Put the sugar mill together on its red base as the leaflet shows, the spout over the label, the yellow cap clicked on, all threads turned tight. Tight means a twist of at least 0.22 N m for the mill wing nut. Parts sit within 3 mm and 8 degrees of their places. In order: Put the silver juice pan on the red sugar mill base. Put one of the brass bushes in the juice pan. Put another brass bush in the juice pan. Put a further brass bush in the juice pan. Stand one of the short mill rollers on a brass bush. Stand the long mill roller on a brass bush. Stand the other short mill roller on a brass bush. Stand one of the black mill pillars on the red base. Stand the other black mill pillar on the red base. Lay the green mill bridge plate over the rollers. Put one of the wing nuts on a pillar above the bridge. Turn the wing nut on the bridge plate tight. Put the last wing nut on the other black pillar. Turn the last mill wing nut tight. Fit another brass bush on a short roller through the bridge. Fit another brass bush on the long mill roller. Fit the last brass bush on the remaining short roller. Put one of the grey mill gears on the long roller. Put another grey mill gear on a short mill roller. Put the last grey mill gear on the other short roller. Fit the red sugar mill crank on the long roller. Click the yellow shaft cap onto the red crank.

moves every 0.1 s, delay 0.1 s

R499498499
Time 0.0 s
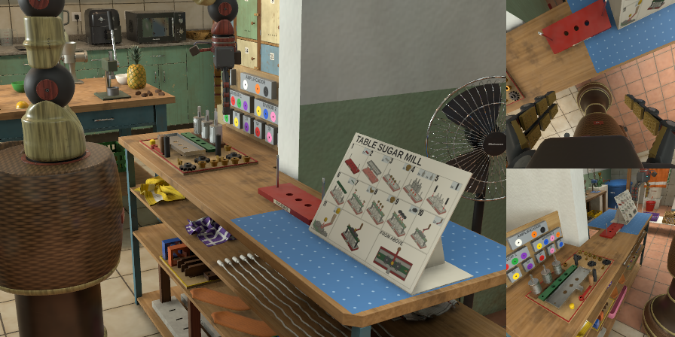C518 R479599683500600500512500401132e392473665

B500503500
B501512500
B502524500
B503535500
B504545500
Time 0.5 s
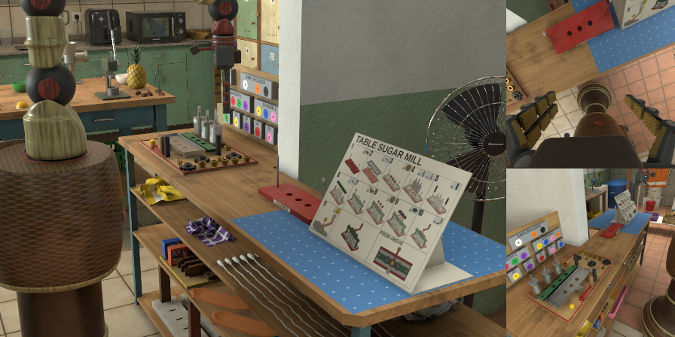C518 R479598688500600501512501401132e392473670

B505553500
B506558500
B506561500
B506562500
B506561500
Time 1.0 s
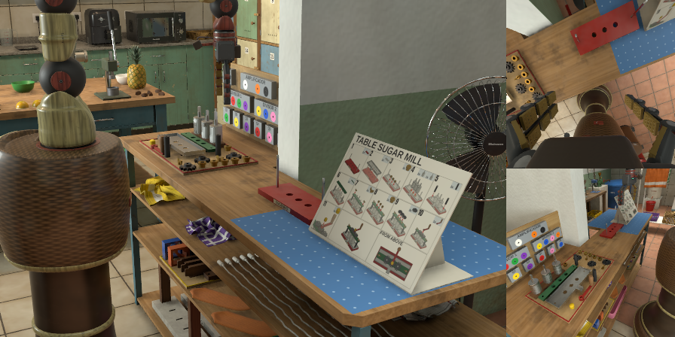C518 R478599720500600500512500401132e391473698

B505557500
B504550500
B504541500
B503531500
B502520500
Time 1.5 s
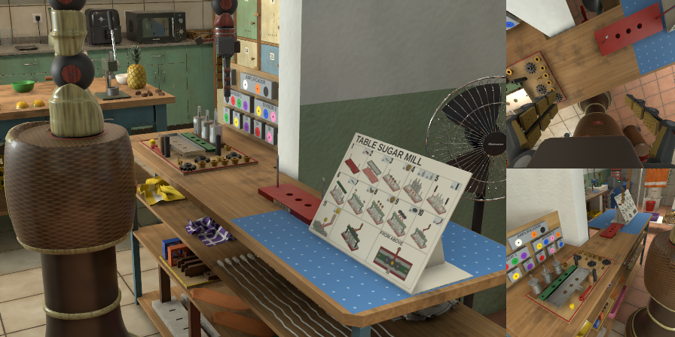C518 R477598747500600500512500401132e390473727

B501509500
hold
hold
hold
R499499502
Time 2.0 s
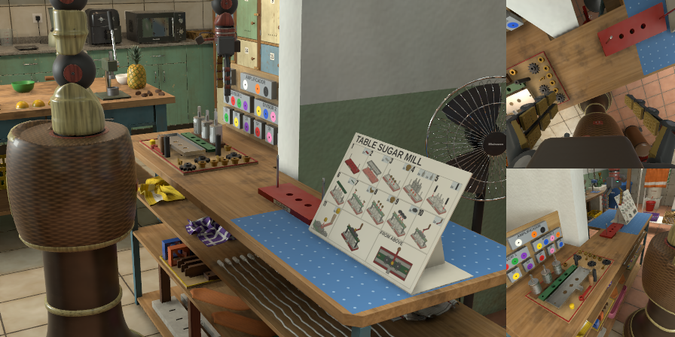C518 R477598749500600500512500401132e389473732

hold
hold
hold
hold
R496500506500503500500
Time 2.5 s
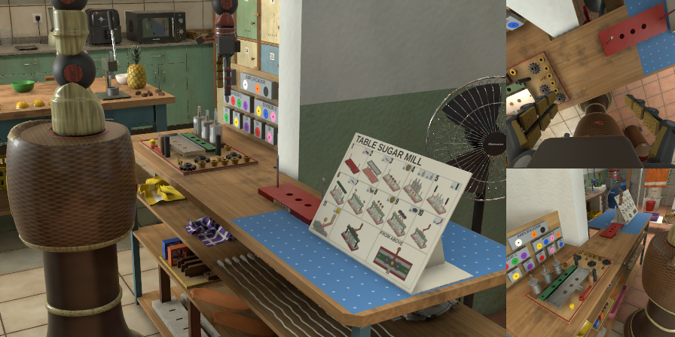C518 R477599750500600500512500401132e390473732

R493502516500506500500
R489505529500510500500
R485508539500514500500
R483510547500517500500
R481510550501518500500
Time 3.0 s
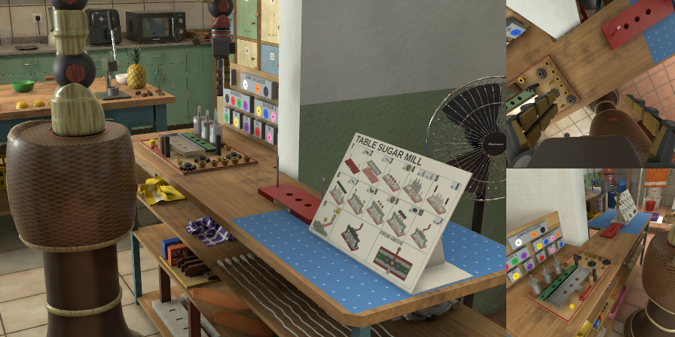C518 R472602765500600499494499400132e390473736

R481510550501519500500
R481510550501519500500
R482510550501519500500
R481510550502518500500
R481510550502518500500
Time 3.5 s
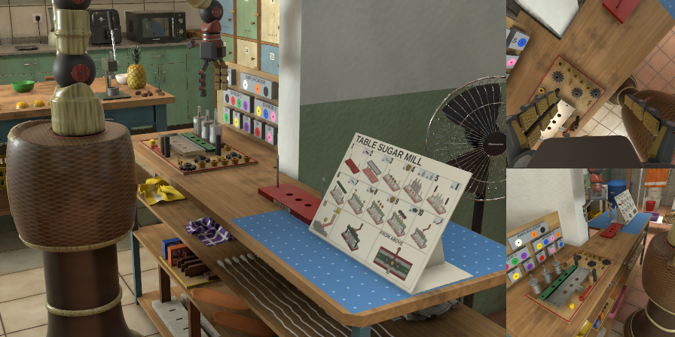C518 R463608793500600499459499409132e392476746

R481509551501519500500
R481510551501519500500
R482510551502518500500
R482510550502518500500
R481510549501519500500
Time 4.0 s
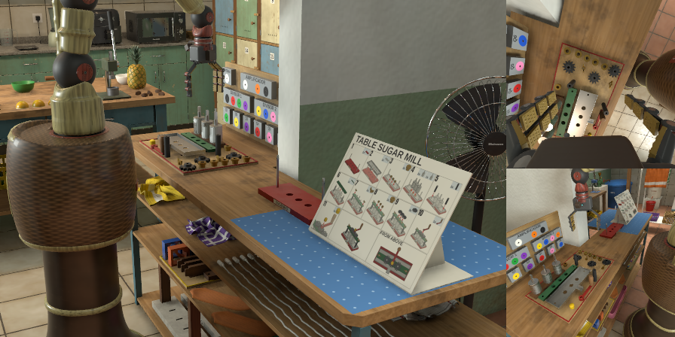C518 R453614821500600499431499428132e394480759

R482510547501518500500
R484508543501515500500
R488506533502512500500
R492504522502509500500
R495501512501505500500
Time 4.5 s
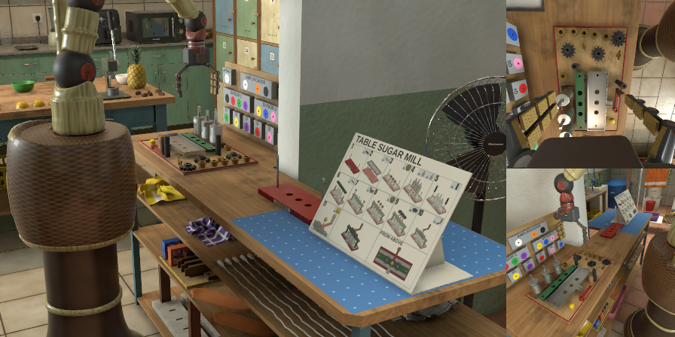C518 R445620843500600499413500450132e396487774

R497499506501502500500
R498499502501501500500
hold
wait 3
R498497498
R498496498
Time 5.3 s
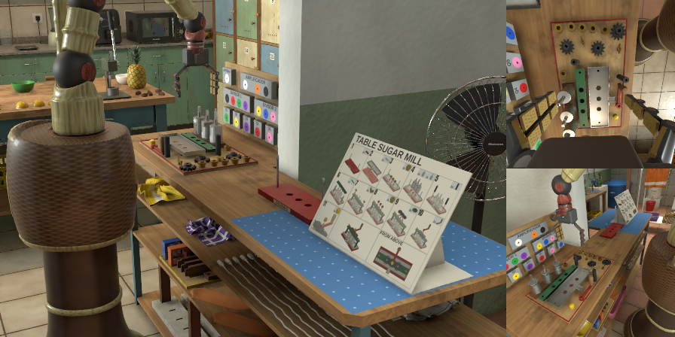C518 R444620846500600500411500454132e396488776

hold
hold
hold
R496504502500500500465
R492512506
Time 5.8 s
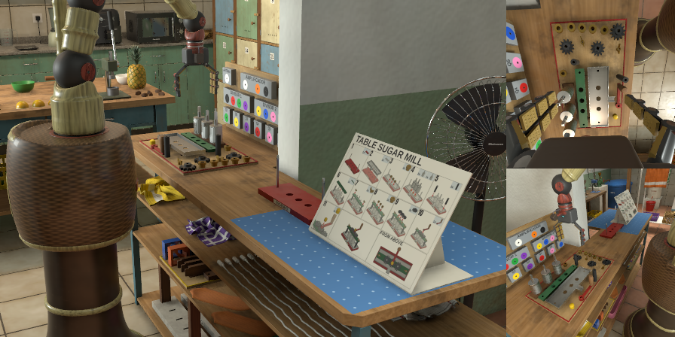C518 R444620846500600500411500454132e395488776

R486523513
R481531518
R478538521
R477540523
R476540524
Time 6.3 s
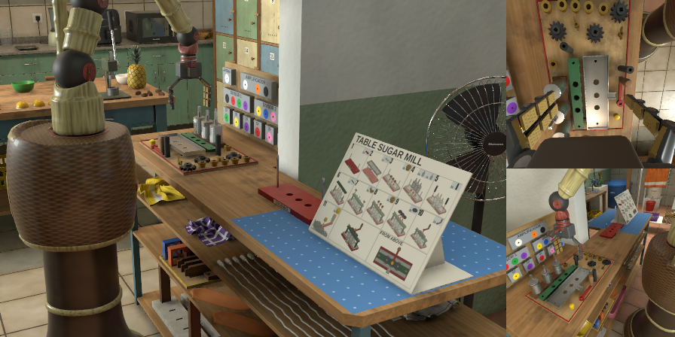C518 R435636855500600499411499454132e396495786

R476540523
R478537521
R481533518
R485525514
R489517510
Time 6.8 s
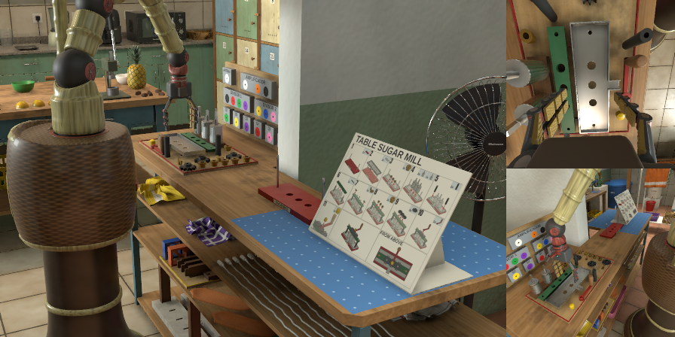C518 R424657867500600499411499454097e395509801

R493509506
R496504502
R498500500
hold
hold
R500505499
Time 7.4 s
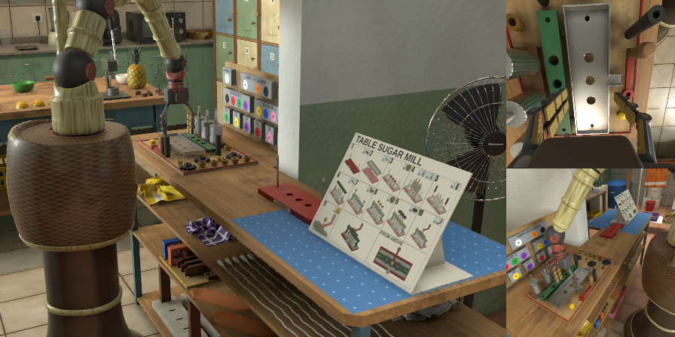C518 R422661870500600500411500454097e394513805

R499512499
R499514499
R499511499
R498506497
R497502497
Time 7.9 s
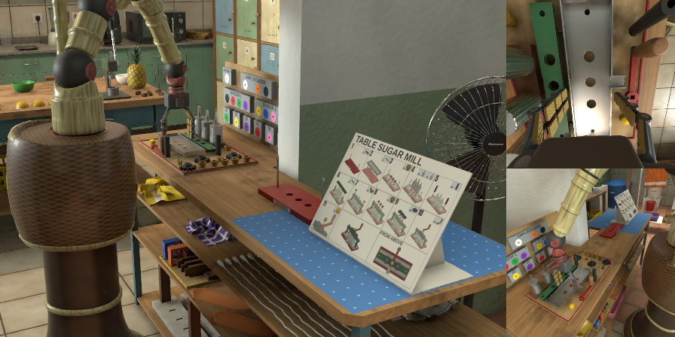C518 R422667870500600500411500454097e395517807

R497499498
R497500498
R498502498
R499505498
hold
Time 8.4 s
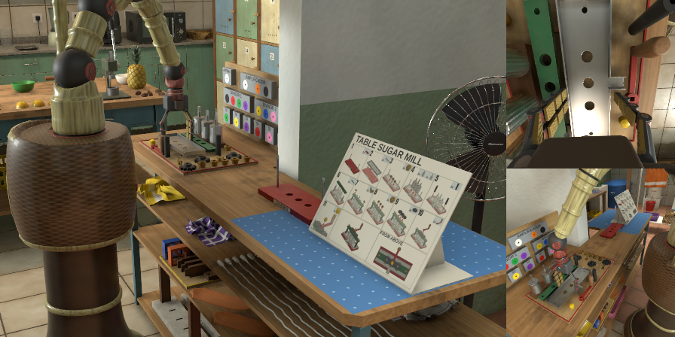C518 R421669870500600500411500454097e395517808

R499500499
hold
R499498499500500499480
hold
hold
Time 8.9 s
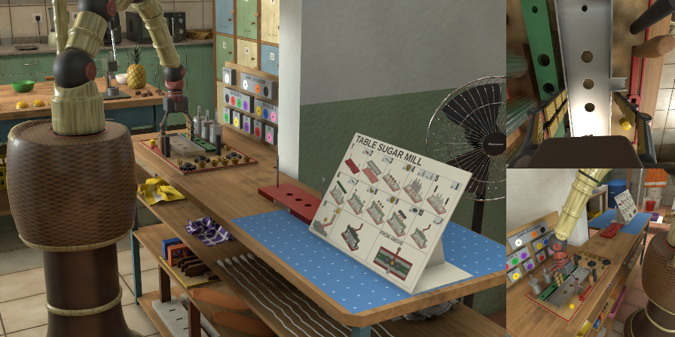C518 R421670870501600500411500454097e395518808

hold
hold
hold
hold
hold
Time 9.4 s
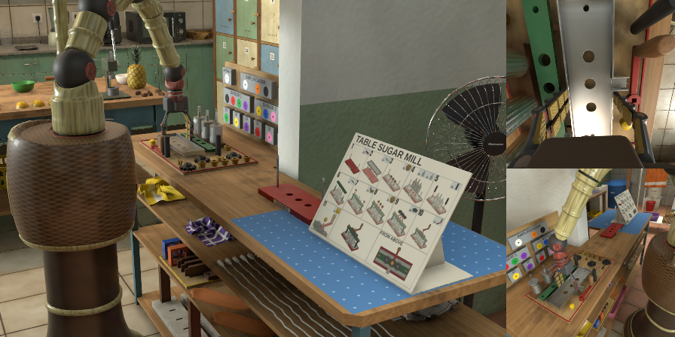C518 R421670870501600500411501454090e395518808

hold
hold
hold
hold
R499492499
R500484498
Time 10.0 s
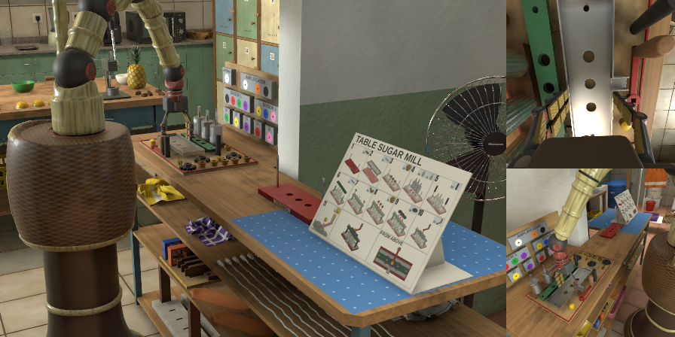C518 R421670869501600500411501454089e395518808

R506475492
R513470484
R522469474
R528470467
R530473462
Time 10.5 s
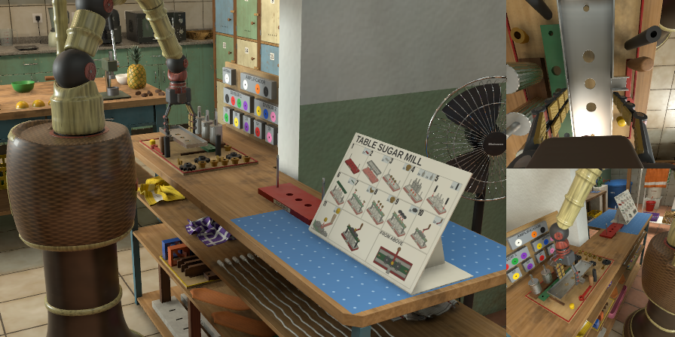C518 R426659863501600501411501454089e396509800

R530474461499500500500
R530477460
R530480459
R530485456
R530488455
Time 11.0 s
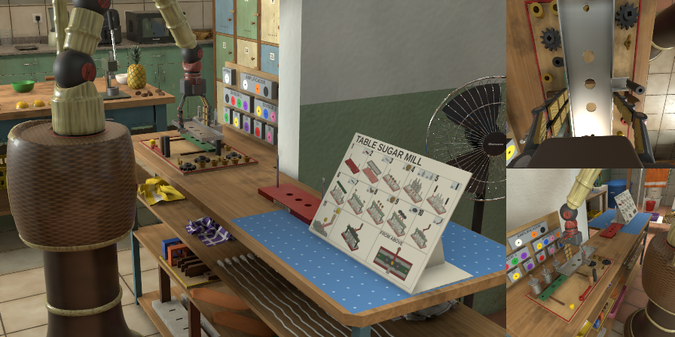C518 R443648842500600501411500453089e402499785

R530490455
R529491454499500500500
R528491454
R528491453
R527491452
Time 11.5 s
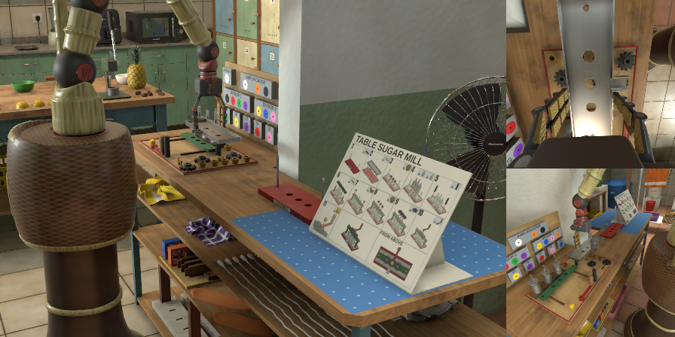C518 R459643818499600501412500453089e409494771

R526492451
R526491452
R526490452
R524491451
R524492451
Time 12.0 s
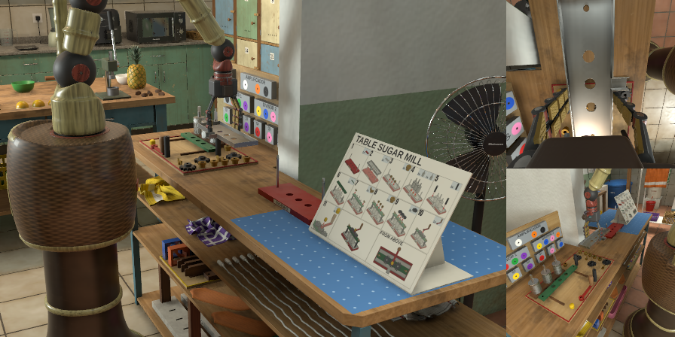C518 R474640792500600501412500453089e414491757

R524492451
R524493450
R523493450
R522494449
R522495449
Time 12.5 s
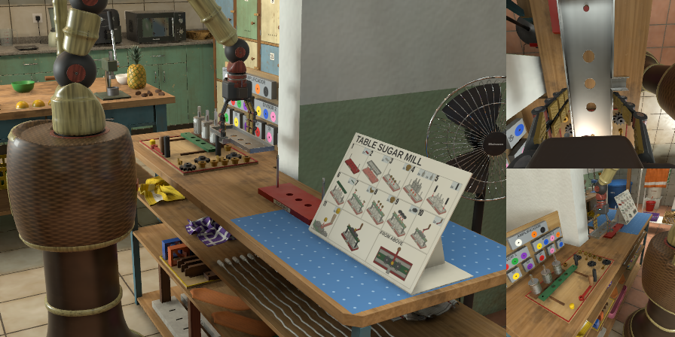C518 R486637766500600501412500453089e419490744

R522496449
R521496449
R521497449
R521497448
R520497448499500500500
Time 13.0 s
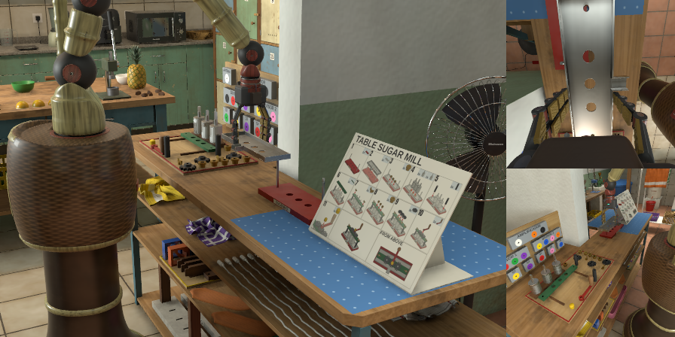C518 R498636739500600501412500453089e424492732

R519497448
R519497449
R517497452
R515496457
R512496467
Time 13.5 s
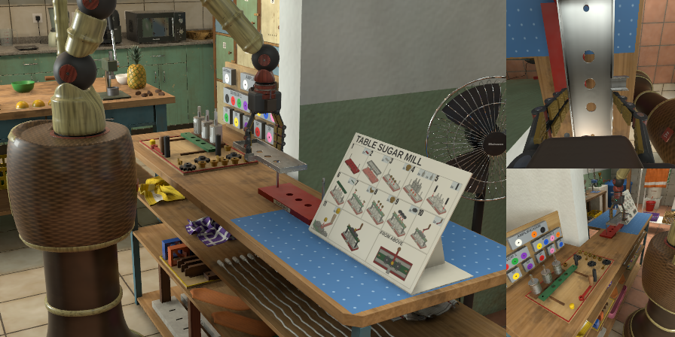C518 R508636712499600501412500453089e430496719

R508497477
R504497487
R502497494
R500497498
hold
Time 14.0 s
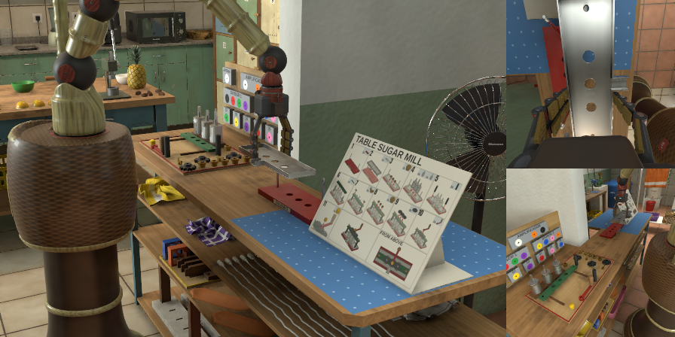C518 R512636700499600500412500453089e433498714

hold
hold
R499497501
R499497502
hold
R499497502
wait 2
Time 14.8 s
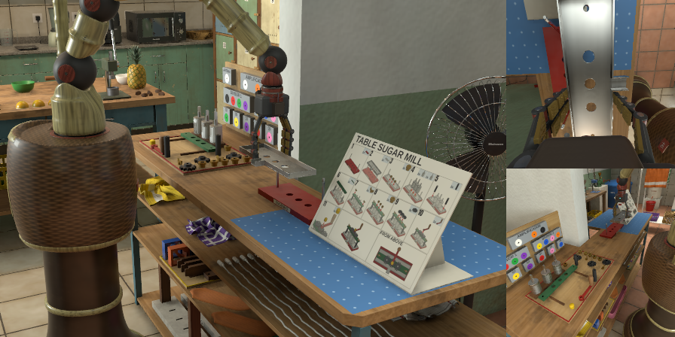C518 R512636700499600500412500453089e433499714

R504497503
R511497507499501499500
R520498511
R525498514
R526499515499500498500
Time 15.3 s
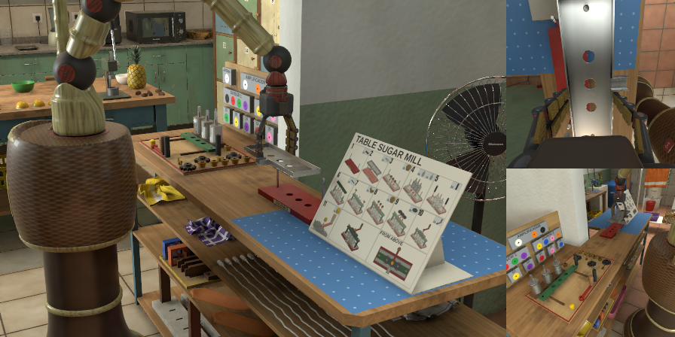C518 R517636703500600500411500454089e436501716

R525498515
R521498512
R515501508
R508508505
R502512502
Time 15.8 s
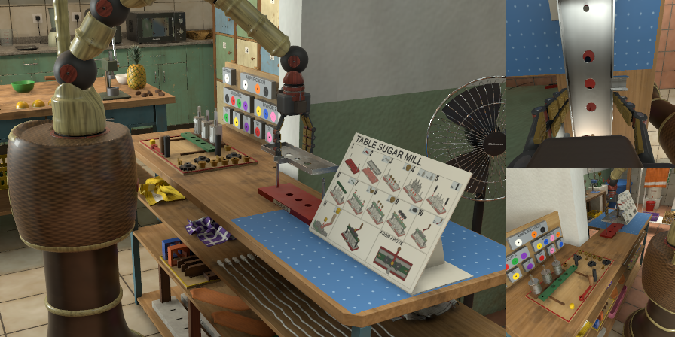C518 R530637710501600499411500454089e443507719

R499511500
R498507500
hold
hold
R499497500
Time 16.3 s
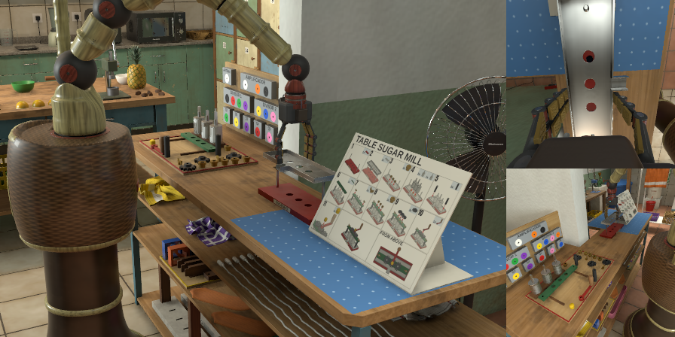C518 R531643710501600499411501454089e445510719

hold
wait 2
R499502500
R499510500
R499521500
R499527500
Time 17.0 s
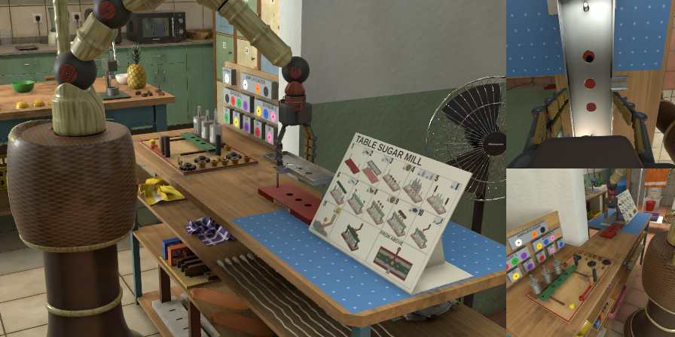C518 R531646710501600499411501454089e447512719

R499531500
R499531500
R499529500
R499524501
R499516501
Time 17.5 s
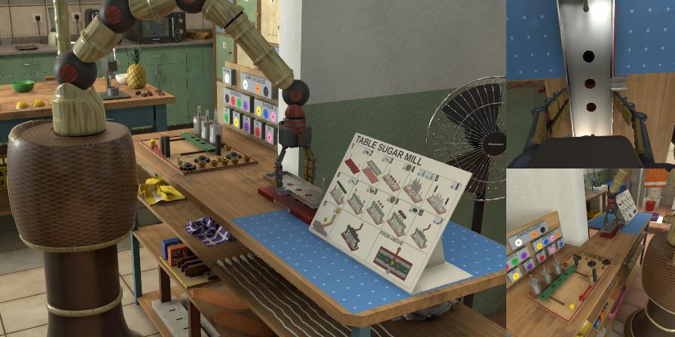C518 R531663710501600499411500454089e453522718

R499509500
R499503500
hold
hold
R499499500500500500510
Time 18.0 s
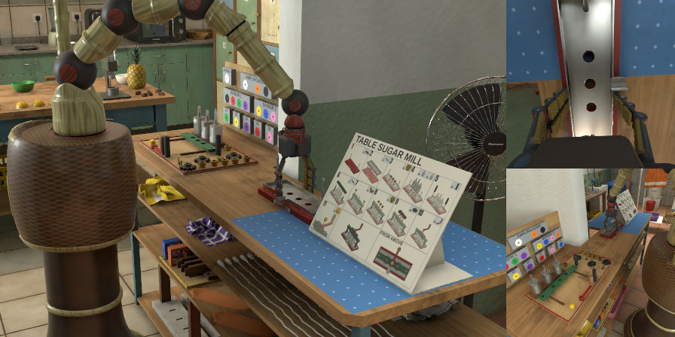C518 R531669710501600499411501454089e455526718

R499499500500500500508
hold
hold
hold
hold
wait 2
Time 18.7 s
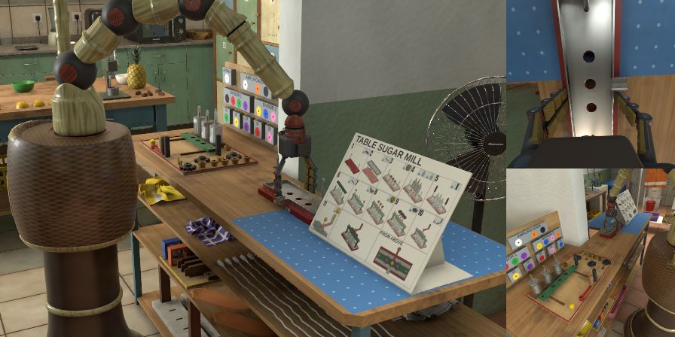C518 R531670710501600499411501454098e455526718

hold
R498490500
R498481501
R498473503
R496470506500498500460
R492465515500494500460
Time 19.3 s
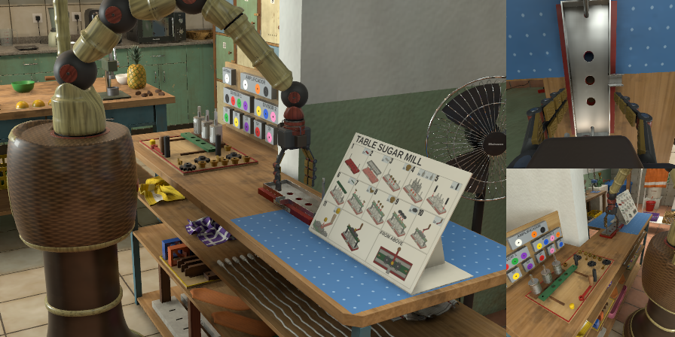C518 R530662711502600499411501454098e452521719

R487461525500491500460
R483459532500489501500
R481460535500488501500
R480466539501486501460
R478472542501485501460
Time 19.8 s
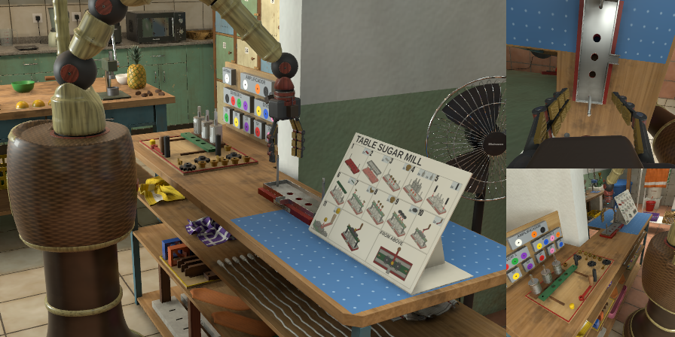C518 R523642726502600499422501438084e441506726

R477484544500484501461
R476495545500484501500
R475507546500484502500
R476513547501483501500
R476516546501483501500
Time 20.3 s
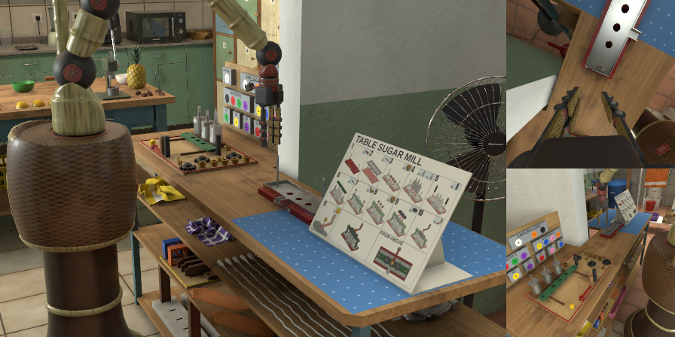C518 R511639750501600499444499417041e433499737

R476516545501483501500
R475517545501483500500
R475516546501484500500
R476516546501484500500
R476517546501483501500
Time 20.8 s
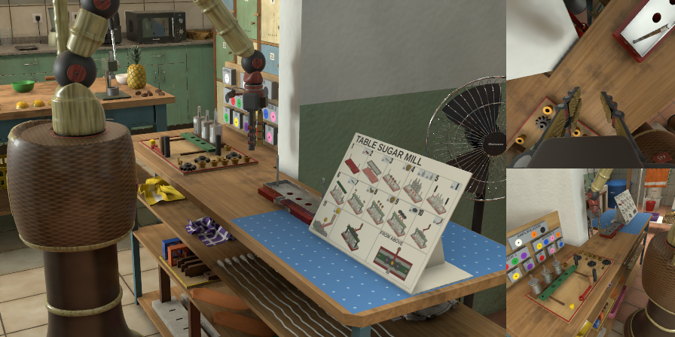C518 R498648776501600499472499404041e430501751

R476517545501483501500
R476516545501483500500
R477515542501485500500
R480512537501486500500
R485510528502489500500
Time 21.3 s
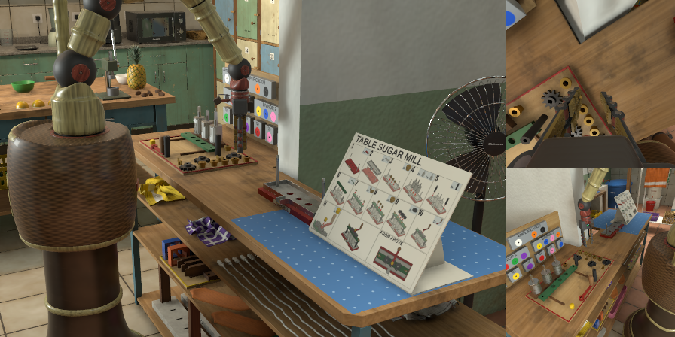C518 R486658800501600499502499400041e428506766

R489506520502493500500
R493503511501496501500
R496500506501497500500
R498499502
R498498500500500500500
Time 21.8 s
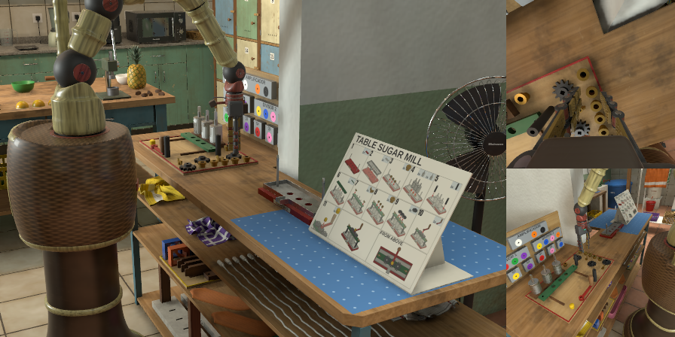C518 R482661809501600500514500401041e427509772

hold
hold
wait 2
R500498497
hold
hold
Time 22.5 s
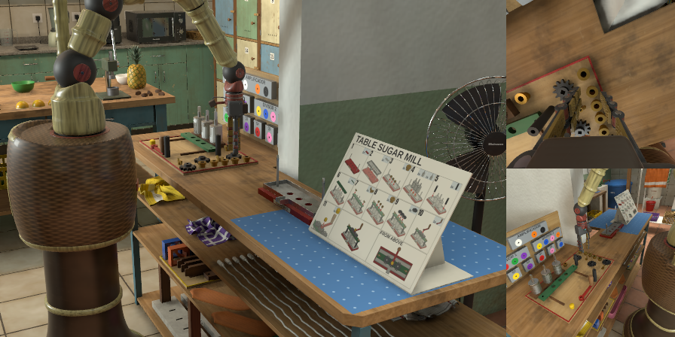C518 R482661809500600500513500401041e427509772

hold
R499503497
R499507496
R499512497
R500513499
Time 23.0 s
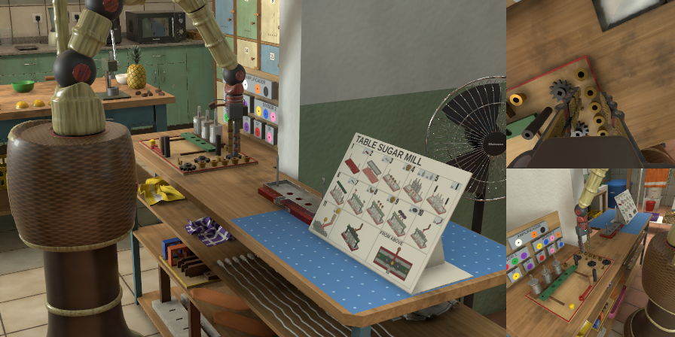C518 R482664808500600500513500401041e428510772

R499511499
R499506499
R499502499
hold
hold
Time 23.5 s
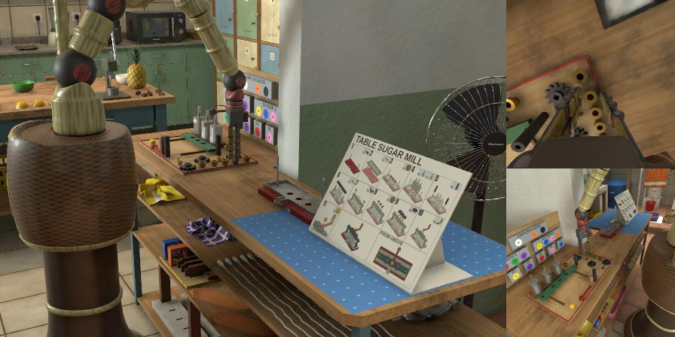C518 R482668808500600500513500401041e430514773

R499498499500500500476
hold
hold
hold
Re508501503
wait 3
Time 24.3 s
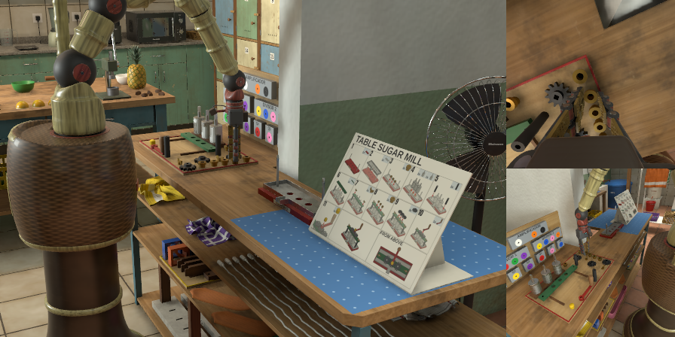C518 R482668808500600500513500401029e431513774

hold
hold
hold
hold
R499492499
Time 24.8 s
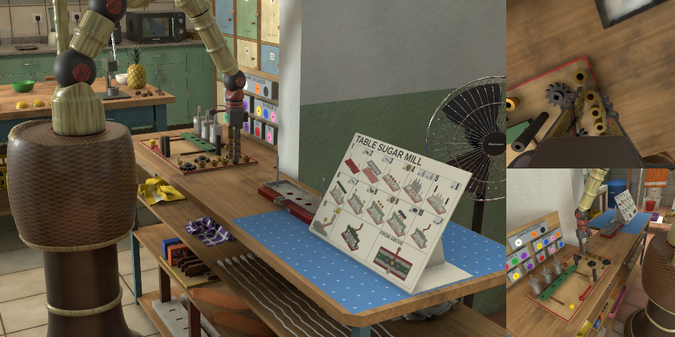C518 R482668808500600500513500401028e431513774

R499485497
R500482490501499500500
R501484480
R504488467500498501500
R506491455499496500500
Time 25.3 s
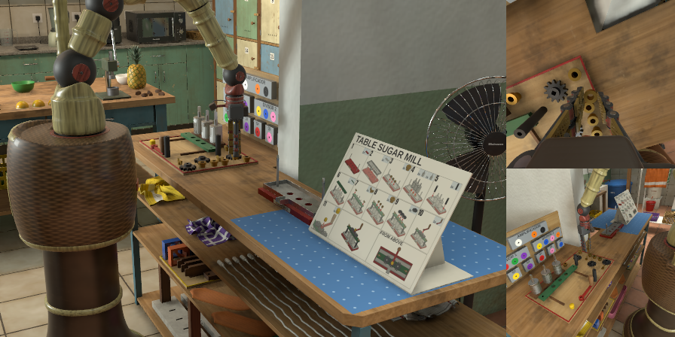C518 R483662802500600501514501401028e429509770

R508494448500496500500
R508495446500496500500
R510495446499496500500
R511495447499496500500
R513495448499496500500
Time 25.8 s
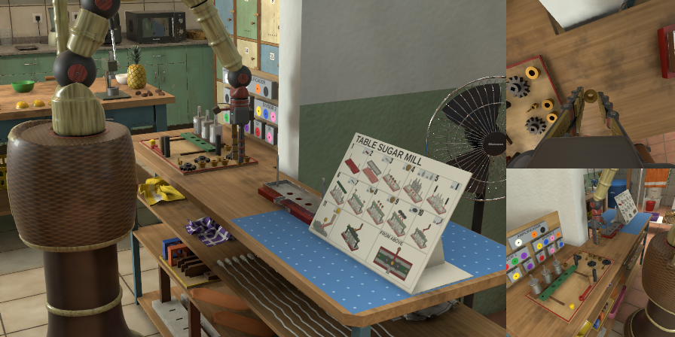C518 R488660775500600501522501402028e431504755

R514495448499496500500
R516495448499496500500
R518495449499496499500
R520495450499496499500
R523495450499496500500
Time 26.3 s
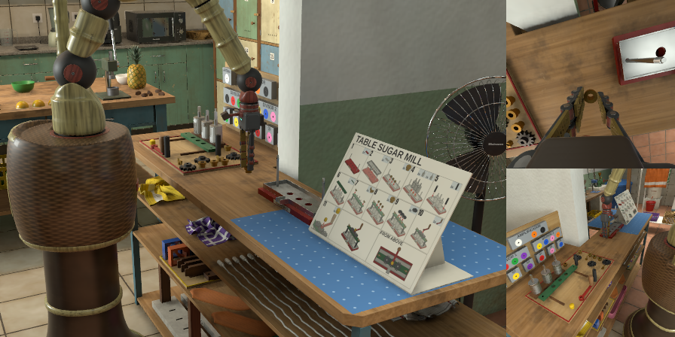C518 R496658747500600501529501404028e435504739

R525496451500496500500
R526497452500496500500
R527497453499496499500
R530497455499496499500
R532498457499496499500
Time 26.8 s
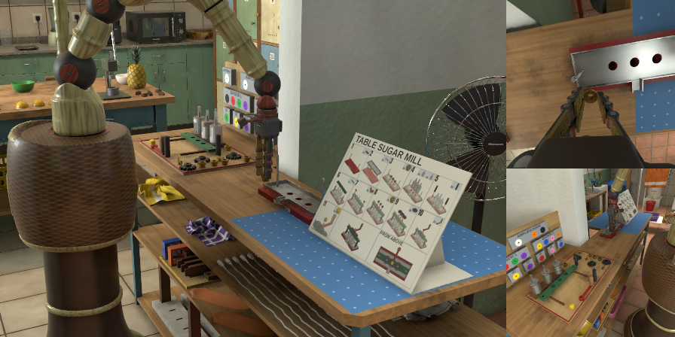C518 R510657721499600501536501407028e441508725

R534499458499496500500
R536500461499496500500
R537501464500496499500
R536503468500496499500
R532505473499497499500
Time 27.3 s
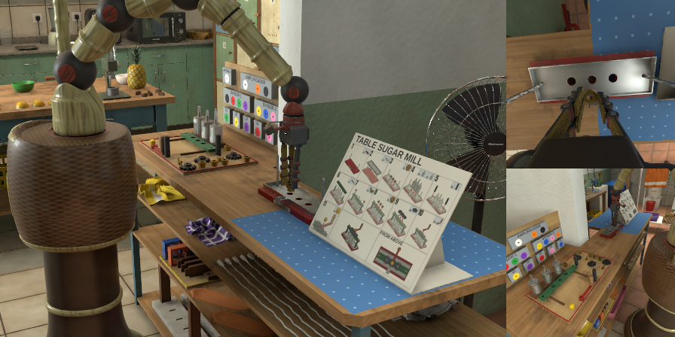C518 R530658700499600501543502410028e450518713

R524506481499498499500
R516505488
R509504494500499498500
R503502498
hold
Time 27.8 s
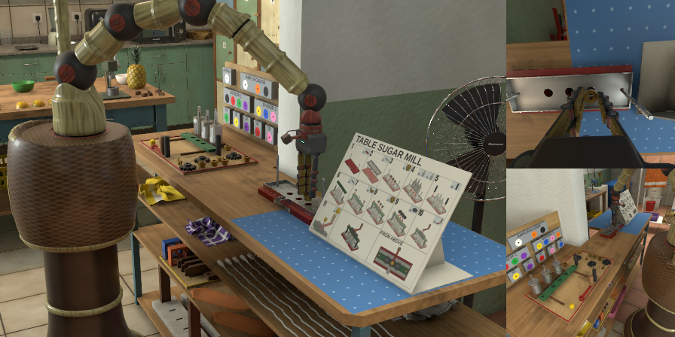C518 R540662691500600501546501411028e457529708

R499499501
hold
hold
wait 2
R499497502
R499497503
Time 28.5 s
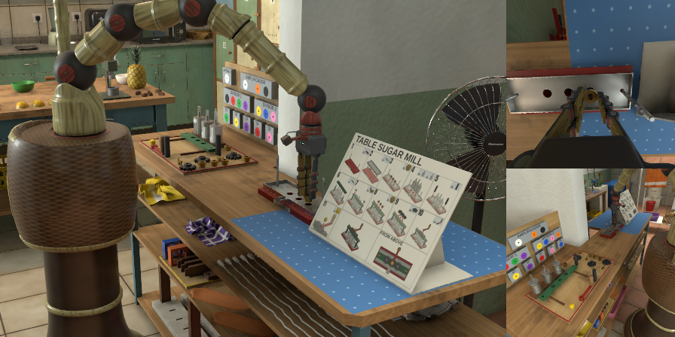C518 R540662691500600501546501411028e457530708

hold
hold
R498498501
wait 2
R499501500499500500500
R499504499
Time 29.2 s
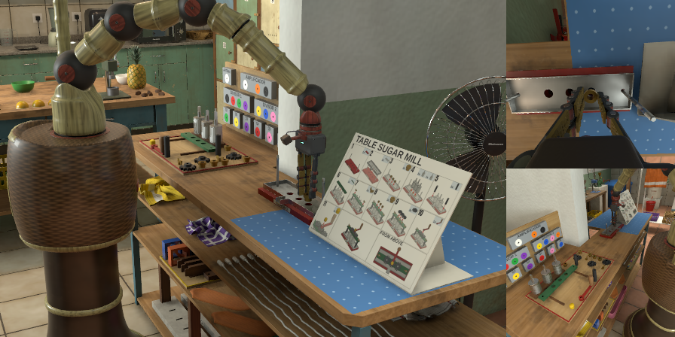C518 R540662692500600501546501411028e457529708

R499504500
R499502500499498500500
R498502501500492500500
R498502501500486500500
R499502501500484500500
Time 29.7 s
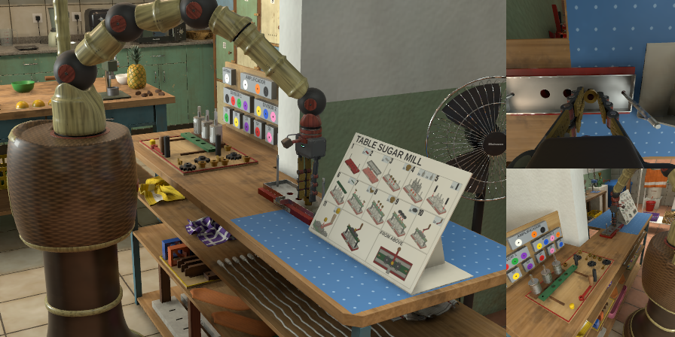C518 R540665692500600500551500414028e458531708

R499501501500486500500
R498500501500492500500
hold
hold
R498499501500492500500
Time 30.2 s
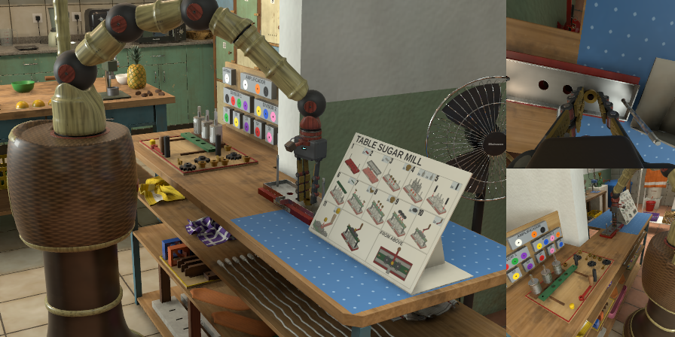C518 R540666692500600500566500425028e458532708

R498501501500484500500
R498502501500482500500
R498502501500482500500
R499501501500481500500
R499501501500486500500
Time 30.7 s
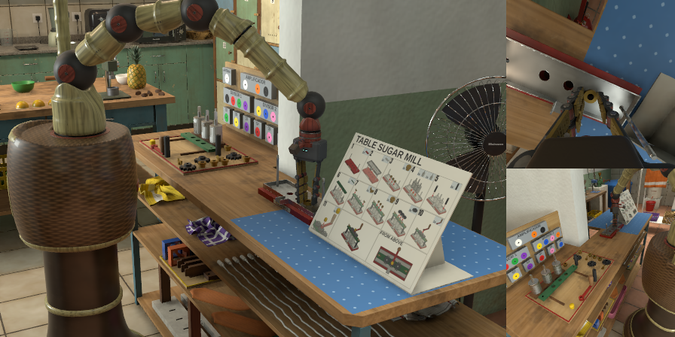C518 R540668692500600500583500444028e458532708

R499500501500511500500
R499499501500536500500
R498499500500543500500
R498499500500538500500
R498499501500523500500
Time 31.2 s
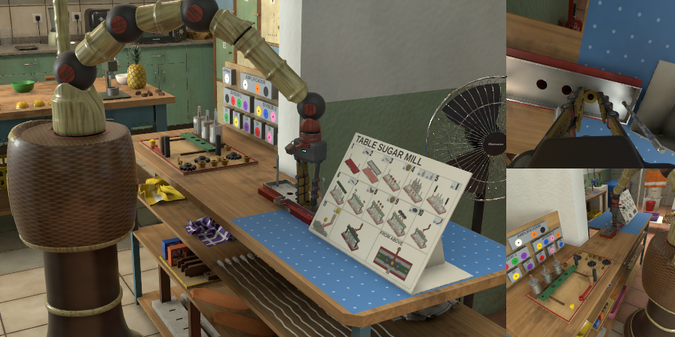C518 R540668692500600500563500423028e459533708

hold
hold
R499499501500501500500
hold
hold
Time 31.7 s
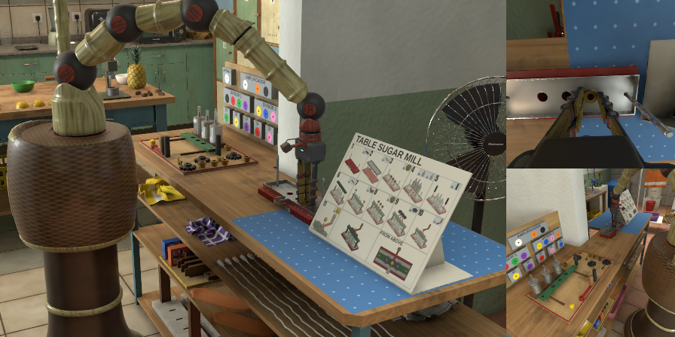C518 R540668692500600500546500411028e459533708

R499499501500500500513
hold
hold
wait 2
R499497500
hold
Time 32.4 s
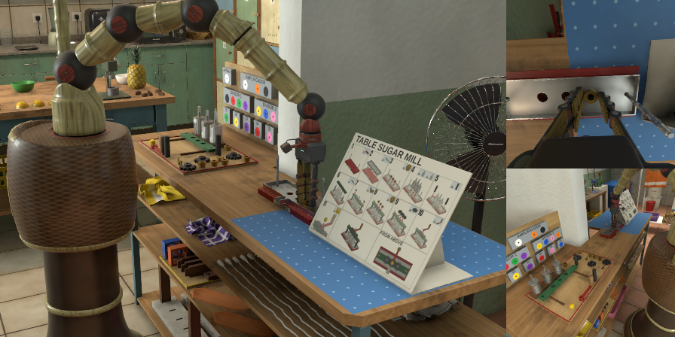C518 R540668692500600500546500411038e459533708

hold
hold
hold
R498491501
R497483502
R492477507
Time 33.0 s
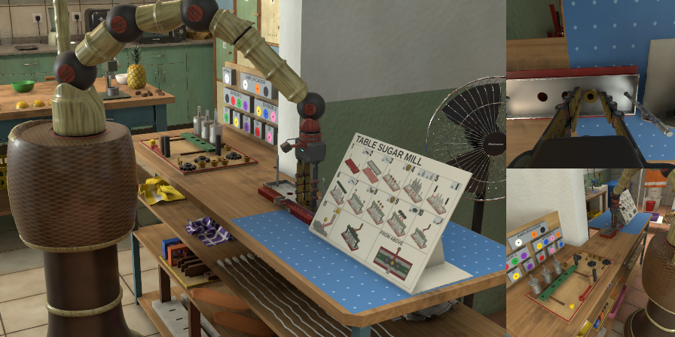C518 R540667692500600500546500411041e458532708

R485475513
R476476522
R469477529
R465478535
R465479538
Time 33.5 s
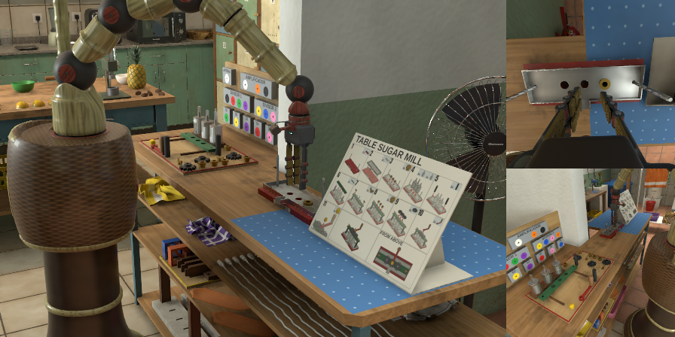C518 R531656700501600500546499411041e450518713

R465484541
R466489542
R467495543
R467500544
R468503544
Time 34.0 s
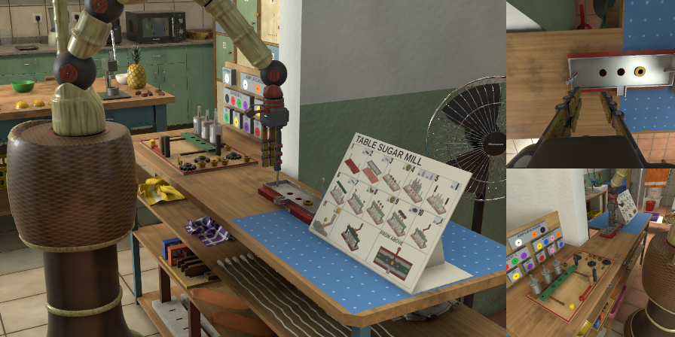C518 R513649722501600499546499411041e438504725

R468505544
R468506544
R469507544
R470507544
R470507544
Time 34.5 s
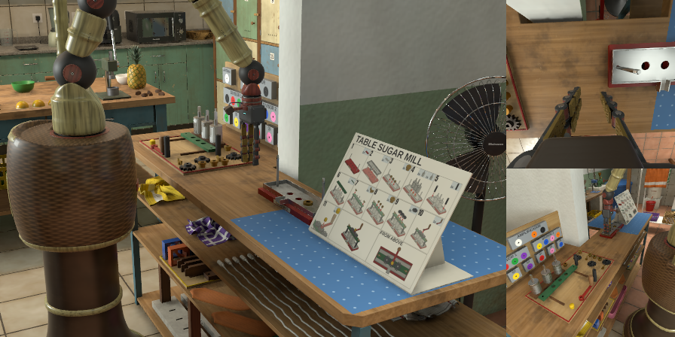C518 R496652747500600499546499411041e431500738

R471506544
R471505545
R471506545
R471506545
R472505545
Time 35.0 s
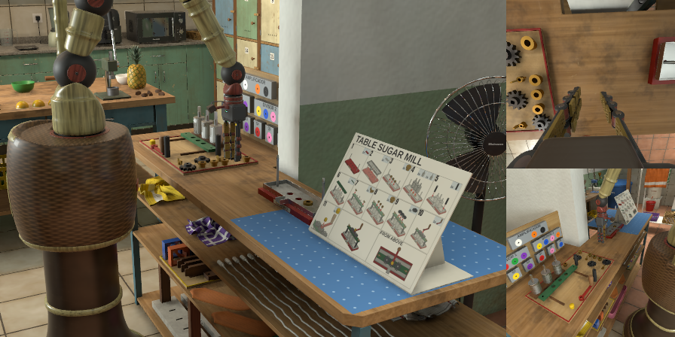C518 R481657771500600499546499411041e426500751

R473504545
R474503541
R477503537
R482502528
R488501520
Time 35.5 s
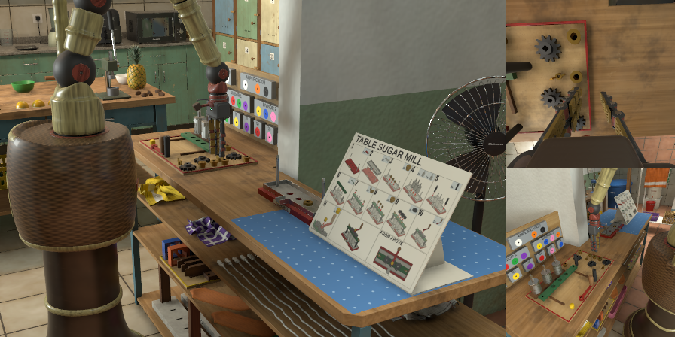C518 R467660795500600499546499411041e420501765

R493500511
R496499506
hold
hold
hold
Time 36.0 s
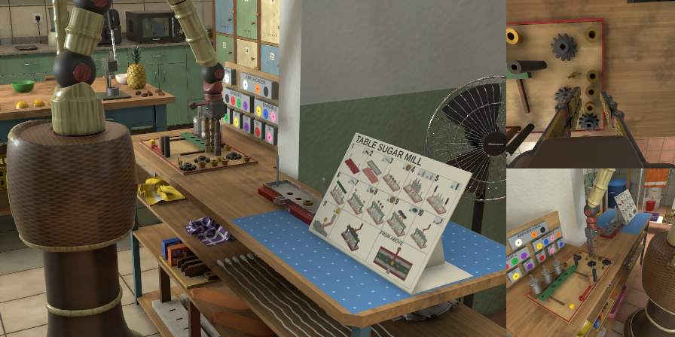C518 R463660802500600500546500411041e418502769

R499499499
hold
R499499498
R500499497
hold
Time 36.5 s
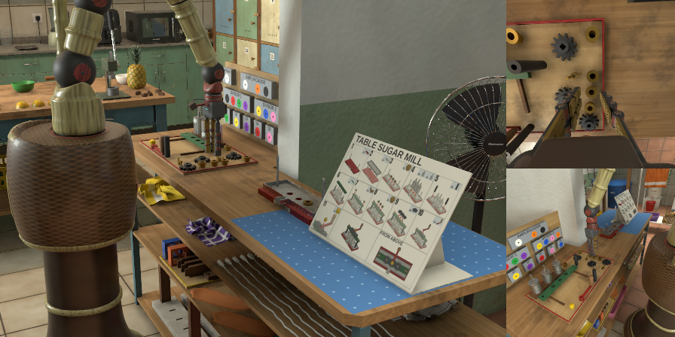C518 R463661801500600500546500411041e418502768

hold
hold
R498503499
R498508499
R498512499
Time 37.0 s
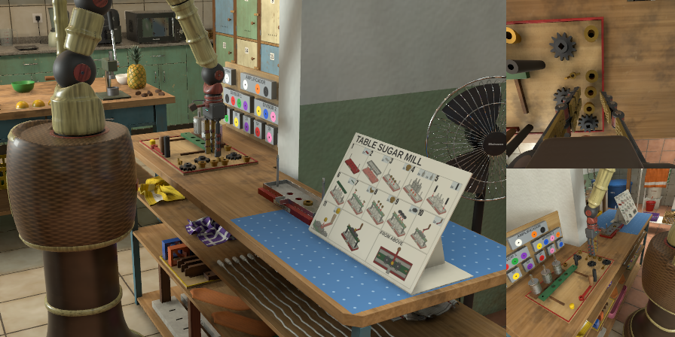C518 R463662801500600500546500411041e419503769

R499513499
R499512498
R499507499
R499502499
hold
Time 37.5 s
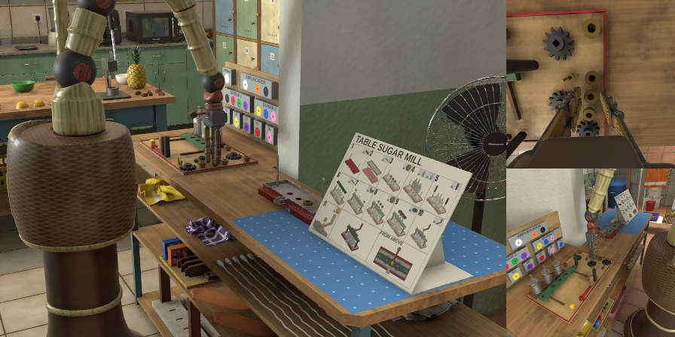C518 R463668801500600500546500411041e422507771

hold
R499498499500500500476
hold
R500499499
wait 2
R499498499
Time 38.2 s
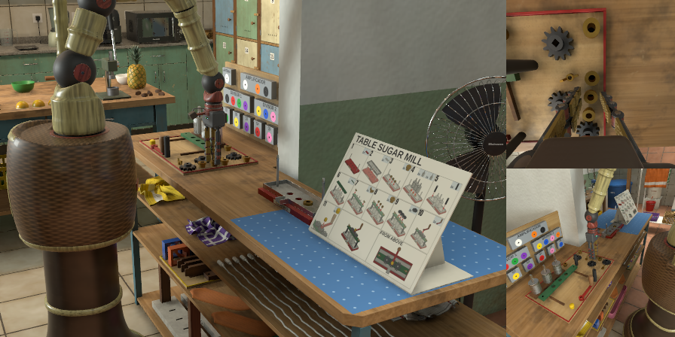C518 R463669801500600500546500411038e422507771

hold
hold
hold
hold
hold
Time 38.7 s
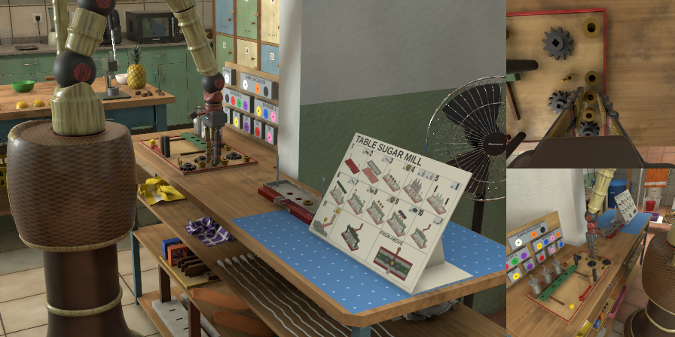C518 R463669801500600500546500411028e422507771

hold
hold
hold
R499497499
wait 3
R499492499
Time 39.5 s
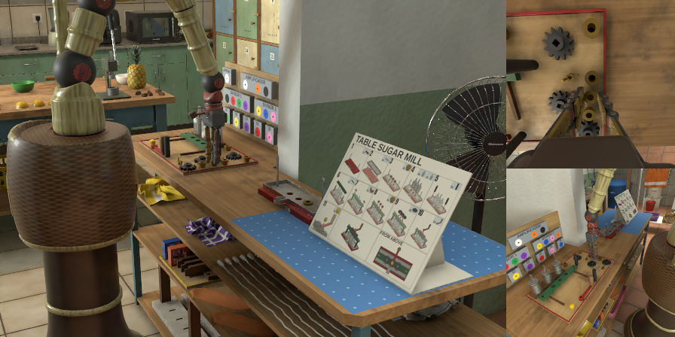C518 R463668801500600500546500411028e422507771

R500485497
R503482491
R506484482
R512488469
R517492458
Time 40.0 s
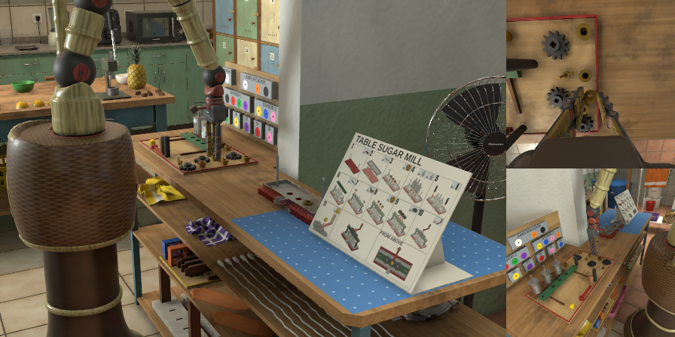C518 R465662796500600500546500411028e420503767

R520495452
R521495450
R522494451
R523495451
R525495452
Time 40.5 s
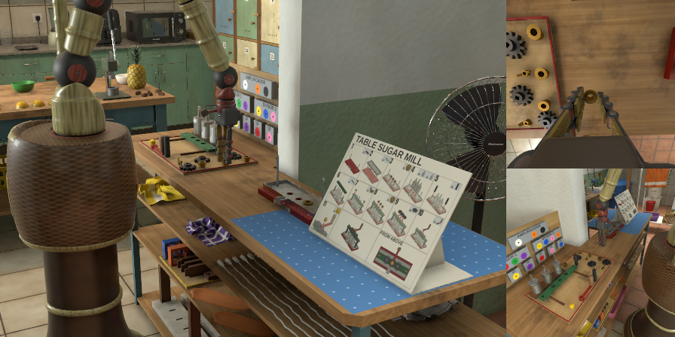C518 R477660770499600501546501411028e425501752

R527495452
R529495453
R529496454
R530496455
R532495455
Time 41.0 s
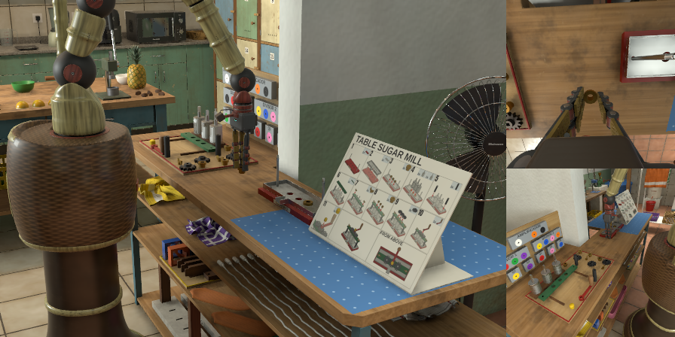C518 R492658745499600500546501411028e432502738

R533496456
R534497458
R536498460
R538498461
R540499463500501499500
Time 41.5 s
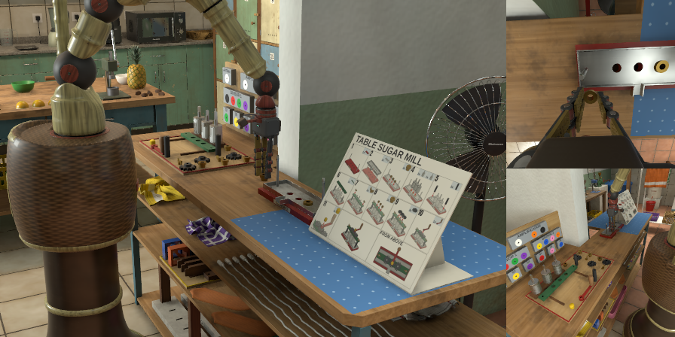C518 R510657723499600500546501411028e440508726

R539500465
R537503469
R533505474
R525507482
R518506488
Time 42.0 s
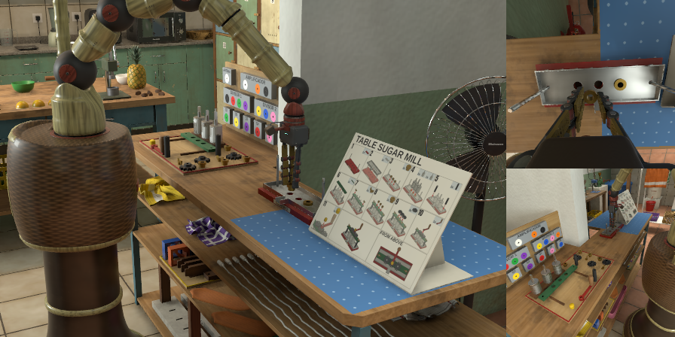C518 R530660706499600501546501411028e451520716

R509505494
R503502498
hold
R499499501
hold
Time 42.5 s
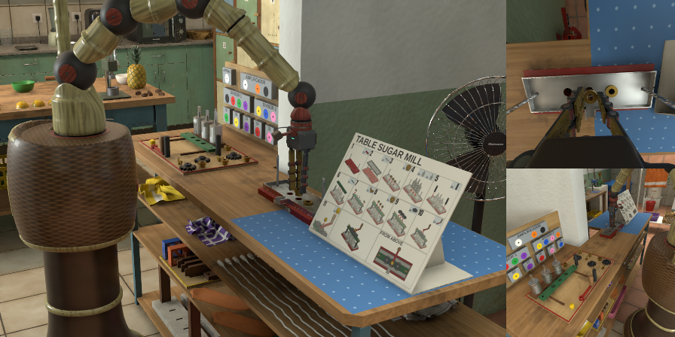C518 R534662703500600500545500411028e454524714

hold
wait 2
R498498501
R498498502
hold
hold
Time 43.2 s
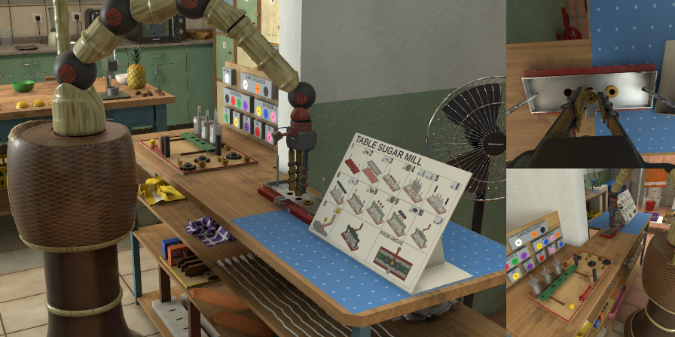C518 R534662703500600500545500411028e454524714

hold
R499502501
R499505501500498500500
R498506501500493500500
R499503501500487499500
R499502500500484499500
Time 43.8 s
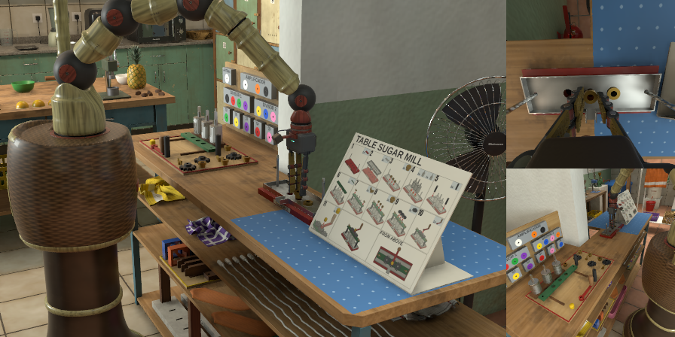C518 R534665704500600500550500413028e455526714

R498501500500485500500
R498500500500491500500
hold
hold
hold
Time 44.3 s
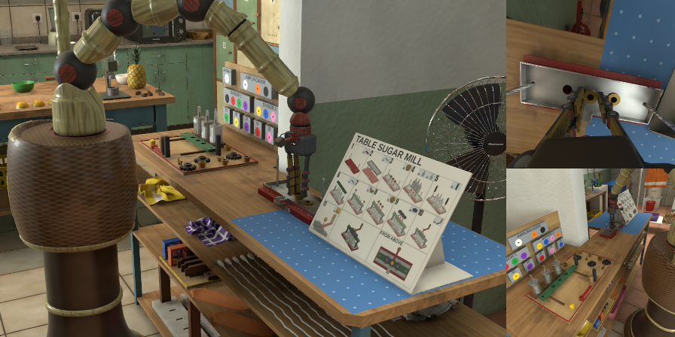C518 R534666704500600500566500425028e455527714

R499499500500492500500
R499501501500484500500
R499502501499481500500
R499502500499482500500
R498501500500482500500
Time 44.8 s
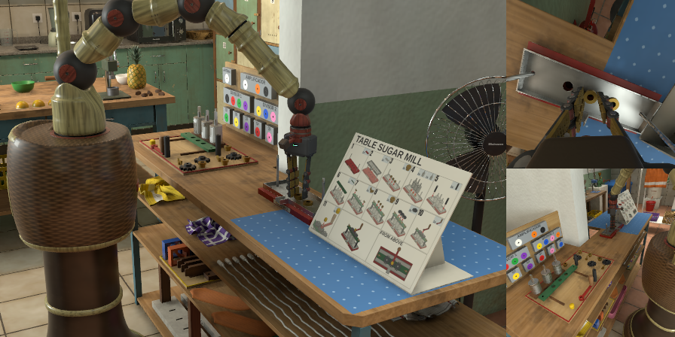C518 R534667704500600500581500441028e455527714

R498501500500486500500
R498500500500510500500
R498499500500536500500
R498498500500544500500
R499498501500538500500
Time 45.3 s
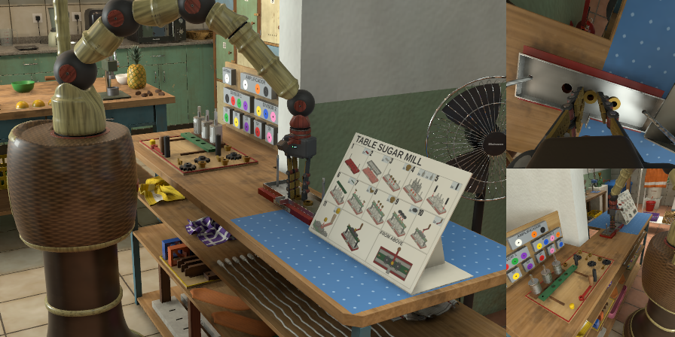C518 R534668704501600500568499427028e456528714

R499498501500523500500
hold
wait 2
R499498500500500500513
hold
hold
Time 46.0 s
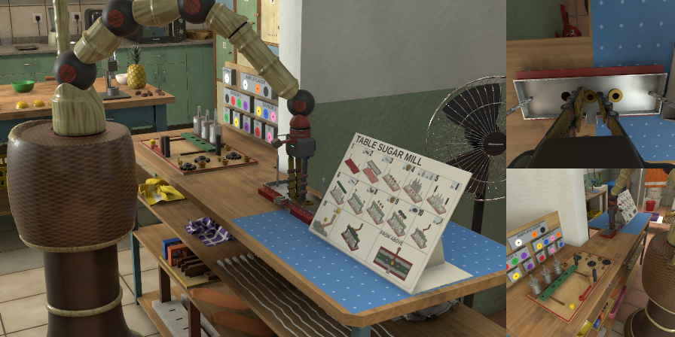C518 R534668704500600500546500411028e456528714

hold
hold
hold
R499498501
hold
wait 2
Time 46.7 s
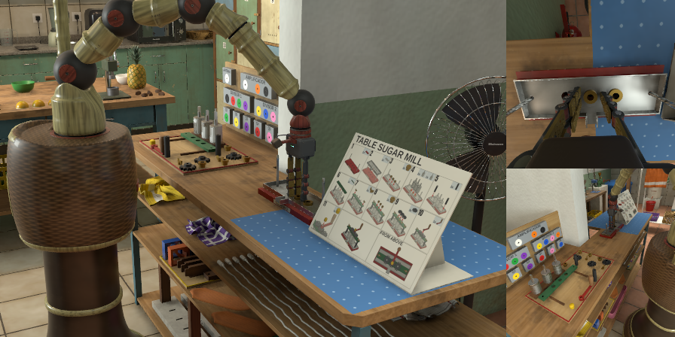C518 R534668704500600500546500411041e456528714

R498491500
R496484501
R490481506
R480483512500499500500
R469488520500497500500
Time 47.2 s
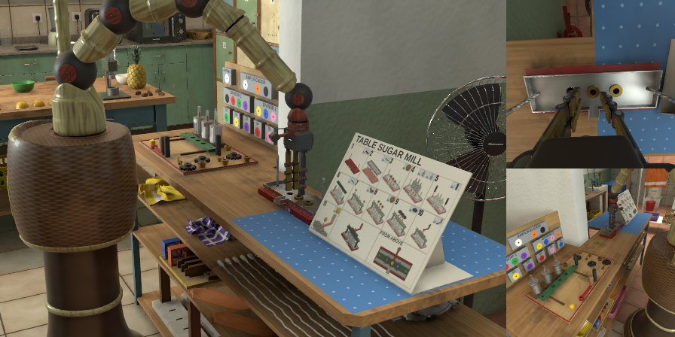C518 R531663705501600500546500411041e453524715

R461492527500496501500
R457496533500496501500
R458497537500496500500
R460498540500495501500
R464498542501495501500
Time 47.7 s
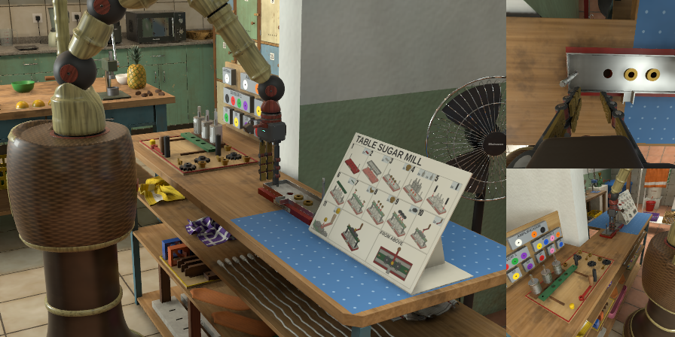C518 R511660722501600499553499415041e443511723

R469499544501496501500
R472499546500496501500
R476498549500495500500
R478499550501495500500
R483499551501496501500
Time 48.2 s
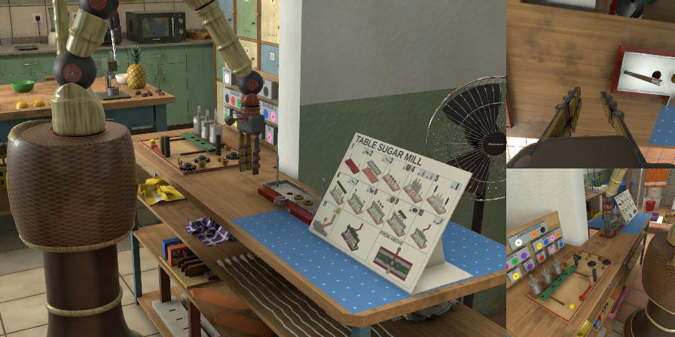C518 R496660747501600499560499420041e435505737

R487499552501496501500
R490498553501496500500
R493498554501496500500
R496498554501495500500
R499499554501495501500
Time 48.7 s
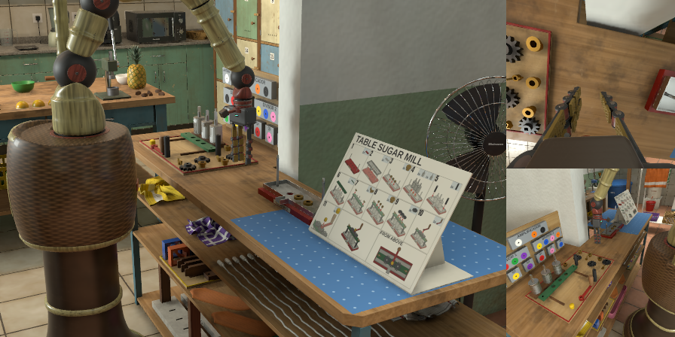C518 R490660776500600499566499425041e431506753

R501498554502496501500
R503498553502496500500
R505498549501496500500
R505498544501496500500
R504498534
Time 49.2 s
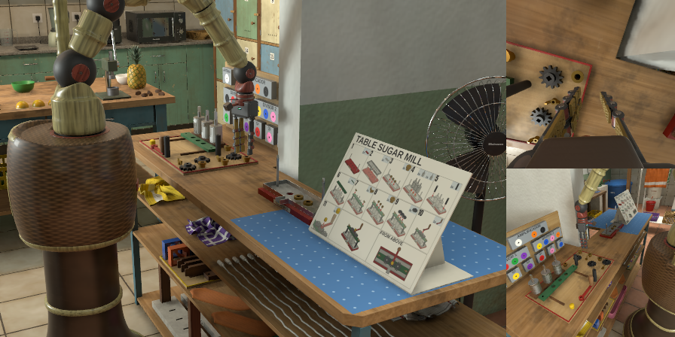C518 R491660805499600499572500430041e431511768

R503498523501498500500
R501498513
R500498507
hold
hold
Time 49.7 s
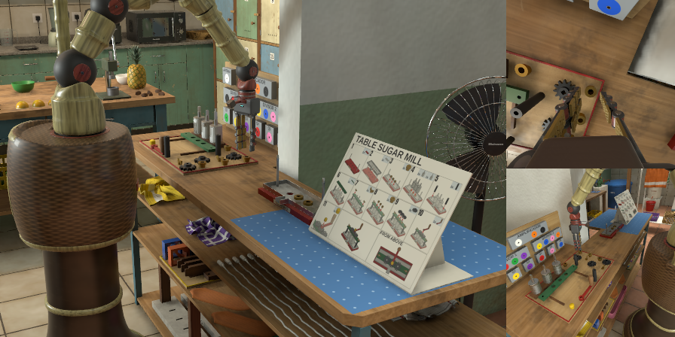C518 R493660815499600500573500432041e432515774

hold
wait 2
R500498498
R500498497
hold
hold
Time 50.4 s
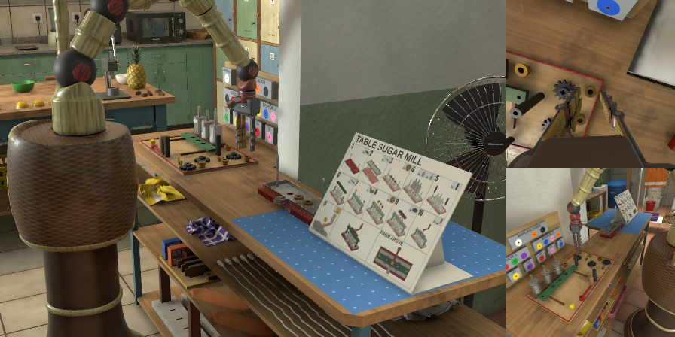C518 R493660814499600500573500432041e432515774

hold
R498503500500499499500
R498508500
R498513499
R499515499
R499513499
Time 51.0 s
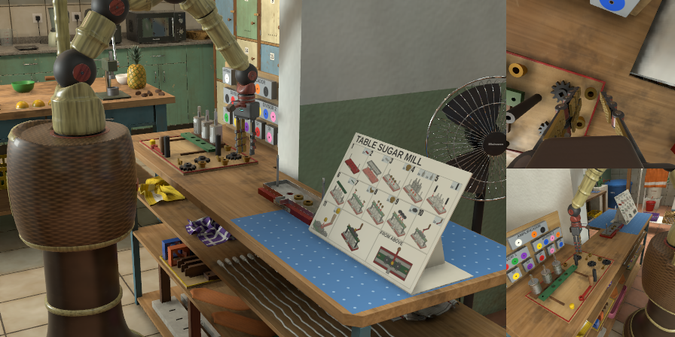C518 R492665814500600500574500433041e433517775

R499507499
hold
R499499498
R499498499500500499476
R499499499
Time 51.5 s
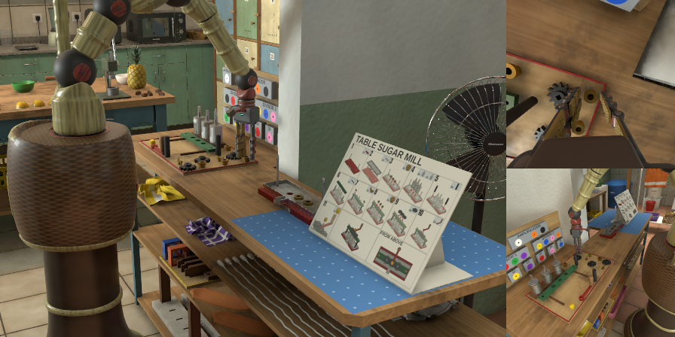C518 R493668814500600500574500433041e434520776

hold
hold
Re509501504
hold
hold
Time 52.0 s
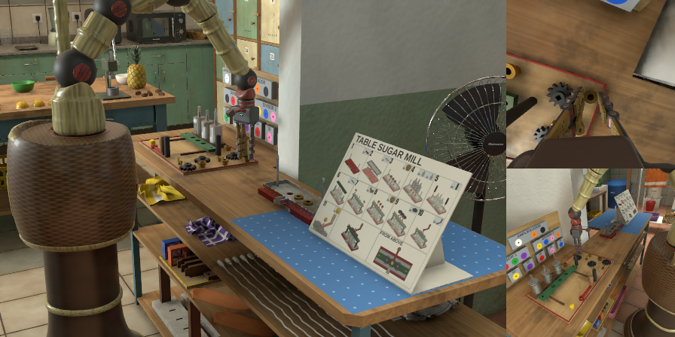C518 R492669814501600500574499433029e434519776

hold
hold
hold
hold
hold
R499492499
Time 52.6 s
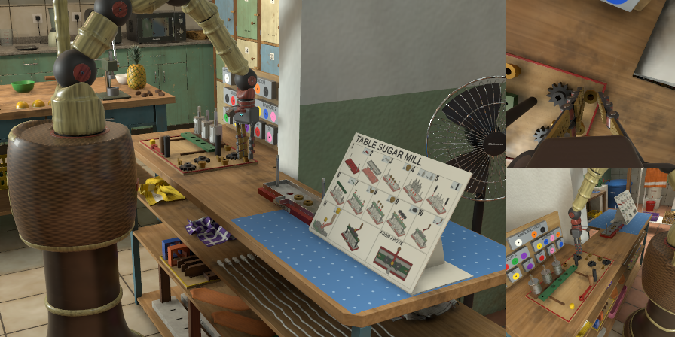C518 R492669814501600500574499433028e435519776

R499485497
R498483490501501500500
R495486480
R491490466500502501500
R490493454500504501500
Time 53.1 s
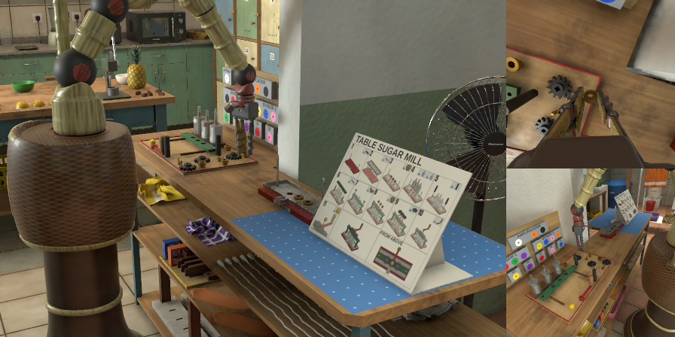C518 R491663809501600501573500432028e433514773

R489495448500505500500
R490495446499504500500
R490496445499504500500
R492496445499504500500
R495496445499505501500
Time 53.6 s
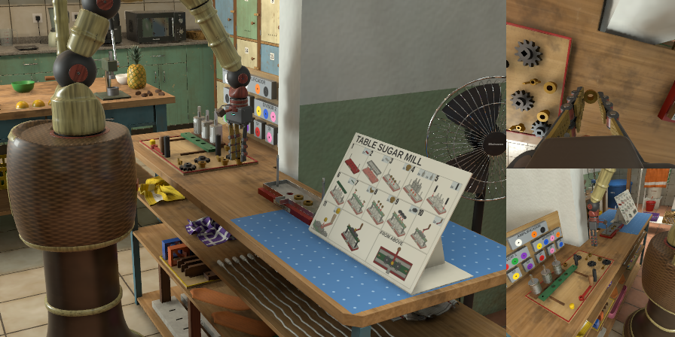C518 R486661781501600501567500426028e431506758

R498495446499505501500
R500495445499504500500
R503495445499504500500
R507495445499504500500
R512495446499504500500
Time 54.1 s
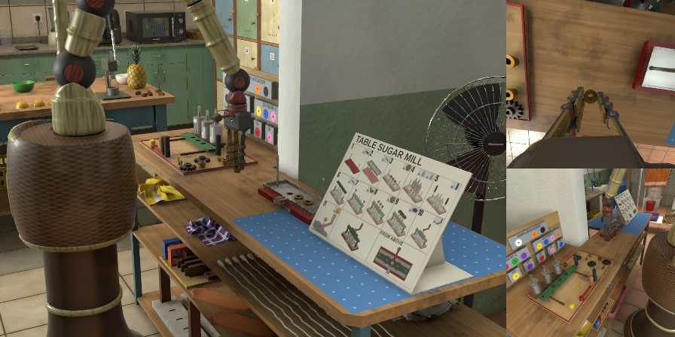C518 R486660751500600501561501421028e431502742

R518495448499505500500
R525496451499505500500
R533496456499504500500
R538496461499504500500
R545496469499504499500
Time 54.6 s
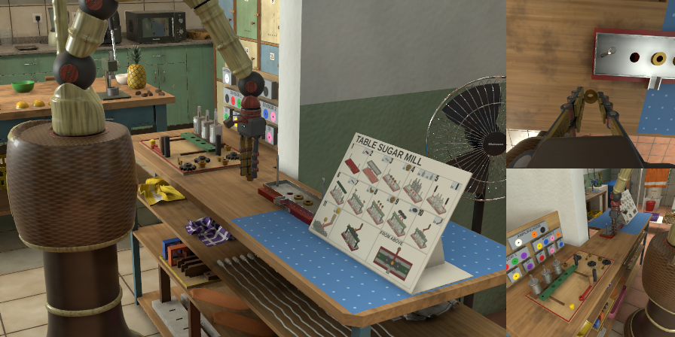C518 R499658726499600501554501416028e435504727

R548499477500505499500
R547502485500504499500
R542505491499503499500
R532506495499503499500
R522506498
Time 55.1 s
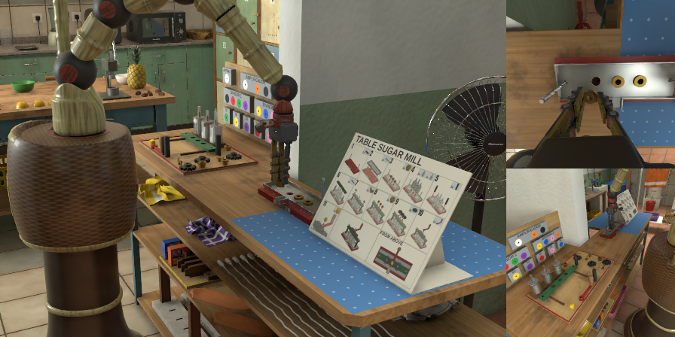C518 R523660716499600500548501412028e447515721

R512505499500501499500
R505502500
hold
R499499501
hold
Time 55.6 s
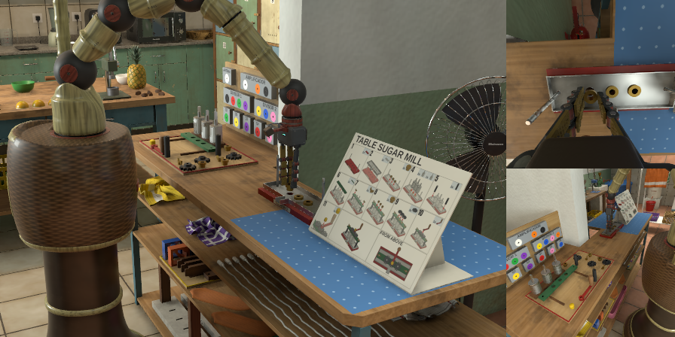C518 R528662715500600500546500411028e451520720

hold
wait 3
R498498501
hold
hold
hold
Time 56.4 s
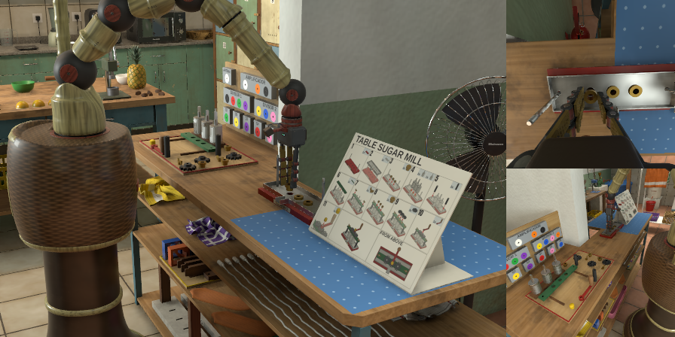C518 R528662716500600500546500411028e451520721

R500501500
R500503500
R499504500
R499503500500499499500
R499502500500493499500
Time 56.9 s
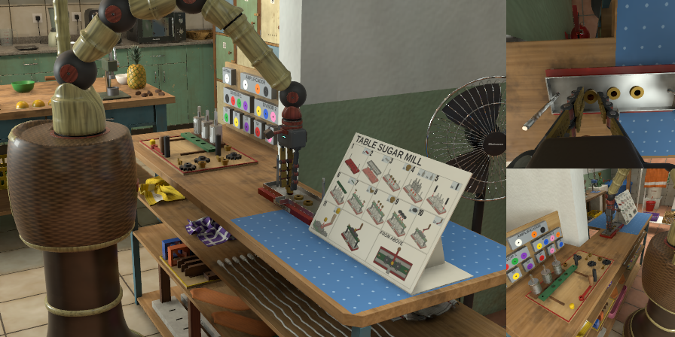C518 R528664716500600500547501412028e452521721

R499502500500487500500
R499502500500484500500
R499502500500485500500
R499501500500491500500
Re506502500
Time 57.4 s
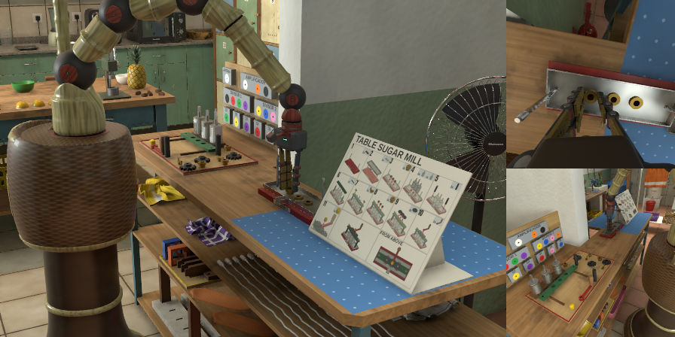C518 R528666716500600500565500424028e453522721

hold
hold
R498502500500492500500
R498503501500484499500
R498504500500481500500
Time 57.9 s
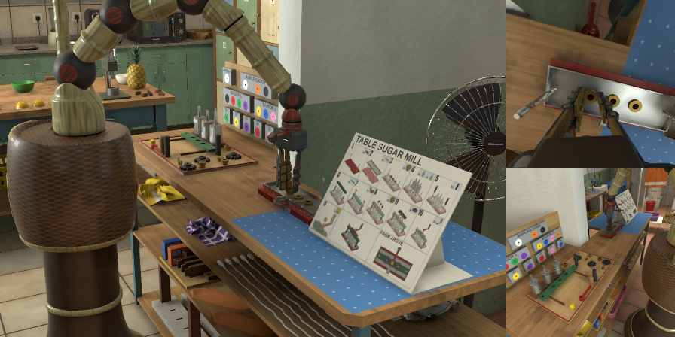C518 R528666716500600500572500431028e453522721

R498504500500482500500
R498505500500481500500
R498506500500486500500
R498505501500510500500
R498504501500535500500
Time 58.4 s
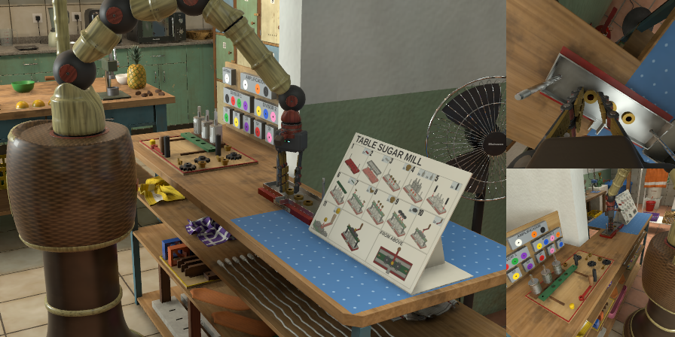C518 R528667716500600500588500452028e454523721

R498502500500543500500
R499501500500539500500
R499501500500525500500
hold
hold
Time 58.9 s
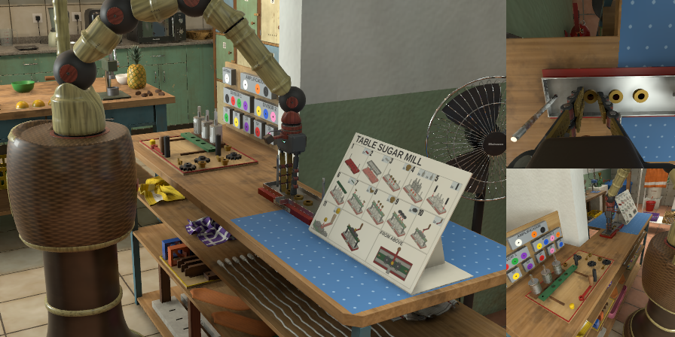C518 R528668716500600500547500412028e454524721

hold
R499500500500501500513
R499499500
hold
hold
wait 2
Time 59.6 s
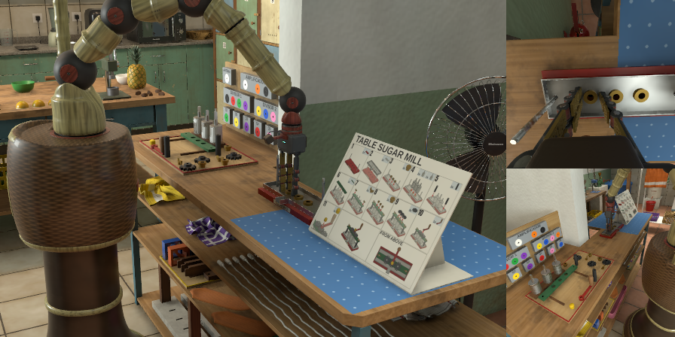C518 R528668716500600500547500412041e454524721

hold
hold
R499490500
R499481500
R499468501
R497459503501500500485
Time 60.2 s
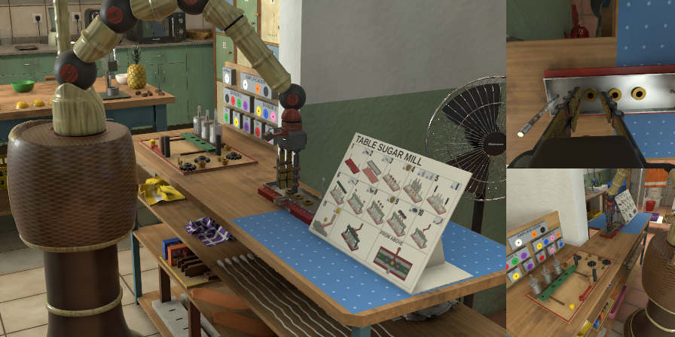C518 R528665716500600500546500411041e452521721

R496452508
R492452514500501500500
R489453521
R487454527500501501500
R485458532500501501500
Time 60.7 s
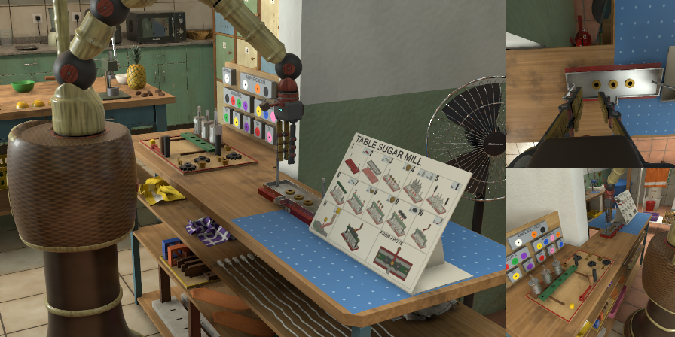C518 R525641722501600500546500411029e442506724

R484463535500502501500
R482474539
R480486542500502500500
R478496546500502500500
R477499548501502501500
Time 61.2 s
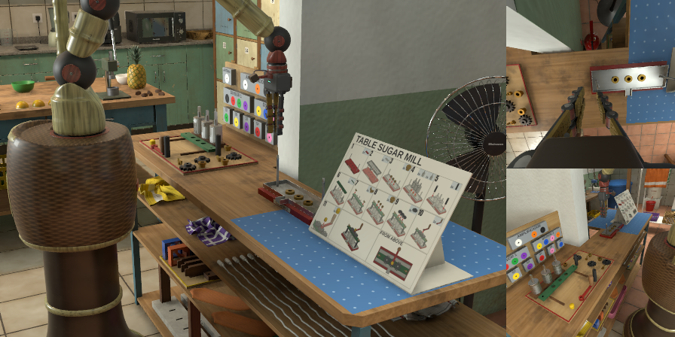C518 R516625741501600500543499410026e430495734

R477501549501502501500
R477501549501502500500
R476501549501502500500
R476500549501503500500
R477499549
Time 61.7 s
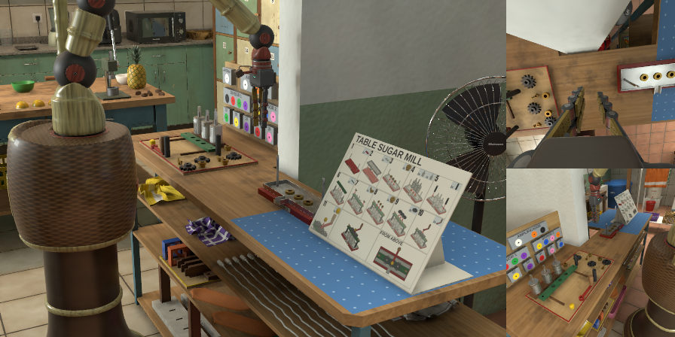C518 R504627769500600499539499408026e424492745

R477499548501502500500
R477500548501502500500
R477500549501502501500
R477500549501502501500
R477499549501503500500
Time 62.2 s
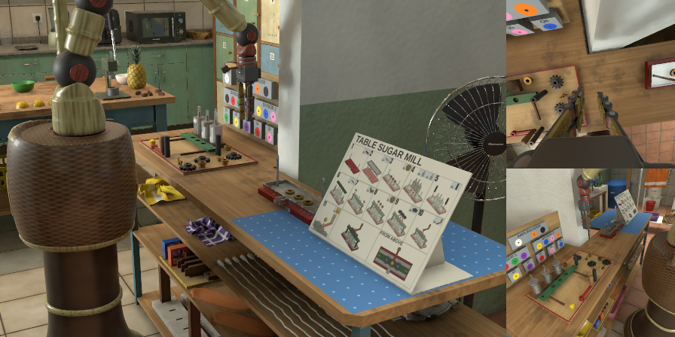C518 R492627796500600500535499406026e419492757

R477498549
R477498549501502500500
R477499548501502500500
R477499548501502500500
R477498548501502500500
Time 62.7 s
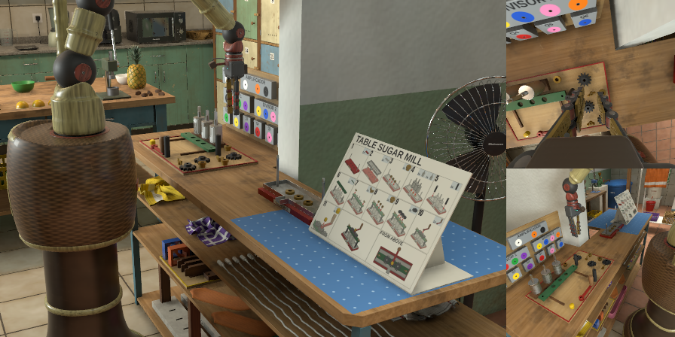C518 R480628823501600499531499405026e414495770

R477498549501502500500
R476498549501503501500
R476498549
R477498549501502500500
R477499548501502500500
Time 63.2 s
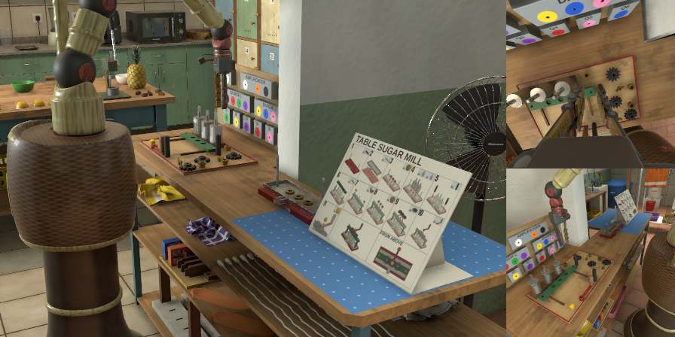C518 R468627851500600499527499404026e410500784

R477500548501502500500
R478502548501502500500
R479504544501502500500
R481506539501502500500
R485504530501502500500
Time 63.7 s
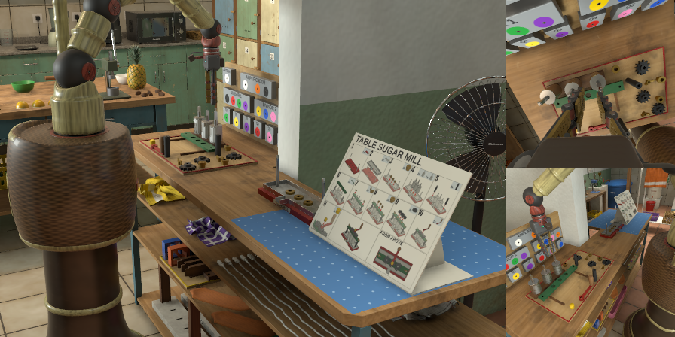C518 R456629877500600499524499403026e406509798

R489503520
R494500511
R496499505
hold
R498499500
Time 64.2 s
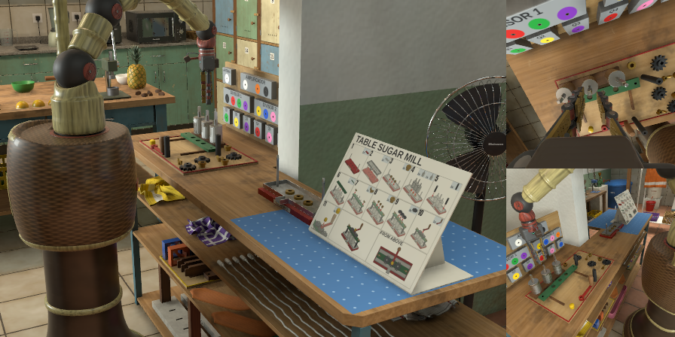C518 R452631888500600500522500402026e405515805

hold
R499498499
hold
hold
R499497497
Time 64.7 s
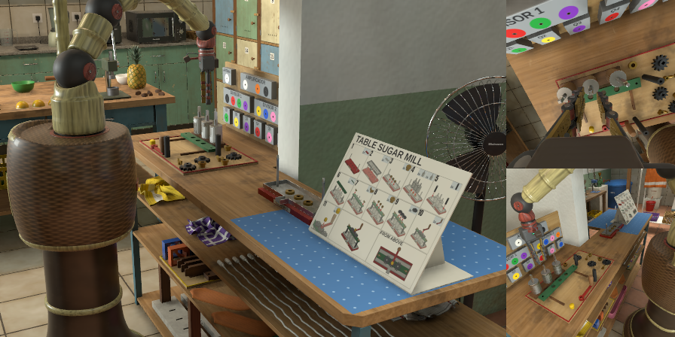C518 R451631888500600500522500402026e405515805

hold
hold
R499498498
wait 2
R498505499
R497512499
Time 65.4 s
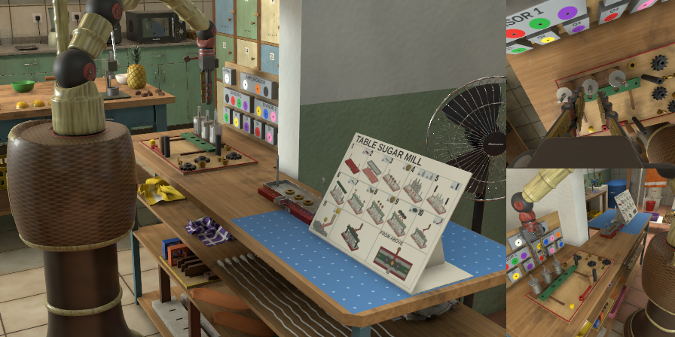C518 R451631888500600500522500402026e405514805

R497521499
R499525499
R499527499
R499525498
R499518498
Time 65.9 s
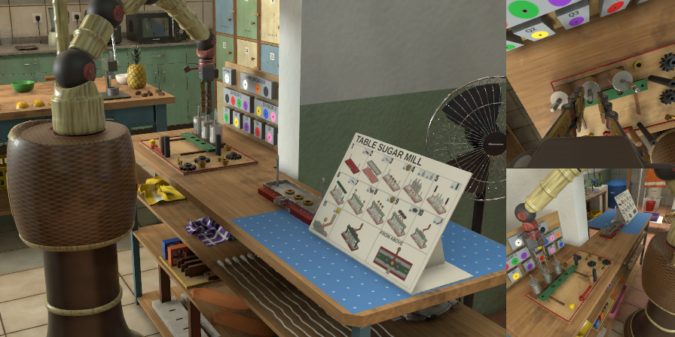C518 R451643888500600500522500402026e406520808

R499511498
hold
hold
R499497499501500500474
hold
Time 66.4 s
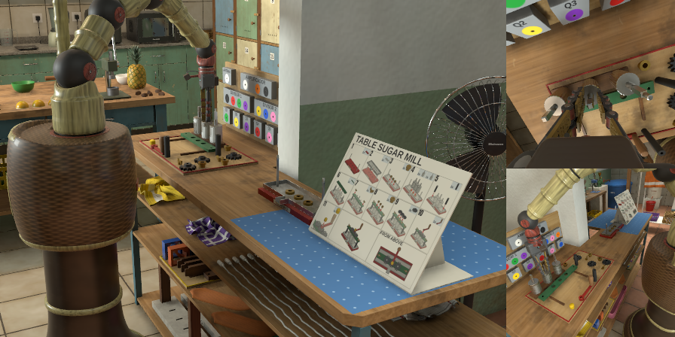C518 R451649888500600500522500402026e407523809

R499499499
hold
hold
hold
R499497499
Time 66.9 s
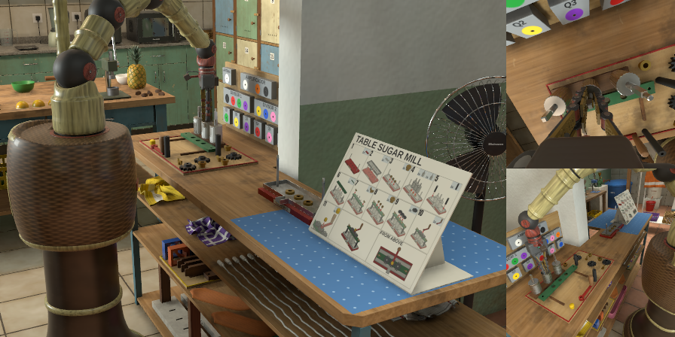C518 R451650888500600500522500402013e407523809

hold
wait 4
R499497500
hold
hold
R498489500
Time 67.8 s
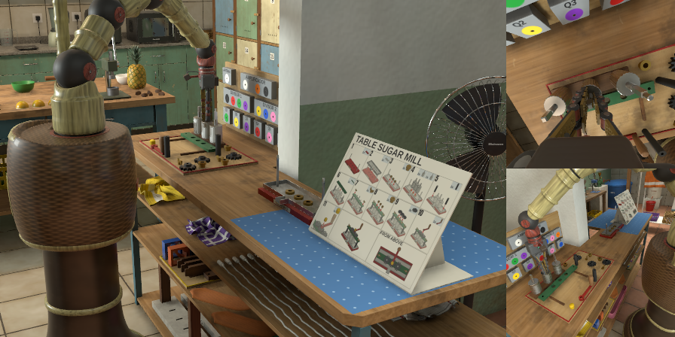C518 R451650888500600500522500402012e407523809

R498480499
R499466498
R497456493
R493452482
R489459470500499500500
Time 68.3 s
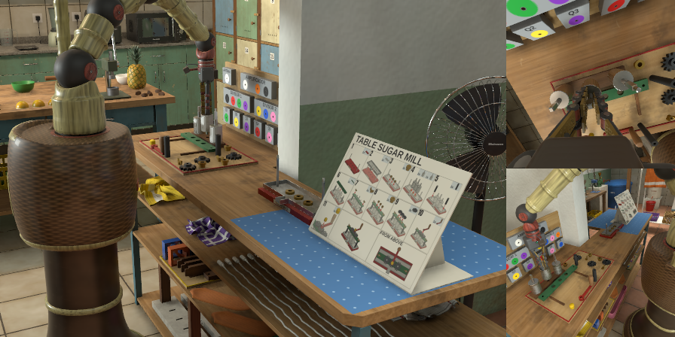C518 R450640887500600501522501402012e405517806

R486470459
R486481452499498500500
R490490447
R494496445499498501500
R499499444499498501500
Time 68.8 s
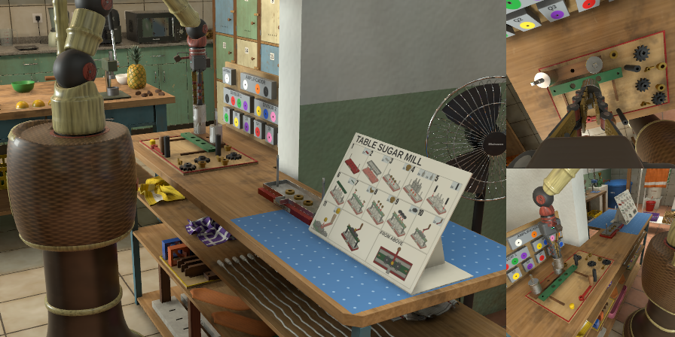C518 R444628866501600501524501403012e399499789

R502500444499498500500
R506499445499498500500
R508499445499498500500
R512498445499498500500
R515498446
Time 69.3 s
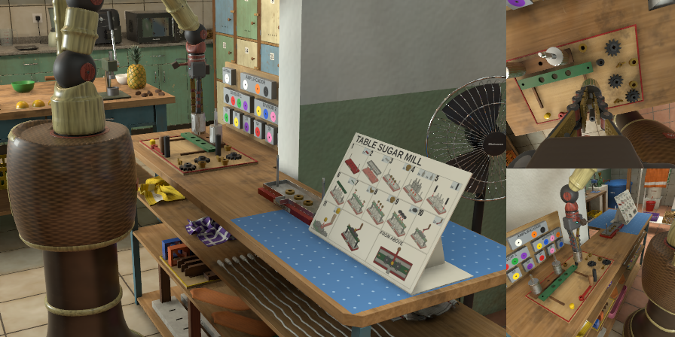C518 R446630836500600501528501404012e398490773

R517498447499499500500
R519498448499498500500
R521498448500498500500
R522498449500498500500
R524498450499498500500
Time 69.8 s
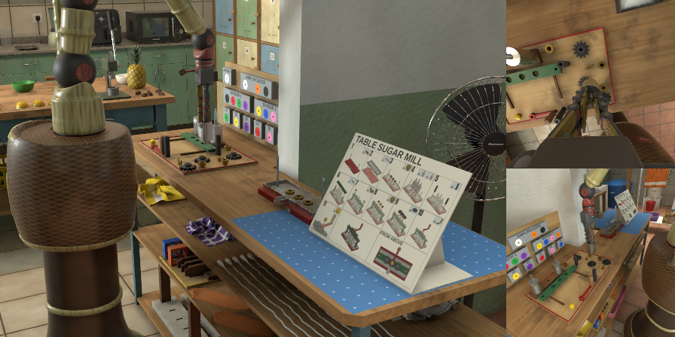C518 R456632808500600501531501405012e401486760

R526498450499498500500
R527498451499498500500
R528498452
R528498452500498500500
R529498452500498499500
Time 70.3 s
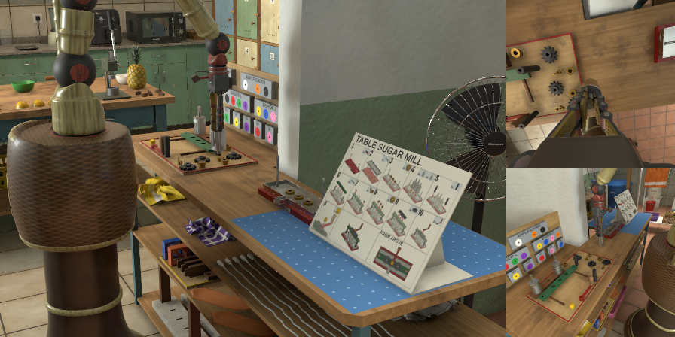C518 R470634781500600500534500406012e407486749

R531498453499498499500
R532497454499498500500
R532498455500498500500
R533498455500498499500
R533498454
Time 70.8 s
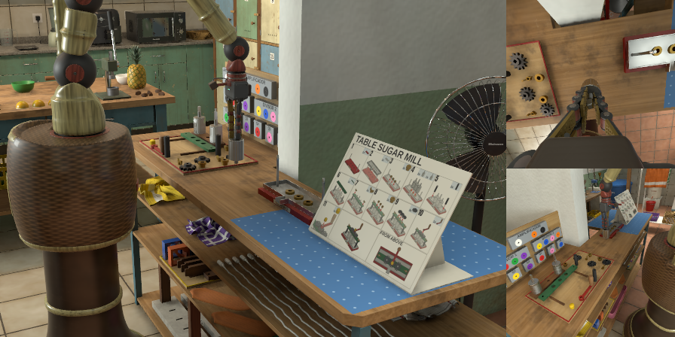C518 R487635756499600500537501407012e416489740

R534497455499498500500
R535497455
R535498456500498499500
R536498456
R536497457500498499500
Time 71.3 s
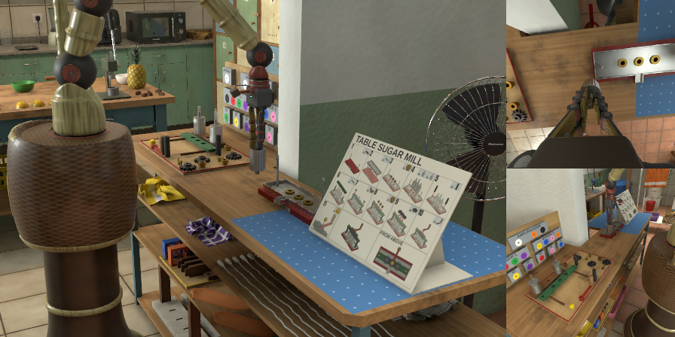C518 R505637732499600500541500409012e428495729

R536497457499498499500
R536498458499498499500
R537498458
R537497459500498499500
R534497462
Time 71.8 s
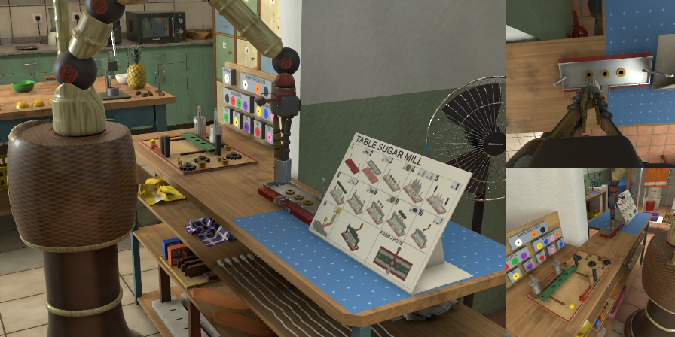C518 R524639709499600500543500410012e440505718

R530498466
R523498475499499499500
R516497483
R508497491
R503496496500499499500
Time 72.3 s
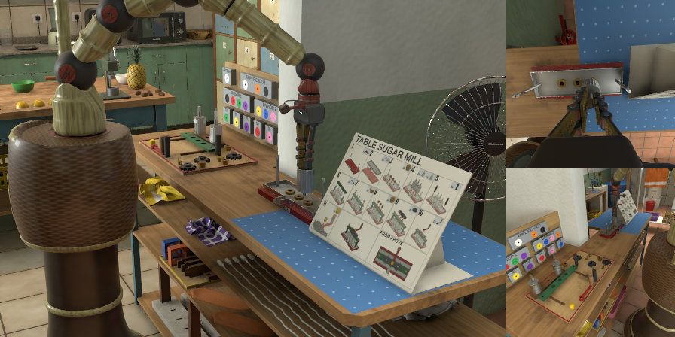C518 R539640693499600500546500411012e449516710

R500496500
Re509505499
hold
hold
R500497501
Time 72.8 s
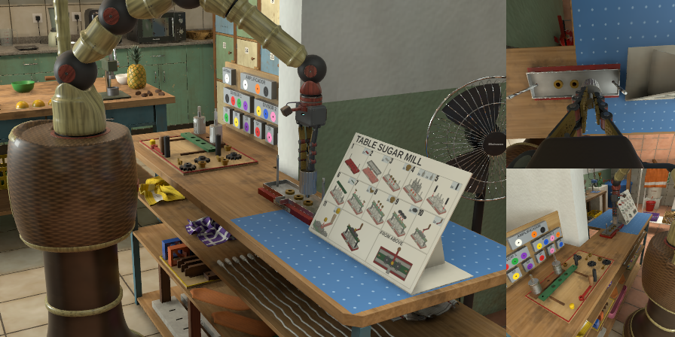C518 R540641691500600500546500411012e450517709

R500501501501500500500
R500504501
R500504501500499499500
R499502501500499499500
R498500502
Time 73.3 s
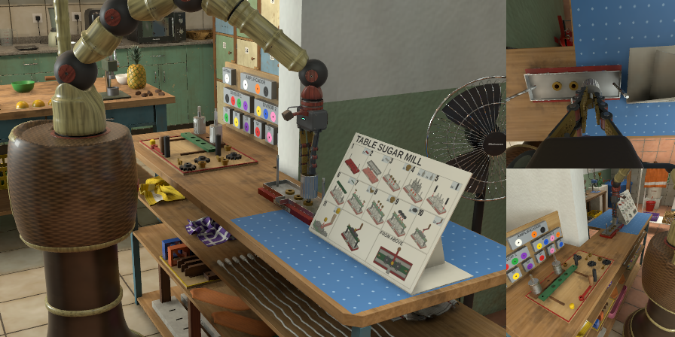C518 R541645691500600501547501412012e452519709

hold
hold
R499494500
hold
hold
R499494501
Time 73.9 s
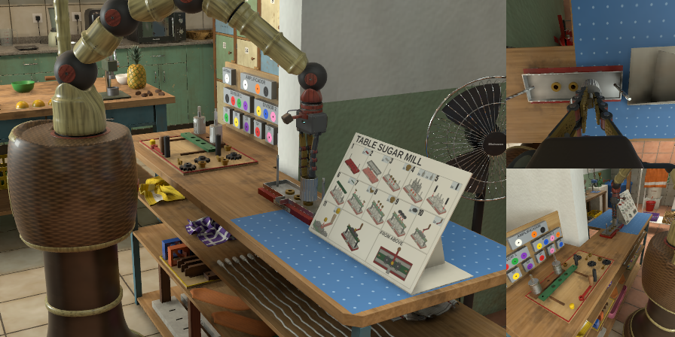C518 R541646691500600501547501412012e452520709

R499494502
R499494503
hold
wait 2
R499497501
R499500501
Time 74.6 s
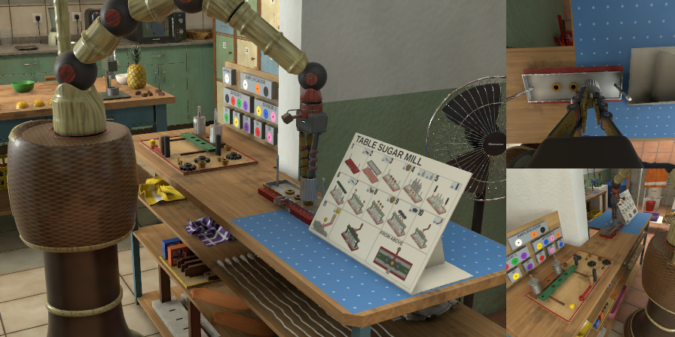C518 R541646692500600500547500412012e452520709

R499502501
R499500501
hold
R498496502
hold
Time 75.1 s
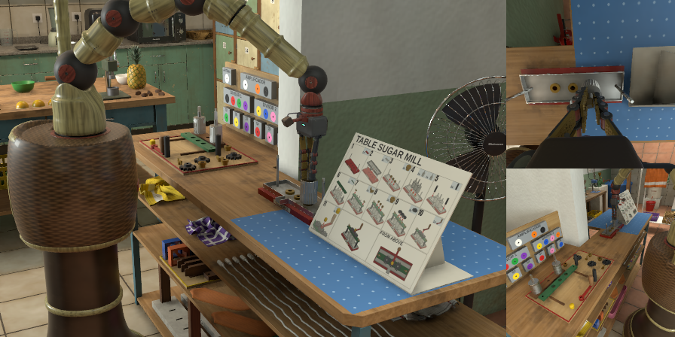C518 R541649692500600501547501412012e453521709

hold
R499499501501500500514
hold
hold
hold
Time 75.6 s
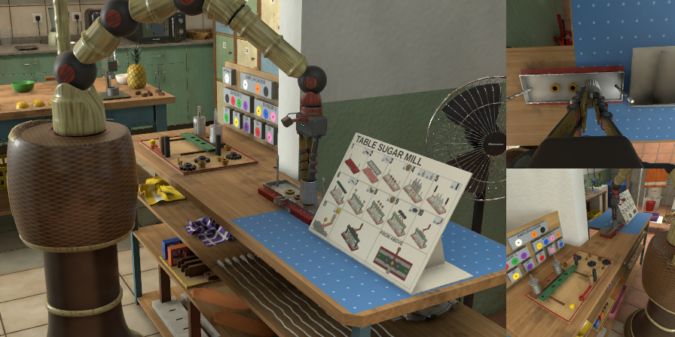C518 R541649692500600501547500412012e453522709

hold
R497500501
hold
hold
hold
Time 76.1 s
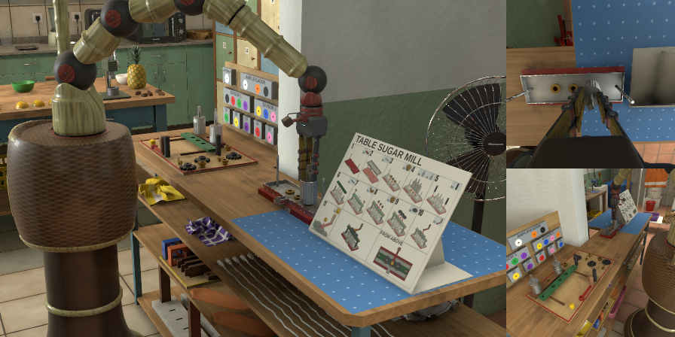C518 R541649692500600501547501412026e453522709

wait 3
R498499501
hold
R498500500
hold
hold
R498492501
R498483501
R499469500
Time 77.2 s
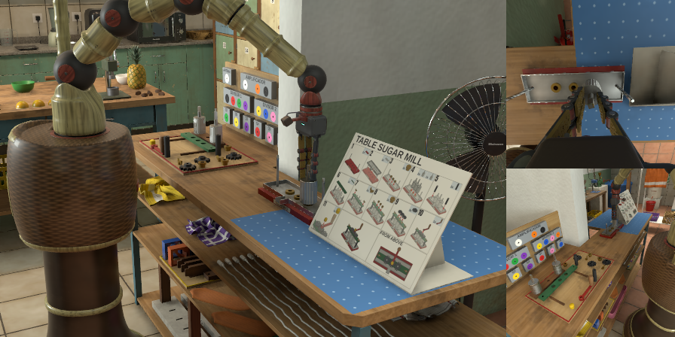C518 R540647692500600501547501412026e453521709

R498463501
R498467503
R496477508
R491487520
R485492533
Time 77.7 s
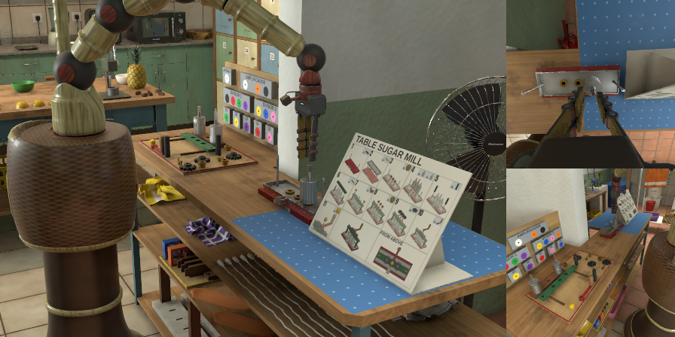C518 R540633694501600501547501412026e448513710

R479495543
R476496549
R475496551
R475497551500500501500
R477497550
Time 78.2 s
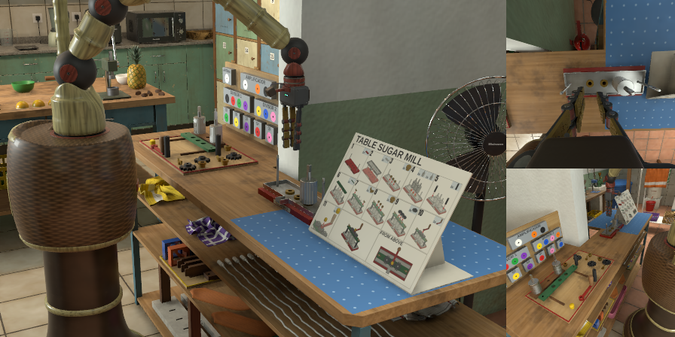C518 R529631719501600501547500412026e441504721

R476498550
R477497550
R476496550
R476497550
R476497550
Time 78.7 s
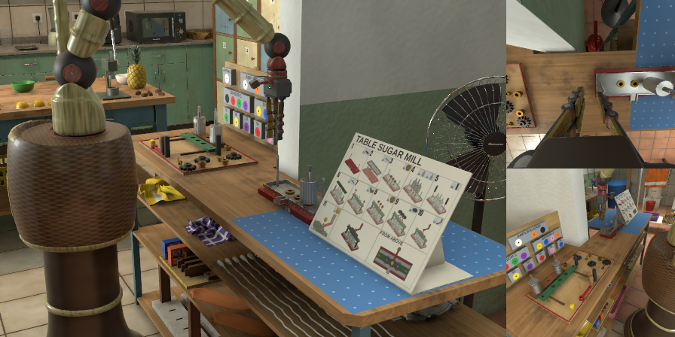C518 R516631746500600500547500412026e433498734

R476497549
R477496549
R476497549500500500500
R476497549
R476497549
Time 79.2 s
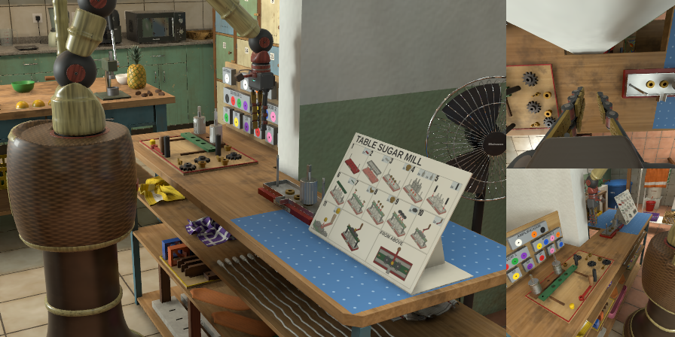C518 R504630774501600499547499412026e426495747

R476496549
R476496549
R477496548
R477496548
R477497549501501501500
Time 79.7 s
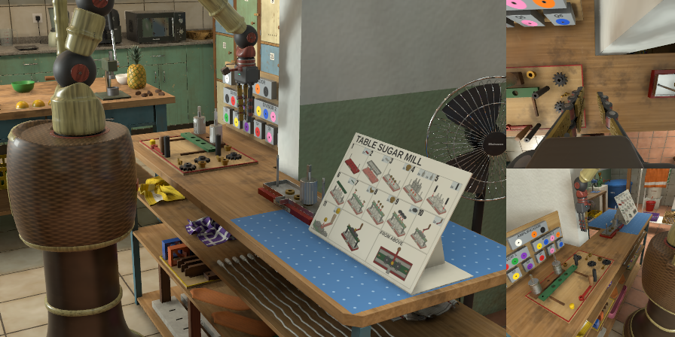C518 R492629801500600499547499412026e420494759

R477497550
R476497549
R476496549
R477496549
R476497549
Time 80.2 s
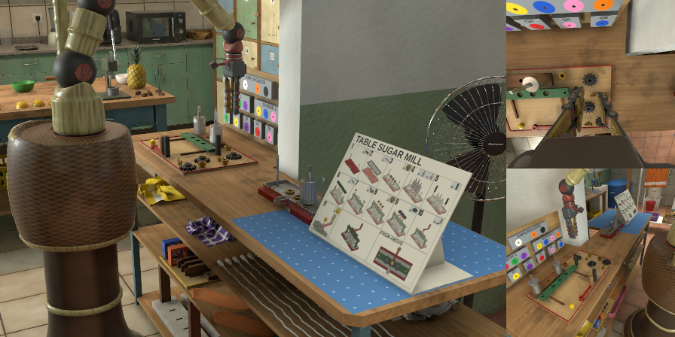C518 R479628829500600499546500411026e415496772

R476496549
R477496549
R477497548
R478497545
R480497540
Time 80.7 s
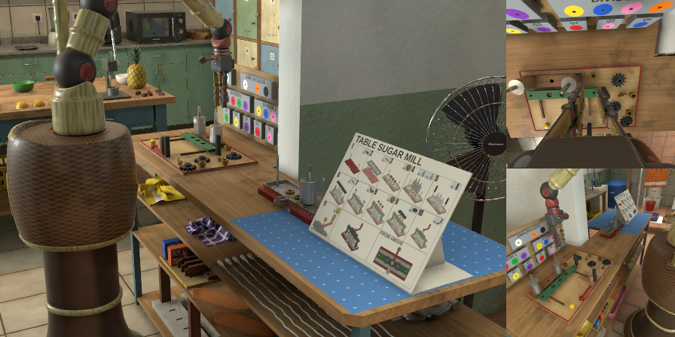C518 R467627856500600499546500411026e410501785

R485497531
R489497521
R493497512
R496497505500500500500
R498498501
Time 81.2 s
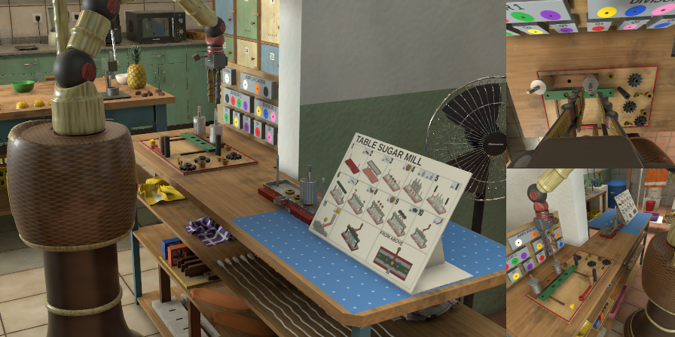C518 R461627869500600500546500411026e408506793

Re503502506
hold
R499498499
hold
R498503498501500500500
R498510497501500499500
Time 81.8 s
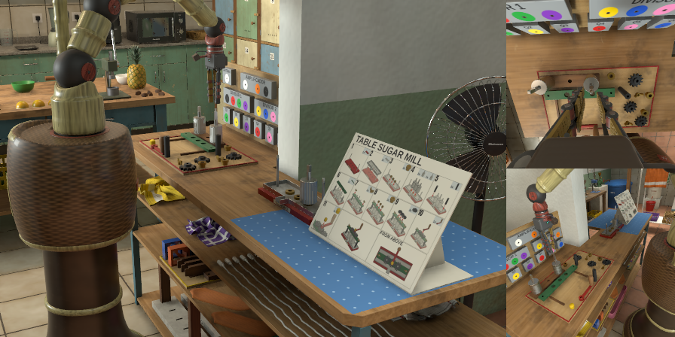C518 R461627870499600499546500411026e408506794

R499518497
R499524498
R499527499
R499527499
R499524499
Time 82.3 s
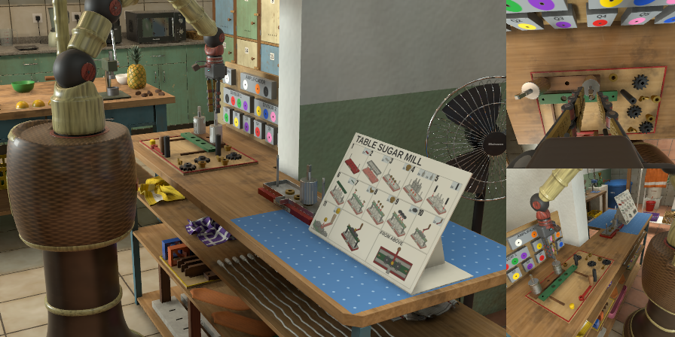C518 R461638869500600500546500411026e410510797

R499521498
R499515498
R499509498
hold
hold
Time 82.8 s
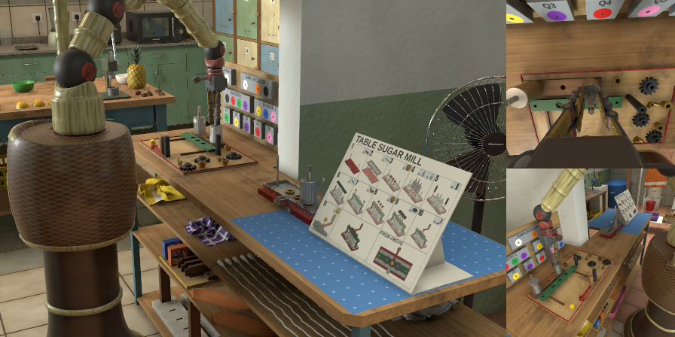C518 R461649869500600500546500411026e412516800

R499498499
R499499499500500500474
hold
hold
hold
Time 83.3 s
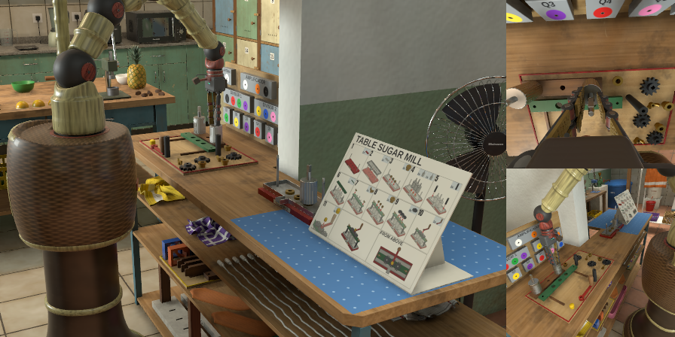C518 R461649869500600500546500411026e412516800

hold
hold
hold
hold
hold
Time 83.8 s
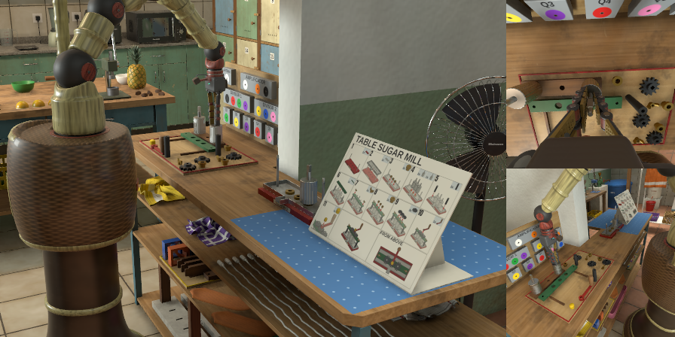C518 R461649869500600500546500411012e412516800

hold
hold
hold
R499490500
R499482499
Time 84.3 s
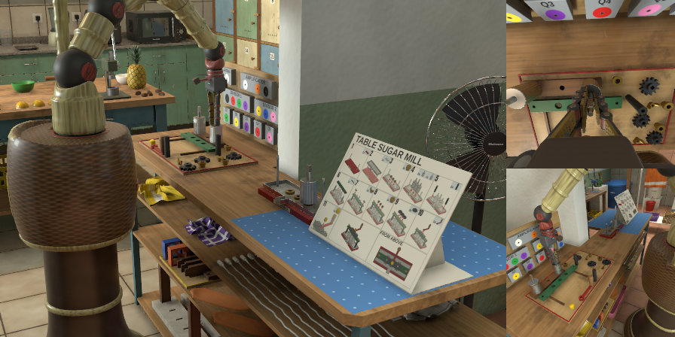C518 R461649869500600500546500411012e412516800

R500473498
R500467495
R503463484
R506465472
R509469461
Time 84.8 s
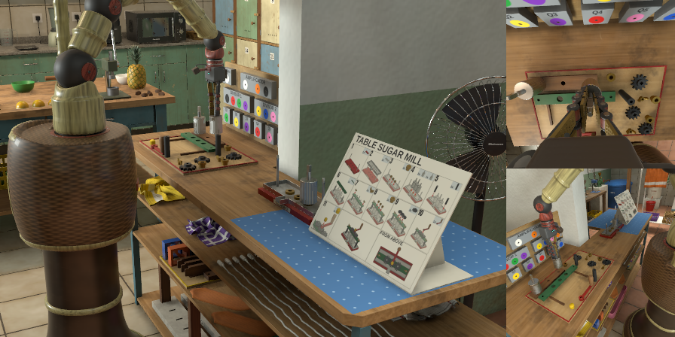C518 R461637865500600500546500411012e410509795

R510472455
R510474451
R510477450
R511484449
R513490448
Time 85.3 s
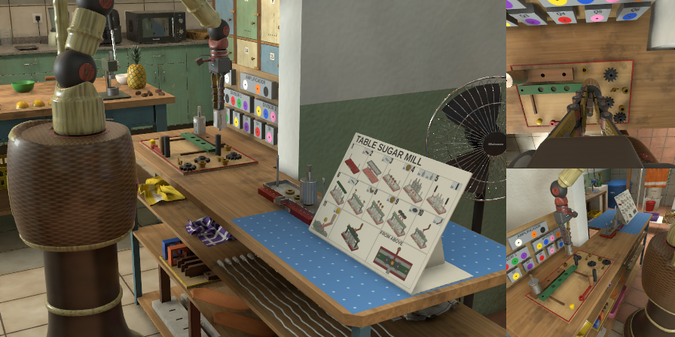C518 R467626840500600501546500411012e408495778

R513496447
R513499447
R513499448
R513499448
R514500448500500500500
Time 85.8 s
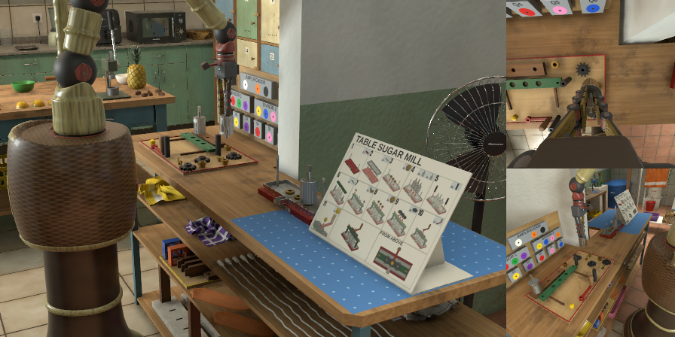C518 R475627812500600501546500411012e409490764

R515501448
R516501448
R516500448
R516500448
R517501449
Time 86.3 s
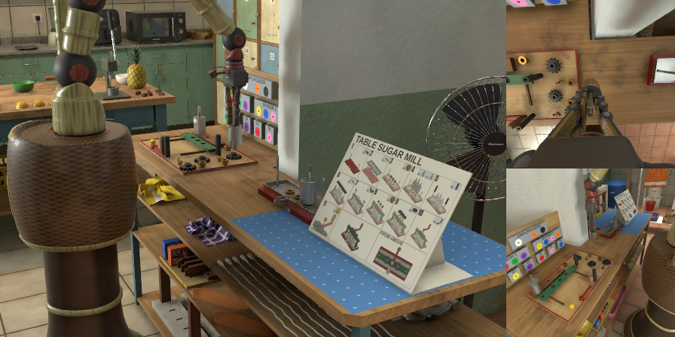C518 R483630784500600501546501411012e413488752

R519501449
R520500450
R520500450
R521501450
R522501450
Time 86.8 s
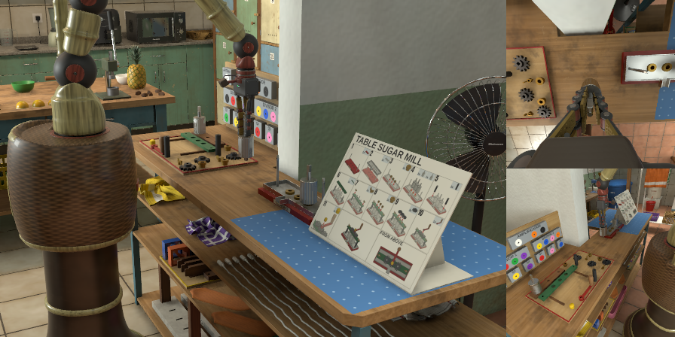C518 R494633757500600501546501411012e419490741

R524500451
R525501452500500500500
R527501453
R529501454
R531500456
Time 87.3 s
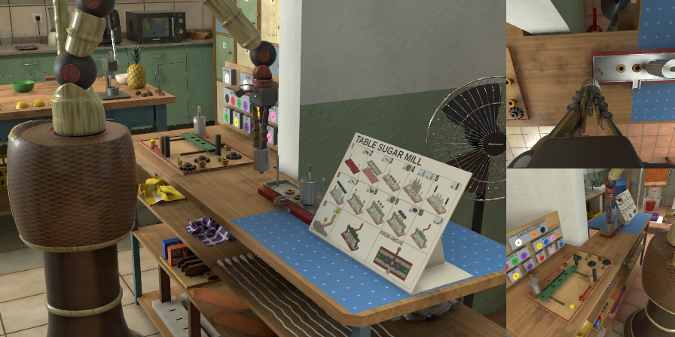C518 R507636732499600501546501411012e428495730

R533501458
R535500461
R535500466
R533500472
R526499481
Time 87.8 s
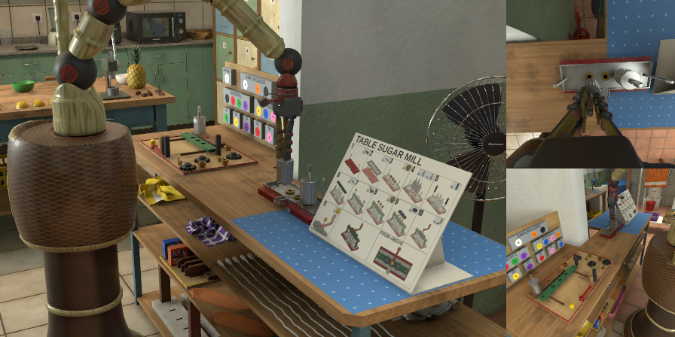C518 R525639711499600501546501411012e440505719

R518498488
R509498495
R504498498
hold
hold
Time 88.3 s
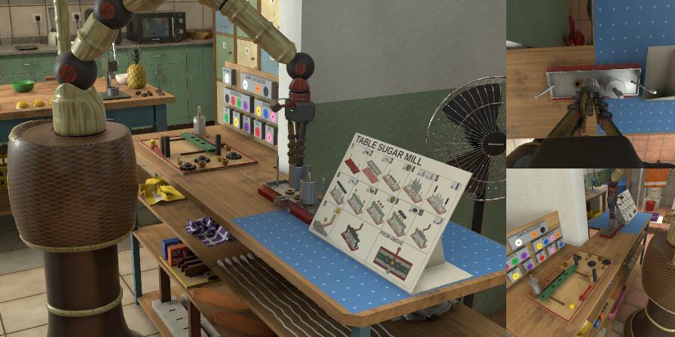C518 R533641705500600501546501411012e446511716

hold
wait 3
R500497498
R502500496500499501500
R502502496
R501503497
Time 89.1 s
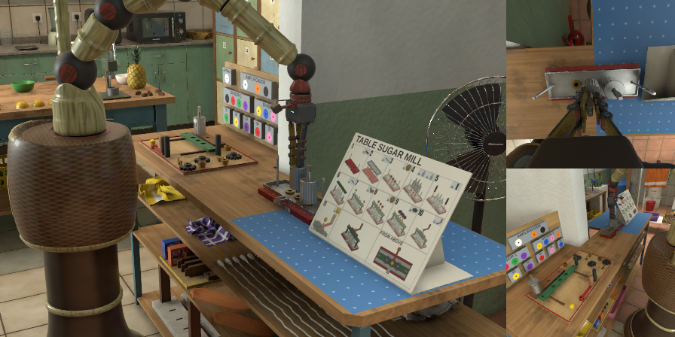C518 R534642705499600501547501412012e447513716

R499502499
R498500500
R499498501
R499496501
hold
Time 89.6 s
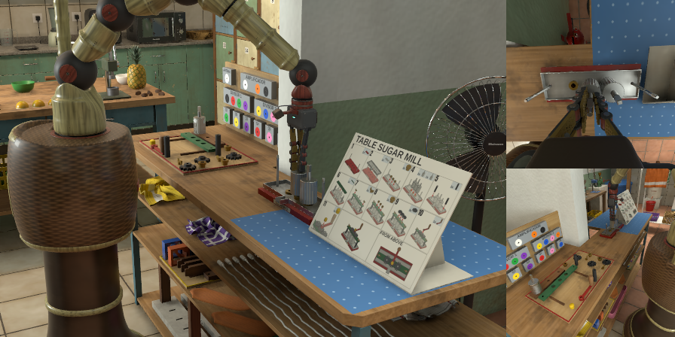C518 R534646704499600501547501412012e449515715

hold
hold
hold
R499493501
hold
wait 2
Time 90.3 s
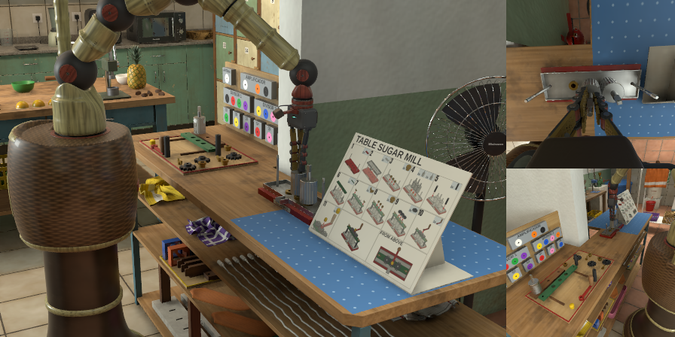C518 R534646704499600501547501412012e449515715

R499497501
R499500501
R498502501
R498501501
hold
hold
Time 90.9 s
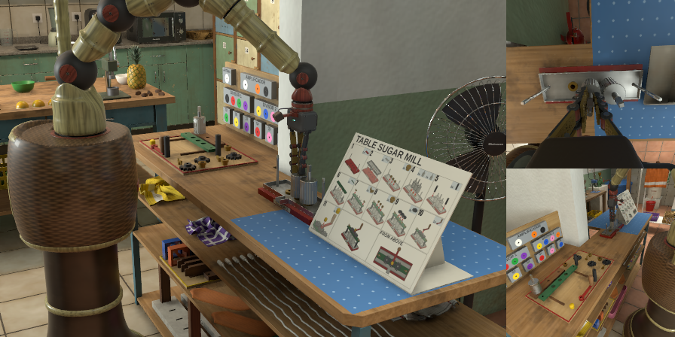C518 R534648704499600500547501412012e450516715

R499498501500500500514
hold
hold
hold
hold
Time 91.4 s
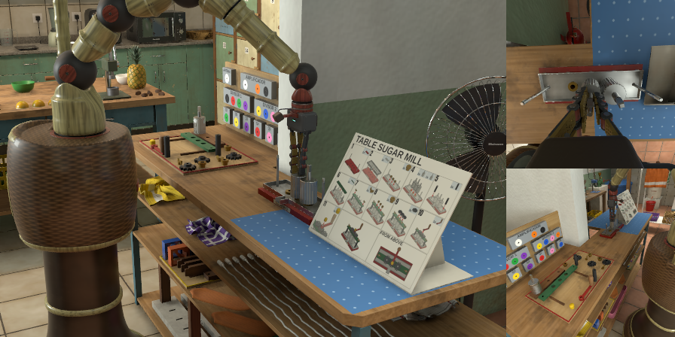C518 R534648704499600500547501412013e450517715

hold
R498499500
hold
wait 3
R498499500
hold
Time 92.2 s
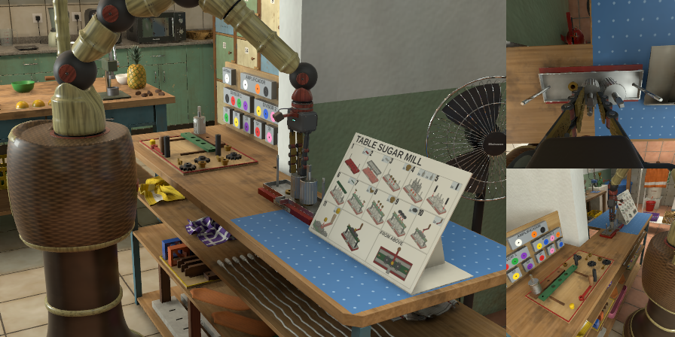C518 R534648704499600501547501412026e450517715

hold
hold
R499491500
R499481500
R499468500
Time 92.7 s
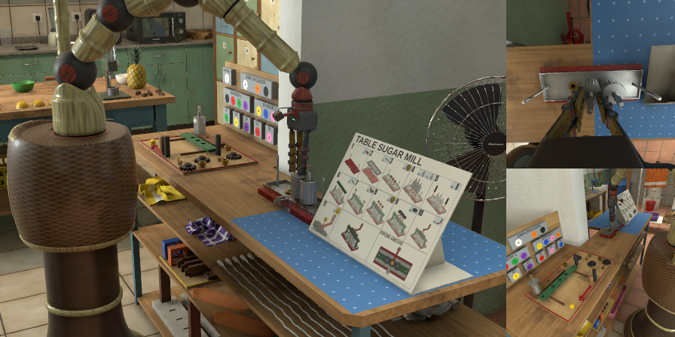C518 R534646704499600501547501412026e450516715

R498461501
R499461501
R498469502
R495479510
R490486520500501500500
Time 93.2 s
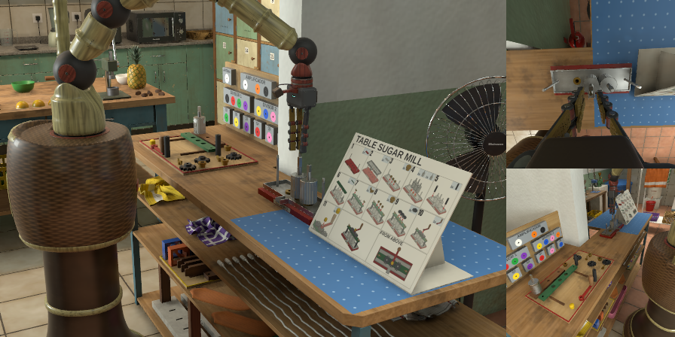C518 R534629704499600501547501412026e444508716

R484491534500502500500
R478495544500502500500
R476498550500502500500
R476499550500502500500
R475500550500502501500
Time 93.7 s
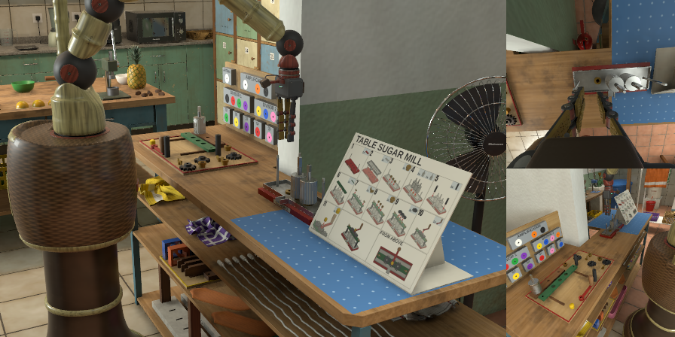C518 R524627725500600500544500410026e437500725

R476499549
R476499549501502500500
R476499549501502500500
R476499549501502500500
R476500549501502500500
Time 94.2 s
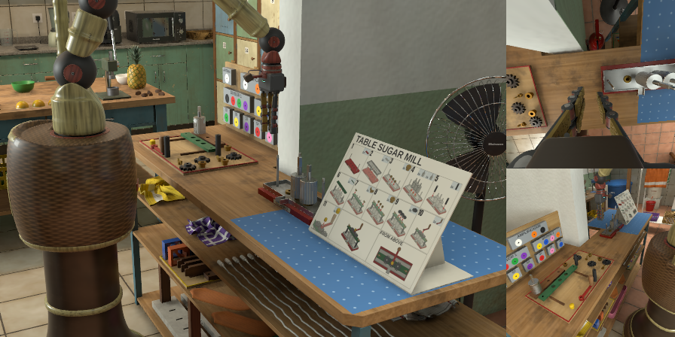C518 R512627753500600500541500409026e429495737

R476500549
R476500548501502501500
R477499548
R476499548501502500500
R476499548500502500500
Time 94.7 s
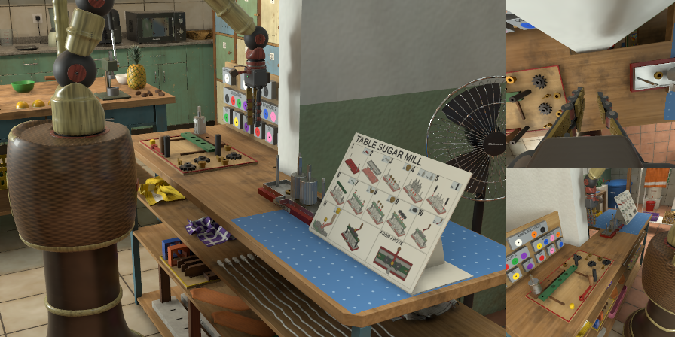C518 R498628782500600500537500407026e422493751

R476499548500502500500
R476499549501502500500
R476500549501502500500
R477500548501502500500
R477499548
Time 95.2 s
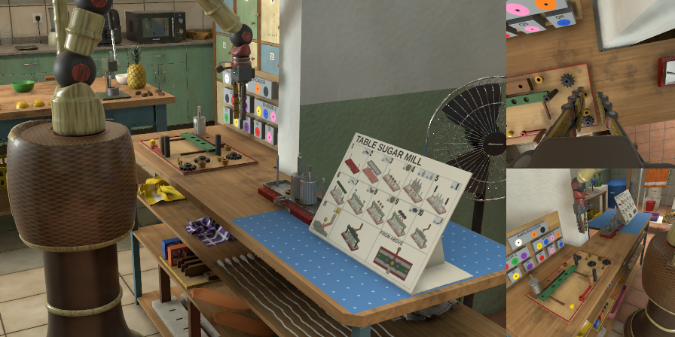C518 R487629807500600499534499406026e417494761

R477498548501502500500
R476499549
R475500548501502501500
R476499548501502500500
R477499548501502500500
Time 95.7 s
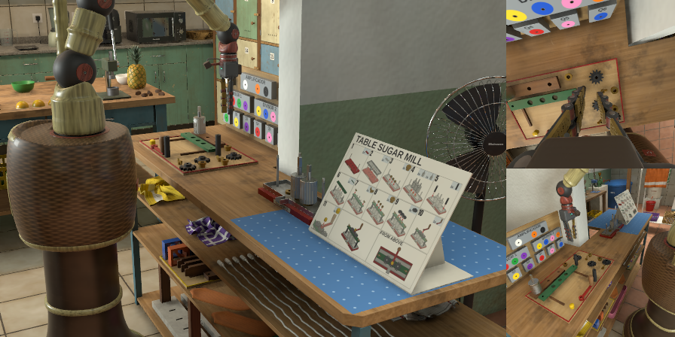C518 R474629834500600499531499405026e413497774

R477499549501502500500
R477499549501502500500
R476499549501502500500
R476500548
R476499548501502500500
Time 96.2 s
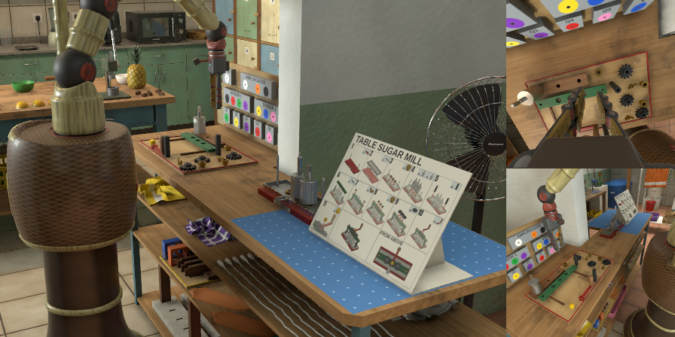C518 R462630861500600499527499404026e409503789

R476499548501502500500
R476499548501502500500
R476499549501502500500
R477499548501502500500
R478499545
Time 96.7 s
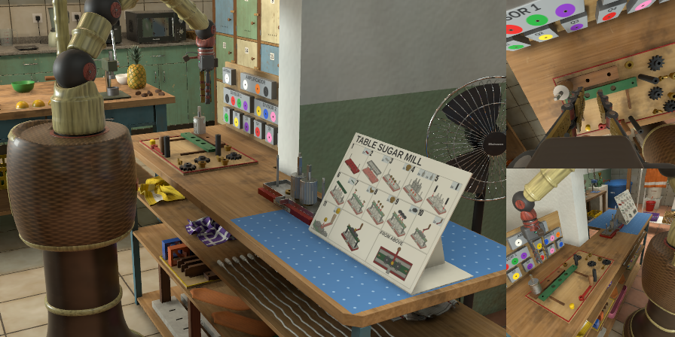C518 R450630888500600499524499403026e404513804

R480500539501501500500
R484499530
R489498521501501500500
R494498511
R496498505
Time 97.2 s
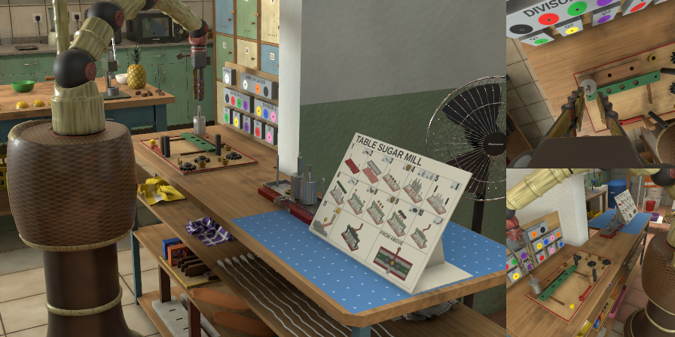C518 R442631906500600499522499402026e401525815

hold
R498498500
hold
hold
hold
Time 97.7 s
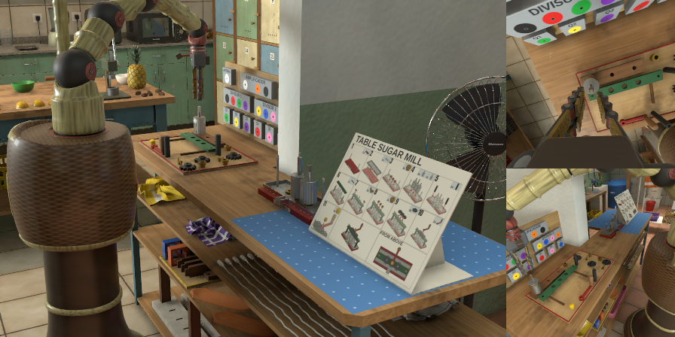C518 R441631907500600499522500402026e400526816

hold
R500497497
R500497496
hold
hold
hold
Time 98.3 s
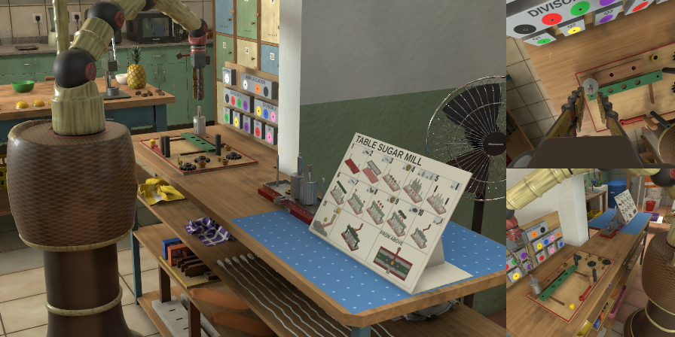C518 R441631907500600500522500402026e400525815

R498505498
R497513498
R497522498501501500500
R499526499
R499527498
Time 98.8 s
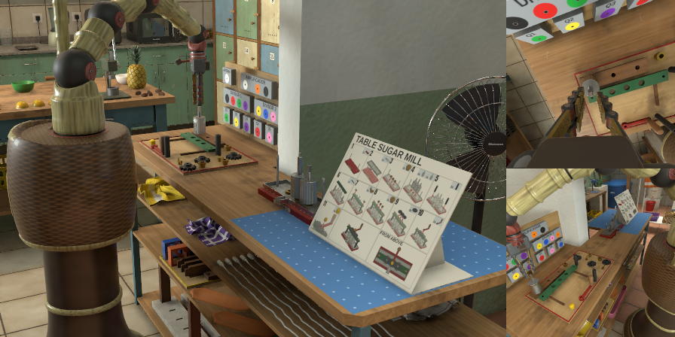C518 R441638907500600500521500402026e401528816

R499525498
R499518498
R499510499
R499503498
hold
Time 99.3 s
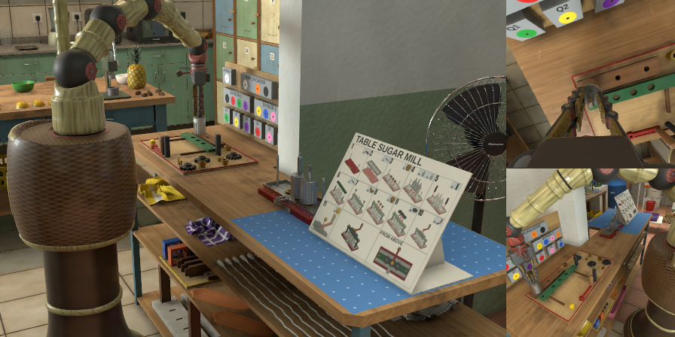C518 R441649907500600500521500402026e402534819

Re503507507
R499498499500499500474
hold
hold
hold
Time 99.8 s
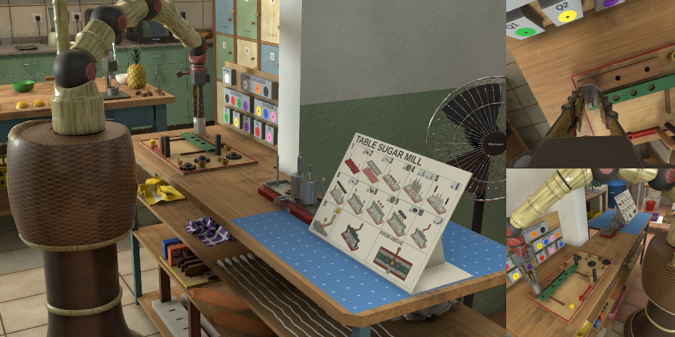C518 R441650907500600500522500402026e402534819

hold
hold
hold
hold
hold
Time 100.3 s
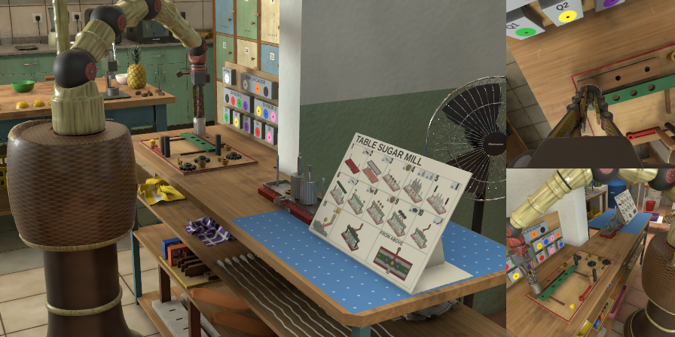C518 R441649907500600500522500402013e402533819

hold
hold
hold
R499490499
R499481498
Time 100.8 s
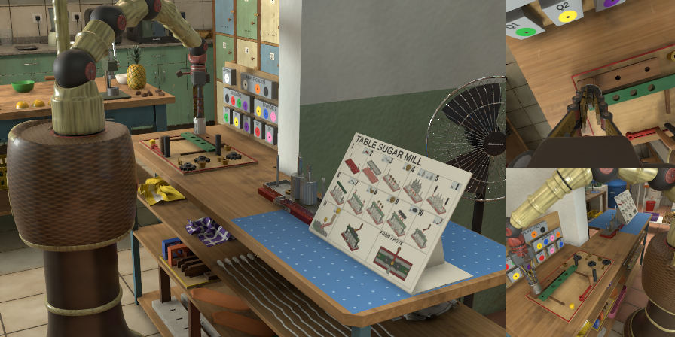C518 R441650907500600500522500402012e402533819

R500472498
R500469494
R500473482
R502481469
R505489456500499500500
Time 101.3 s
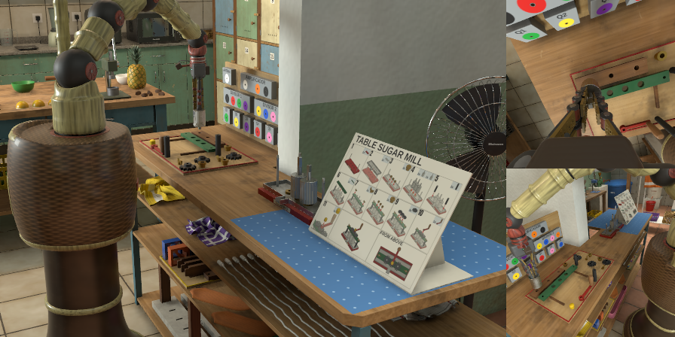C518 R441640902500600501522501402012e401525815

R506495446499498500500
R506496443499498500500
R506496443499498500500
R506495444499498500500
R507495443499498500500
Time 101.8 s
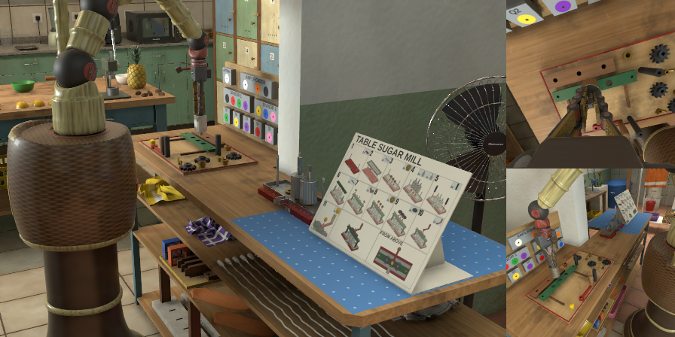C518 R445640873500600501525501403012e402509800

R508494444499498500500
R508494443499498500500
R509494443499498500500
R509494444499498500500
R510494444499498501500
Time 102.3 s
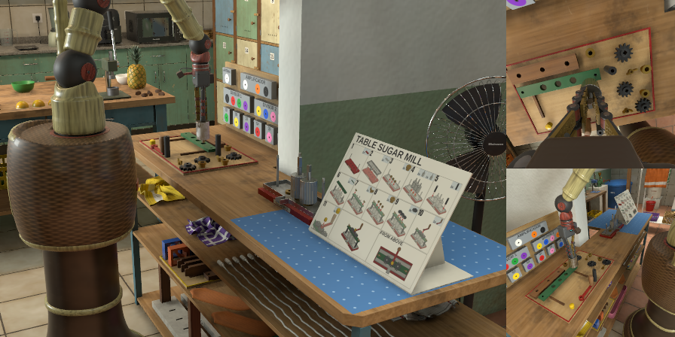C518 R450640843501600501529501404012e403498783

R511494444499498501500
R512495444499498500500
R512494445
R513494445499498500500
R515494445
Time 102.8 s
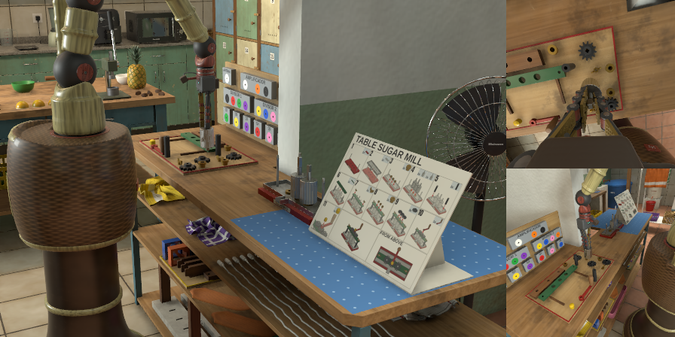C518 R456640814500600500532500405012e404491768

R516495445499498500500
R516495446499498500500
R518495446500498500500
R520494447500498500500
R521494447499498500500
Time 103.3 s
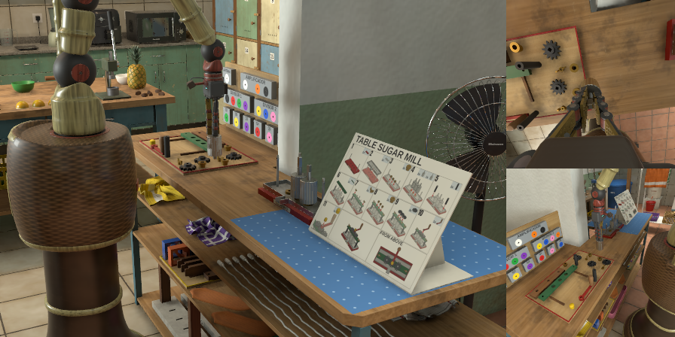C518 R465639784500600501535501406012e407488754

R522495448499498499500
R524495449500498499500
R526494450500498500500
R529494451499498500500
R532495452499498499500
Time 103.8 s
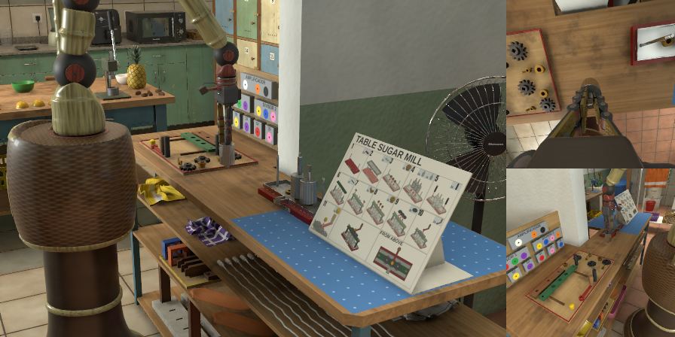C518 R478639757499600501539501408012e413488741

R534495454
R535494455500498500500
R539494458
R542495461500498499500
R545495465499498499500
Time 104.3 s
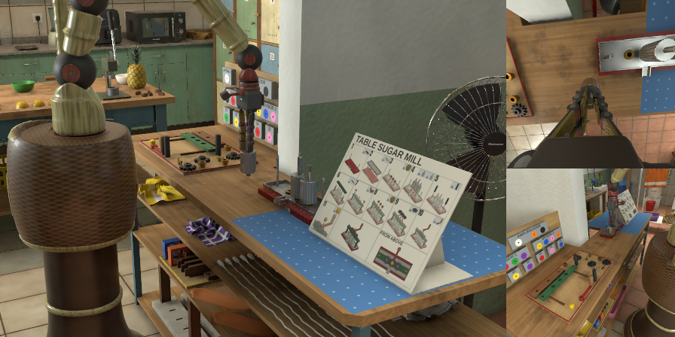C518 R497639733499600500542501409012e423493731

R547495469499498499500
R547496475500498499500
R543498481
R535498487500499498500
R525498492
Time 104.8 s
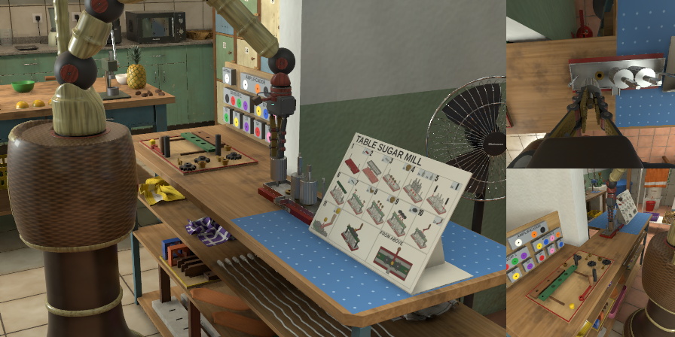C518 R521640719499600500545501411012e438503723

R513498496
R505498499
R502496500
R501495501500499500500
Re510503500
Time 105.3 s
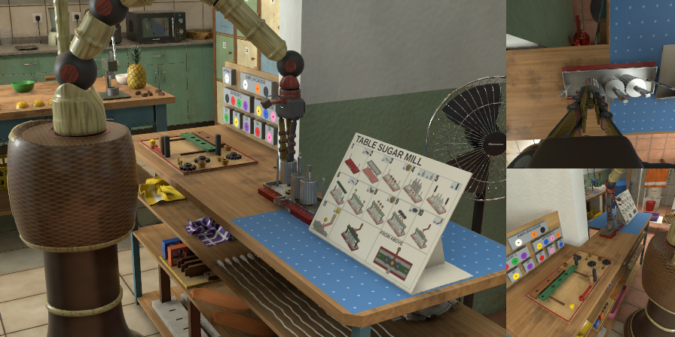C518 R527641717500600500545500411012e442507722

R499495500500500500500
hold
hold
R500497498
R502501496499499501500
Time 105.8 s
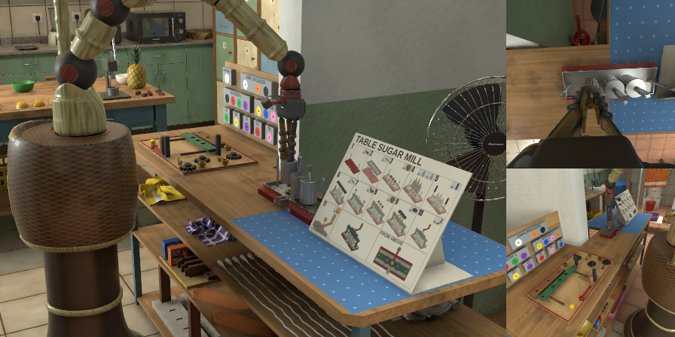C518 R527641717500600500546500411012e443507722

R502503496
R502503497
R499503498
R498501499
hold
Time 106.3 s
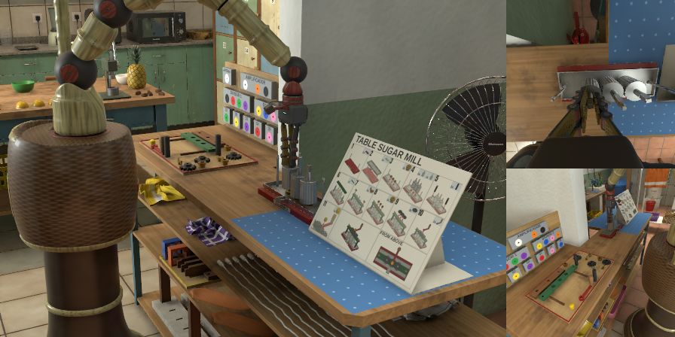C518 R528646715499600499546500411012e445510722

R499495501499500500500
hold
R499495500
hold
hold
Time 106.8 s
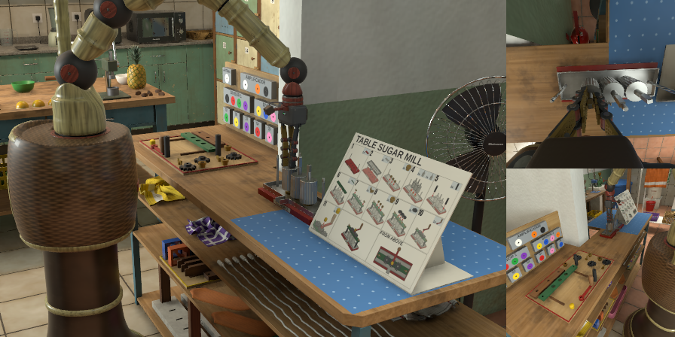C518 R528646716499600498546499411012e446511722

R499495501
hold
hold
hold
R498497500
R498500500
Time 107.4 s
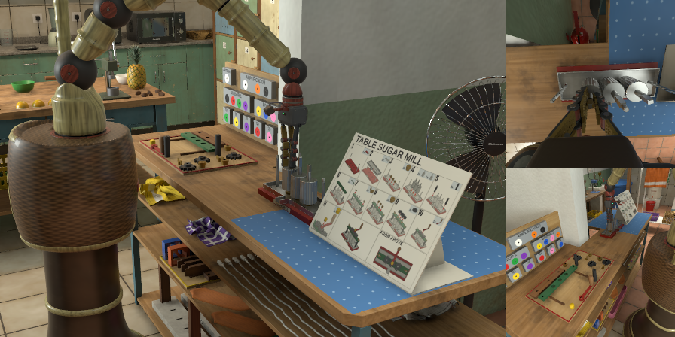C518 R528647716499600498546499411012e446511722

R498501500
R499500500
hold
hold
R498500500500500500514
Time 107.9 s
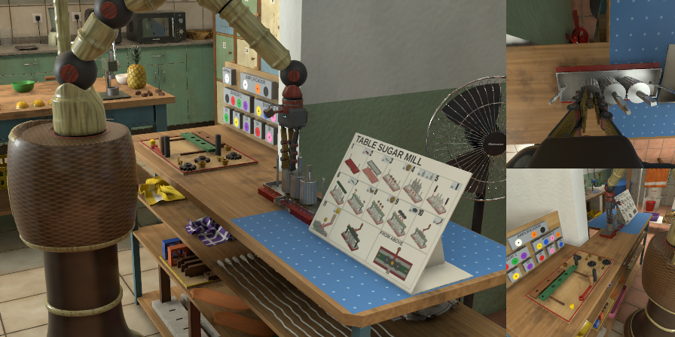C518 R528648716499600498546499411012e447512722

hold
R499499500
hold
hold
hold
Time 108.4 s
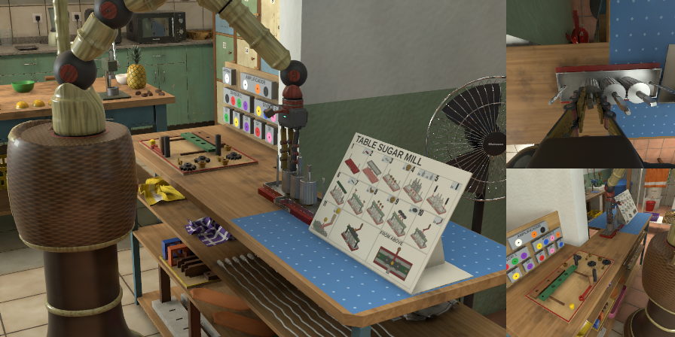C518 R528648716499600498546499411025e447512722

hold
R498499500
hold
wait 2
R499491500
R499481500
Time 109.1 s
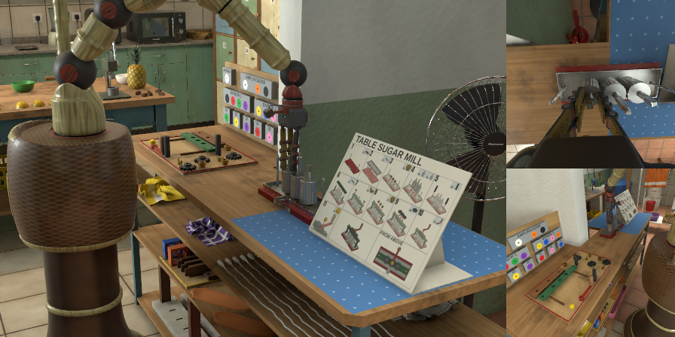C518 R528649716499600498546499411026e447512722

R499470500
R498465500
R498468503
R495478508500500500507
R489489519
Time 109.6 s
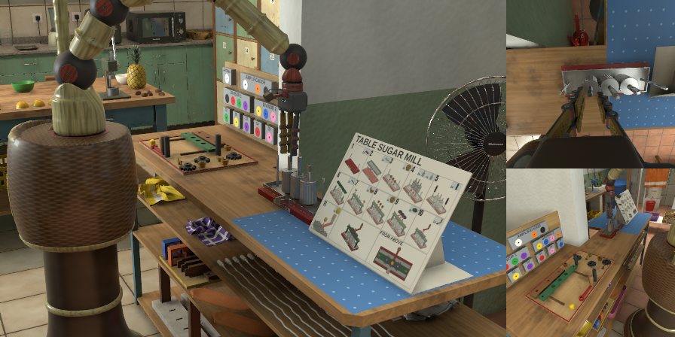C518 R527635716499600498546499411026e442505722

R482496531
R476500542
R473502547
R473503549501500500500
R473504549
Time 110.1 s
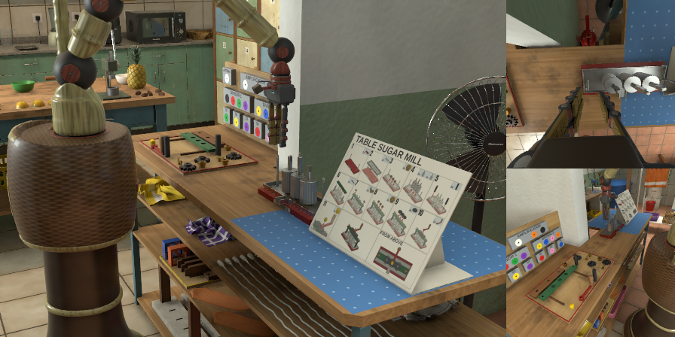C518 R518633734499600498546498411033e435499731

R473504549
R472504548
R473504548
R473504548
R473503548
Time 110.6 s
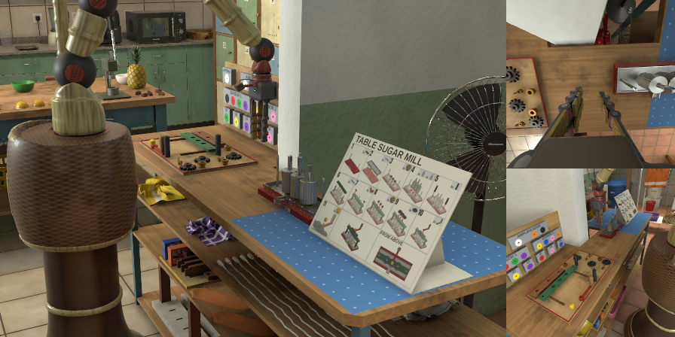C518 R504636761499600498546499411033e428496743

R472504547
R473504547
R473504547502500500500
R473504548
R473504548
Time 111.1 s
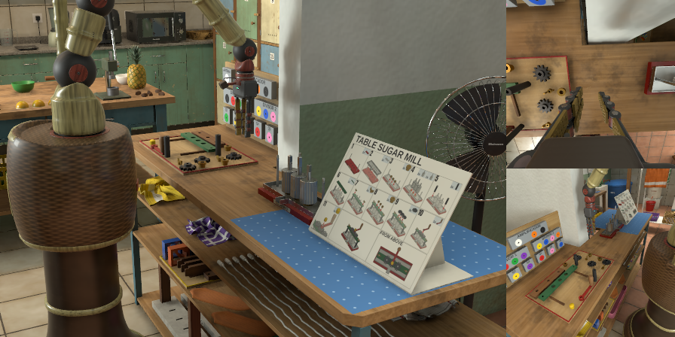C518 R490639788500600499546499411033e422496756

R474504548
R474504548501500500500
R473504547
R473504547
R475503544
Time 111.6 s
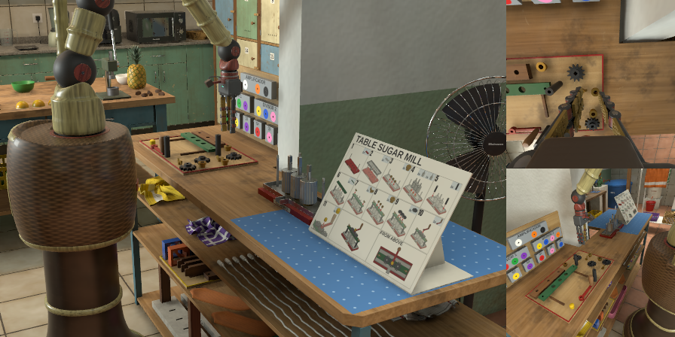C518 R476643814500600499546499411033e417498770

R478503540
R483502531
R488500521
R492499512
R496499506
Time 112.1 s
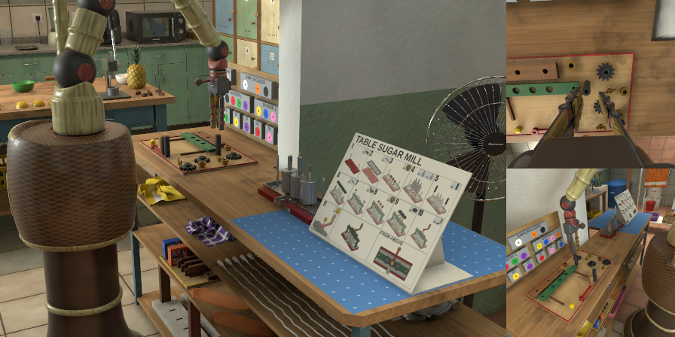C518 R465645834500600499546499411033e413502780

R498498502
hold
R499498499
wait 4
R499498498
hold
hold
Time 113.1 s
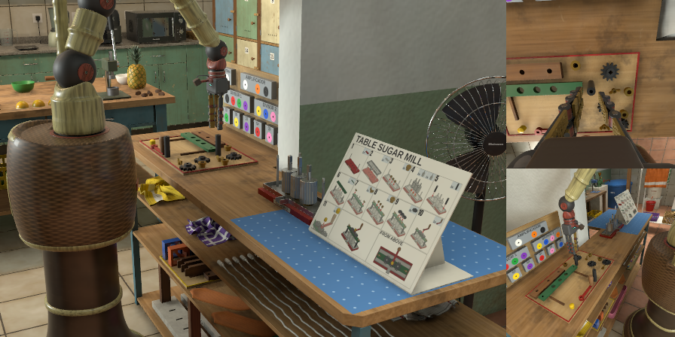C518 R464645836500600500546500411033e412502781

hold
R500505499
R501513498501500499500
R501521498
R500524499
R498520499
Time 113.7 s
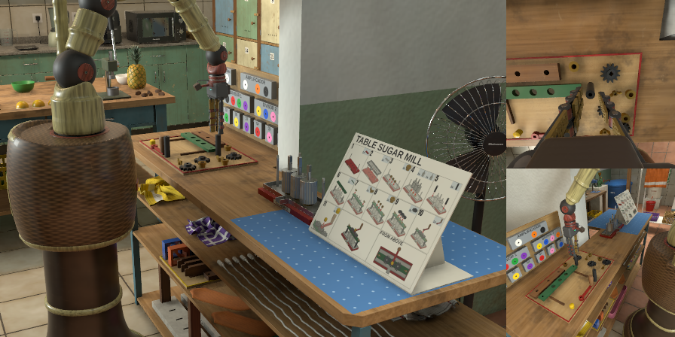C518 R465651836500600501546500411033e414505782

R499512499
Re507505508
R499499498
R499498499
R499499499500500500476
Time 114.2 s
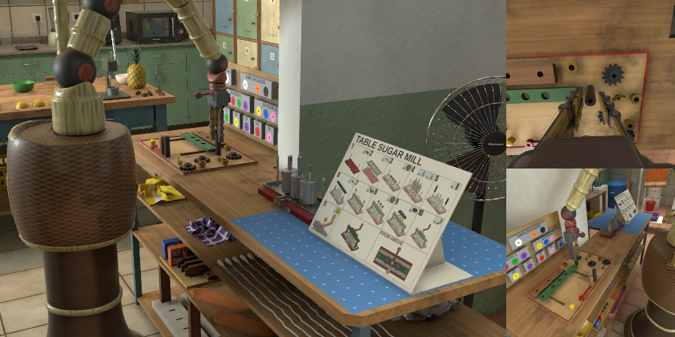C518 R465657836500600501546500411033e417508785

hold
hold
hold
hold
hold
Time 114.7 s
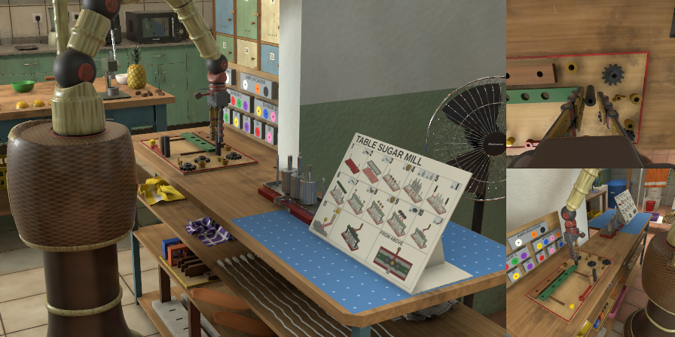C518 R465657836500600501546500411024e417508785

hold
hold
hold
hold
hold
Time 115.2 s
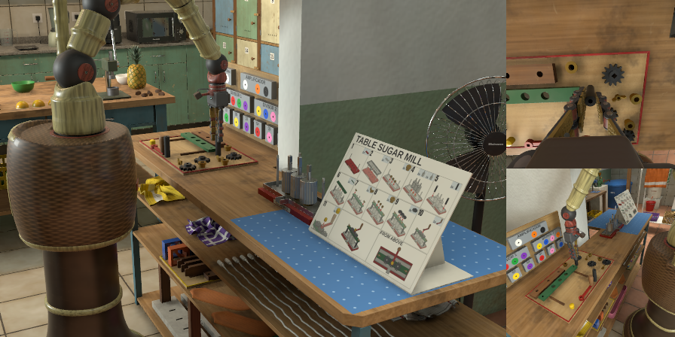C518 R465657836500600501546500411019e417508785

hold
R499491499
R499484497
R501482491
R504484482
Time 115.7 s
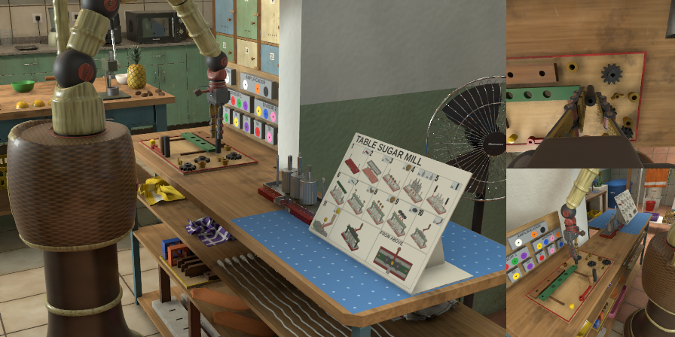C518 R465654835501600501546500411019e416506784

R509486468
R514485457
R517484451
R519483450
R520483450
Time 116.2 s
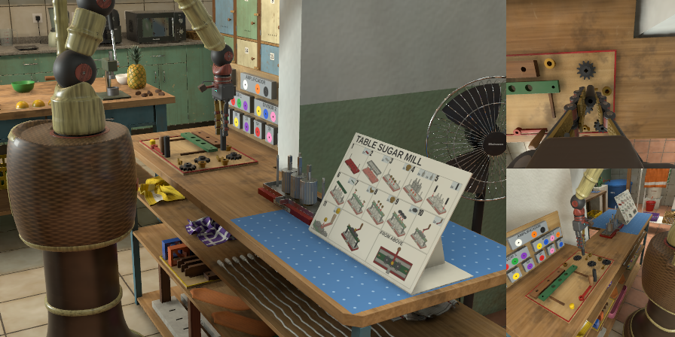C518 R472646815500600502546501411019e416499772

R521484450
R522484450
R523484450
R524484450
R524484451
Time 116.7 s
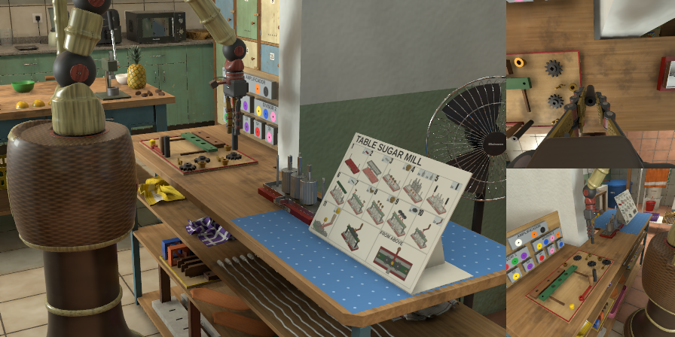C518 R484638789500600501546501411019e418493757

R524484451
R525483451
R526483451
R526484451
R526484451
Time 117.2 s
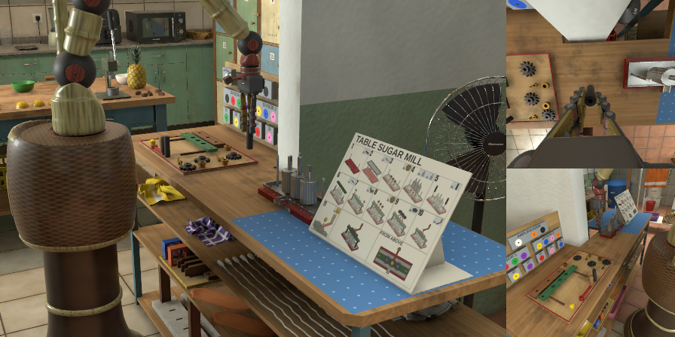C518 R499630760500600501546501411019e422491741

R527484452499501500500
R526484452
R526484452
R527483452
R527484452
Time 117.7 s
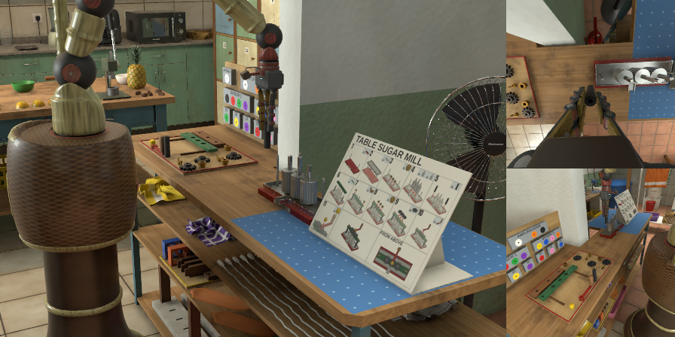C518 R512623737500600501546501411019e426491732

R527485452
R527486452
R527487453
R527489453
R527493453
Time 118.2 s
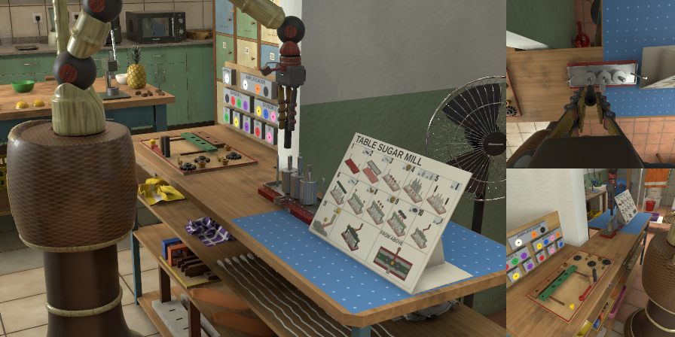C518 R527616711499600501546501411019e433496721

R528497452
R528505453
R527511455
R525515459
R521515464
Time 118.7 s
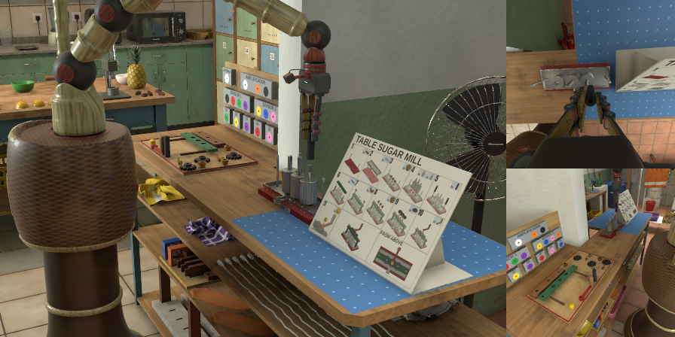C518 R543618686499600501546501411019e445509709

R516513473
R510509482
R505505491
R501503497
hold
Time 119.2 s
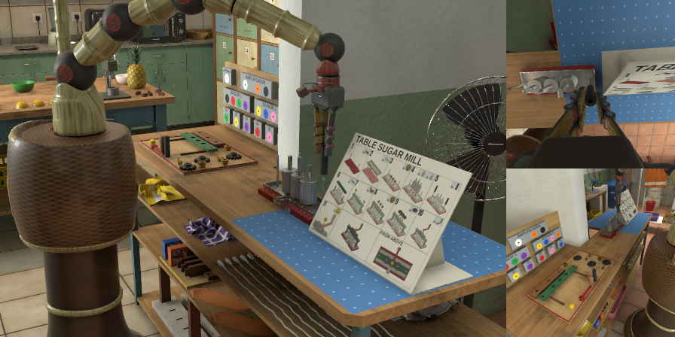C518 R550625674500600500546500411019e453520701

R499500501
hold
hold
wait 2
R498497502
R498497503
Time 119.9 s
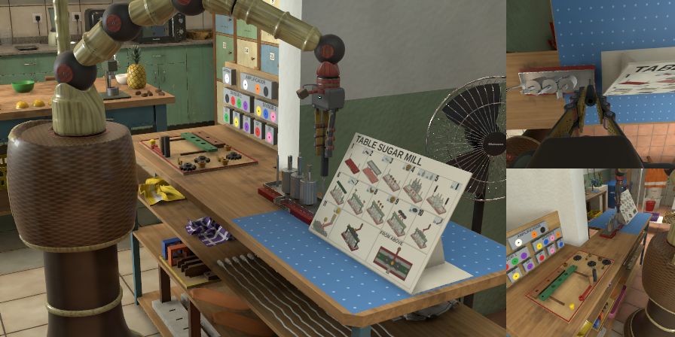C518 R550625674500600500546500411019e453521701

R498497503
R498498502
hold
hold
R498502501500500499500
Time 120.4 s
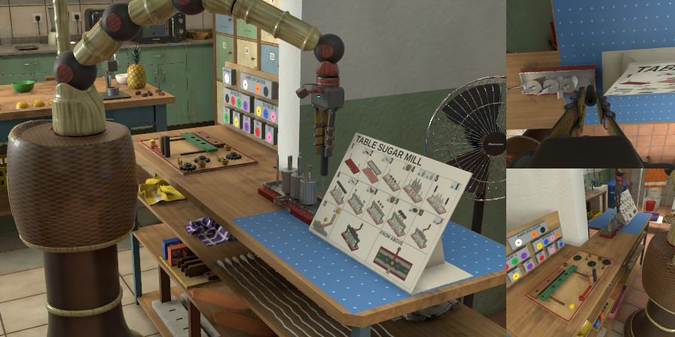C518 R550625674500600500546500411019e453521701

R497506500500500498500
R497507500
R498505501500500499500
R498503501
hold
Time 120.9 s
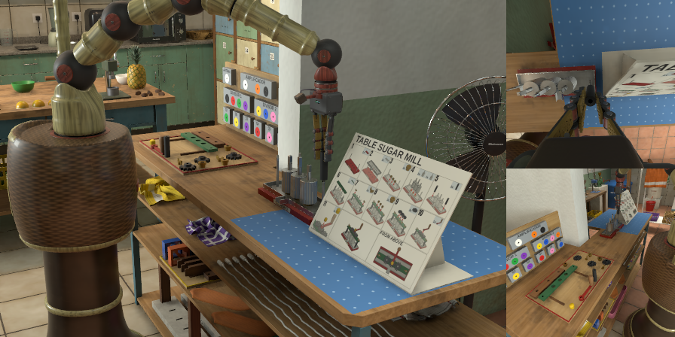C518 R549629674502600500546500411019e453521701

R499498501
hold
R499499501
R498503501
R498510501
R498520501
R499528501
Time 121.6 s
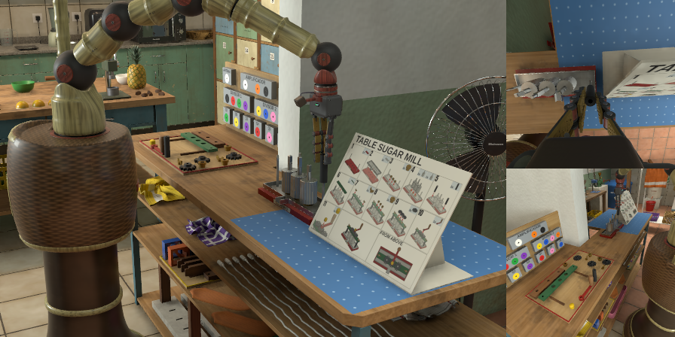C518 R549633674502600500546499411019e454524701

R499532501
R499531501
R498529501
R498524501
R498517501
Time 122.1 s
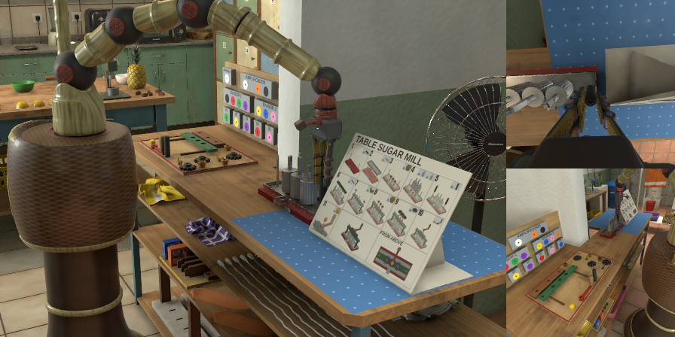C518 R549649674502600500546500411019e457531700

R498509500
R498503500
hold
R498499501
hold
R498499501500500500514
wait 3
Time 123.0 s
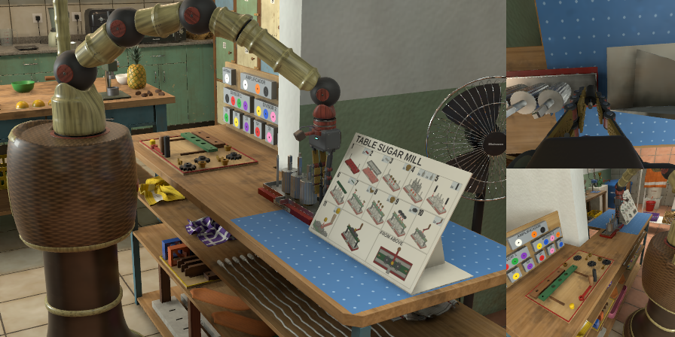C518 R549654674502600500546499411019e458534699

hold
hold
hold
hold
R499497501
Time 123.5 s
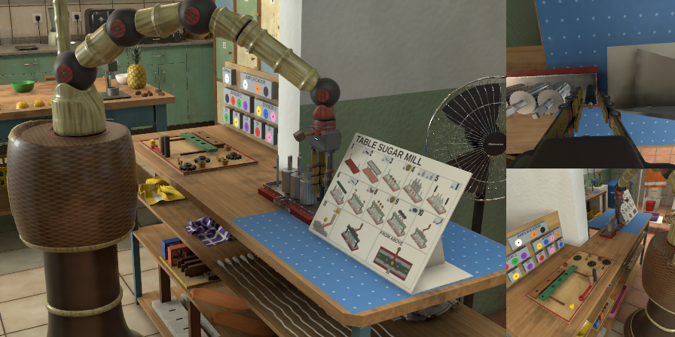C518 R549654674502600501546500411033e458534699

hold
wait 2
R499490501
R499480501
R499466500
R498457501
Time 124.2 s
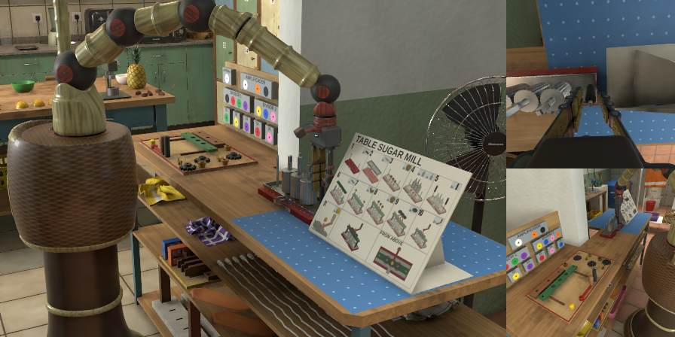C518 R549651674502600500546499411033e457532700

R498453501
R498454501
R498461501
R497470502
R491480509500502500500
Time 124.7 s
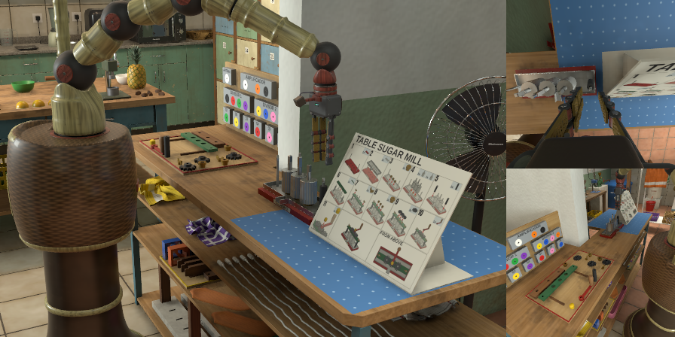C518 R549629674502600500546499411033e452521701

R482488518500505500500
R471495529500508500500
R463499537500509501500
R459503541500510501500
R459504541501511501500
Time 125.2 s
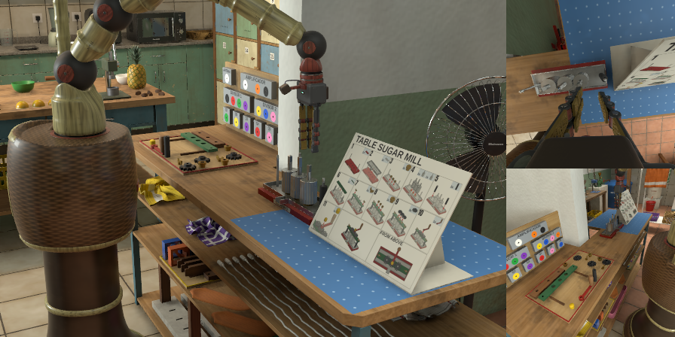C518 R538624685502600500536499407033e444508708

R460504541501511501500
R460504540501511501500
R460504541500511501500
R460504541500511500500
R460504541501511500500
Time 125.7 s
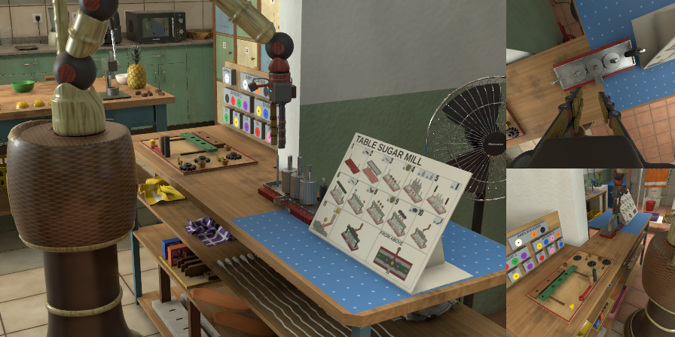C518 R517627707502600500516500401033e430496718

R460504541501511501500
R461504541501511501500
R461505541501511501500
R461504541501511501500
R461504541501511501500
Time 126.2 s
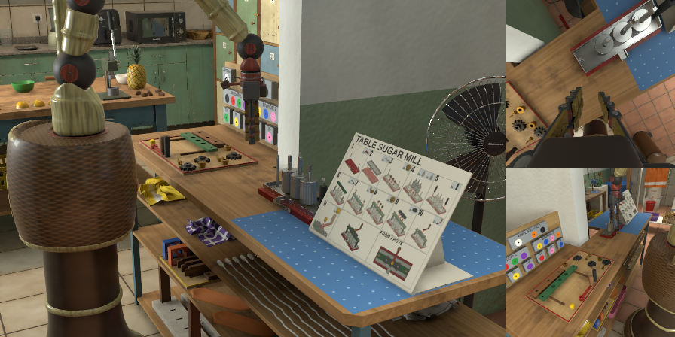C518 R496630730502600500495500400033e418488728

R462504541501510501500
R462505541501510501500
R463505541501511501500
R463504542501511501500
R463504542501511501500
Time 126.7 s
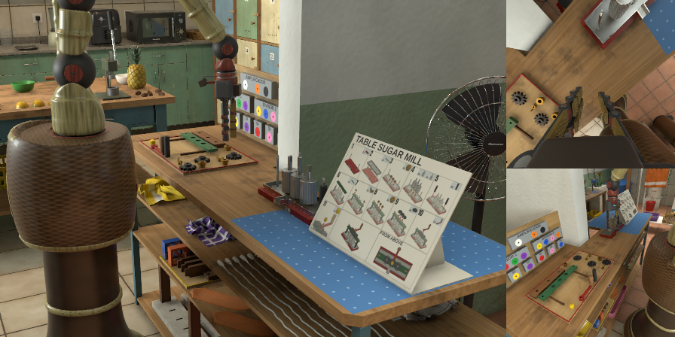C518 R476633753502600499475500403033e408485738

R463504542501511500500
R464504542501511500500
R463505542501511501500
R464505543502511501500
R465504543502511501500
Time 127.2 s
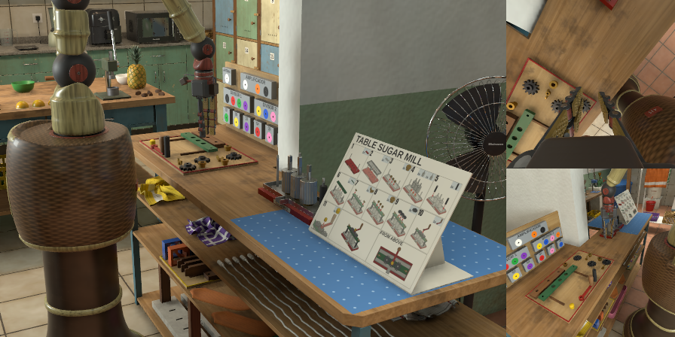C518 R456637776501600499456500410033e400483747

R466504543501511501500
R466504544501510501500
R466504545501510500500
R466504545501511500500
R466505545502511501500
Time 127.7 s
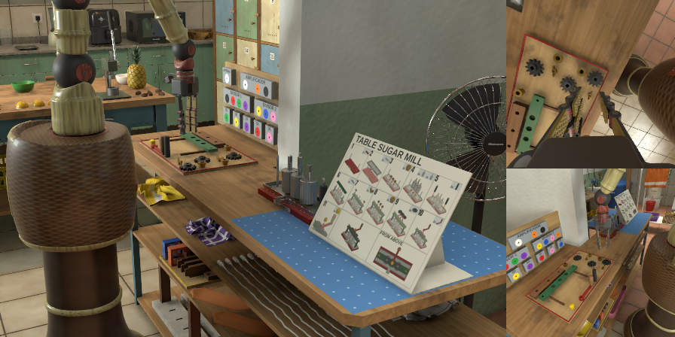C518 R438640800501600499439500421033e394485758

R467505545502511501500
R470504543501510501500
R472504539501509501500
R479503531502507501500
R485501522501505501500
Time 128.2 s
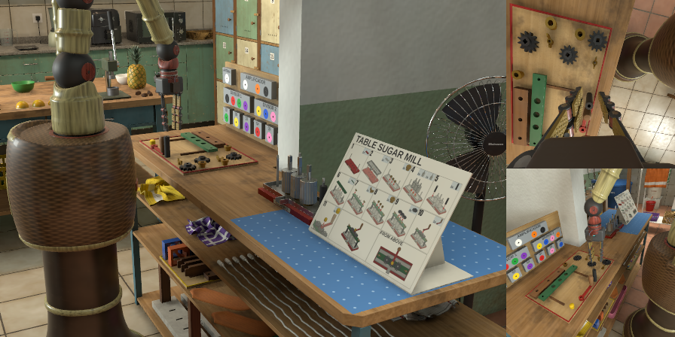C518 R421643824501600499425500434033e388489772

R491499513501503500500
R495499506501502500500
R498499502
hold
R499498500
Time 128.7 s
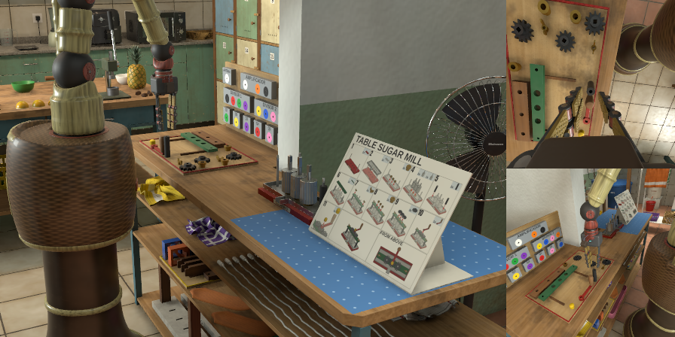C518 R416644830501600500421500439033e387490775

hold
hold
hold
R500499498
R500499497
R500499497
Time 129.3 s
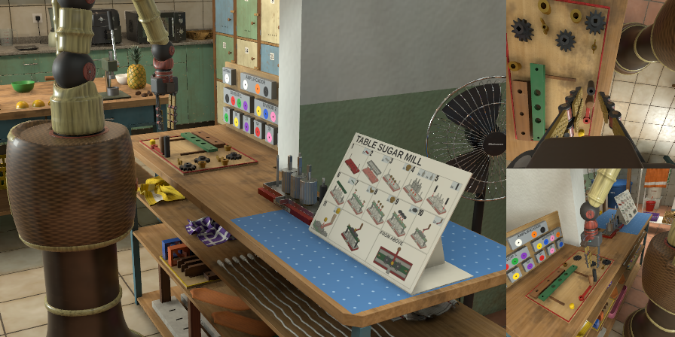C518 R416644831500600500421500439033e387490775

hold
hold
R498505499
R498514499
R498522499
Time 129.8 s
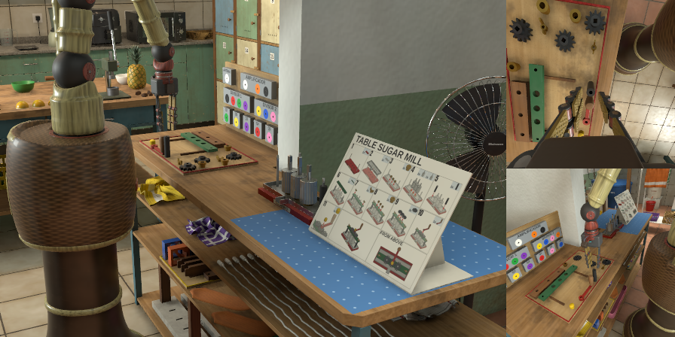C518 R416646830500600500421500439033e387491776

R499525499
R499521499
R499513499
R499504499
hold
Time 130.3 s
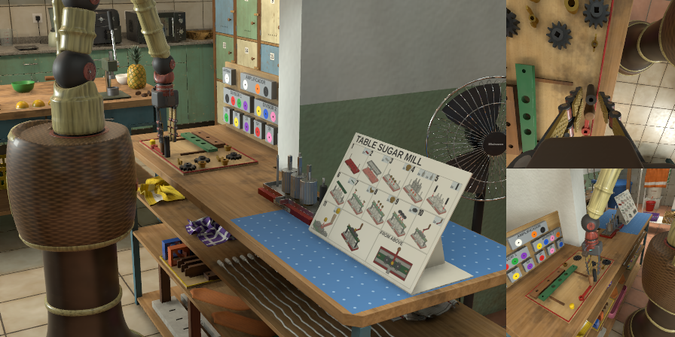C518 R416657830500600500421500439033e391497783

hold
R499499499500501500475
Re506498508
hold
hold
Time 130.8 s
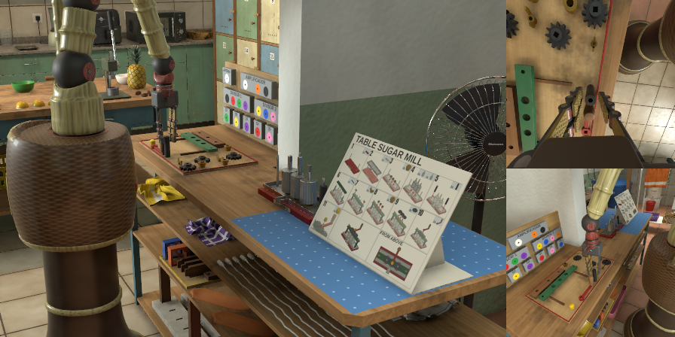C518 R416657830500600500420500440033e391497784

hold
hold
hold
hold
hold
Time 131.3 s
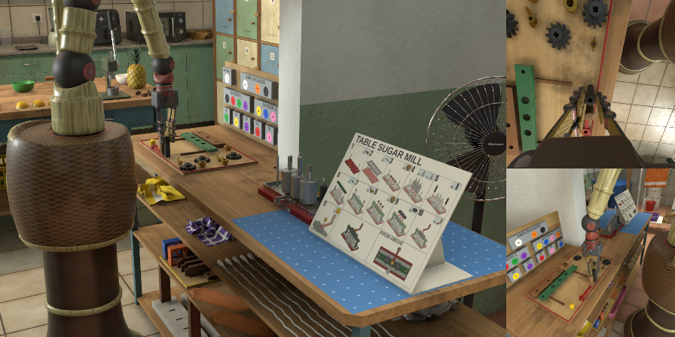C518 R416657830500600500420500440020e391497784

hold
hold
hold
hold
hold
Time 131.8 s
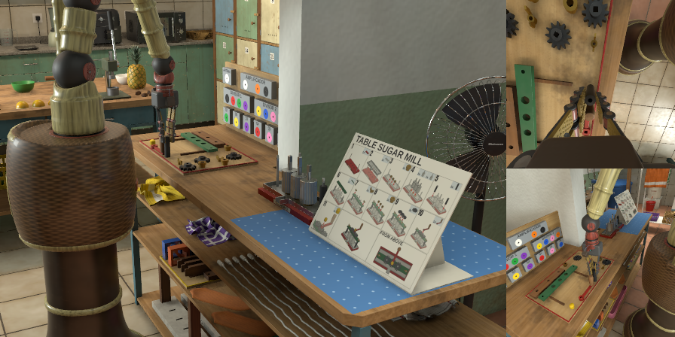C518 R416657830500600500420500440019e391497784

R500491499
R500483498
R502478496500499500500
R505478492500497500500
R515481485500493500500
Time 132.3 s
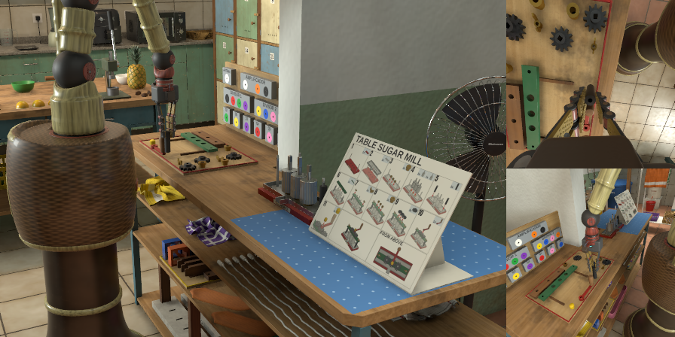C518 R417651829500600500421500438019e390494780

R525485475500490501500
R533487467500487501500
R538488463500486500500
R538488462499485499500
R537488462499484499500
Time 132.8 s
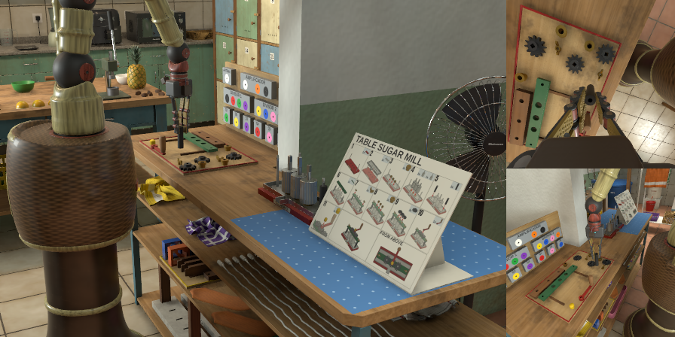C518 R433644814499600501436500423019e395488769

R537488463499484499500
R538489463500485499500
R539489463499485499500
R539488462499485499500
R539488462499484499500
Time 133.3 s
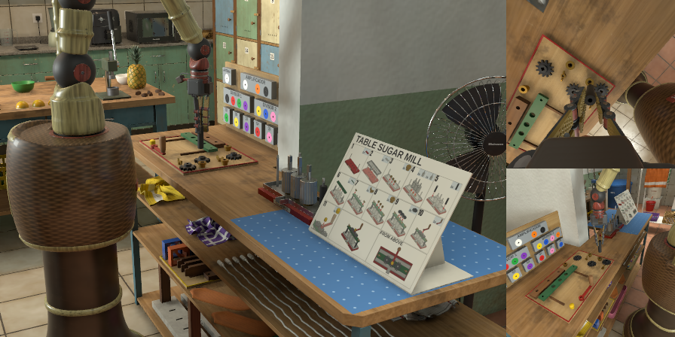C518 R454638794499600501461500408019e401486757

R538488462499484499500
R538488462499485499500
R539488463500485499500
R539489463500484499500
R539489462499484499500
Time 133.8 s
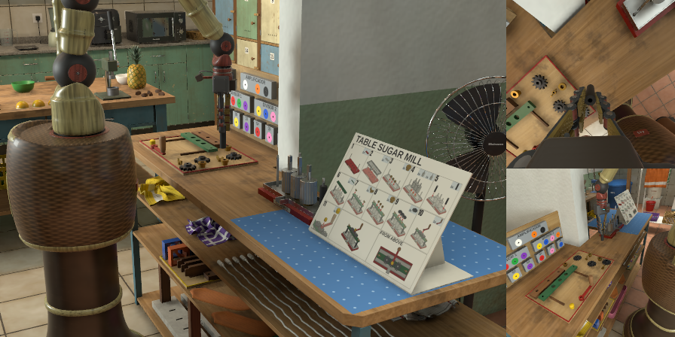C518 R475633774499600501488501401019e409486747

R539488462499485499500
R539489462499485500500
R539489462499485500500
R539489462499484499500
R539489462500484499500
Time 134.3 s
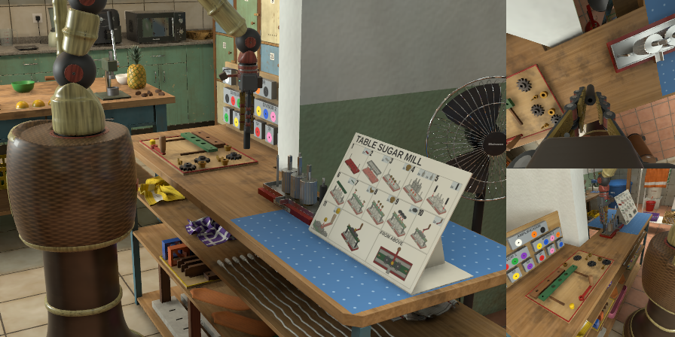C518 R498627752499600501520501402019e420489737

R538490463500485499500
R535491465499486499500
R531493469499488499500
R524496476500490499500
R516500483500493499500
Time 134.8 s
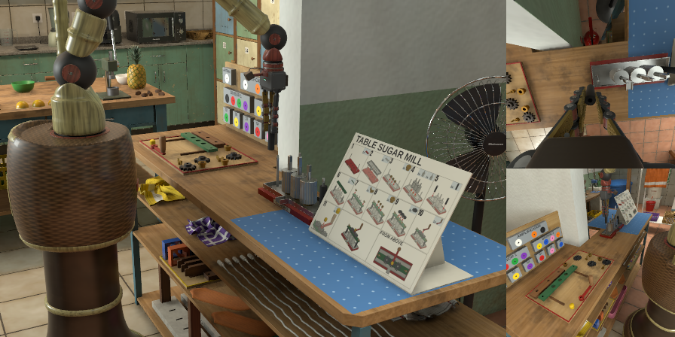C518 R515624736499600501542501409019e428493731

R509501491499496499500
R503501496
R500500499
hold
hold
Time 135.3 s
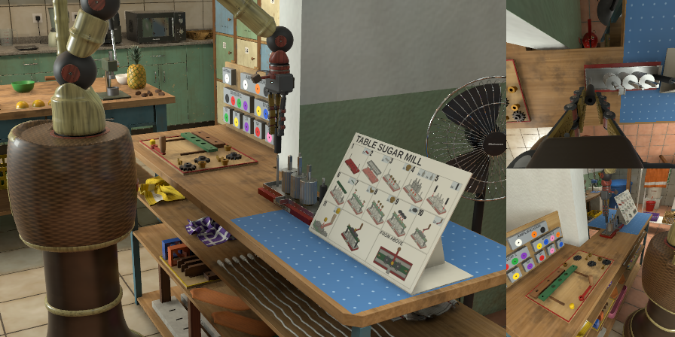C518 R519625733500600500546500411019e432496729

hold
R500502500501500499500
R500507501
R499509500501500499500
R499507500
hold
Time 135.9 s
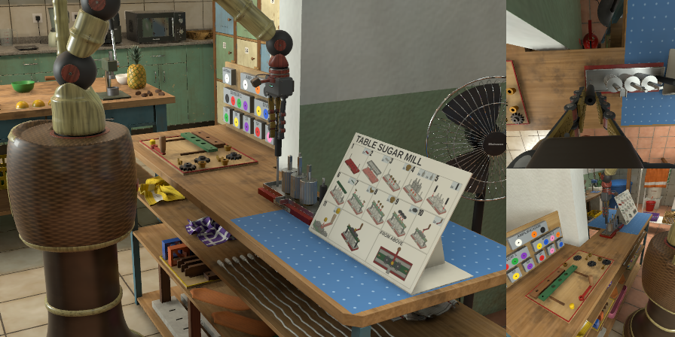C518 R519628733501600501546500411019e433497729

hold
hold
hold
R499504499
R499511499
R499521500
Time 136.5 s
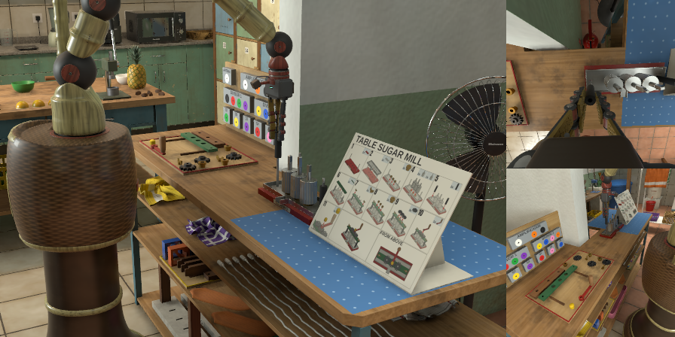C518 R519630733501600501546500411019e433498729

R499530500
R499532500
R499531500
R499528500
R499525500
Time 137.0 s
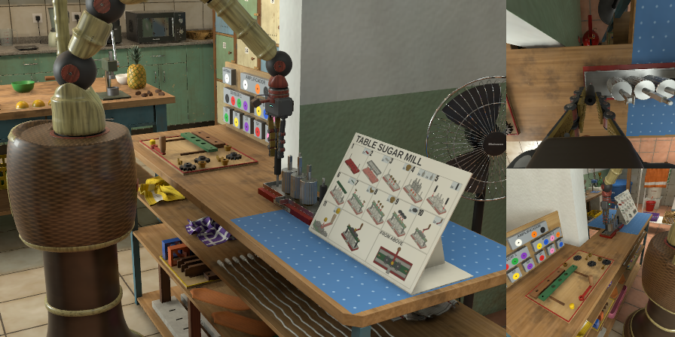C518 R519645733501600501546501411019e440505730

R500518500
R500511500
R500503500
hold
hold
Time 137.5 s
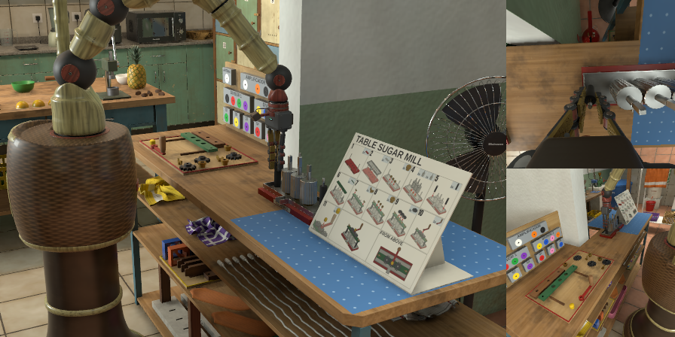C518 R519654733501600501546500411019e444510730

R500500500500500500514
R500499500
hold
hold
hold
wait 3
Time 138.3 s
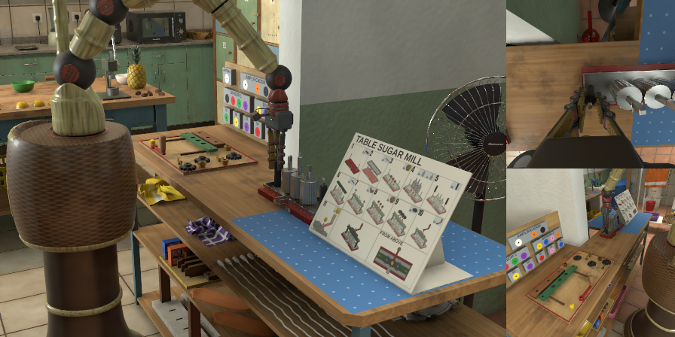C518 R519654733501600501546500411021e444510730

hold
hold
hold
hold
hold
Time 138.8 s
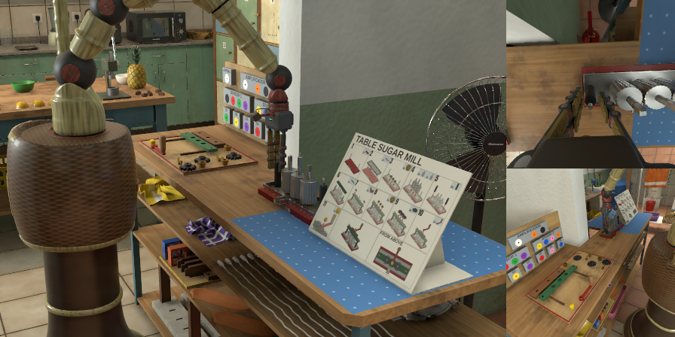C518 R519654733501600501546500411033e444510730

R499491500
R499482500
R499471499
R498465499
R498468500500499500500
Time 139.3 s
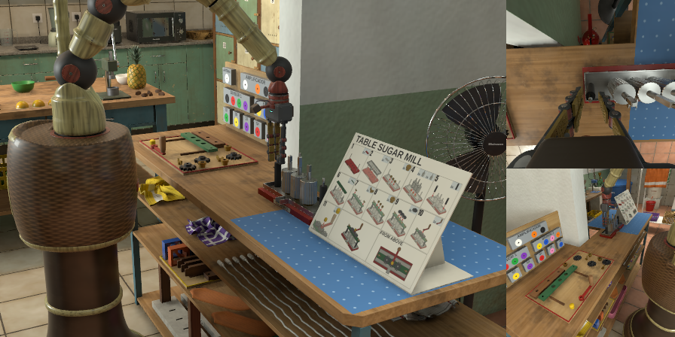C518 R519646733501600501546500411033e441506730

R496476504500498500515
R492486514500496500500
R486493524500492500500
R479499535500489501500
R475502543500487500500
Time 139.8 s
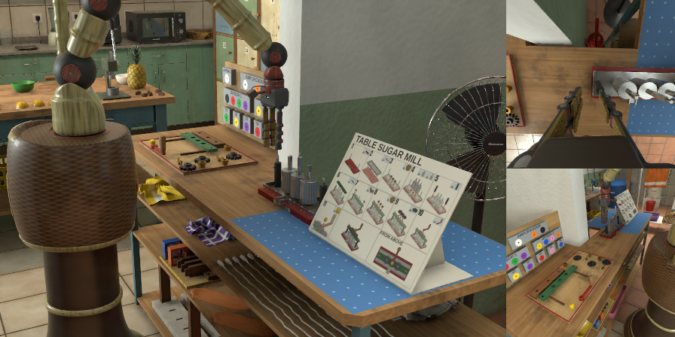C518 R515637740501600501554500416040e434500732

R474505546500485500500
R473506546500485500500
R473507545500485500500
R474506545500485500500
R473506545501485501500
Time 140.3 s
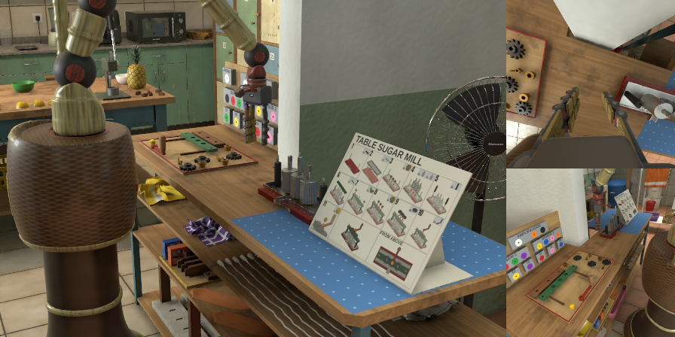C518 R500641768501600500577499436048e427497747

R474506545501485501500
R474506545501485500500
R473506545501485500500
R473506545501485500500
R474506545501485501500
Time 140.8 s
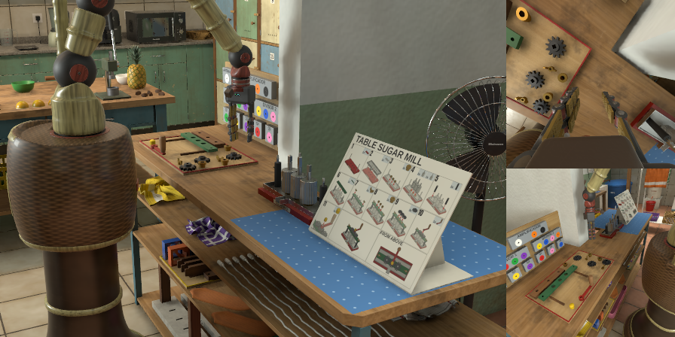C518 R487645791501600500590499457048e423498757

R474507545500485501500
R474507545500485500500
R474507545501485500500
R474505545501485501500
R474505545501486501500
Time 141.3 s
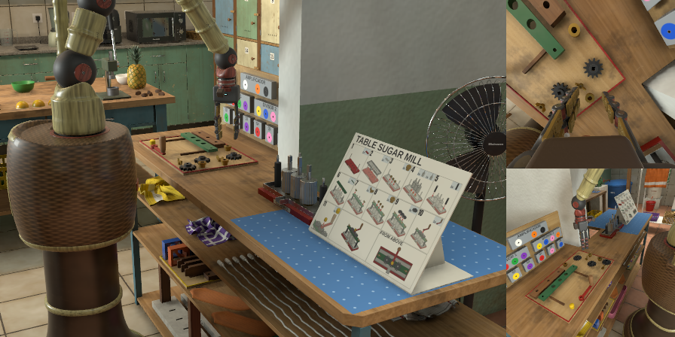C518 R474650816501600499599499484048e418501771

R474506545501485500500
R474506546501485500500
R473506545501485500500
R474506546501485500500
R474506545501485501500
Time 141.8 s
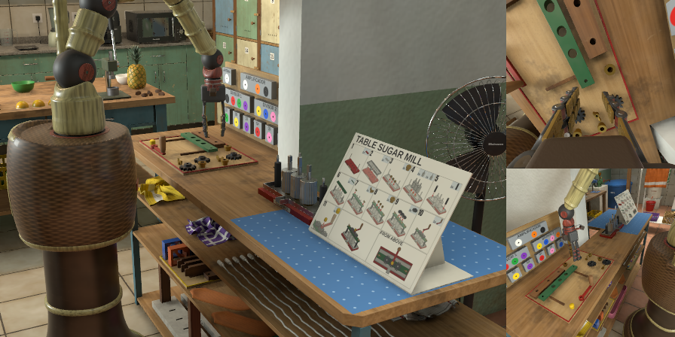C518 R459654842501600499599499512048e413507786

R474506545501485501500
R475506544501486500500
R477505541501487500500
R479504536501488500500
R484503528501491500500
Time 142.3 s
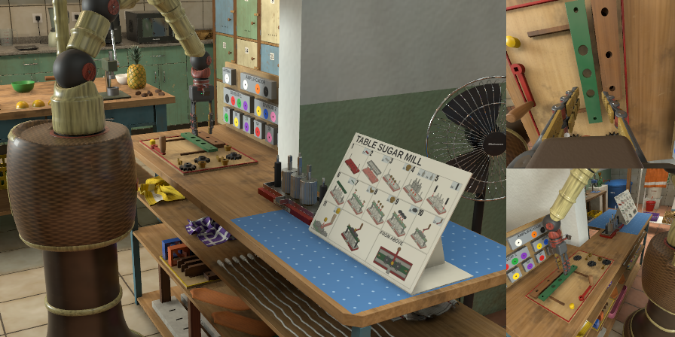C518 R447658866501600499593500538048e407515800

R488502519501493501500
R493500511501496501500
R496499505501498500500
R498498501
hold
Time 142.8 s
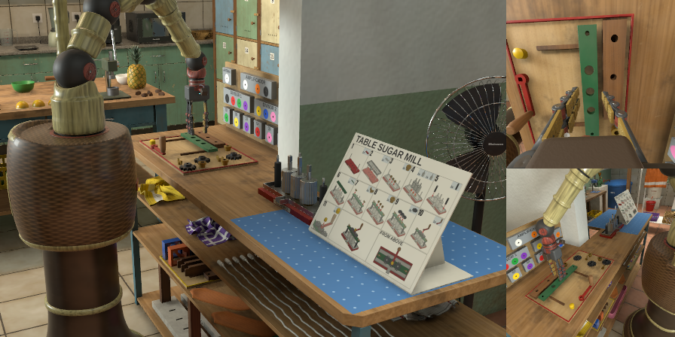C518 R442660874500600500589500546048e404519805

hold
hold
R499504499
R499510498
R499514498
R500513499
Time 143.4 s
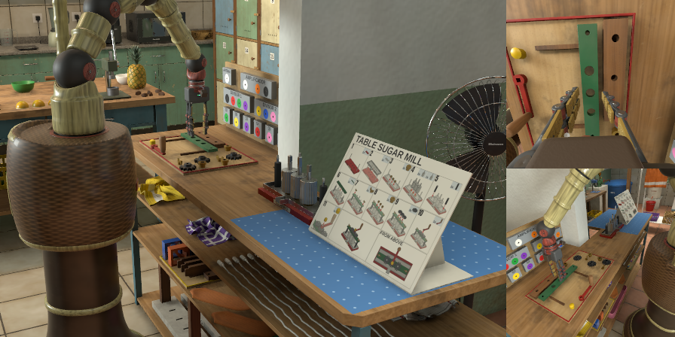C518 R442662874500600500589500546048e404521806

R499509499
R499504498
R498501498
R497499497
R496498497
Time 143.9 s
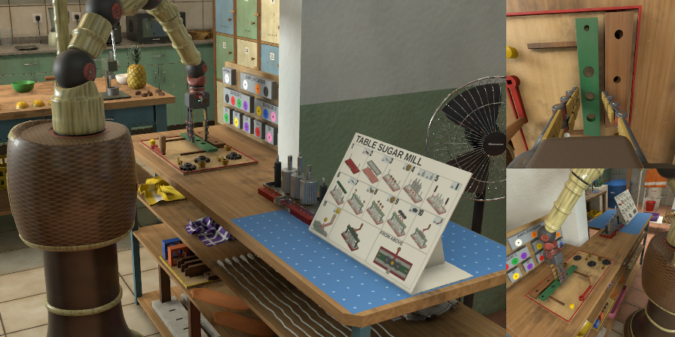C518 R442667874500600500589500546048e405524807

R495498497
R496499497
R498500498
R498503498
R498506498500500501479
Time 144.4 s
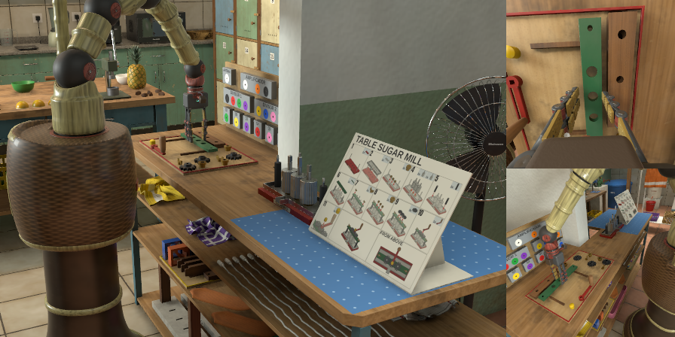C518 R441667873501600500589499546048e404523807

R498507498
hold
hold
hold
hold
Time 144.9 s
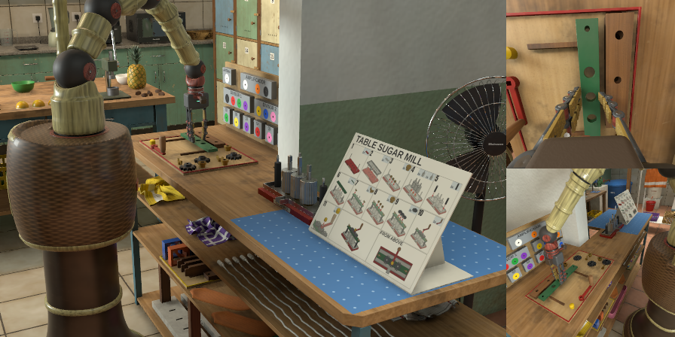C518 R442667874501600501589498546039e405523807

hold
hold
hold
R498508497499500501497
hold
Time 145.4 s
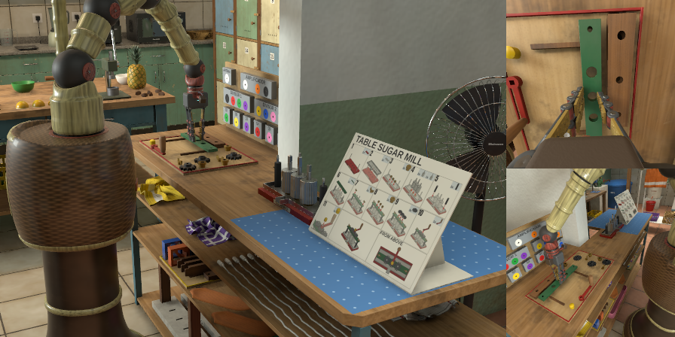C518 R441667873501600501589499546028e405523807

R498508497499500501496
R498508497499500501509
hold
hold
hold
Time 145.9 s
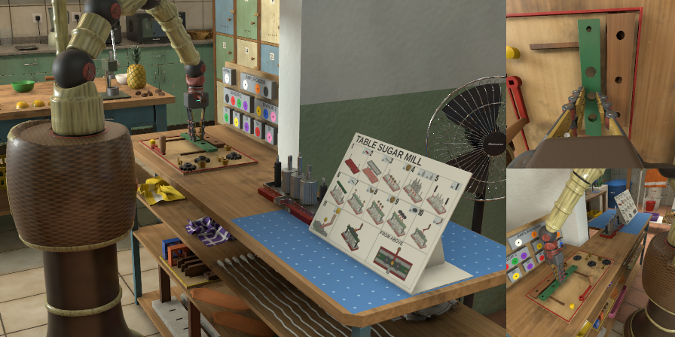C518 R441667874500600501589499546024e405524807

hold
hold
R499498499500500500500
hold
hold
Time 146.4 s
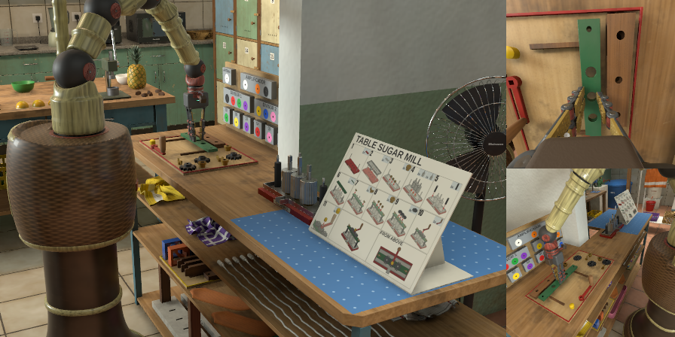C518 R441667874501600501589499546027e405523807

hold
hold
R500493498
R500488498500500500521
R501484499
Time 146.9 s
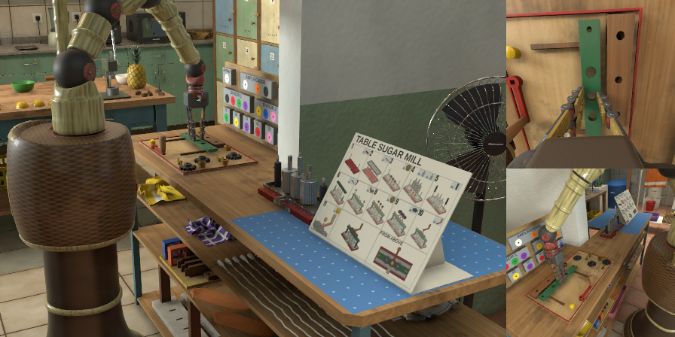C518 R441665874500600500589499546027e404523807

R501486498
R501490498
R501494499
R500496499
hold
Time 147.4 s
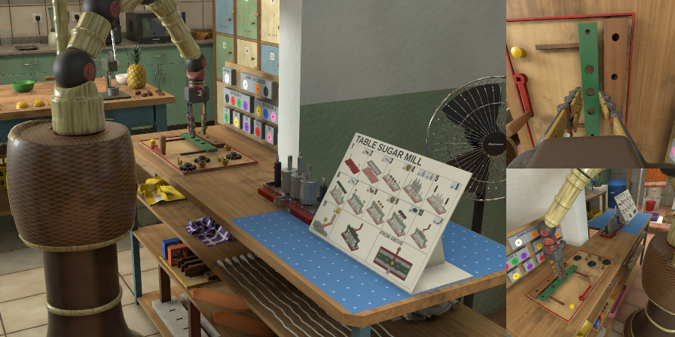C518 R442661873500600500589499546040e404519805

hold
hold
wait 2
R499500499501500498500
R498503499502500496500
R497506499503500493500
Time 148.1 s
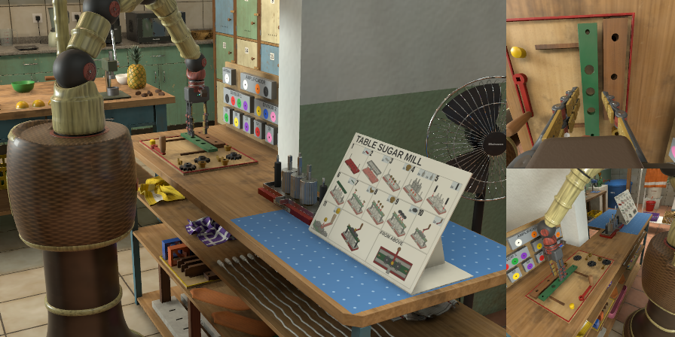C518 R442661873501600501589498546048e404519805

R497507499505500491500
R497508498505500490500
R497507498505500491500
R498507499503500494500
R498507500502500496500
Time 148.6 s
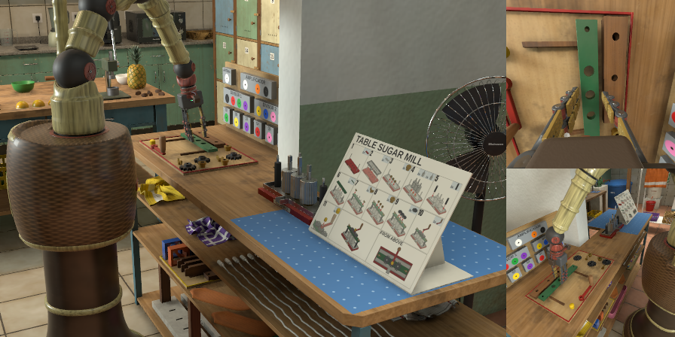C518 R441666873516598508587482545048e399518805

R499506499
R498504498
R498500498
R497499497
R497498498499500502500
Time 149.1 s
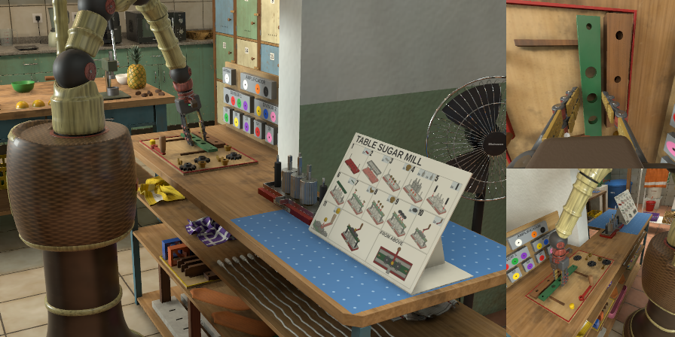C518 R440669873520598510587478545048e398520805

R497498498498500504500
R498498498497500506500
R499499498496500508500
R500500499495500510500
R500500499495500510500
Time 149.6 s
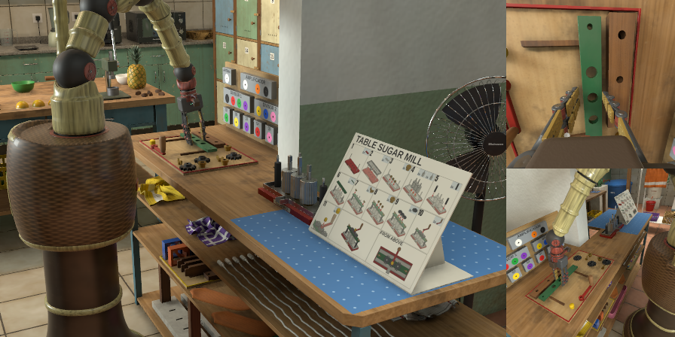C518 R440669873510599505588489546048e402522807

R500499499496500507500
R499497499498500504500
R499497499500500502500
hold
hold
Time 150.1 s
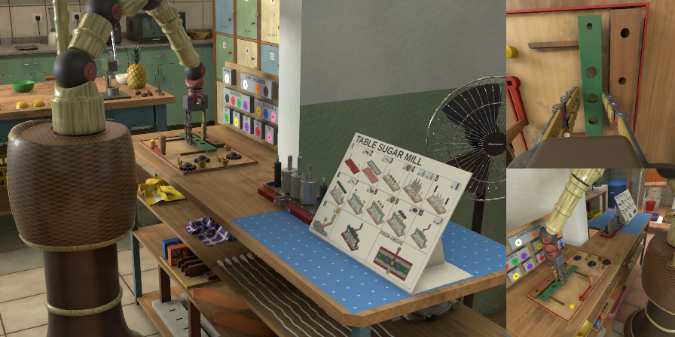C518 R440669873500600500589501546048e405524808

R499498499500500500479
hold
hold
hold
hold
hold
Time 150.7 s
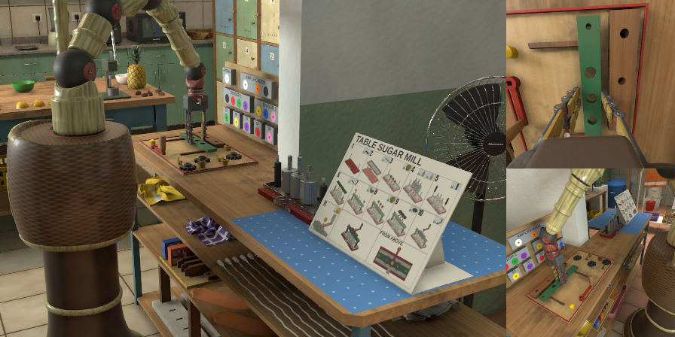C518 R441669873500600500589500546042e405524808

hold
hold
R499499498
hold
hold
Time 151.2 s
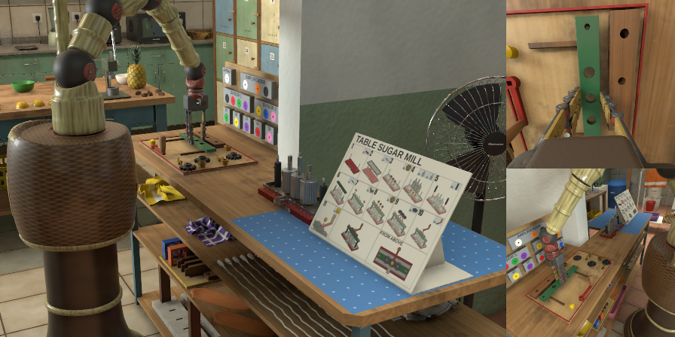C518 R441669873500600500589500546039e405524808

R499492498
R500485497
R504478492
R508475482
R513476468
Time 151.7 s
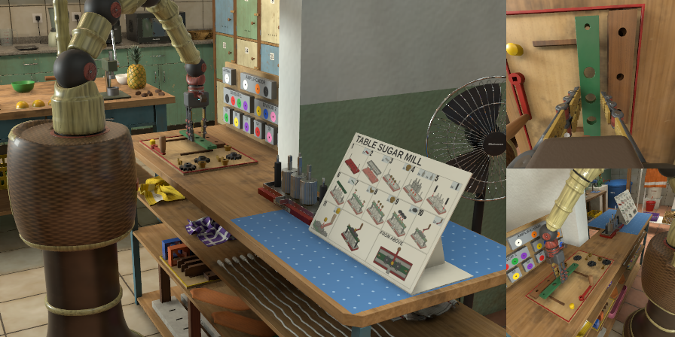C518 R442665871499600500589501546039e405521806

R518480458
R522484452
R522486451
R522487451
R521486451
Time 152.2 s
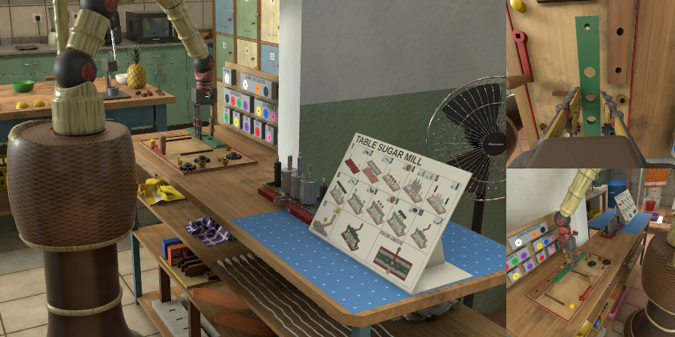C518 R452658847499600501589500547039e409510792

R521486451
R522486451
R522486451
R522486451
R522486451
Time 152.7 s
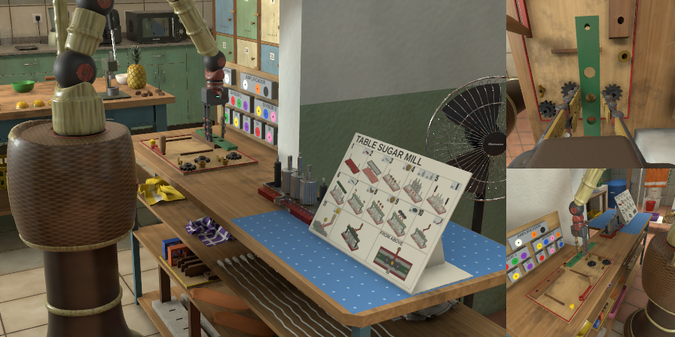C518 R464652821499600501589500547039e414502777

R522486450
R522486450
R522486451
R522487451
R522487451
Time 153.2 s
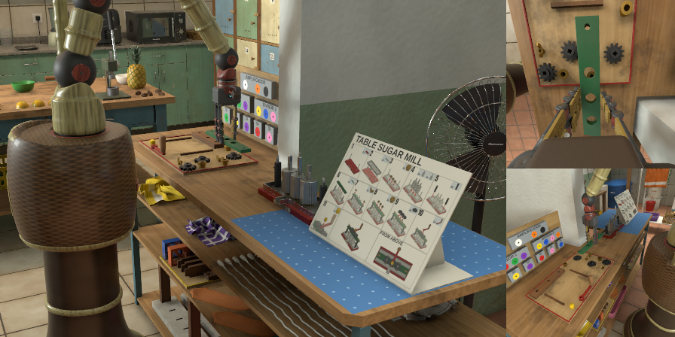C518 R476647795499600501589500547039e418497762

R522486451
R523486451
R523486450
R523486450
R523486451
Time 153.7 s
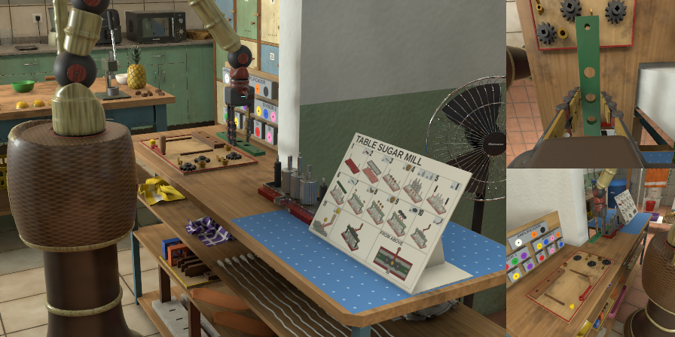C518 R488642768499600500588500547039e421494748

R523486451
R523486451
R523486451
R523486451499501499500
R523486450
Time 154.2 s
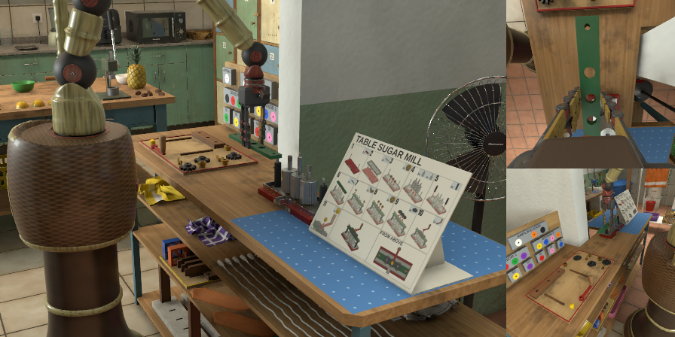C518 R500637742499600500589501546039e425494735

R523486450
R523486450
R523486451
R523486452
R521487455
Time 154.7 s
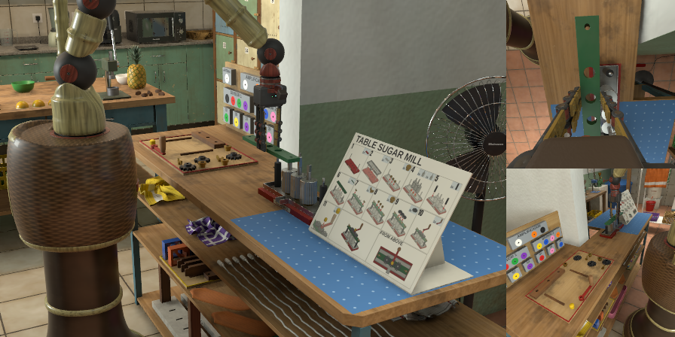C518 R513632715499600500589500546039e430496723

R519488460
R514490469
R509491479
R505493489
R503493495
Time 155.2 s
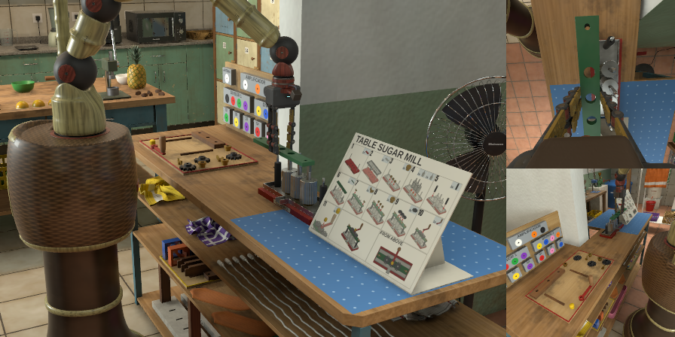C518 R521629698500600500589500546039e434500714

R500495498
hold
hold
R499496501
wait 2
R498495502
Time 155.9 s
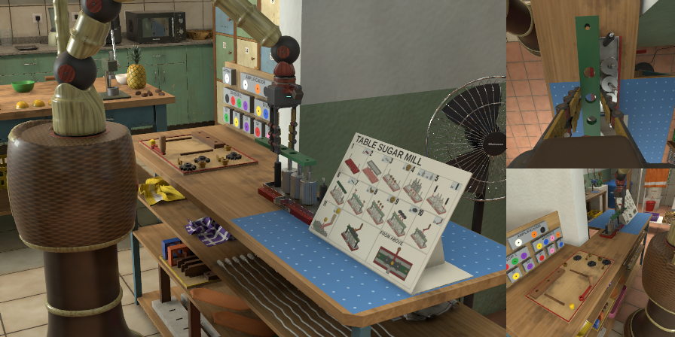C518 R521629697500600499589500546039e435500713

R498495503
hold
hold
hold
R505496504
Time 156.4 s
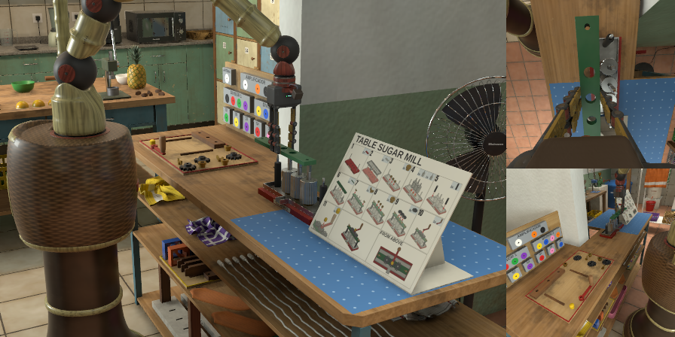C518 R521628697500600499589500546039e435500714

R512496508
R520495513
R525495515500499499500
R522497514
R515501510
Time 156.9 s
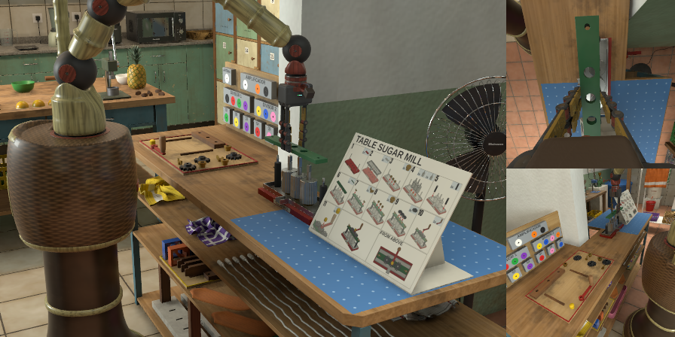C518 R531629702500600500589500547039e440504715

R506510505
R501518502
R498522500
R499519500
R499512500
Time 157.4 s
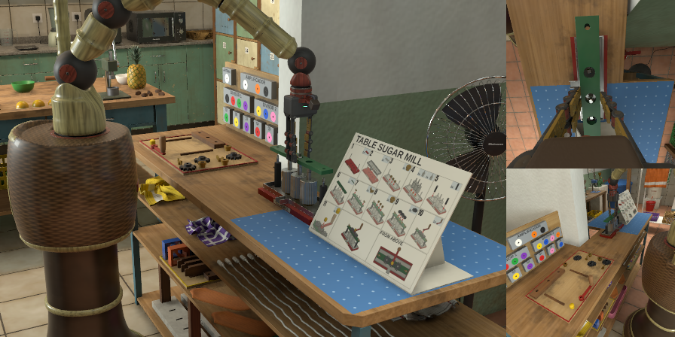C518 R534639704500600500588500547039e445510716

R499506501
R498500501
hold
hold
hold
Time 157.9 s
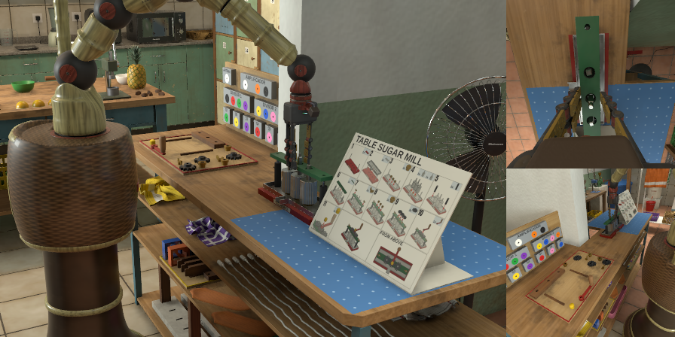C518 R534643704500600500588500547039e447513716

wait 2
R499501500
R499506500
R499508501
R499505501
R498501501
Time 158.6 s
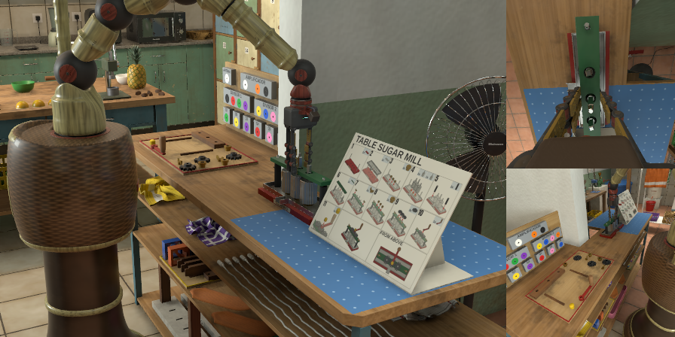C518 R534646704500600500589500546040e448515716

hold
hold
R499498501499500500510
R499498501499500500509
hold
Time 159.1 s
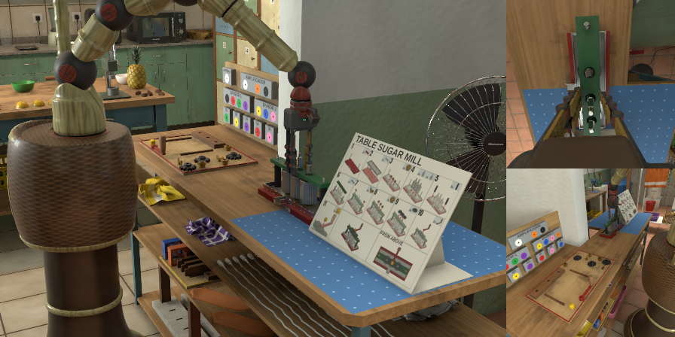C518 R534647704500600500589500546039e449516716

R499498500500500499500
hold
hold
hold
hold
hold
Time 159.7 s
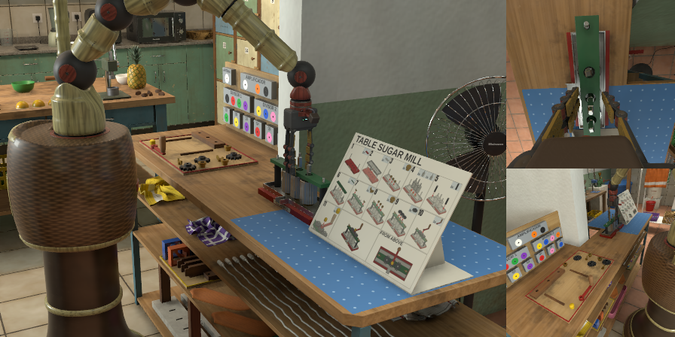C518 R534647704501600500589500546049e449515716

hold
R498498500
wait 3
R499491500
R499482500
R499470500
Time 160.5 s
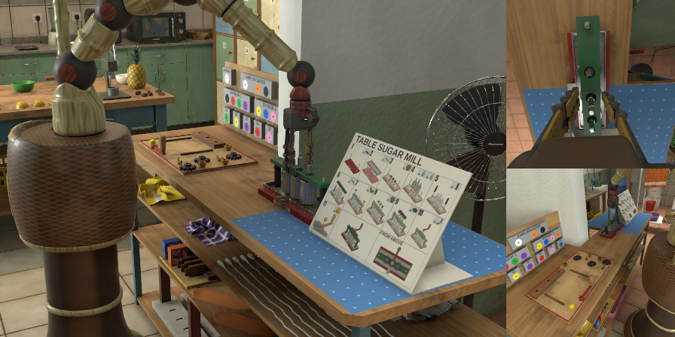C518 R534646704500600500589500546049e448515716

R498463501
R499463501
R496471503500500501477
R490481508
R483489516
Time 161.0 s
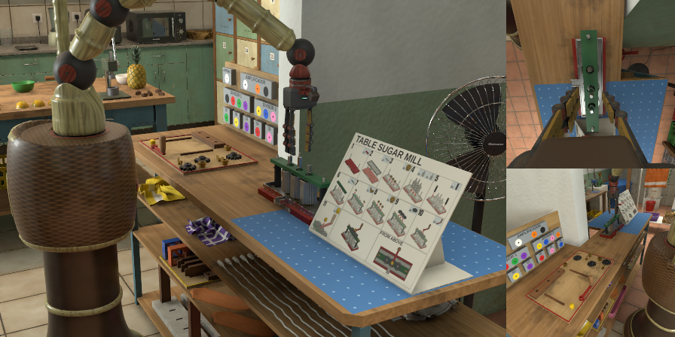C518 R533630705501600500589500546049e443507716

R473496526
R466502533
R462506536
R461509537
R461510537
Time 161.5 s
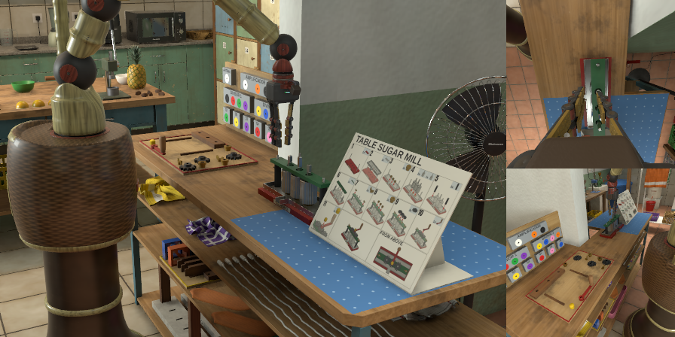C518 R519630719501600499589500546026e433498723

R462511536
R462511536
R462511536
R461510536
R461511535
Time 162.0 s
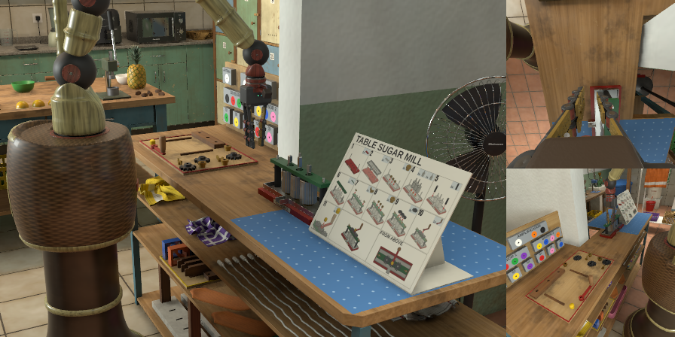C518 R499636739500600499589500546026e424493733

R462511535
R462512535
R463511536
R462512535
R462511535
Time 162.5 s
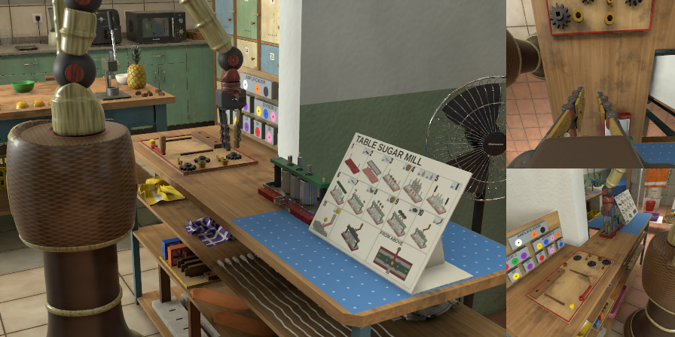C518 R479643759500600499589500546026e416491742

R462511535
R462510536
R462511536
R462511535
R463511535
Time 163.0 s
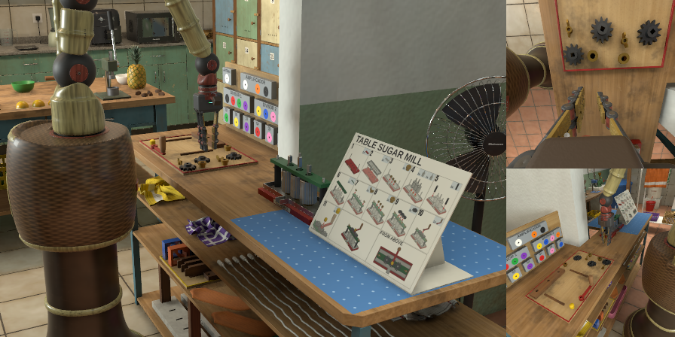C518 R458650779500600499589500546026e410492753

R462511536
R463512536
R466511533
R470509529
R477506522
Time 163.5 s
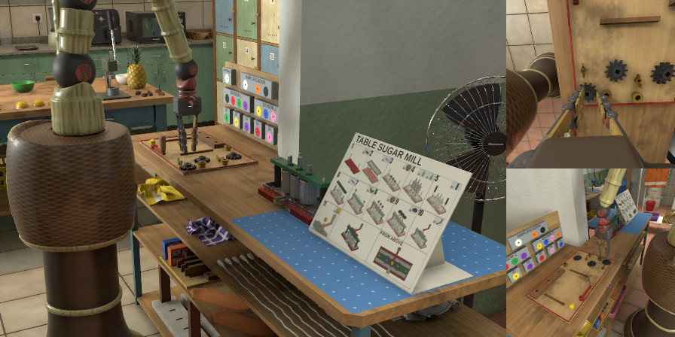C518 R439657798500600499589500546026e403494766

R484504515
R490502509
R494500505
hold
hold
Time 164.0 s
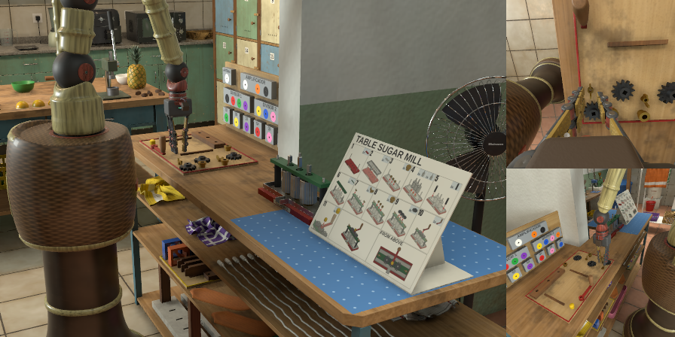C518 R431660806500600500589500546026e400496772

hold
hold
hold
R500499498
hold
hold
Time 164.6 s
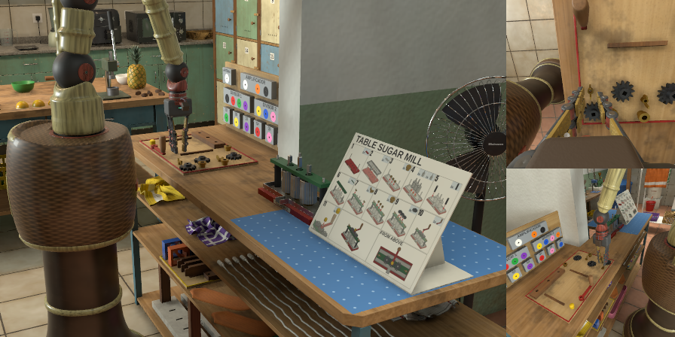C518 R431660806500600500589500546026e401496771

hold
R499504498500501500500
R499510497
R499517497
R500519499
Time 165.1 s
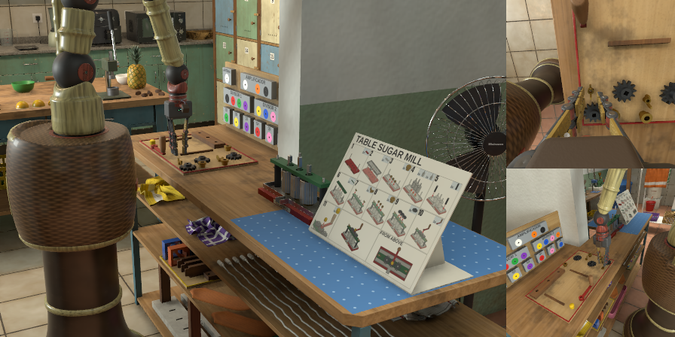C518 R431662805499600500589501546026e402498773

R499516499
R499510499
R499503499
hold
R499498499500500499474
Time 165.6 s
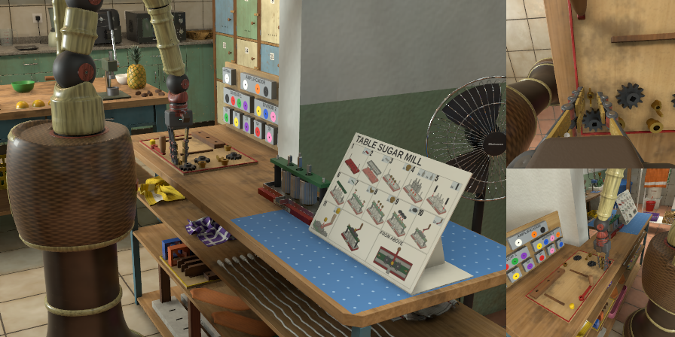C518 R431670805499600500589501546026e405503777

hold
hold
hold
hold
hold
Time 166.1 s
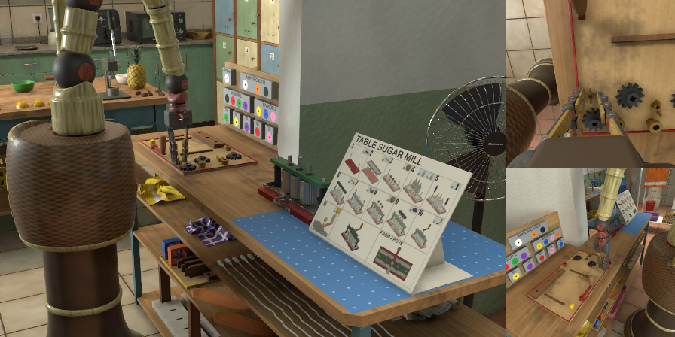C518 R431670805500600499589500546025e405503777

hold
hold
hold
hold
hold
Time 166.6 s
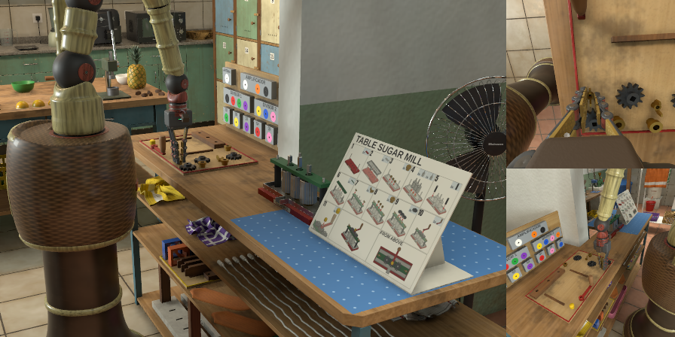C518 R431670805500600500589500546013e405503777

hold
R499491499
R500483497
R504479490500501500500
R510479481500503500500
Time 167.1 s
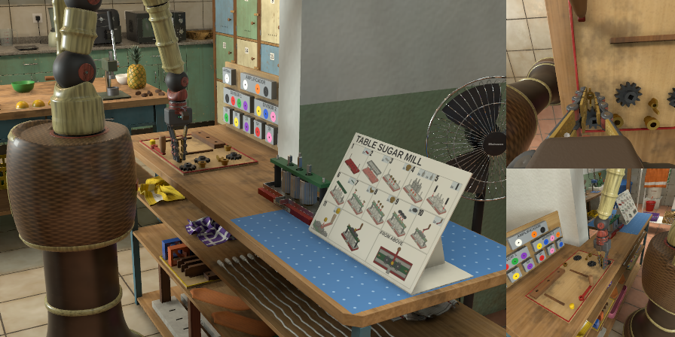C518 R431667805500600500589500546013e404501775

R519480470500504500500
R526482461500505500500
R531484457500506500500
R533485456499506500500
R534484457499506500500
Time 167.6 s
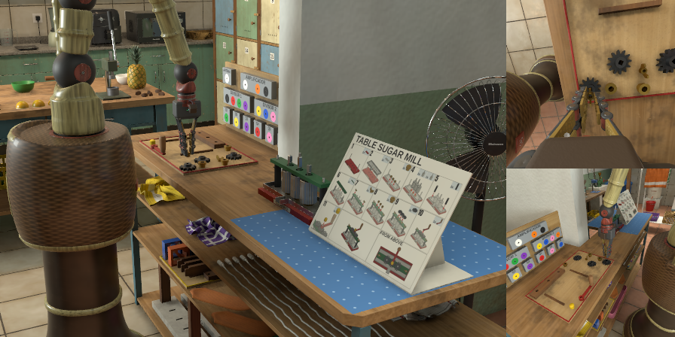C518 R442658789500600501592500539013e406494760

R534484458499507499500
R535485458499507499500
R537485458499506499500
R537485458499506500500
R537485459498506500500
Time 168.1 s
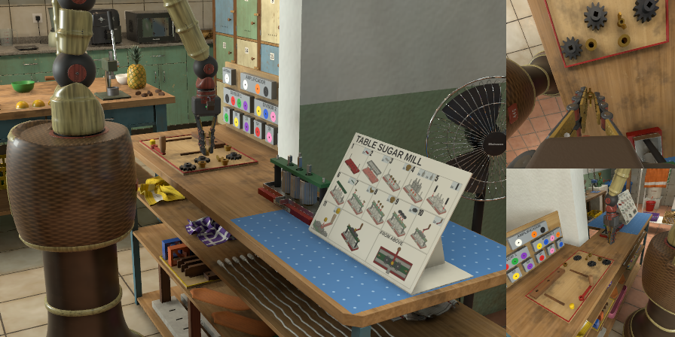C518 R461650766500600501596500527013e411491746

R538484460498506499500
R539484460499506499500
R539485460499506499500
R538485460499507500500
R539485460499507500500
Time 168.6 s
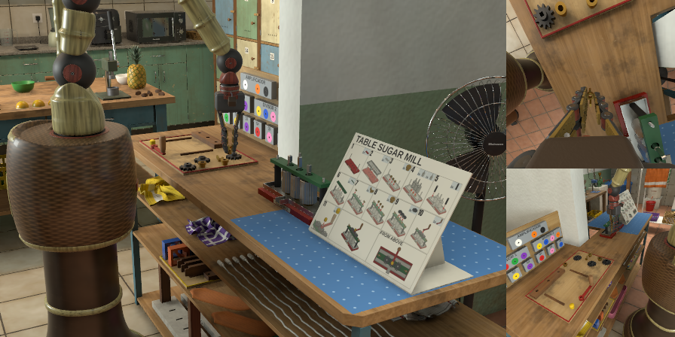C518 R482642745500600501599500516013e417491735

R539485460499506499500
R539485461499506499500
R539484461500506499500
R539485461500506499500
R539486462499506500500
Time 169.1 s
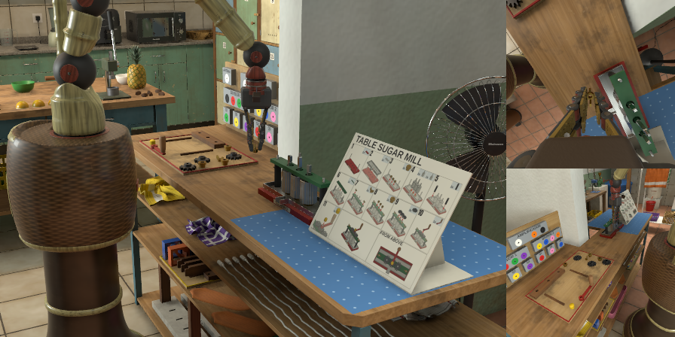C518 R503635724500600501600500505013e426494725

R540487462499506500500
R540488462499507499500
R539491462500507499500
R539494462500506499500
R540501462499506499500
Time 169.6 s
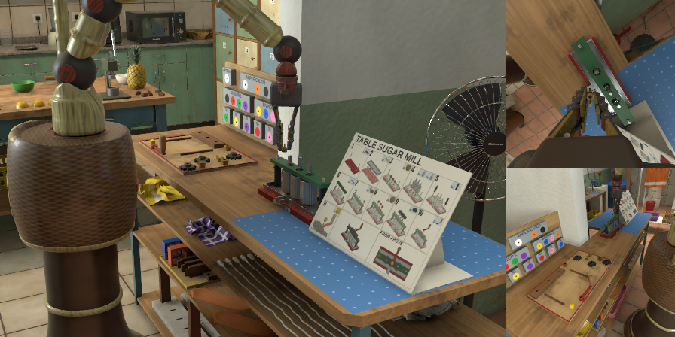C518 R525629703499600501600501492013e437502715

R539507463499506499500
R536512466499506499500
R532513470499505499500
R524511477499504499500
R516508486500503499500
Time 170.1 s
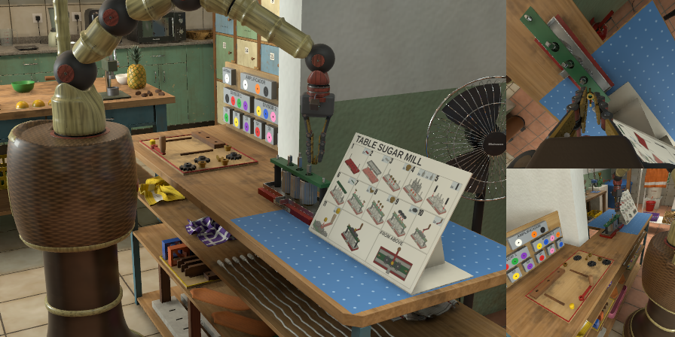C518 R545634683499600500598501482013e452520705

R508505493
R503503497
hold
hold
hold
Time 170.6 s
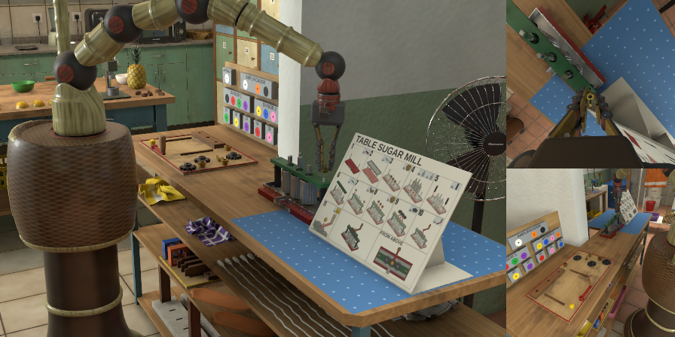C518 R551637678499600501598501479013e456527702

hold
hold
R498498503
hold
hold
R499498501
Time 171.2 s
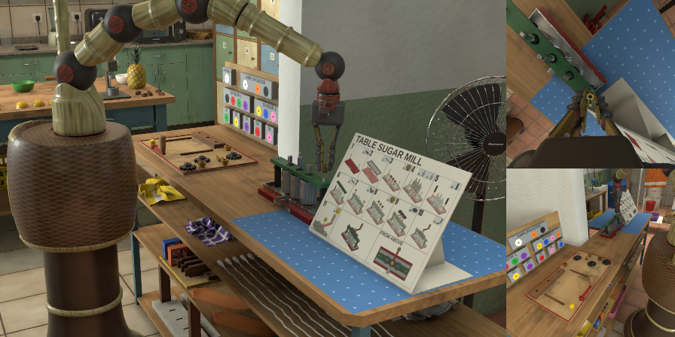C518 R550637679499600501598501479013e456527703

hold
hold
R497497495499501499500
R496498490
R496501489
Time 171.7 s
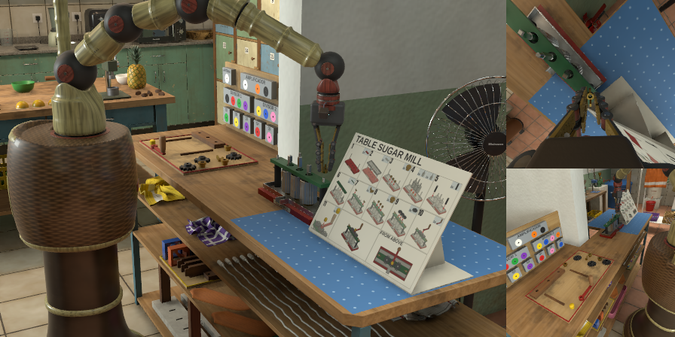C518 R550637677500600500598500479013e456527703

R497506493
R498508497
R498507500
R498503501
hold
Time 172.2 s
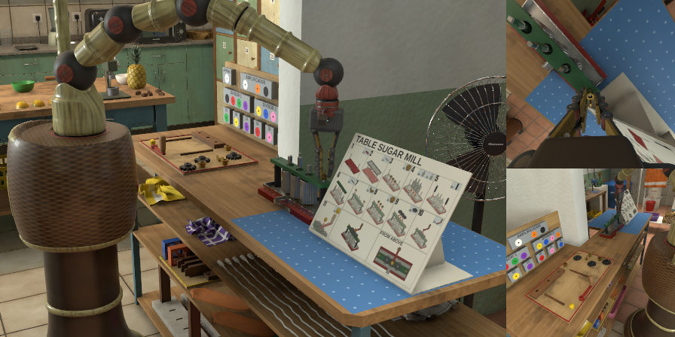C518 R550641674500600500598500478013e456529701

hold
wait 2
R499499501
R499500501
R499500501
R499499501500503499500
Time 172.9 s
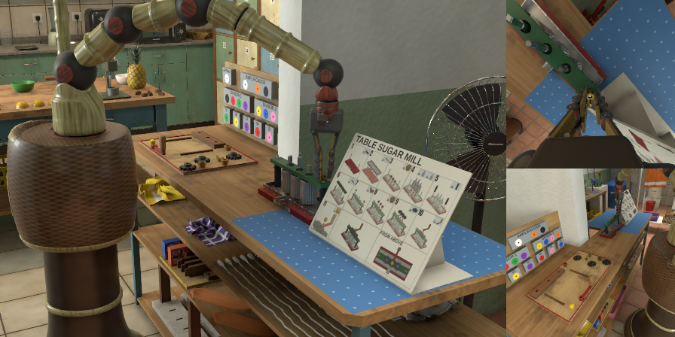C518 R550642674500600500598500478013e456529701

R499499501500520499500
R499499501500539500500
R499499501500549500500
R499499501500550499500
R499499501500550499500
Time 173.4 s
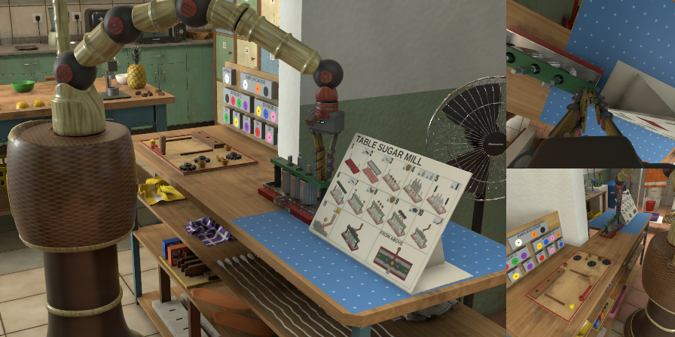C518 R549642674500600500577500436013e456529700

R500499501500551500500
R500499501500551500500
R500499501499550499500
R500498501499550499500
R500498501500550499500
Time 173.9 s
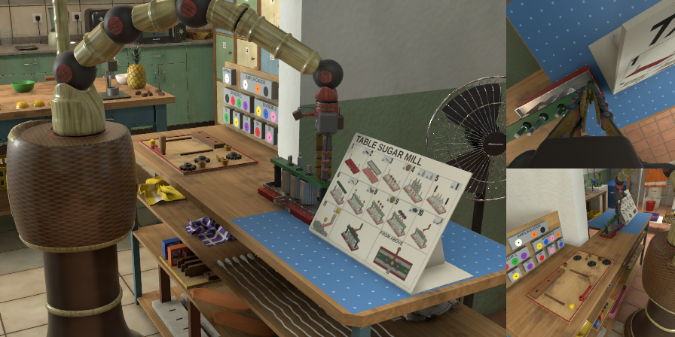C518 R549642674500600500494500400013e456529700

R500498501500550499500
R500498501500551499500
R500498501500551499500
R500498501499547499510
R501498501499529499500
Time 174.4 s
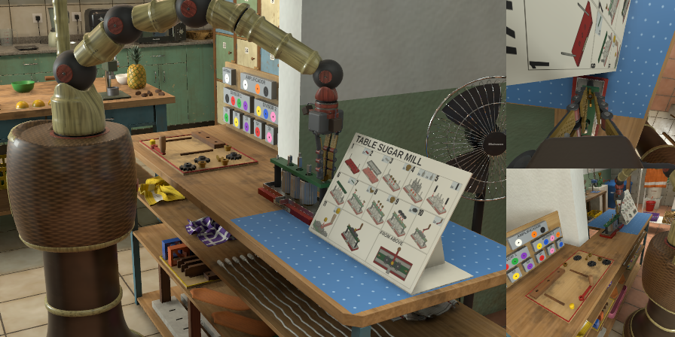C518 R549642674500600500416500446013e456529700

R501498501500511499500
hold
hold
hold
R497497501
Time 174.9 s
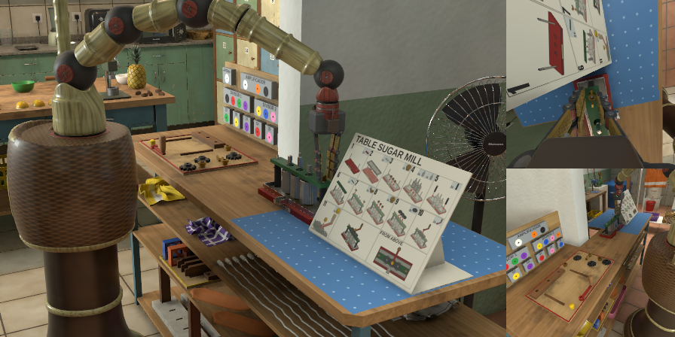C518 R550643674500600500405500470023e456530700

hold
hold
hold
R499491501
R497483500500500500477
R491484498
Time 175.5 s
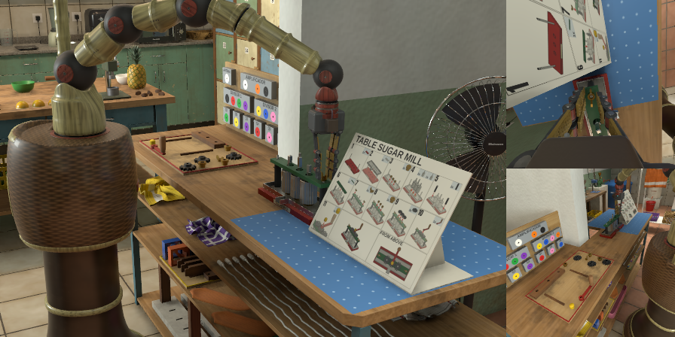C518 R550642674500600500405500470023e456529701

R483492496
R480498495
R481500496
R489504498
R498507502
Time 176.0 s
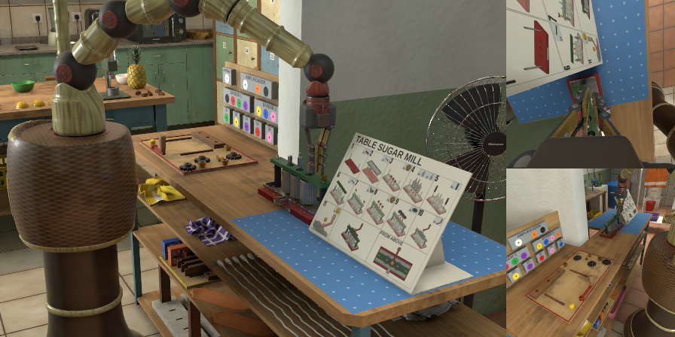C518 R542638672501600500405501470003e451522700

R501507510
R501502519
R503498525
R507497525
R517498515
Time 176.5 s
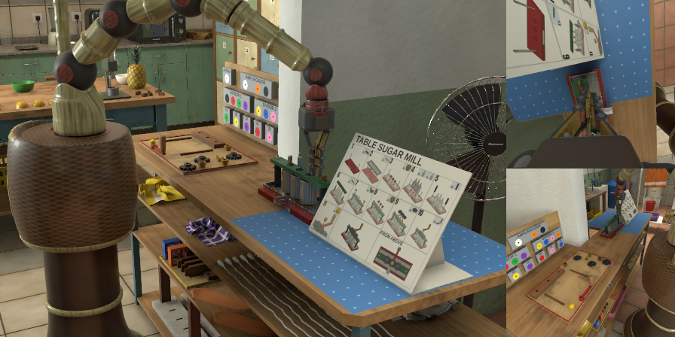C518 R543641678500600500405500470000e452522703

R527499501
R529499487
R522500477
R509498470
R496497469
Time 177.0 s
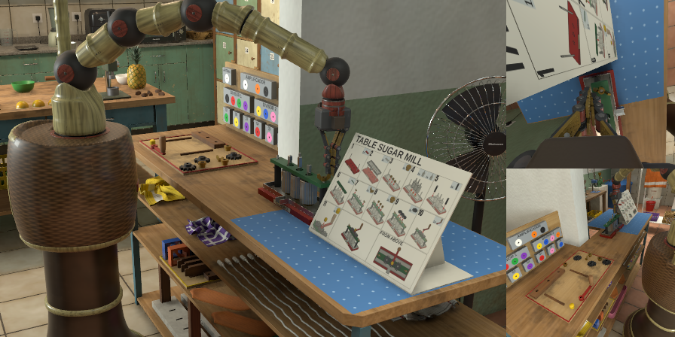C518 R555641677499600500405499470000e459534702

R482497473
R474498481
R474497498
R476498514
R481498528
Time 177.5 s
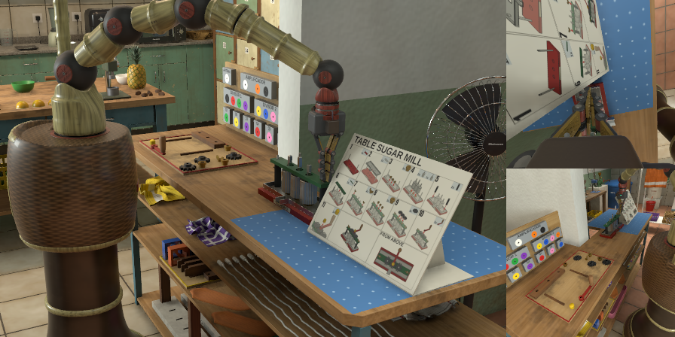C518 R548641666501600500405501470000e455529696

R486499534
R496499534
R506498528
R518499515
R528499502
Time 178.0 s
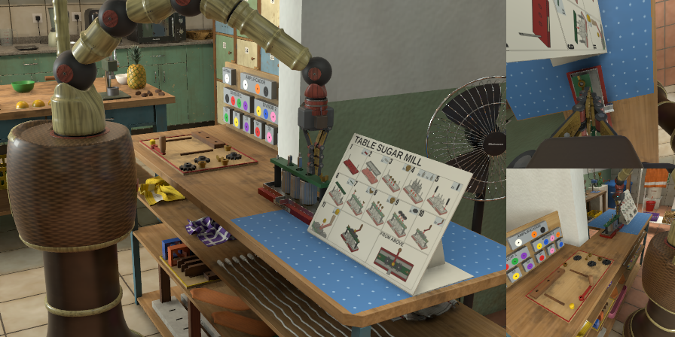C518 R543641681500600500405500470000e452522704

R530499489
R523498479
R509498471
R497497469
R484497472
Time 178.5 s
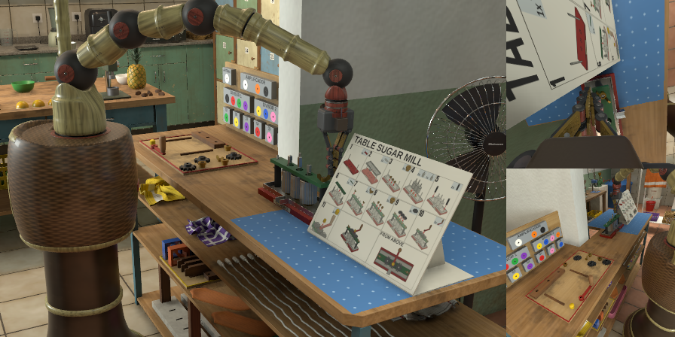C518 R556642674499600500405500470000e460535700

R475497479
R473498497
R475498513
R480498527
R487498533
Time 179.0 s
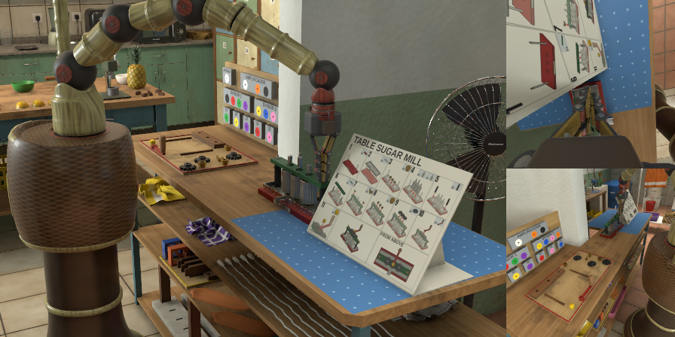C518 R545642667501600500405501470000e453526697

R495499534
R504498529
R516499517
R528499504
R530499490
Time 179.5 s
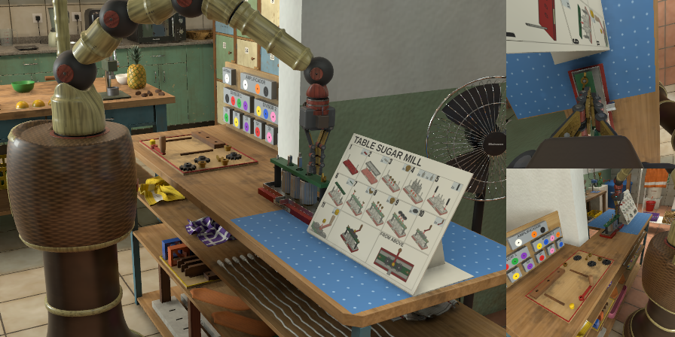C518 R545641682500600500405500470000e454524704

R524499480
R511498472
R499497469
R486496471
R476497478
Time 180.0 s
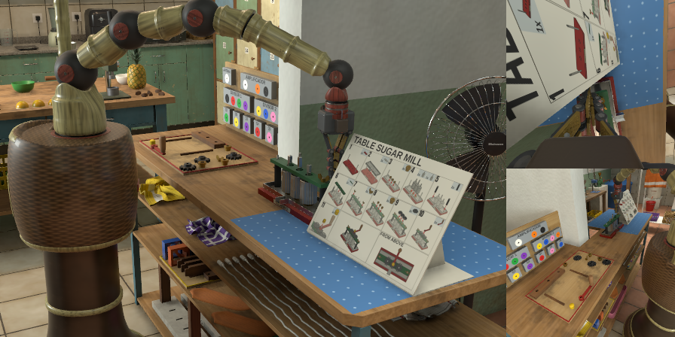C518 R556642671500600500405500470000e459535699

R473497495
R474498511
R479499525
R486499532
R494499534
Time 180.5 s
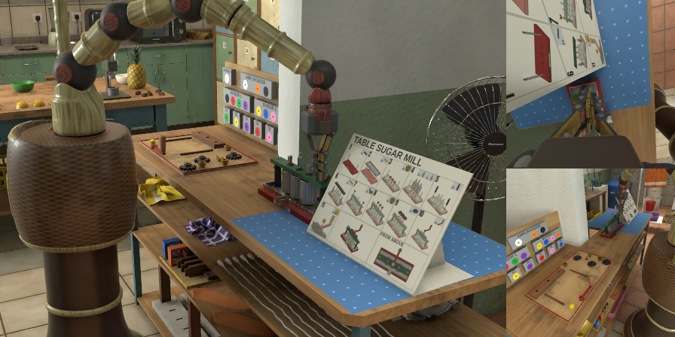C518 R544642670501600500405501470000e453525699

R503498530
R515499518
R527499506
R528499494
R521498488
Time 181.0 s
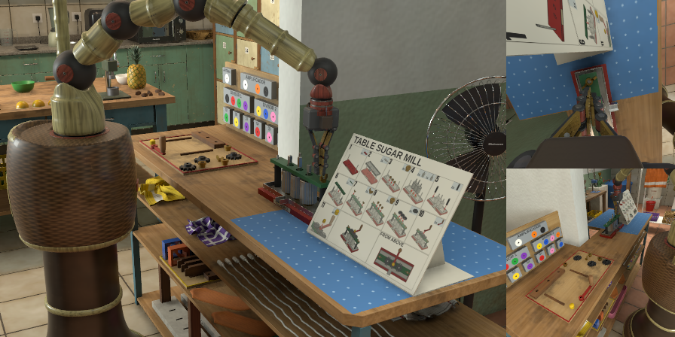C518 R548642682500600500405500470000e456527704

R511497486
R504495489
R499491494
R499485498499499500528
R498487500499496500500
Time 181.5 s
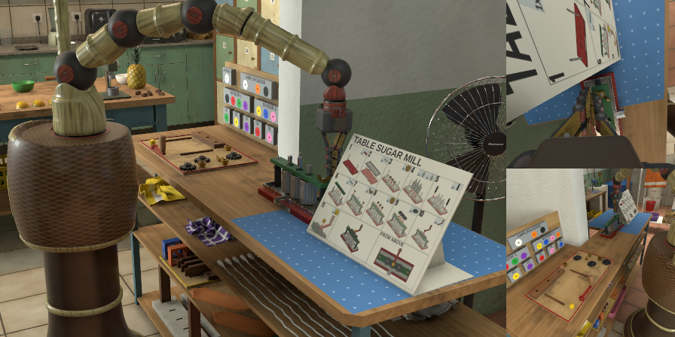C518 R555641676500600500405500470000e459533701

R497494501500492500500
R495498500500487500500
R494498499500484500500
R494498500500482500500
R494498500500481500500
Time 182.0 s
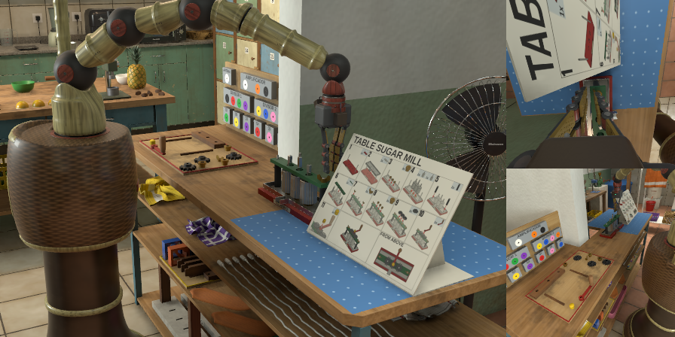C518 R554638676500600500412500453019e458531701

R494498500500480500500
R493498499500480500500
R493498499500481500500
R493498499500481500500
R495497499500483500500
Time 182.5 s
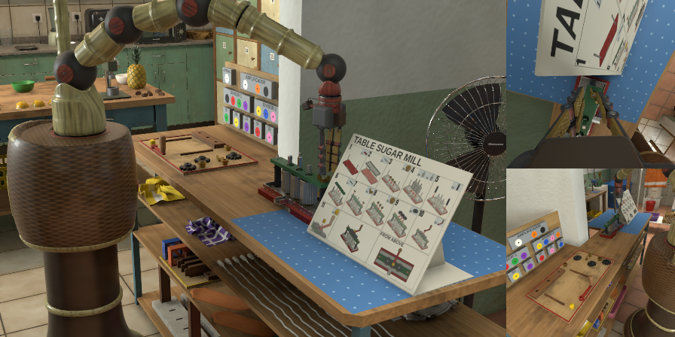C518 R551638675500600500434500425028e456529701

R495498500500486500500
R496498500500490500500
R497498501500494500500
R498498501500497500500
hold
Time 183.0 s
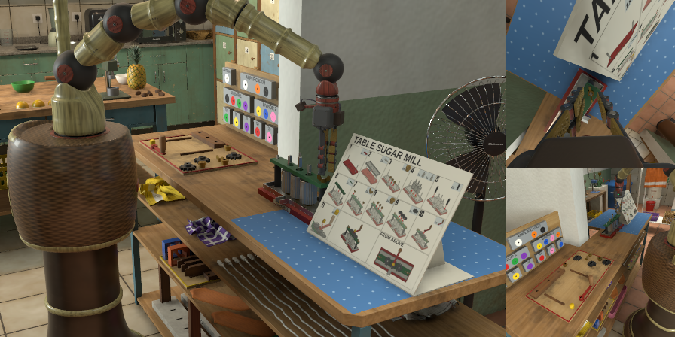C518 R550638674500600500454500411028e455527701

hold
hold
R498503500
R498508500
R498510501
R498508501
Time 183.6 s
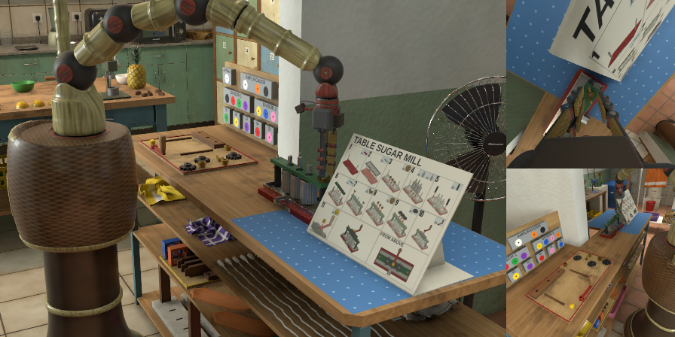C518 R549640674500600500454500411028e456528701

R498504501
hold
hold
R498497501500500499479
R499498501
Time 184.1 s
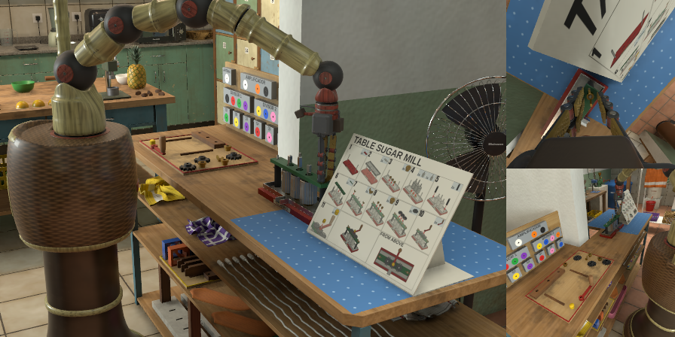C518 R549643674500600500454500411028e456530700

R499498501500500500500
hold
hold
hold
hold
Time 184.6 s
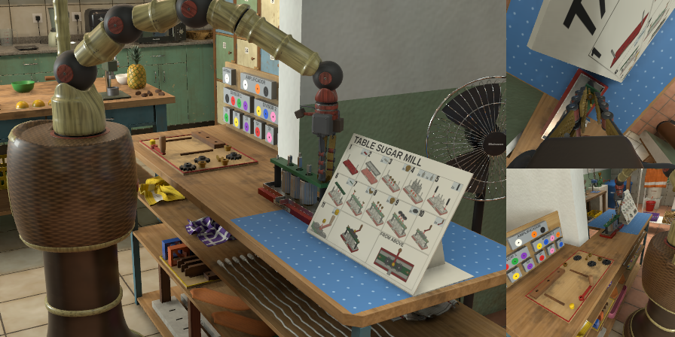C518 R549643674500600500454500411014e456530700

hold
R499498501500504500500
R499498501500522500500
R499498501500542500500
R499498501500551500500
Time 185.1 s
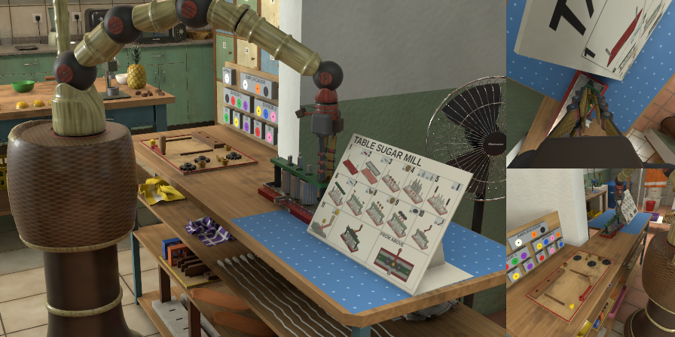C518 R549643674500600500443500418013e456530700

R499497501499553499500
R499497501499554499500
R499497501500554500500
R499497501500553500500
R499497501499553500500
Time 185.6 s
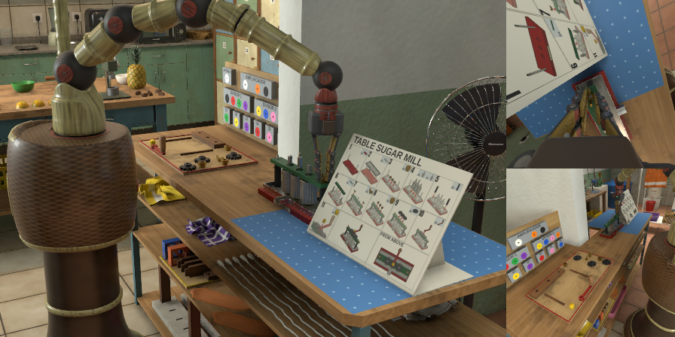C518 R549643674500600500400500502013e456530700

R499497501499554499500
R499497500499550499500
R499497500500532499500
R499497500500513500500
hold
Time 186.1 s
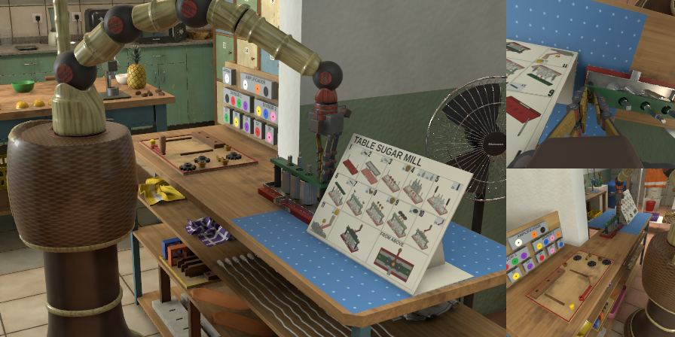C518 R549643674500600500435500576013e456530700

hold
R499497500500501499513
hold
hold
hold
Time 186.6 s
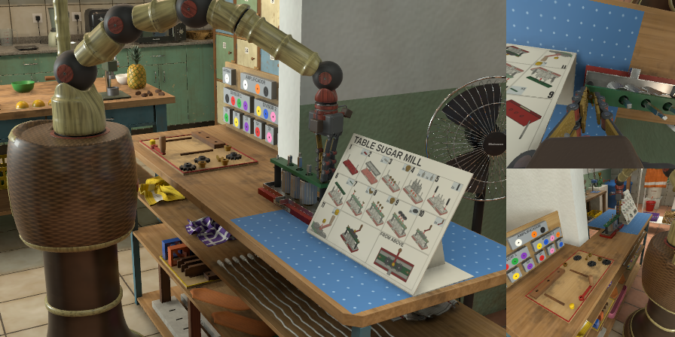C518 R549643674500600500437500577013e456530700

hold
hold
hold
hold
R498490502
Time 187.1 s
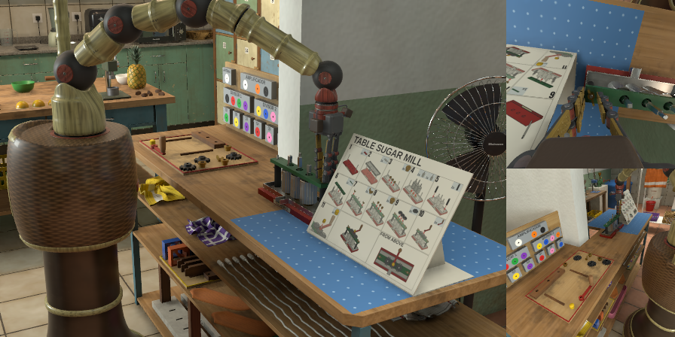C518 R549643674500600500437500578026e456529700

R498482501
R499474501
R497472503
R492475510500497500500
R485482520500493501500
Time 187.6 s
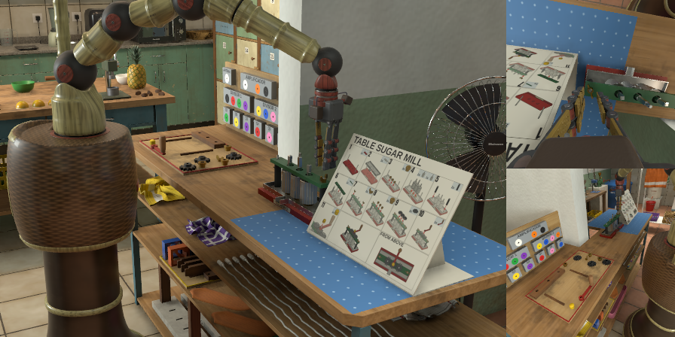C518 R549633675501600500437500577026e454524701

R476486532500489501500
R470488541500486500500
R467491546500484500500
R466494547500483500500
R467498546500483501500
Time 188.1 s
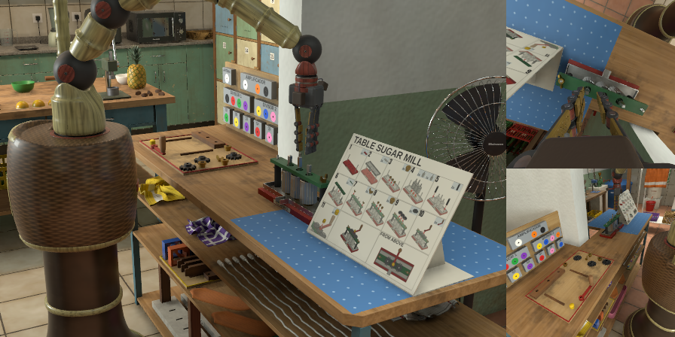C518 R535627694501600500420501560026e444509710

R468502546500484501500
R469506547500484501500
R469508546501484501500
R468510546501484501500
R469511545501484500500
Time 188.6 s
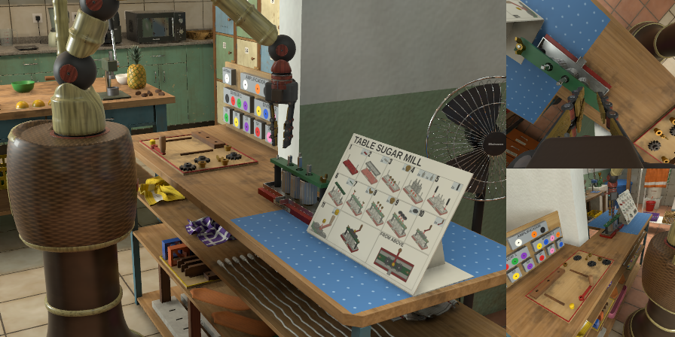C518 R519630719500600499406501533026e434499723

R470512546501484500500
R471513546500484501500
R471513546500484501500
R471513545501485501500
R472512545501485500500
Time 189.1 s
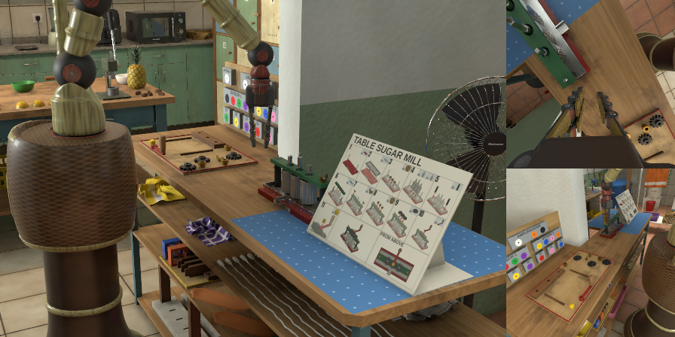C518 R503638745500600499400500504026e427496734

R472512545501484500500
R472512546501484500500
R473512546501484501500
R474513547501484501500
R475514547501485501500
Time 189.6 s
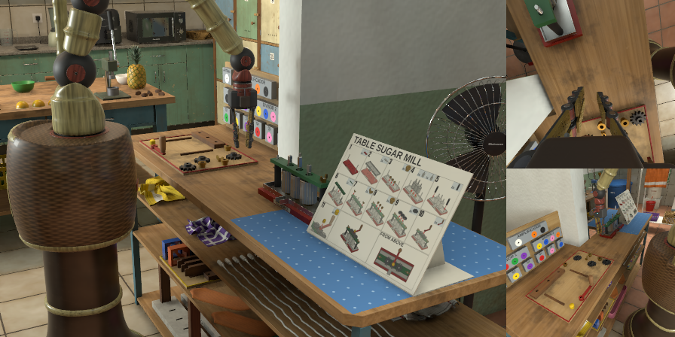C518 R489646770500600499403500474026e423497747

R475513547501485500500
R476513547501484500500
R476513547501484500500
R477513547502485501500
R479512545502486501500
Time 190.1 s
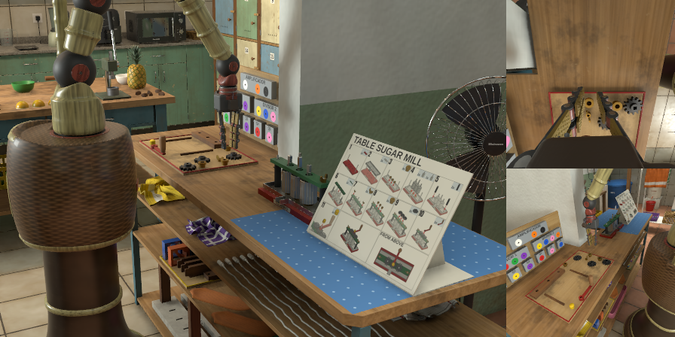C518 R476654797500600498415499447026e421501762

R482511541501487500500
R486509531501490500500
R491505522501493500500
R495502513501495500500
R497500507
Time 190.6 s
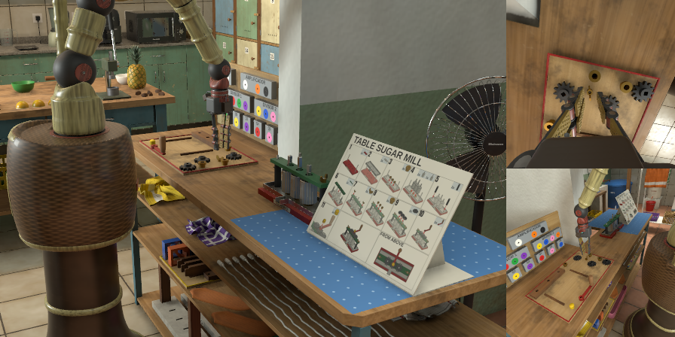C518 R468659815500600499427499432026e419506774

hold
hold
hold
hold
hold
R500498497
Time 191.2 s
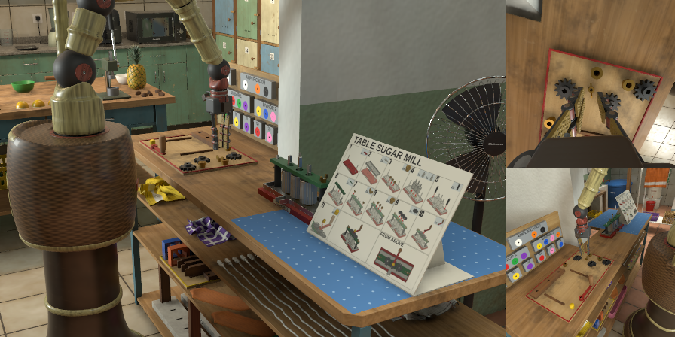C518 R468660816500600499428499431026e418507775

hold
hold
hold
R499504499501500500500
R498511498
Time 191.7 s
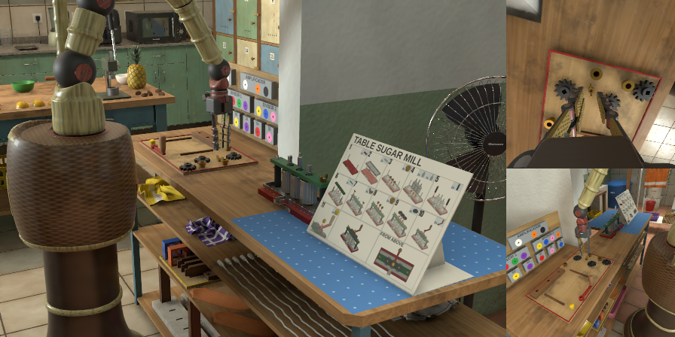C518 R468660815500600499428500431026e418507775

R498518498
R499520499500501500500
R499516499
R499510498
R499503499
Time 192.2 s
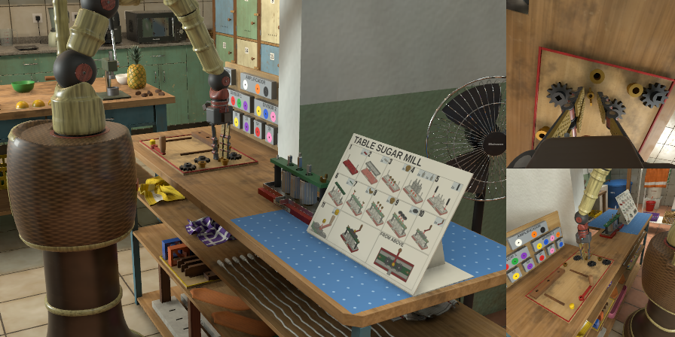C518 R468669815500600500427499432026e422512777

hold
hold
R499498499501500500474
hold
R500499499500500500500
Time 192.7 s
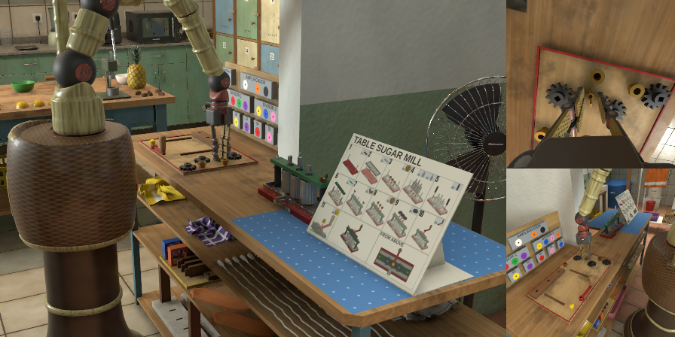C518 R467670815500600500427500432026e422513778

hold
hold
hold
hold
hold
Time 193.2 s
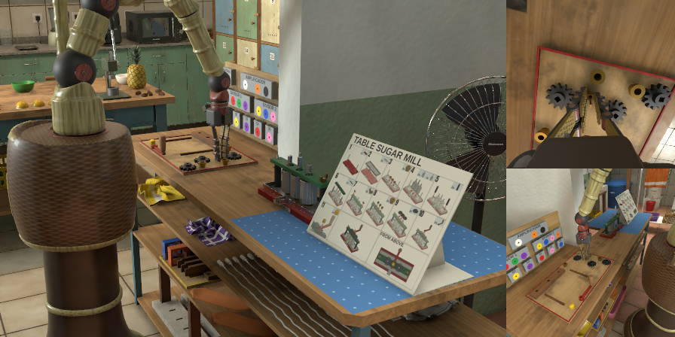C518 R468670815500600500427500431014e423513778

hold
hold
hold
hold
R499490499
R499482498500499500500
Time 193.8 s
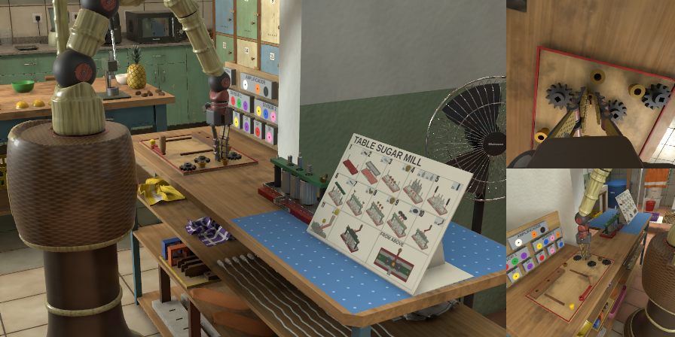C518 R468670815500600500427500431013e423513778

R502477494500496500500
R505478488500492500500
R510482483500487500500
R514486479500484500500
R515489476500482500500
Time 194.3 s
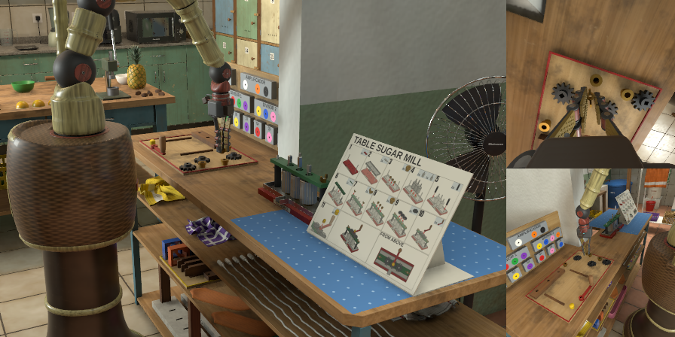C518 R470661811500600500436500423013e420507772

R516489475500481500500
R515489475500480500500
R515489475500480500500
R515490475499480500500
R516490475499480499500
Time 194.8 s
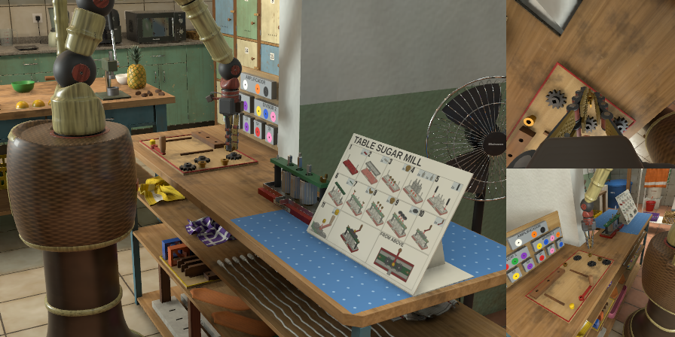C518 R479656798499600501467501406013e423504764

R516491475500480499500
R515490474500481500500
R515490474500481500500
R516490475500480500500
R516490476500480500500
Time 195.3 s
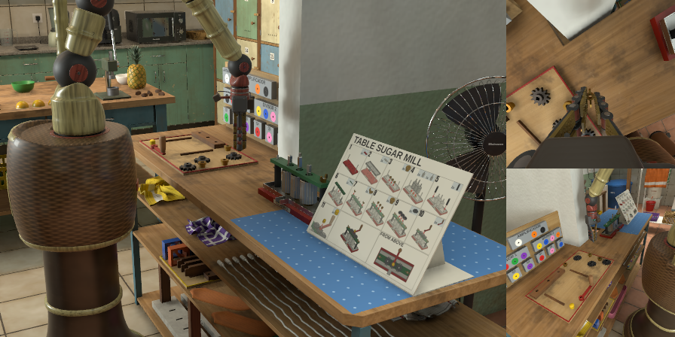C518 R488652785500600501503501400013e426502756

R516490475499481499500
R515490475499481499500
R515490475500480500500
R515490475500480500500
R516490475500481500500
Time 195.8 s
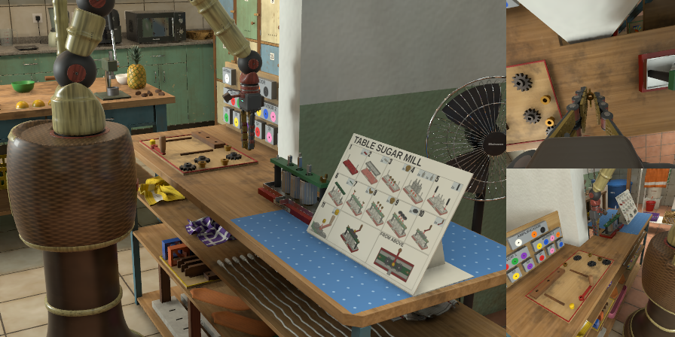C518 R497647772500600500539501408013e428501749

R516490475500481499500
R516490475500480499500
R515490475499480500500
R515490475499481500500
R515491475500481500500
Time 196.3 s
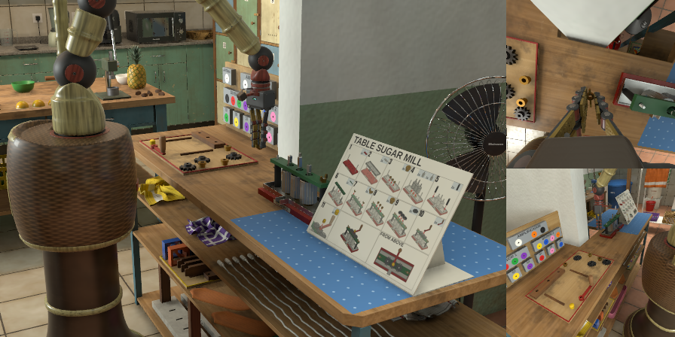C518 R506642759500600500570500428013e431501742

R515490475500480499500
R515490475500480499500
R515491475500481500500
R514492477500482500500
R513493479500484500500
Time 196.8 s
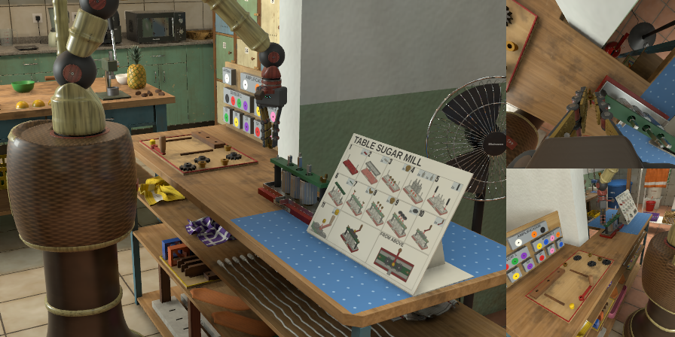C518 R514638745500600500591500458013e434501735

R510494483500487499500
R507498488500491499500
R503500493499494500500
R501501496499497500500
R500500498
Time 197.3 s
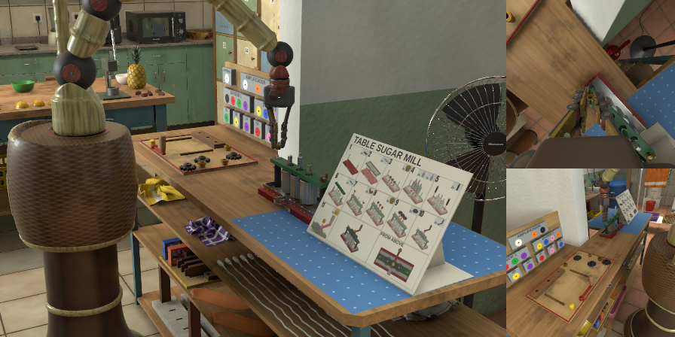C518 R519637738500600500598500478013e436503732

hold
hold
hold
hold
R498499493
R497499488501500500500
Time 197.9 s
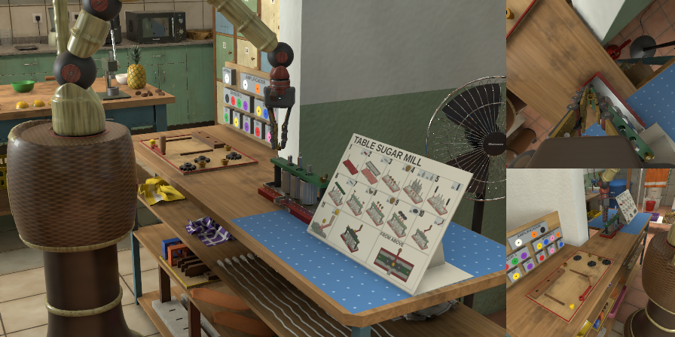C518 R520637737500600500598500479013e436503732

R497503488
R498506492
R498509496
R499507498
R499503499
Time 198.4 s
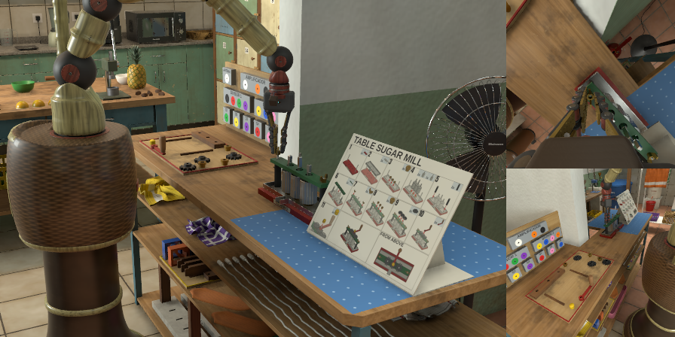C518 R519640733500600501598500479013e437504730

hold
hold
hold
R499500500
R499501500
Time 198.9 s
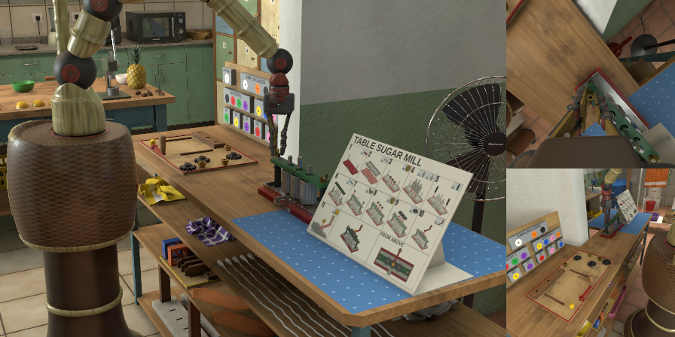C518 R519642733500600501598500479013e438505730

R499501499
R499500499500503500500
R499499499500521500500
R499499499500540500500
R499499499500548500500
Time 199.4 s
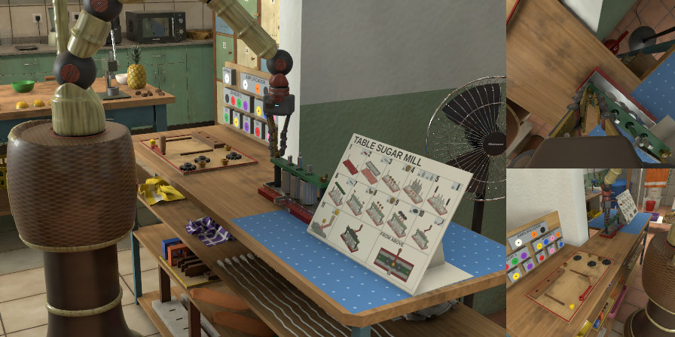C518 R519642733500600501591500459013e438505730

R499499499500550500500
R499499499500550500500
R499499499500550500500
R499499500500550500500
R499499500500551501500
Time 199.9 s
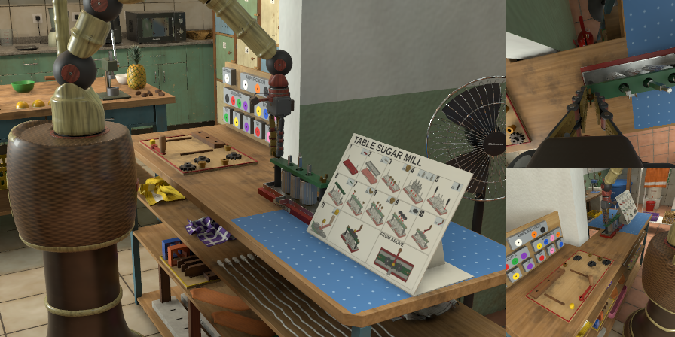C518 R519642733500600501522501402013e438505730

R500499500500551501500
R500499500500550500500
R500499500500550499500
R500499500500550500500
R500499500500550500500
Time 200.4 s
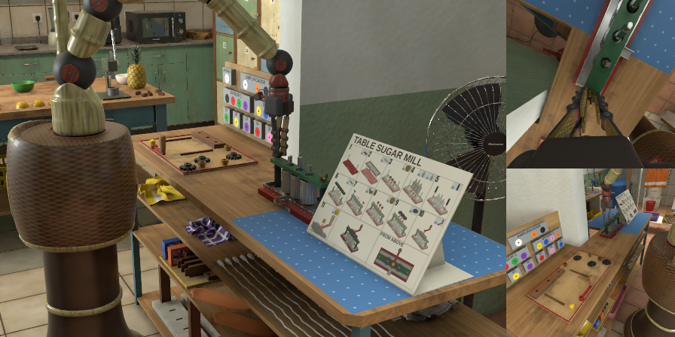C518 R519643733500600501435500424013e438505730

R500499500499547500510
R500499500499530499500
R500499500500511499500
hold
hold
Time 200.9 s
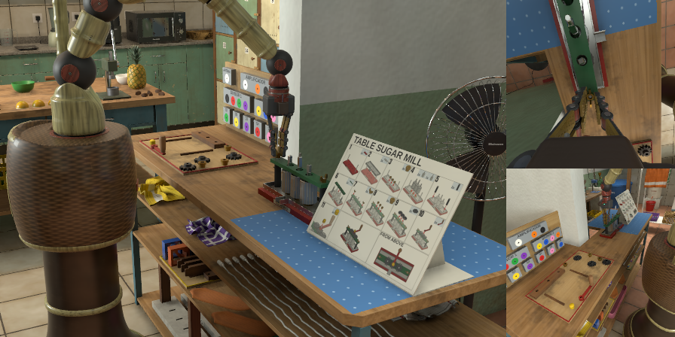C518 R519643733500600500405500470015e438505730

hold
R499497499500500500500
hold
R499498499
hold
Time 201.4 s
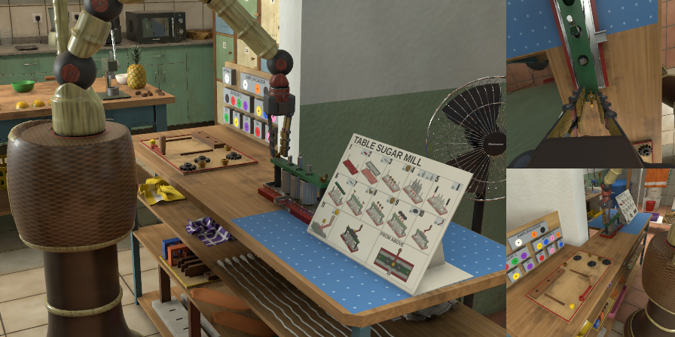C518 R519643733500600500405500469023e438505730

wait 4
R498498500
hold
hold
hold
R499491499
R498484499500500500477
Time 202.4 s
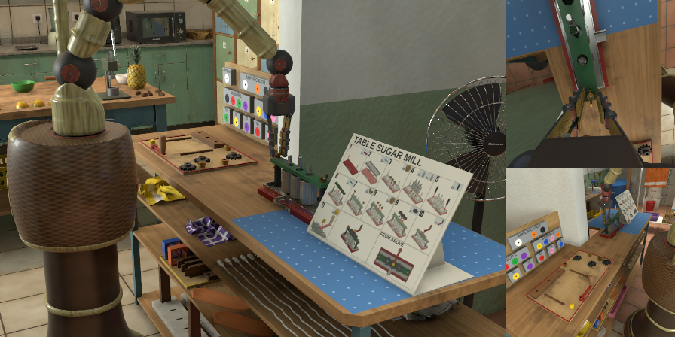C518 R519642733500600500405500469023e438505730

R492485496
R484492494
R480498493500500500500
R483500494
R490505496
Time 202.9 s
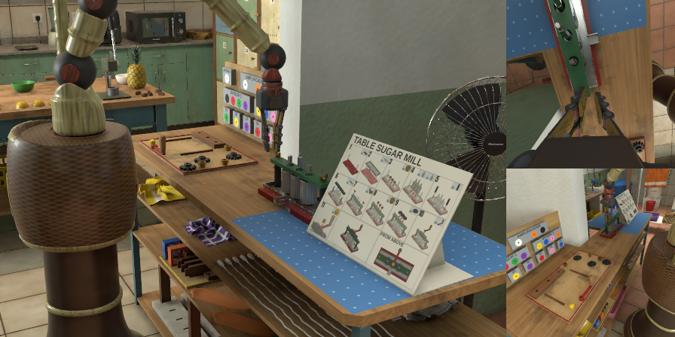C518 R513638731500600500405500469013e433500729

R498508500
R501507509
R501502517
R503498523
R507498523
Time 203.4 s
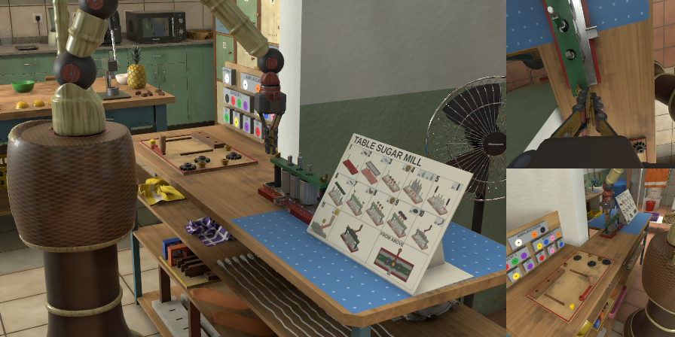C518 R512641735500600500405500469000e434501730

R518498514
R528499501
R530499487
R522499476
R509498469
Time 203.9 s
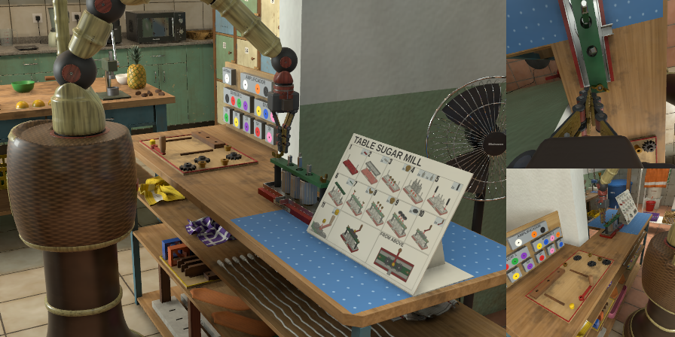C518 R524642737499600500405499469000e440507733

R497497467
R483498471
R475498479
R474498496
R476499513
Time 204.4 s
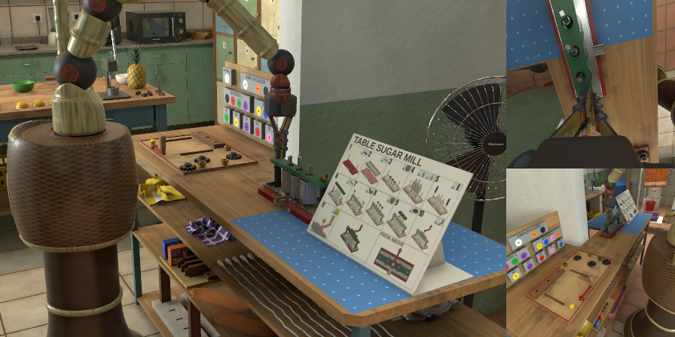C518 R518641724500600501405501470000e438504725

R482499527
R487500533
R496499533
R506498527
R519498515
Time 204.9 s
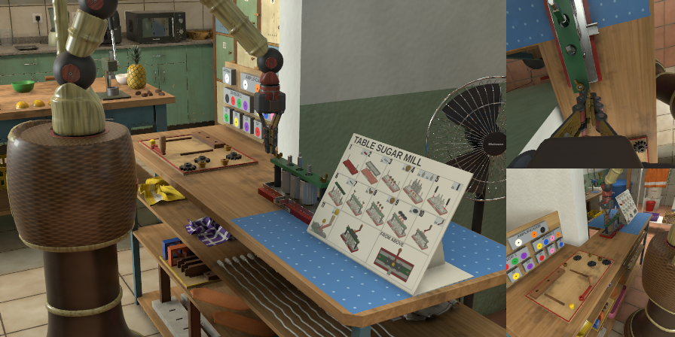C518 R512641738500600500405500469000e434501731

R528499501
R530499488
R523499477
R510498470
R498497468
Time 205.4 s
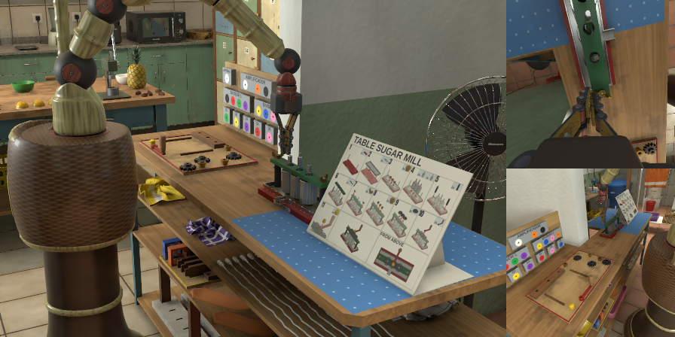C518 R525642735499600500405499469000e441508731

R485497470
R476498478
R474499494
R475500511
R481499525
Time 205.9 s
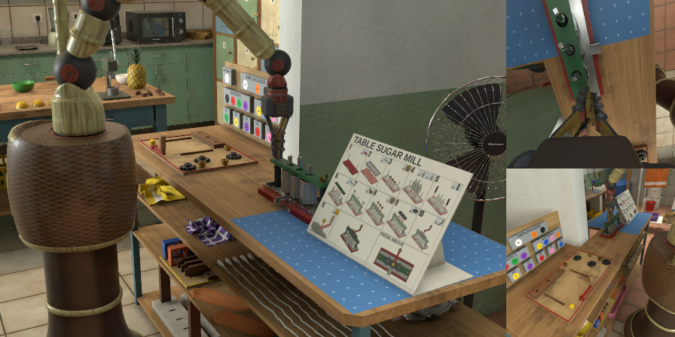C518 R516642725501600501405501470000e437504725

R487499532
R495499533
R504499529
R517498517
R528498503
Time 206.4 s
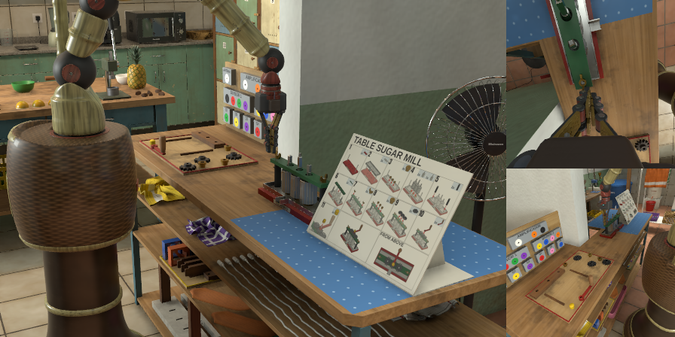C518 R513642740500600500405500469000e434502733

R530499489
R525499478
R512498470
R499497468
R486497470
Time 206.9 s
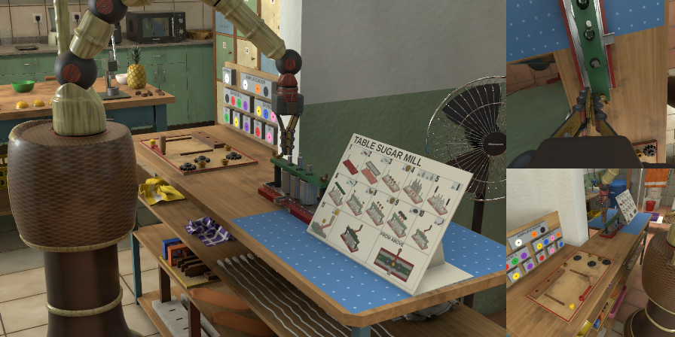C518 R525642732500600500405500469000e442508730

R477498477
R474499492
R474499509
R480499523
R486499531
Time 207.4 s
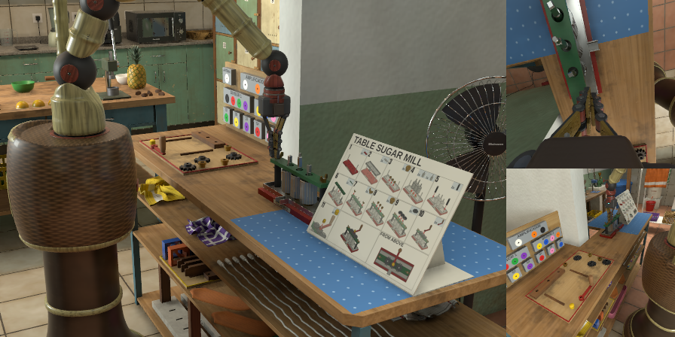C518 R514642727501600500405501470000e435503726

R494499534
R502499530
R516499518
R528499504
R529499493
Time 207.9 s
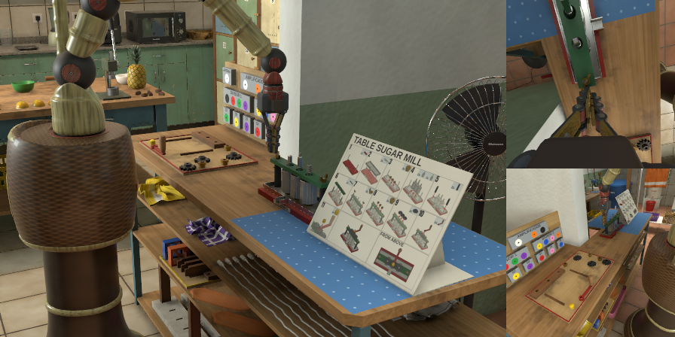C518 R518642741500600500405500470000e438505734

R522499486
R511498484
R503496487
R500490493
R500485497500499499528
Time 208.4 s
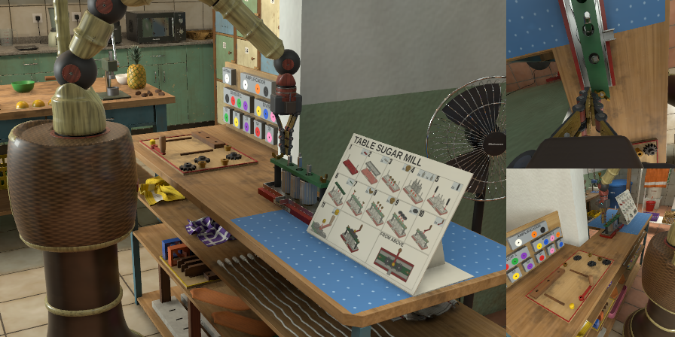C518 R524642735500600500405500469000e441508731

R498488498500496500500
R497494498500492500500
R496498498500488500500
R496499498500484500500
R494499498500481500500
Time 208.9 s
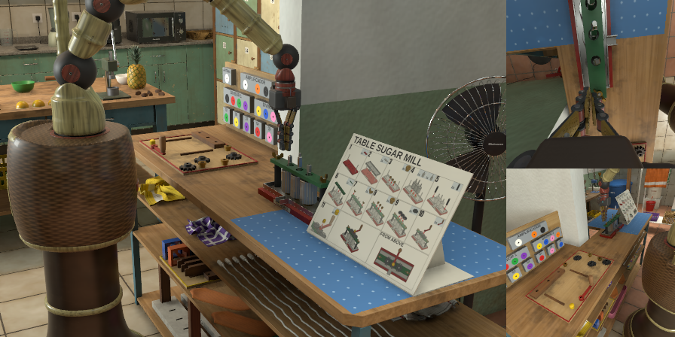C518 R524638734500600500410500456005e439505730

R494498498500480500500
R493498498500481500500
R494498498500481500500
R494499498500481500500
R494499497500481500500
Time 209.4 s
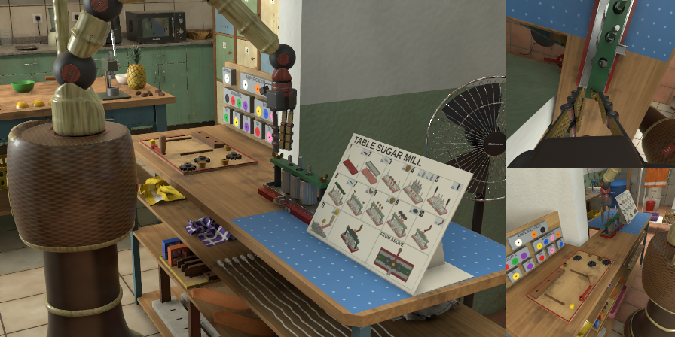C518 R521638734500600500432500427028e438504730

R494499497500483500500
R496498498500486500500
R497498499500490500500
R497498499500493500500
hold
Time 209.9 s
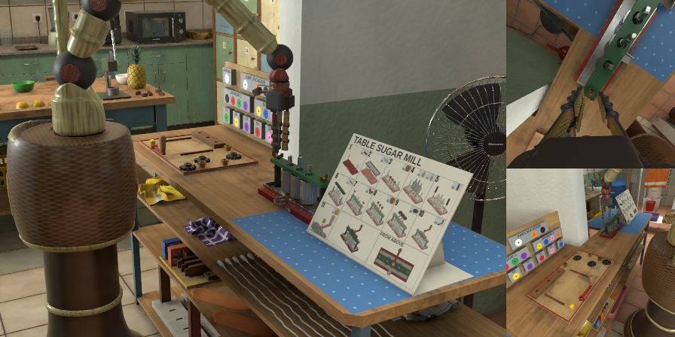C518 R519638733500600500453500412028e436503730

hold
hold
R500504500
R499509500
R499511500
R499508499
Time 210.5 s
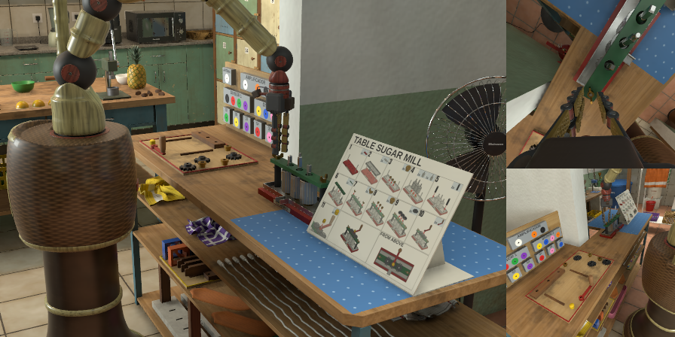C518 R519641733500600500454500411028e437504730

R499504499
hold
hold
R498498499500500500479
hold
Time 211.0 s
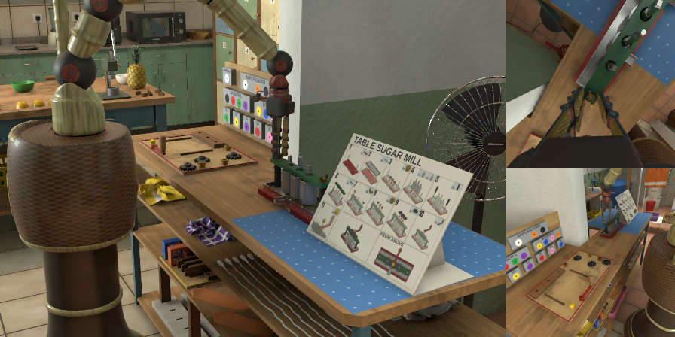C518 R519643733500600500454500411028e438506730

hold
hold
hold
hold
hold
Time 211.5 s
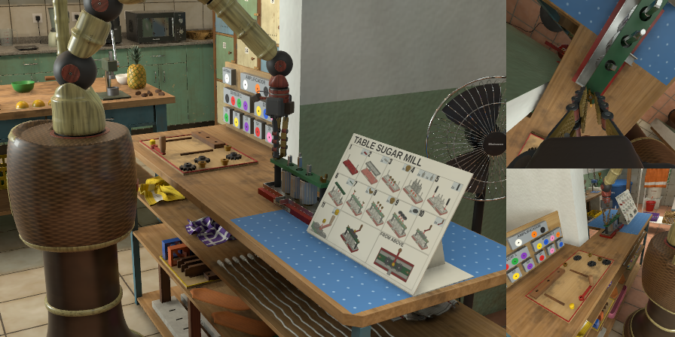C518 R519643733500600500454500411014e438505730

hold
hold
hold
R499498500500504500500
R499498500500522500500
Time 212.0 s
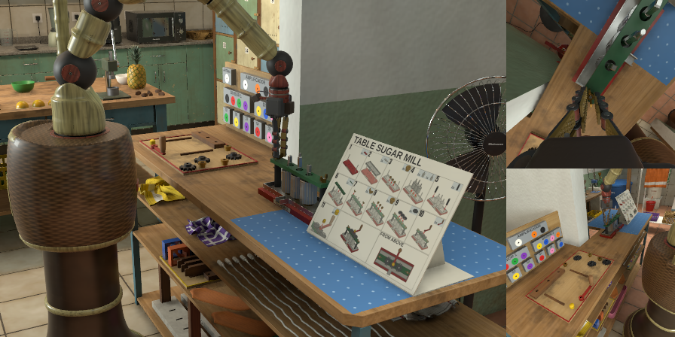C518 R519643733500600500454500411013e438505730

R499498500500541499500
R499498500500550499500
R500498500500552500500
R500498500500553500500
R500498500500553499500
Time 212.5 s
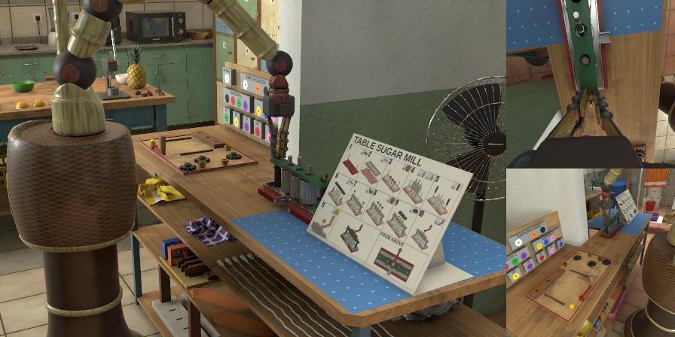C518 R519643733499600500404499470013e438506730

R500498500500552499500
R500498500500552499500
R500498499500553499500
R500498499500550499500
R500498499500532500500
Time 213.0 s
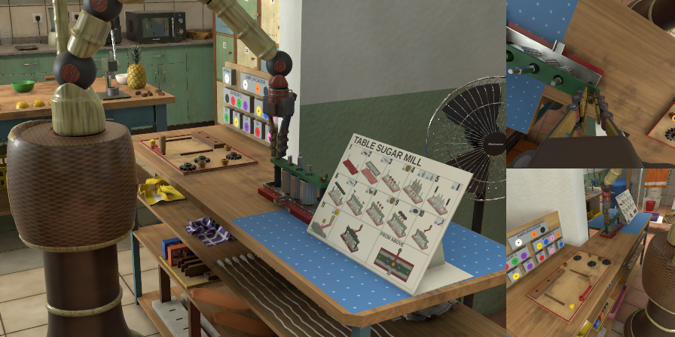C518 R519643733500600500421500562013e438506730

hold
hold
hold
R500498499500502499513
hold
hold
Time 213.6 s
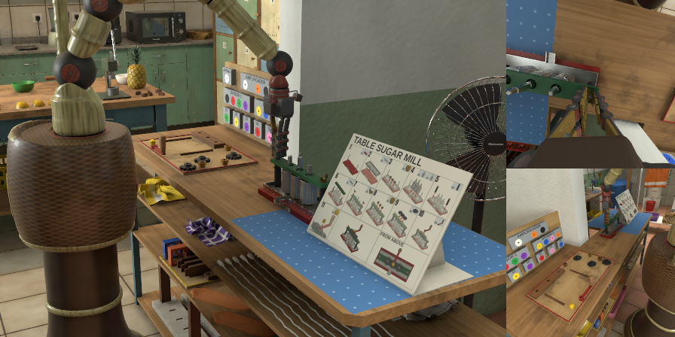C518 R519643733500600500434500575013e438506730

hold
hold
hold
hold
hold
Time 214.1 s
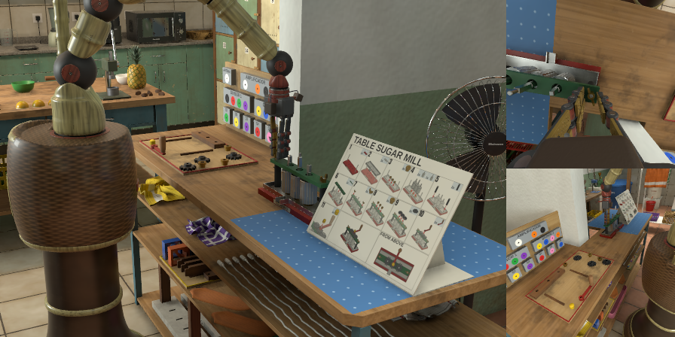C518 R519643733500600500435500576026e438505730

hold
hold
R499491499
R498484500
R497480502500498500500
R494482505500496500515
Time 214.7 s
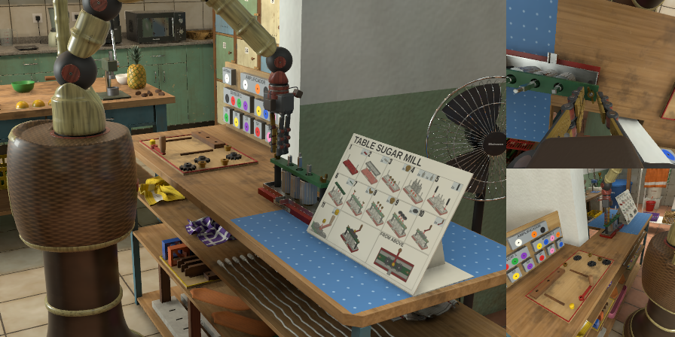C518 R519640733500600500434500576026e437504730

R487489513500493500500
R478496522500489500500
R471502530500484500500
R468505535500482500500
R467509537500481501500
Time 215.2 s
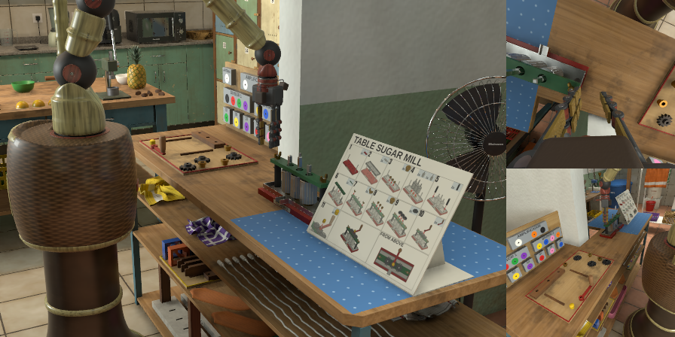C518 R509637744501600500420501561041e430498734

R468511537500481501500
R469513536501481501500
R470514537501481500500
R471514538501481500500
R472514539501481500500
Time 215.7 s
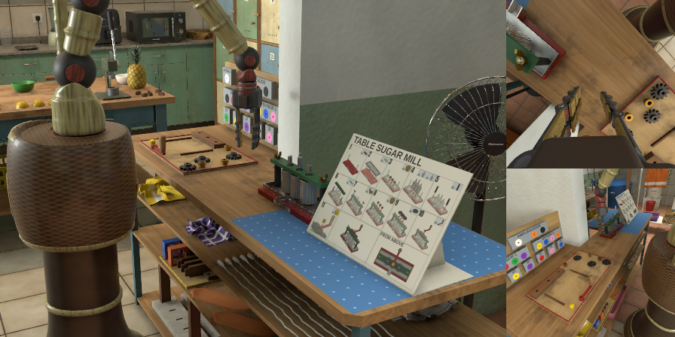C518 R492644765500600499404501529041e424497744

R474515539501481501500
R475516540500481501500
R477516541500481500500
R479515542501482500500
R481514539501483501500
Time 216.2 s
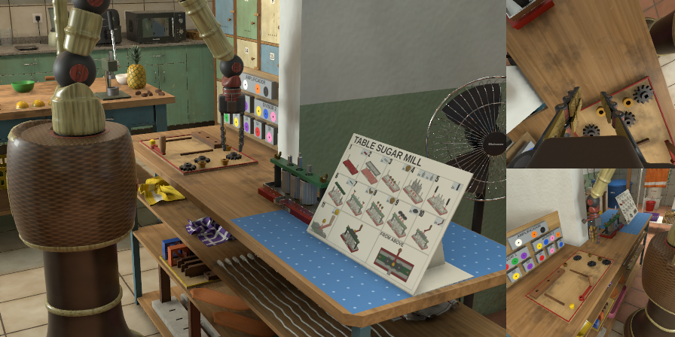C518 R479653788500600499400500493041e422500757

R484513535501485501500
R488510528502488500500
R491507519502492500500
R495503511501495500500
R497501505
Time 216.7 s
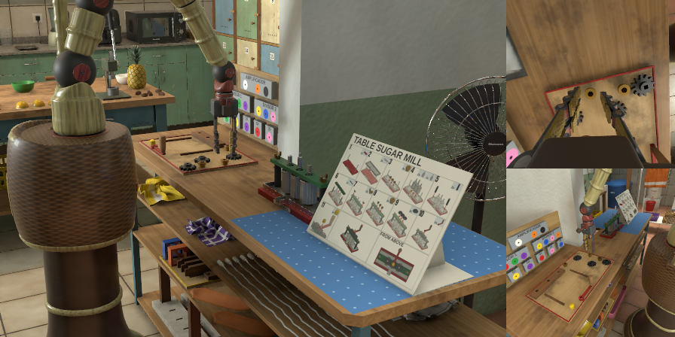C518 R473660803500600499404500471041e421505768

R499499501501499500500
hold
R499498499500500500500
hold
hold
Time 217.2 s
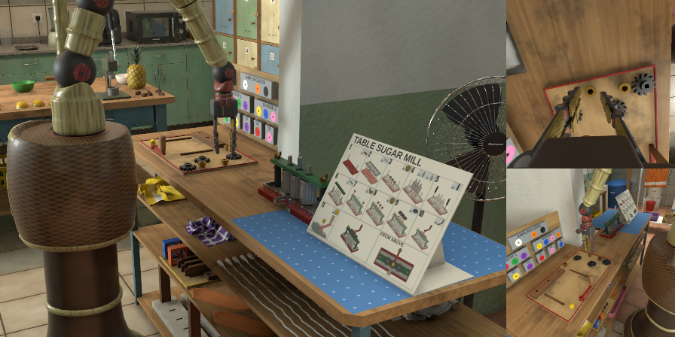C518 R472660805500600500405500470041e421506769

R499503499
R499509498
R500514498
R500515499501500499500
R500512500
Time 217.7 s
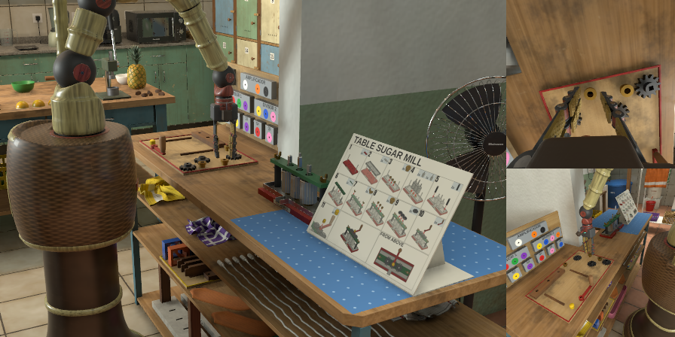C518 R473665804500600500405500470041e423509770

R499507499
hold
hold
R499498499
R499499499500500500476
hold
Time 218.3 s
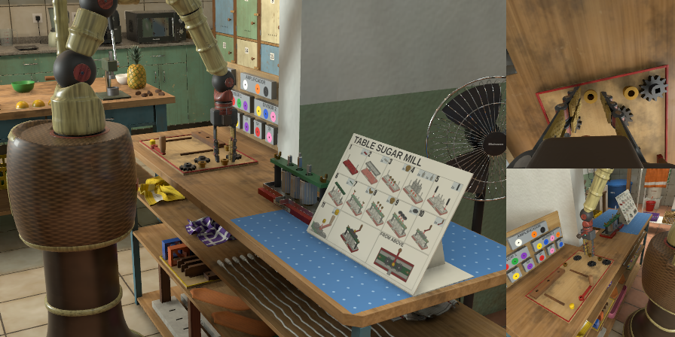C518 R472668804500600500405500470041e424511771

hold
hold
hold
hold
hold
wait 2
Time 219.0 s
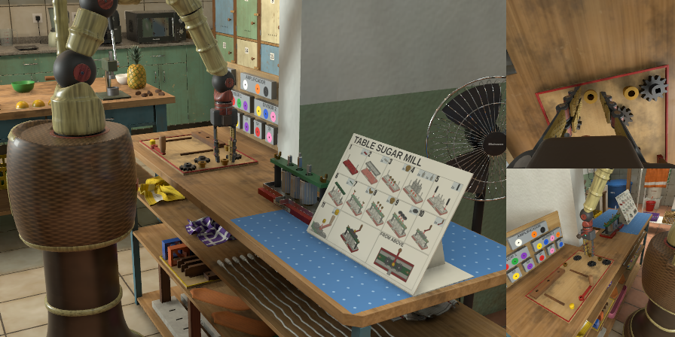C518 R472669804500600500405500470036e425511771

hold
hold
hold
hold
hold
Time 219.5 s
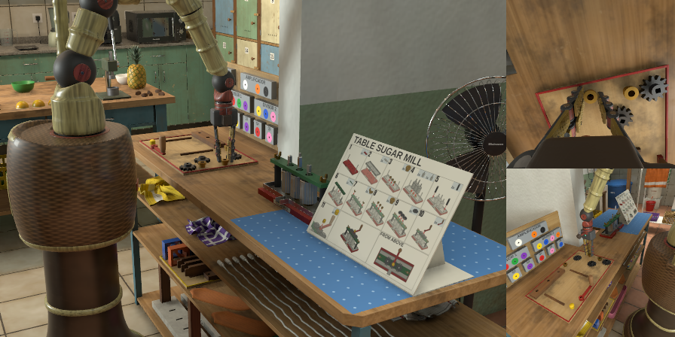C518 R472669804500600500405500470028e425511771

R499492499
R500485498
R504480492500497500500
R509479483500493500500
R516480471500488500500
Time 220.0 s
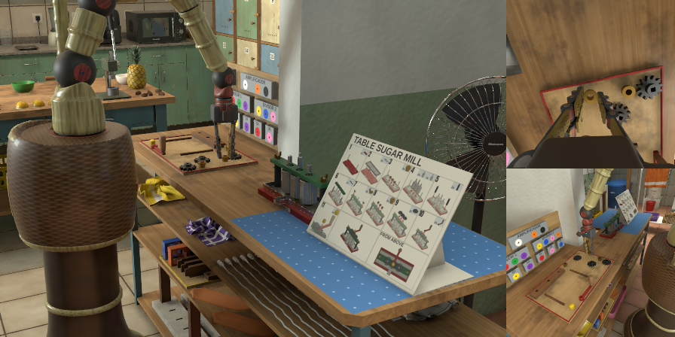C518 R473664803501600500405500468028e423508769

R522480463500484500500
R524480459500482501500
R524479458500482500500
R524479458499481500500
R524479458499481500500
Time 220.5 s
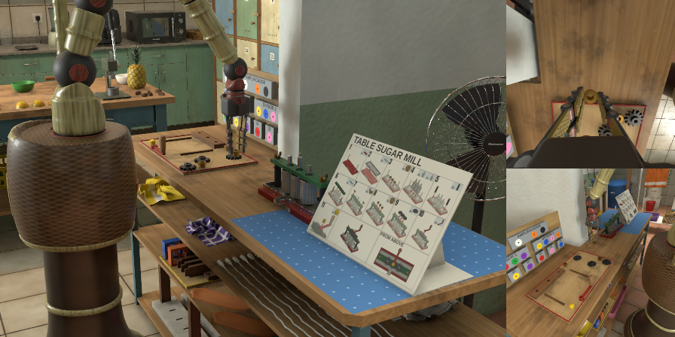C518 R485654784500600501418501443028e425502756

R525479458499481499500
R525479457499482499500
R524479458499482500500
R524480458500481500500
R524481458500481500500
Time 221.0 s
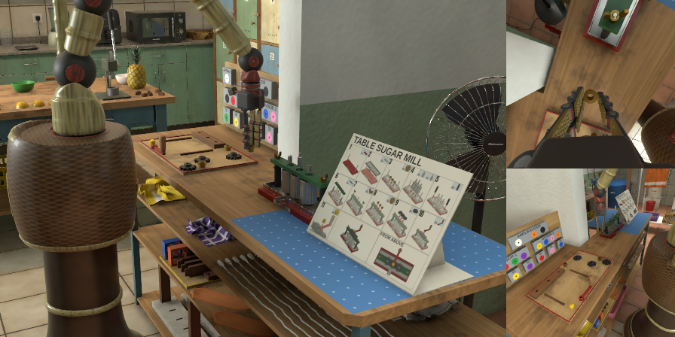C518 R498643762500600501443500418028e427498743

R525481458499482500500
R525481458499482499500
R524482458500481499500
R524482458500481500500
R524482457499482500500
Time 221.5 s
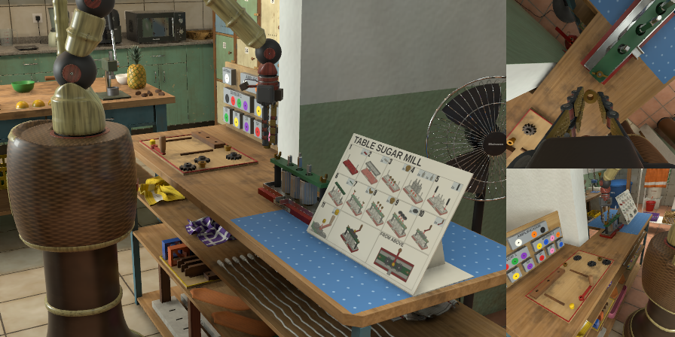C518 R512634739500600501474501403028e430498732

R525484458499482499500
R524485458500481499500
R524486458500481500500
R524487458499482500500
R524492458499482499500
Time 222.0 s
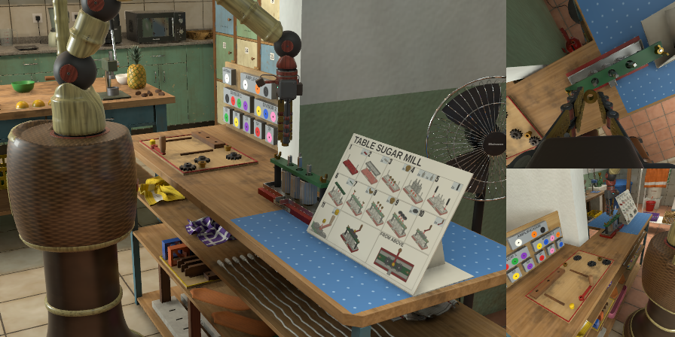C518 R525626717499600501509501400028e436501722

R524498459500482499500
R522505463500483499500
R519510468499485499500
R513511476499489499500
R508510485499493499500
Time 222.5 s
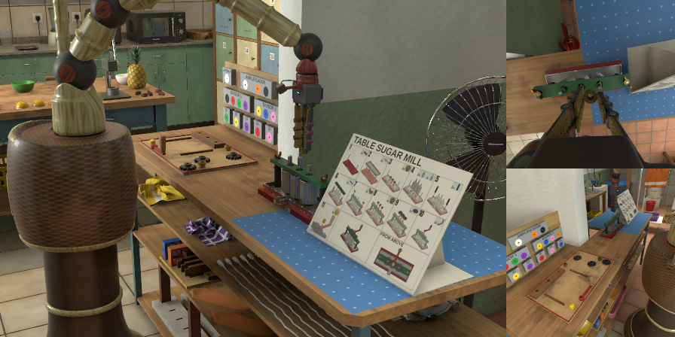C518 R538627696499600501540501408028e445510712

R503507493
R500504499500499500500
hold
hold
hold
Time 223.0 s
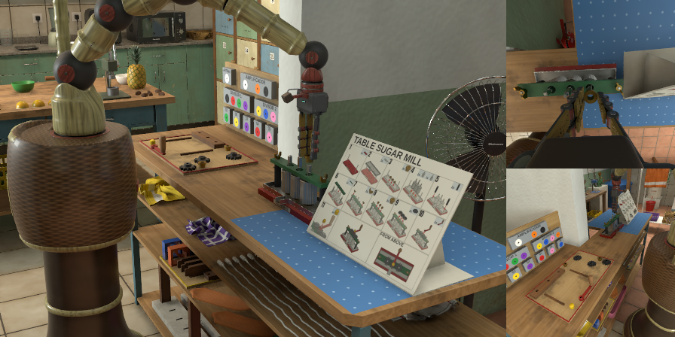C518 R540632691499600500546501411028e448515710

hold
hold
R499498502
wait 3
R498501502499500499500
R497505502
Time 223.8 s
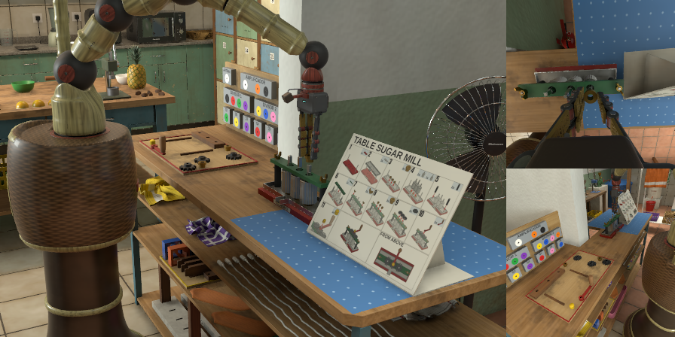C518 R541632691500600500546500411028e448515710

R497507502
R499506501
hold
hold
R498498501
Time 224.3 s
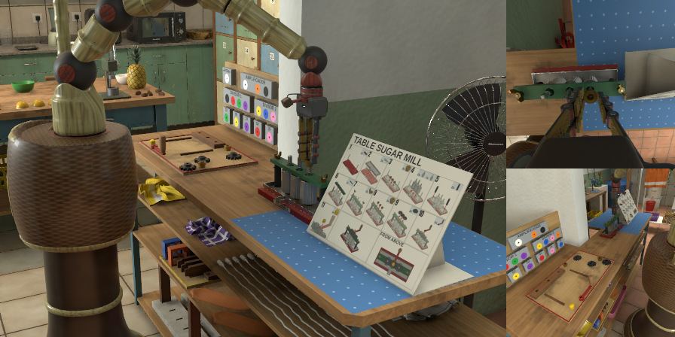C518 R541635692500600500546500411028e448516710

hold
R498499501
R499504501
R499510501
R498512500
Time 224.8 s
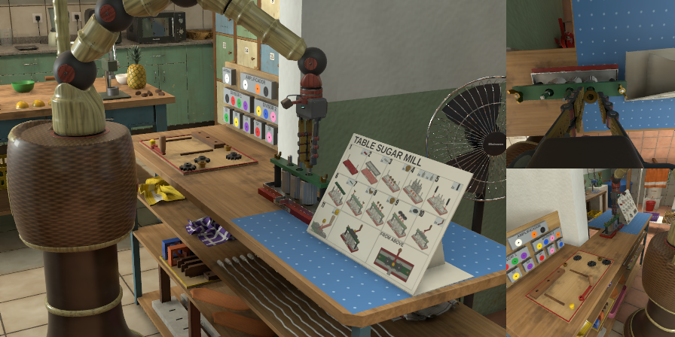C518 R540637692500600500546500411028e449516710

R499509500500499500500
R499505501500493499500
R498503501500487499500
R498502501500484500500
R499502501500483500500
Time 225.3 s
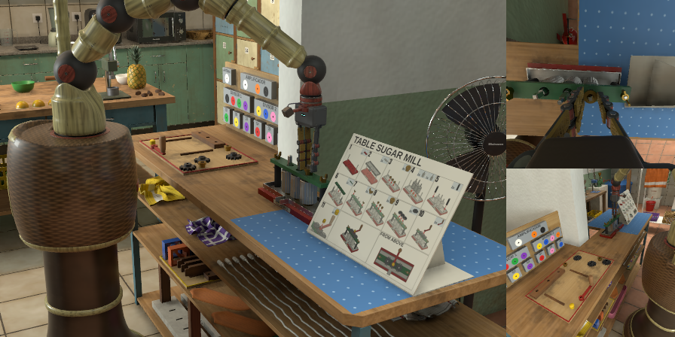C518 R540642692501600500557499418028e450518710

R499502501500483500500
R498502501500482500500
R498503501500481500500
R499503501500481500500
R498504501500481500500
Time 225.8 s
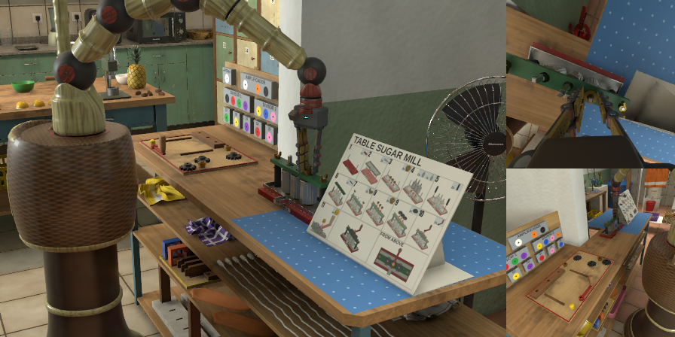C518 R540643692501600500581500441028e451519709

R498502501500486500500
R498499501500511500500
R498498501500536500500
R498498501500544500500
R499498501500538500500
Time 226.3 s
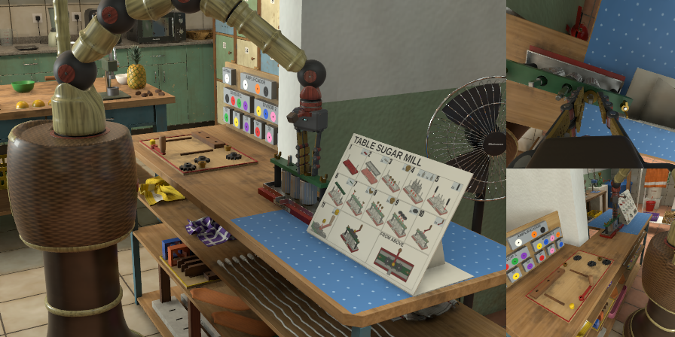C518 R540645692501600500569500427028e451520709

R499498501500523500500
hold
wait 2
R498498501500500500513
hold
hold
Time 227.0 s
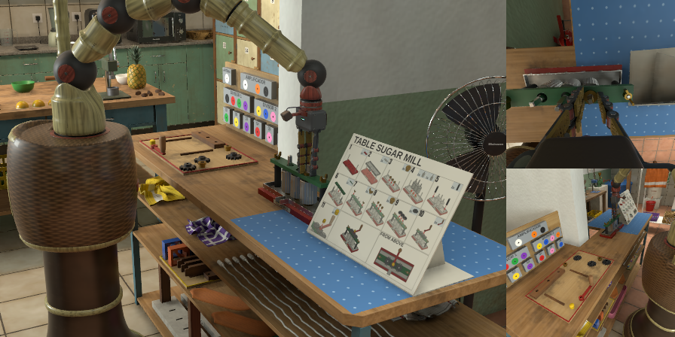C518 R540645692500600500546500411028e451520709

hold
hold
hold
hold
hold
R499491500
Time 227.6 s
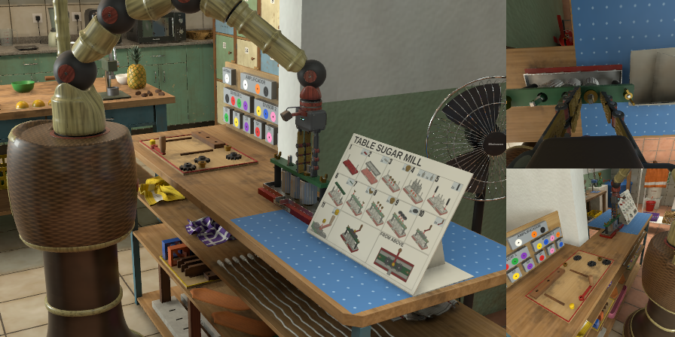C518 R540645692500600500546500411041e451520709

R499482501
R499470501
R498464501
R497467502
R494476506500501500500
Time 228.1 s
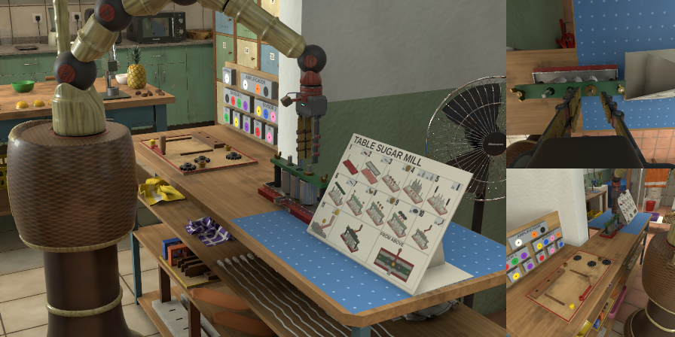C518 R540632692501600500546500411041e448515710

R487485516500502500500
R479490525500503500500
R470495534500503501500
R466497540500503501500
R464502542500504500500
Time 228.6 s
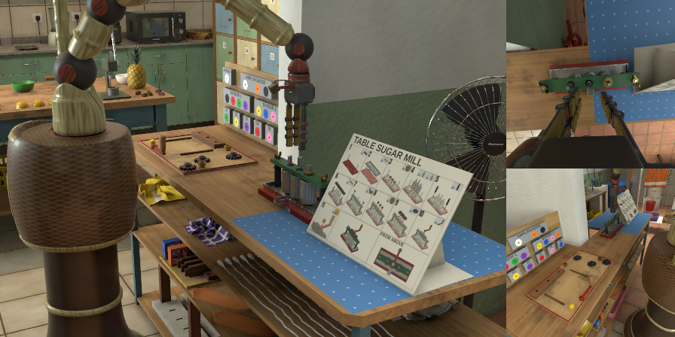C518 R530627704500600500542500409041e440505715

R464506542500504500500
R465510541500504501500
R466512540500504501500
R466513539501504500500
R465513539501503500500
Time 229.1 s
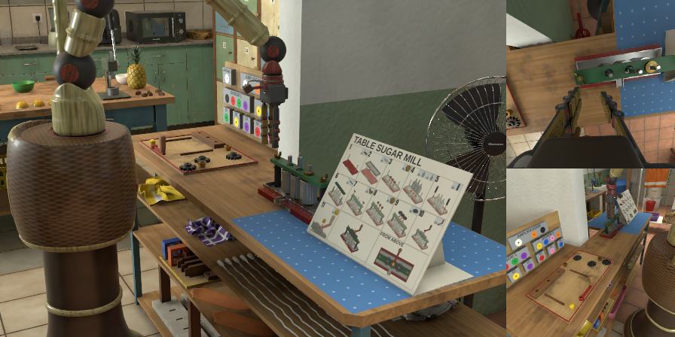C518 R512632726500600499535499406041e430497726

R465513539501503501500
R466514539501504501500
R466515539501504500500
R466515538500504500500
R465514538500504500500
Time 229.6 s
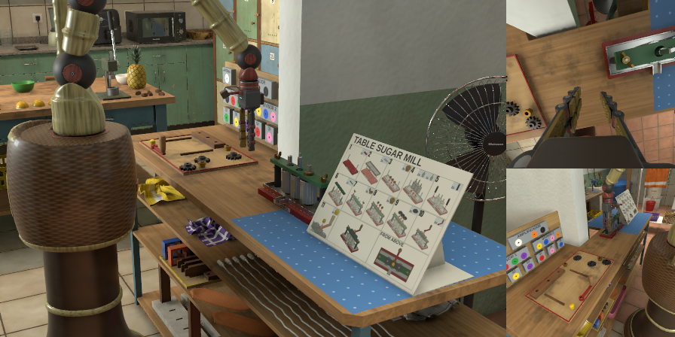C518 R494641748501600499529499404041e423495736

R466513539501504501500
R466513539501503501500
R466514538501503500500
R465514538501504500500
R466513538502504500500
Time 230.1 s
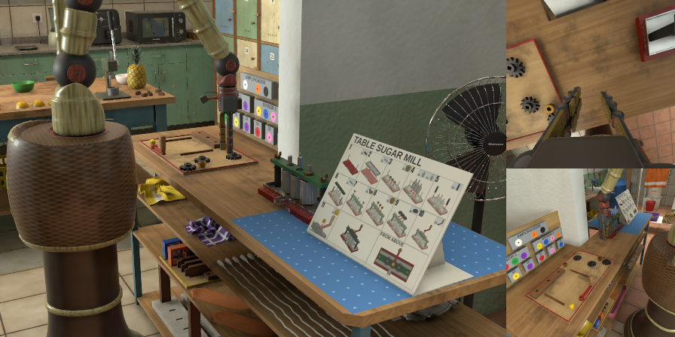C518 R476649770501600498522498402041e418495747

R467514538501504501500
R467515538501504501500
R469514536501503500500
R472512531501503500500
R479508523
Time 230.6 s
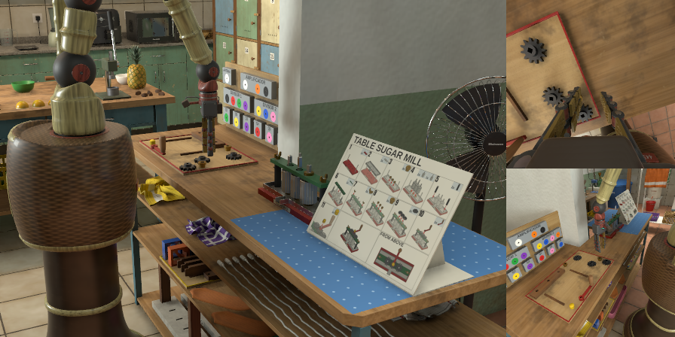C518 R458658790501600498515498401041e413498760

R485505516502502501500
R491502510
R495501505
R498499501500500500500
hold
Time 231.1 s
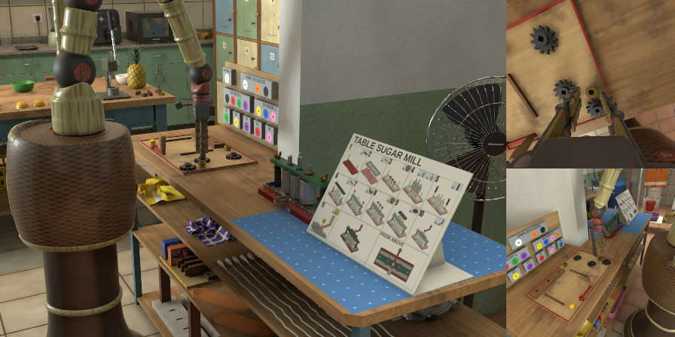C518 R453660798500600500513500401041e411500766

R499498499
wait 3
R500499498
R500499497
hold
hold
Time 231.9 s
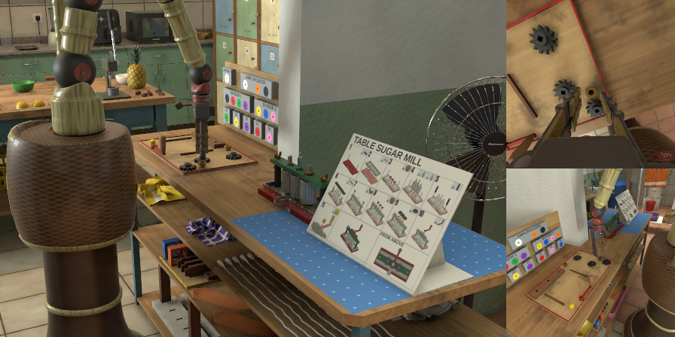C518 R453661797500600499513499401041e412500766

hold
R498503499
R498508498501500500500
R498512498
R499514499
R499512500
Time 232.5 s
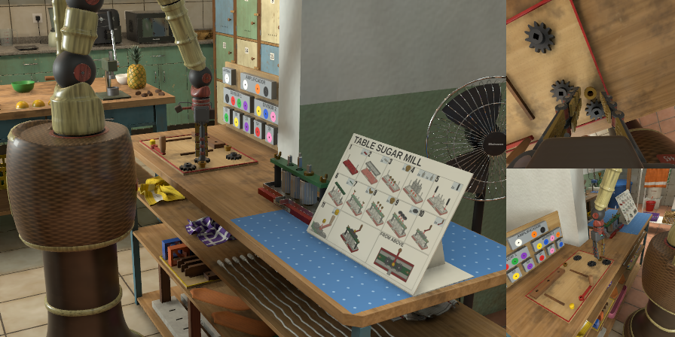C518 R452664797500600500513500401041e413502767

R499507500
R500502499
hold
hold
R499498499500500500476
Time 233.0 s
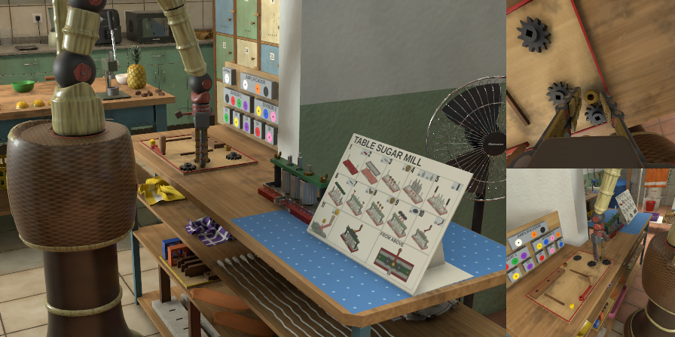C518 R453668797500600500513500401041e415505768

hold
hold
hold
hold
hold
hold
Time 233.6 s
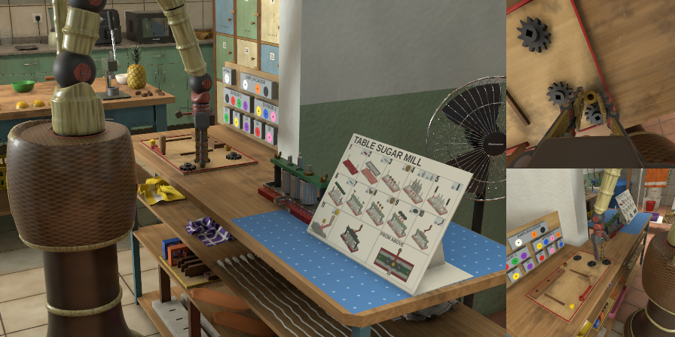C518 R452668797500600500513500401029e415505768

hold
hold
hold
hold
hold
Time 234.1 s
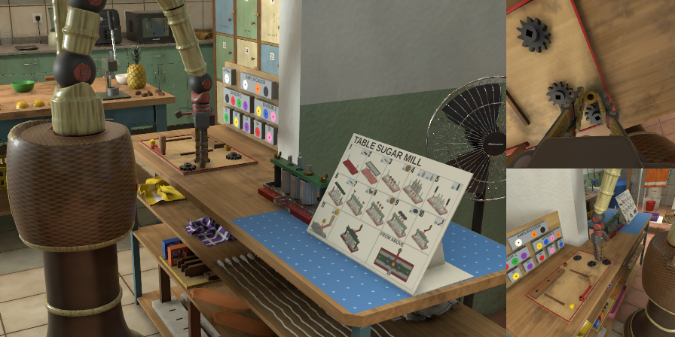C518 R452668797500600500513500401028e415505768

R499491499
R500484498
R506481491500499499500
R514482483500498500500
R523482472500497500500
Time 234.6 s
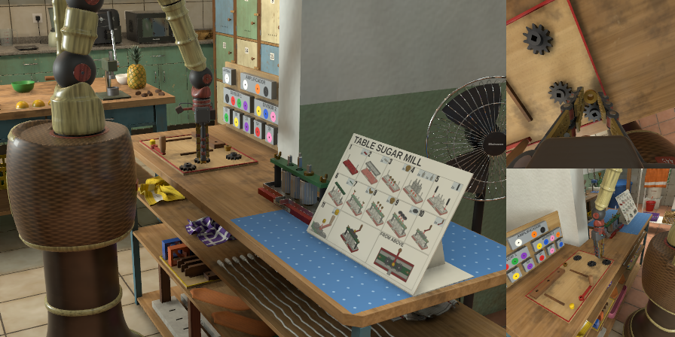C518 R454663795500600500514500401028e413502766

R531483464500496500500
R534483459500496500500
R535481459499496500500
R534479460499495499500
R534479460499495499500
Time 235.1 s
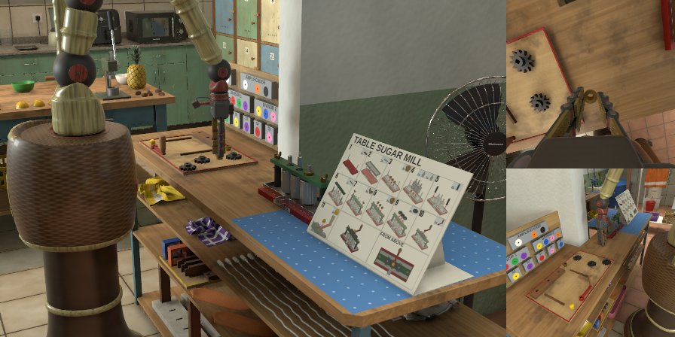C518 R472654775499600501521501402028e418498752

R534479460499496499500
R534479459499496500500
R535479460499496500500
R535480460499496500500
R535480459499495499500
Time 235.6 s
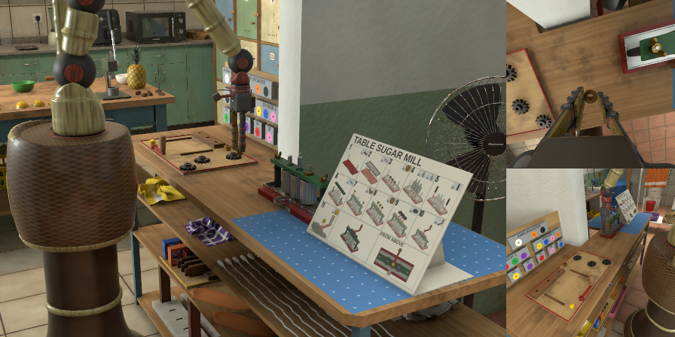C518 R490643754499600501529501404028e422495740

R534479459499495499500
R534479460499496499500
R534479460499496499500
R535481459500496500500
R535482459500496500500
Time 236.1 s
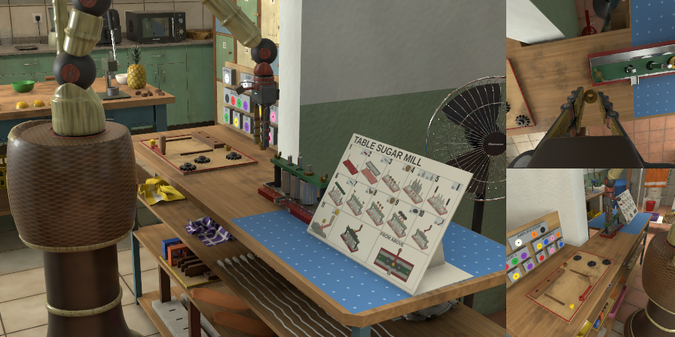C518 R509633732500600500537500407028e427496730

R535483459499495499500
R535484460499495499500
R532486462500496499500
R529489465500497499500
R522494473499497499500
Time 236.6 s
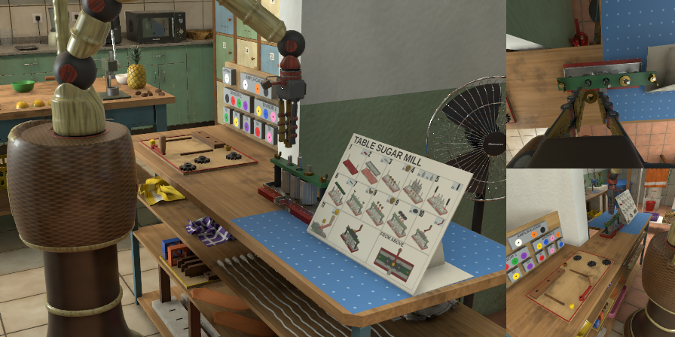C518 R528626711500600501544501410028e436502720

R515498481
R508501490499499499500
R503502497
hold
R499499501
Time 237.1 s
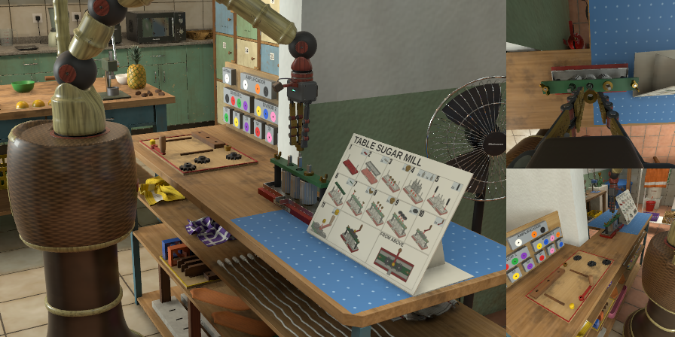C518 R534626703501600500546500411028e441506716

hold
hold
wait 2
R498498502
hold
hold
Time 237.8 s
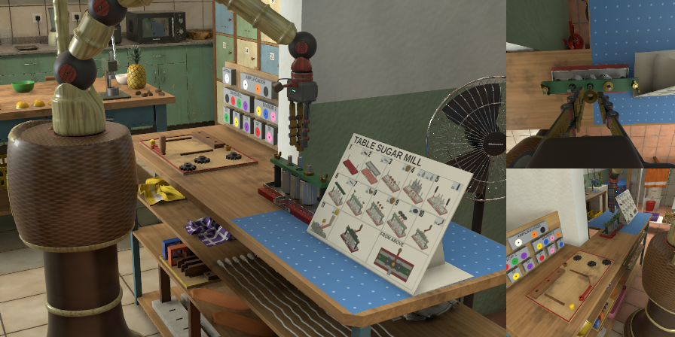C518 R534626704501600500546500411028e441506716

hold
R498502500
R498507500
R498510500500500501500
R499510500
R499508500
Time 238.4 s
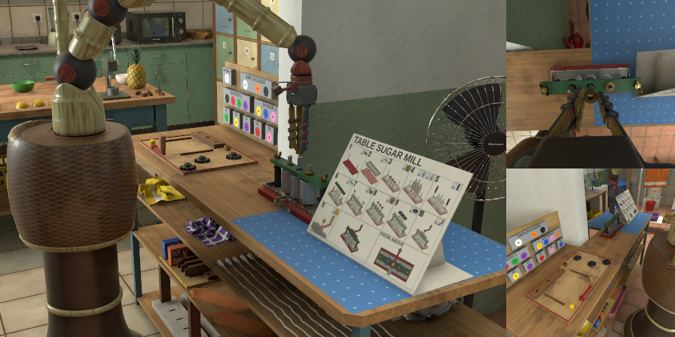C518 R534629704500600500546500411028e443508716

R499505501
R498501501
R498500500
hold
hold
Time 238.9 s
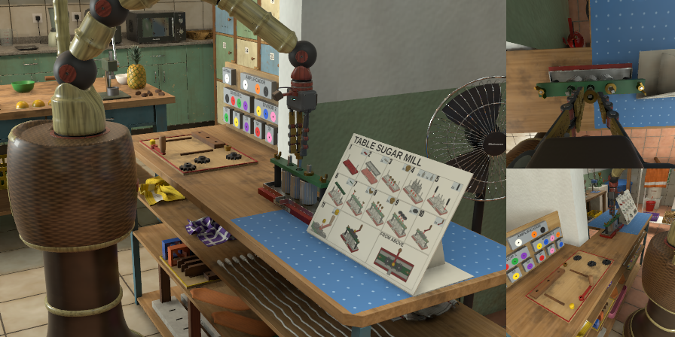C518 R534633704500600500546500411028e444509716

hold
R499502500
R499507500
R498513500
R498516500
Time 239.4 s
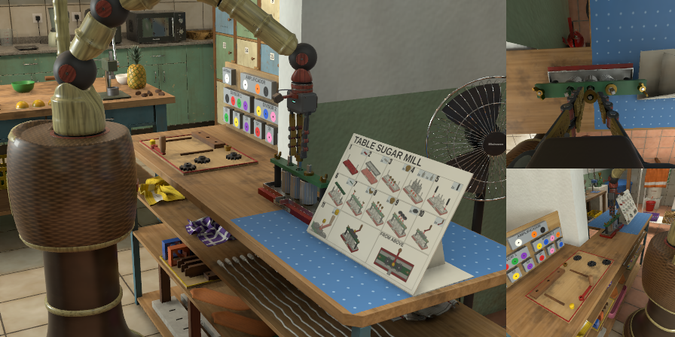C518 R534635704500600500546500411028e444510716

R499513500
R499508500500499500500
R499504501500493500500
R498503501500487499500
R498502501500484499500
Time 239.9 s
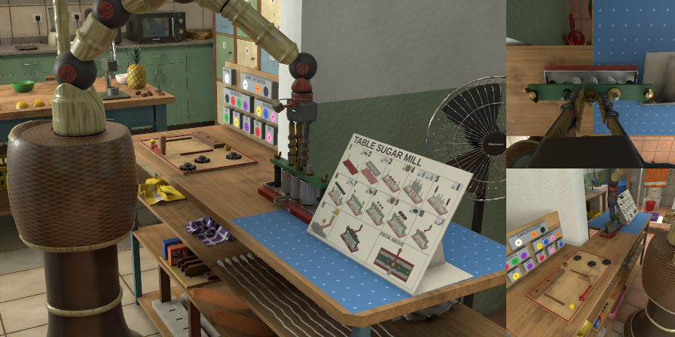C518 R534641704499600500552500415028e447514715

R498502500500484500500
R499502500500483500500
R498503500500482500500
R498502500500481500500
R498501500500481500500
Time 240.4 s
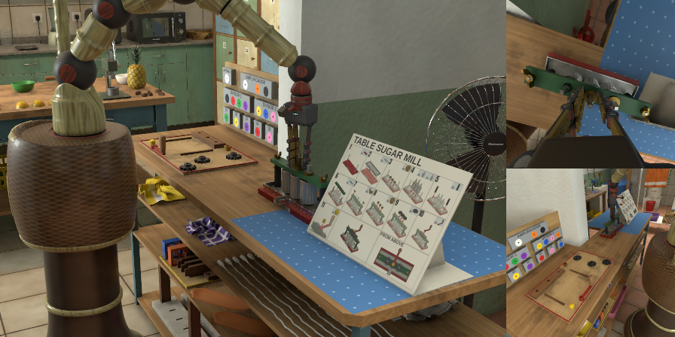C518 R534643704500600500577500436028e447514715

R498502500500482500500
R498502500500487500500
R498501500500510501500
R498499500500535501500
R498499500500544500500
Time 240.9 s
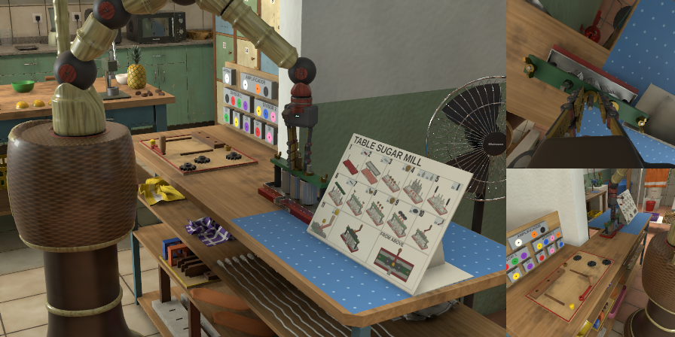C518 R534644704500600500581500441028e447515715

R498499500500539500500
R498499500500523501500
hold
R498499501500502500500
hold
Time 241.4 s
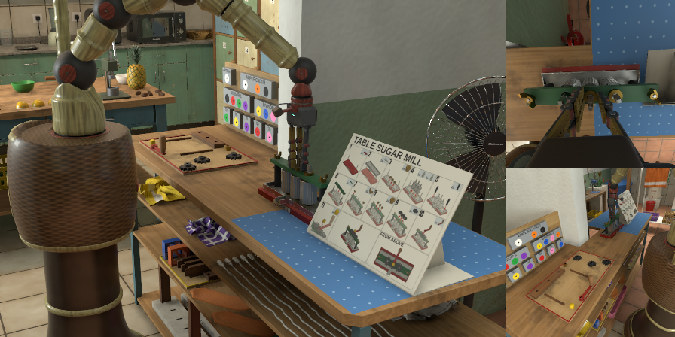C518 R534644704500600500547500412028e448515715

hold
R498499500500500501513
Re507502499
hold
hold
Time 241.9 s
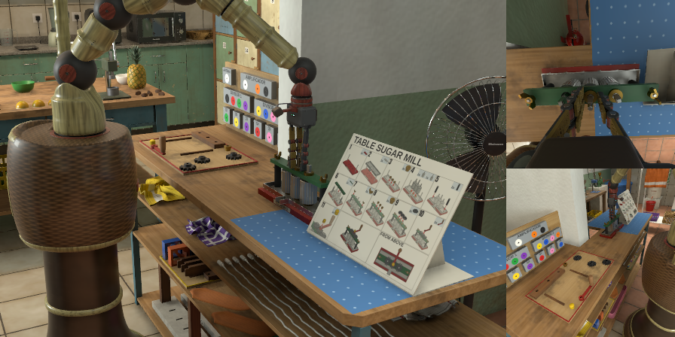C518 R534644704500600500546500411028e448515715

hold
hold
hold
hold
R499490501
R499481501
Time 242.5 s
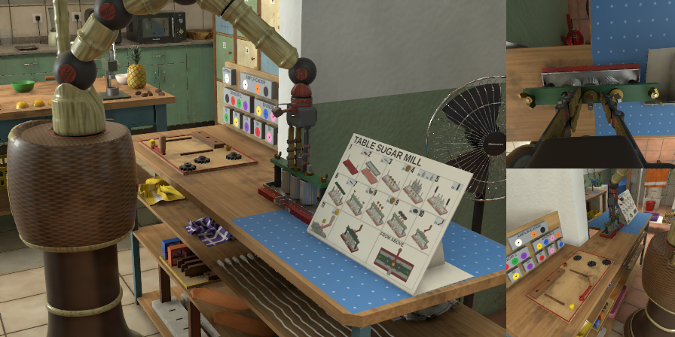C518 R534645704499600500546501411041e448515715

R499470500
R498464500
R498466501
R497475505
R492486514
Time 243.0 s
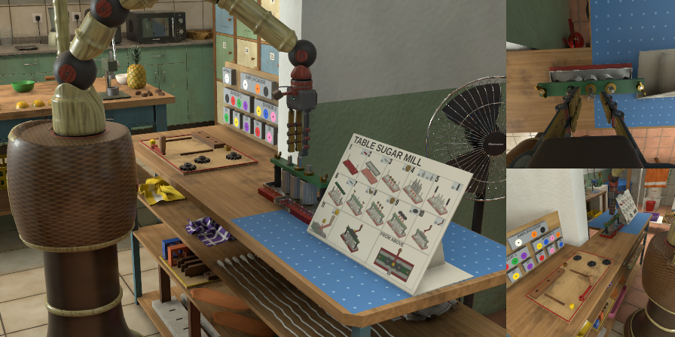C518 R534630704500600500546500411041e443508716

R487492525
R480498536
R476502545
R473506548
R474508548500500500500
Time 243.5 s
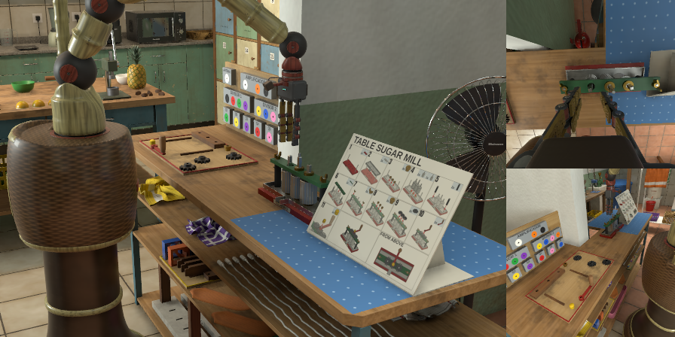C518 R526628719500600500546500411041e437502723

R475509548
R476510547
R476510547
R476510547
R476509547
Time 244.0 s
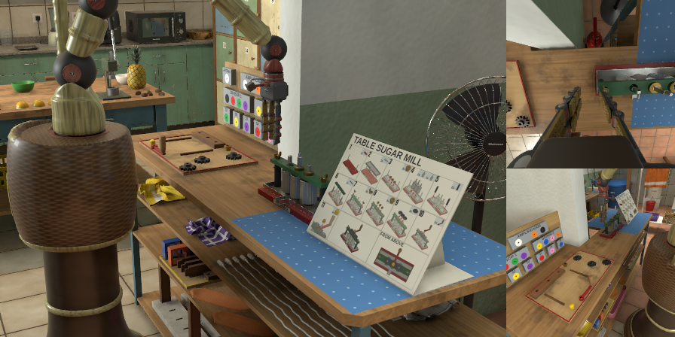C518 R513634745500600499546500411041e431498735

R476510547
R477510547
R478510547501499500500
R479510548
R478510548
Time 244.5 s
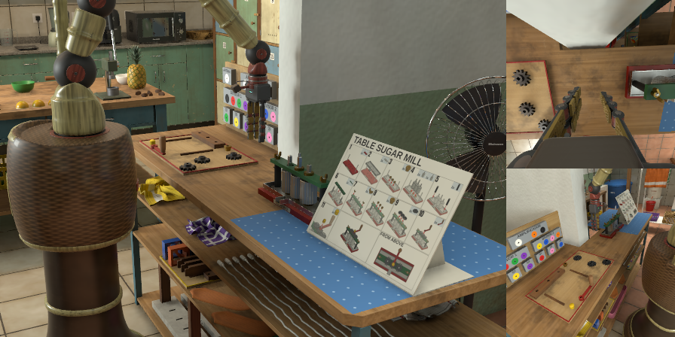C518 R502640772500600499546499411041e428499748

R479510548
R480510547
R480510548500500500500
R481510548
R481510549501500500500
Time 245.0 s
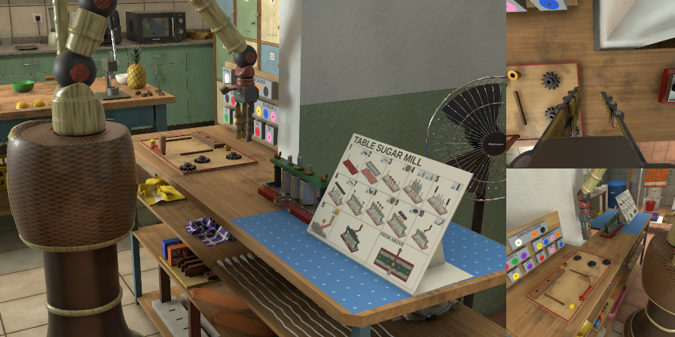C518 R491646798500600499547499412041e425502763

R482510549
R482510548
R483510549
R484511549
R484511549
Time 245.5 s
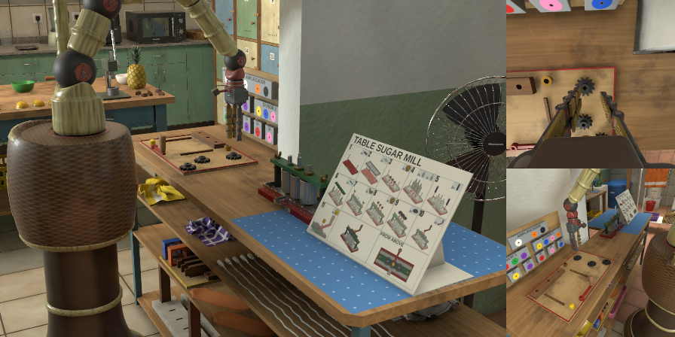C518 R481653826500600499547499411041e423509778

R486510545
R488508540
R491506531
R494504522
R496501512
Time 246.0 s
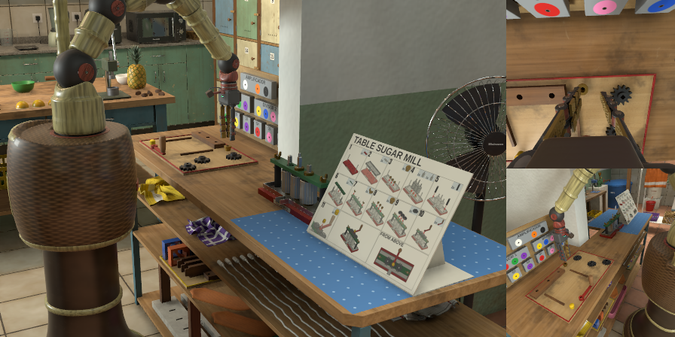C518 R475659849500600499547499412041e421519792

R497500505
R499498502
hold
hold
hold
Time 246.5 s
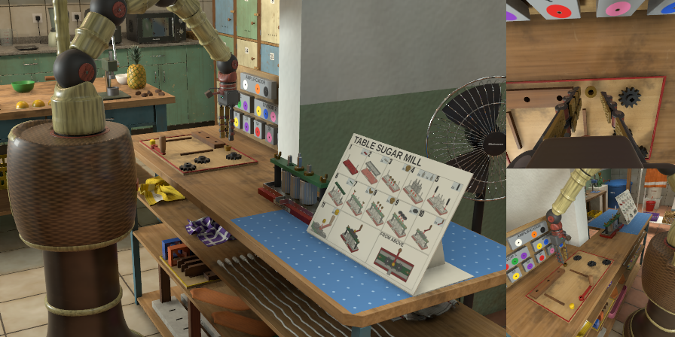C518 R474660853500600500547500412041e421521794

hold
hold
R499498497
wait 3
R499502499
R498508499
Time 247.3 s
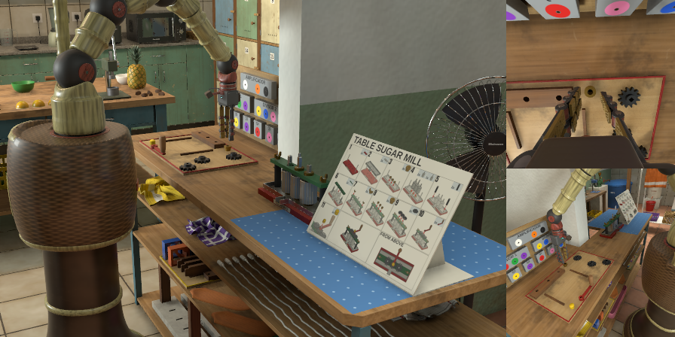C518 R474660853500600500547500412041e421520794

R498514499
R498515499
R498513499
R499508499
hold
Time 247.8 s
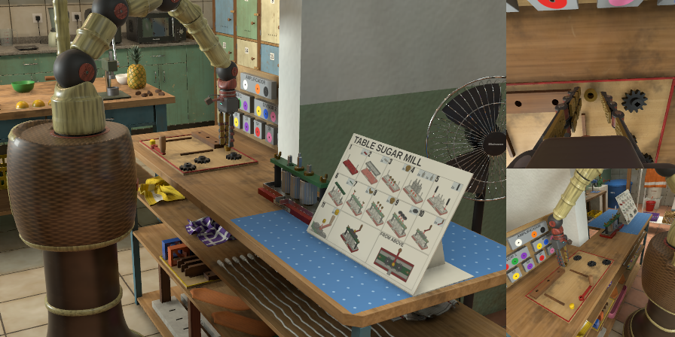C518 R473667853500600500547500412041e422525796

R499499498500501499500
R499498498500501499476
hold
hold
hold
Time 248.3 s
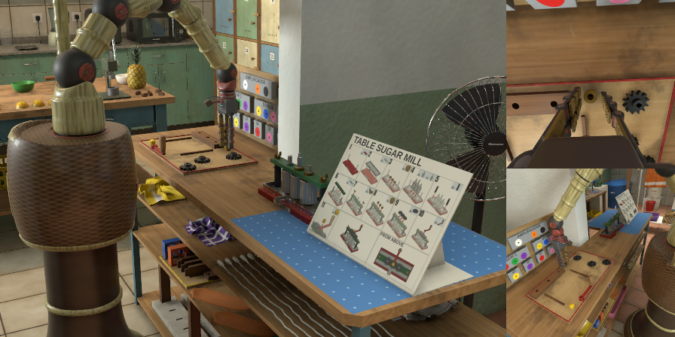C518 R473668853501600500546499411041e422525796

hold
hold
hold
hold
hold
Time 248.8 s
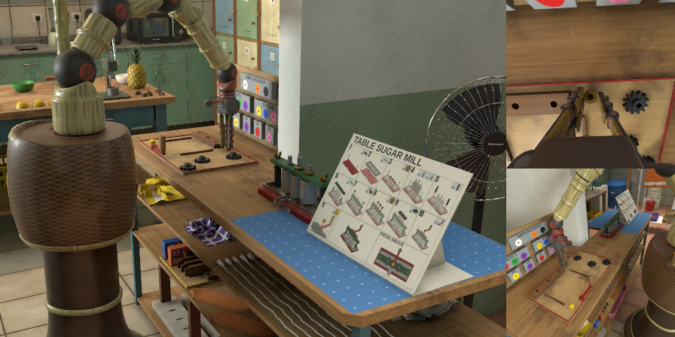C518 R474668853501600500546499411028e422525796

hold
R499491499
R500485497
R503481490
R506483480
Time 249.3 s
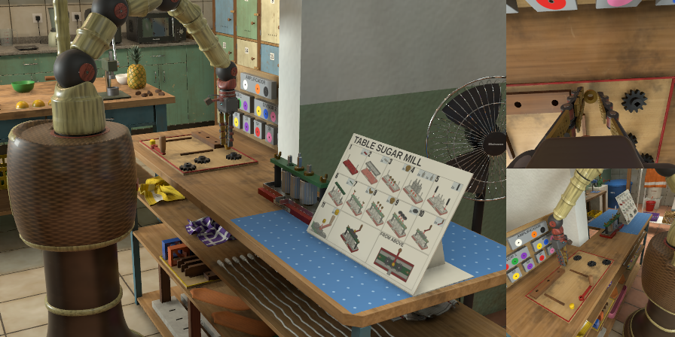C518 R474666852501600500546499411028e422523795

R512485467
R517487455
R519487450500500501500
R519485450
R519484450
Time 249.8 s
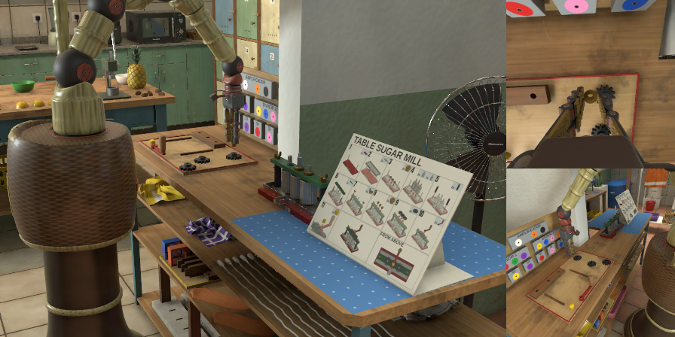C518 R481659834500600500546500411028e424515783

R519484450
R519484450
R519483450
R519483449
R519483450
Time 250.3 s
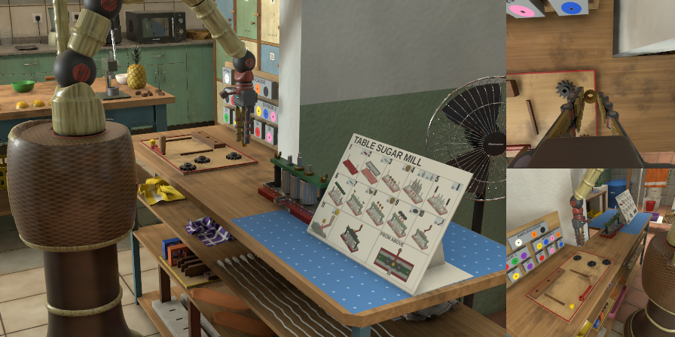C518 R491651807500600500546500411028e428507768

R519484450
R519484450
R519484450
R520483450
R519483449500499500500
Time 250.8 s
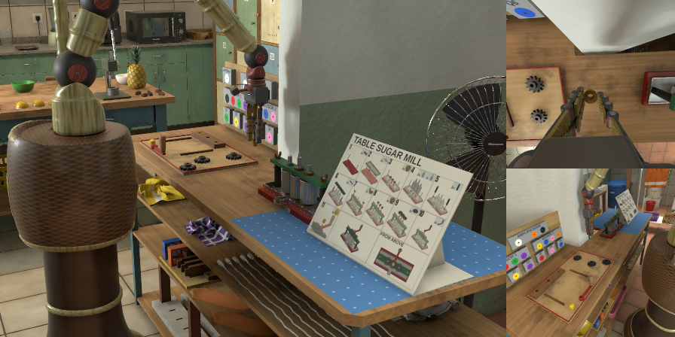C518 R502643780500600500546500411028e430502753

R519484449
R519484450
R519484450
R520485450
R519486449
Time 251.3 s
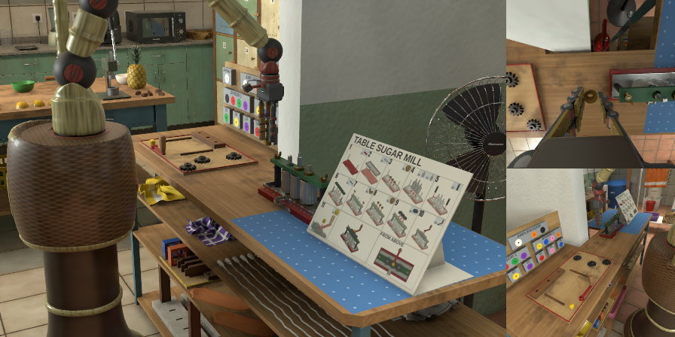C518 R513635753500600501547501412028e432500739

R519488449
R520489450
R518492453
R516495457
R512498467
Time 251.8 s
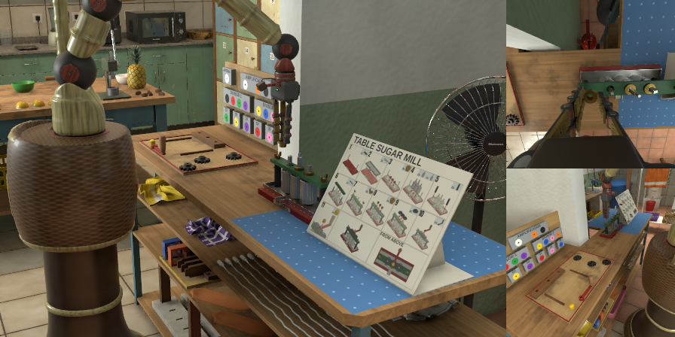C518 R524630727500600501547501412028e436501726

R508501477
R504502488
R501502495
hold
R499499501
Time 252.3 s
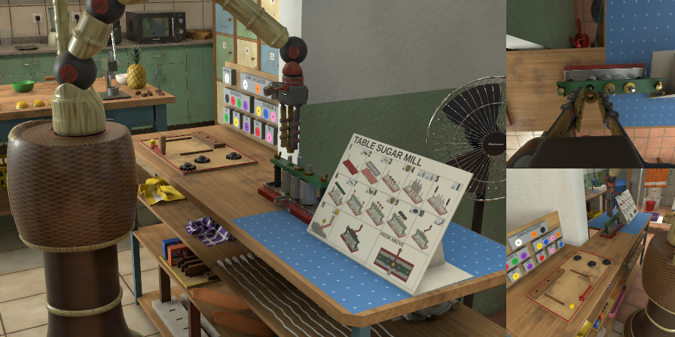C518 R528631715500600500547500412028e439504721

hold
hold
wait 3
R498499501
hold
hold
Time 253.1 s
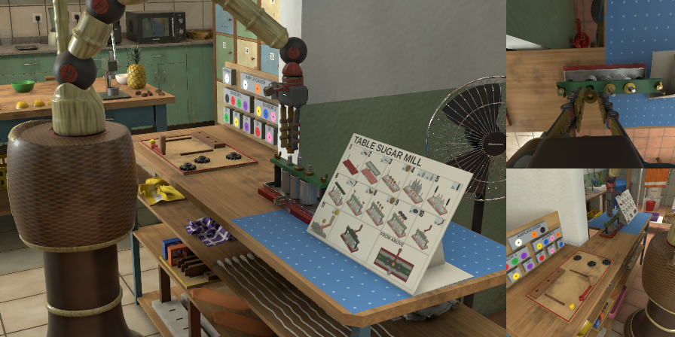C518 R528631716500600500547500412028e439504722

hold
R499501500
R499505500
R499507500
R499505500
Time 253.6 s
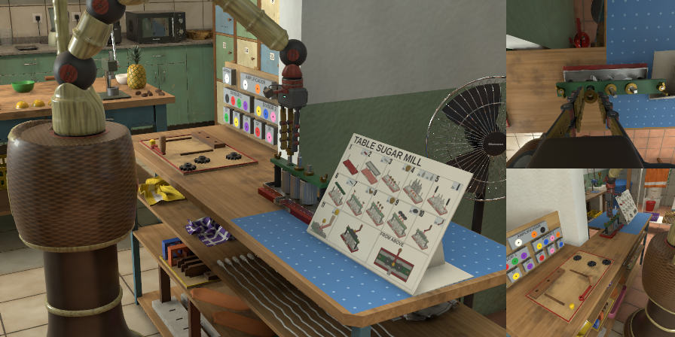C518 R528633716500600500547500412028e440505722

R499502500
hold
hold
hold
R499504499
R499510499
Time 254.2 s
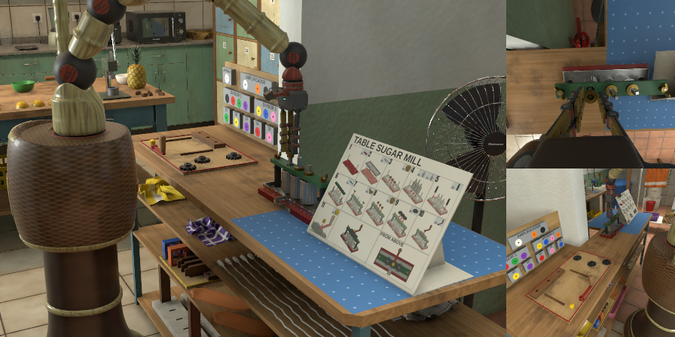C518 R528635716500600500547500412028e441506722

R498513500
R499510500500499500500
R499506500500493500500
R499503500500487500500
R498502500500485499500
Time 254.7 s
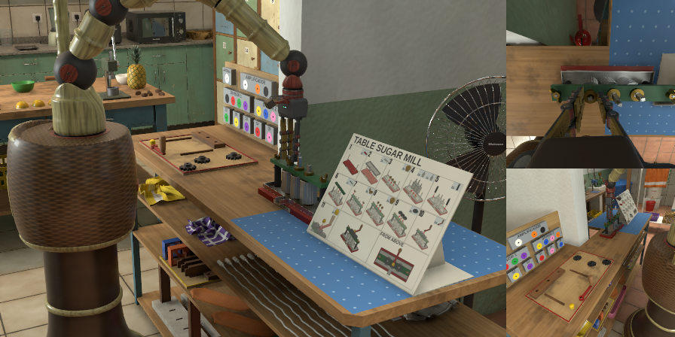C518 R528641716499600500553501415028e443509721

R498502500500484499500
R499502500500483500500
R499502500500482501500
R499502500500481500500
R498503500500481500500
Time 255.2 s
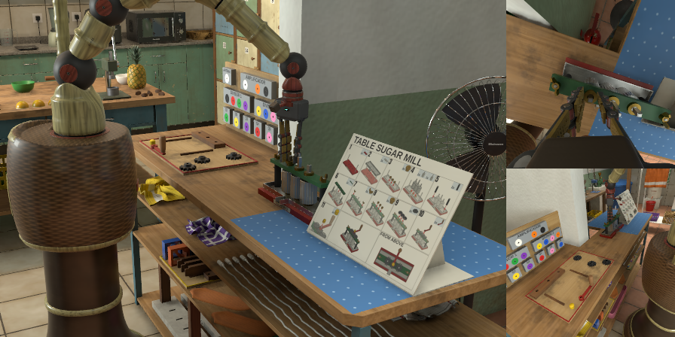C518 R528643716499600500577501436028e444510721

R498504500500481500500
R498505500500486500500
R498505500500510500500
R498504500500535500500
R498504500500544500500
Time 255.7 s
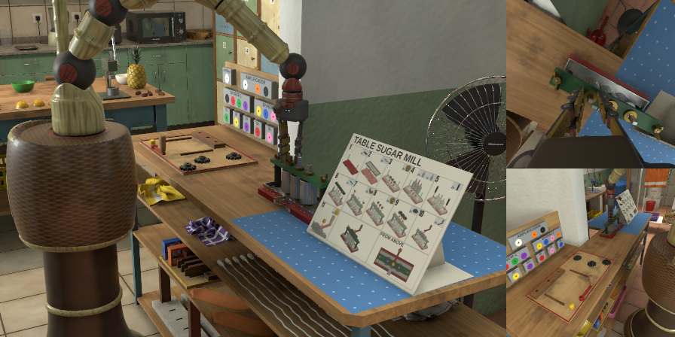C518 R528643716500600500581500442028e444510722

R498503499500540500500
R498502499500524500500
R498499500500509500500
hold
hold
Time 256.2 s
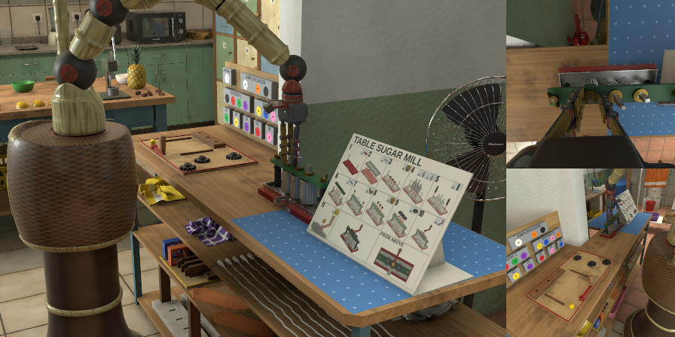C518 R528644716500600500546500411028e444511721

R498499500500500500513
hold
R498498500
hold
hold
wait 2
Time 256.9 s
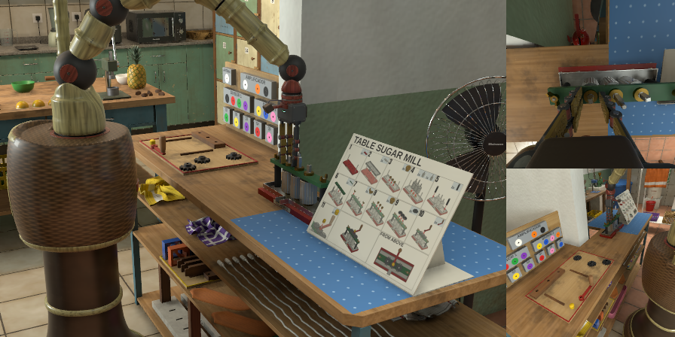C518 R528644716500600500546500411041e444511722

hold
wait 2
R499491500
R499484500
R499476500
R498474501500500500497
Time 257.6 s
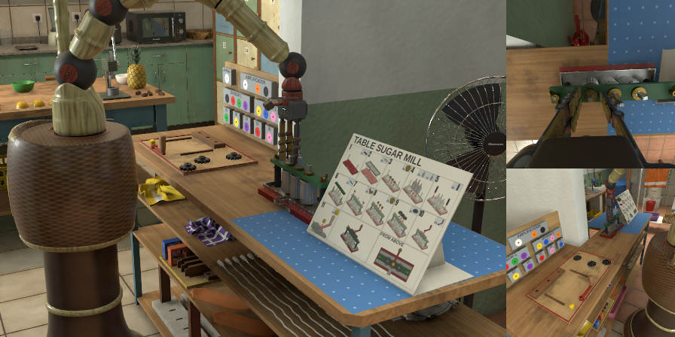C518 R528641716500600500546500411041e443509722

R494477505
R486486511500499500500
R476493520
R467498527500499501500
R460501532500498501500
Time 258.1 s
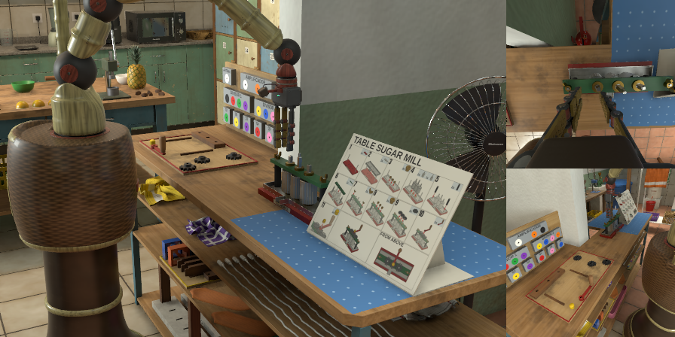C518 R523633721500600500547500412038e436502724

R459504534
R459507534501499500500
R460509533501499500500
R460511532501498501500
R460512532
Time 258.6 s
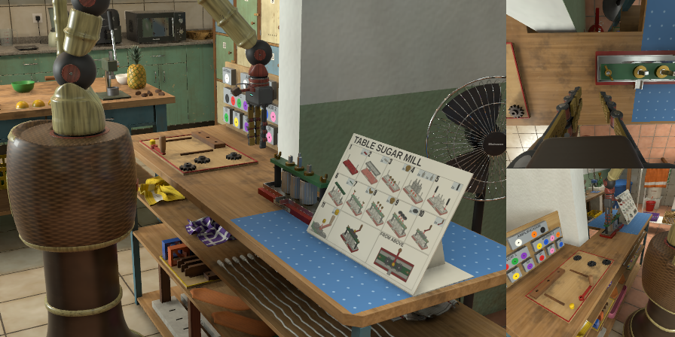C518 R501636739501600500549499413038e425494732

R461513532
R461514531500499500500
R460514531501498500500
R460514531
R461513531501499501500
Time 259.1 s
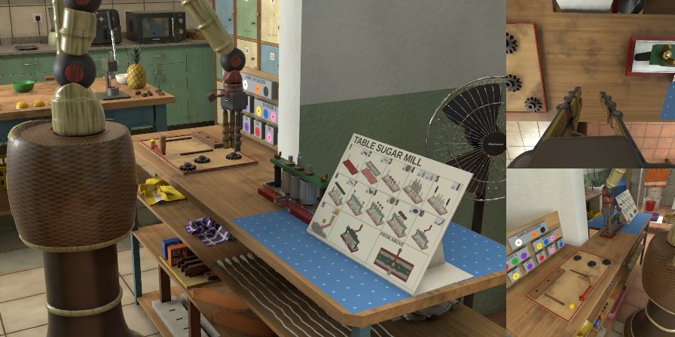C518 R480644757500600500552499414038e417492741

R461513532500498501500
R461513532
R460514531501499500500
R461514531502499500500
R462513531501498500500
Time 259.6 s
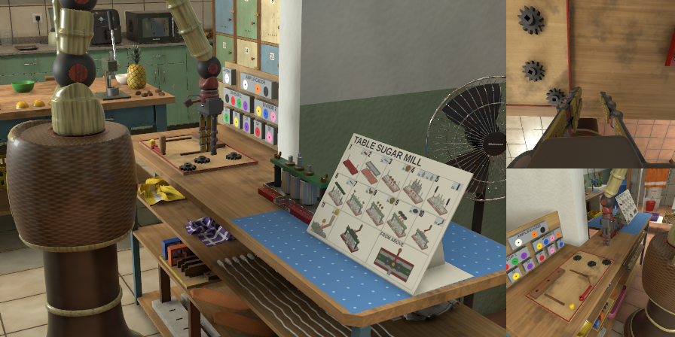C518 R460652775500600499554499416038e411493751

R465512529
R469511525501499501500
R476508518
R483505513
R490502508
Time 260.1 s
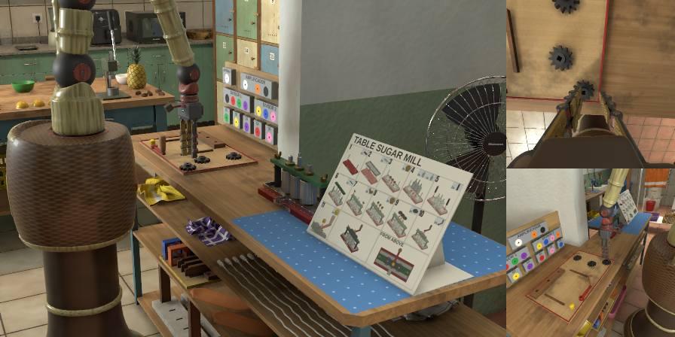C518 R442659789500600499555499417038e406496762

R494500504
hold
hold
hold
hold
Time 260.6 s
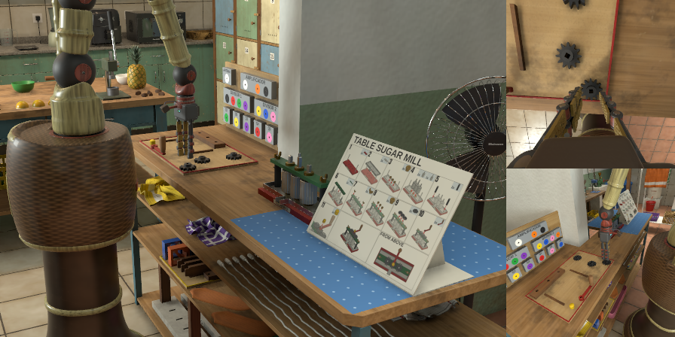C518 R439660792500600500555500417038e405496763

hold
R500499498
hold
hold
hold
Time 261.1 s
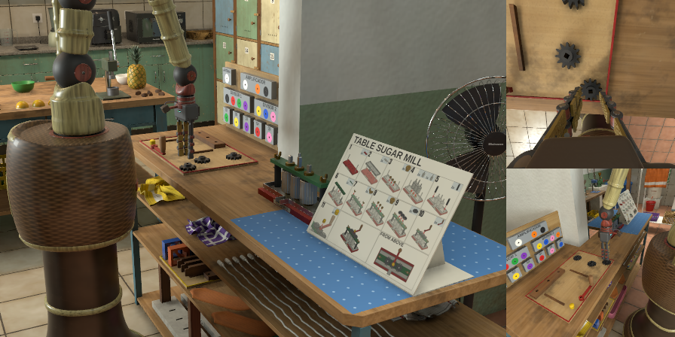C518 R440661792500600500555500417038e406496763

R499503499500499500500
R500508499
R500512499
R499514499500500499500
R499512499
R499507500
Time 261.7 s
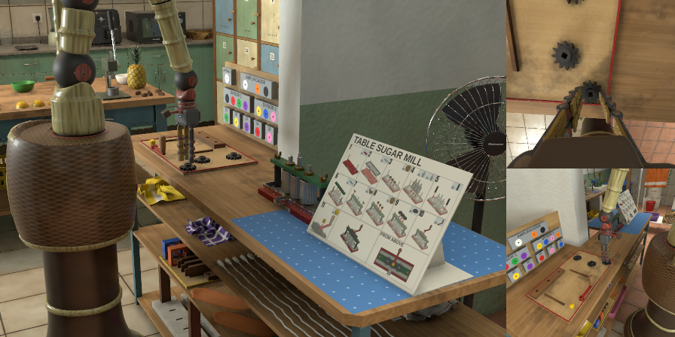C518 R440666792500600500556500417038e408500766

R499502499
hold
hold
R499499499500500500475
hold
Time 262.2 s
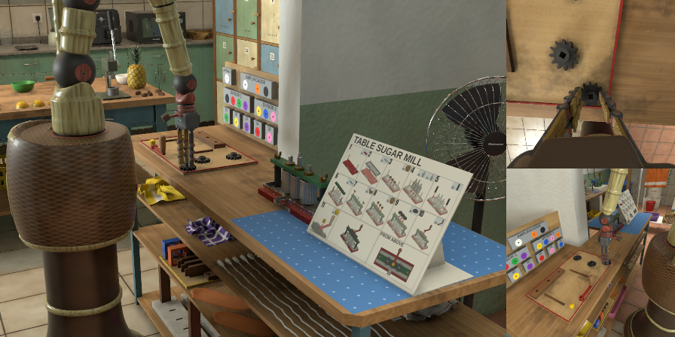C518 R440668792500600500556500417038e410502767

hold
hold
hold
hold
hold
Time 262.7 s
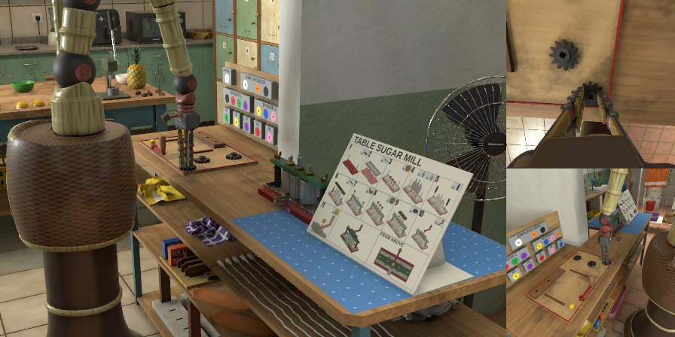C518 R440668792500600500556500417025e410502767

hold
hold
hold
hold
hold
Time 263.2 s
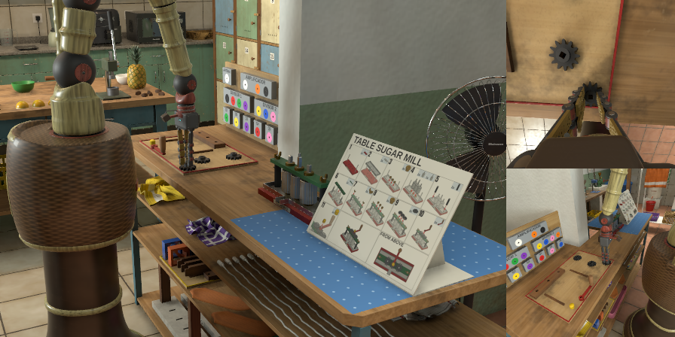C518 R440668792500600500556500417024e410502767

R500492499
R501485498
R506480492501501500500
R513480485
R524480477500502500500
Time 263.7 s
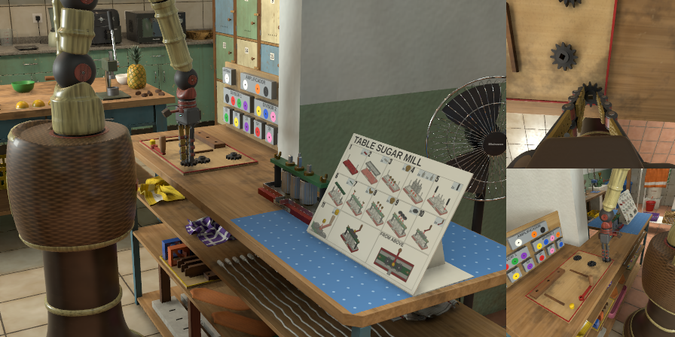C518 R442663790500600501556500417024e408498764

R532481470499503500500
R536481466500504500500
R537481465500504500500
R536481464499504499500
R537481465499503499500
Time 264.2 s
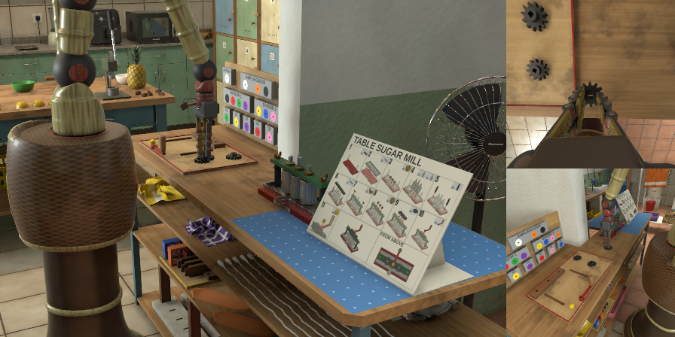C518 R460653773499600502550502414024e411494751

R537481465499503499500
R538481465499504499500
R537481464499504500500
R537481464499503500500
R537481464499503499500
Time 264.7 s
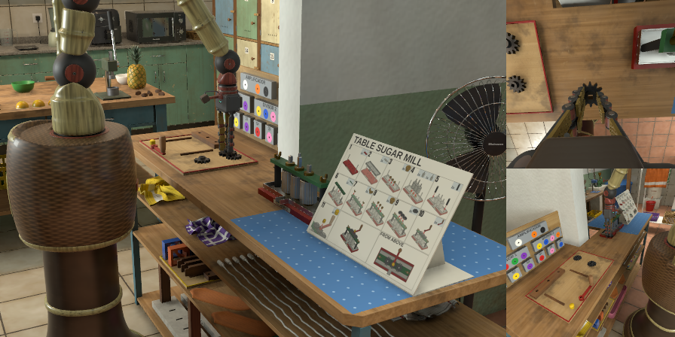C518 R480644754499600501545501411024e416492740

R537480465499504499500
R537481465499504500500
R538481464500503500500
R537482464500503499500
R537481464499504499500
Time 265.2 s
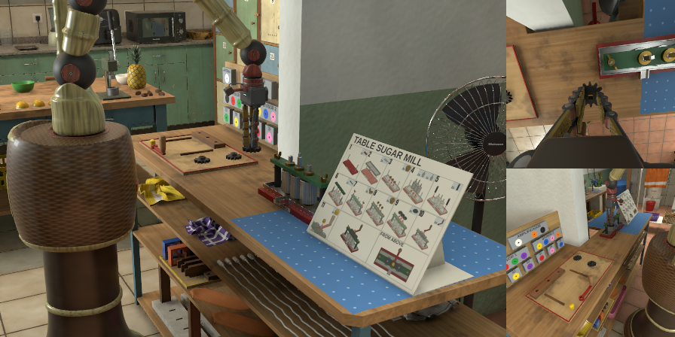C518 R500635736499600501539502408024e423493731

R537482465499504499500
R537483465500504499500
R537484464500503499500
R537486464499503500500
R535489467499503500500
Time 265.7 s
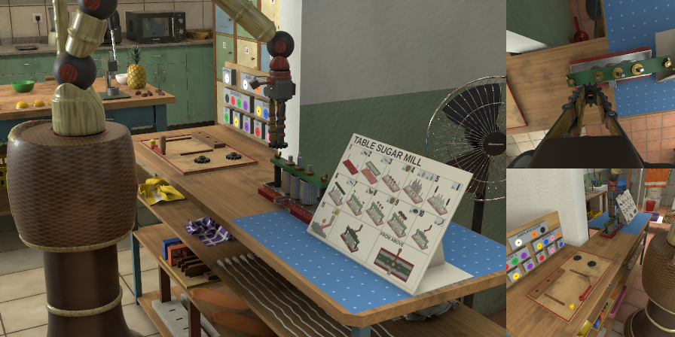C518 R521626716500600501533501406024e432498723

R530493471499503499500
R522497478500503499500
R515499485500502499500
R508501492
R503501498
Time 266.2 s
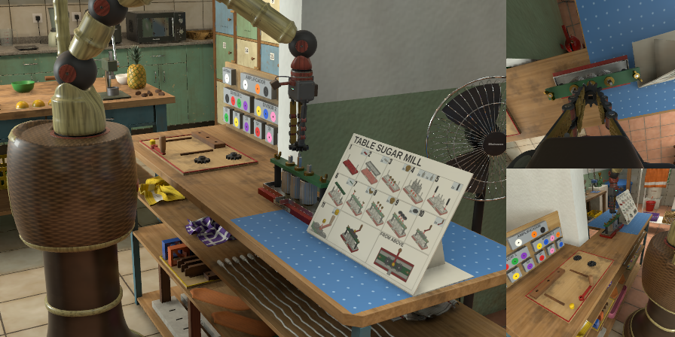C518 R534625704499600501528501404024e441506716

R500501500
R499499501
hold
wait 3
R498497501
R498497502
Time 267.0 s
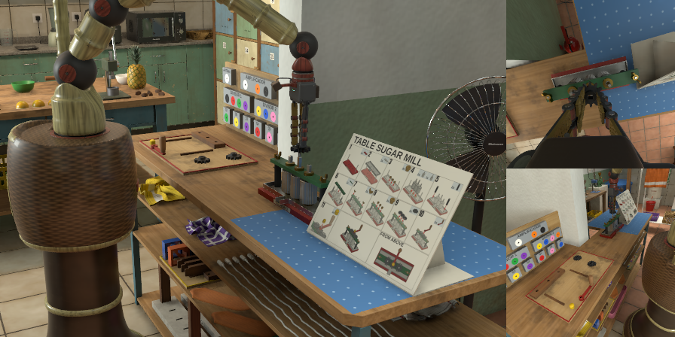C518 R535626703500600501529501404024e442507716

hold
hold
hold
R498504500
R498509500499500499500
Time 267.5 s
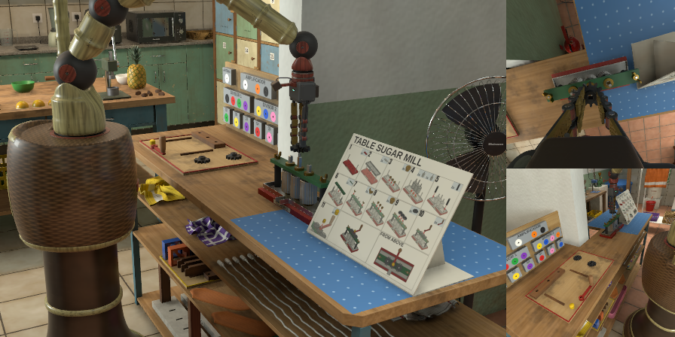C518 R534626704500600501529501404024e442507716

R498511500
R499507500499499500500
R498505501500495500500
R498502501500491500500
R498500500500489500500
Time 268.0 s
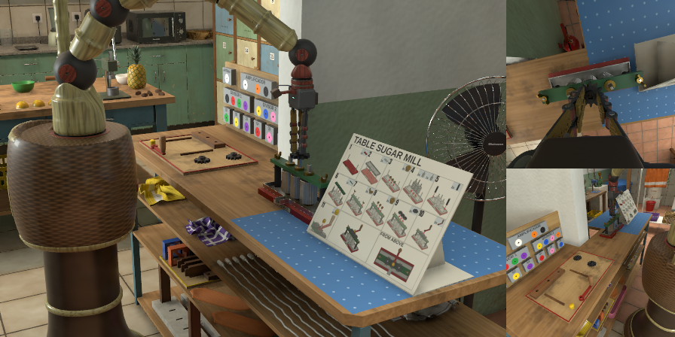C518 R534632704500600500533500406024e443509716

R498501500500488500500
R498502500500488500500
R499501500500489500500
hold
R499498501500498500500
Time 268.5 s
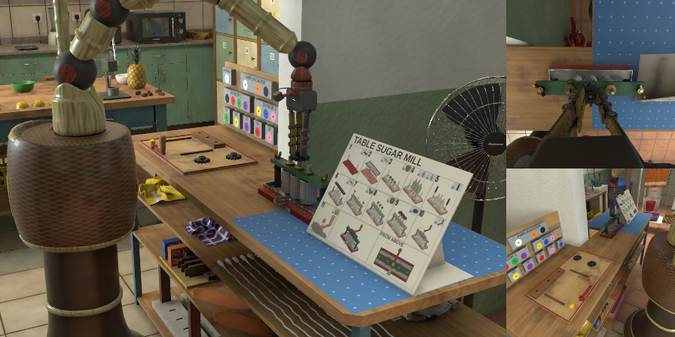C518 R534633704500600500552500415024e444509716

hold
hold
R499501500500501500500
R499505500500503500500
R498510500500505500500
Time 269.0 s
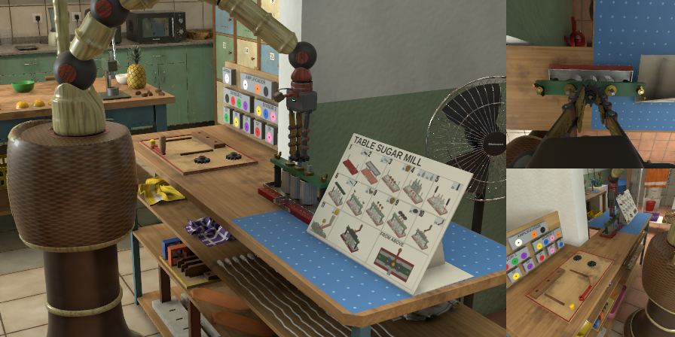C518 R534634704500600500552500414024e444510716

R498512500500505499500
R499510500500503499500
R499505501
R499501501
hold
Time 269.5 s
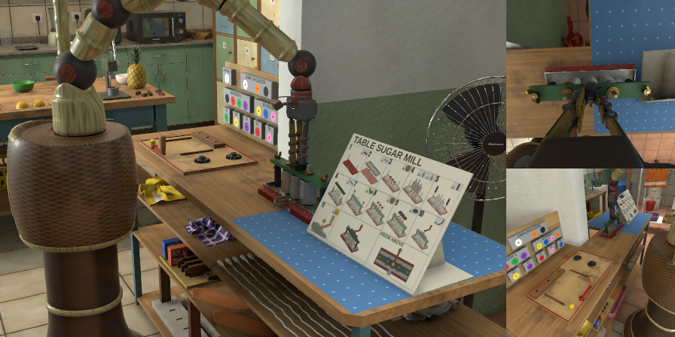C518 R534639704500600500547500412024e446512716

hold
R498500500500500500514
R499499500
hold
hold
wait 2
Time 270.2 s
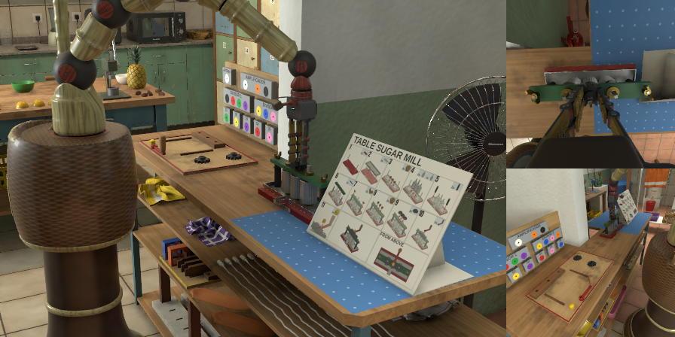C518 R534640704500600500547500412034e446512716

hold
hold
R498490501
R498482501
R499473501
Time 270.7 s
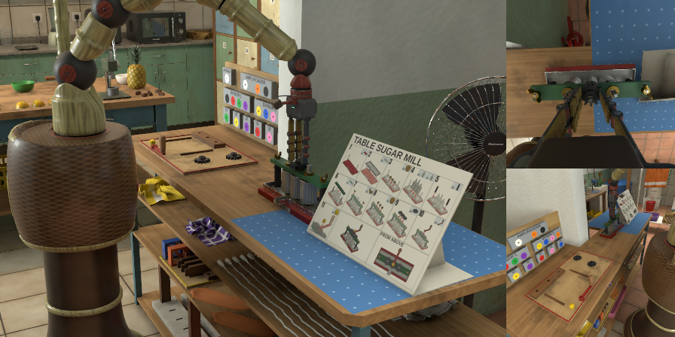C518 R534637704500600500547500412038e445512716

R497472502
R493478508
R486487517
R477496529500501501500
R470501538
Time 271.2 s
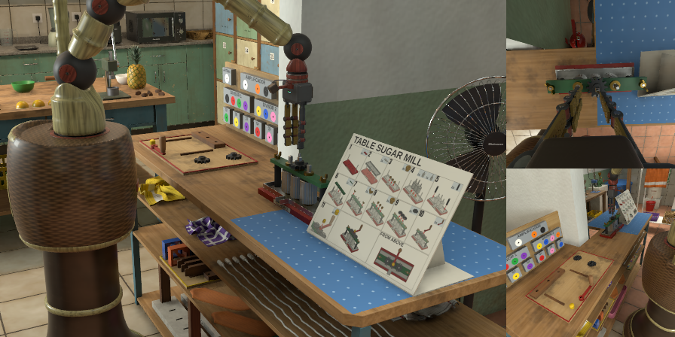C518 R530627709501600500547500411038e440505718

R466506543
R465509544
R466511543
R466512543
R466512542
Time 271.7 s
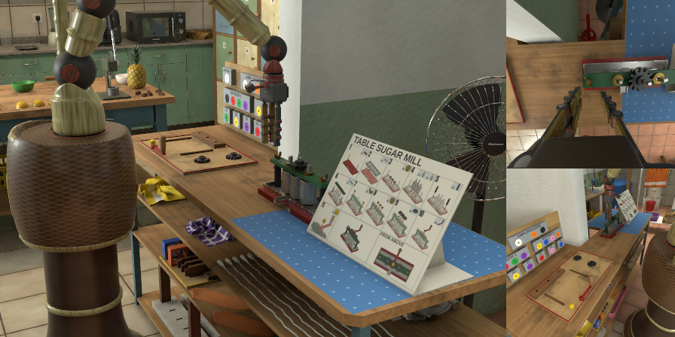C518 R513633732501600499546499411038e431498728

R466512542501501500500
R466513542
R466512542
R466513542
R467513542
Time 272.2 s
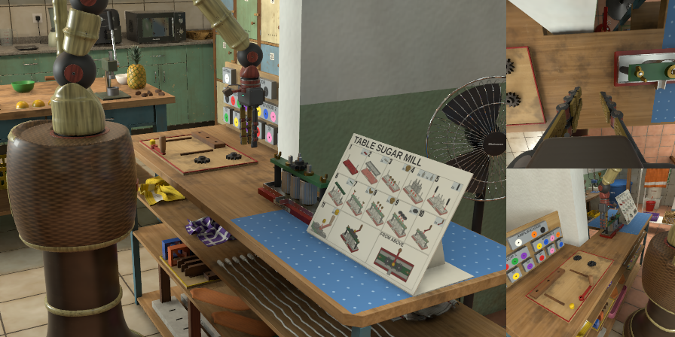C518 R495640756501600499545499411038e424495739

R467513542501501501500
R467512542
R466513541
R466513541
R467512542
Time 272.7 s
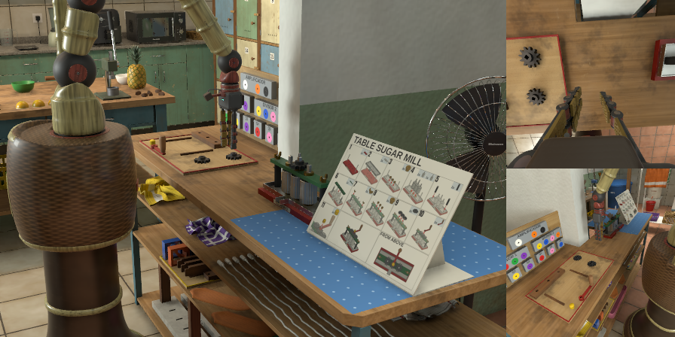C518 R477648779500600499544499410038e418496751

R467512542
R467513542501501500500
R467513541
R469513539
R473511535501500501500
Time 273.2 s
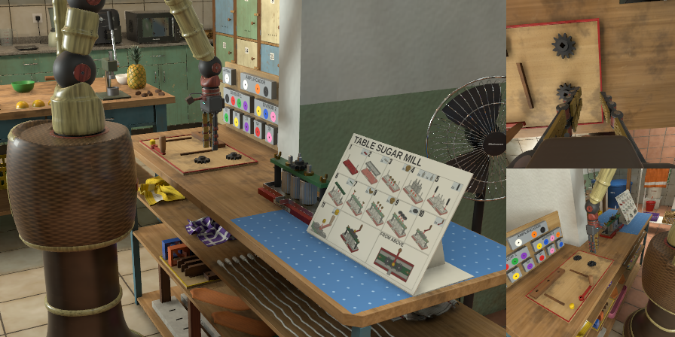C518 R460656802501600499543499410038e413499765

R479508527
R485505519
R490502511
R495500506
hold
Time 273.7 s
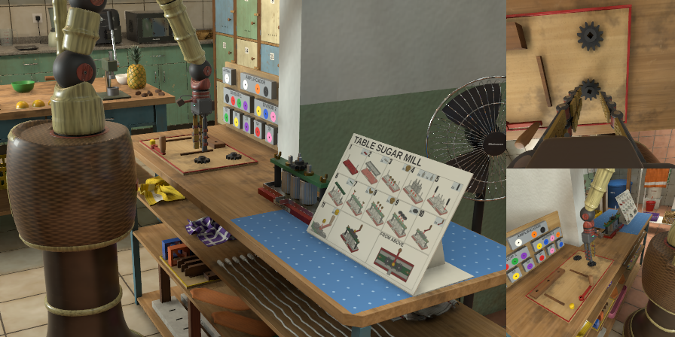C518 R451660814500600499543500410038e410502774

hold
R499498499
hold
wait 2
R500498498
hold
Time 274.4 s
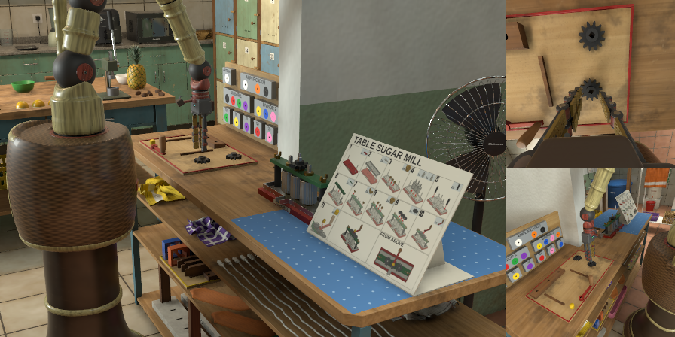C518 R451660814500600500543500410038e410502774

hold
hold
R499499498500502500500
R499500498500505500500
R499501499500508500500
R500501499500510499500
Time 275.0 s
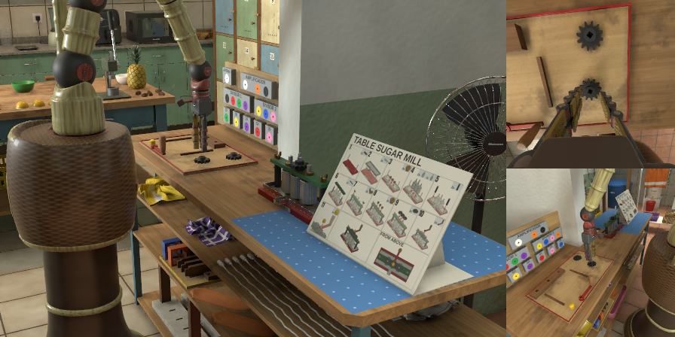C518 R451660814500600500540500408038e410502774

R499501499500510499500
R499501499500510500500
R499501499500510500500
R499501499501510500500
R499501499501510500500
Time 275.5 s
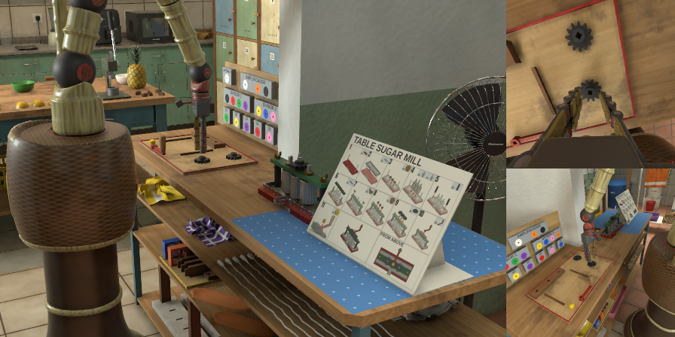C518 R451662814500600500523500403038e411503775

R499502499500509500500
R499507499500506499500
R499512499
R499511499500501500500
R499508499
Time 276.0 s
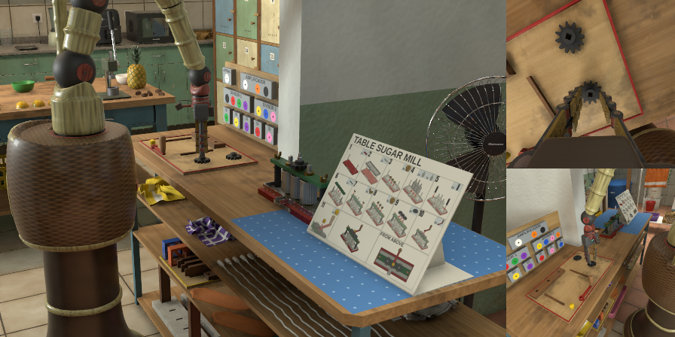C518 R451666814500600500510500400038e412506777

R499504498
hold
hold
R499498499500500500475
hold
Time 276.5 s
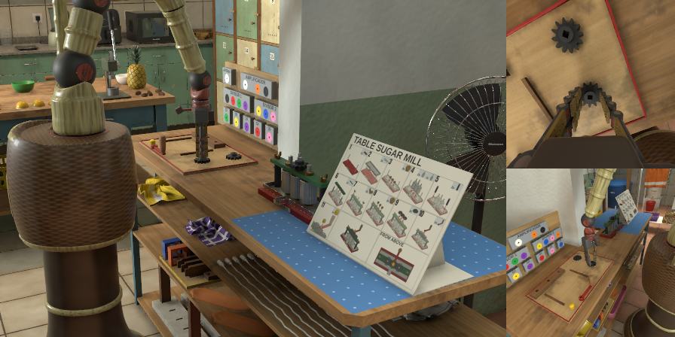C518 R451668814500600500509500400038e413508778

hold
hold
hold
hold
hold
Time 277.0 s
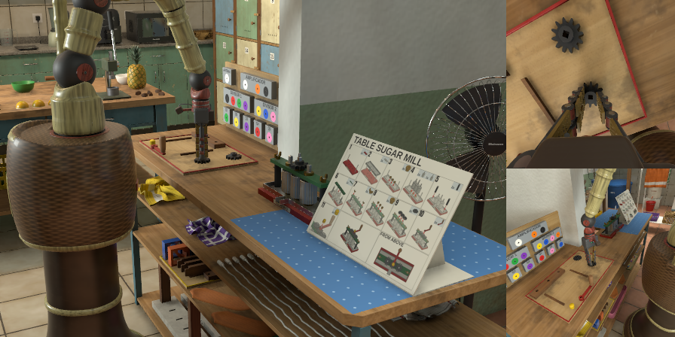C518 R451669814500600500509500400025e413508778

hold
hold
hold
hold
hold
R499492499
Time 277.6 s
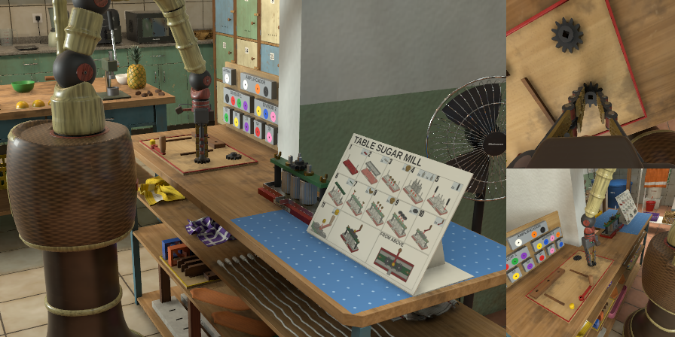C518 R451669814500600500509500400024e413508778

R500485498
R505480492500499500500
R511480483500498500500
R520480472500496500500
R527482463500495500500
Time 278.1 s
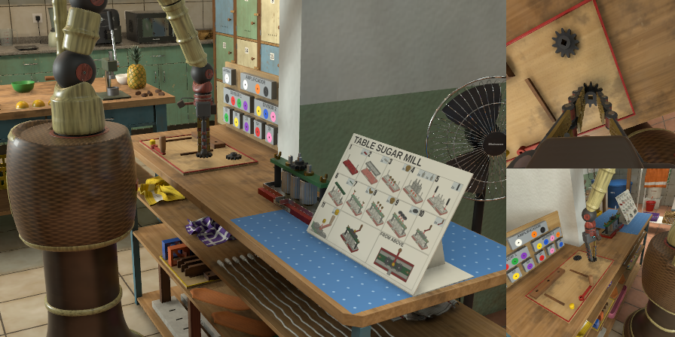C518 R454661809500600500511500401024e412503773

R530482458500495500500
R530483457500495500500
R530482457499494499500
R530482457499494499500
R530481458499495500500
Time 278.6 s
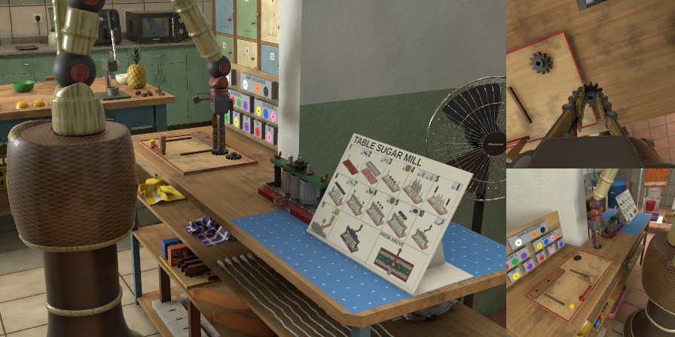C518 R471652787500600501522501402024e417498758

R531481458499495500500
R530481457499495499500
R530482457499494499500
R531480458499494499500
R531481458499495500500
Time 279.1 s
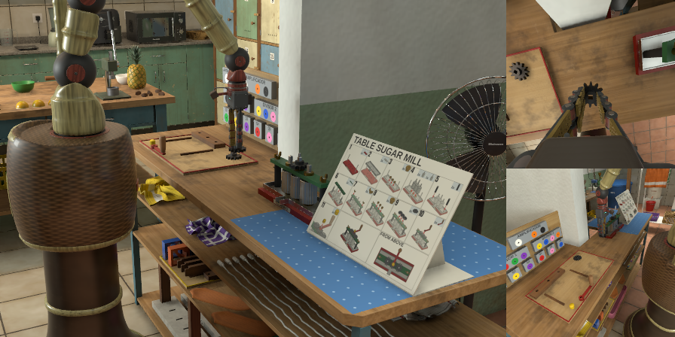C518 R487643764500600501531501405024e420495745

R530481457500495500500
R531481457500494499500
R530481457499494499500
R530481458499495500500
R530482458499495500500
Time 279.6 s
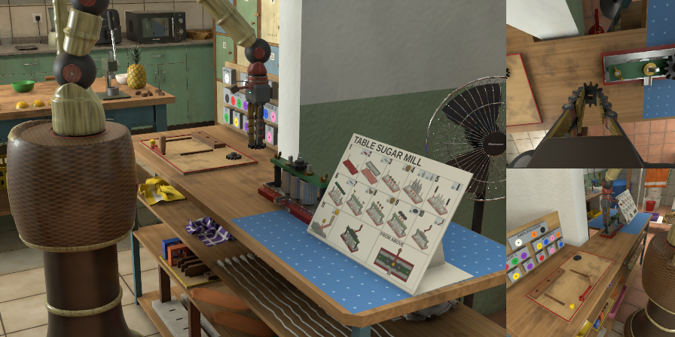C518 R504634742500600501541501409024e425494734

R531483457499495499500
R530484457500494499500
R531484457500494499500
R531486456499495499500
R531490456499495500500
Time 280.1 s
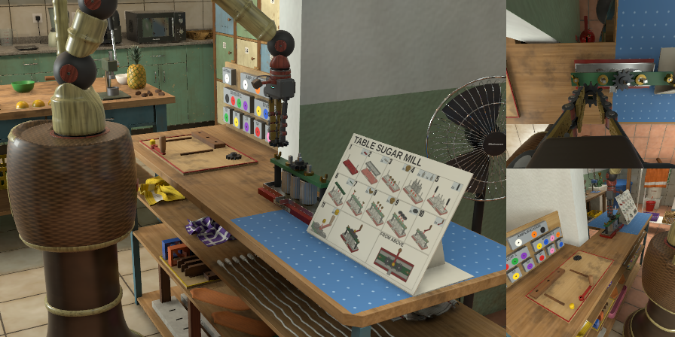C518 R521626719500600501550501413024e432498724

R531494457500494500500
R531499458500494499500
R528503461499495499500
R522507468499496499500
R514510479
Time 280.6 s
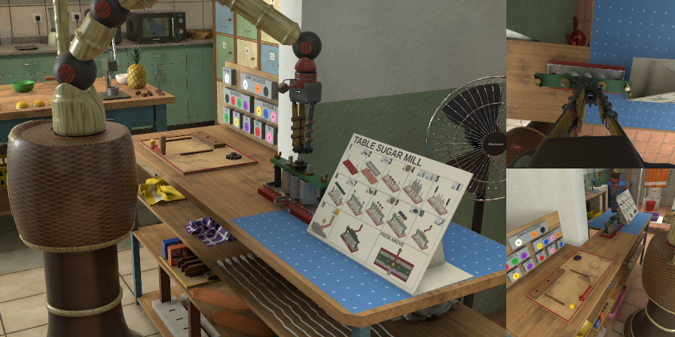C518 R537626696499600501558501419024e443508713

R507512489499499499500
R502508497
R499505501
R499501502500500499500
hold
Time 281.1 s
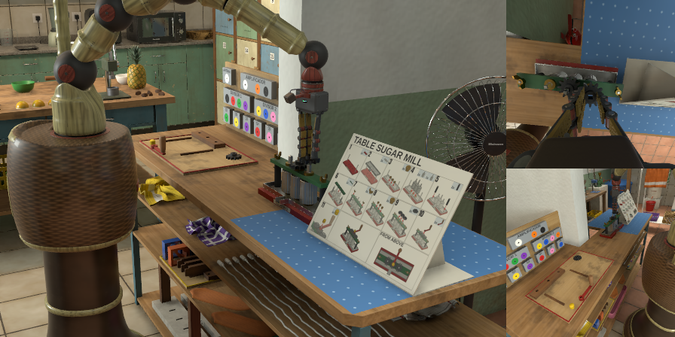C518 R540632691500600500560500420024e448514710

hold
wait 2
R498497502
R498497503
hold
hold
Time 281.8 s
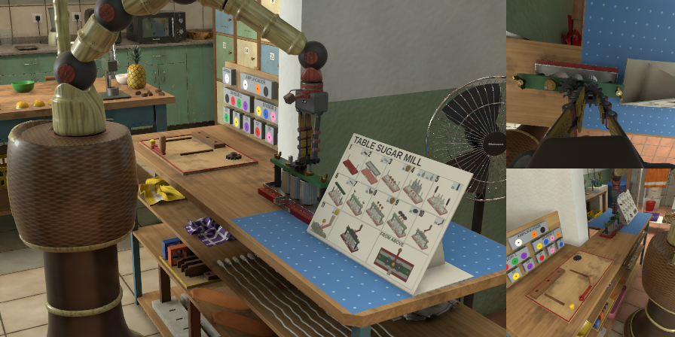C518 R540632692500600500559500420024e448514710

hold
R498500501
R498502500500501500500
R498503500
R499502501500500500500
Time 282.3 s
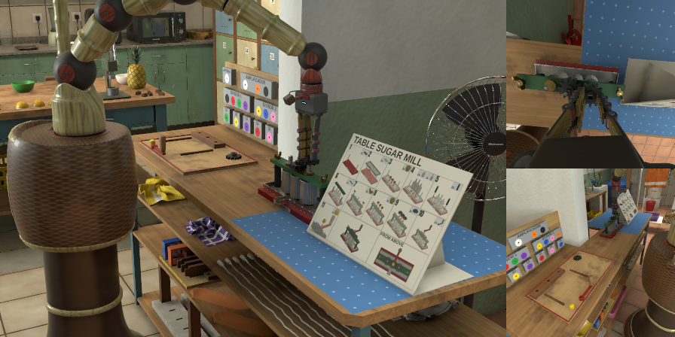C518 R540633692500600500559500419024e448514710

R499501501500495500500
R499501501499490500500
R498500501500489500500
R498500501500489500500
R498501501500488500500
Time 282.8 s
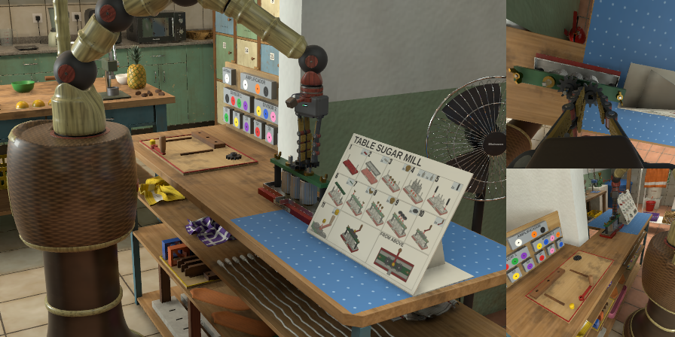C518 R540634692500600500569500428024e448515710

R499501501500489500500
R499499501500493500500
hold
hold
R498499501500502500500
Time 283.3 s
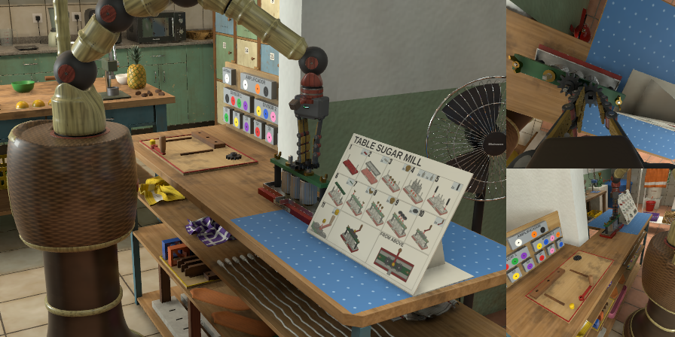C518 R540635692500600500578500437024e449516710

R498502501500504500500
R499504501500505500500
R499506501500504500500
R499505501500503500500
R498504500
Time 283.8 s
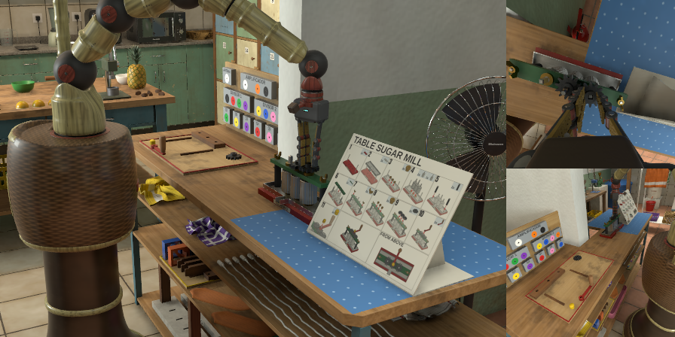C518 R540639692499600500574501432024e450517710

R498501500
R498499501500500499500
hold
hold
R499499501500500500514
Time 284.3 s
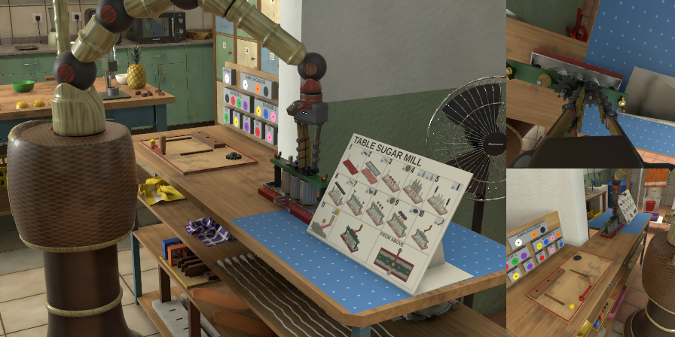C518 R540640692500600500573500432024e450518710

hold
hold
hold
R499498501
hold
hold
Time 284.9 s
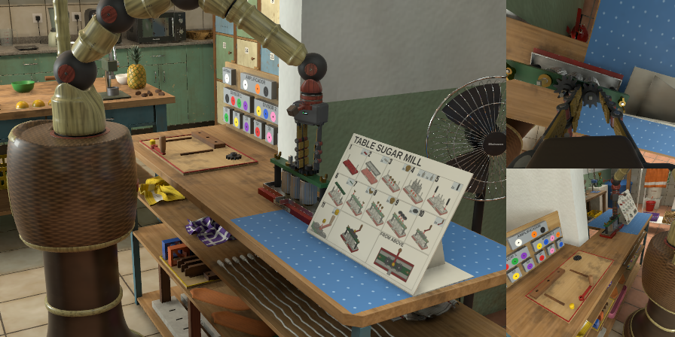C518 R540640692500600500573500432038e450518710

hold
hold
R499491500
R499483500
R498476501
R496476504
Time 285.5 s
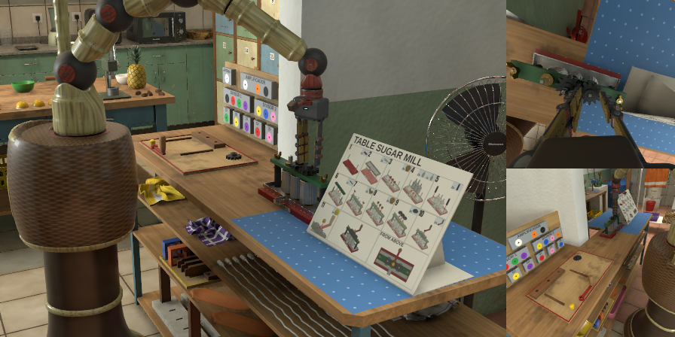C518 R541635692500600500573500432038e449516710

R492480513
R487486523
R480492535
R476495544
R473497548
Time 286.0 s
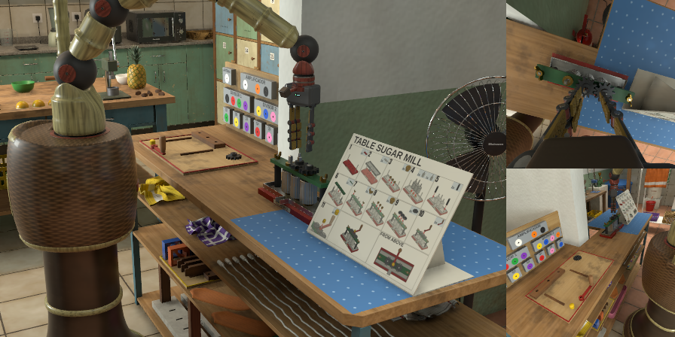C518 R534628703500600500573500432038e443508715

R472501548
R473505548
R473508547
R474509547
R474510547
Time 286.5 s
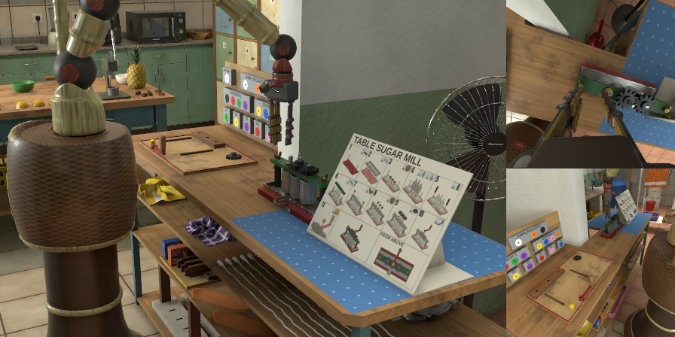C518 R520631729501600500573499432038e434500727

R475510547
R474510547
R475509547
R475510546500499501500
R476510546
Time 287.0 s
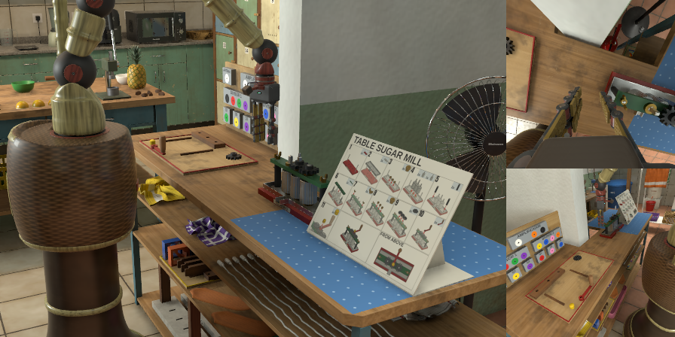C518 R507637755500600499573499432038e429498739

R477511547501500500500
R477512547
R476512546
R478512546
R478512547
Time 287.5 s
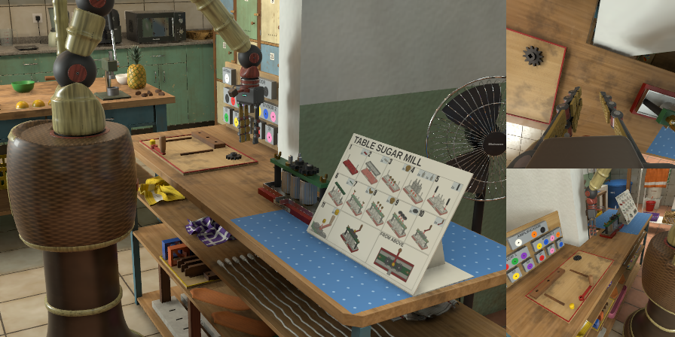C518 R495644782500600499573499432038e426500752

R480512548
R480513548
R481514547
R483515547
R486515544
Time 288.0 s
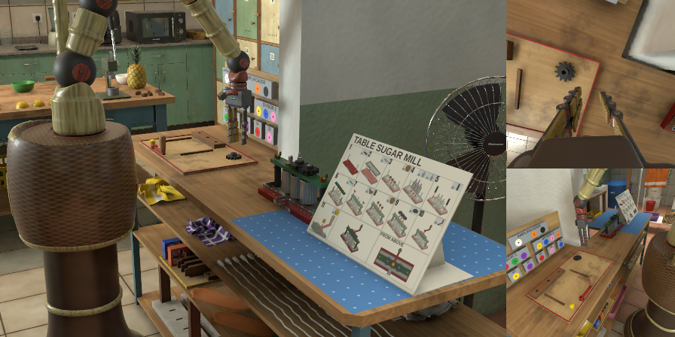C518 R485652808500600499573499432038e424505767

R489515539
R492511529501499500500
R495508520
R497503512
R498501506
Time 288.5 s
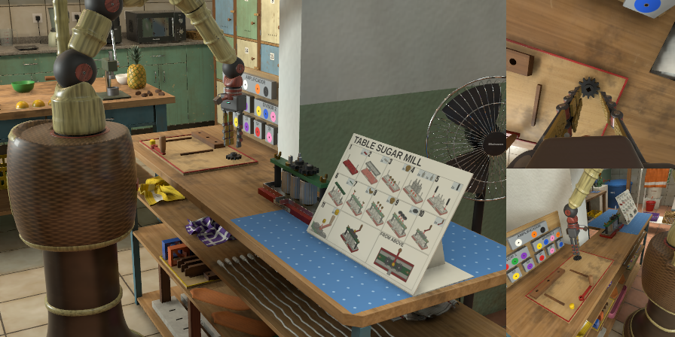C518 R480660825500600499574500433038e424513779

R499499501
hold
R500498499
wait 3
R499498498
R500498497
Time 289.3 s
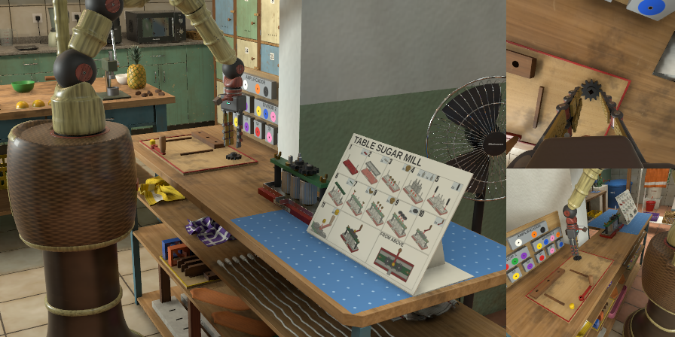C518 R480660827500600500574500433038e424514780

hold
R499498498
hold
hold
R499503499
R499508499
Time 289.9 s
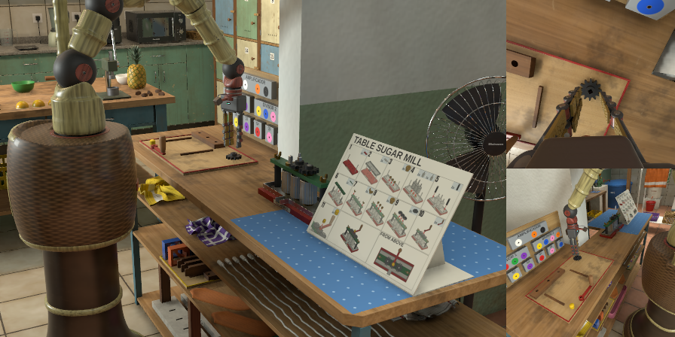C518 R480660826500600500574500433038e425514780

R499513499
R500514500
R499512499
R499508499
R499502499
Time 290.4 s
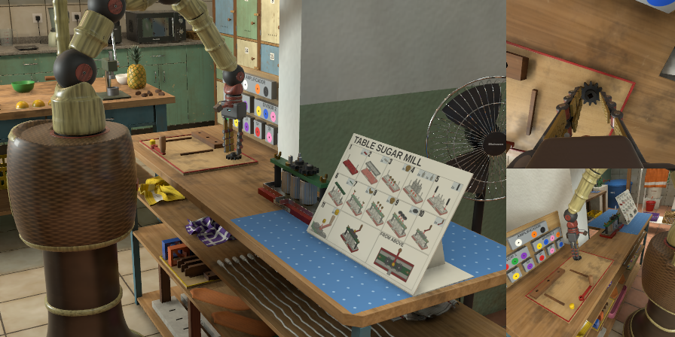C518 R480667826500600500574500433038e427518782

hold
R499498499500501500475
hold
R499499499
Re504500504
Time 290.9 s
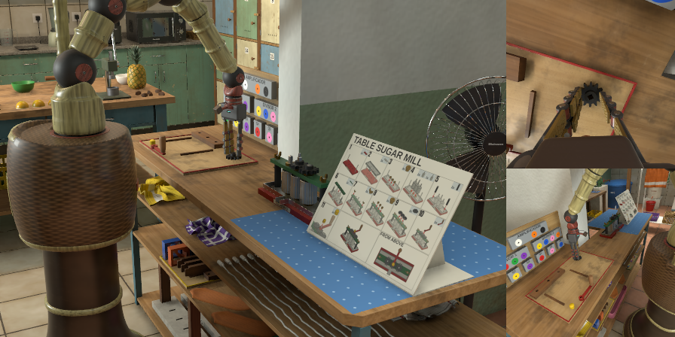C518 R480668826500600500573500432038e427519782

hold
hold
hold
hold
hold
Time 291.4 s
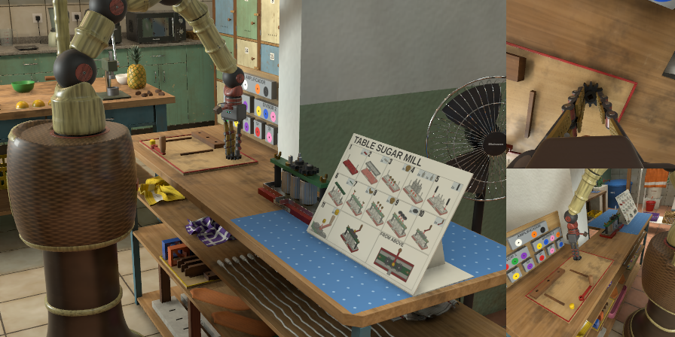C518 R480668826500600500573500432025e427519782

hold
hold
hold
R499491499
R500484497
R503481490
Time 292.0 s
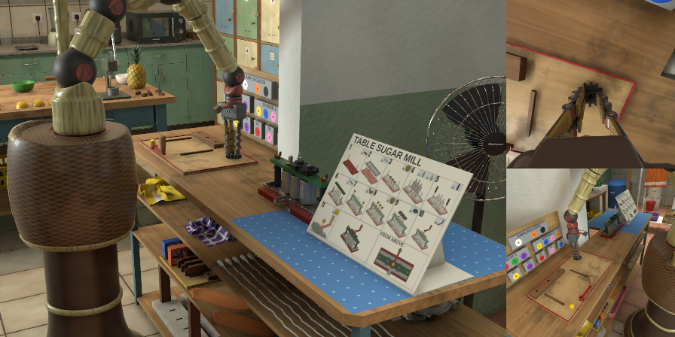C518 R480667826500600500573500432024e427518782

R506482480
R513483468500501500500
R518484458500502500500
R519484452500503500500
R520481451500503500500
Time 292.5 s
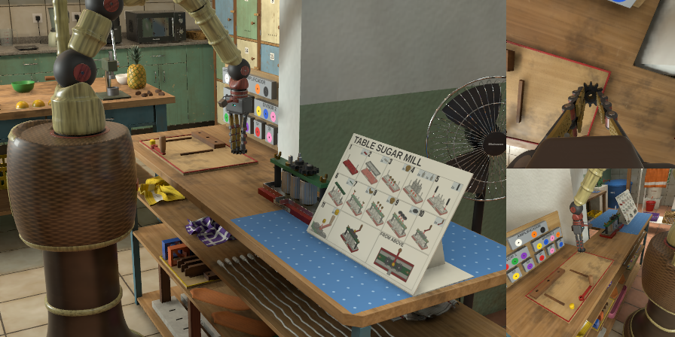C518 R487659811500600500572501431024e428511773

R519479452
R520478453499502499500
R519479453499503499500
R520479452
R520479452499502500500
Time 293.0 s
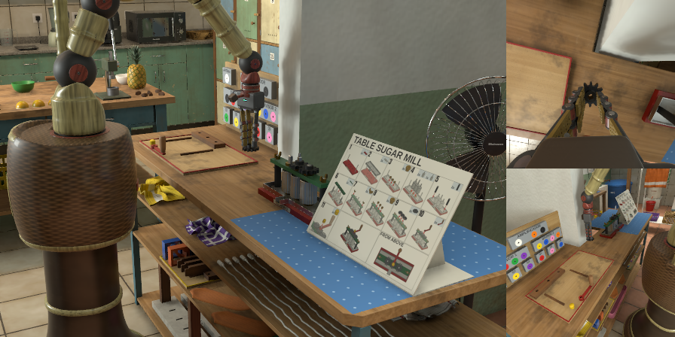C518 R498649785500600501569500427024e429504757

R521478452499502500500
R520478453500503500500
R520478453
R520479452499502500500
R520479452499502499500
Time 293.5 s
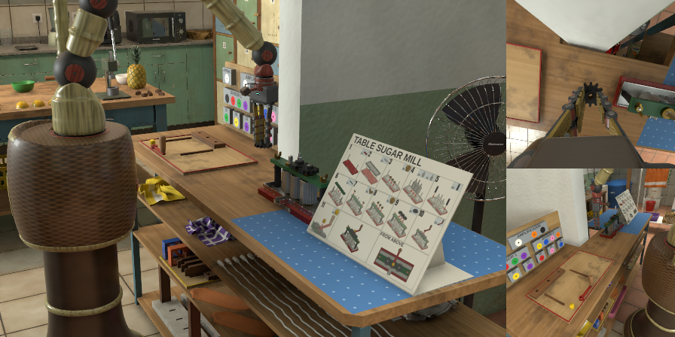C518 R509638760500600501566501425024e431500743

R520482452499503499500
R520484451
R521487450500502500500
R521490450500503500500
R520494453
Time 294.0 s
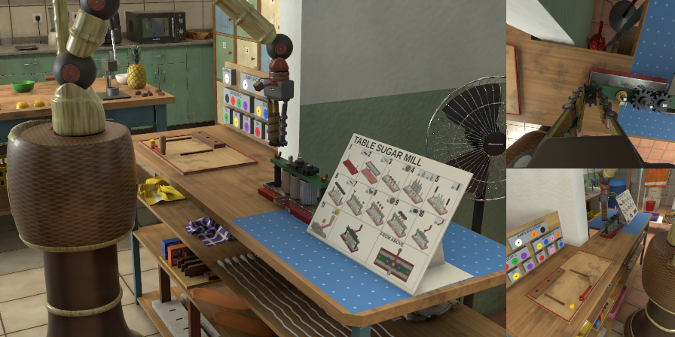C518 R520630734500600501562501422024e434499731

R517497459499502499500
R512499469
R507502478
R504502488
R501502496500501500500
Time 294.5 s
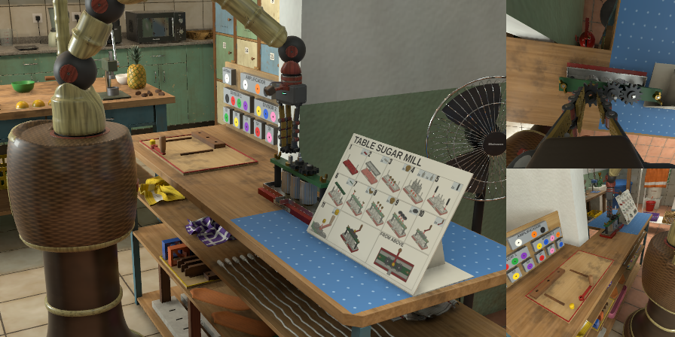C518 R528631716500600501560500420024e438503722

R500501500
hold
hold
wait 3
R498498501
hold
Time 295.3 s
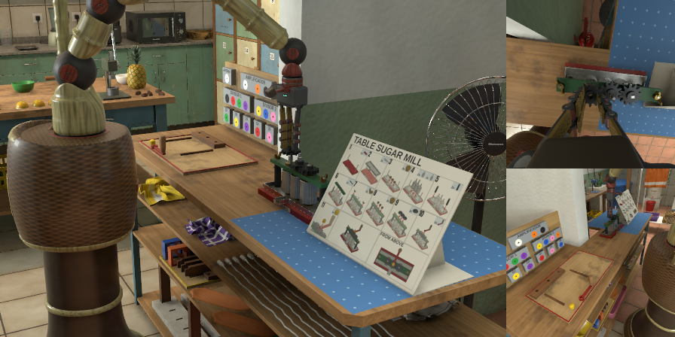C518 R528632715500600501560500420024e439504721

R499497501
hold
hold
R498502500
R498506500499500500500
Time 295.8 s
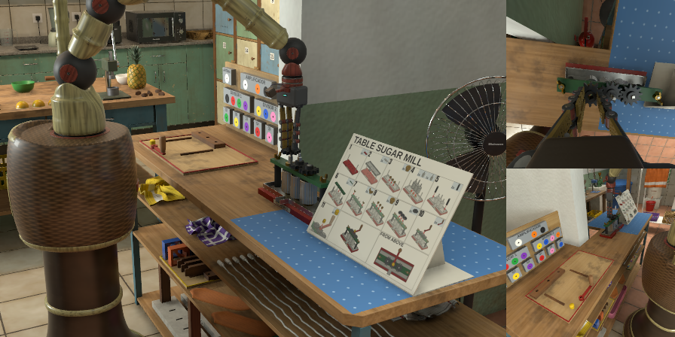C518 R528632716500600501560500420024e439504721

R498506500499496500500
R499502500500491500500
R499501500500488500500
R499502500500488500500
R498503500500488500500
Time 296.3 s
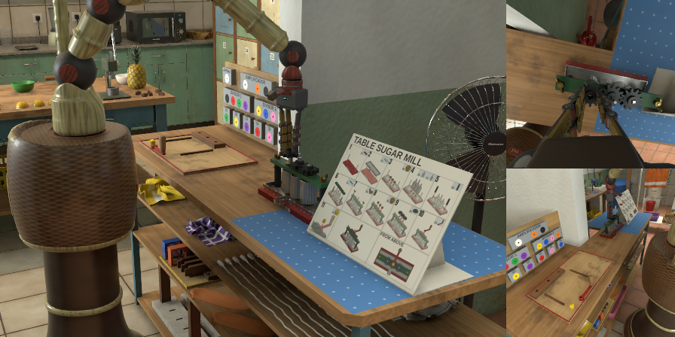C518 R528634716500600500568500427024e440505722

R498504500500489500500
R498504500500493500500
hold
hold
R498503500
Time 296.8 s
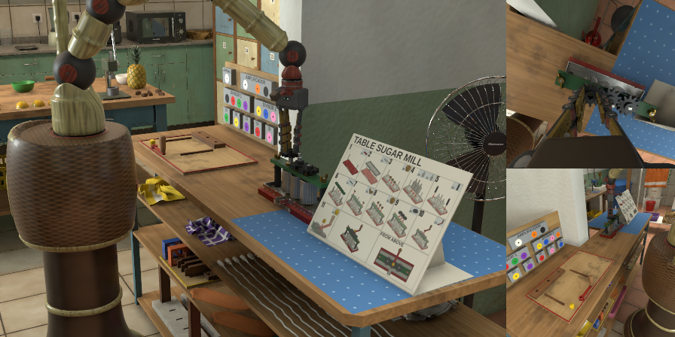C518 R528634716501600500578499438024e441506722

R498502500
hold
R499501500
R499501500500496500500
R499501500500491500500
R498501501500488500500
R498501501500488500500
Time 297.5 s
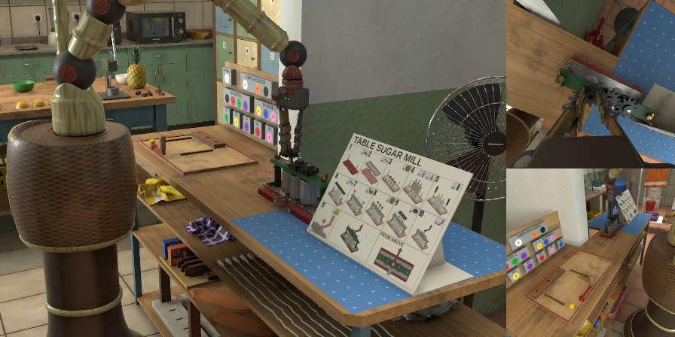C518 R528634716500600499583500445024e441506722

R498501501501489500500
R497501501501492500500
R497501500500499500500
R496501500500506500500
R496501499500510500500
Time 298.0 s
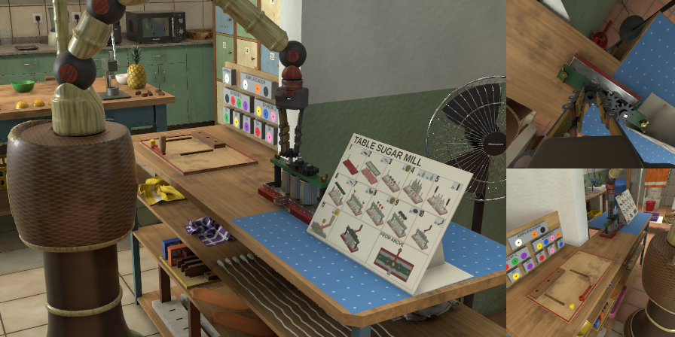C518 R528634716500600500589499455024e440505722

R497501499500511500500
R497501499500512500500
R498501499500512500500
R498501499500512501500
R498501499500512501500
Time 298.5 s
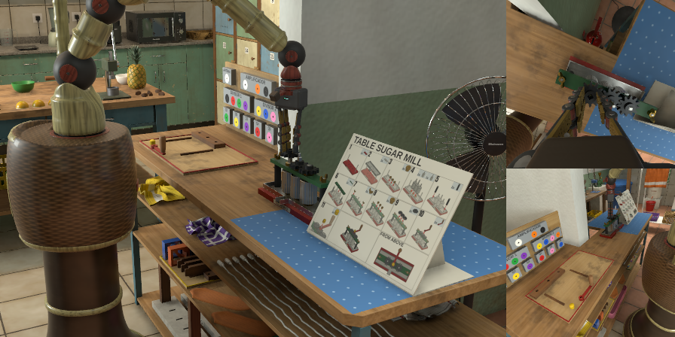C518 R528634716501600500578499437024e440505722

R499501499500512500500
R499501499500512500500
R499501499500511500500
R499501499500509500500
R499501499500502500500
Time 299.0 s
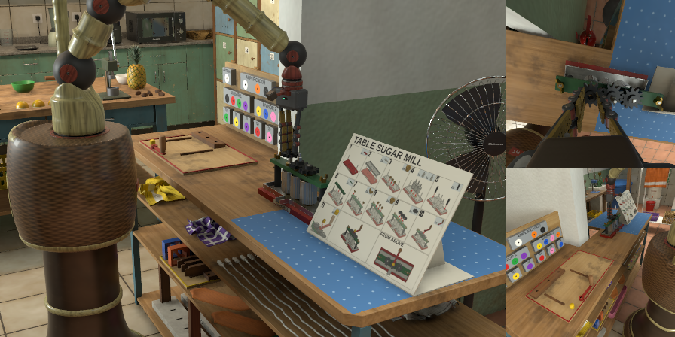C518 R528634716500600500564500423024e441506722

R500501499500495500500
R500501500500490500500
R499501500500489499500
R499501500500489499500
R499501500500488500500
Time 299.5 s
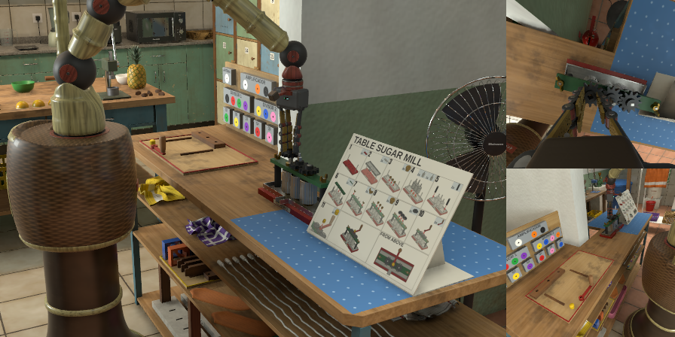C518 R528634716500600500572500431024e441506722

R498501500500489500500
R498501500500491500500
R497501500500498500500
R498501500500505500500
R498502500
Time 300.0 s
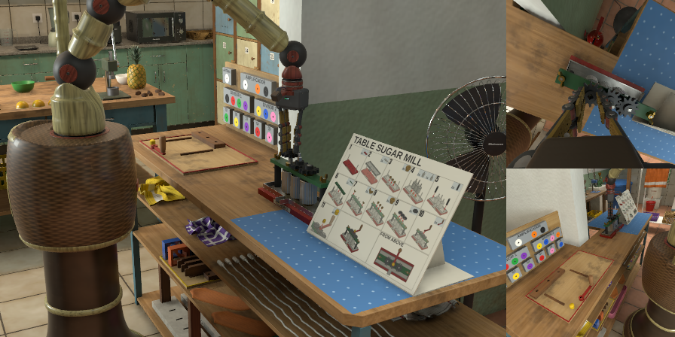C518 R528634716500600500580500440024e441506722

R498504500500502500500
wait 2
R498503500
R498502500
R499502500
R499502500500499500500
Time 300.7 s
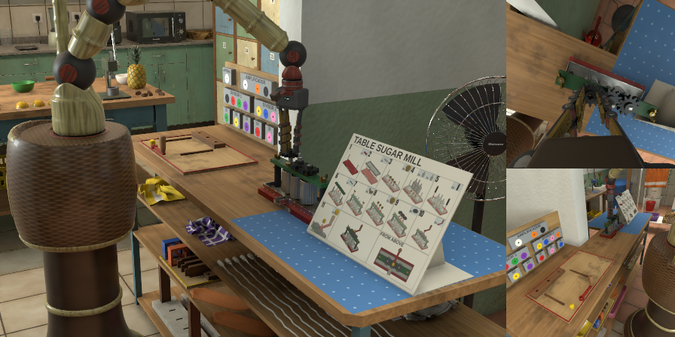C518 R528634716500600499578500438024e441506722

R499502500500492500500
R499502500500485500500
R498502500501481500500
R498502500501481500500
R498502500500482499500
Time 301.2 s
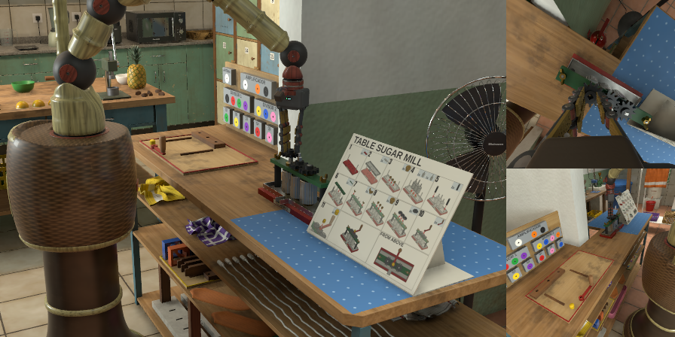C518 R528634716500600500589500454024e441506722

R498501500500482499500
R498501501500483500500
R499501500500484500500
R498501500500485500500
R498501500500487500500
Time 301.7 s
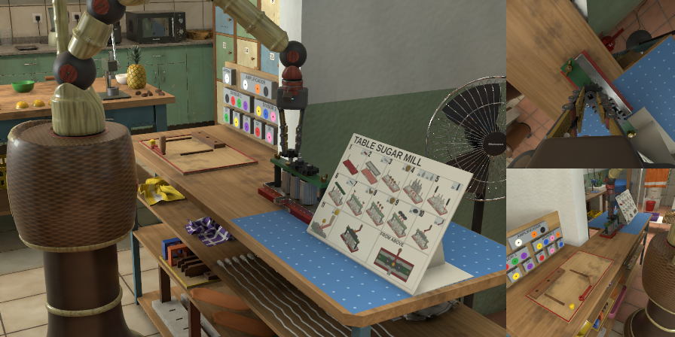C518 R528634716500600500599500484024e441506722

R498501500500489500500
R498501500500489500500
R498500500500490500500
R498500500501493500500
R497500500501499500500
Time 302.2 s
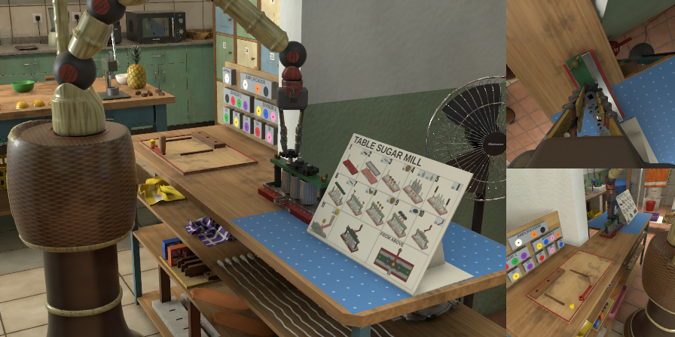C518 R528634716500600499600500506024e441506722

R497500500500505500500
R497500500500509500500
R498500500500511500500
R498500500500512500500
R498500500500512500500
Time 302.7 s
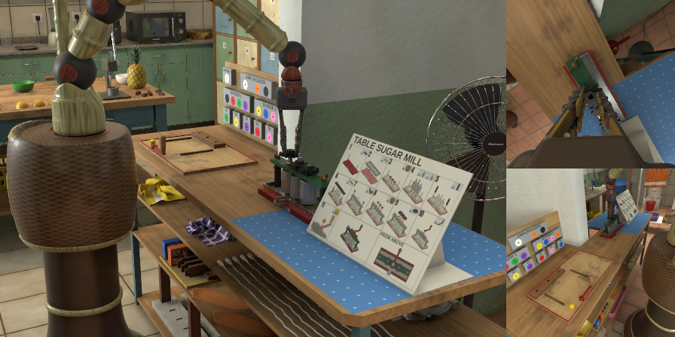C518 R528634716500600500600500497024e440505722

R498501500500514500500
R497501499500516500500
R497501499500517500500
R498501499500517501500
R498501499500518501500
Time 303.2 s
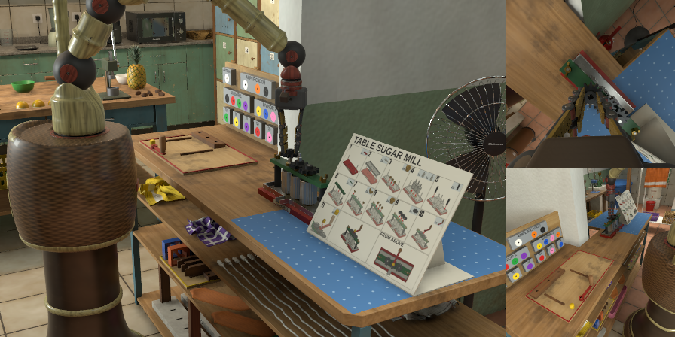C518 R528634716501600500596499472024e440505722

R498501499500520500500
R497501499500521500500
R497501499500520500500
R498501499500520500500
R498501499500520501500
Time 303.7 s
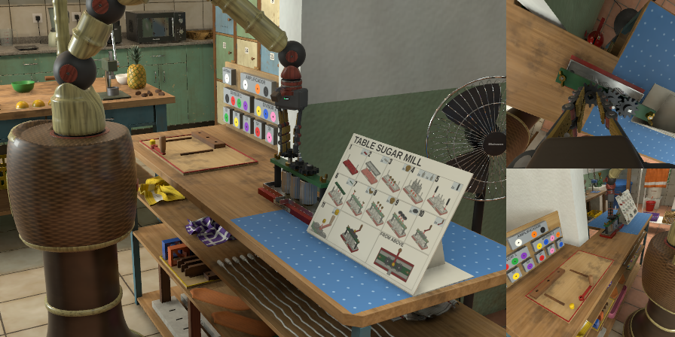C518 R528634716501600500580499440024e440505722

R498501499500520501500
R498501499500520500500
R497501499500519500500
R498501499500518500500
R498501499500518500500
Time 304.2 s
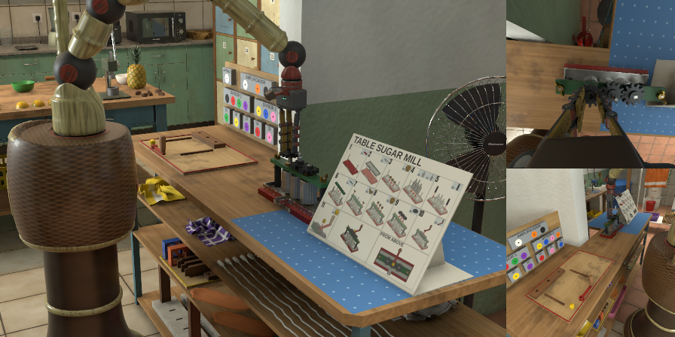C518 R528634716501600500554500416024e440505722

R498501499500517500500
R498500499499515500500
R499500499499513501500
R499500499500511501500
R499499499500511500500
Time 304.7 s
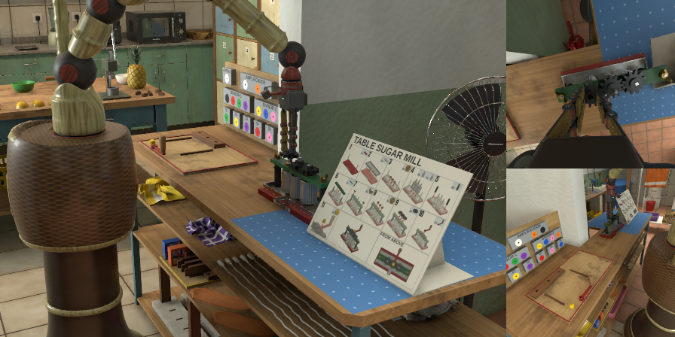C518 R528635716500600499528499404024e440506722

R499497499500510499500
R499497499500507499500
R499497499500501500500
R500497500500495500500
R500498500500492500500
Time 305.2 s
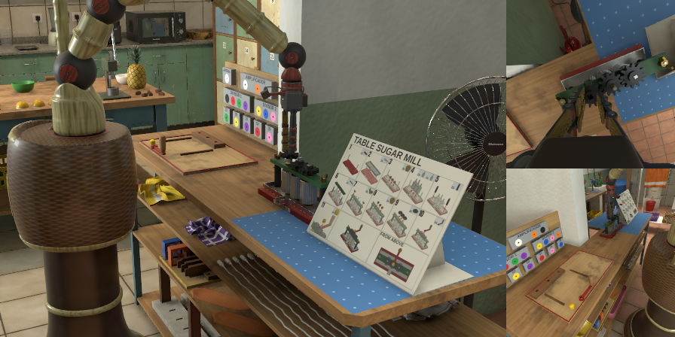C518 R528635715500600500515500401024e440506721

R500498500500490500500
R499498500500489500500
R499498500500488500500
R499498500500486500500
R499498500500484499500
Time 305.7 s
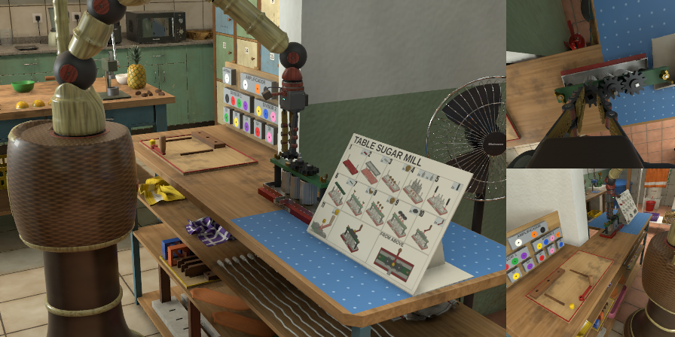C518 R528635716500600500533500406024e441506721

R499498500500484499500
R499498500500484500500
R500498500500482500500
R500498500500481500500
R499498500500480500500
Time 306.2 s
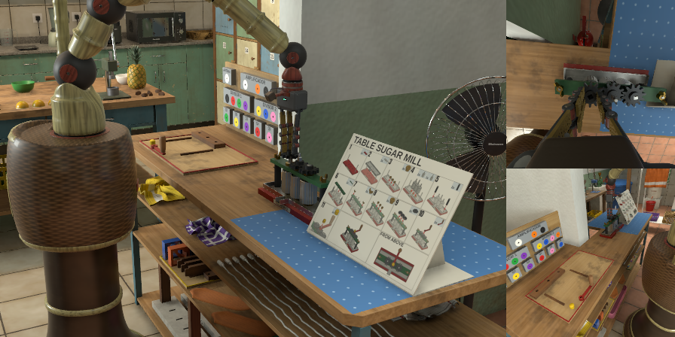C518 R528635716500600500560500420024e441506722

R499498500500481500500
R498498500500485500500
R498498500500490499500
R498498500500498499500
R498498500500505500500
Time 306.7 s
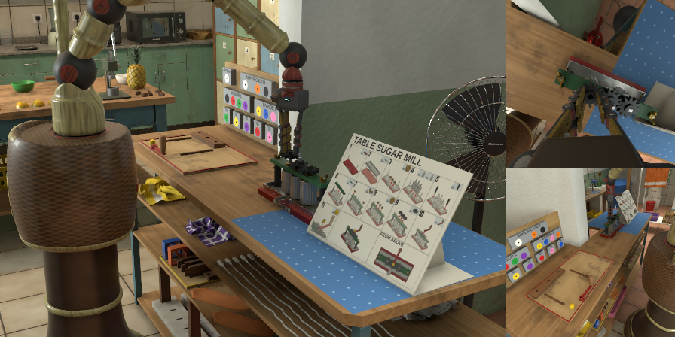C518 R528635716500600500581500441024e441506722

R499499500
R499500500
hold
hold
hold
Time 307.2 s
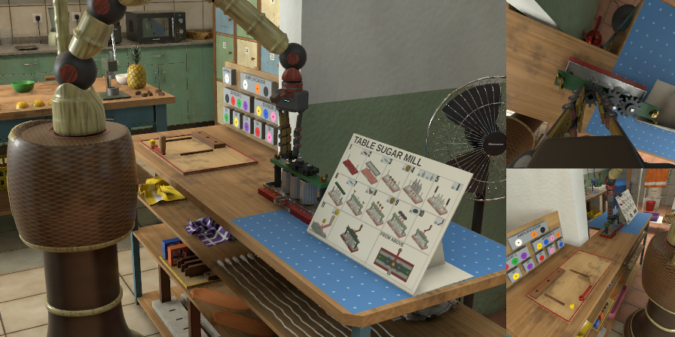C518 R528636716500600500578500438024e441506722

R499499500500502500500
R499502500500504500500
R499504500500505500500
R498506500500504500500
R498506500500503499500
R499505500
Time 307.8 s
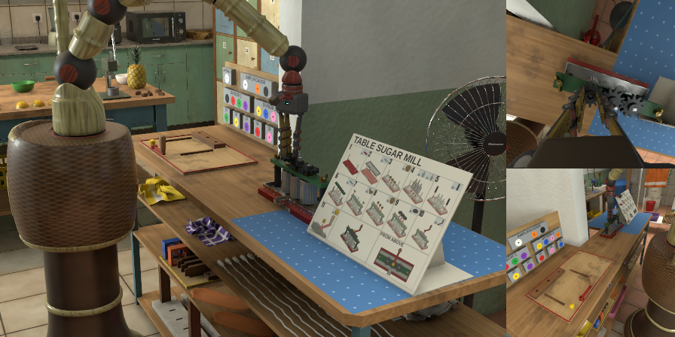C518 R528638716500600500574500433024e442507722

R499501500
hold
hold
R499500500500500500514
R499499500
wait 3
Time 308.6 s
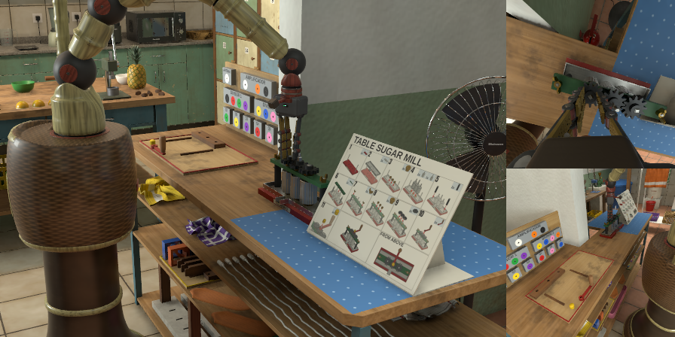C518 R528640716501600500574500432024e442508722

hold
hold
hold
hold
hold
R499491500
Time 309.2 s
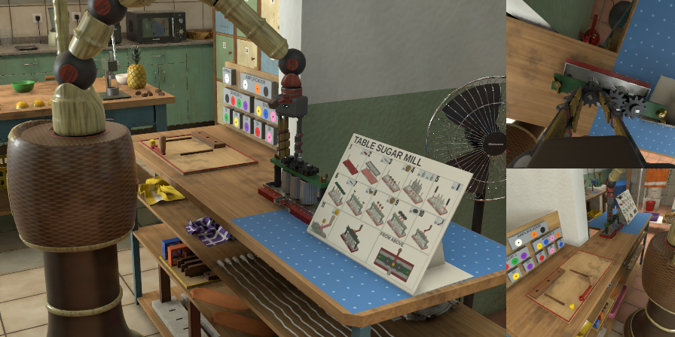C518 R528640716501600500574500432038e442508722

R497484501500500500485
R492481506500503500500
R484485513500506501500
R474490523500510500500
R465496532500514500500
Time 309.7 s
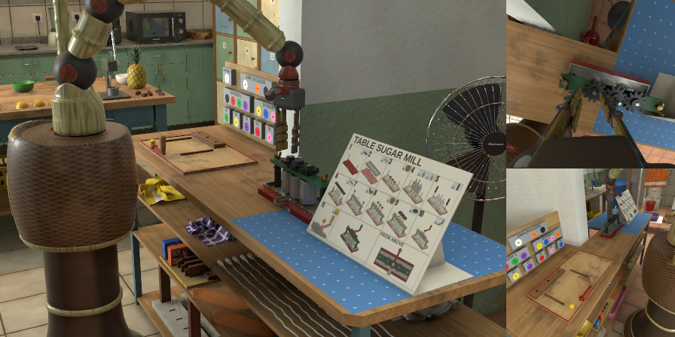C518 R525634718500600500570500429038e438503723

R459500537500516500500
R458501538500516501500
R458502538500516501500
R459502538501517501500
R459502538501517501500
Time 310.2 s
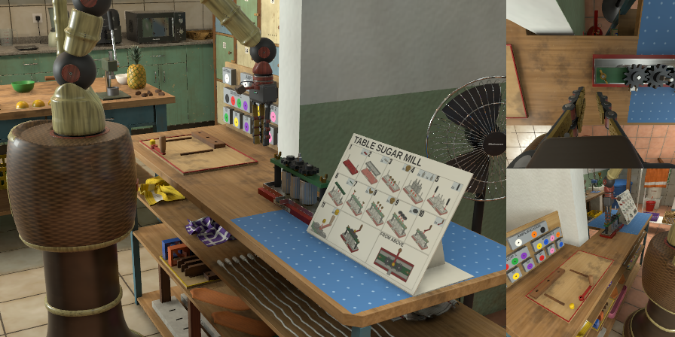C518 R505634738501600499548499412023e425494732

R459501537501517500500
R459501538500517500500
R459501538501517501500
R459502539501517501500
R460502539501517501500
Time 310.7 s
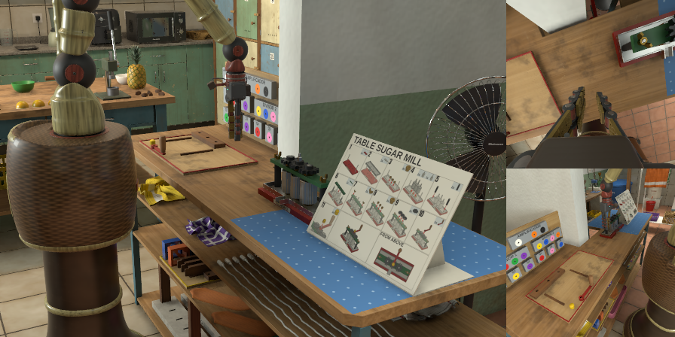C518 R483635759501600499518499402023e413489741

R460501539501517501500
R461501539501517500500
R461500539501517500500
R461500540501517501500
R462500541501517501500
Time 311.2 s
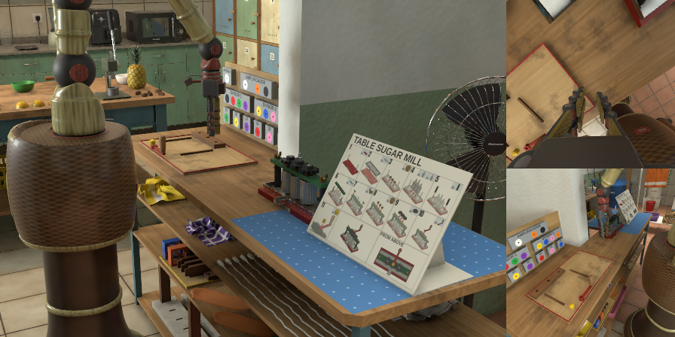C518 R462637781501600499486499401023e403486750

R462501541501517501500
R463500541501517500500
R463499541501517500500
R462499542501517501500
R463500542501517501500
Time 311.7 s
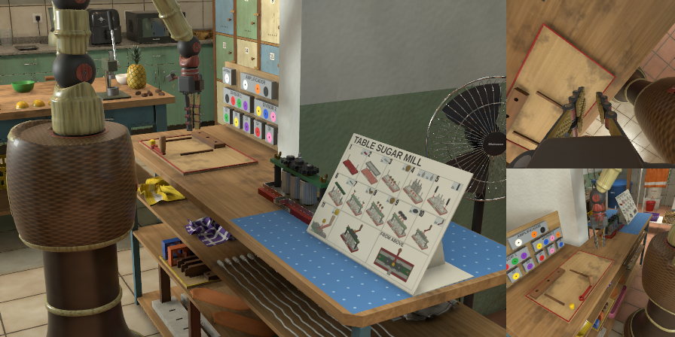C518 R441638804501600499456499410023e394486759

R464500543501517501500
R464499543502517501500
R465499544502517500500
R466500543501516500500
R468507542501515501500
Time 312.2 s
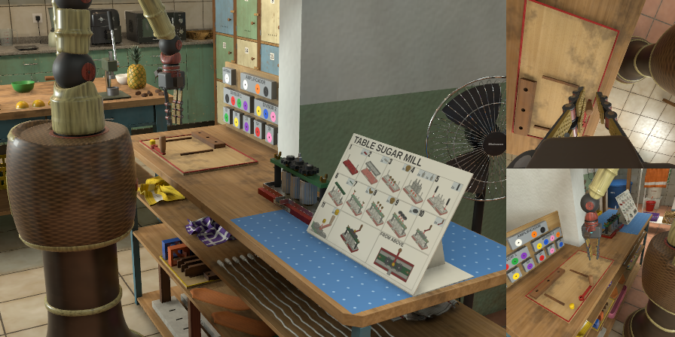C518 R422638827501600499430500429023e387488770

R470515540501515501500
R474526536501514501500
R477534531501512501500
R483537522501509500500
R490534515502505500500
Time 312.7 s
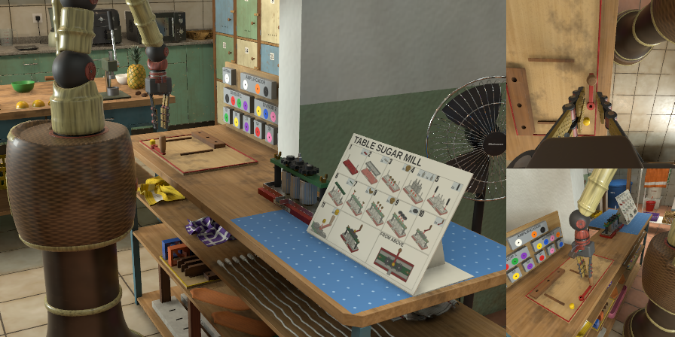C518 R407650847500600498414499449023e384498787

R495525507502502500500
R498516501
R500507500
hold
hold
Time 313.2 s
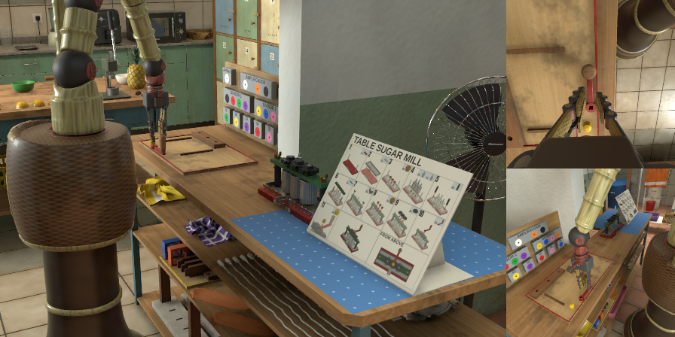C518 R404662852500600500411500454023e384506795

hold
R499499499
hold
R500499498
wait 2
R499498499500501500500
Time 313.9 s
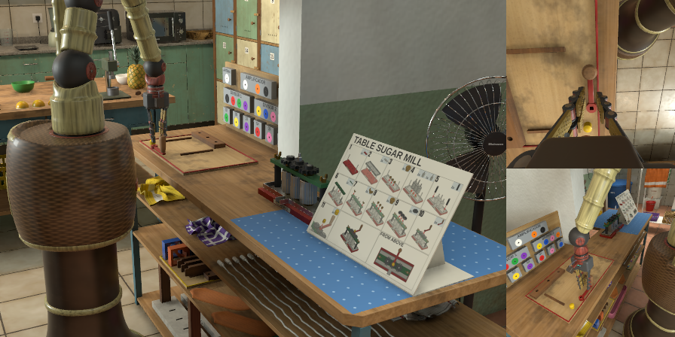C518 R404662852500600500411500454023e385506796

hold
R499499499500500500500
R499505499500499500500
R498511500
R498515499
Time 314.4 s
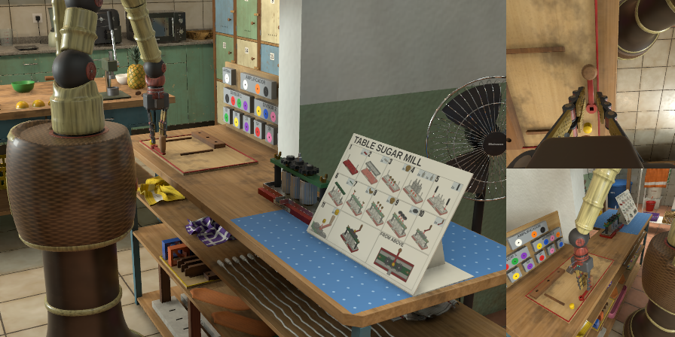C518 R404664852500600500411500454023e385507796

R499515499
R499511499
R500506499
hold
hold
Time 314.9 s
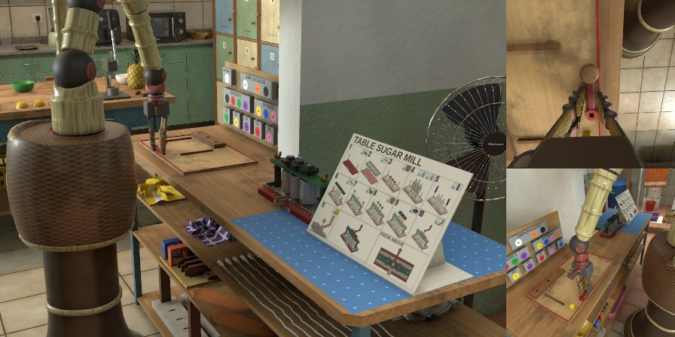C518 R404671852500600500411499454024e386512800

R500499499
R501499500
R503498501
R504499502
R504499502
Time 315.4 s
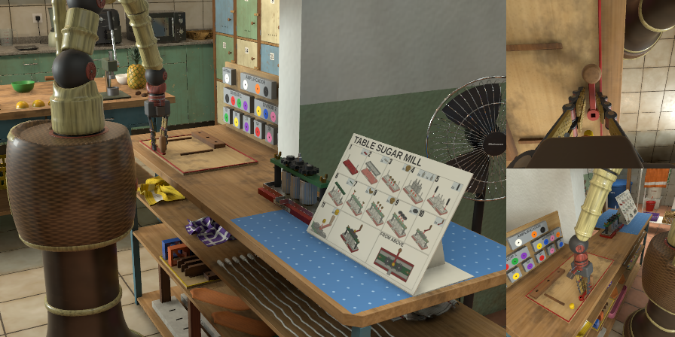C518 R405671853500600500411500454023e387512800

R503499501
R502499500
R500500499
hold
hold
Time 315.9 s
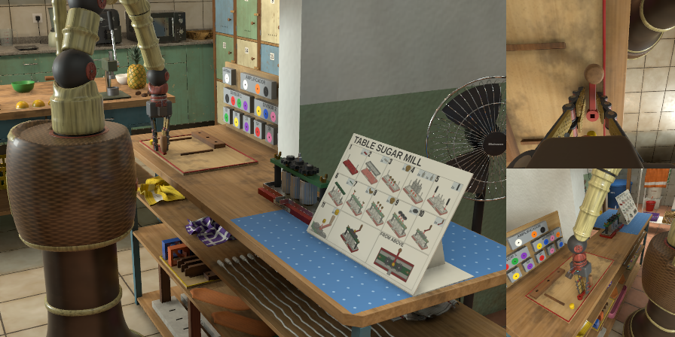C518 R406671853500600500411499454023e388513801

R499498499500500500477
hold
hold
hold
hold
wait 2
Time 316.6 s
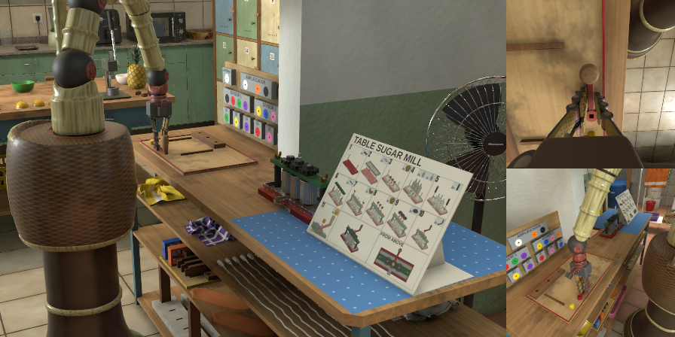C518 R406671853499600500411499454014e387513801

hold
hold
hold
hold
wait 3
R500491499
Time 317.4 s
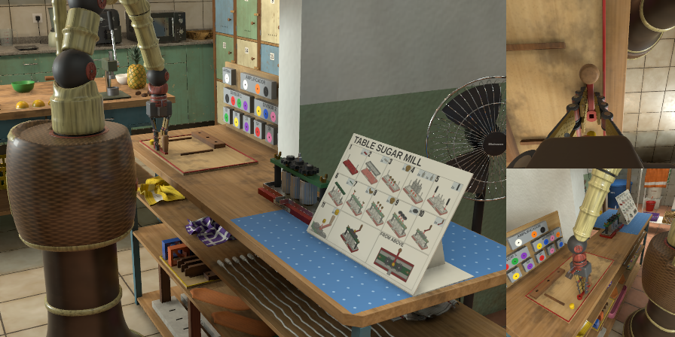C518 R406671853500600500411499454013e387513801

R501484497501499500500
R507481491501497500500
R514482482500495500500
R524484473499492500500
R532486465499489499500
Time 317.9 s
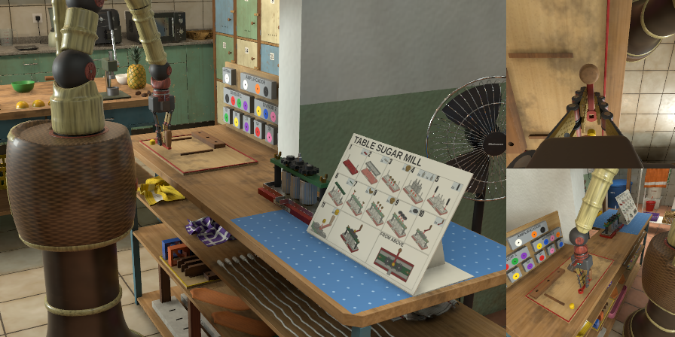C518 R411664848499600501414500449013e389508795

R536488460499488499500
R537487459499488500500
R537487460499488500500
R538487460500487499500
R537487460499487499500
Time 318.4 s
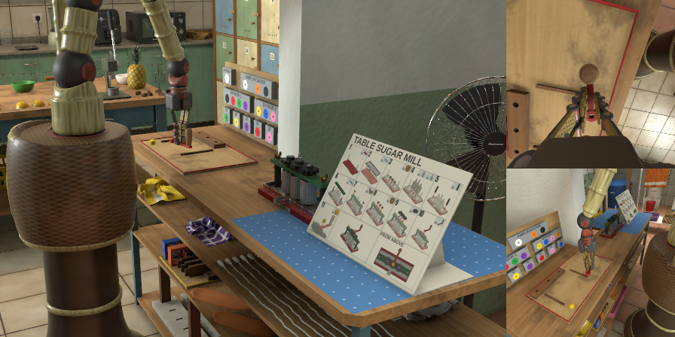C518 R431659827499600501428500431013e398501782

R537486460499488499500
R538487460499488499500
R538487460499487499500
R538487459499487499500
R538487459499487499500
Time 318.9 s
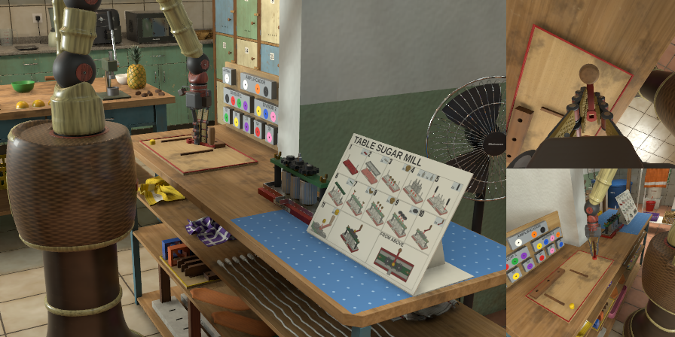C518 R454652804499600501448500415013e408496765

R537487459499487499500
R538486460499488499500
R538486460500488499500
R538486460500487499500
R538487460499487499500
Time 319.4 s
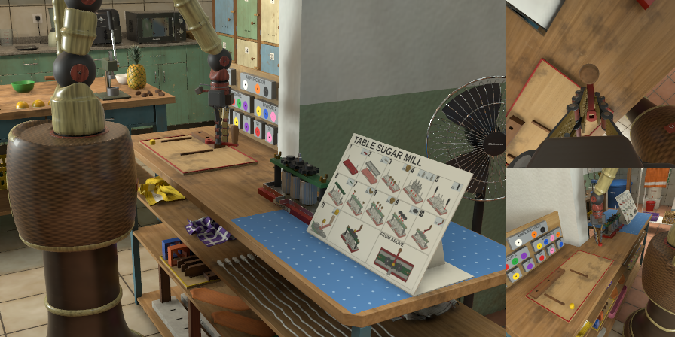C518 R472646784499600501467501406013e414494755

R539487460499488499500
R539487460499488499500
R538487459499487499500
R538486459499487499500
R539486459499487499500
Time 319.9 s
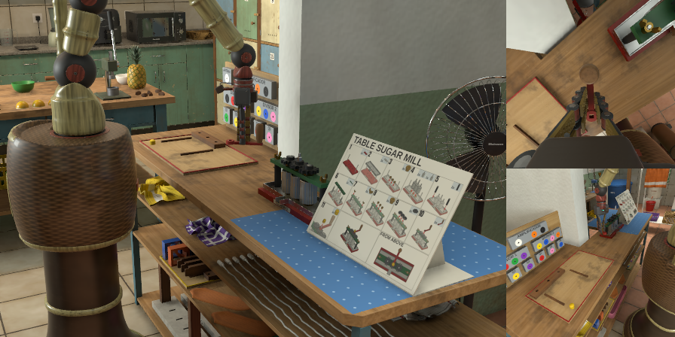C518 R492641763500600501490501401013e422495744

R539487460500488499500
R538487460500488499500
R538487460499487499500
R538486460499487499500
R537487460500488499500
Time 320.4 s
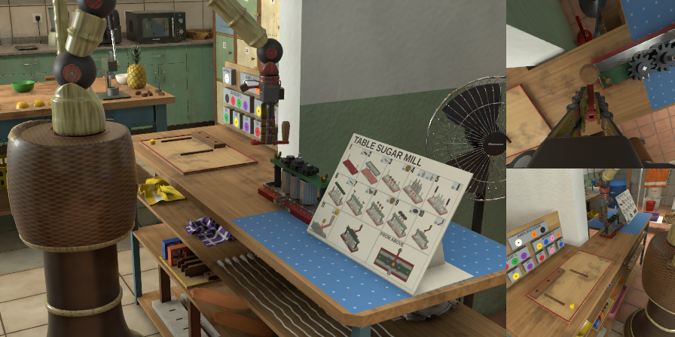C518 R513634741499600500513500401013e431498734

R538487459500488499500
R538488459499488499500
R537489460499488499500
R534490463500488499500
R531491466500489499500
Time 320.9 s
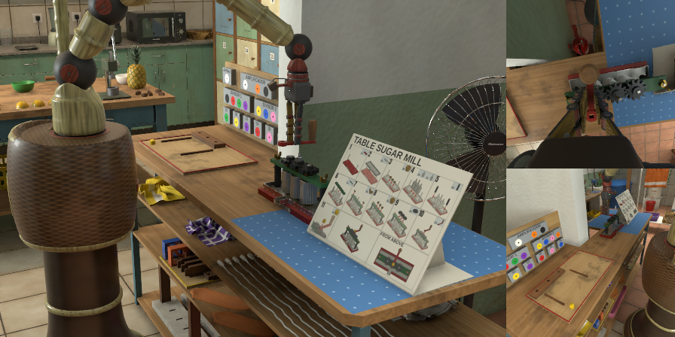C518 R534629719499600500536500407013e441506724

R524495474500492499500
R516498482499495499500
R508501490499497499500
R503501496
R500500500
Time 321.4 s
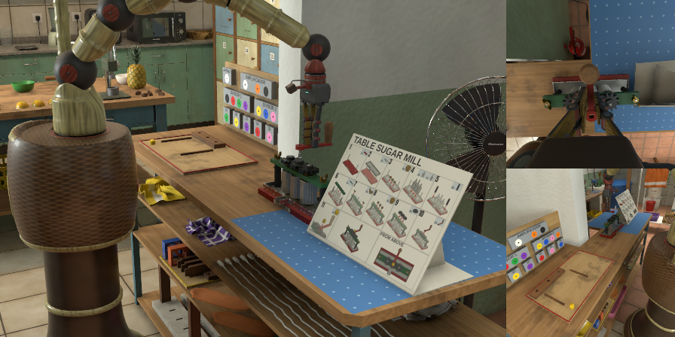C518 R544629708499600500546500411013e449513718

R499498501500500499500
hold
hold
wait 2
R499498501
R499498502
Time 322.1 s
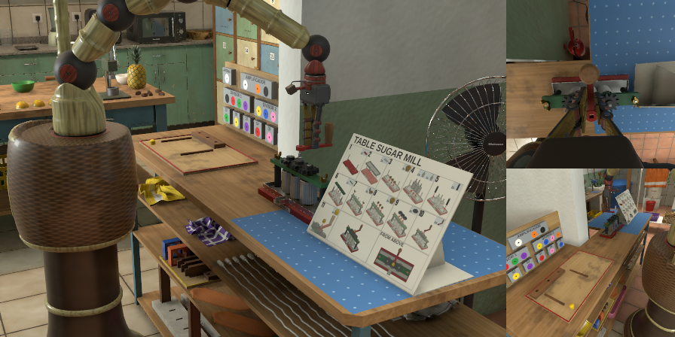C518 R544629708500600500546500411013e449514718

hold
hold
hold
R497502500
R497506500
R497507500
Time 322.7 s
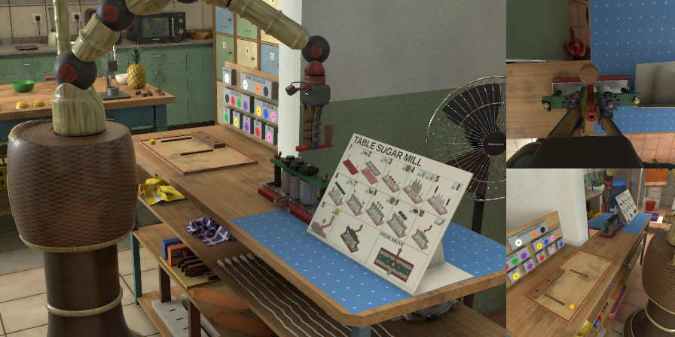C518 R544630709500600500546500411013e449514718

R499505500
R499503500
hold
hold
hold
R498501500
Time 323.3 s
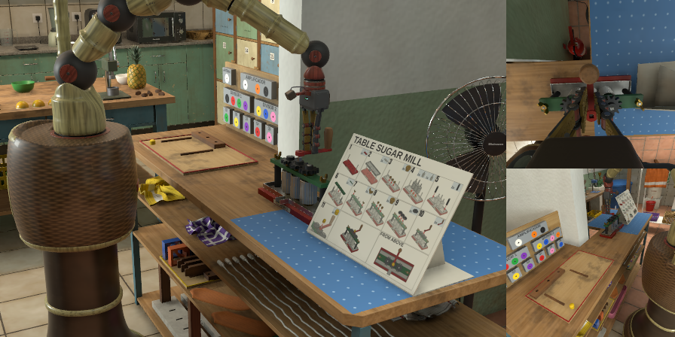C518 R544633709500600500546500411013e450515718

R498504500
R499505500
R499504501
hold
hold
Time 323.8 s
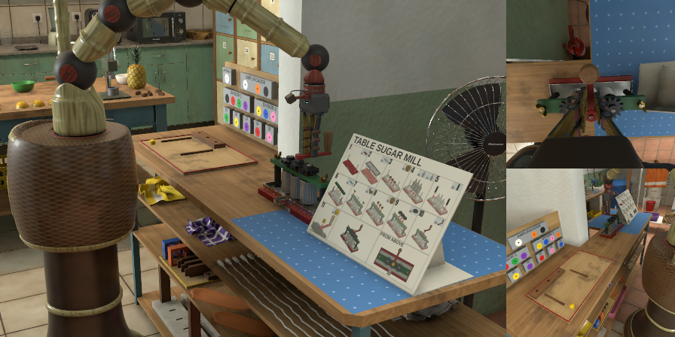C518 R544636709500600500546500411013e450517718

hold
hold
R499502500
R499505500
R499504500
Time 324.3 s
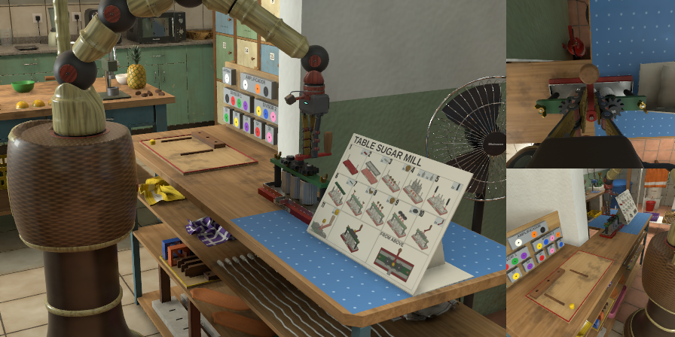C518 R544637709500600500546500411013e451517718

R499499500
hold
hold
R499499500500499500510
hold
hold
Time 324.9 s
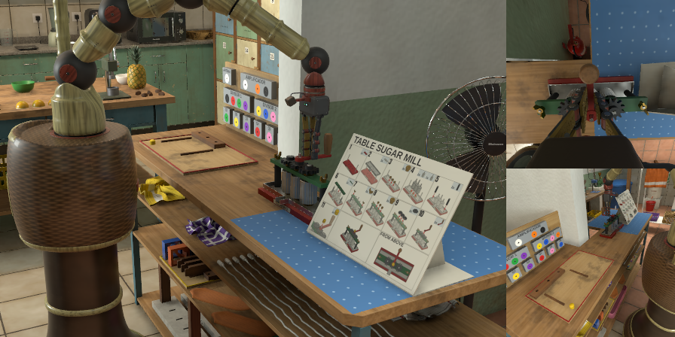C518 R544638709500600500547500412013e451518718

hold
hold
R498497500
hold
hold
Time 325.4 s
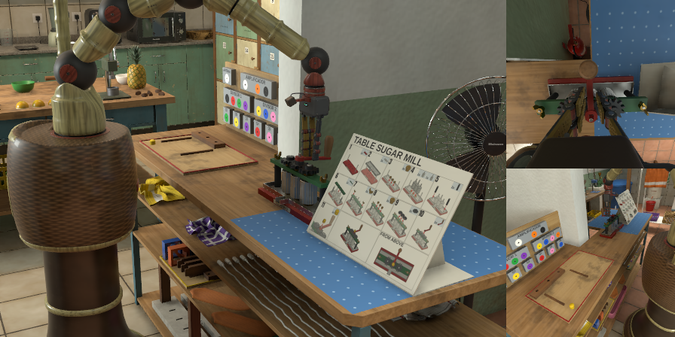C518 R544638709500600500547500412024e451518718

hold
R499491500
R498484501500500500513
R496480506
R491482512
R484488523
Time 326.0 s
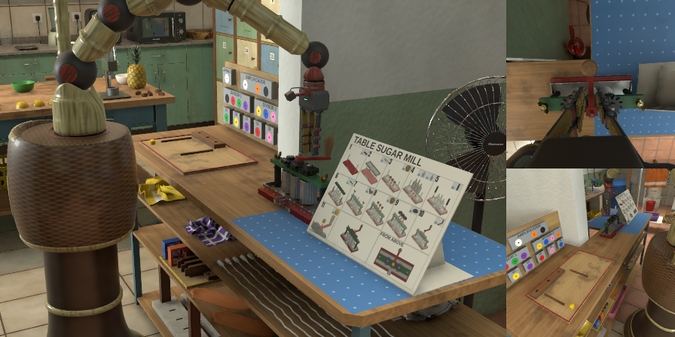C518 R543633710500600500547500412024e449515719

R478495532
R472502540500500500500
R469504543
R467505543
R466505542
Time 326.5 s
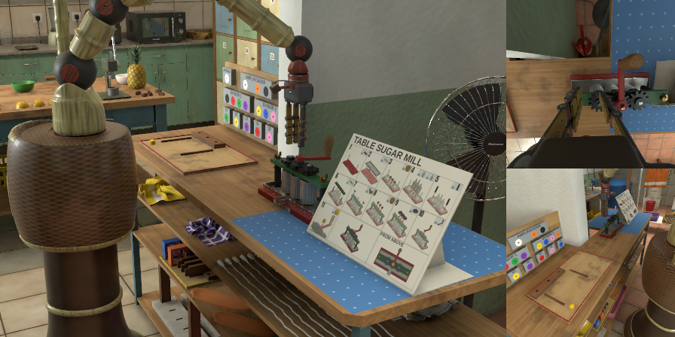C518 R531632727500600500547499412037e441506727

R465506541
R465506541
R465506540
R465506540
R464506540
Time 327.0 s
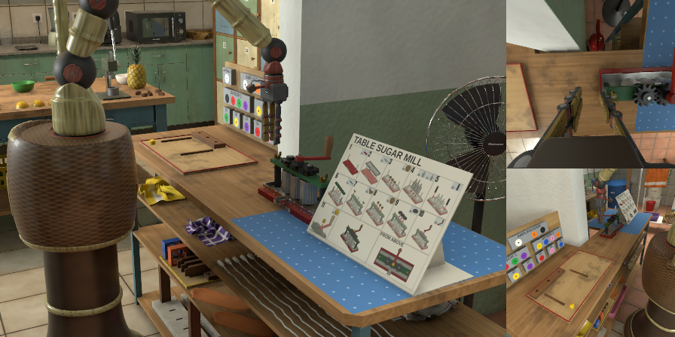C518 R513636750501600499547499412037e432500738

R464506539
R464505538
R464505538
R463506539
R463506539
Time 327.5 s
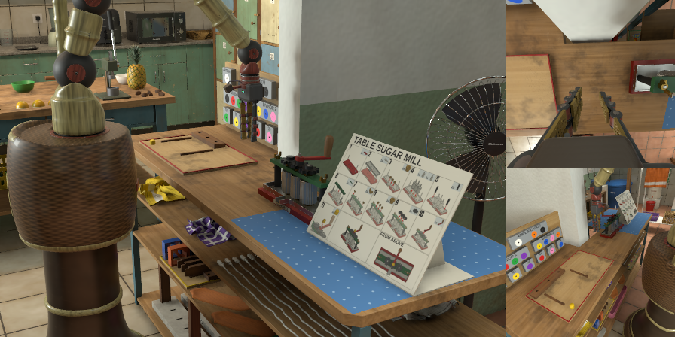C518 R495640772501600499547499412037e423496748

R464506538
R463506538
R463505538
R463505538
R463506538
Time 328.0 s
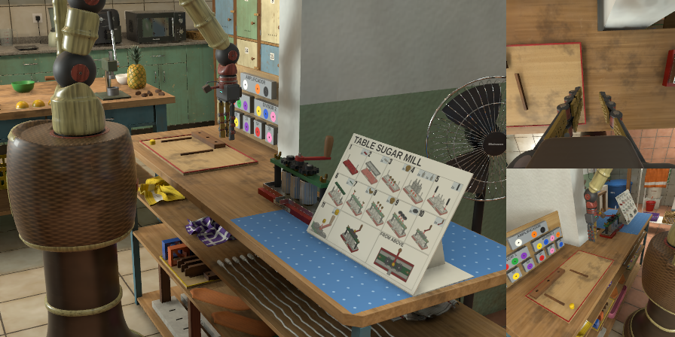C518 R475644794501600499547499412037e415495759

R463506537
R462506537501501500500
R463506538
R463505538
R463505538
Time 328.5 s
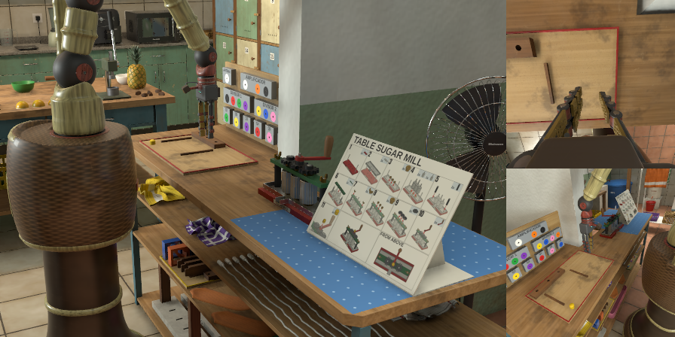C518 R455648815501600499546499411037e407496770

R462506538
R462506538
R462506537
R463506537
R463506538
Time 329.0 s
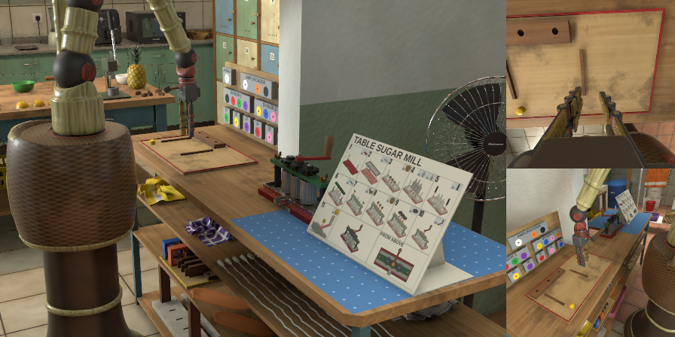C518 R435652836501600499546499411037e398500782

R462505538
R462505538
R462506538
R462506537
R463506536
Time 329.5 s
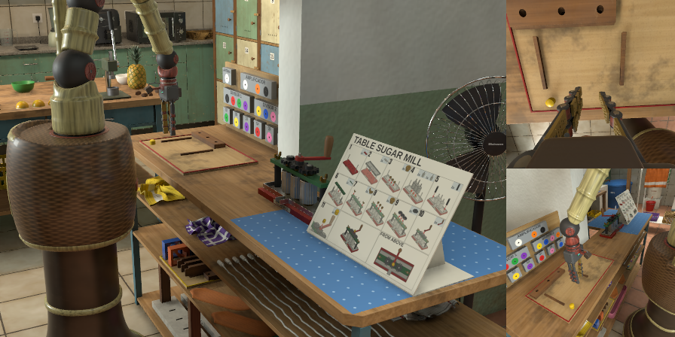C518 R415656857501600499546499411037e389505795

R465505534
R469504531
R476502524
R483502515
R490500508
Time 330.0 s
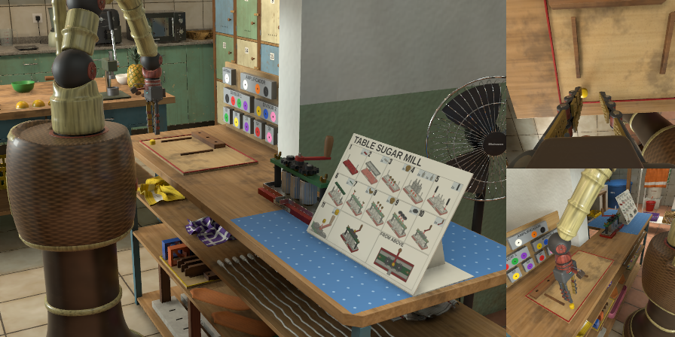C518 R397659875501600500546499411037e380512805

R495499505
R498498502
hold
hold
hold
hold
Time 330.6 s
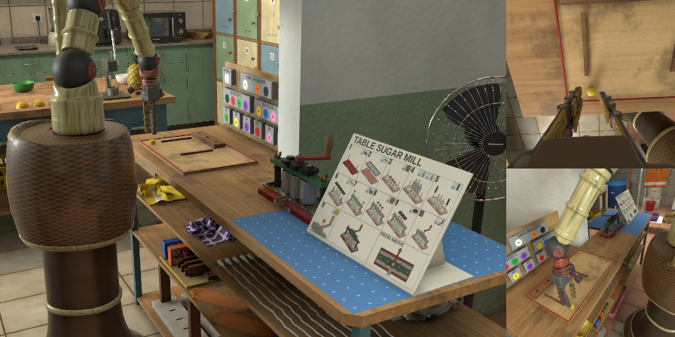C518 R395660877500600500546500411037e379513807

R500498498
R500498497
hold
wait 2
R498504500
R498510500
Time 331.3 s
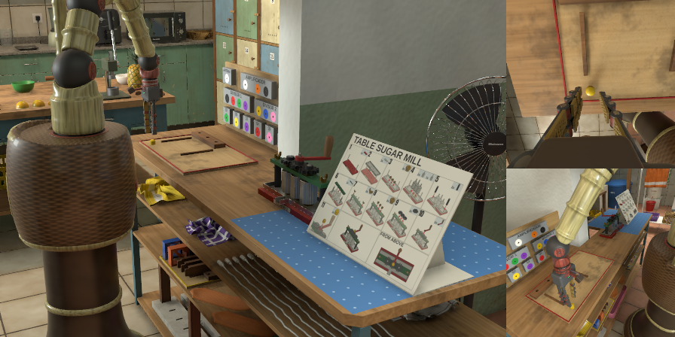C518 R395660877500600500546500411037e379513806

R498517499
R499519498
R499516498
R500510499500500500500
R499503499
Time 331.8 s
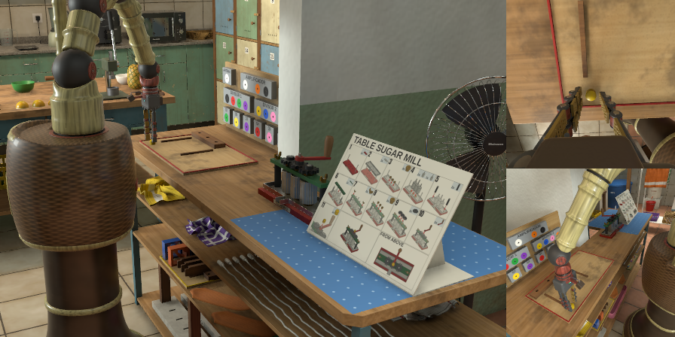C518 R394669877500600500546500411037e379519810

hold
R499498498500500500474
hold
hold
hold
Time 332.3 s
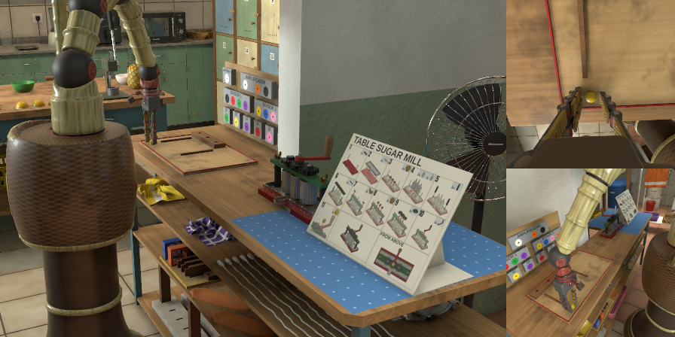C518 R395670877500600500546500411037e380520811

R499499499
hold
hold
hold
hold
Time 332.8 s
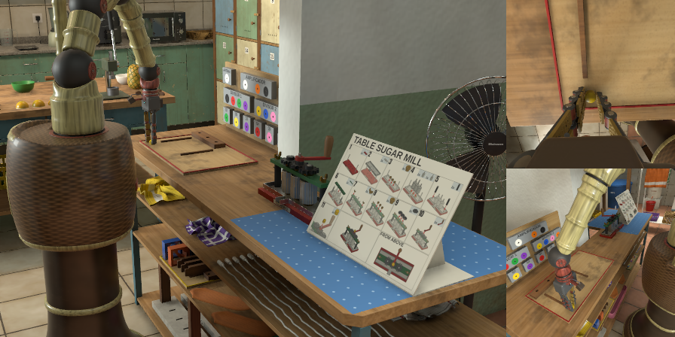C518 R394670877500600500546500411023e380520811

hold
hold
hold
R500491499
R501485497
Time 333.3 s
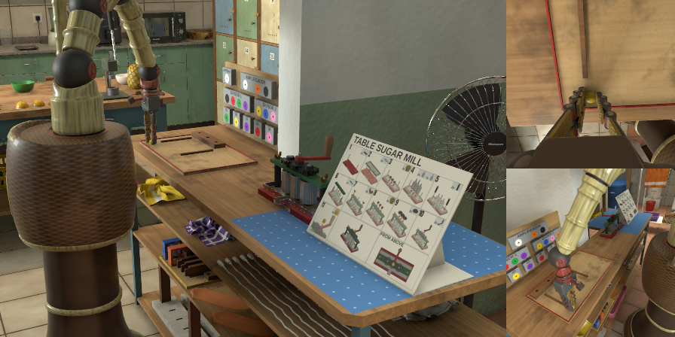C518 R394670877500600499546500411022e380520811

R506482491
R512484483
R521487471
R529490462
R533491457
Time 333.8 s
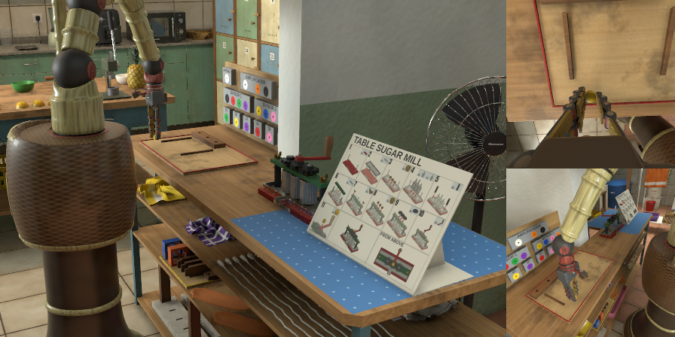C518 R402663868500600500546500411022e382513805

R534490457
R534489457
R534488457
R533489456
R534488457
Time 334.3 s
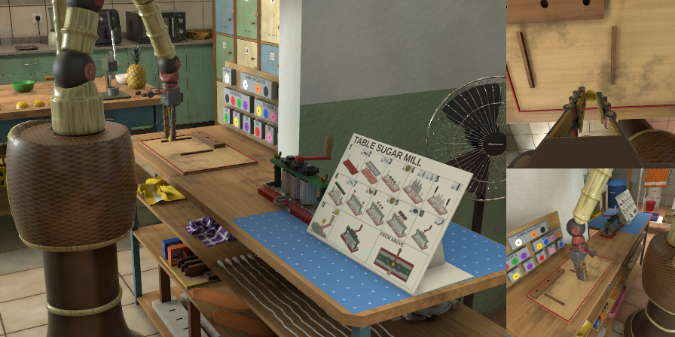C518 R421658845499600500546501411022e392504791

R534488457
R534488457
R534489456
R534488456
R534488456
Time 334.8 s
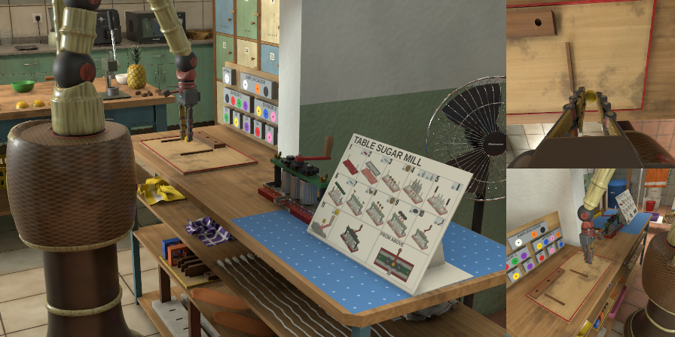C518 R439653822500600500546501411022e400498776

R534488457
R534488457
R534488457
R535488457
R535488457
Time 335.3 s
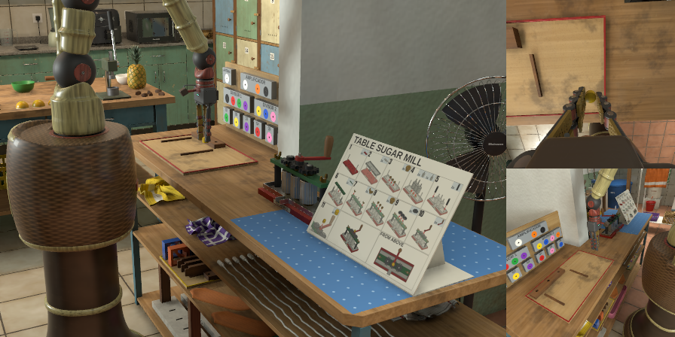C518 R458647799500600500546501411022e407494762

R535488457
R535488456500499499500
R534488456
R534488457
R535488457
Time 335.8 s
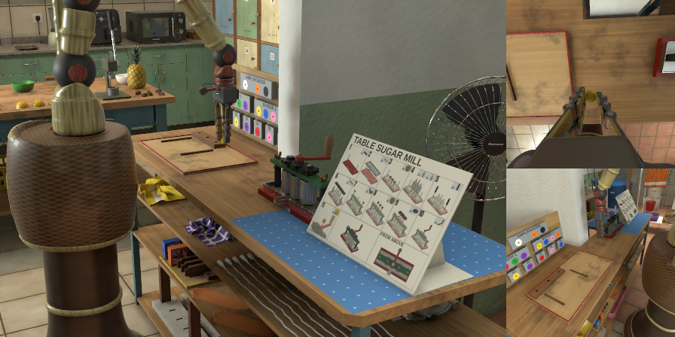C518 R476642775500600501547501412022e413492750

R535488457
R536488457
R535488456
R535488456
R535489457
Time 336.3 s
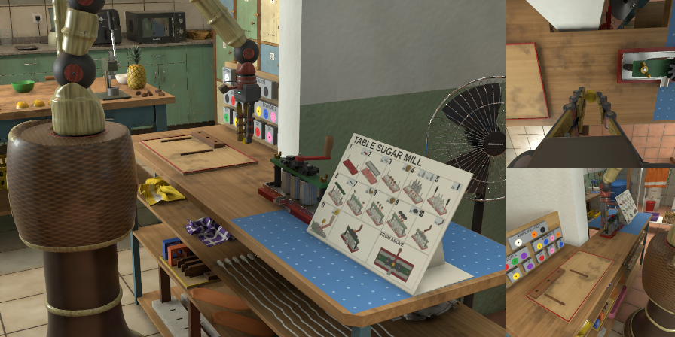C518 R495636752500600501547501412022e420493739

R535488457
R535488456
R535488456
R534489457
R534489457
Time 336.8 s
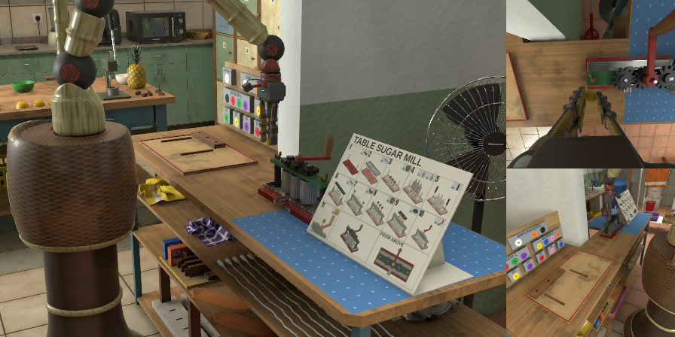C518 R514631729500600501547501412022e429497729

R534489457
R532490460
R528493464
R521496472
R514499481
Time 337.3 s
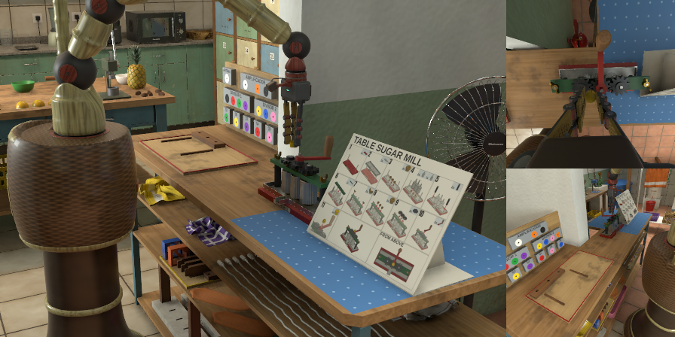C518 R531627708500600501547501412022e439504719

R508500490
R503501496
hold
hold
hold
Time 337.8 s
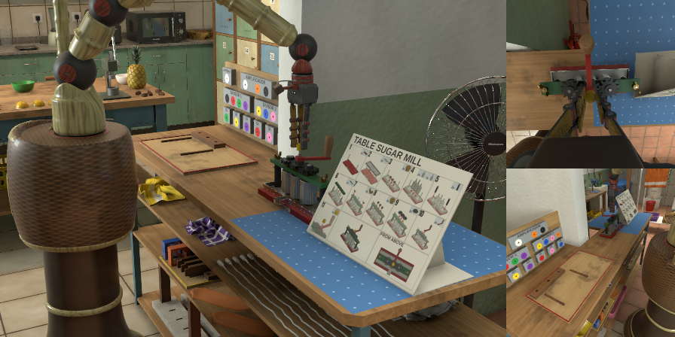C518 R535628703501600500547500412022e442507716

hold
hold
hold
R498499502
hold
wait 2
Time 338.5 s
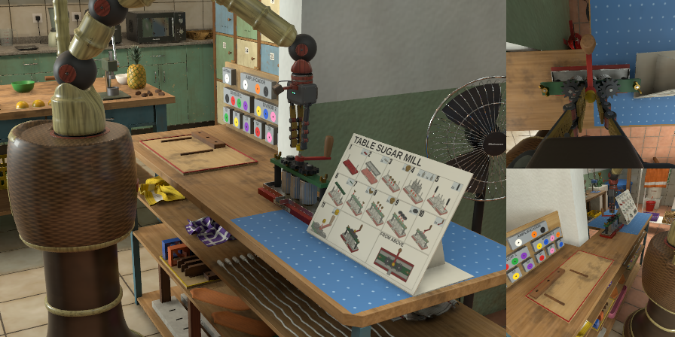C518 R534628704501600500547500412022e442507716

R498502500
R498506499500500501500
R498507499
R499505500
R498502500
hold
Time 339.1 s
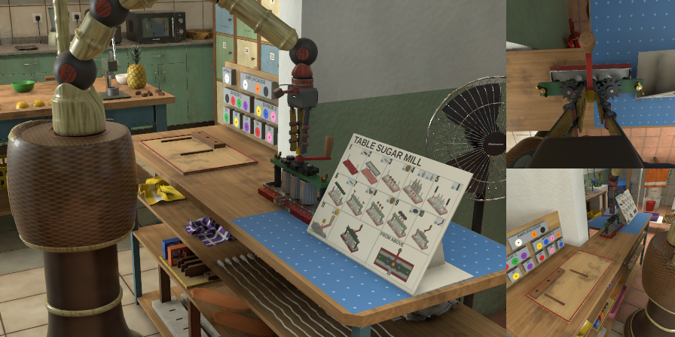C518 R534631704499600500547500412022e443509716

hold
hold
hold
R499501500
R499503500
R499505500
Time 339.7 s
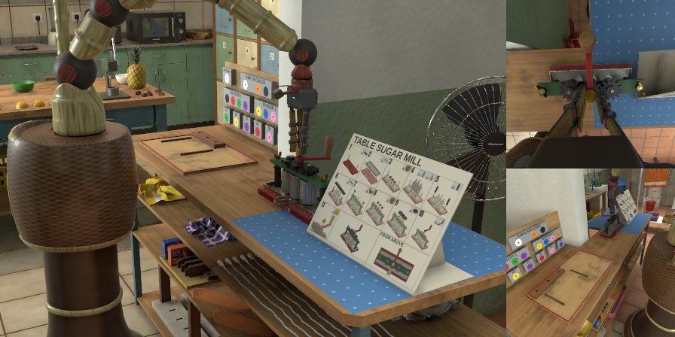C518 R534632704500600500547500412022e444509716

R499505501
R498506501
R498509500
R498511500
R498513500
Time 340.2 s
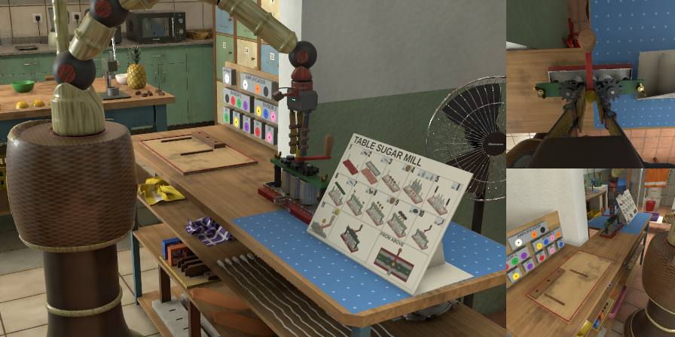C518 R534633704500600500547500412022e444510716

hold
hold
R497510501
R496507500
R496504500
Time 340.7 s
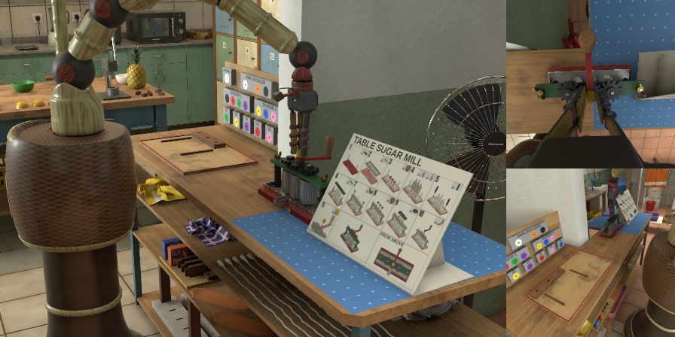C518 R535633704500600500547500412022e445511716

R496501500
R496498500
R497496500
hold
hold
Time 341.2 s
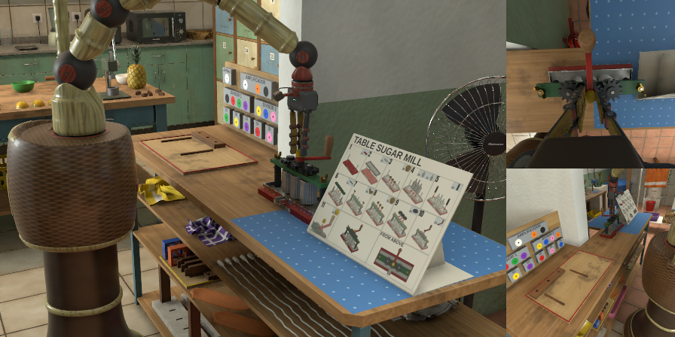C518 R534633704499600500547500412022e444510716

hold
hold
R498494500
R498489500
R498487500
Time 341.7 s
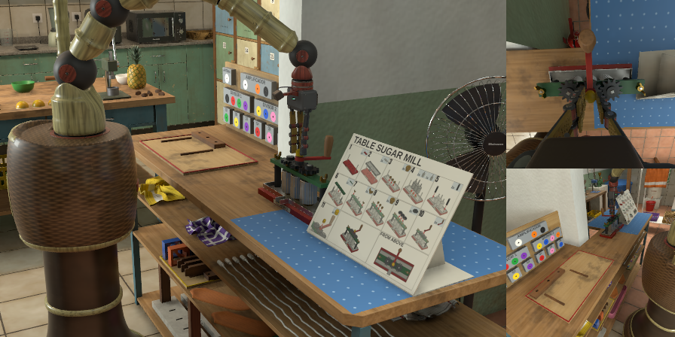C518 R534632704500600500547500412022e444509716

R499488500
hold
R499497501
hold
hold
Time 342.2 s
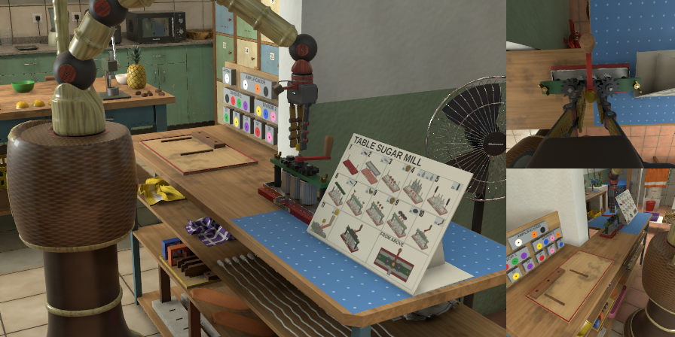C518 R534628704500600500547500412022e443507716

R499502500
R499506500500500499500
R499507501
R500505501
R499502500
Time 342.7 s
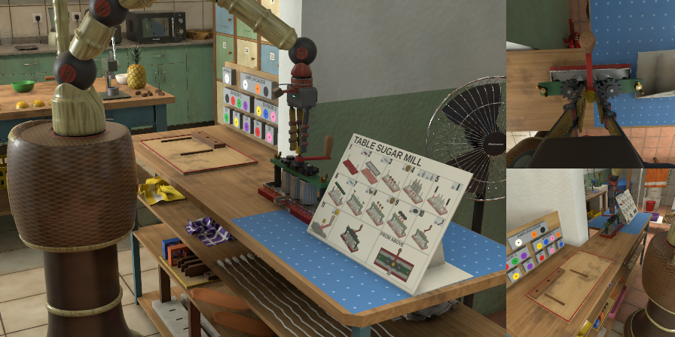C518 R534631704500600500547500412022e443508716

hold
hold
hold
hold
R499501501
R499504501
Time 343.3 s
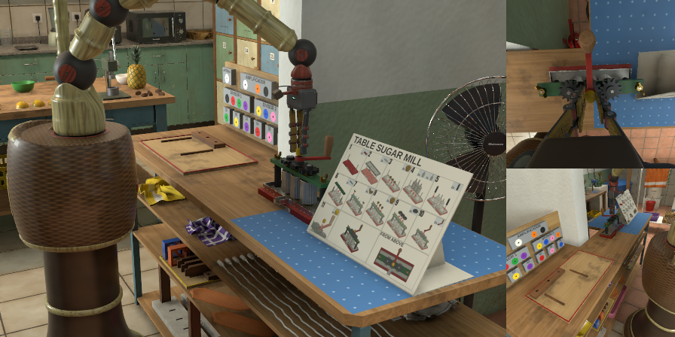C518 R534632704500600500547500412022e443509716

R499506500
R499505500
R498507500
R498510500
R498513500
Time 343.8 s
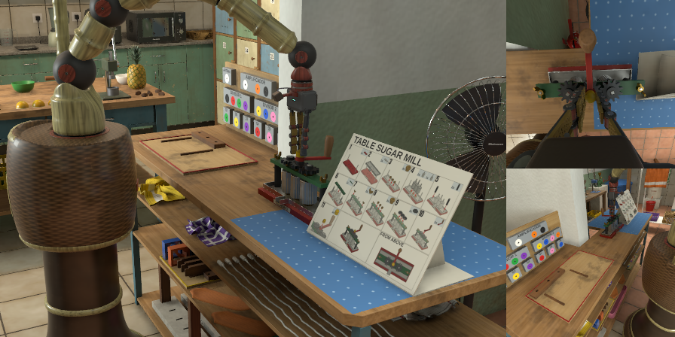C518 R534633704501600500547500412022e444510716

R498515500
R497516501
hold
hold
R497511500
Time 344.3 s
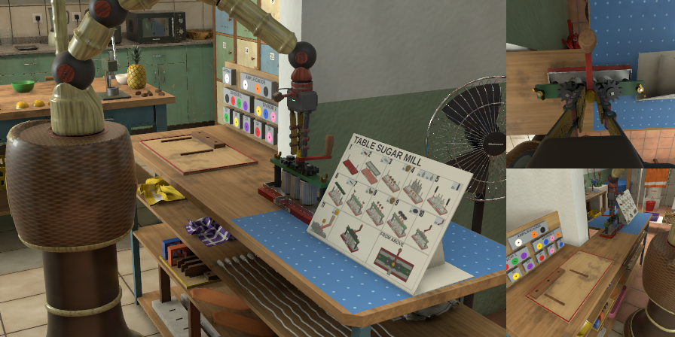C518 R535633704501600500547499412022e445511716

R497508500
R497505500
R497501500
R497498500
R497496500
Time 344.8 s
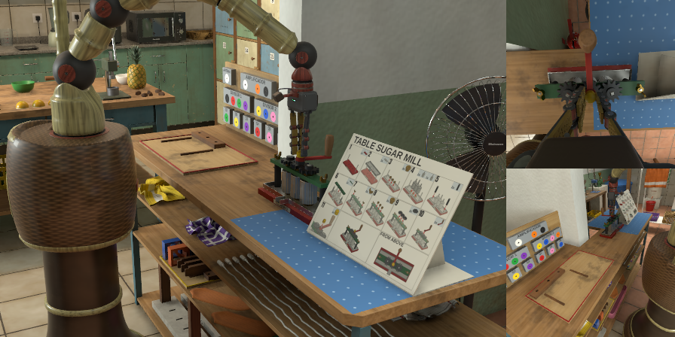C518 R535633704501600500547499412022e445510716

R497495500
hold
hold
hold
R498495501500500501514
hold
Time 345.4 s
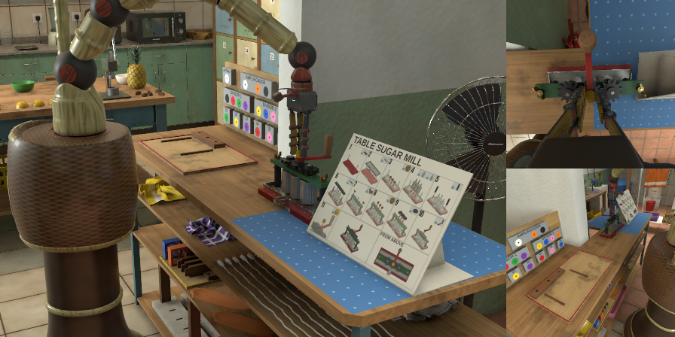C518 R534633704501600500547499412022e444509716

hold
R499495500501500500500
hold
hold
hold
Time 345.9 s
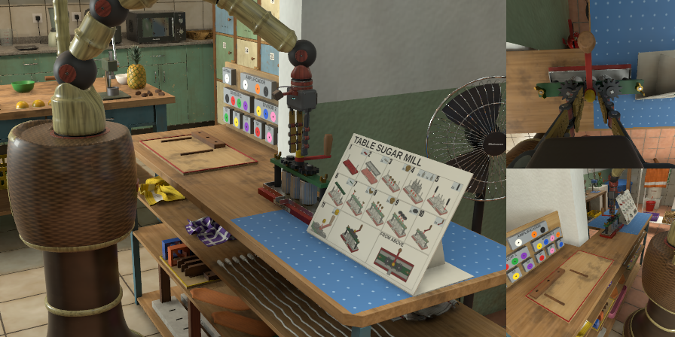C518 R534632704501600500547500412035e443509716

hold
R498499501
hold
hold
R499492500
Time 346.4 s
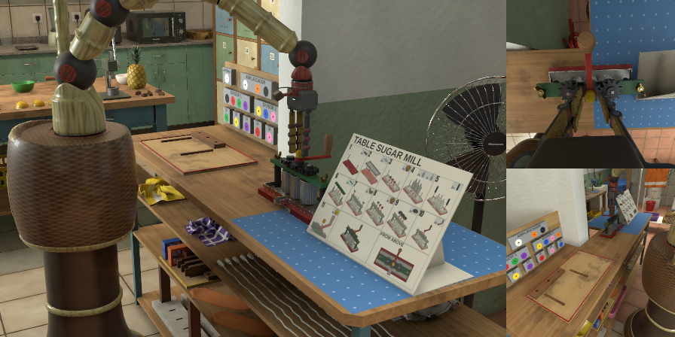C518 R534633704500600500547500412036e444509716

R498484500500500500540
R492473501500500500540
R484466502500500500540
R478464503500500500540
R475469503500500500540
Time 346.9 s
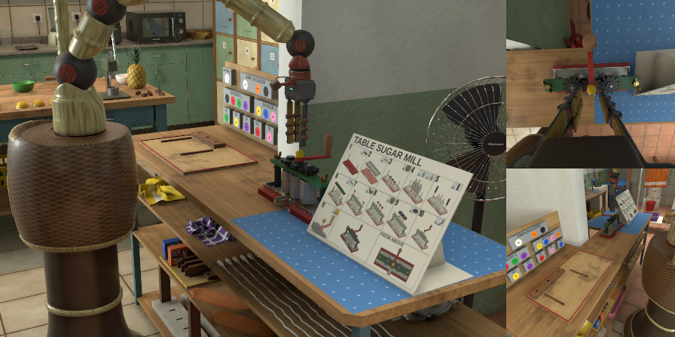C518 R530621704501600500547500412036e436500717

R479477503500500500540
R486483502500500501540
R492490501500500501540
R496494501500500501540
hold
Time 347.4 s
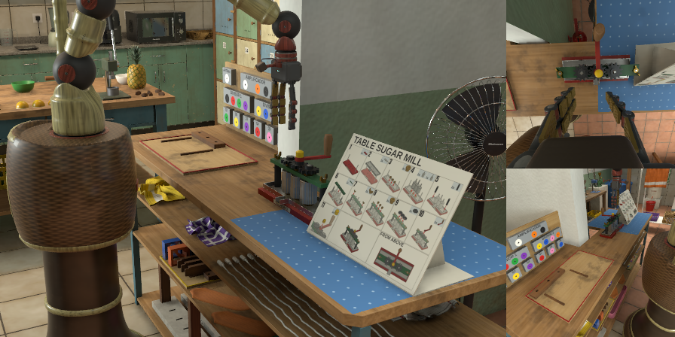C518 R522612705501600500547500412069e429494718

R498497500
hold
hold
hold
hold
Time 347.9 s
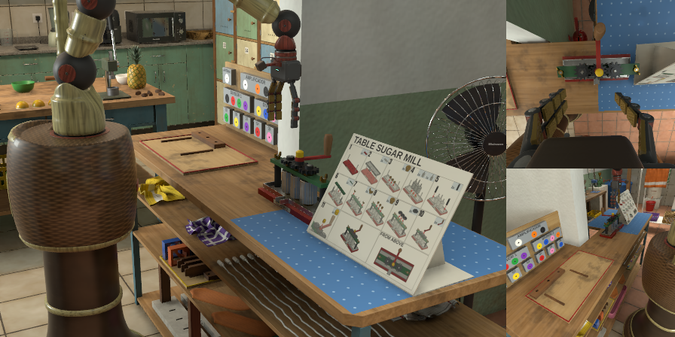C518 R522611705500600500547500412100e429494718

hold
hold
hold
hold
hold
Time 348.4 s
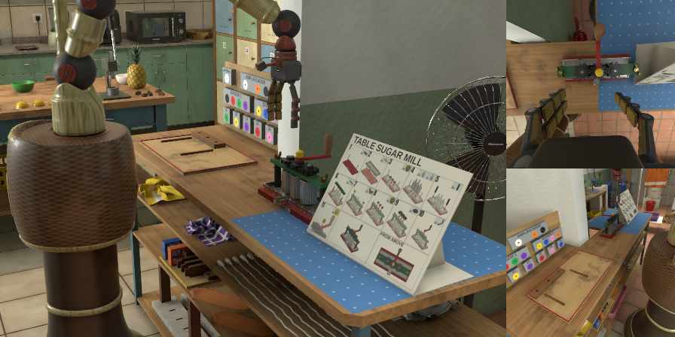C518 R522611705500600500547500412100e429494718

hold
hold
hold
hold
hold
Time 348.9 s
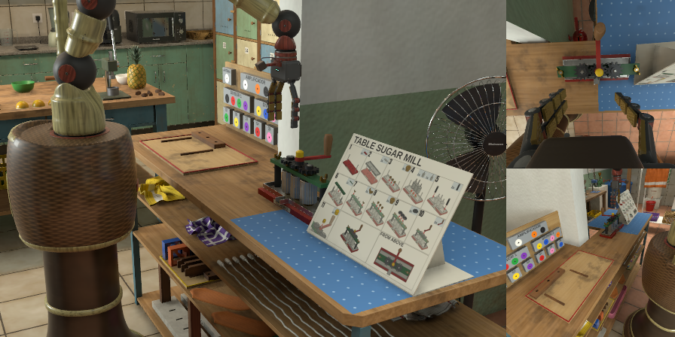C518 R522611705500600500547500412100e429494718

done
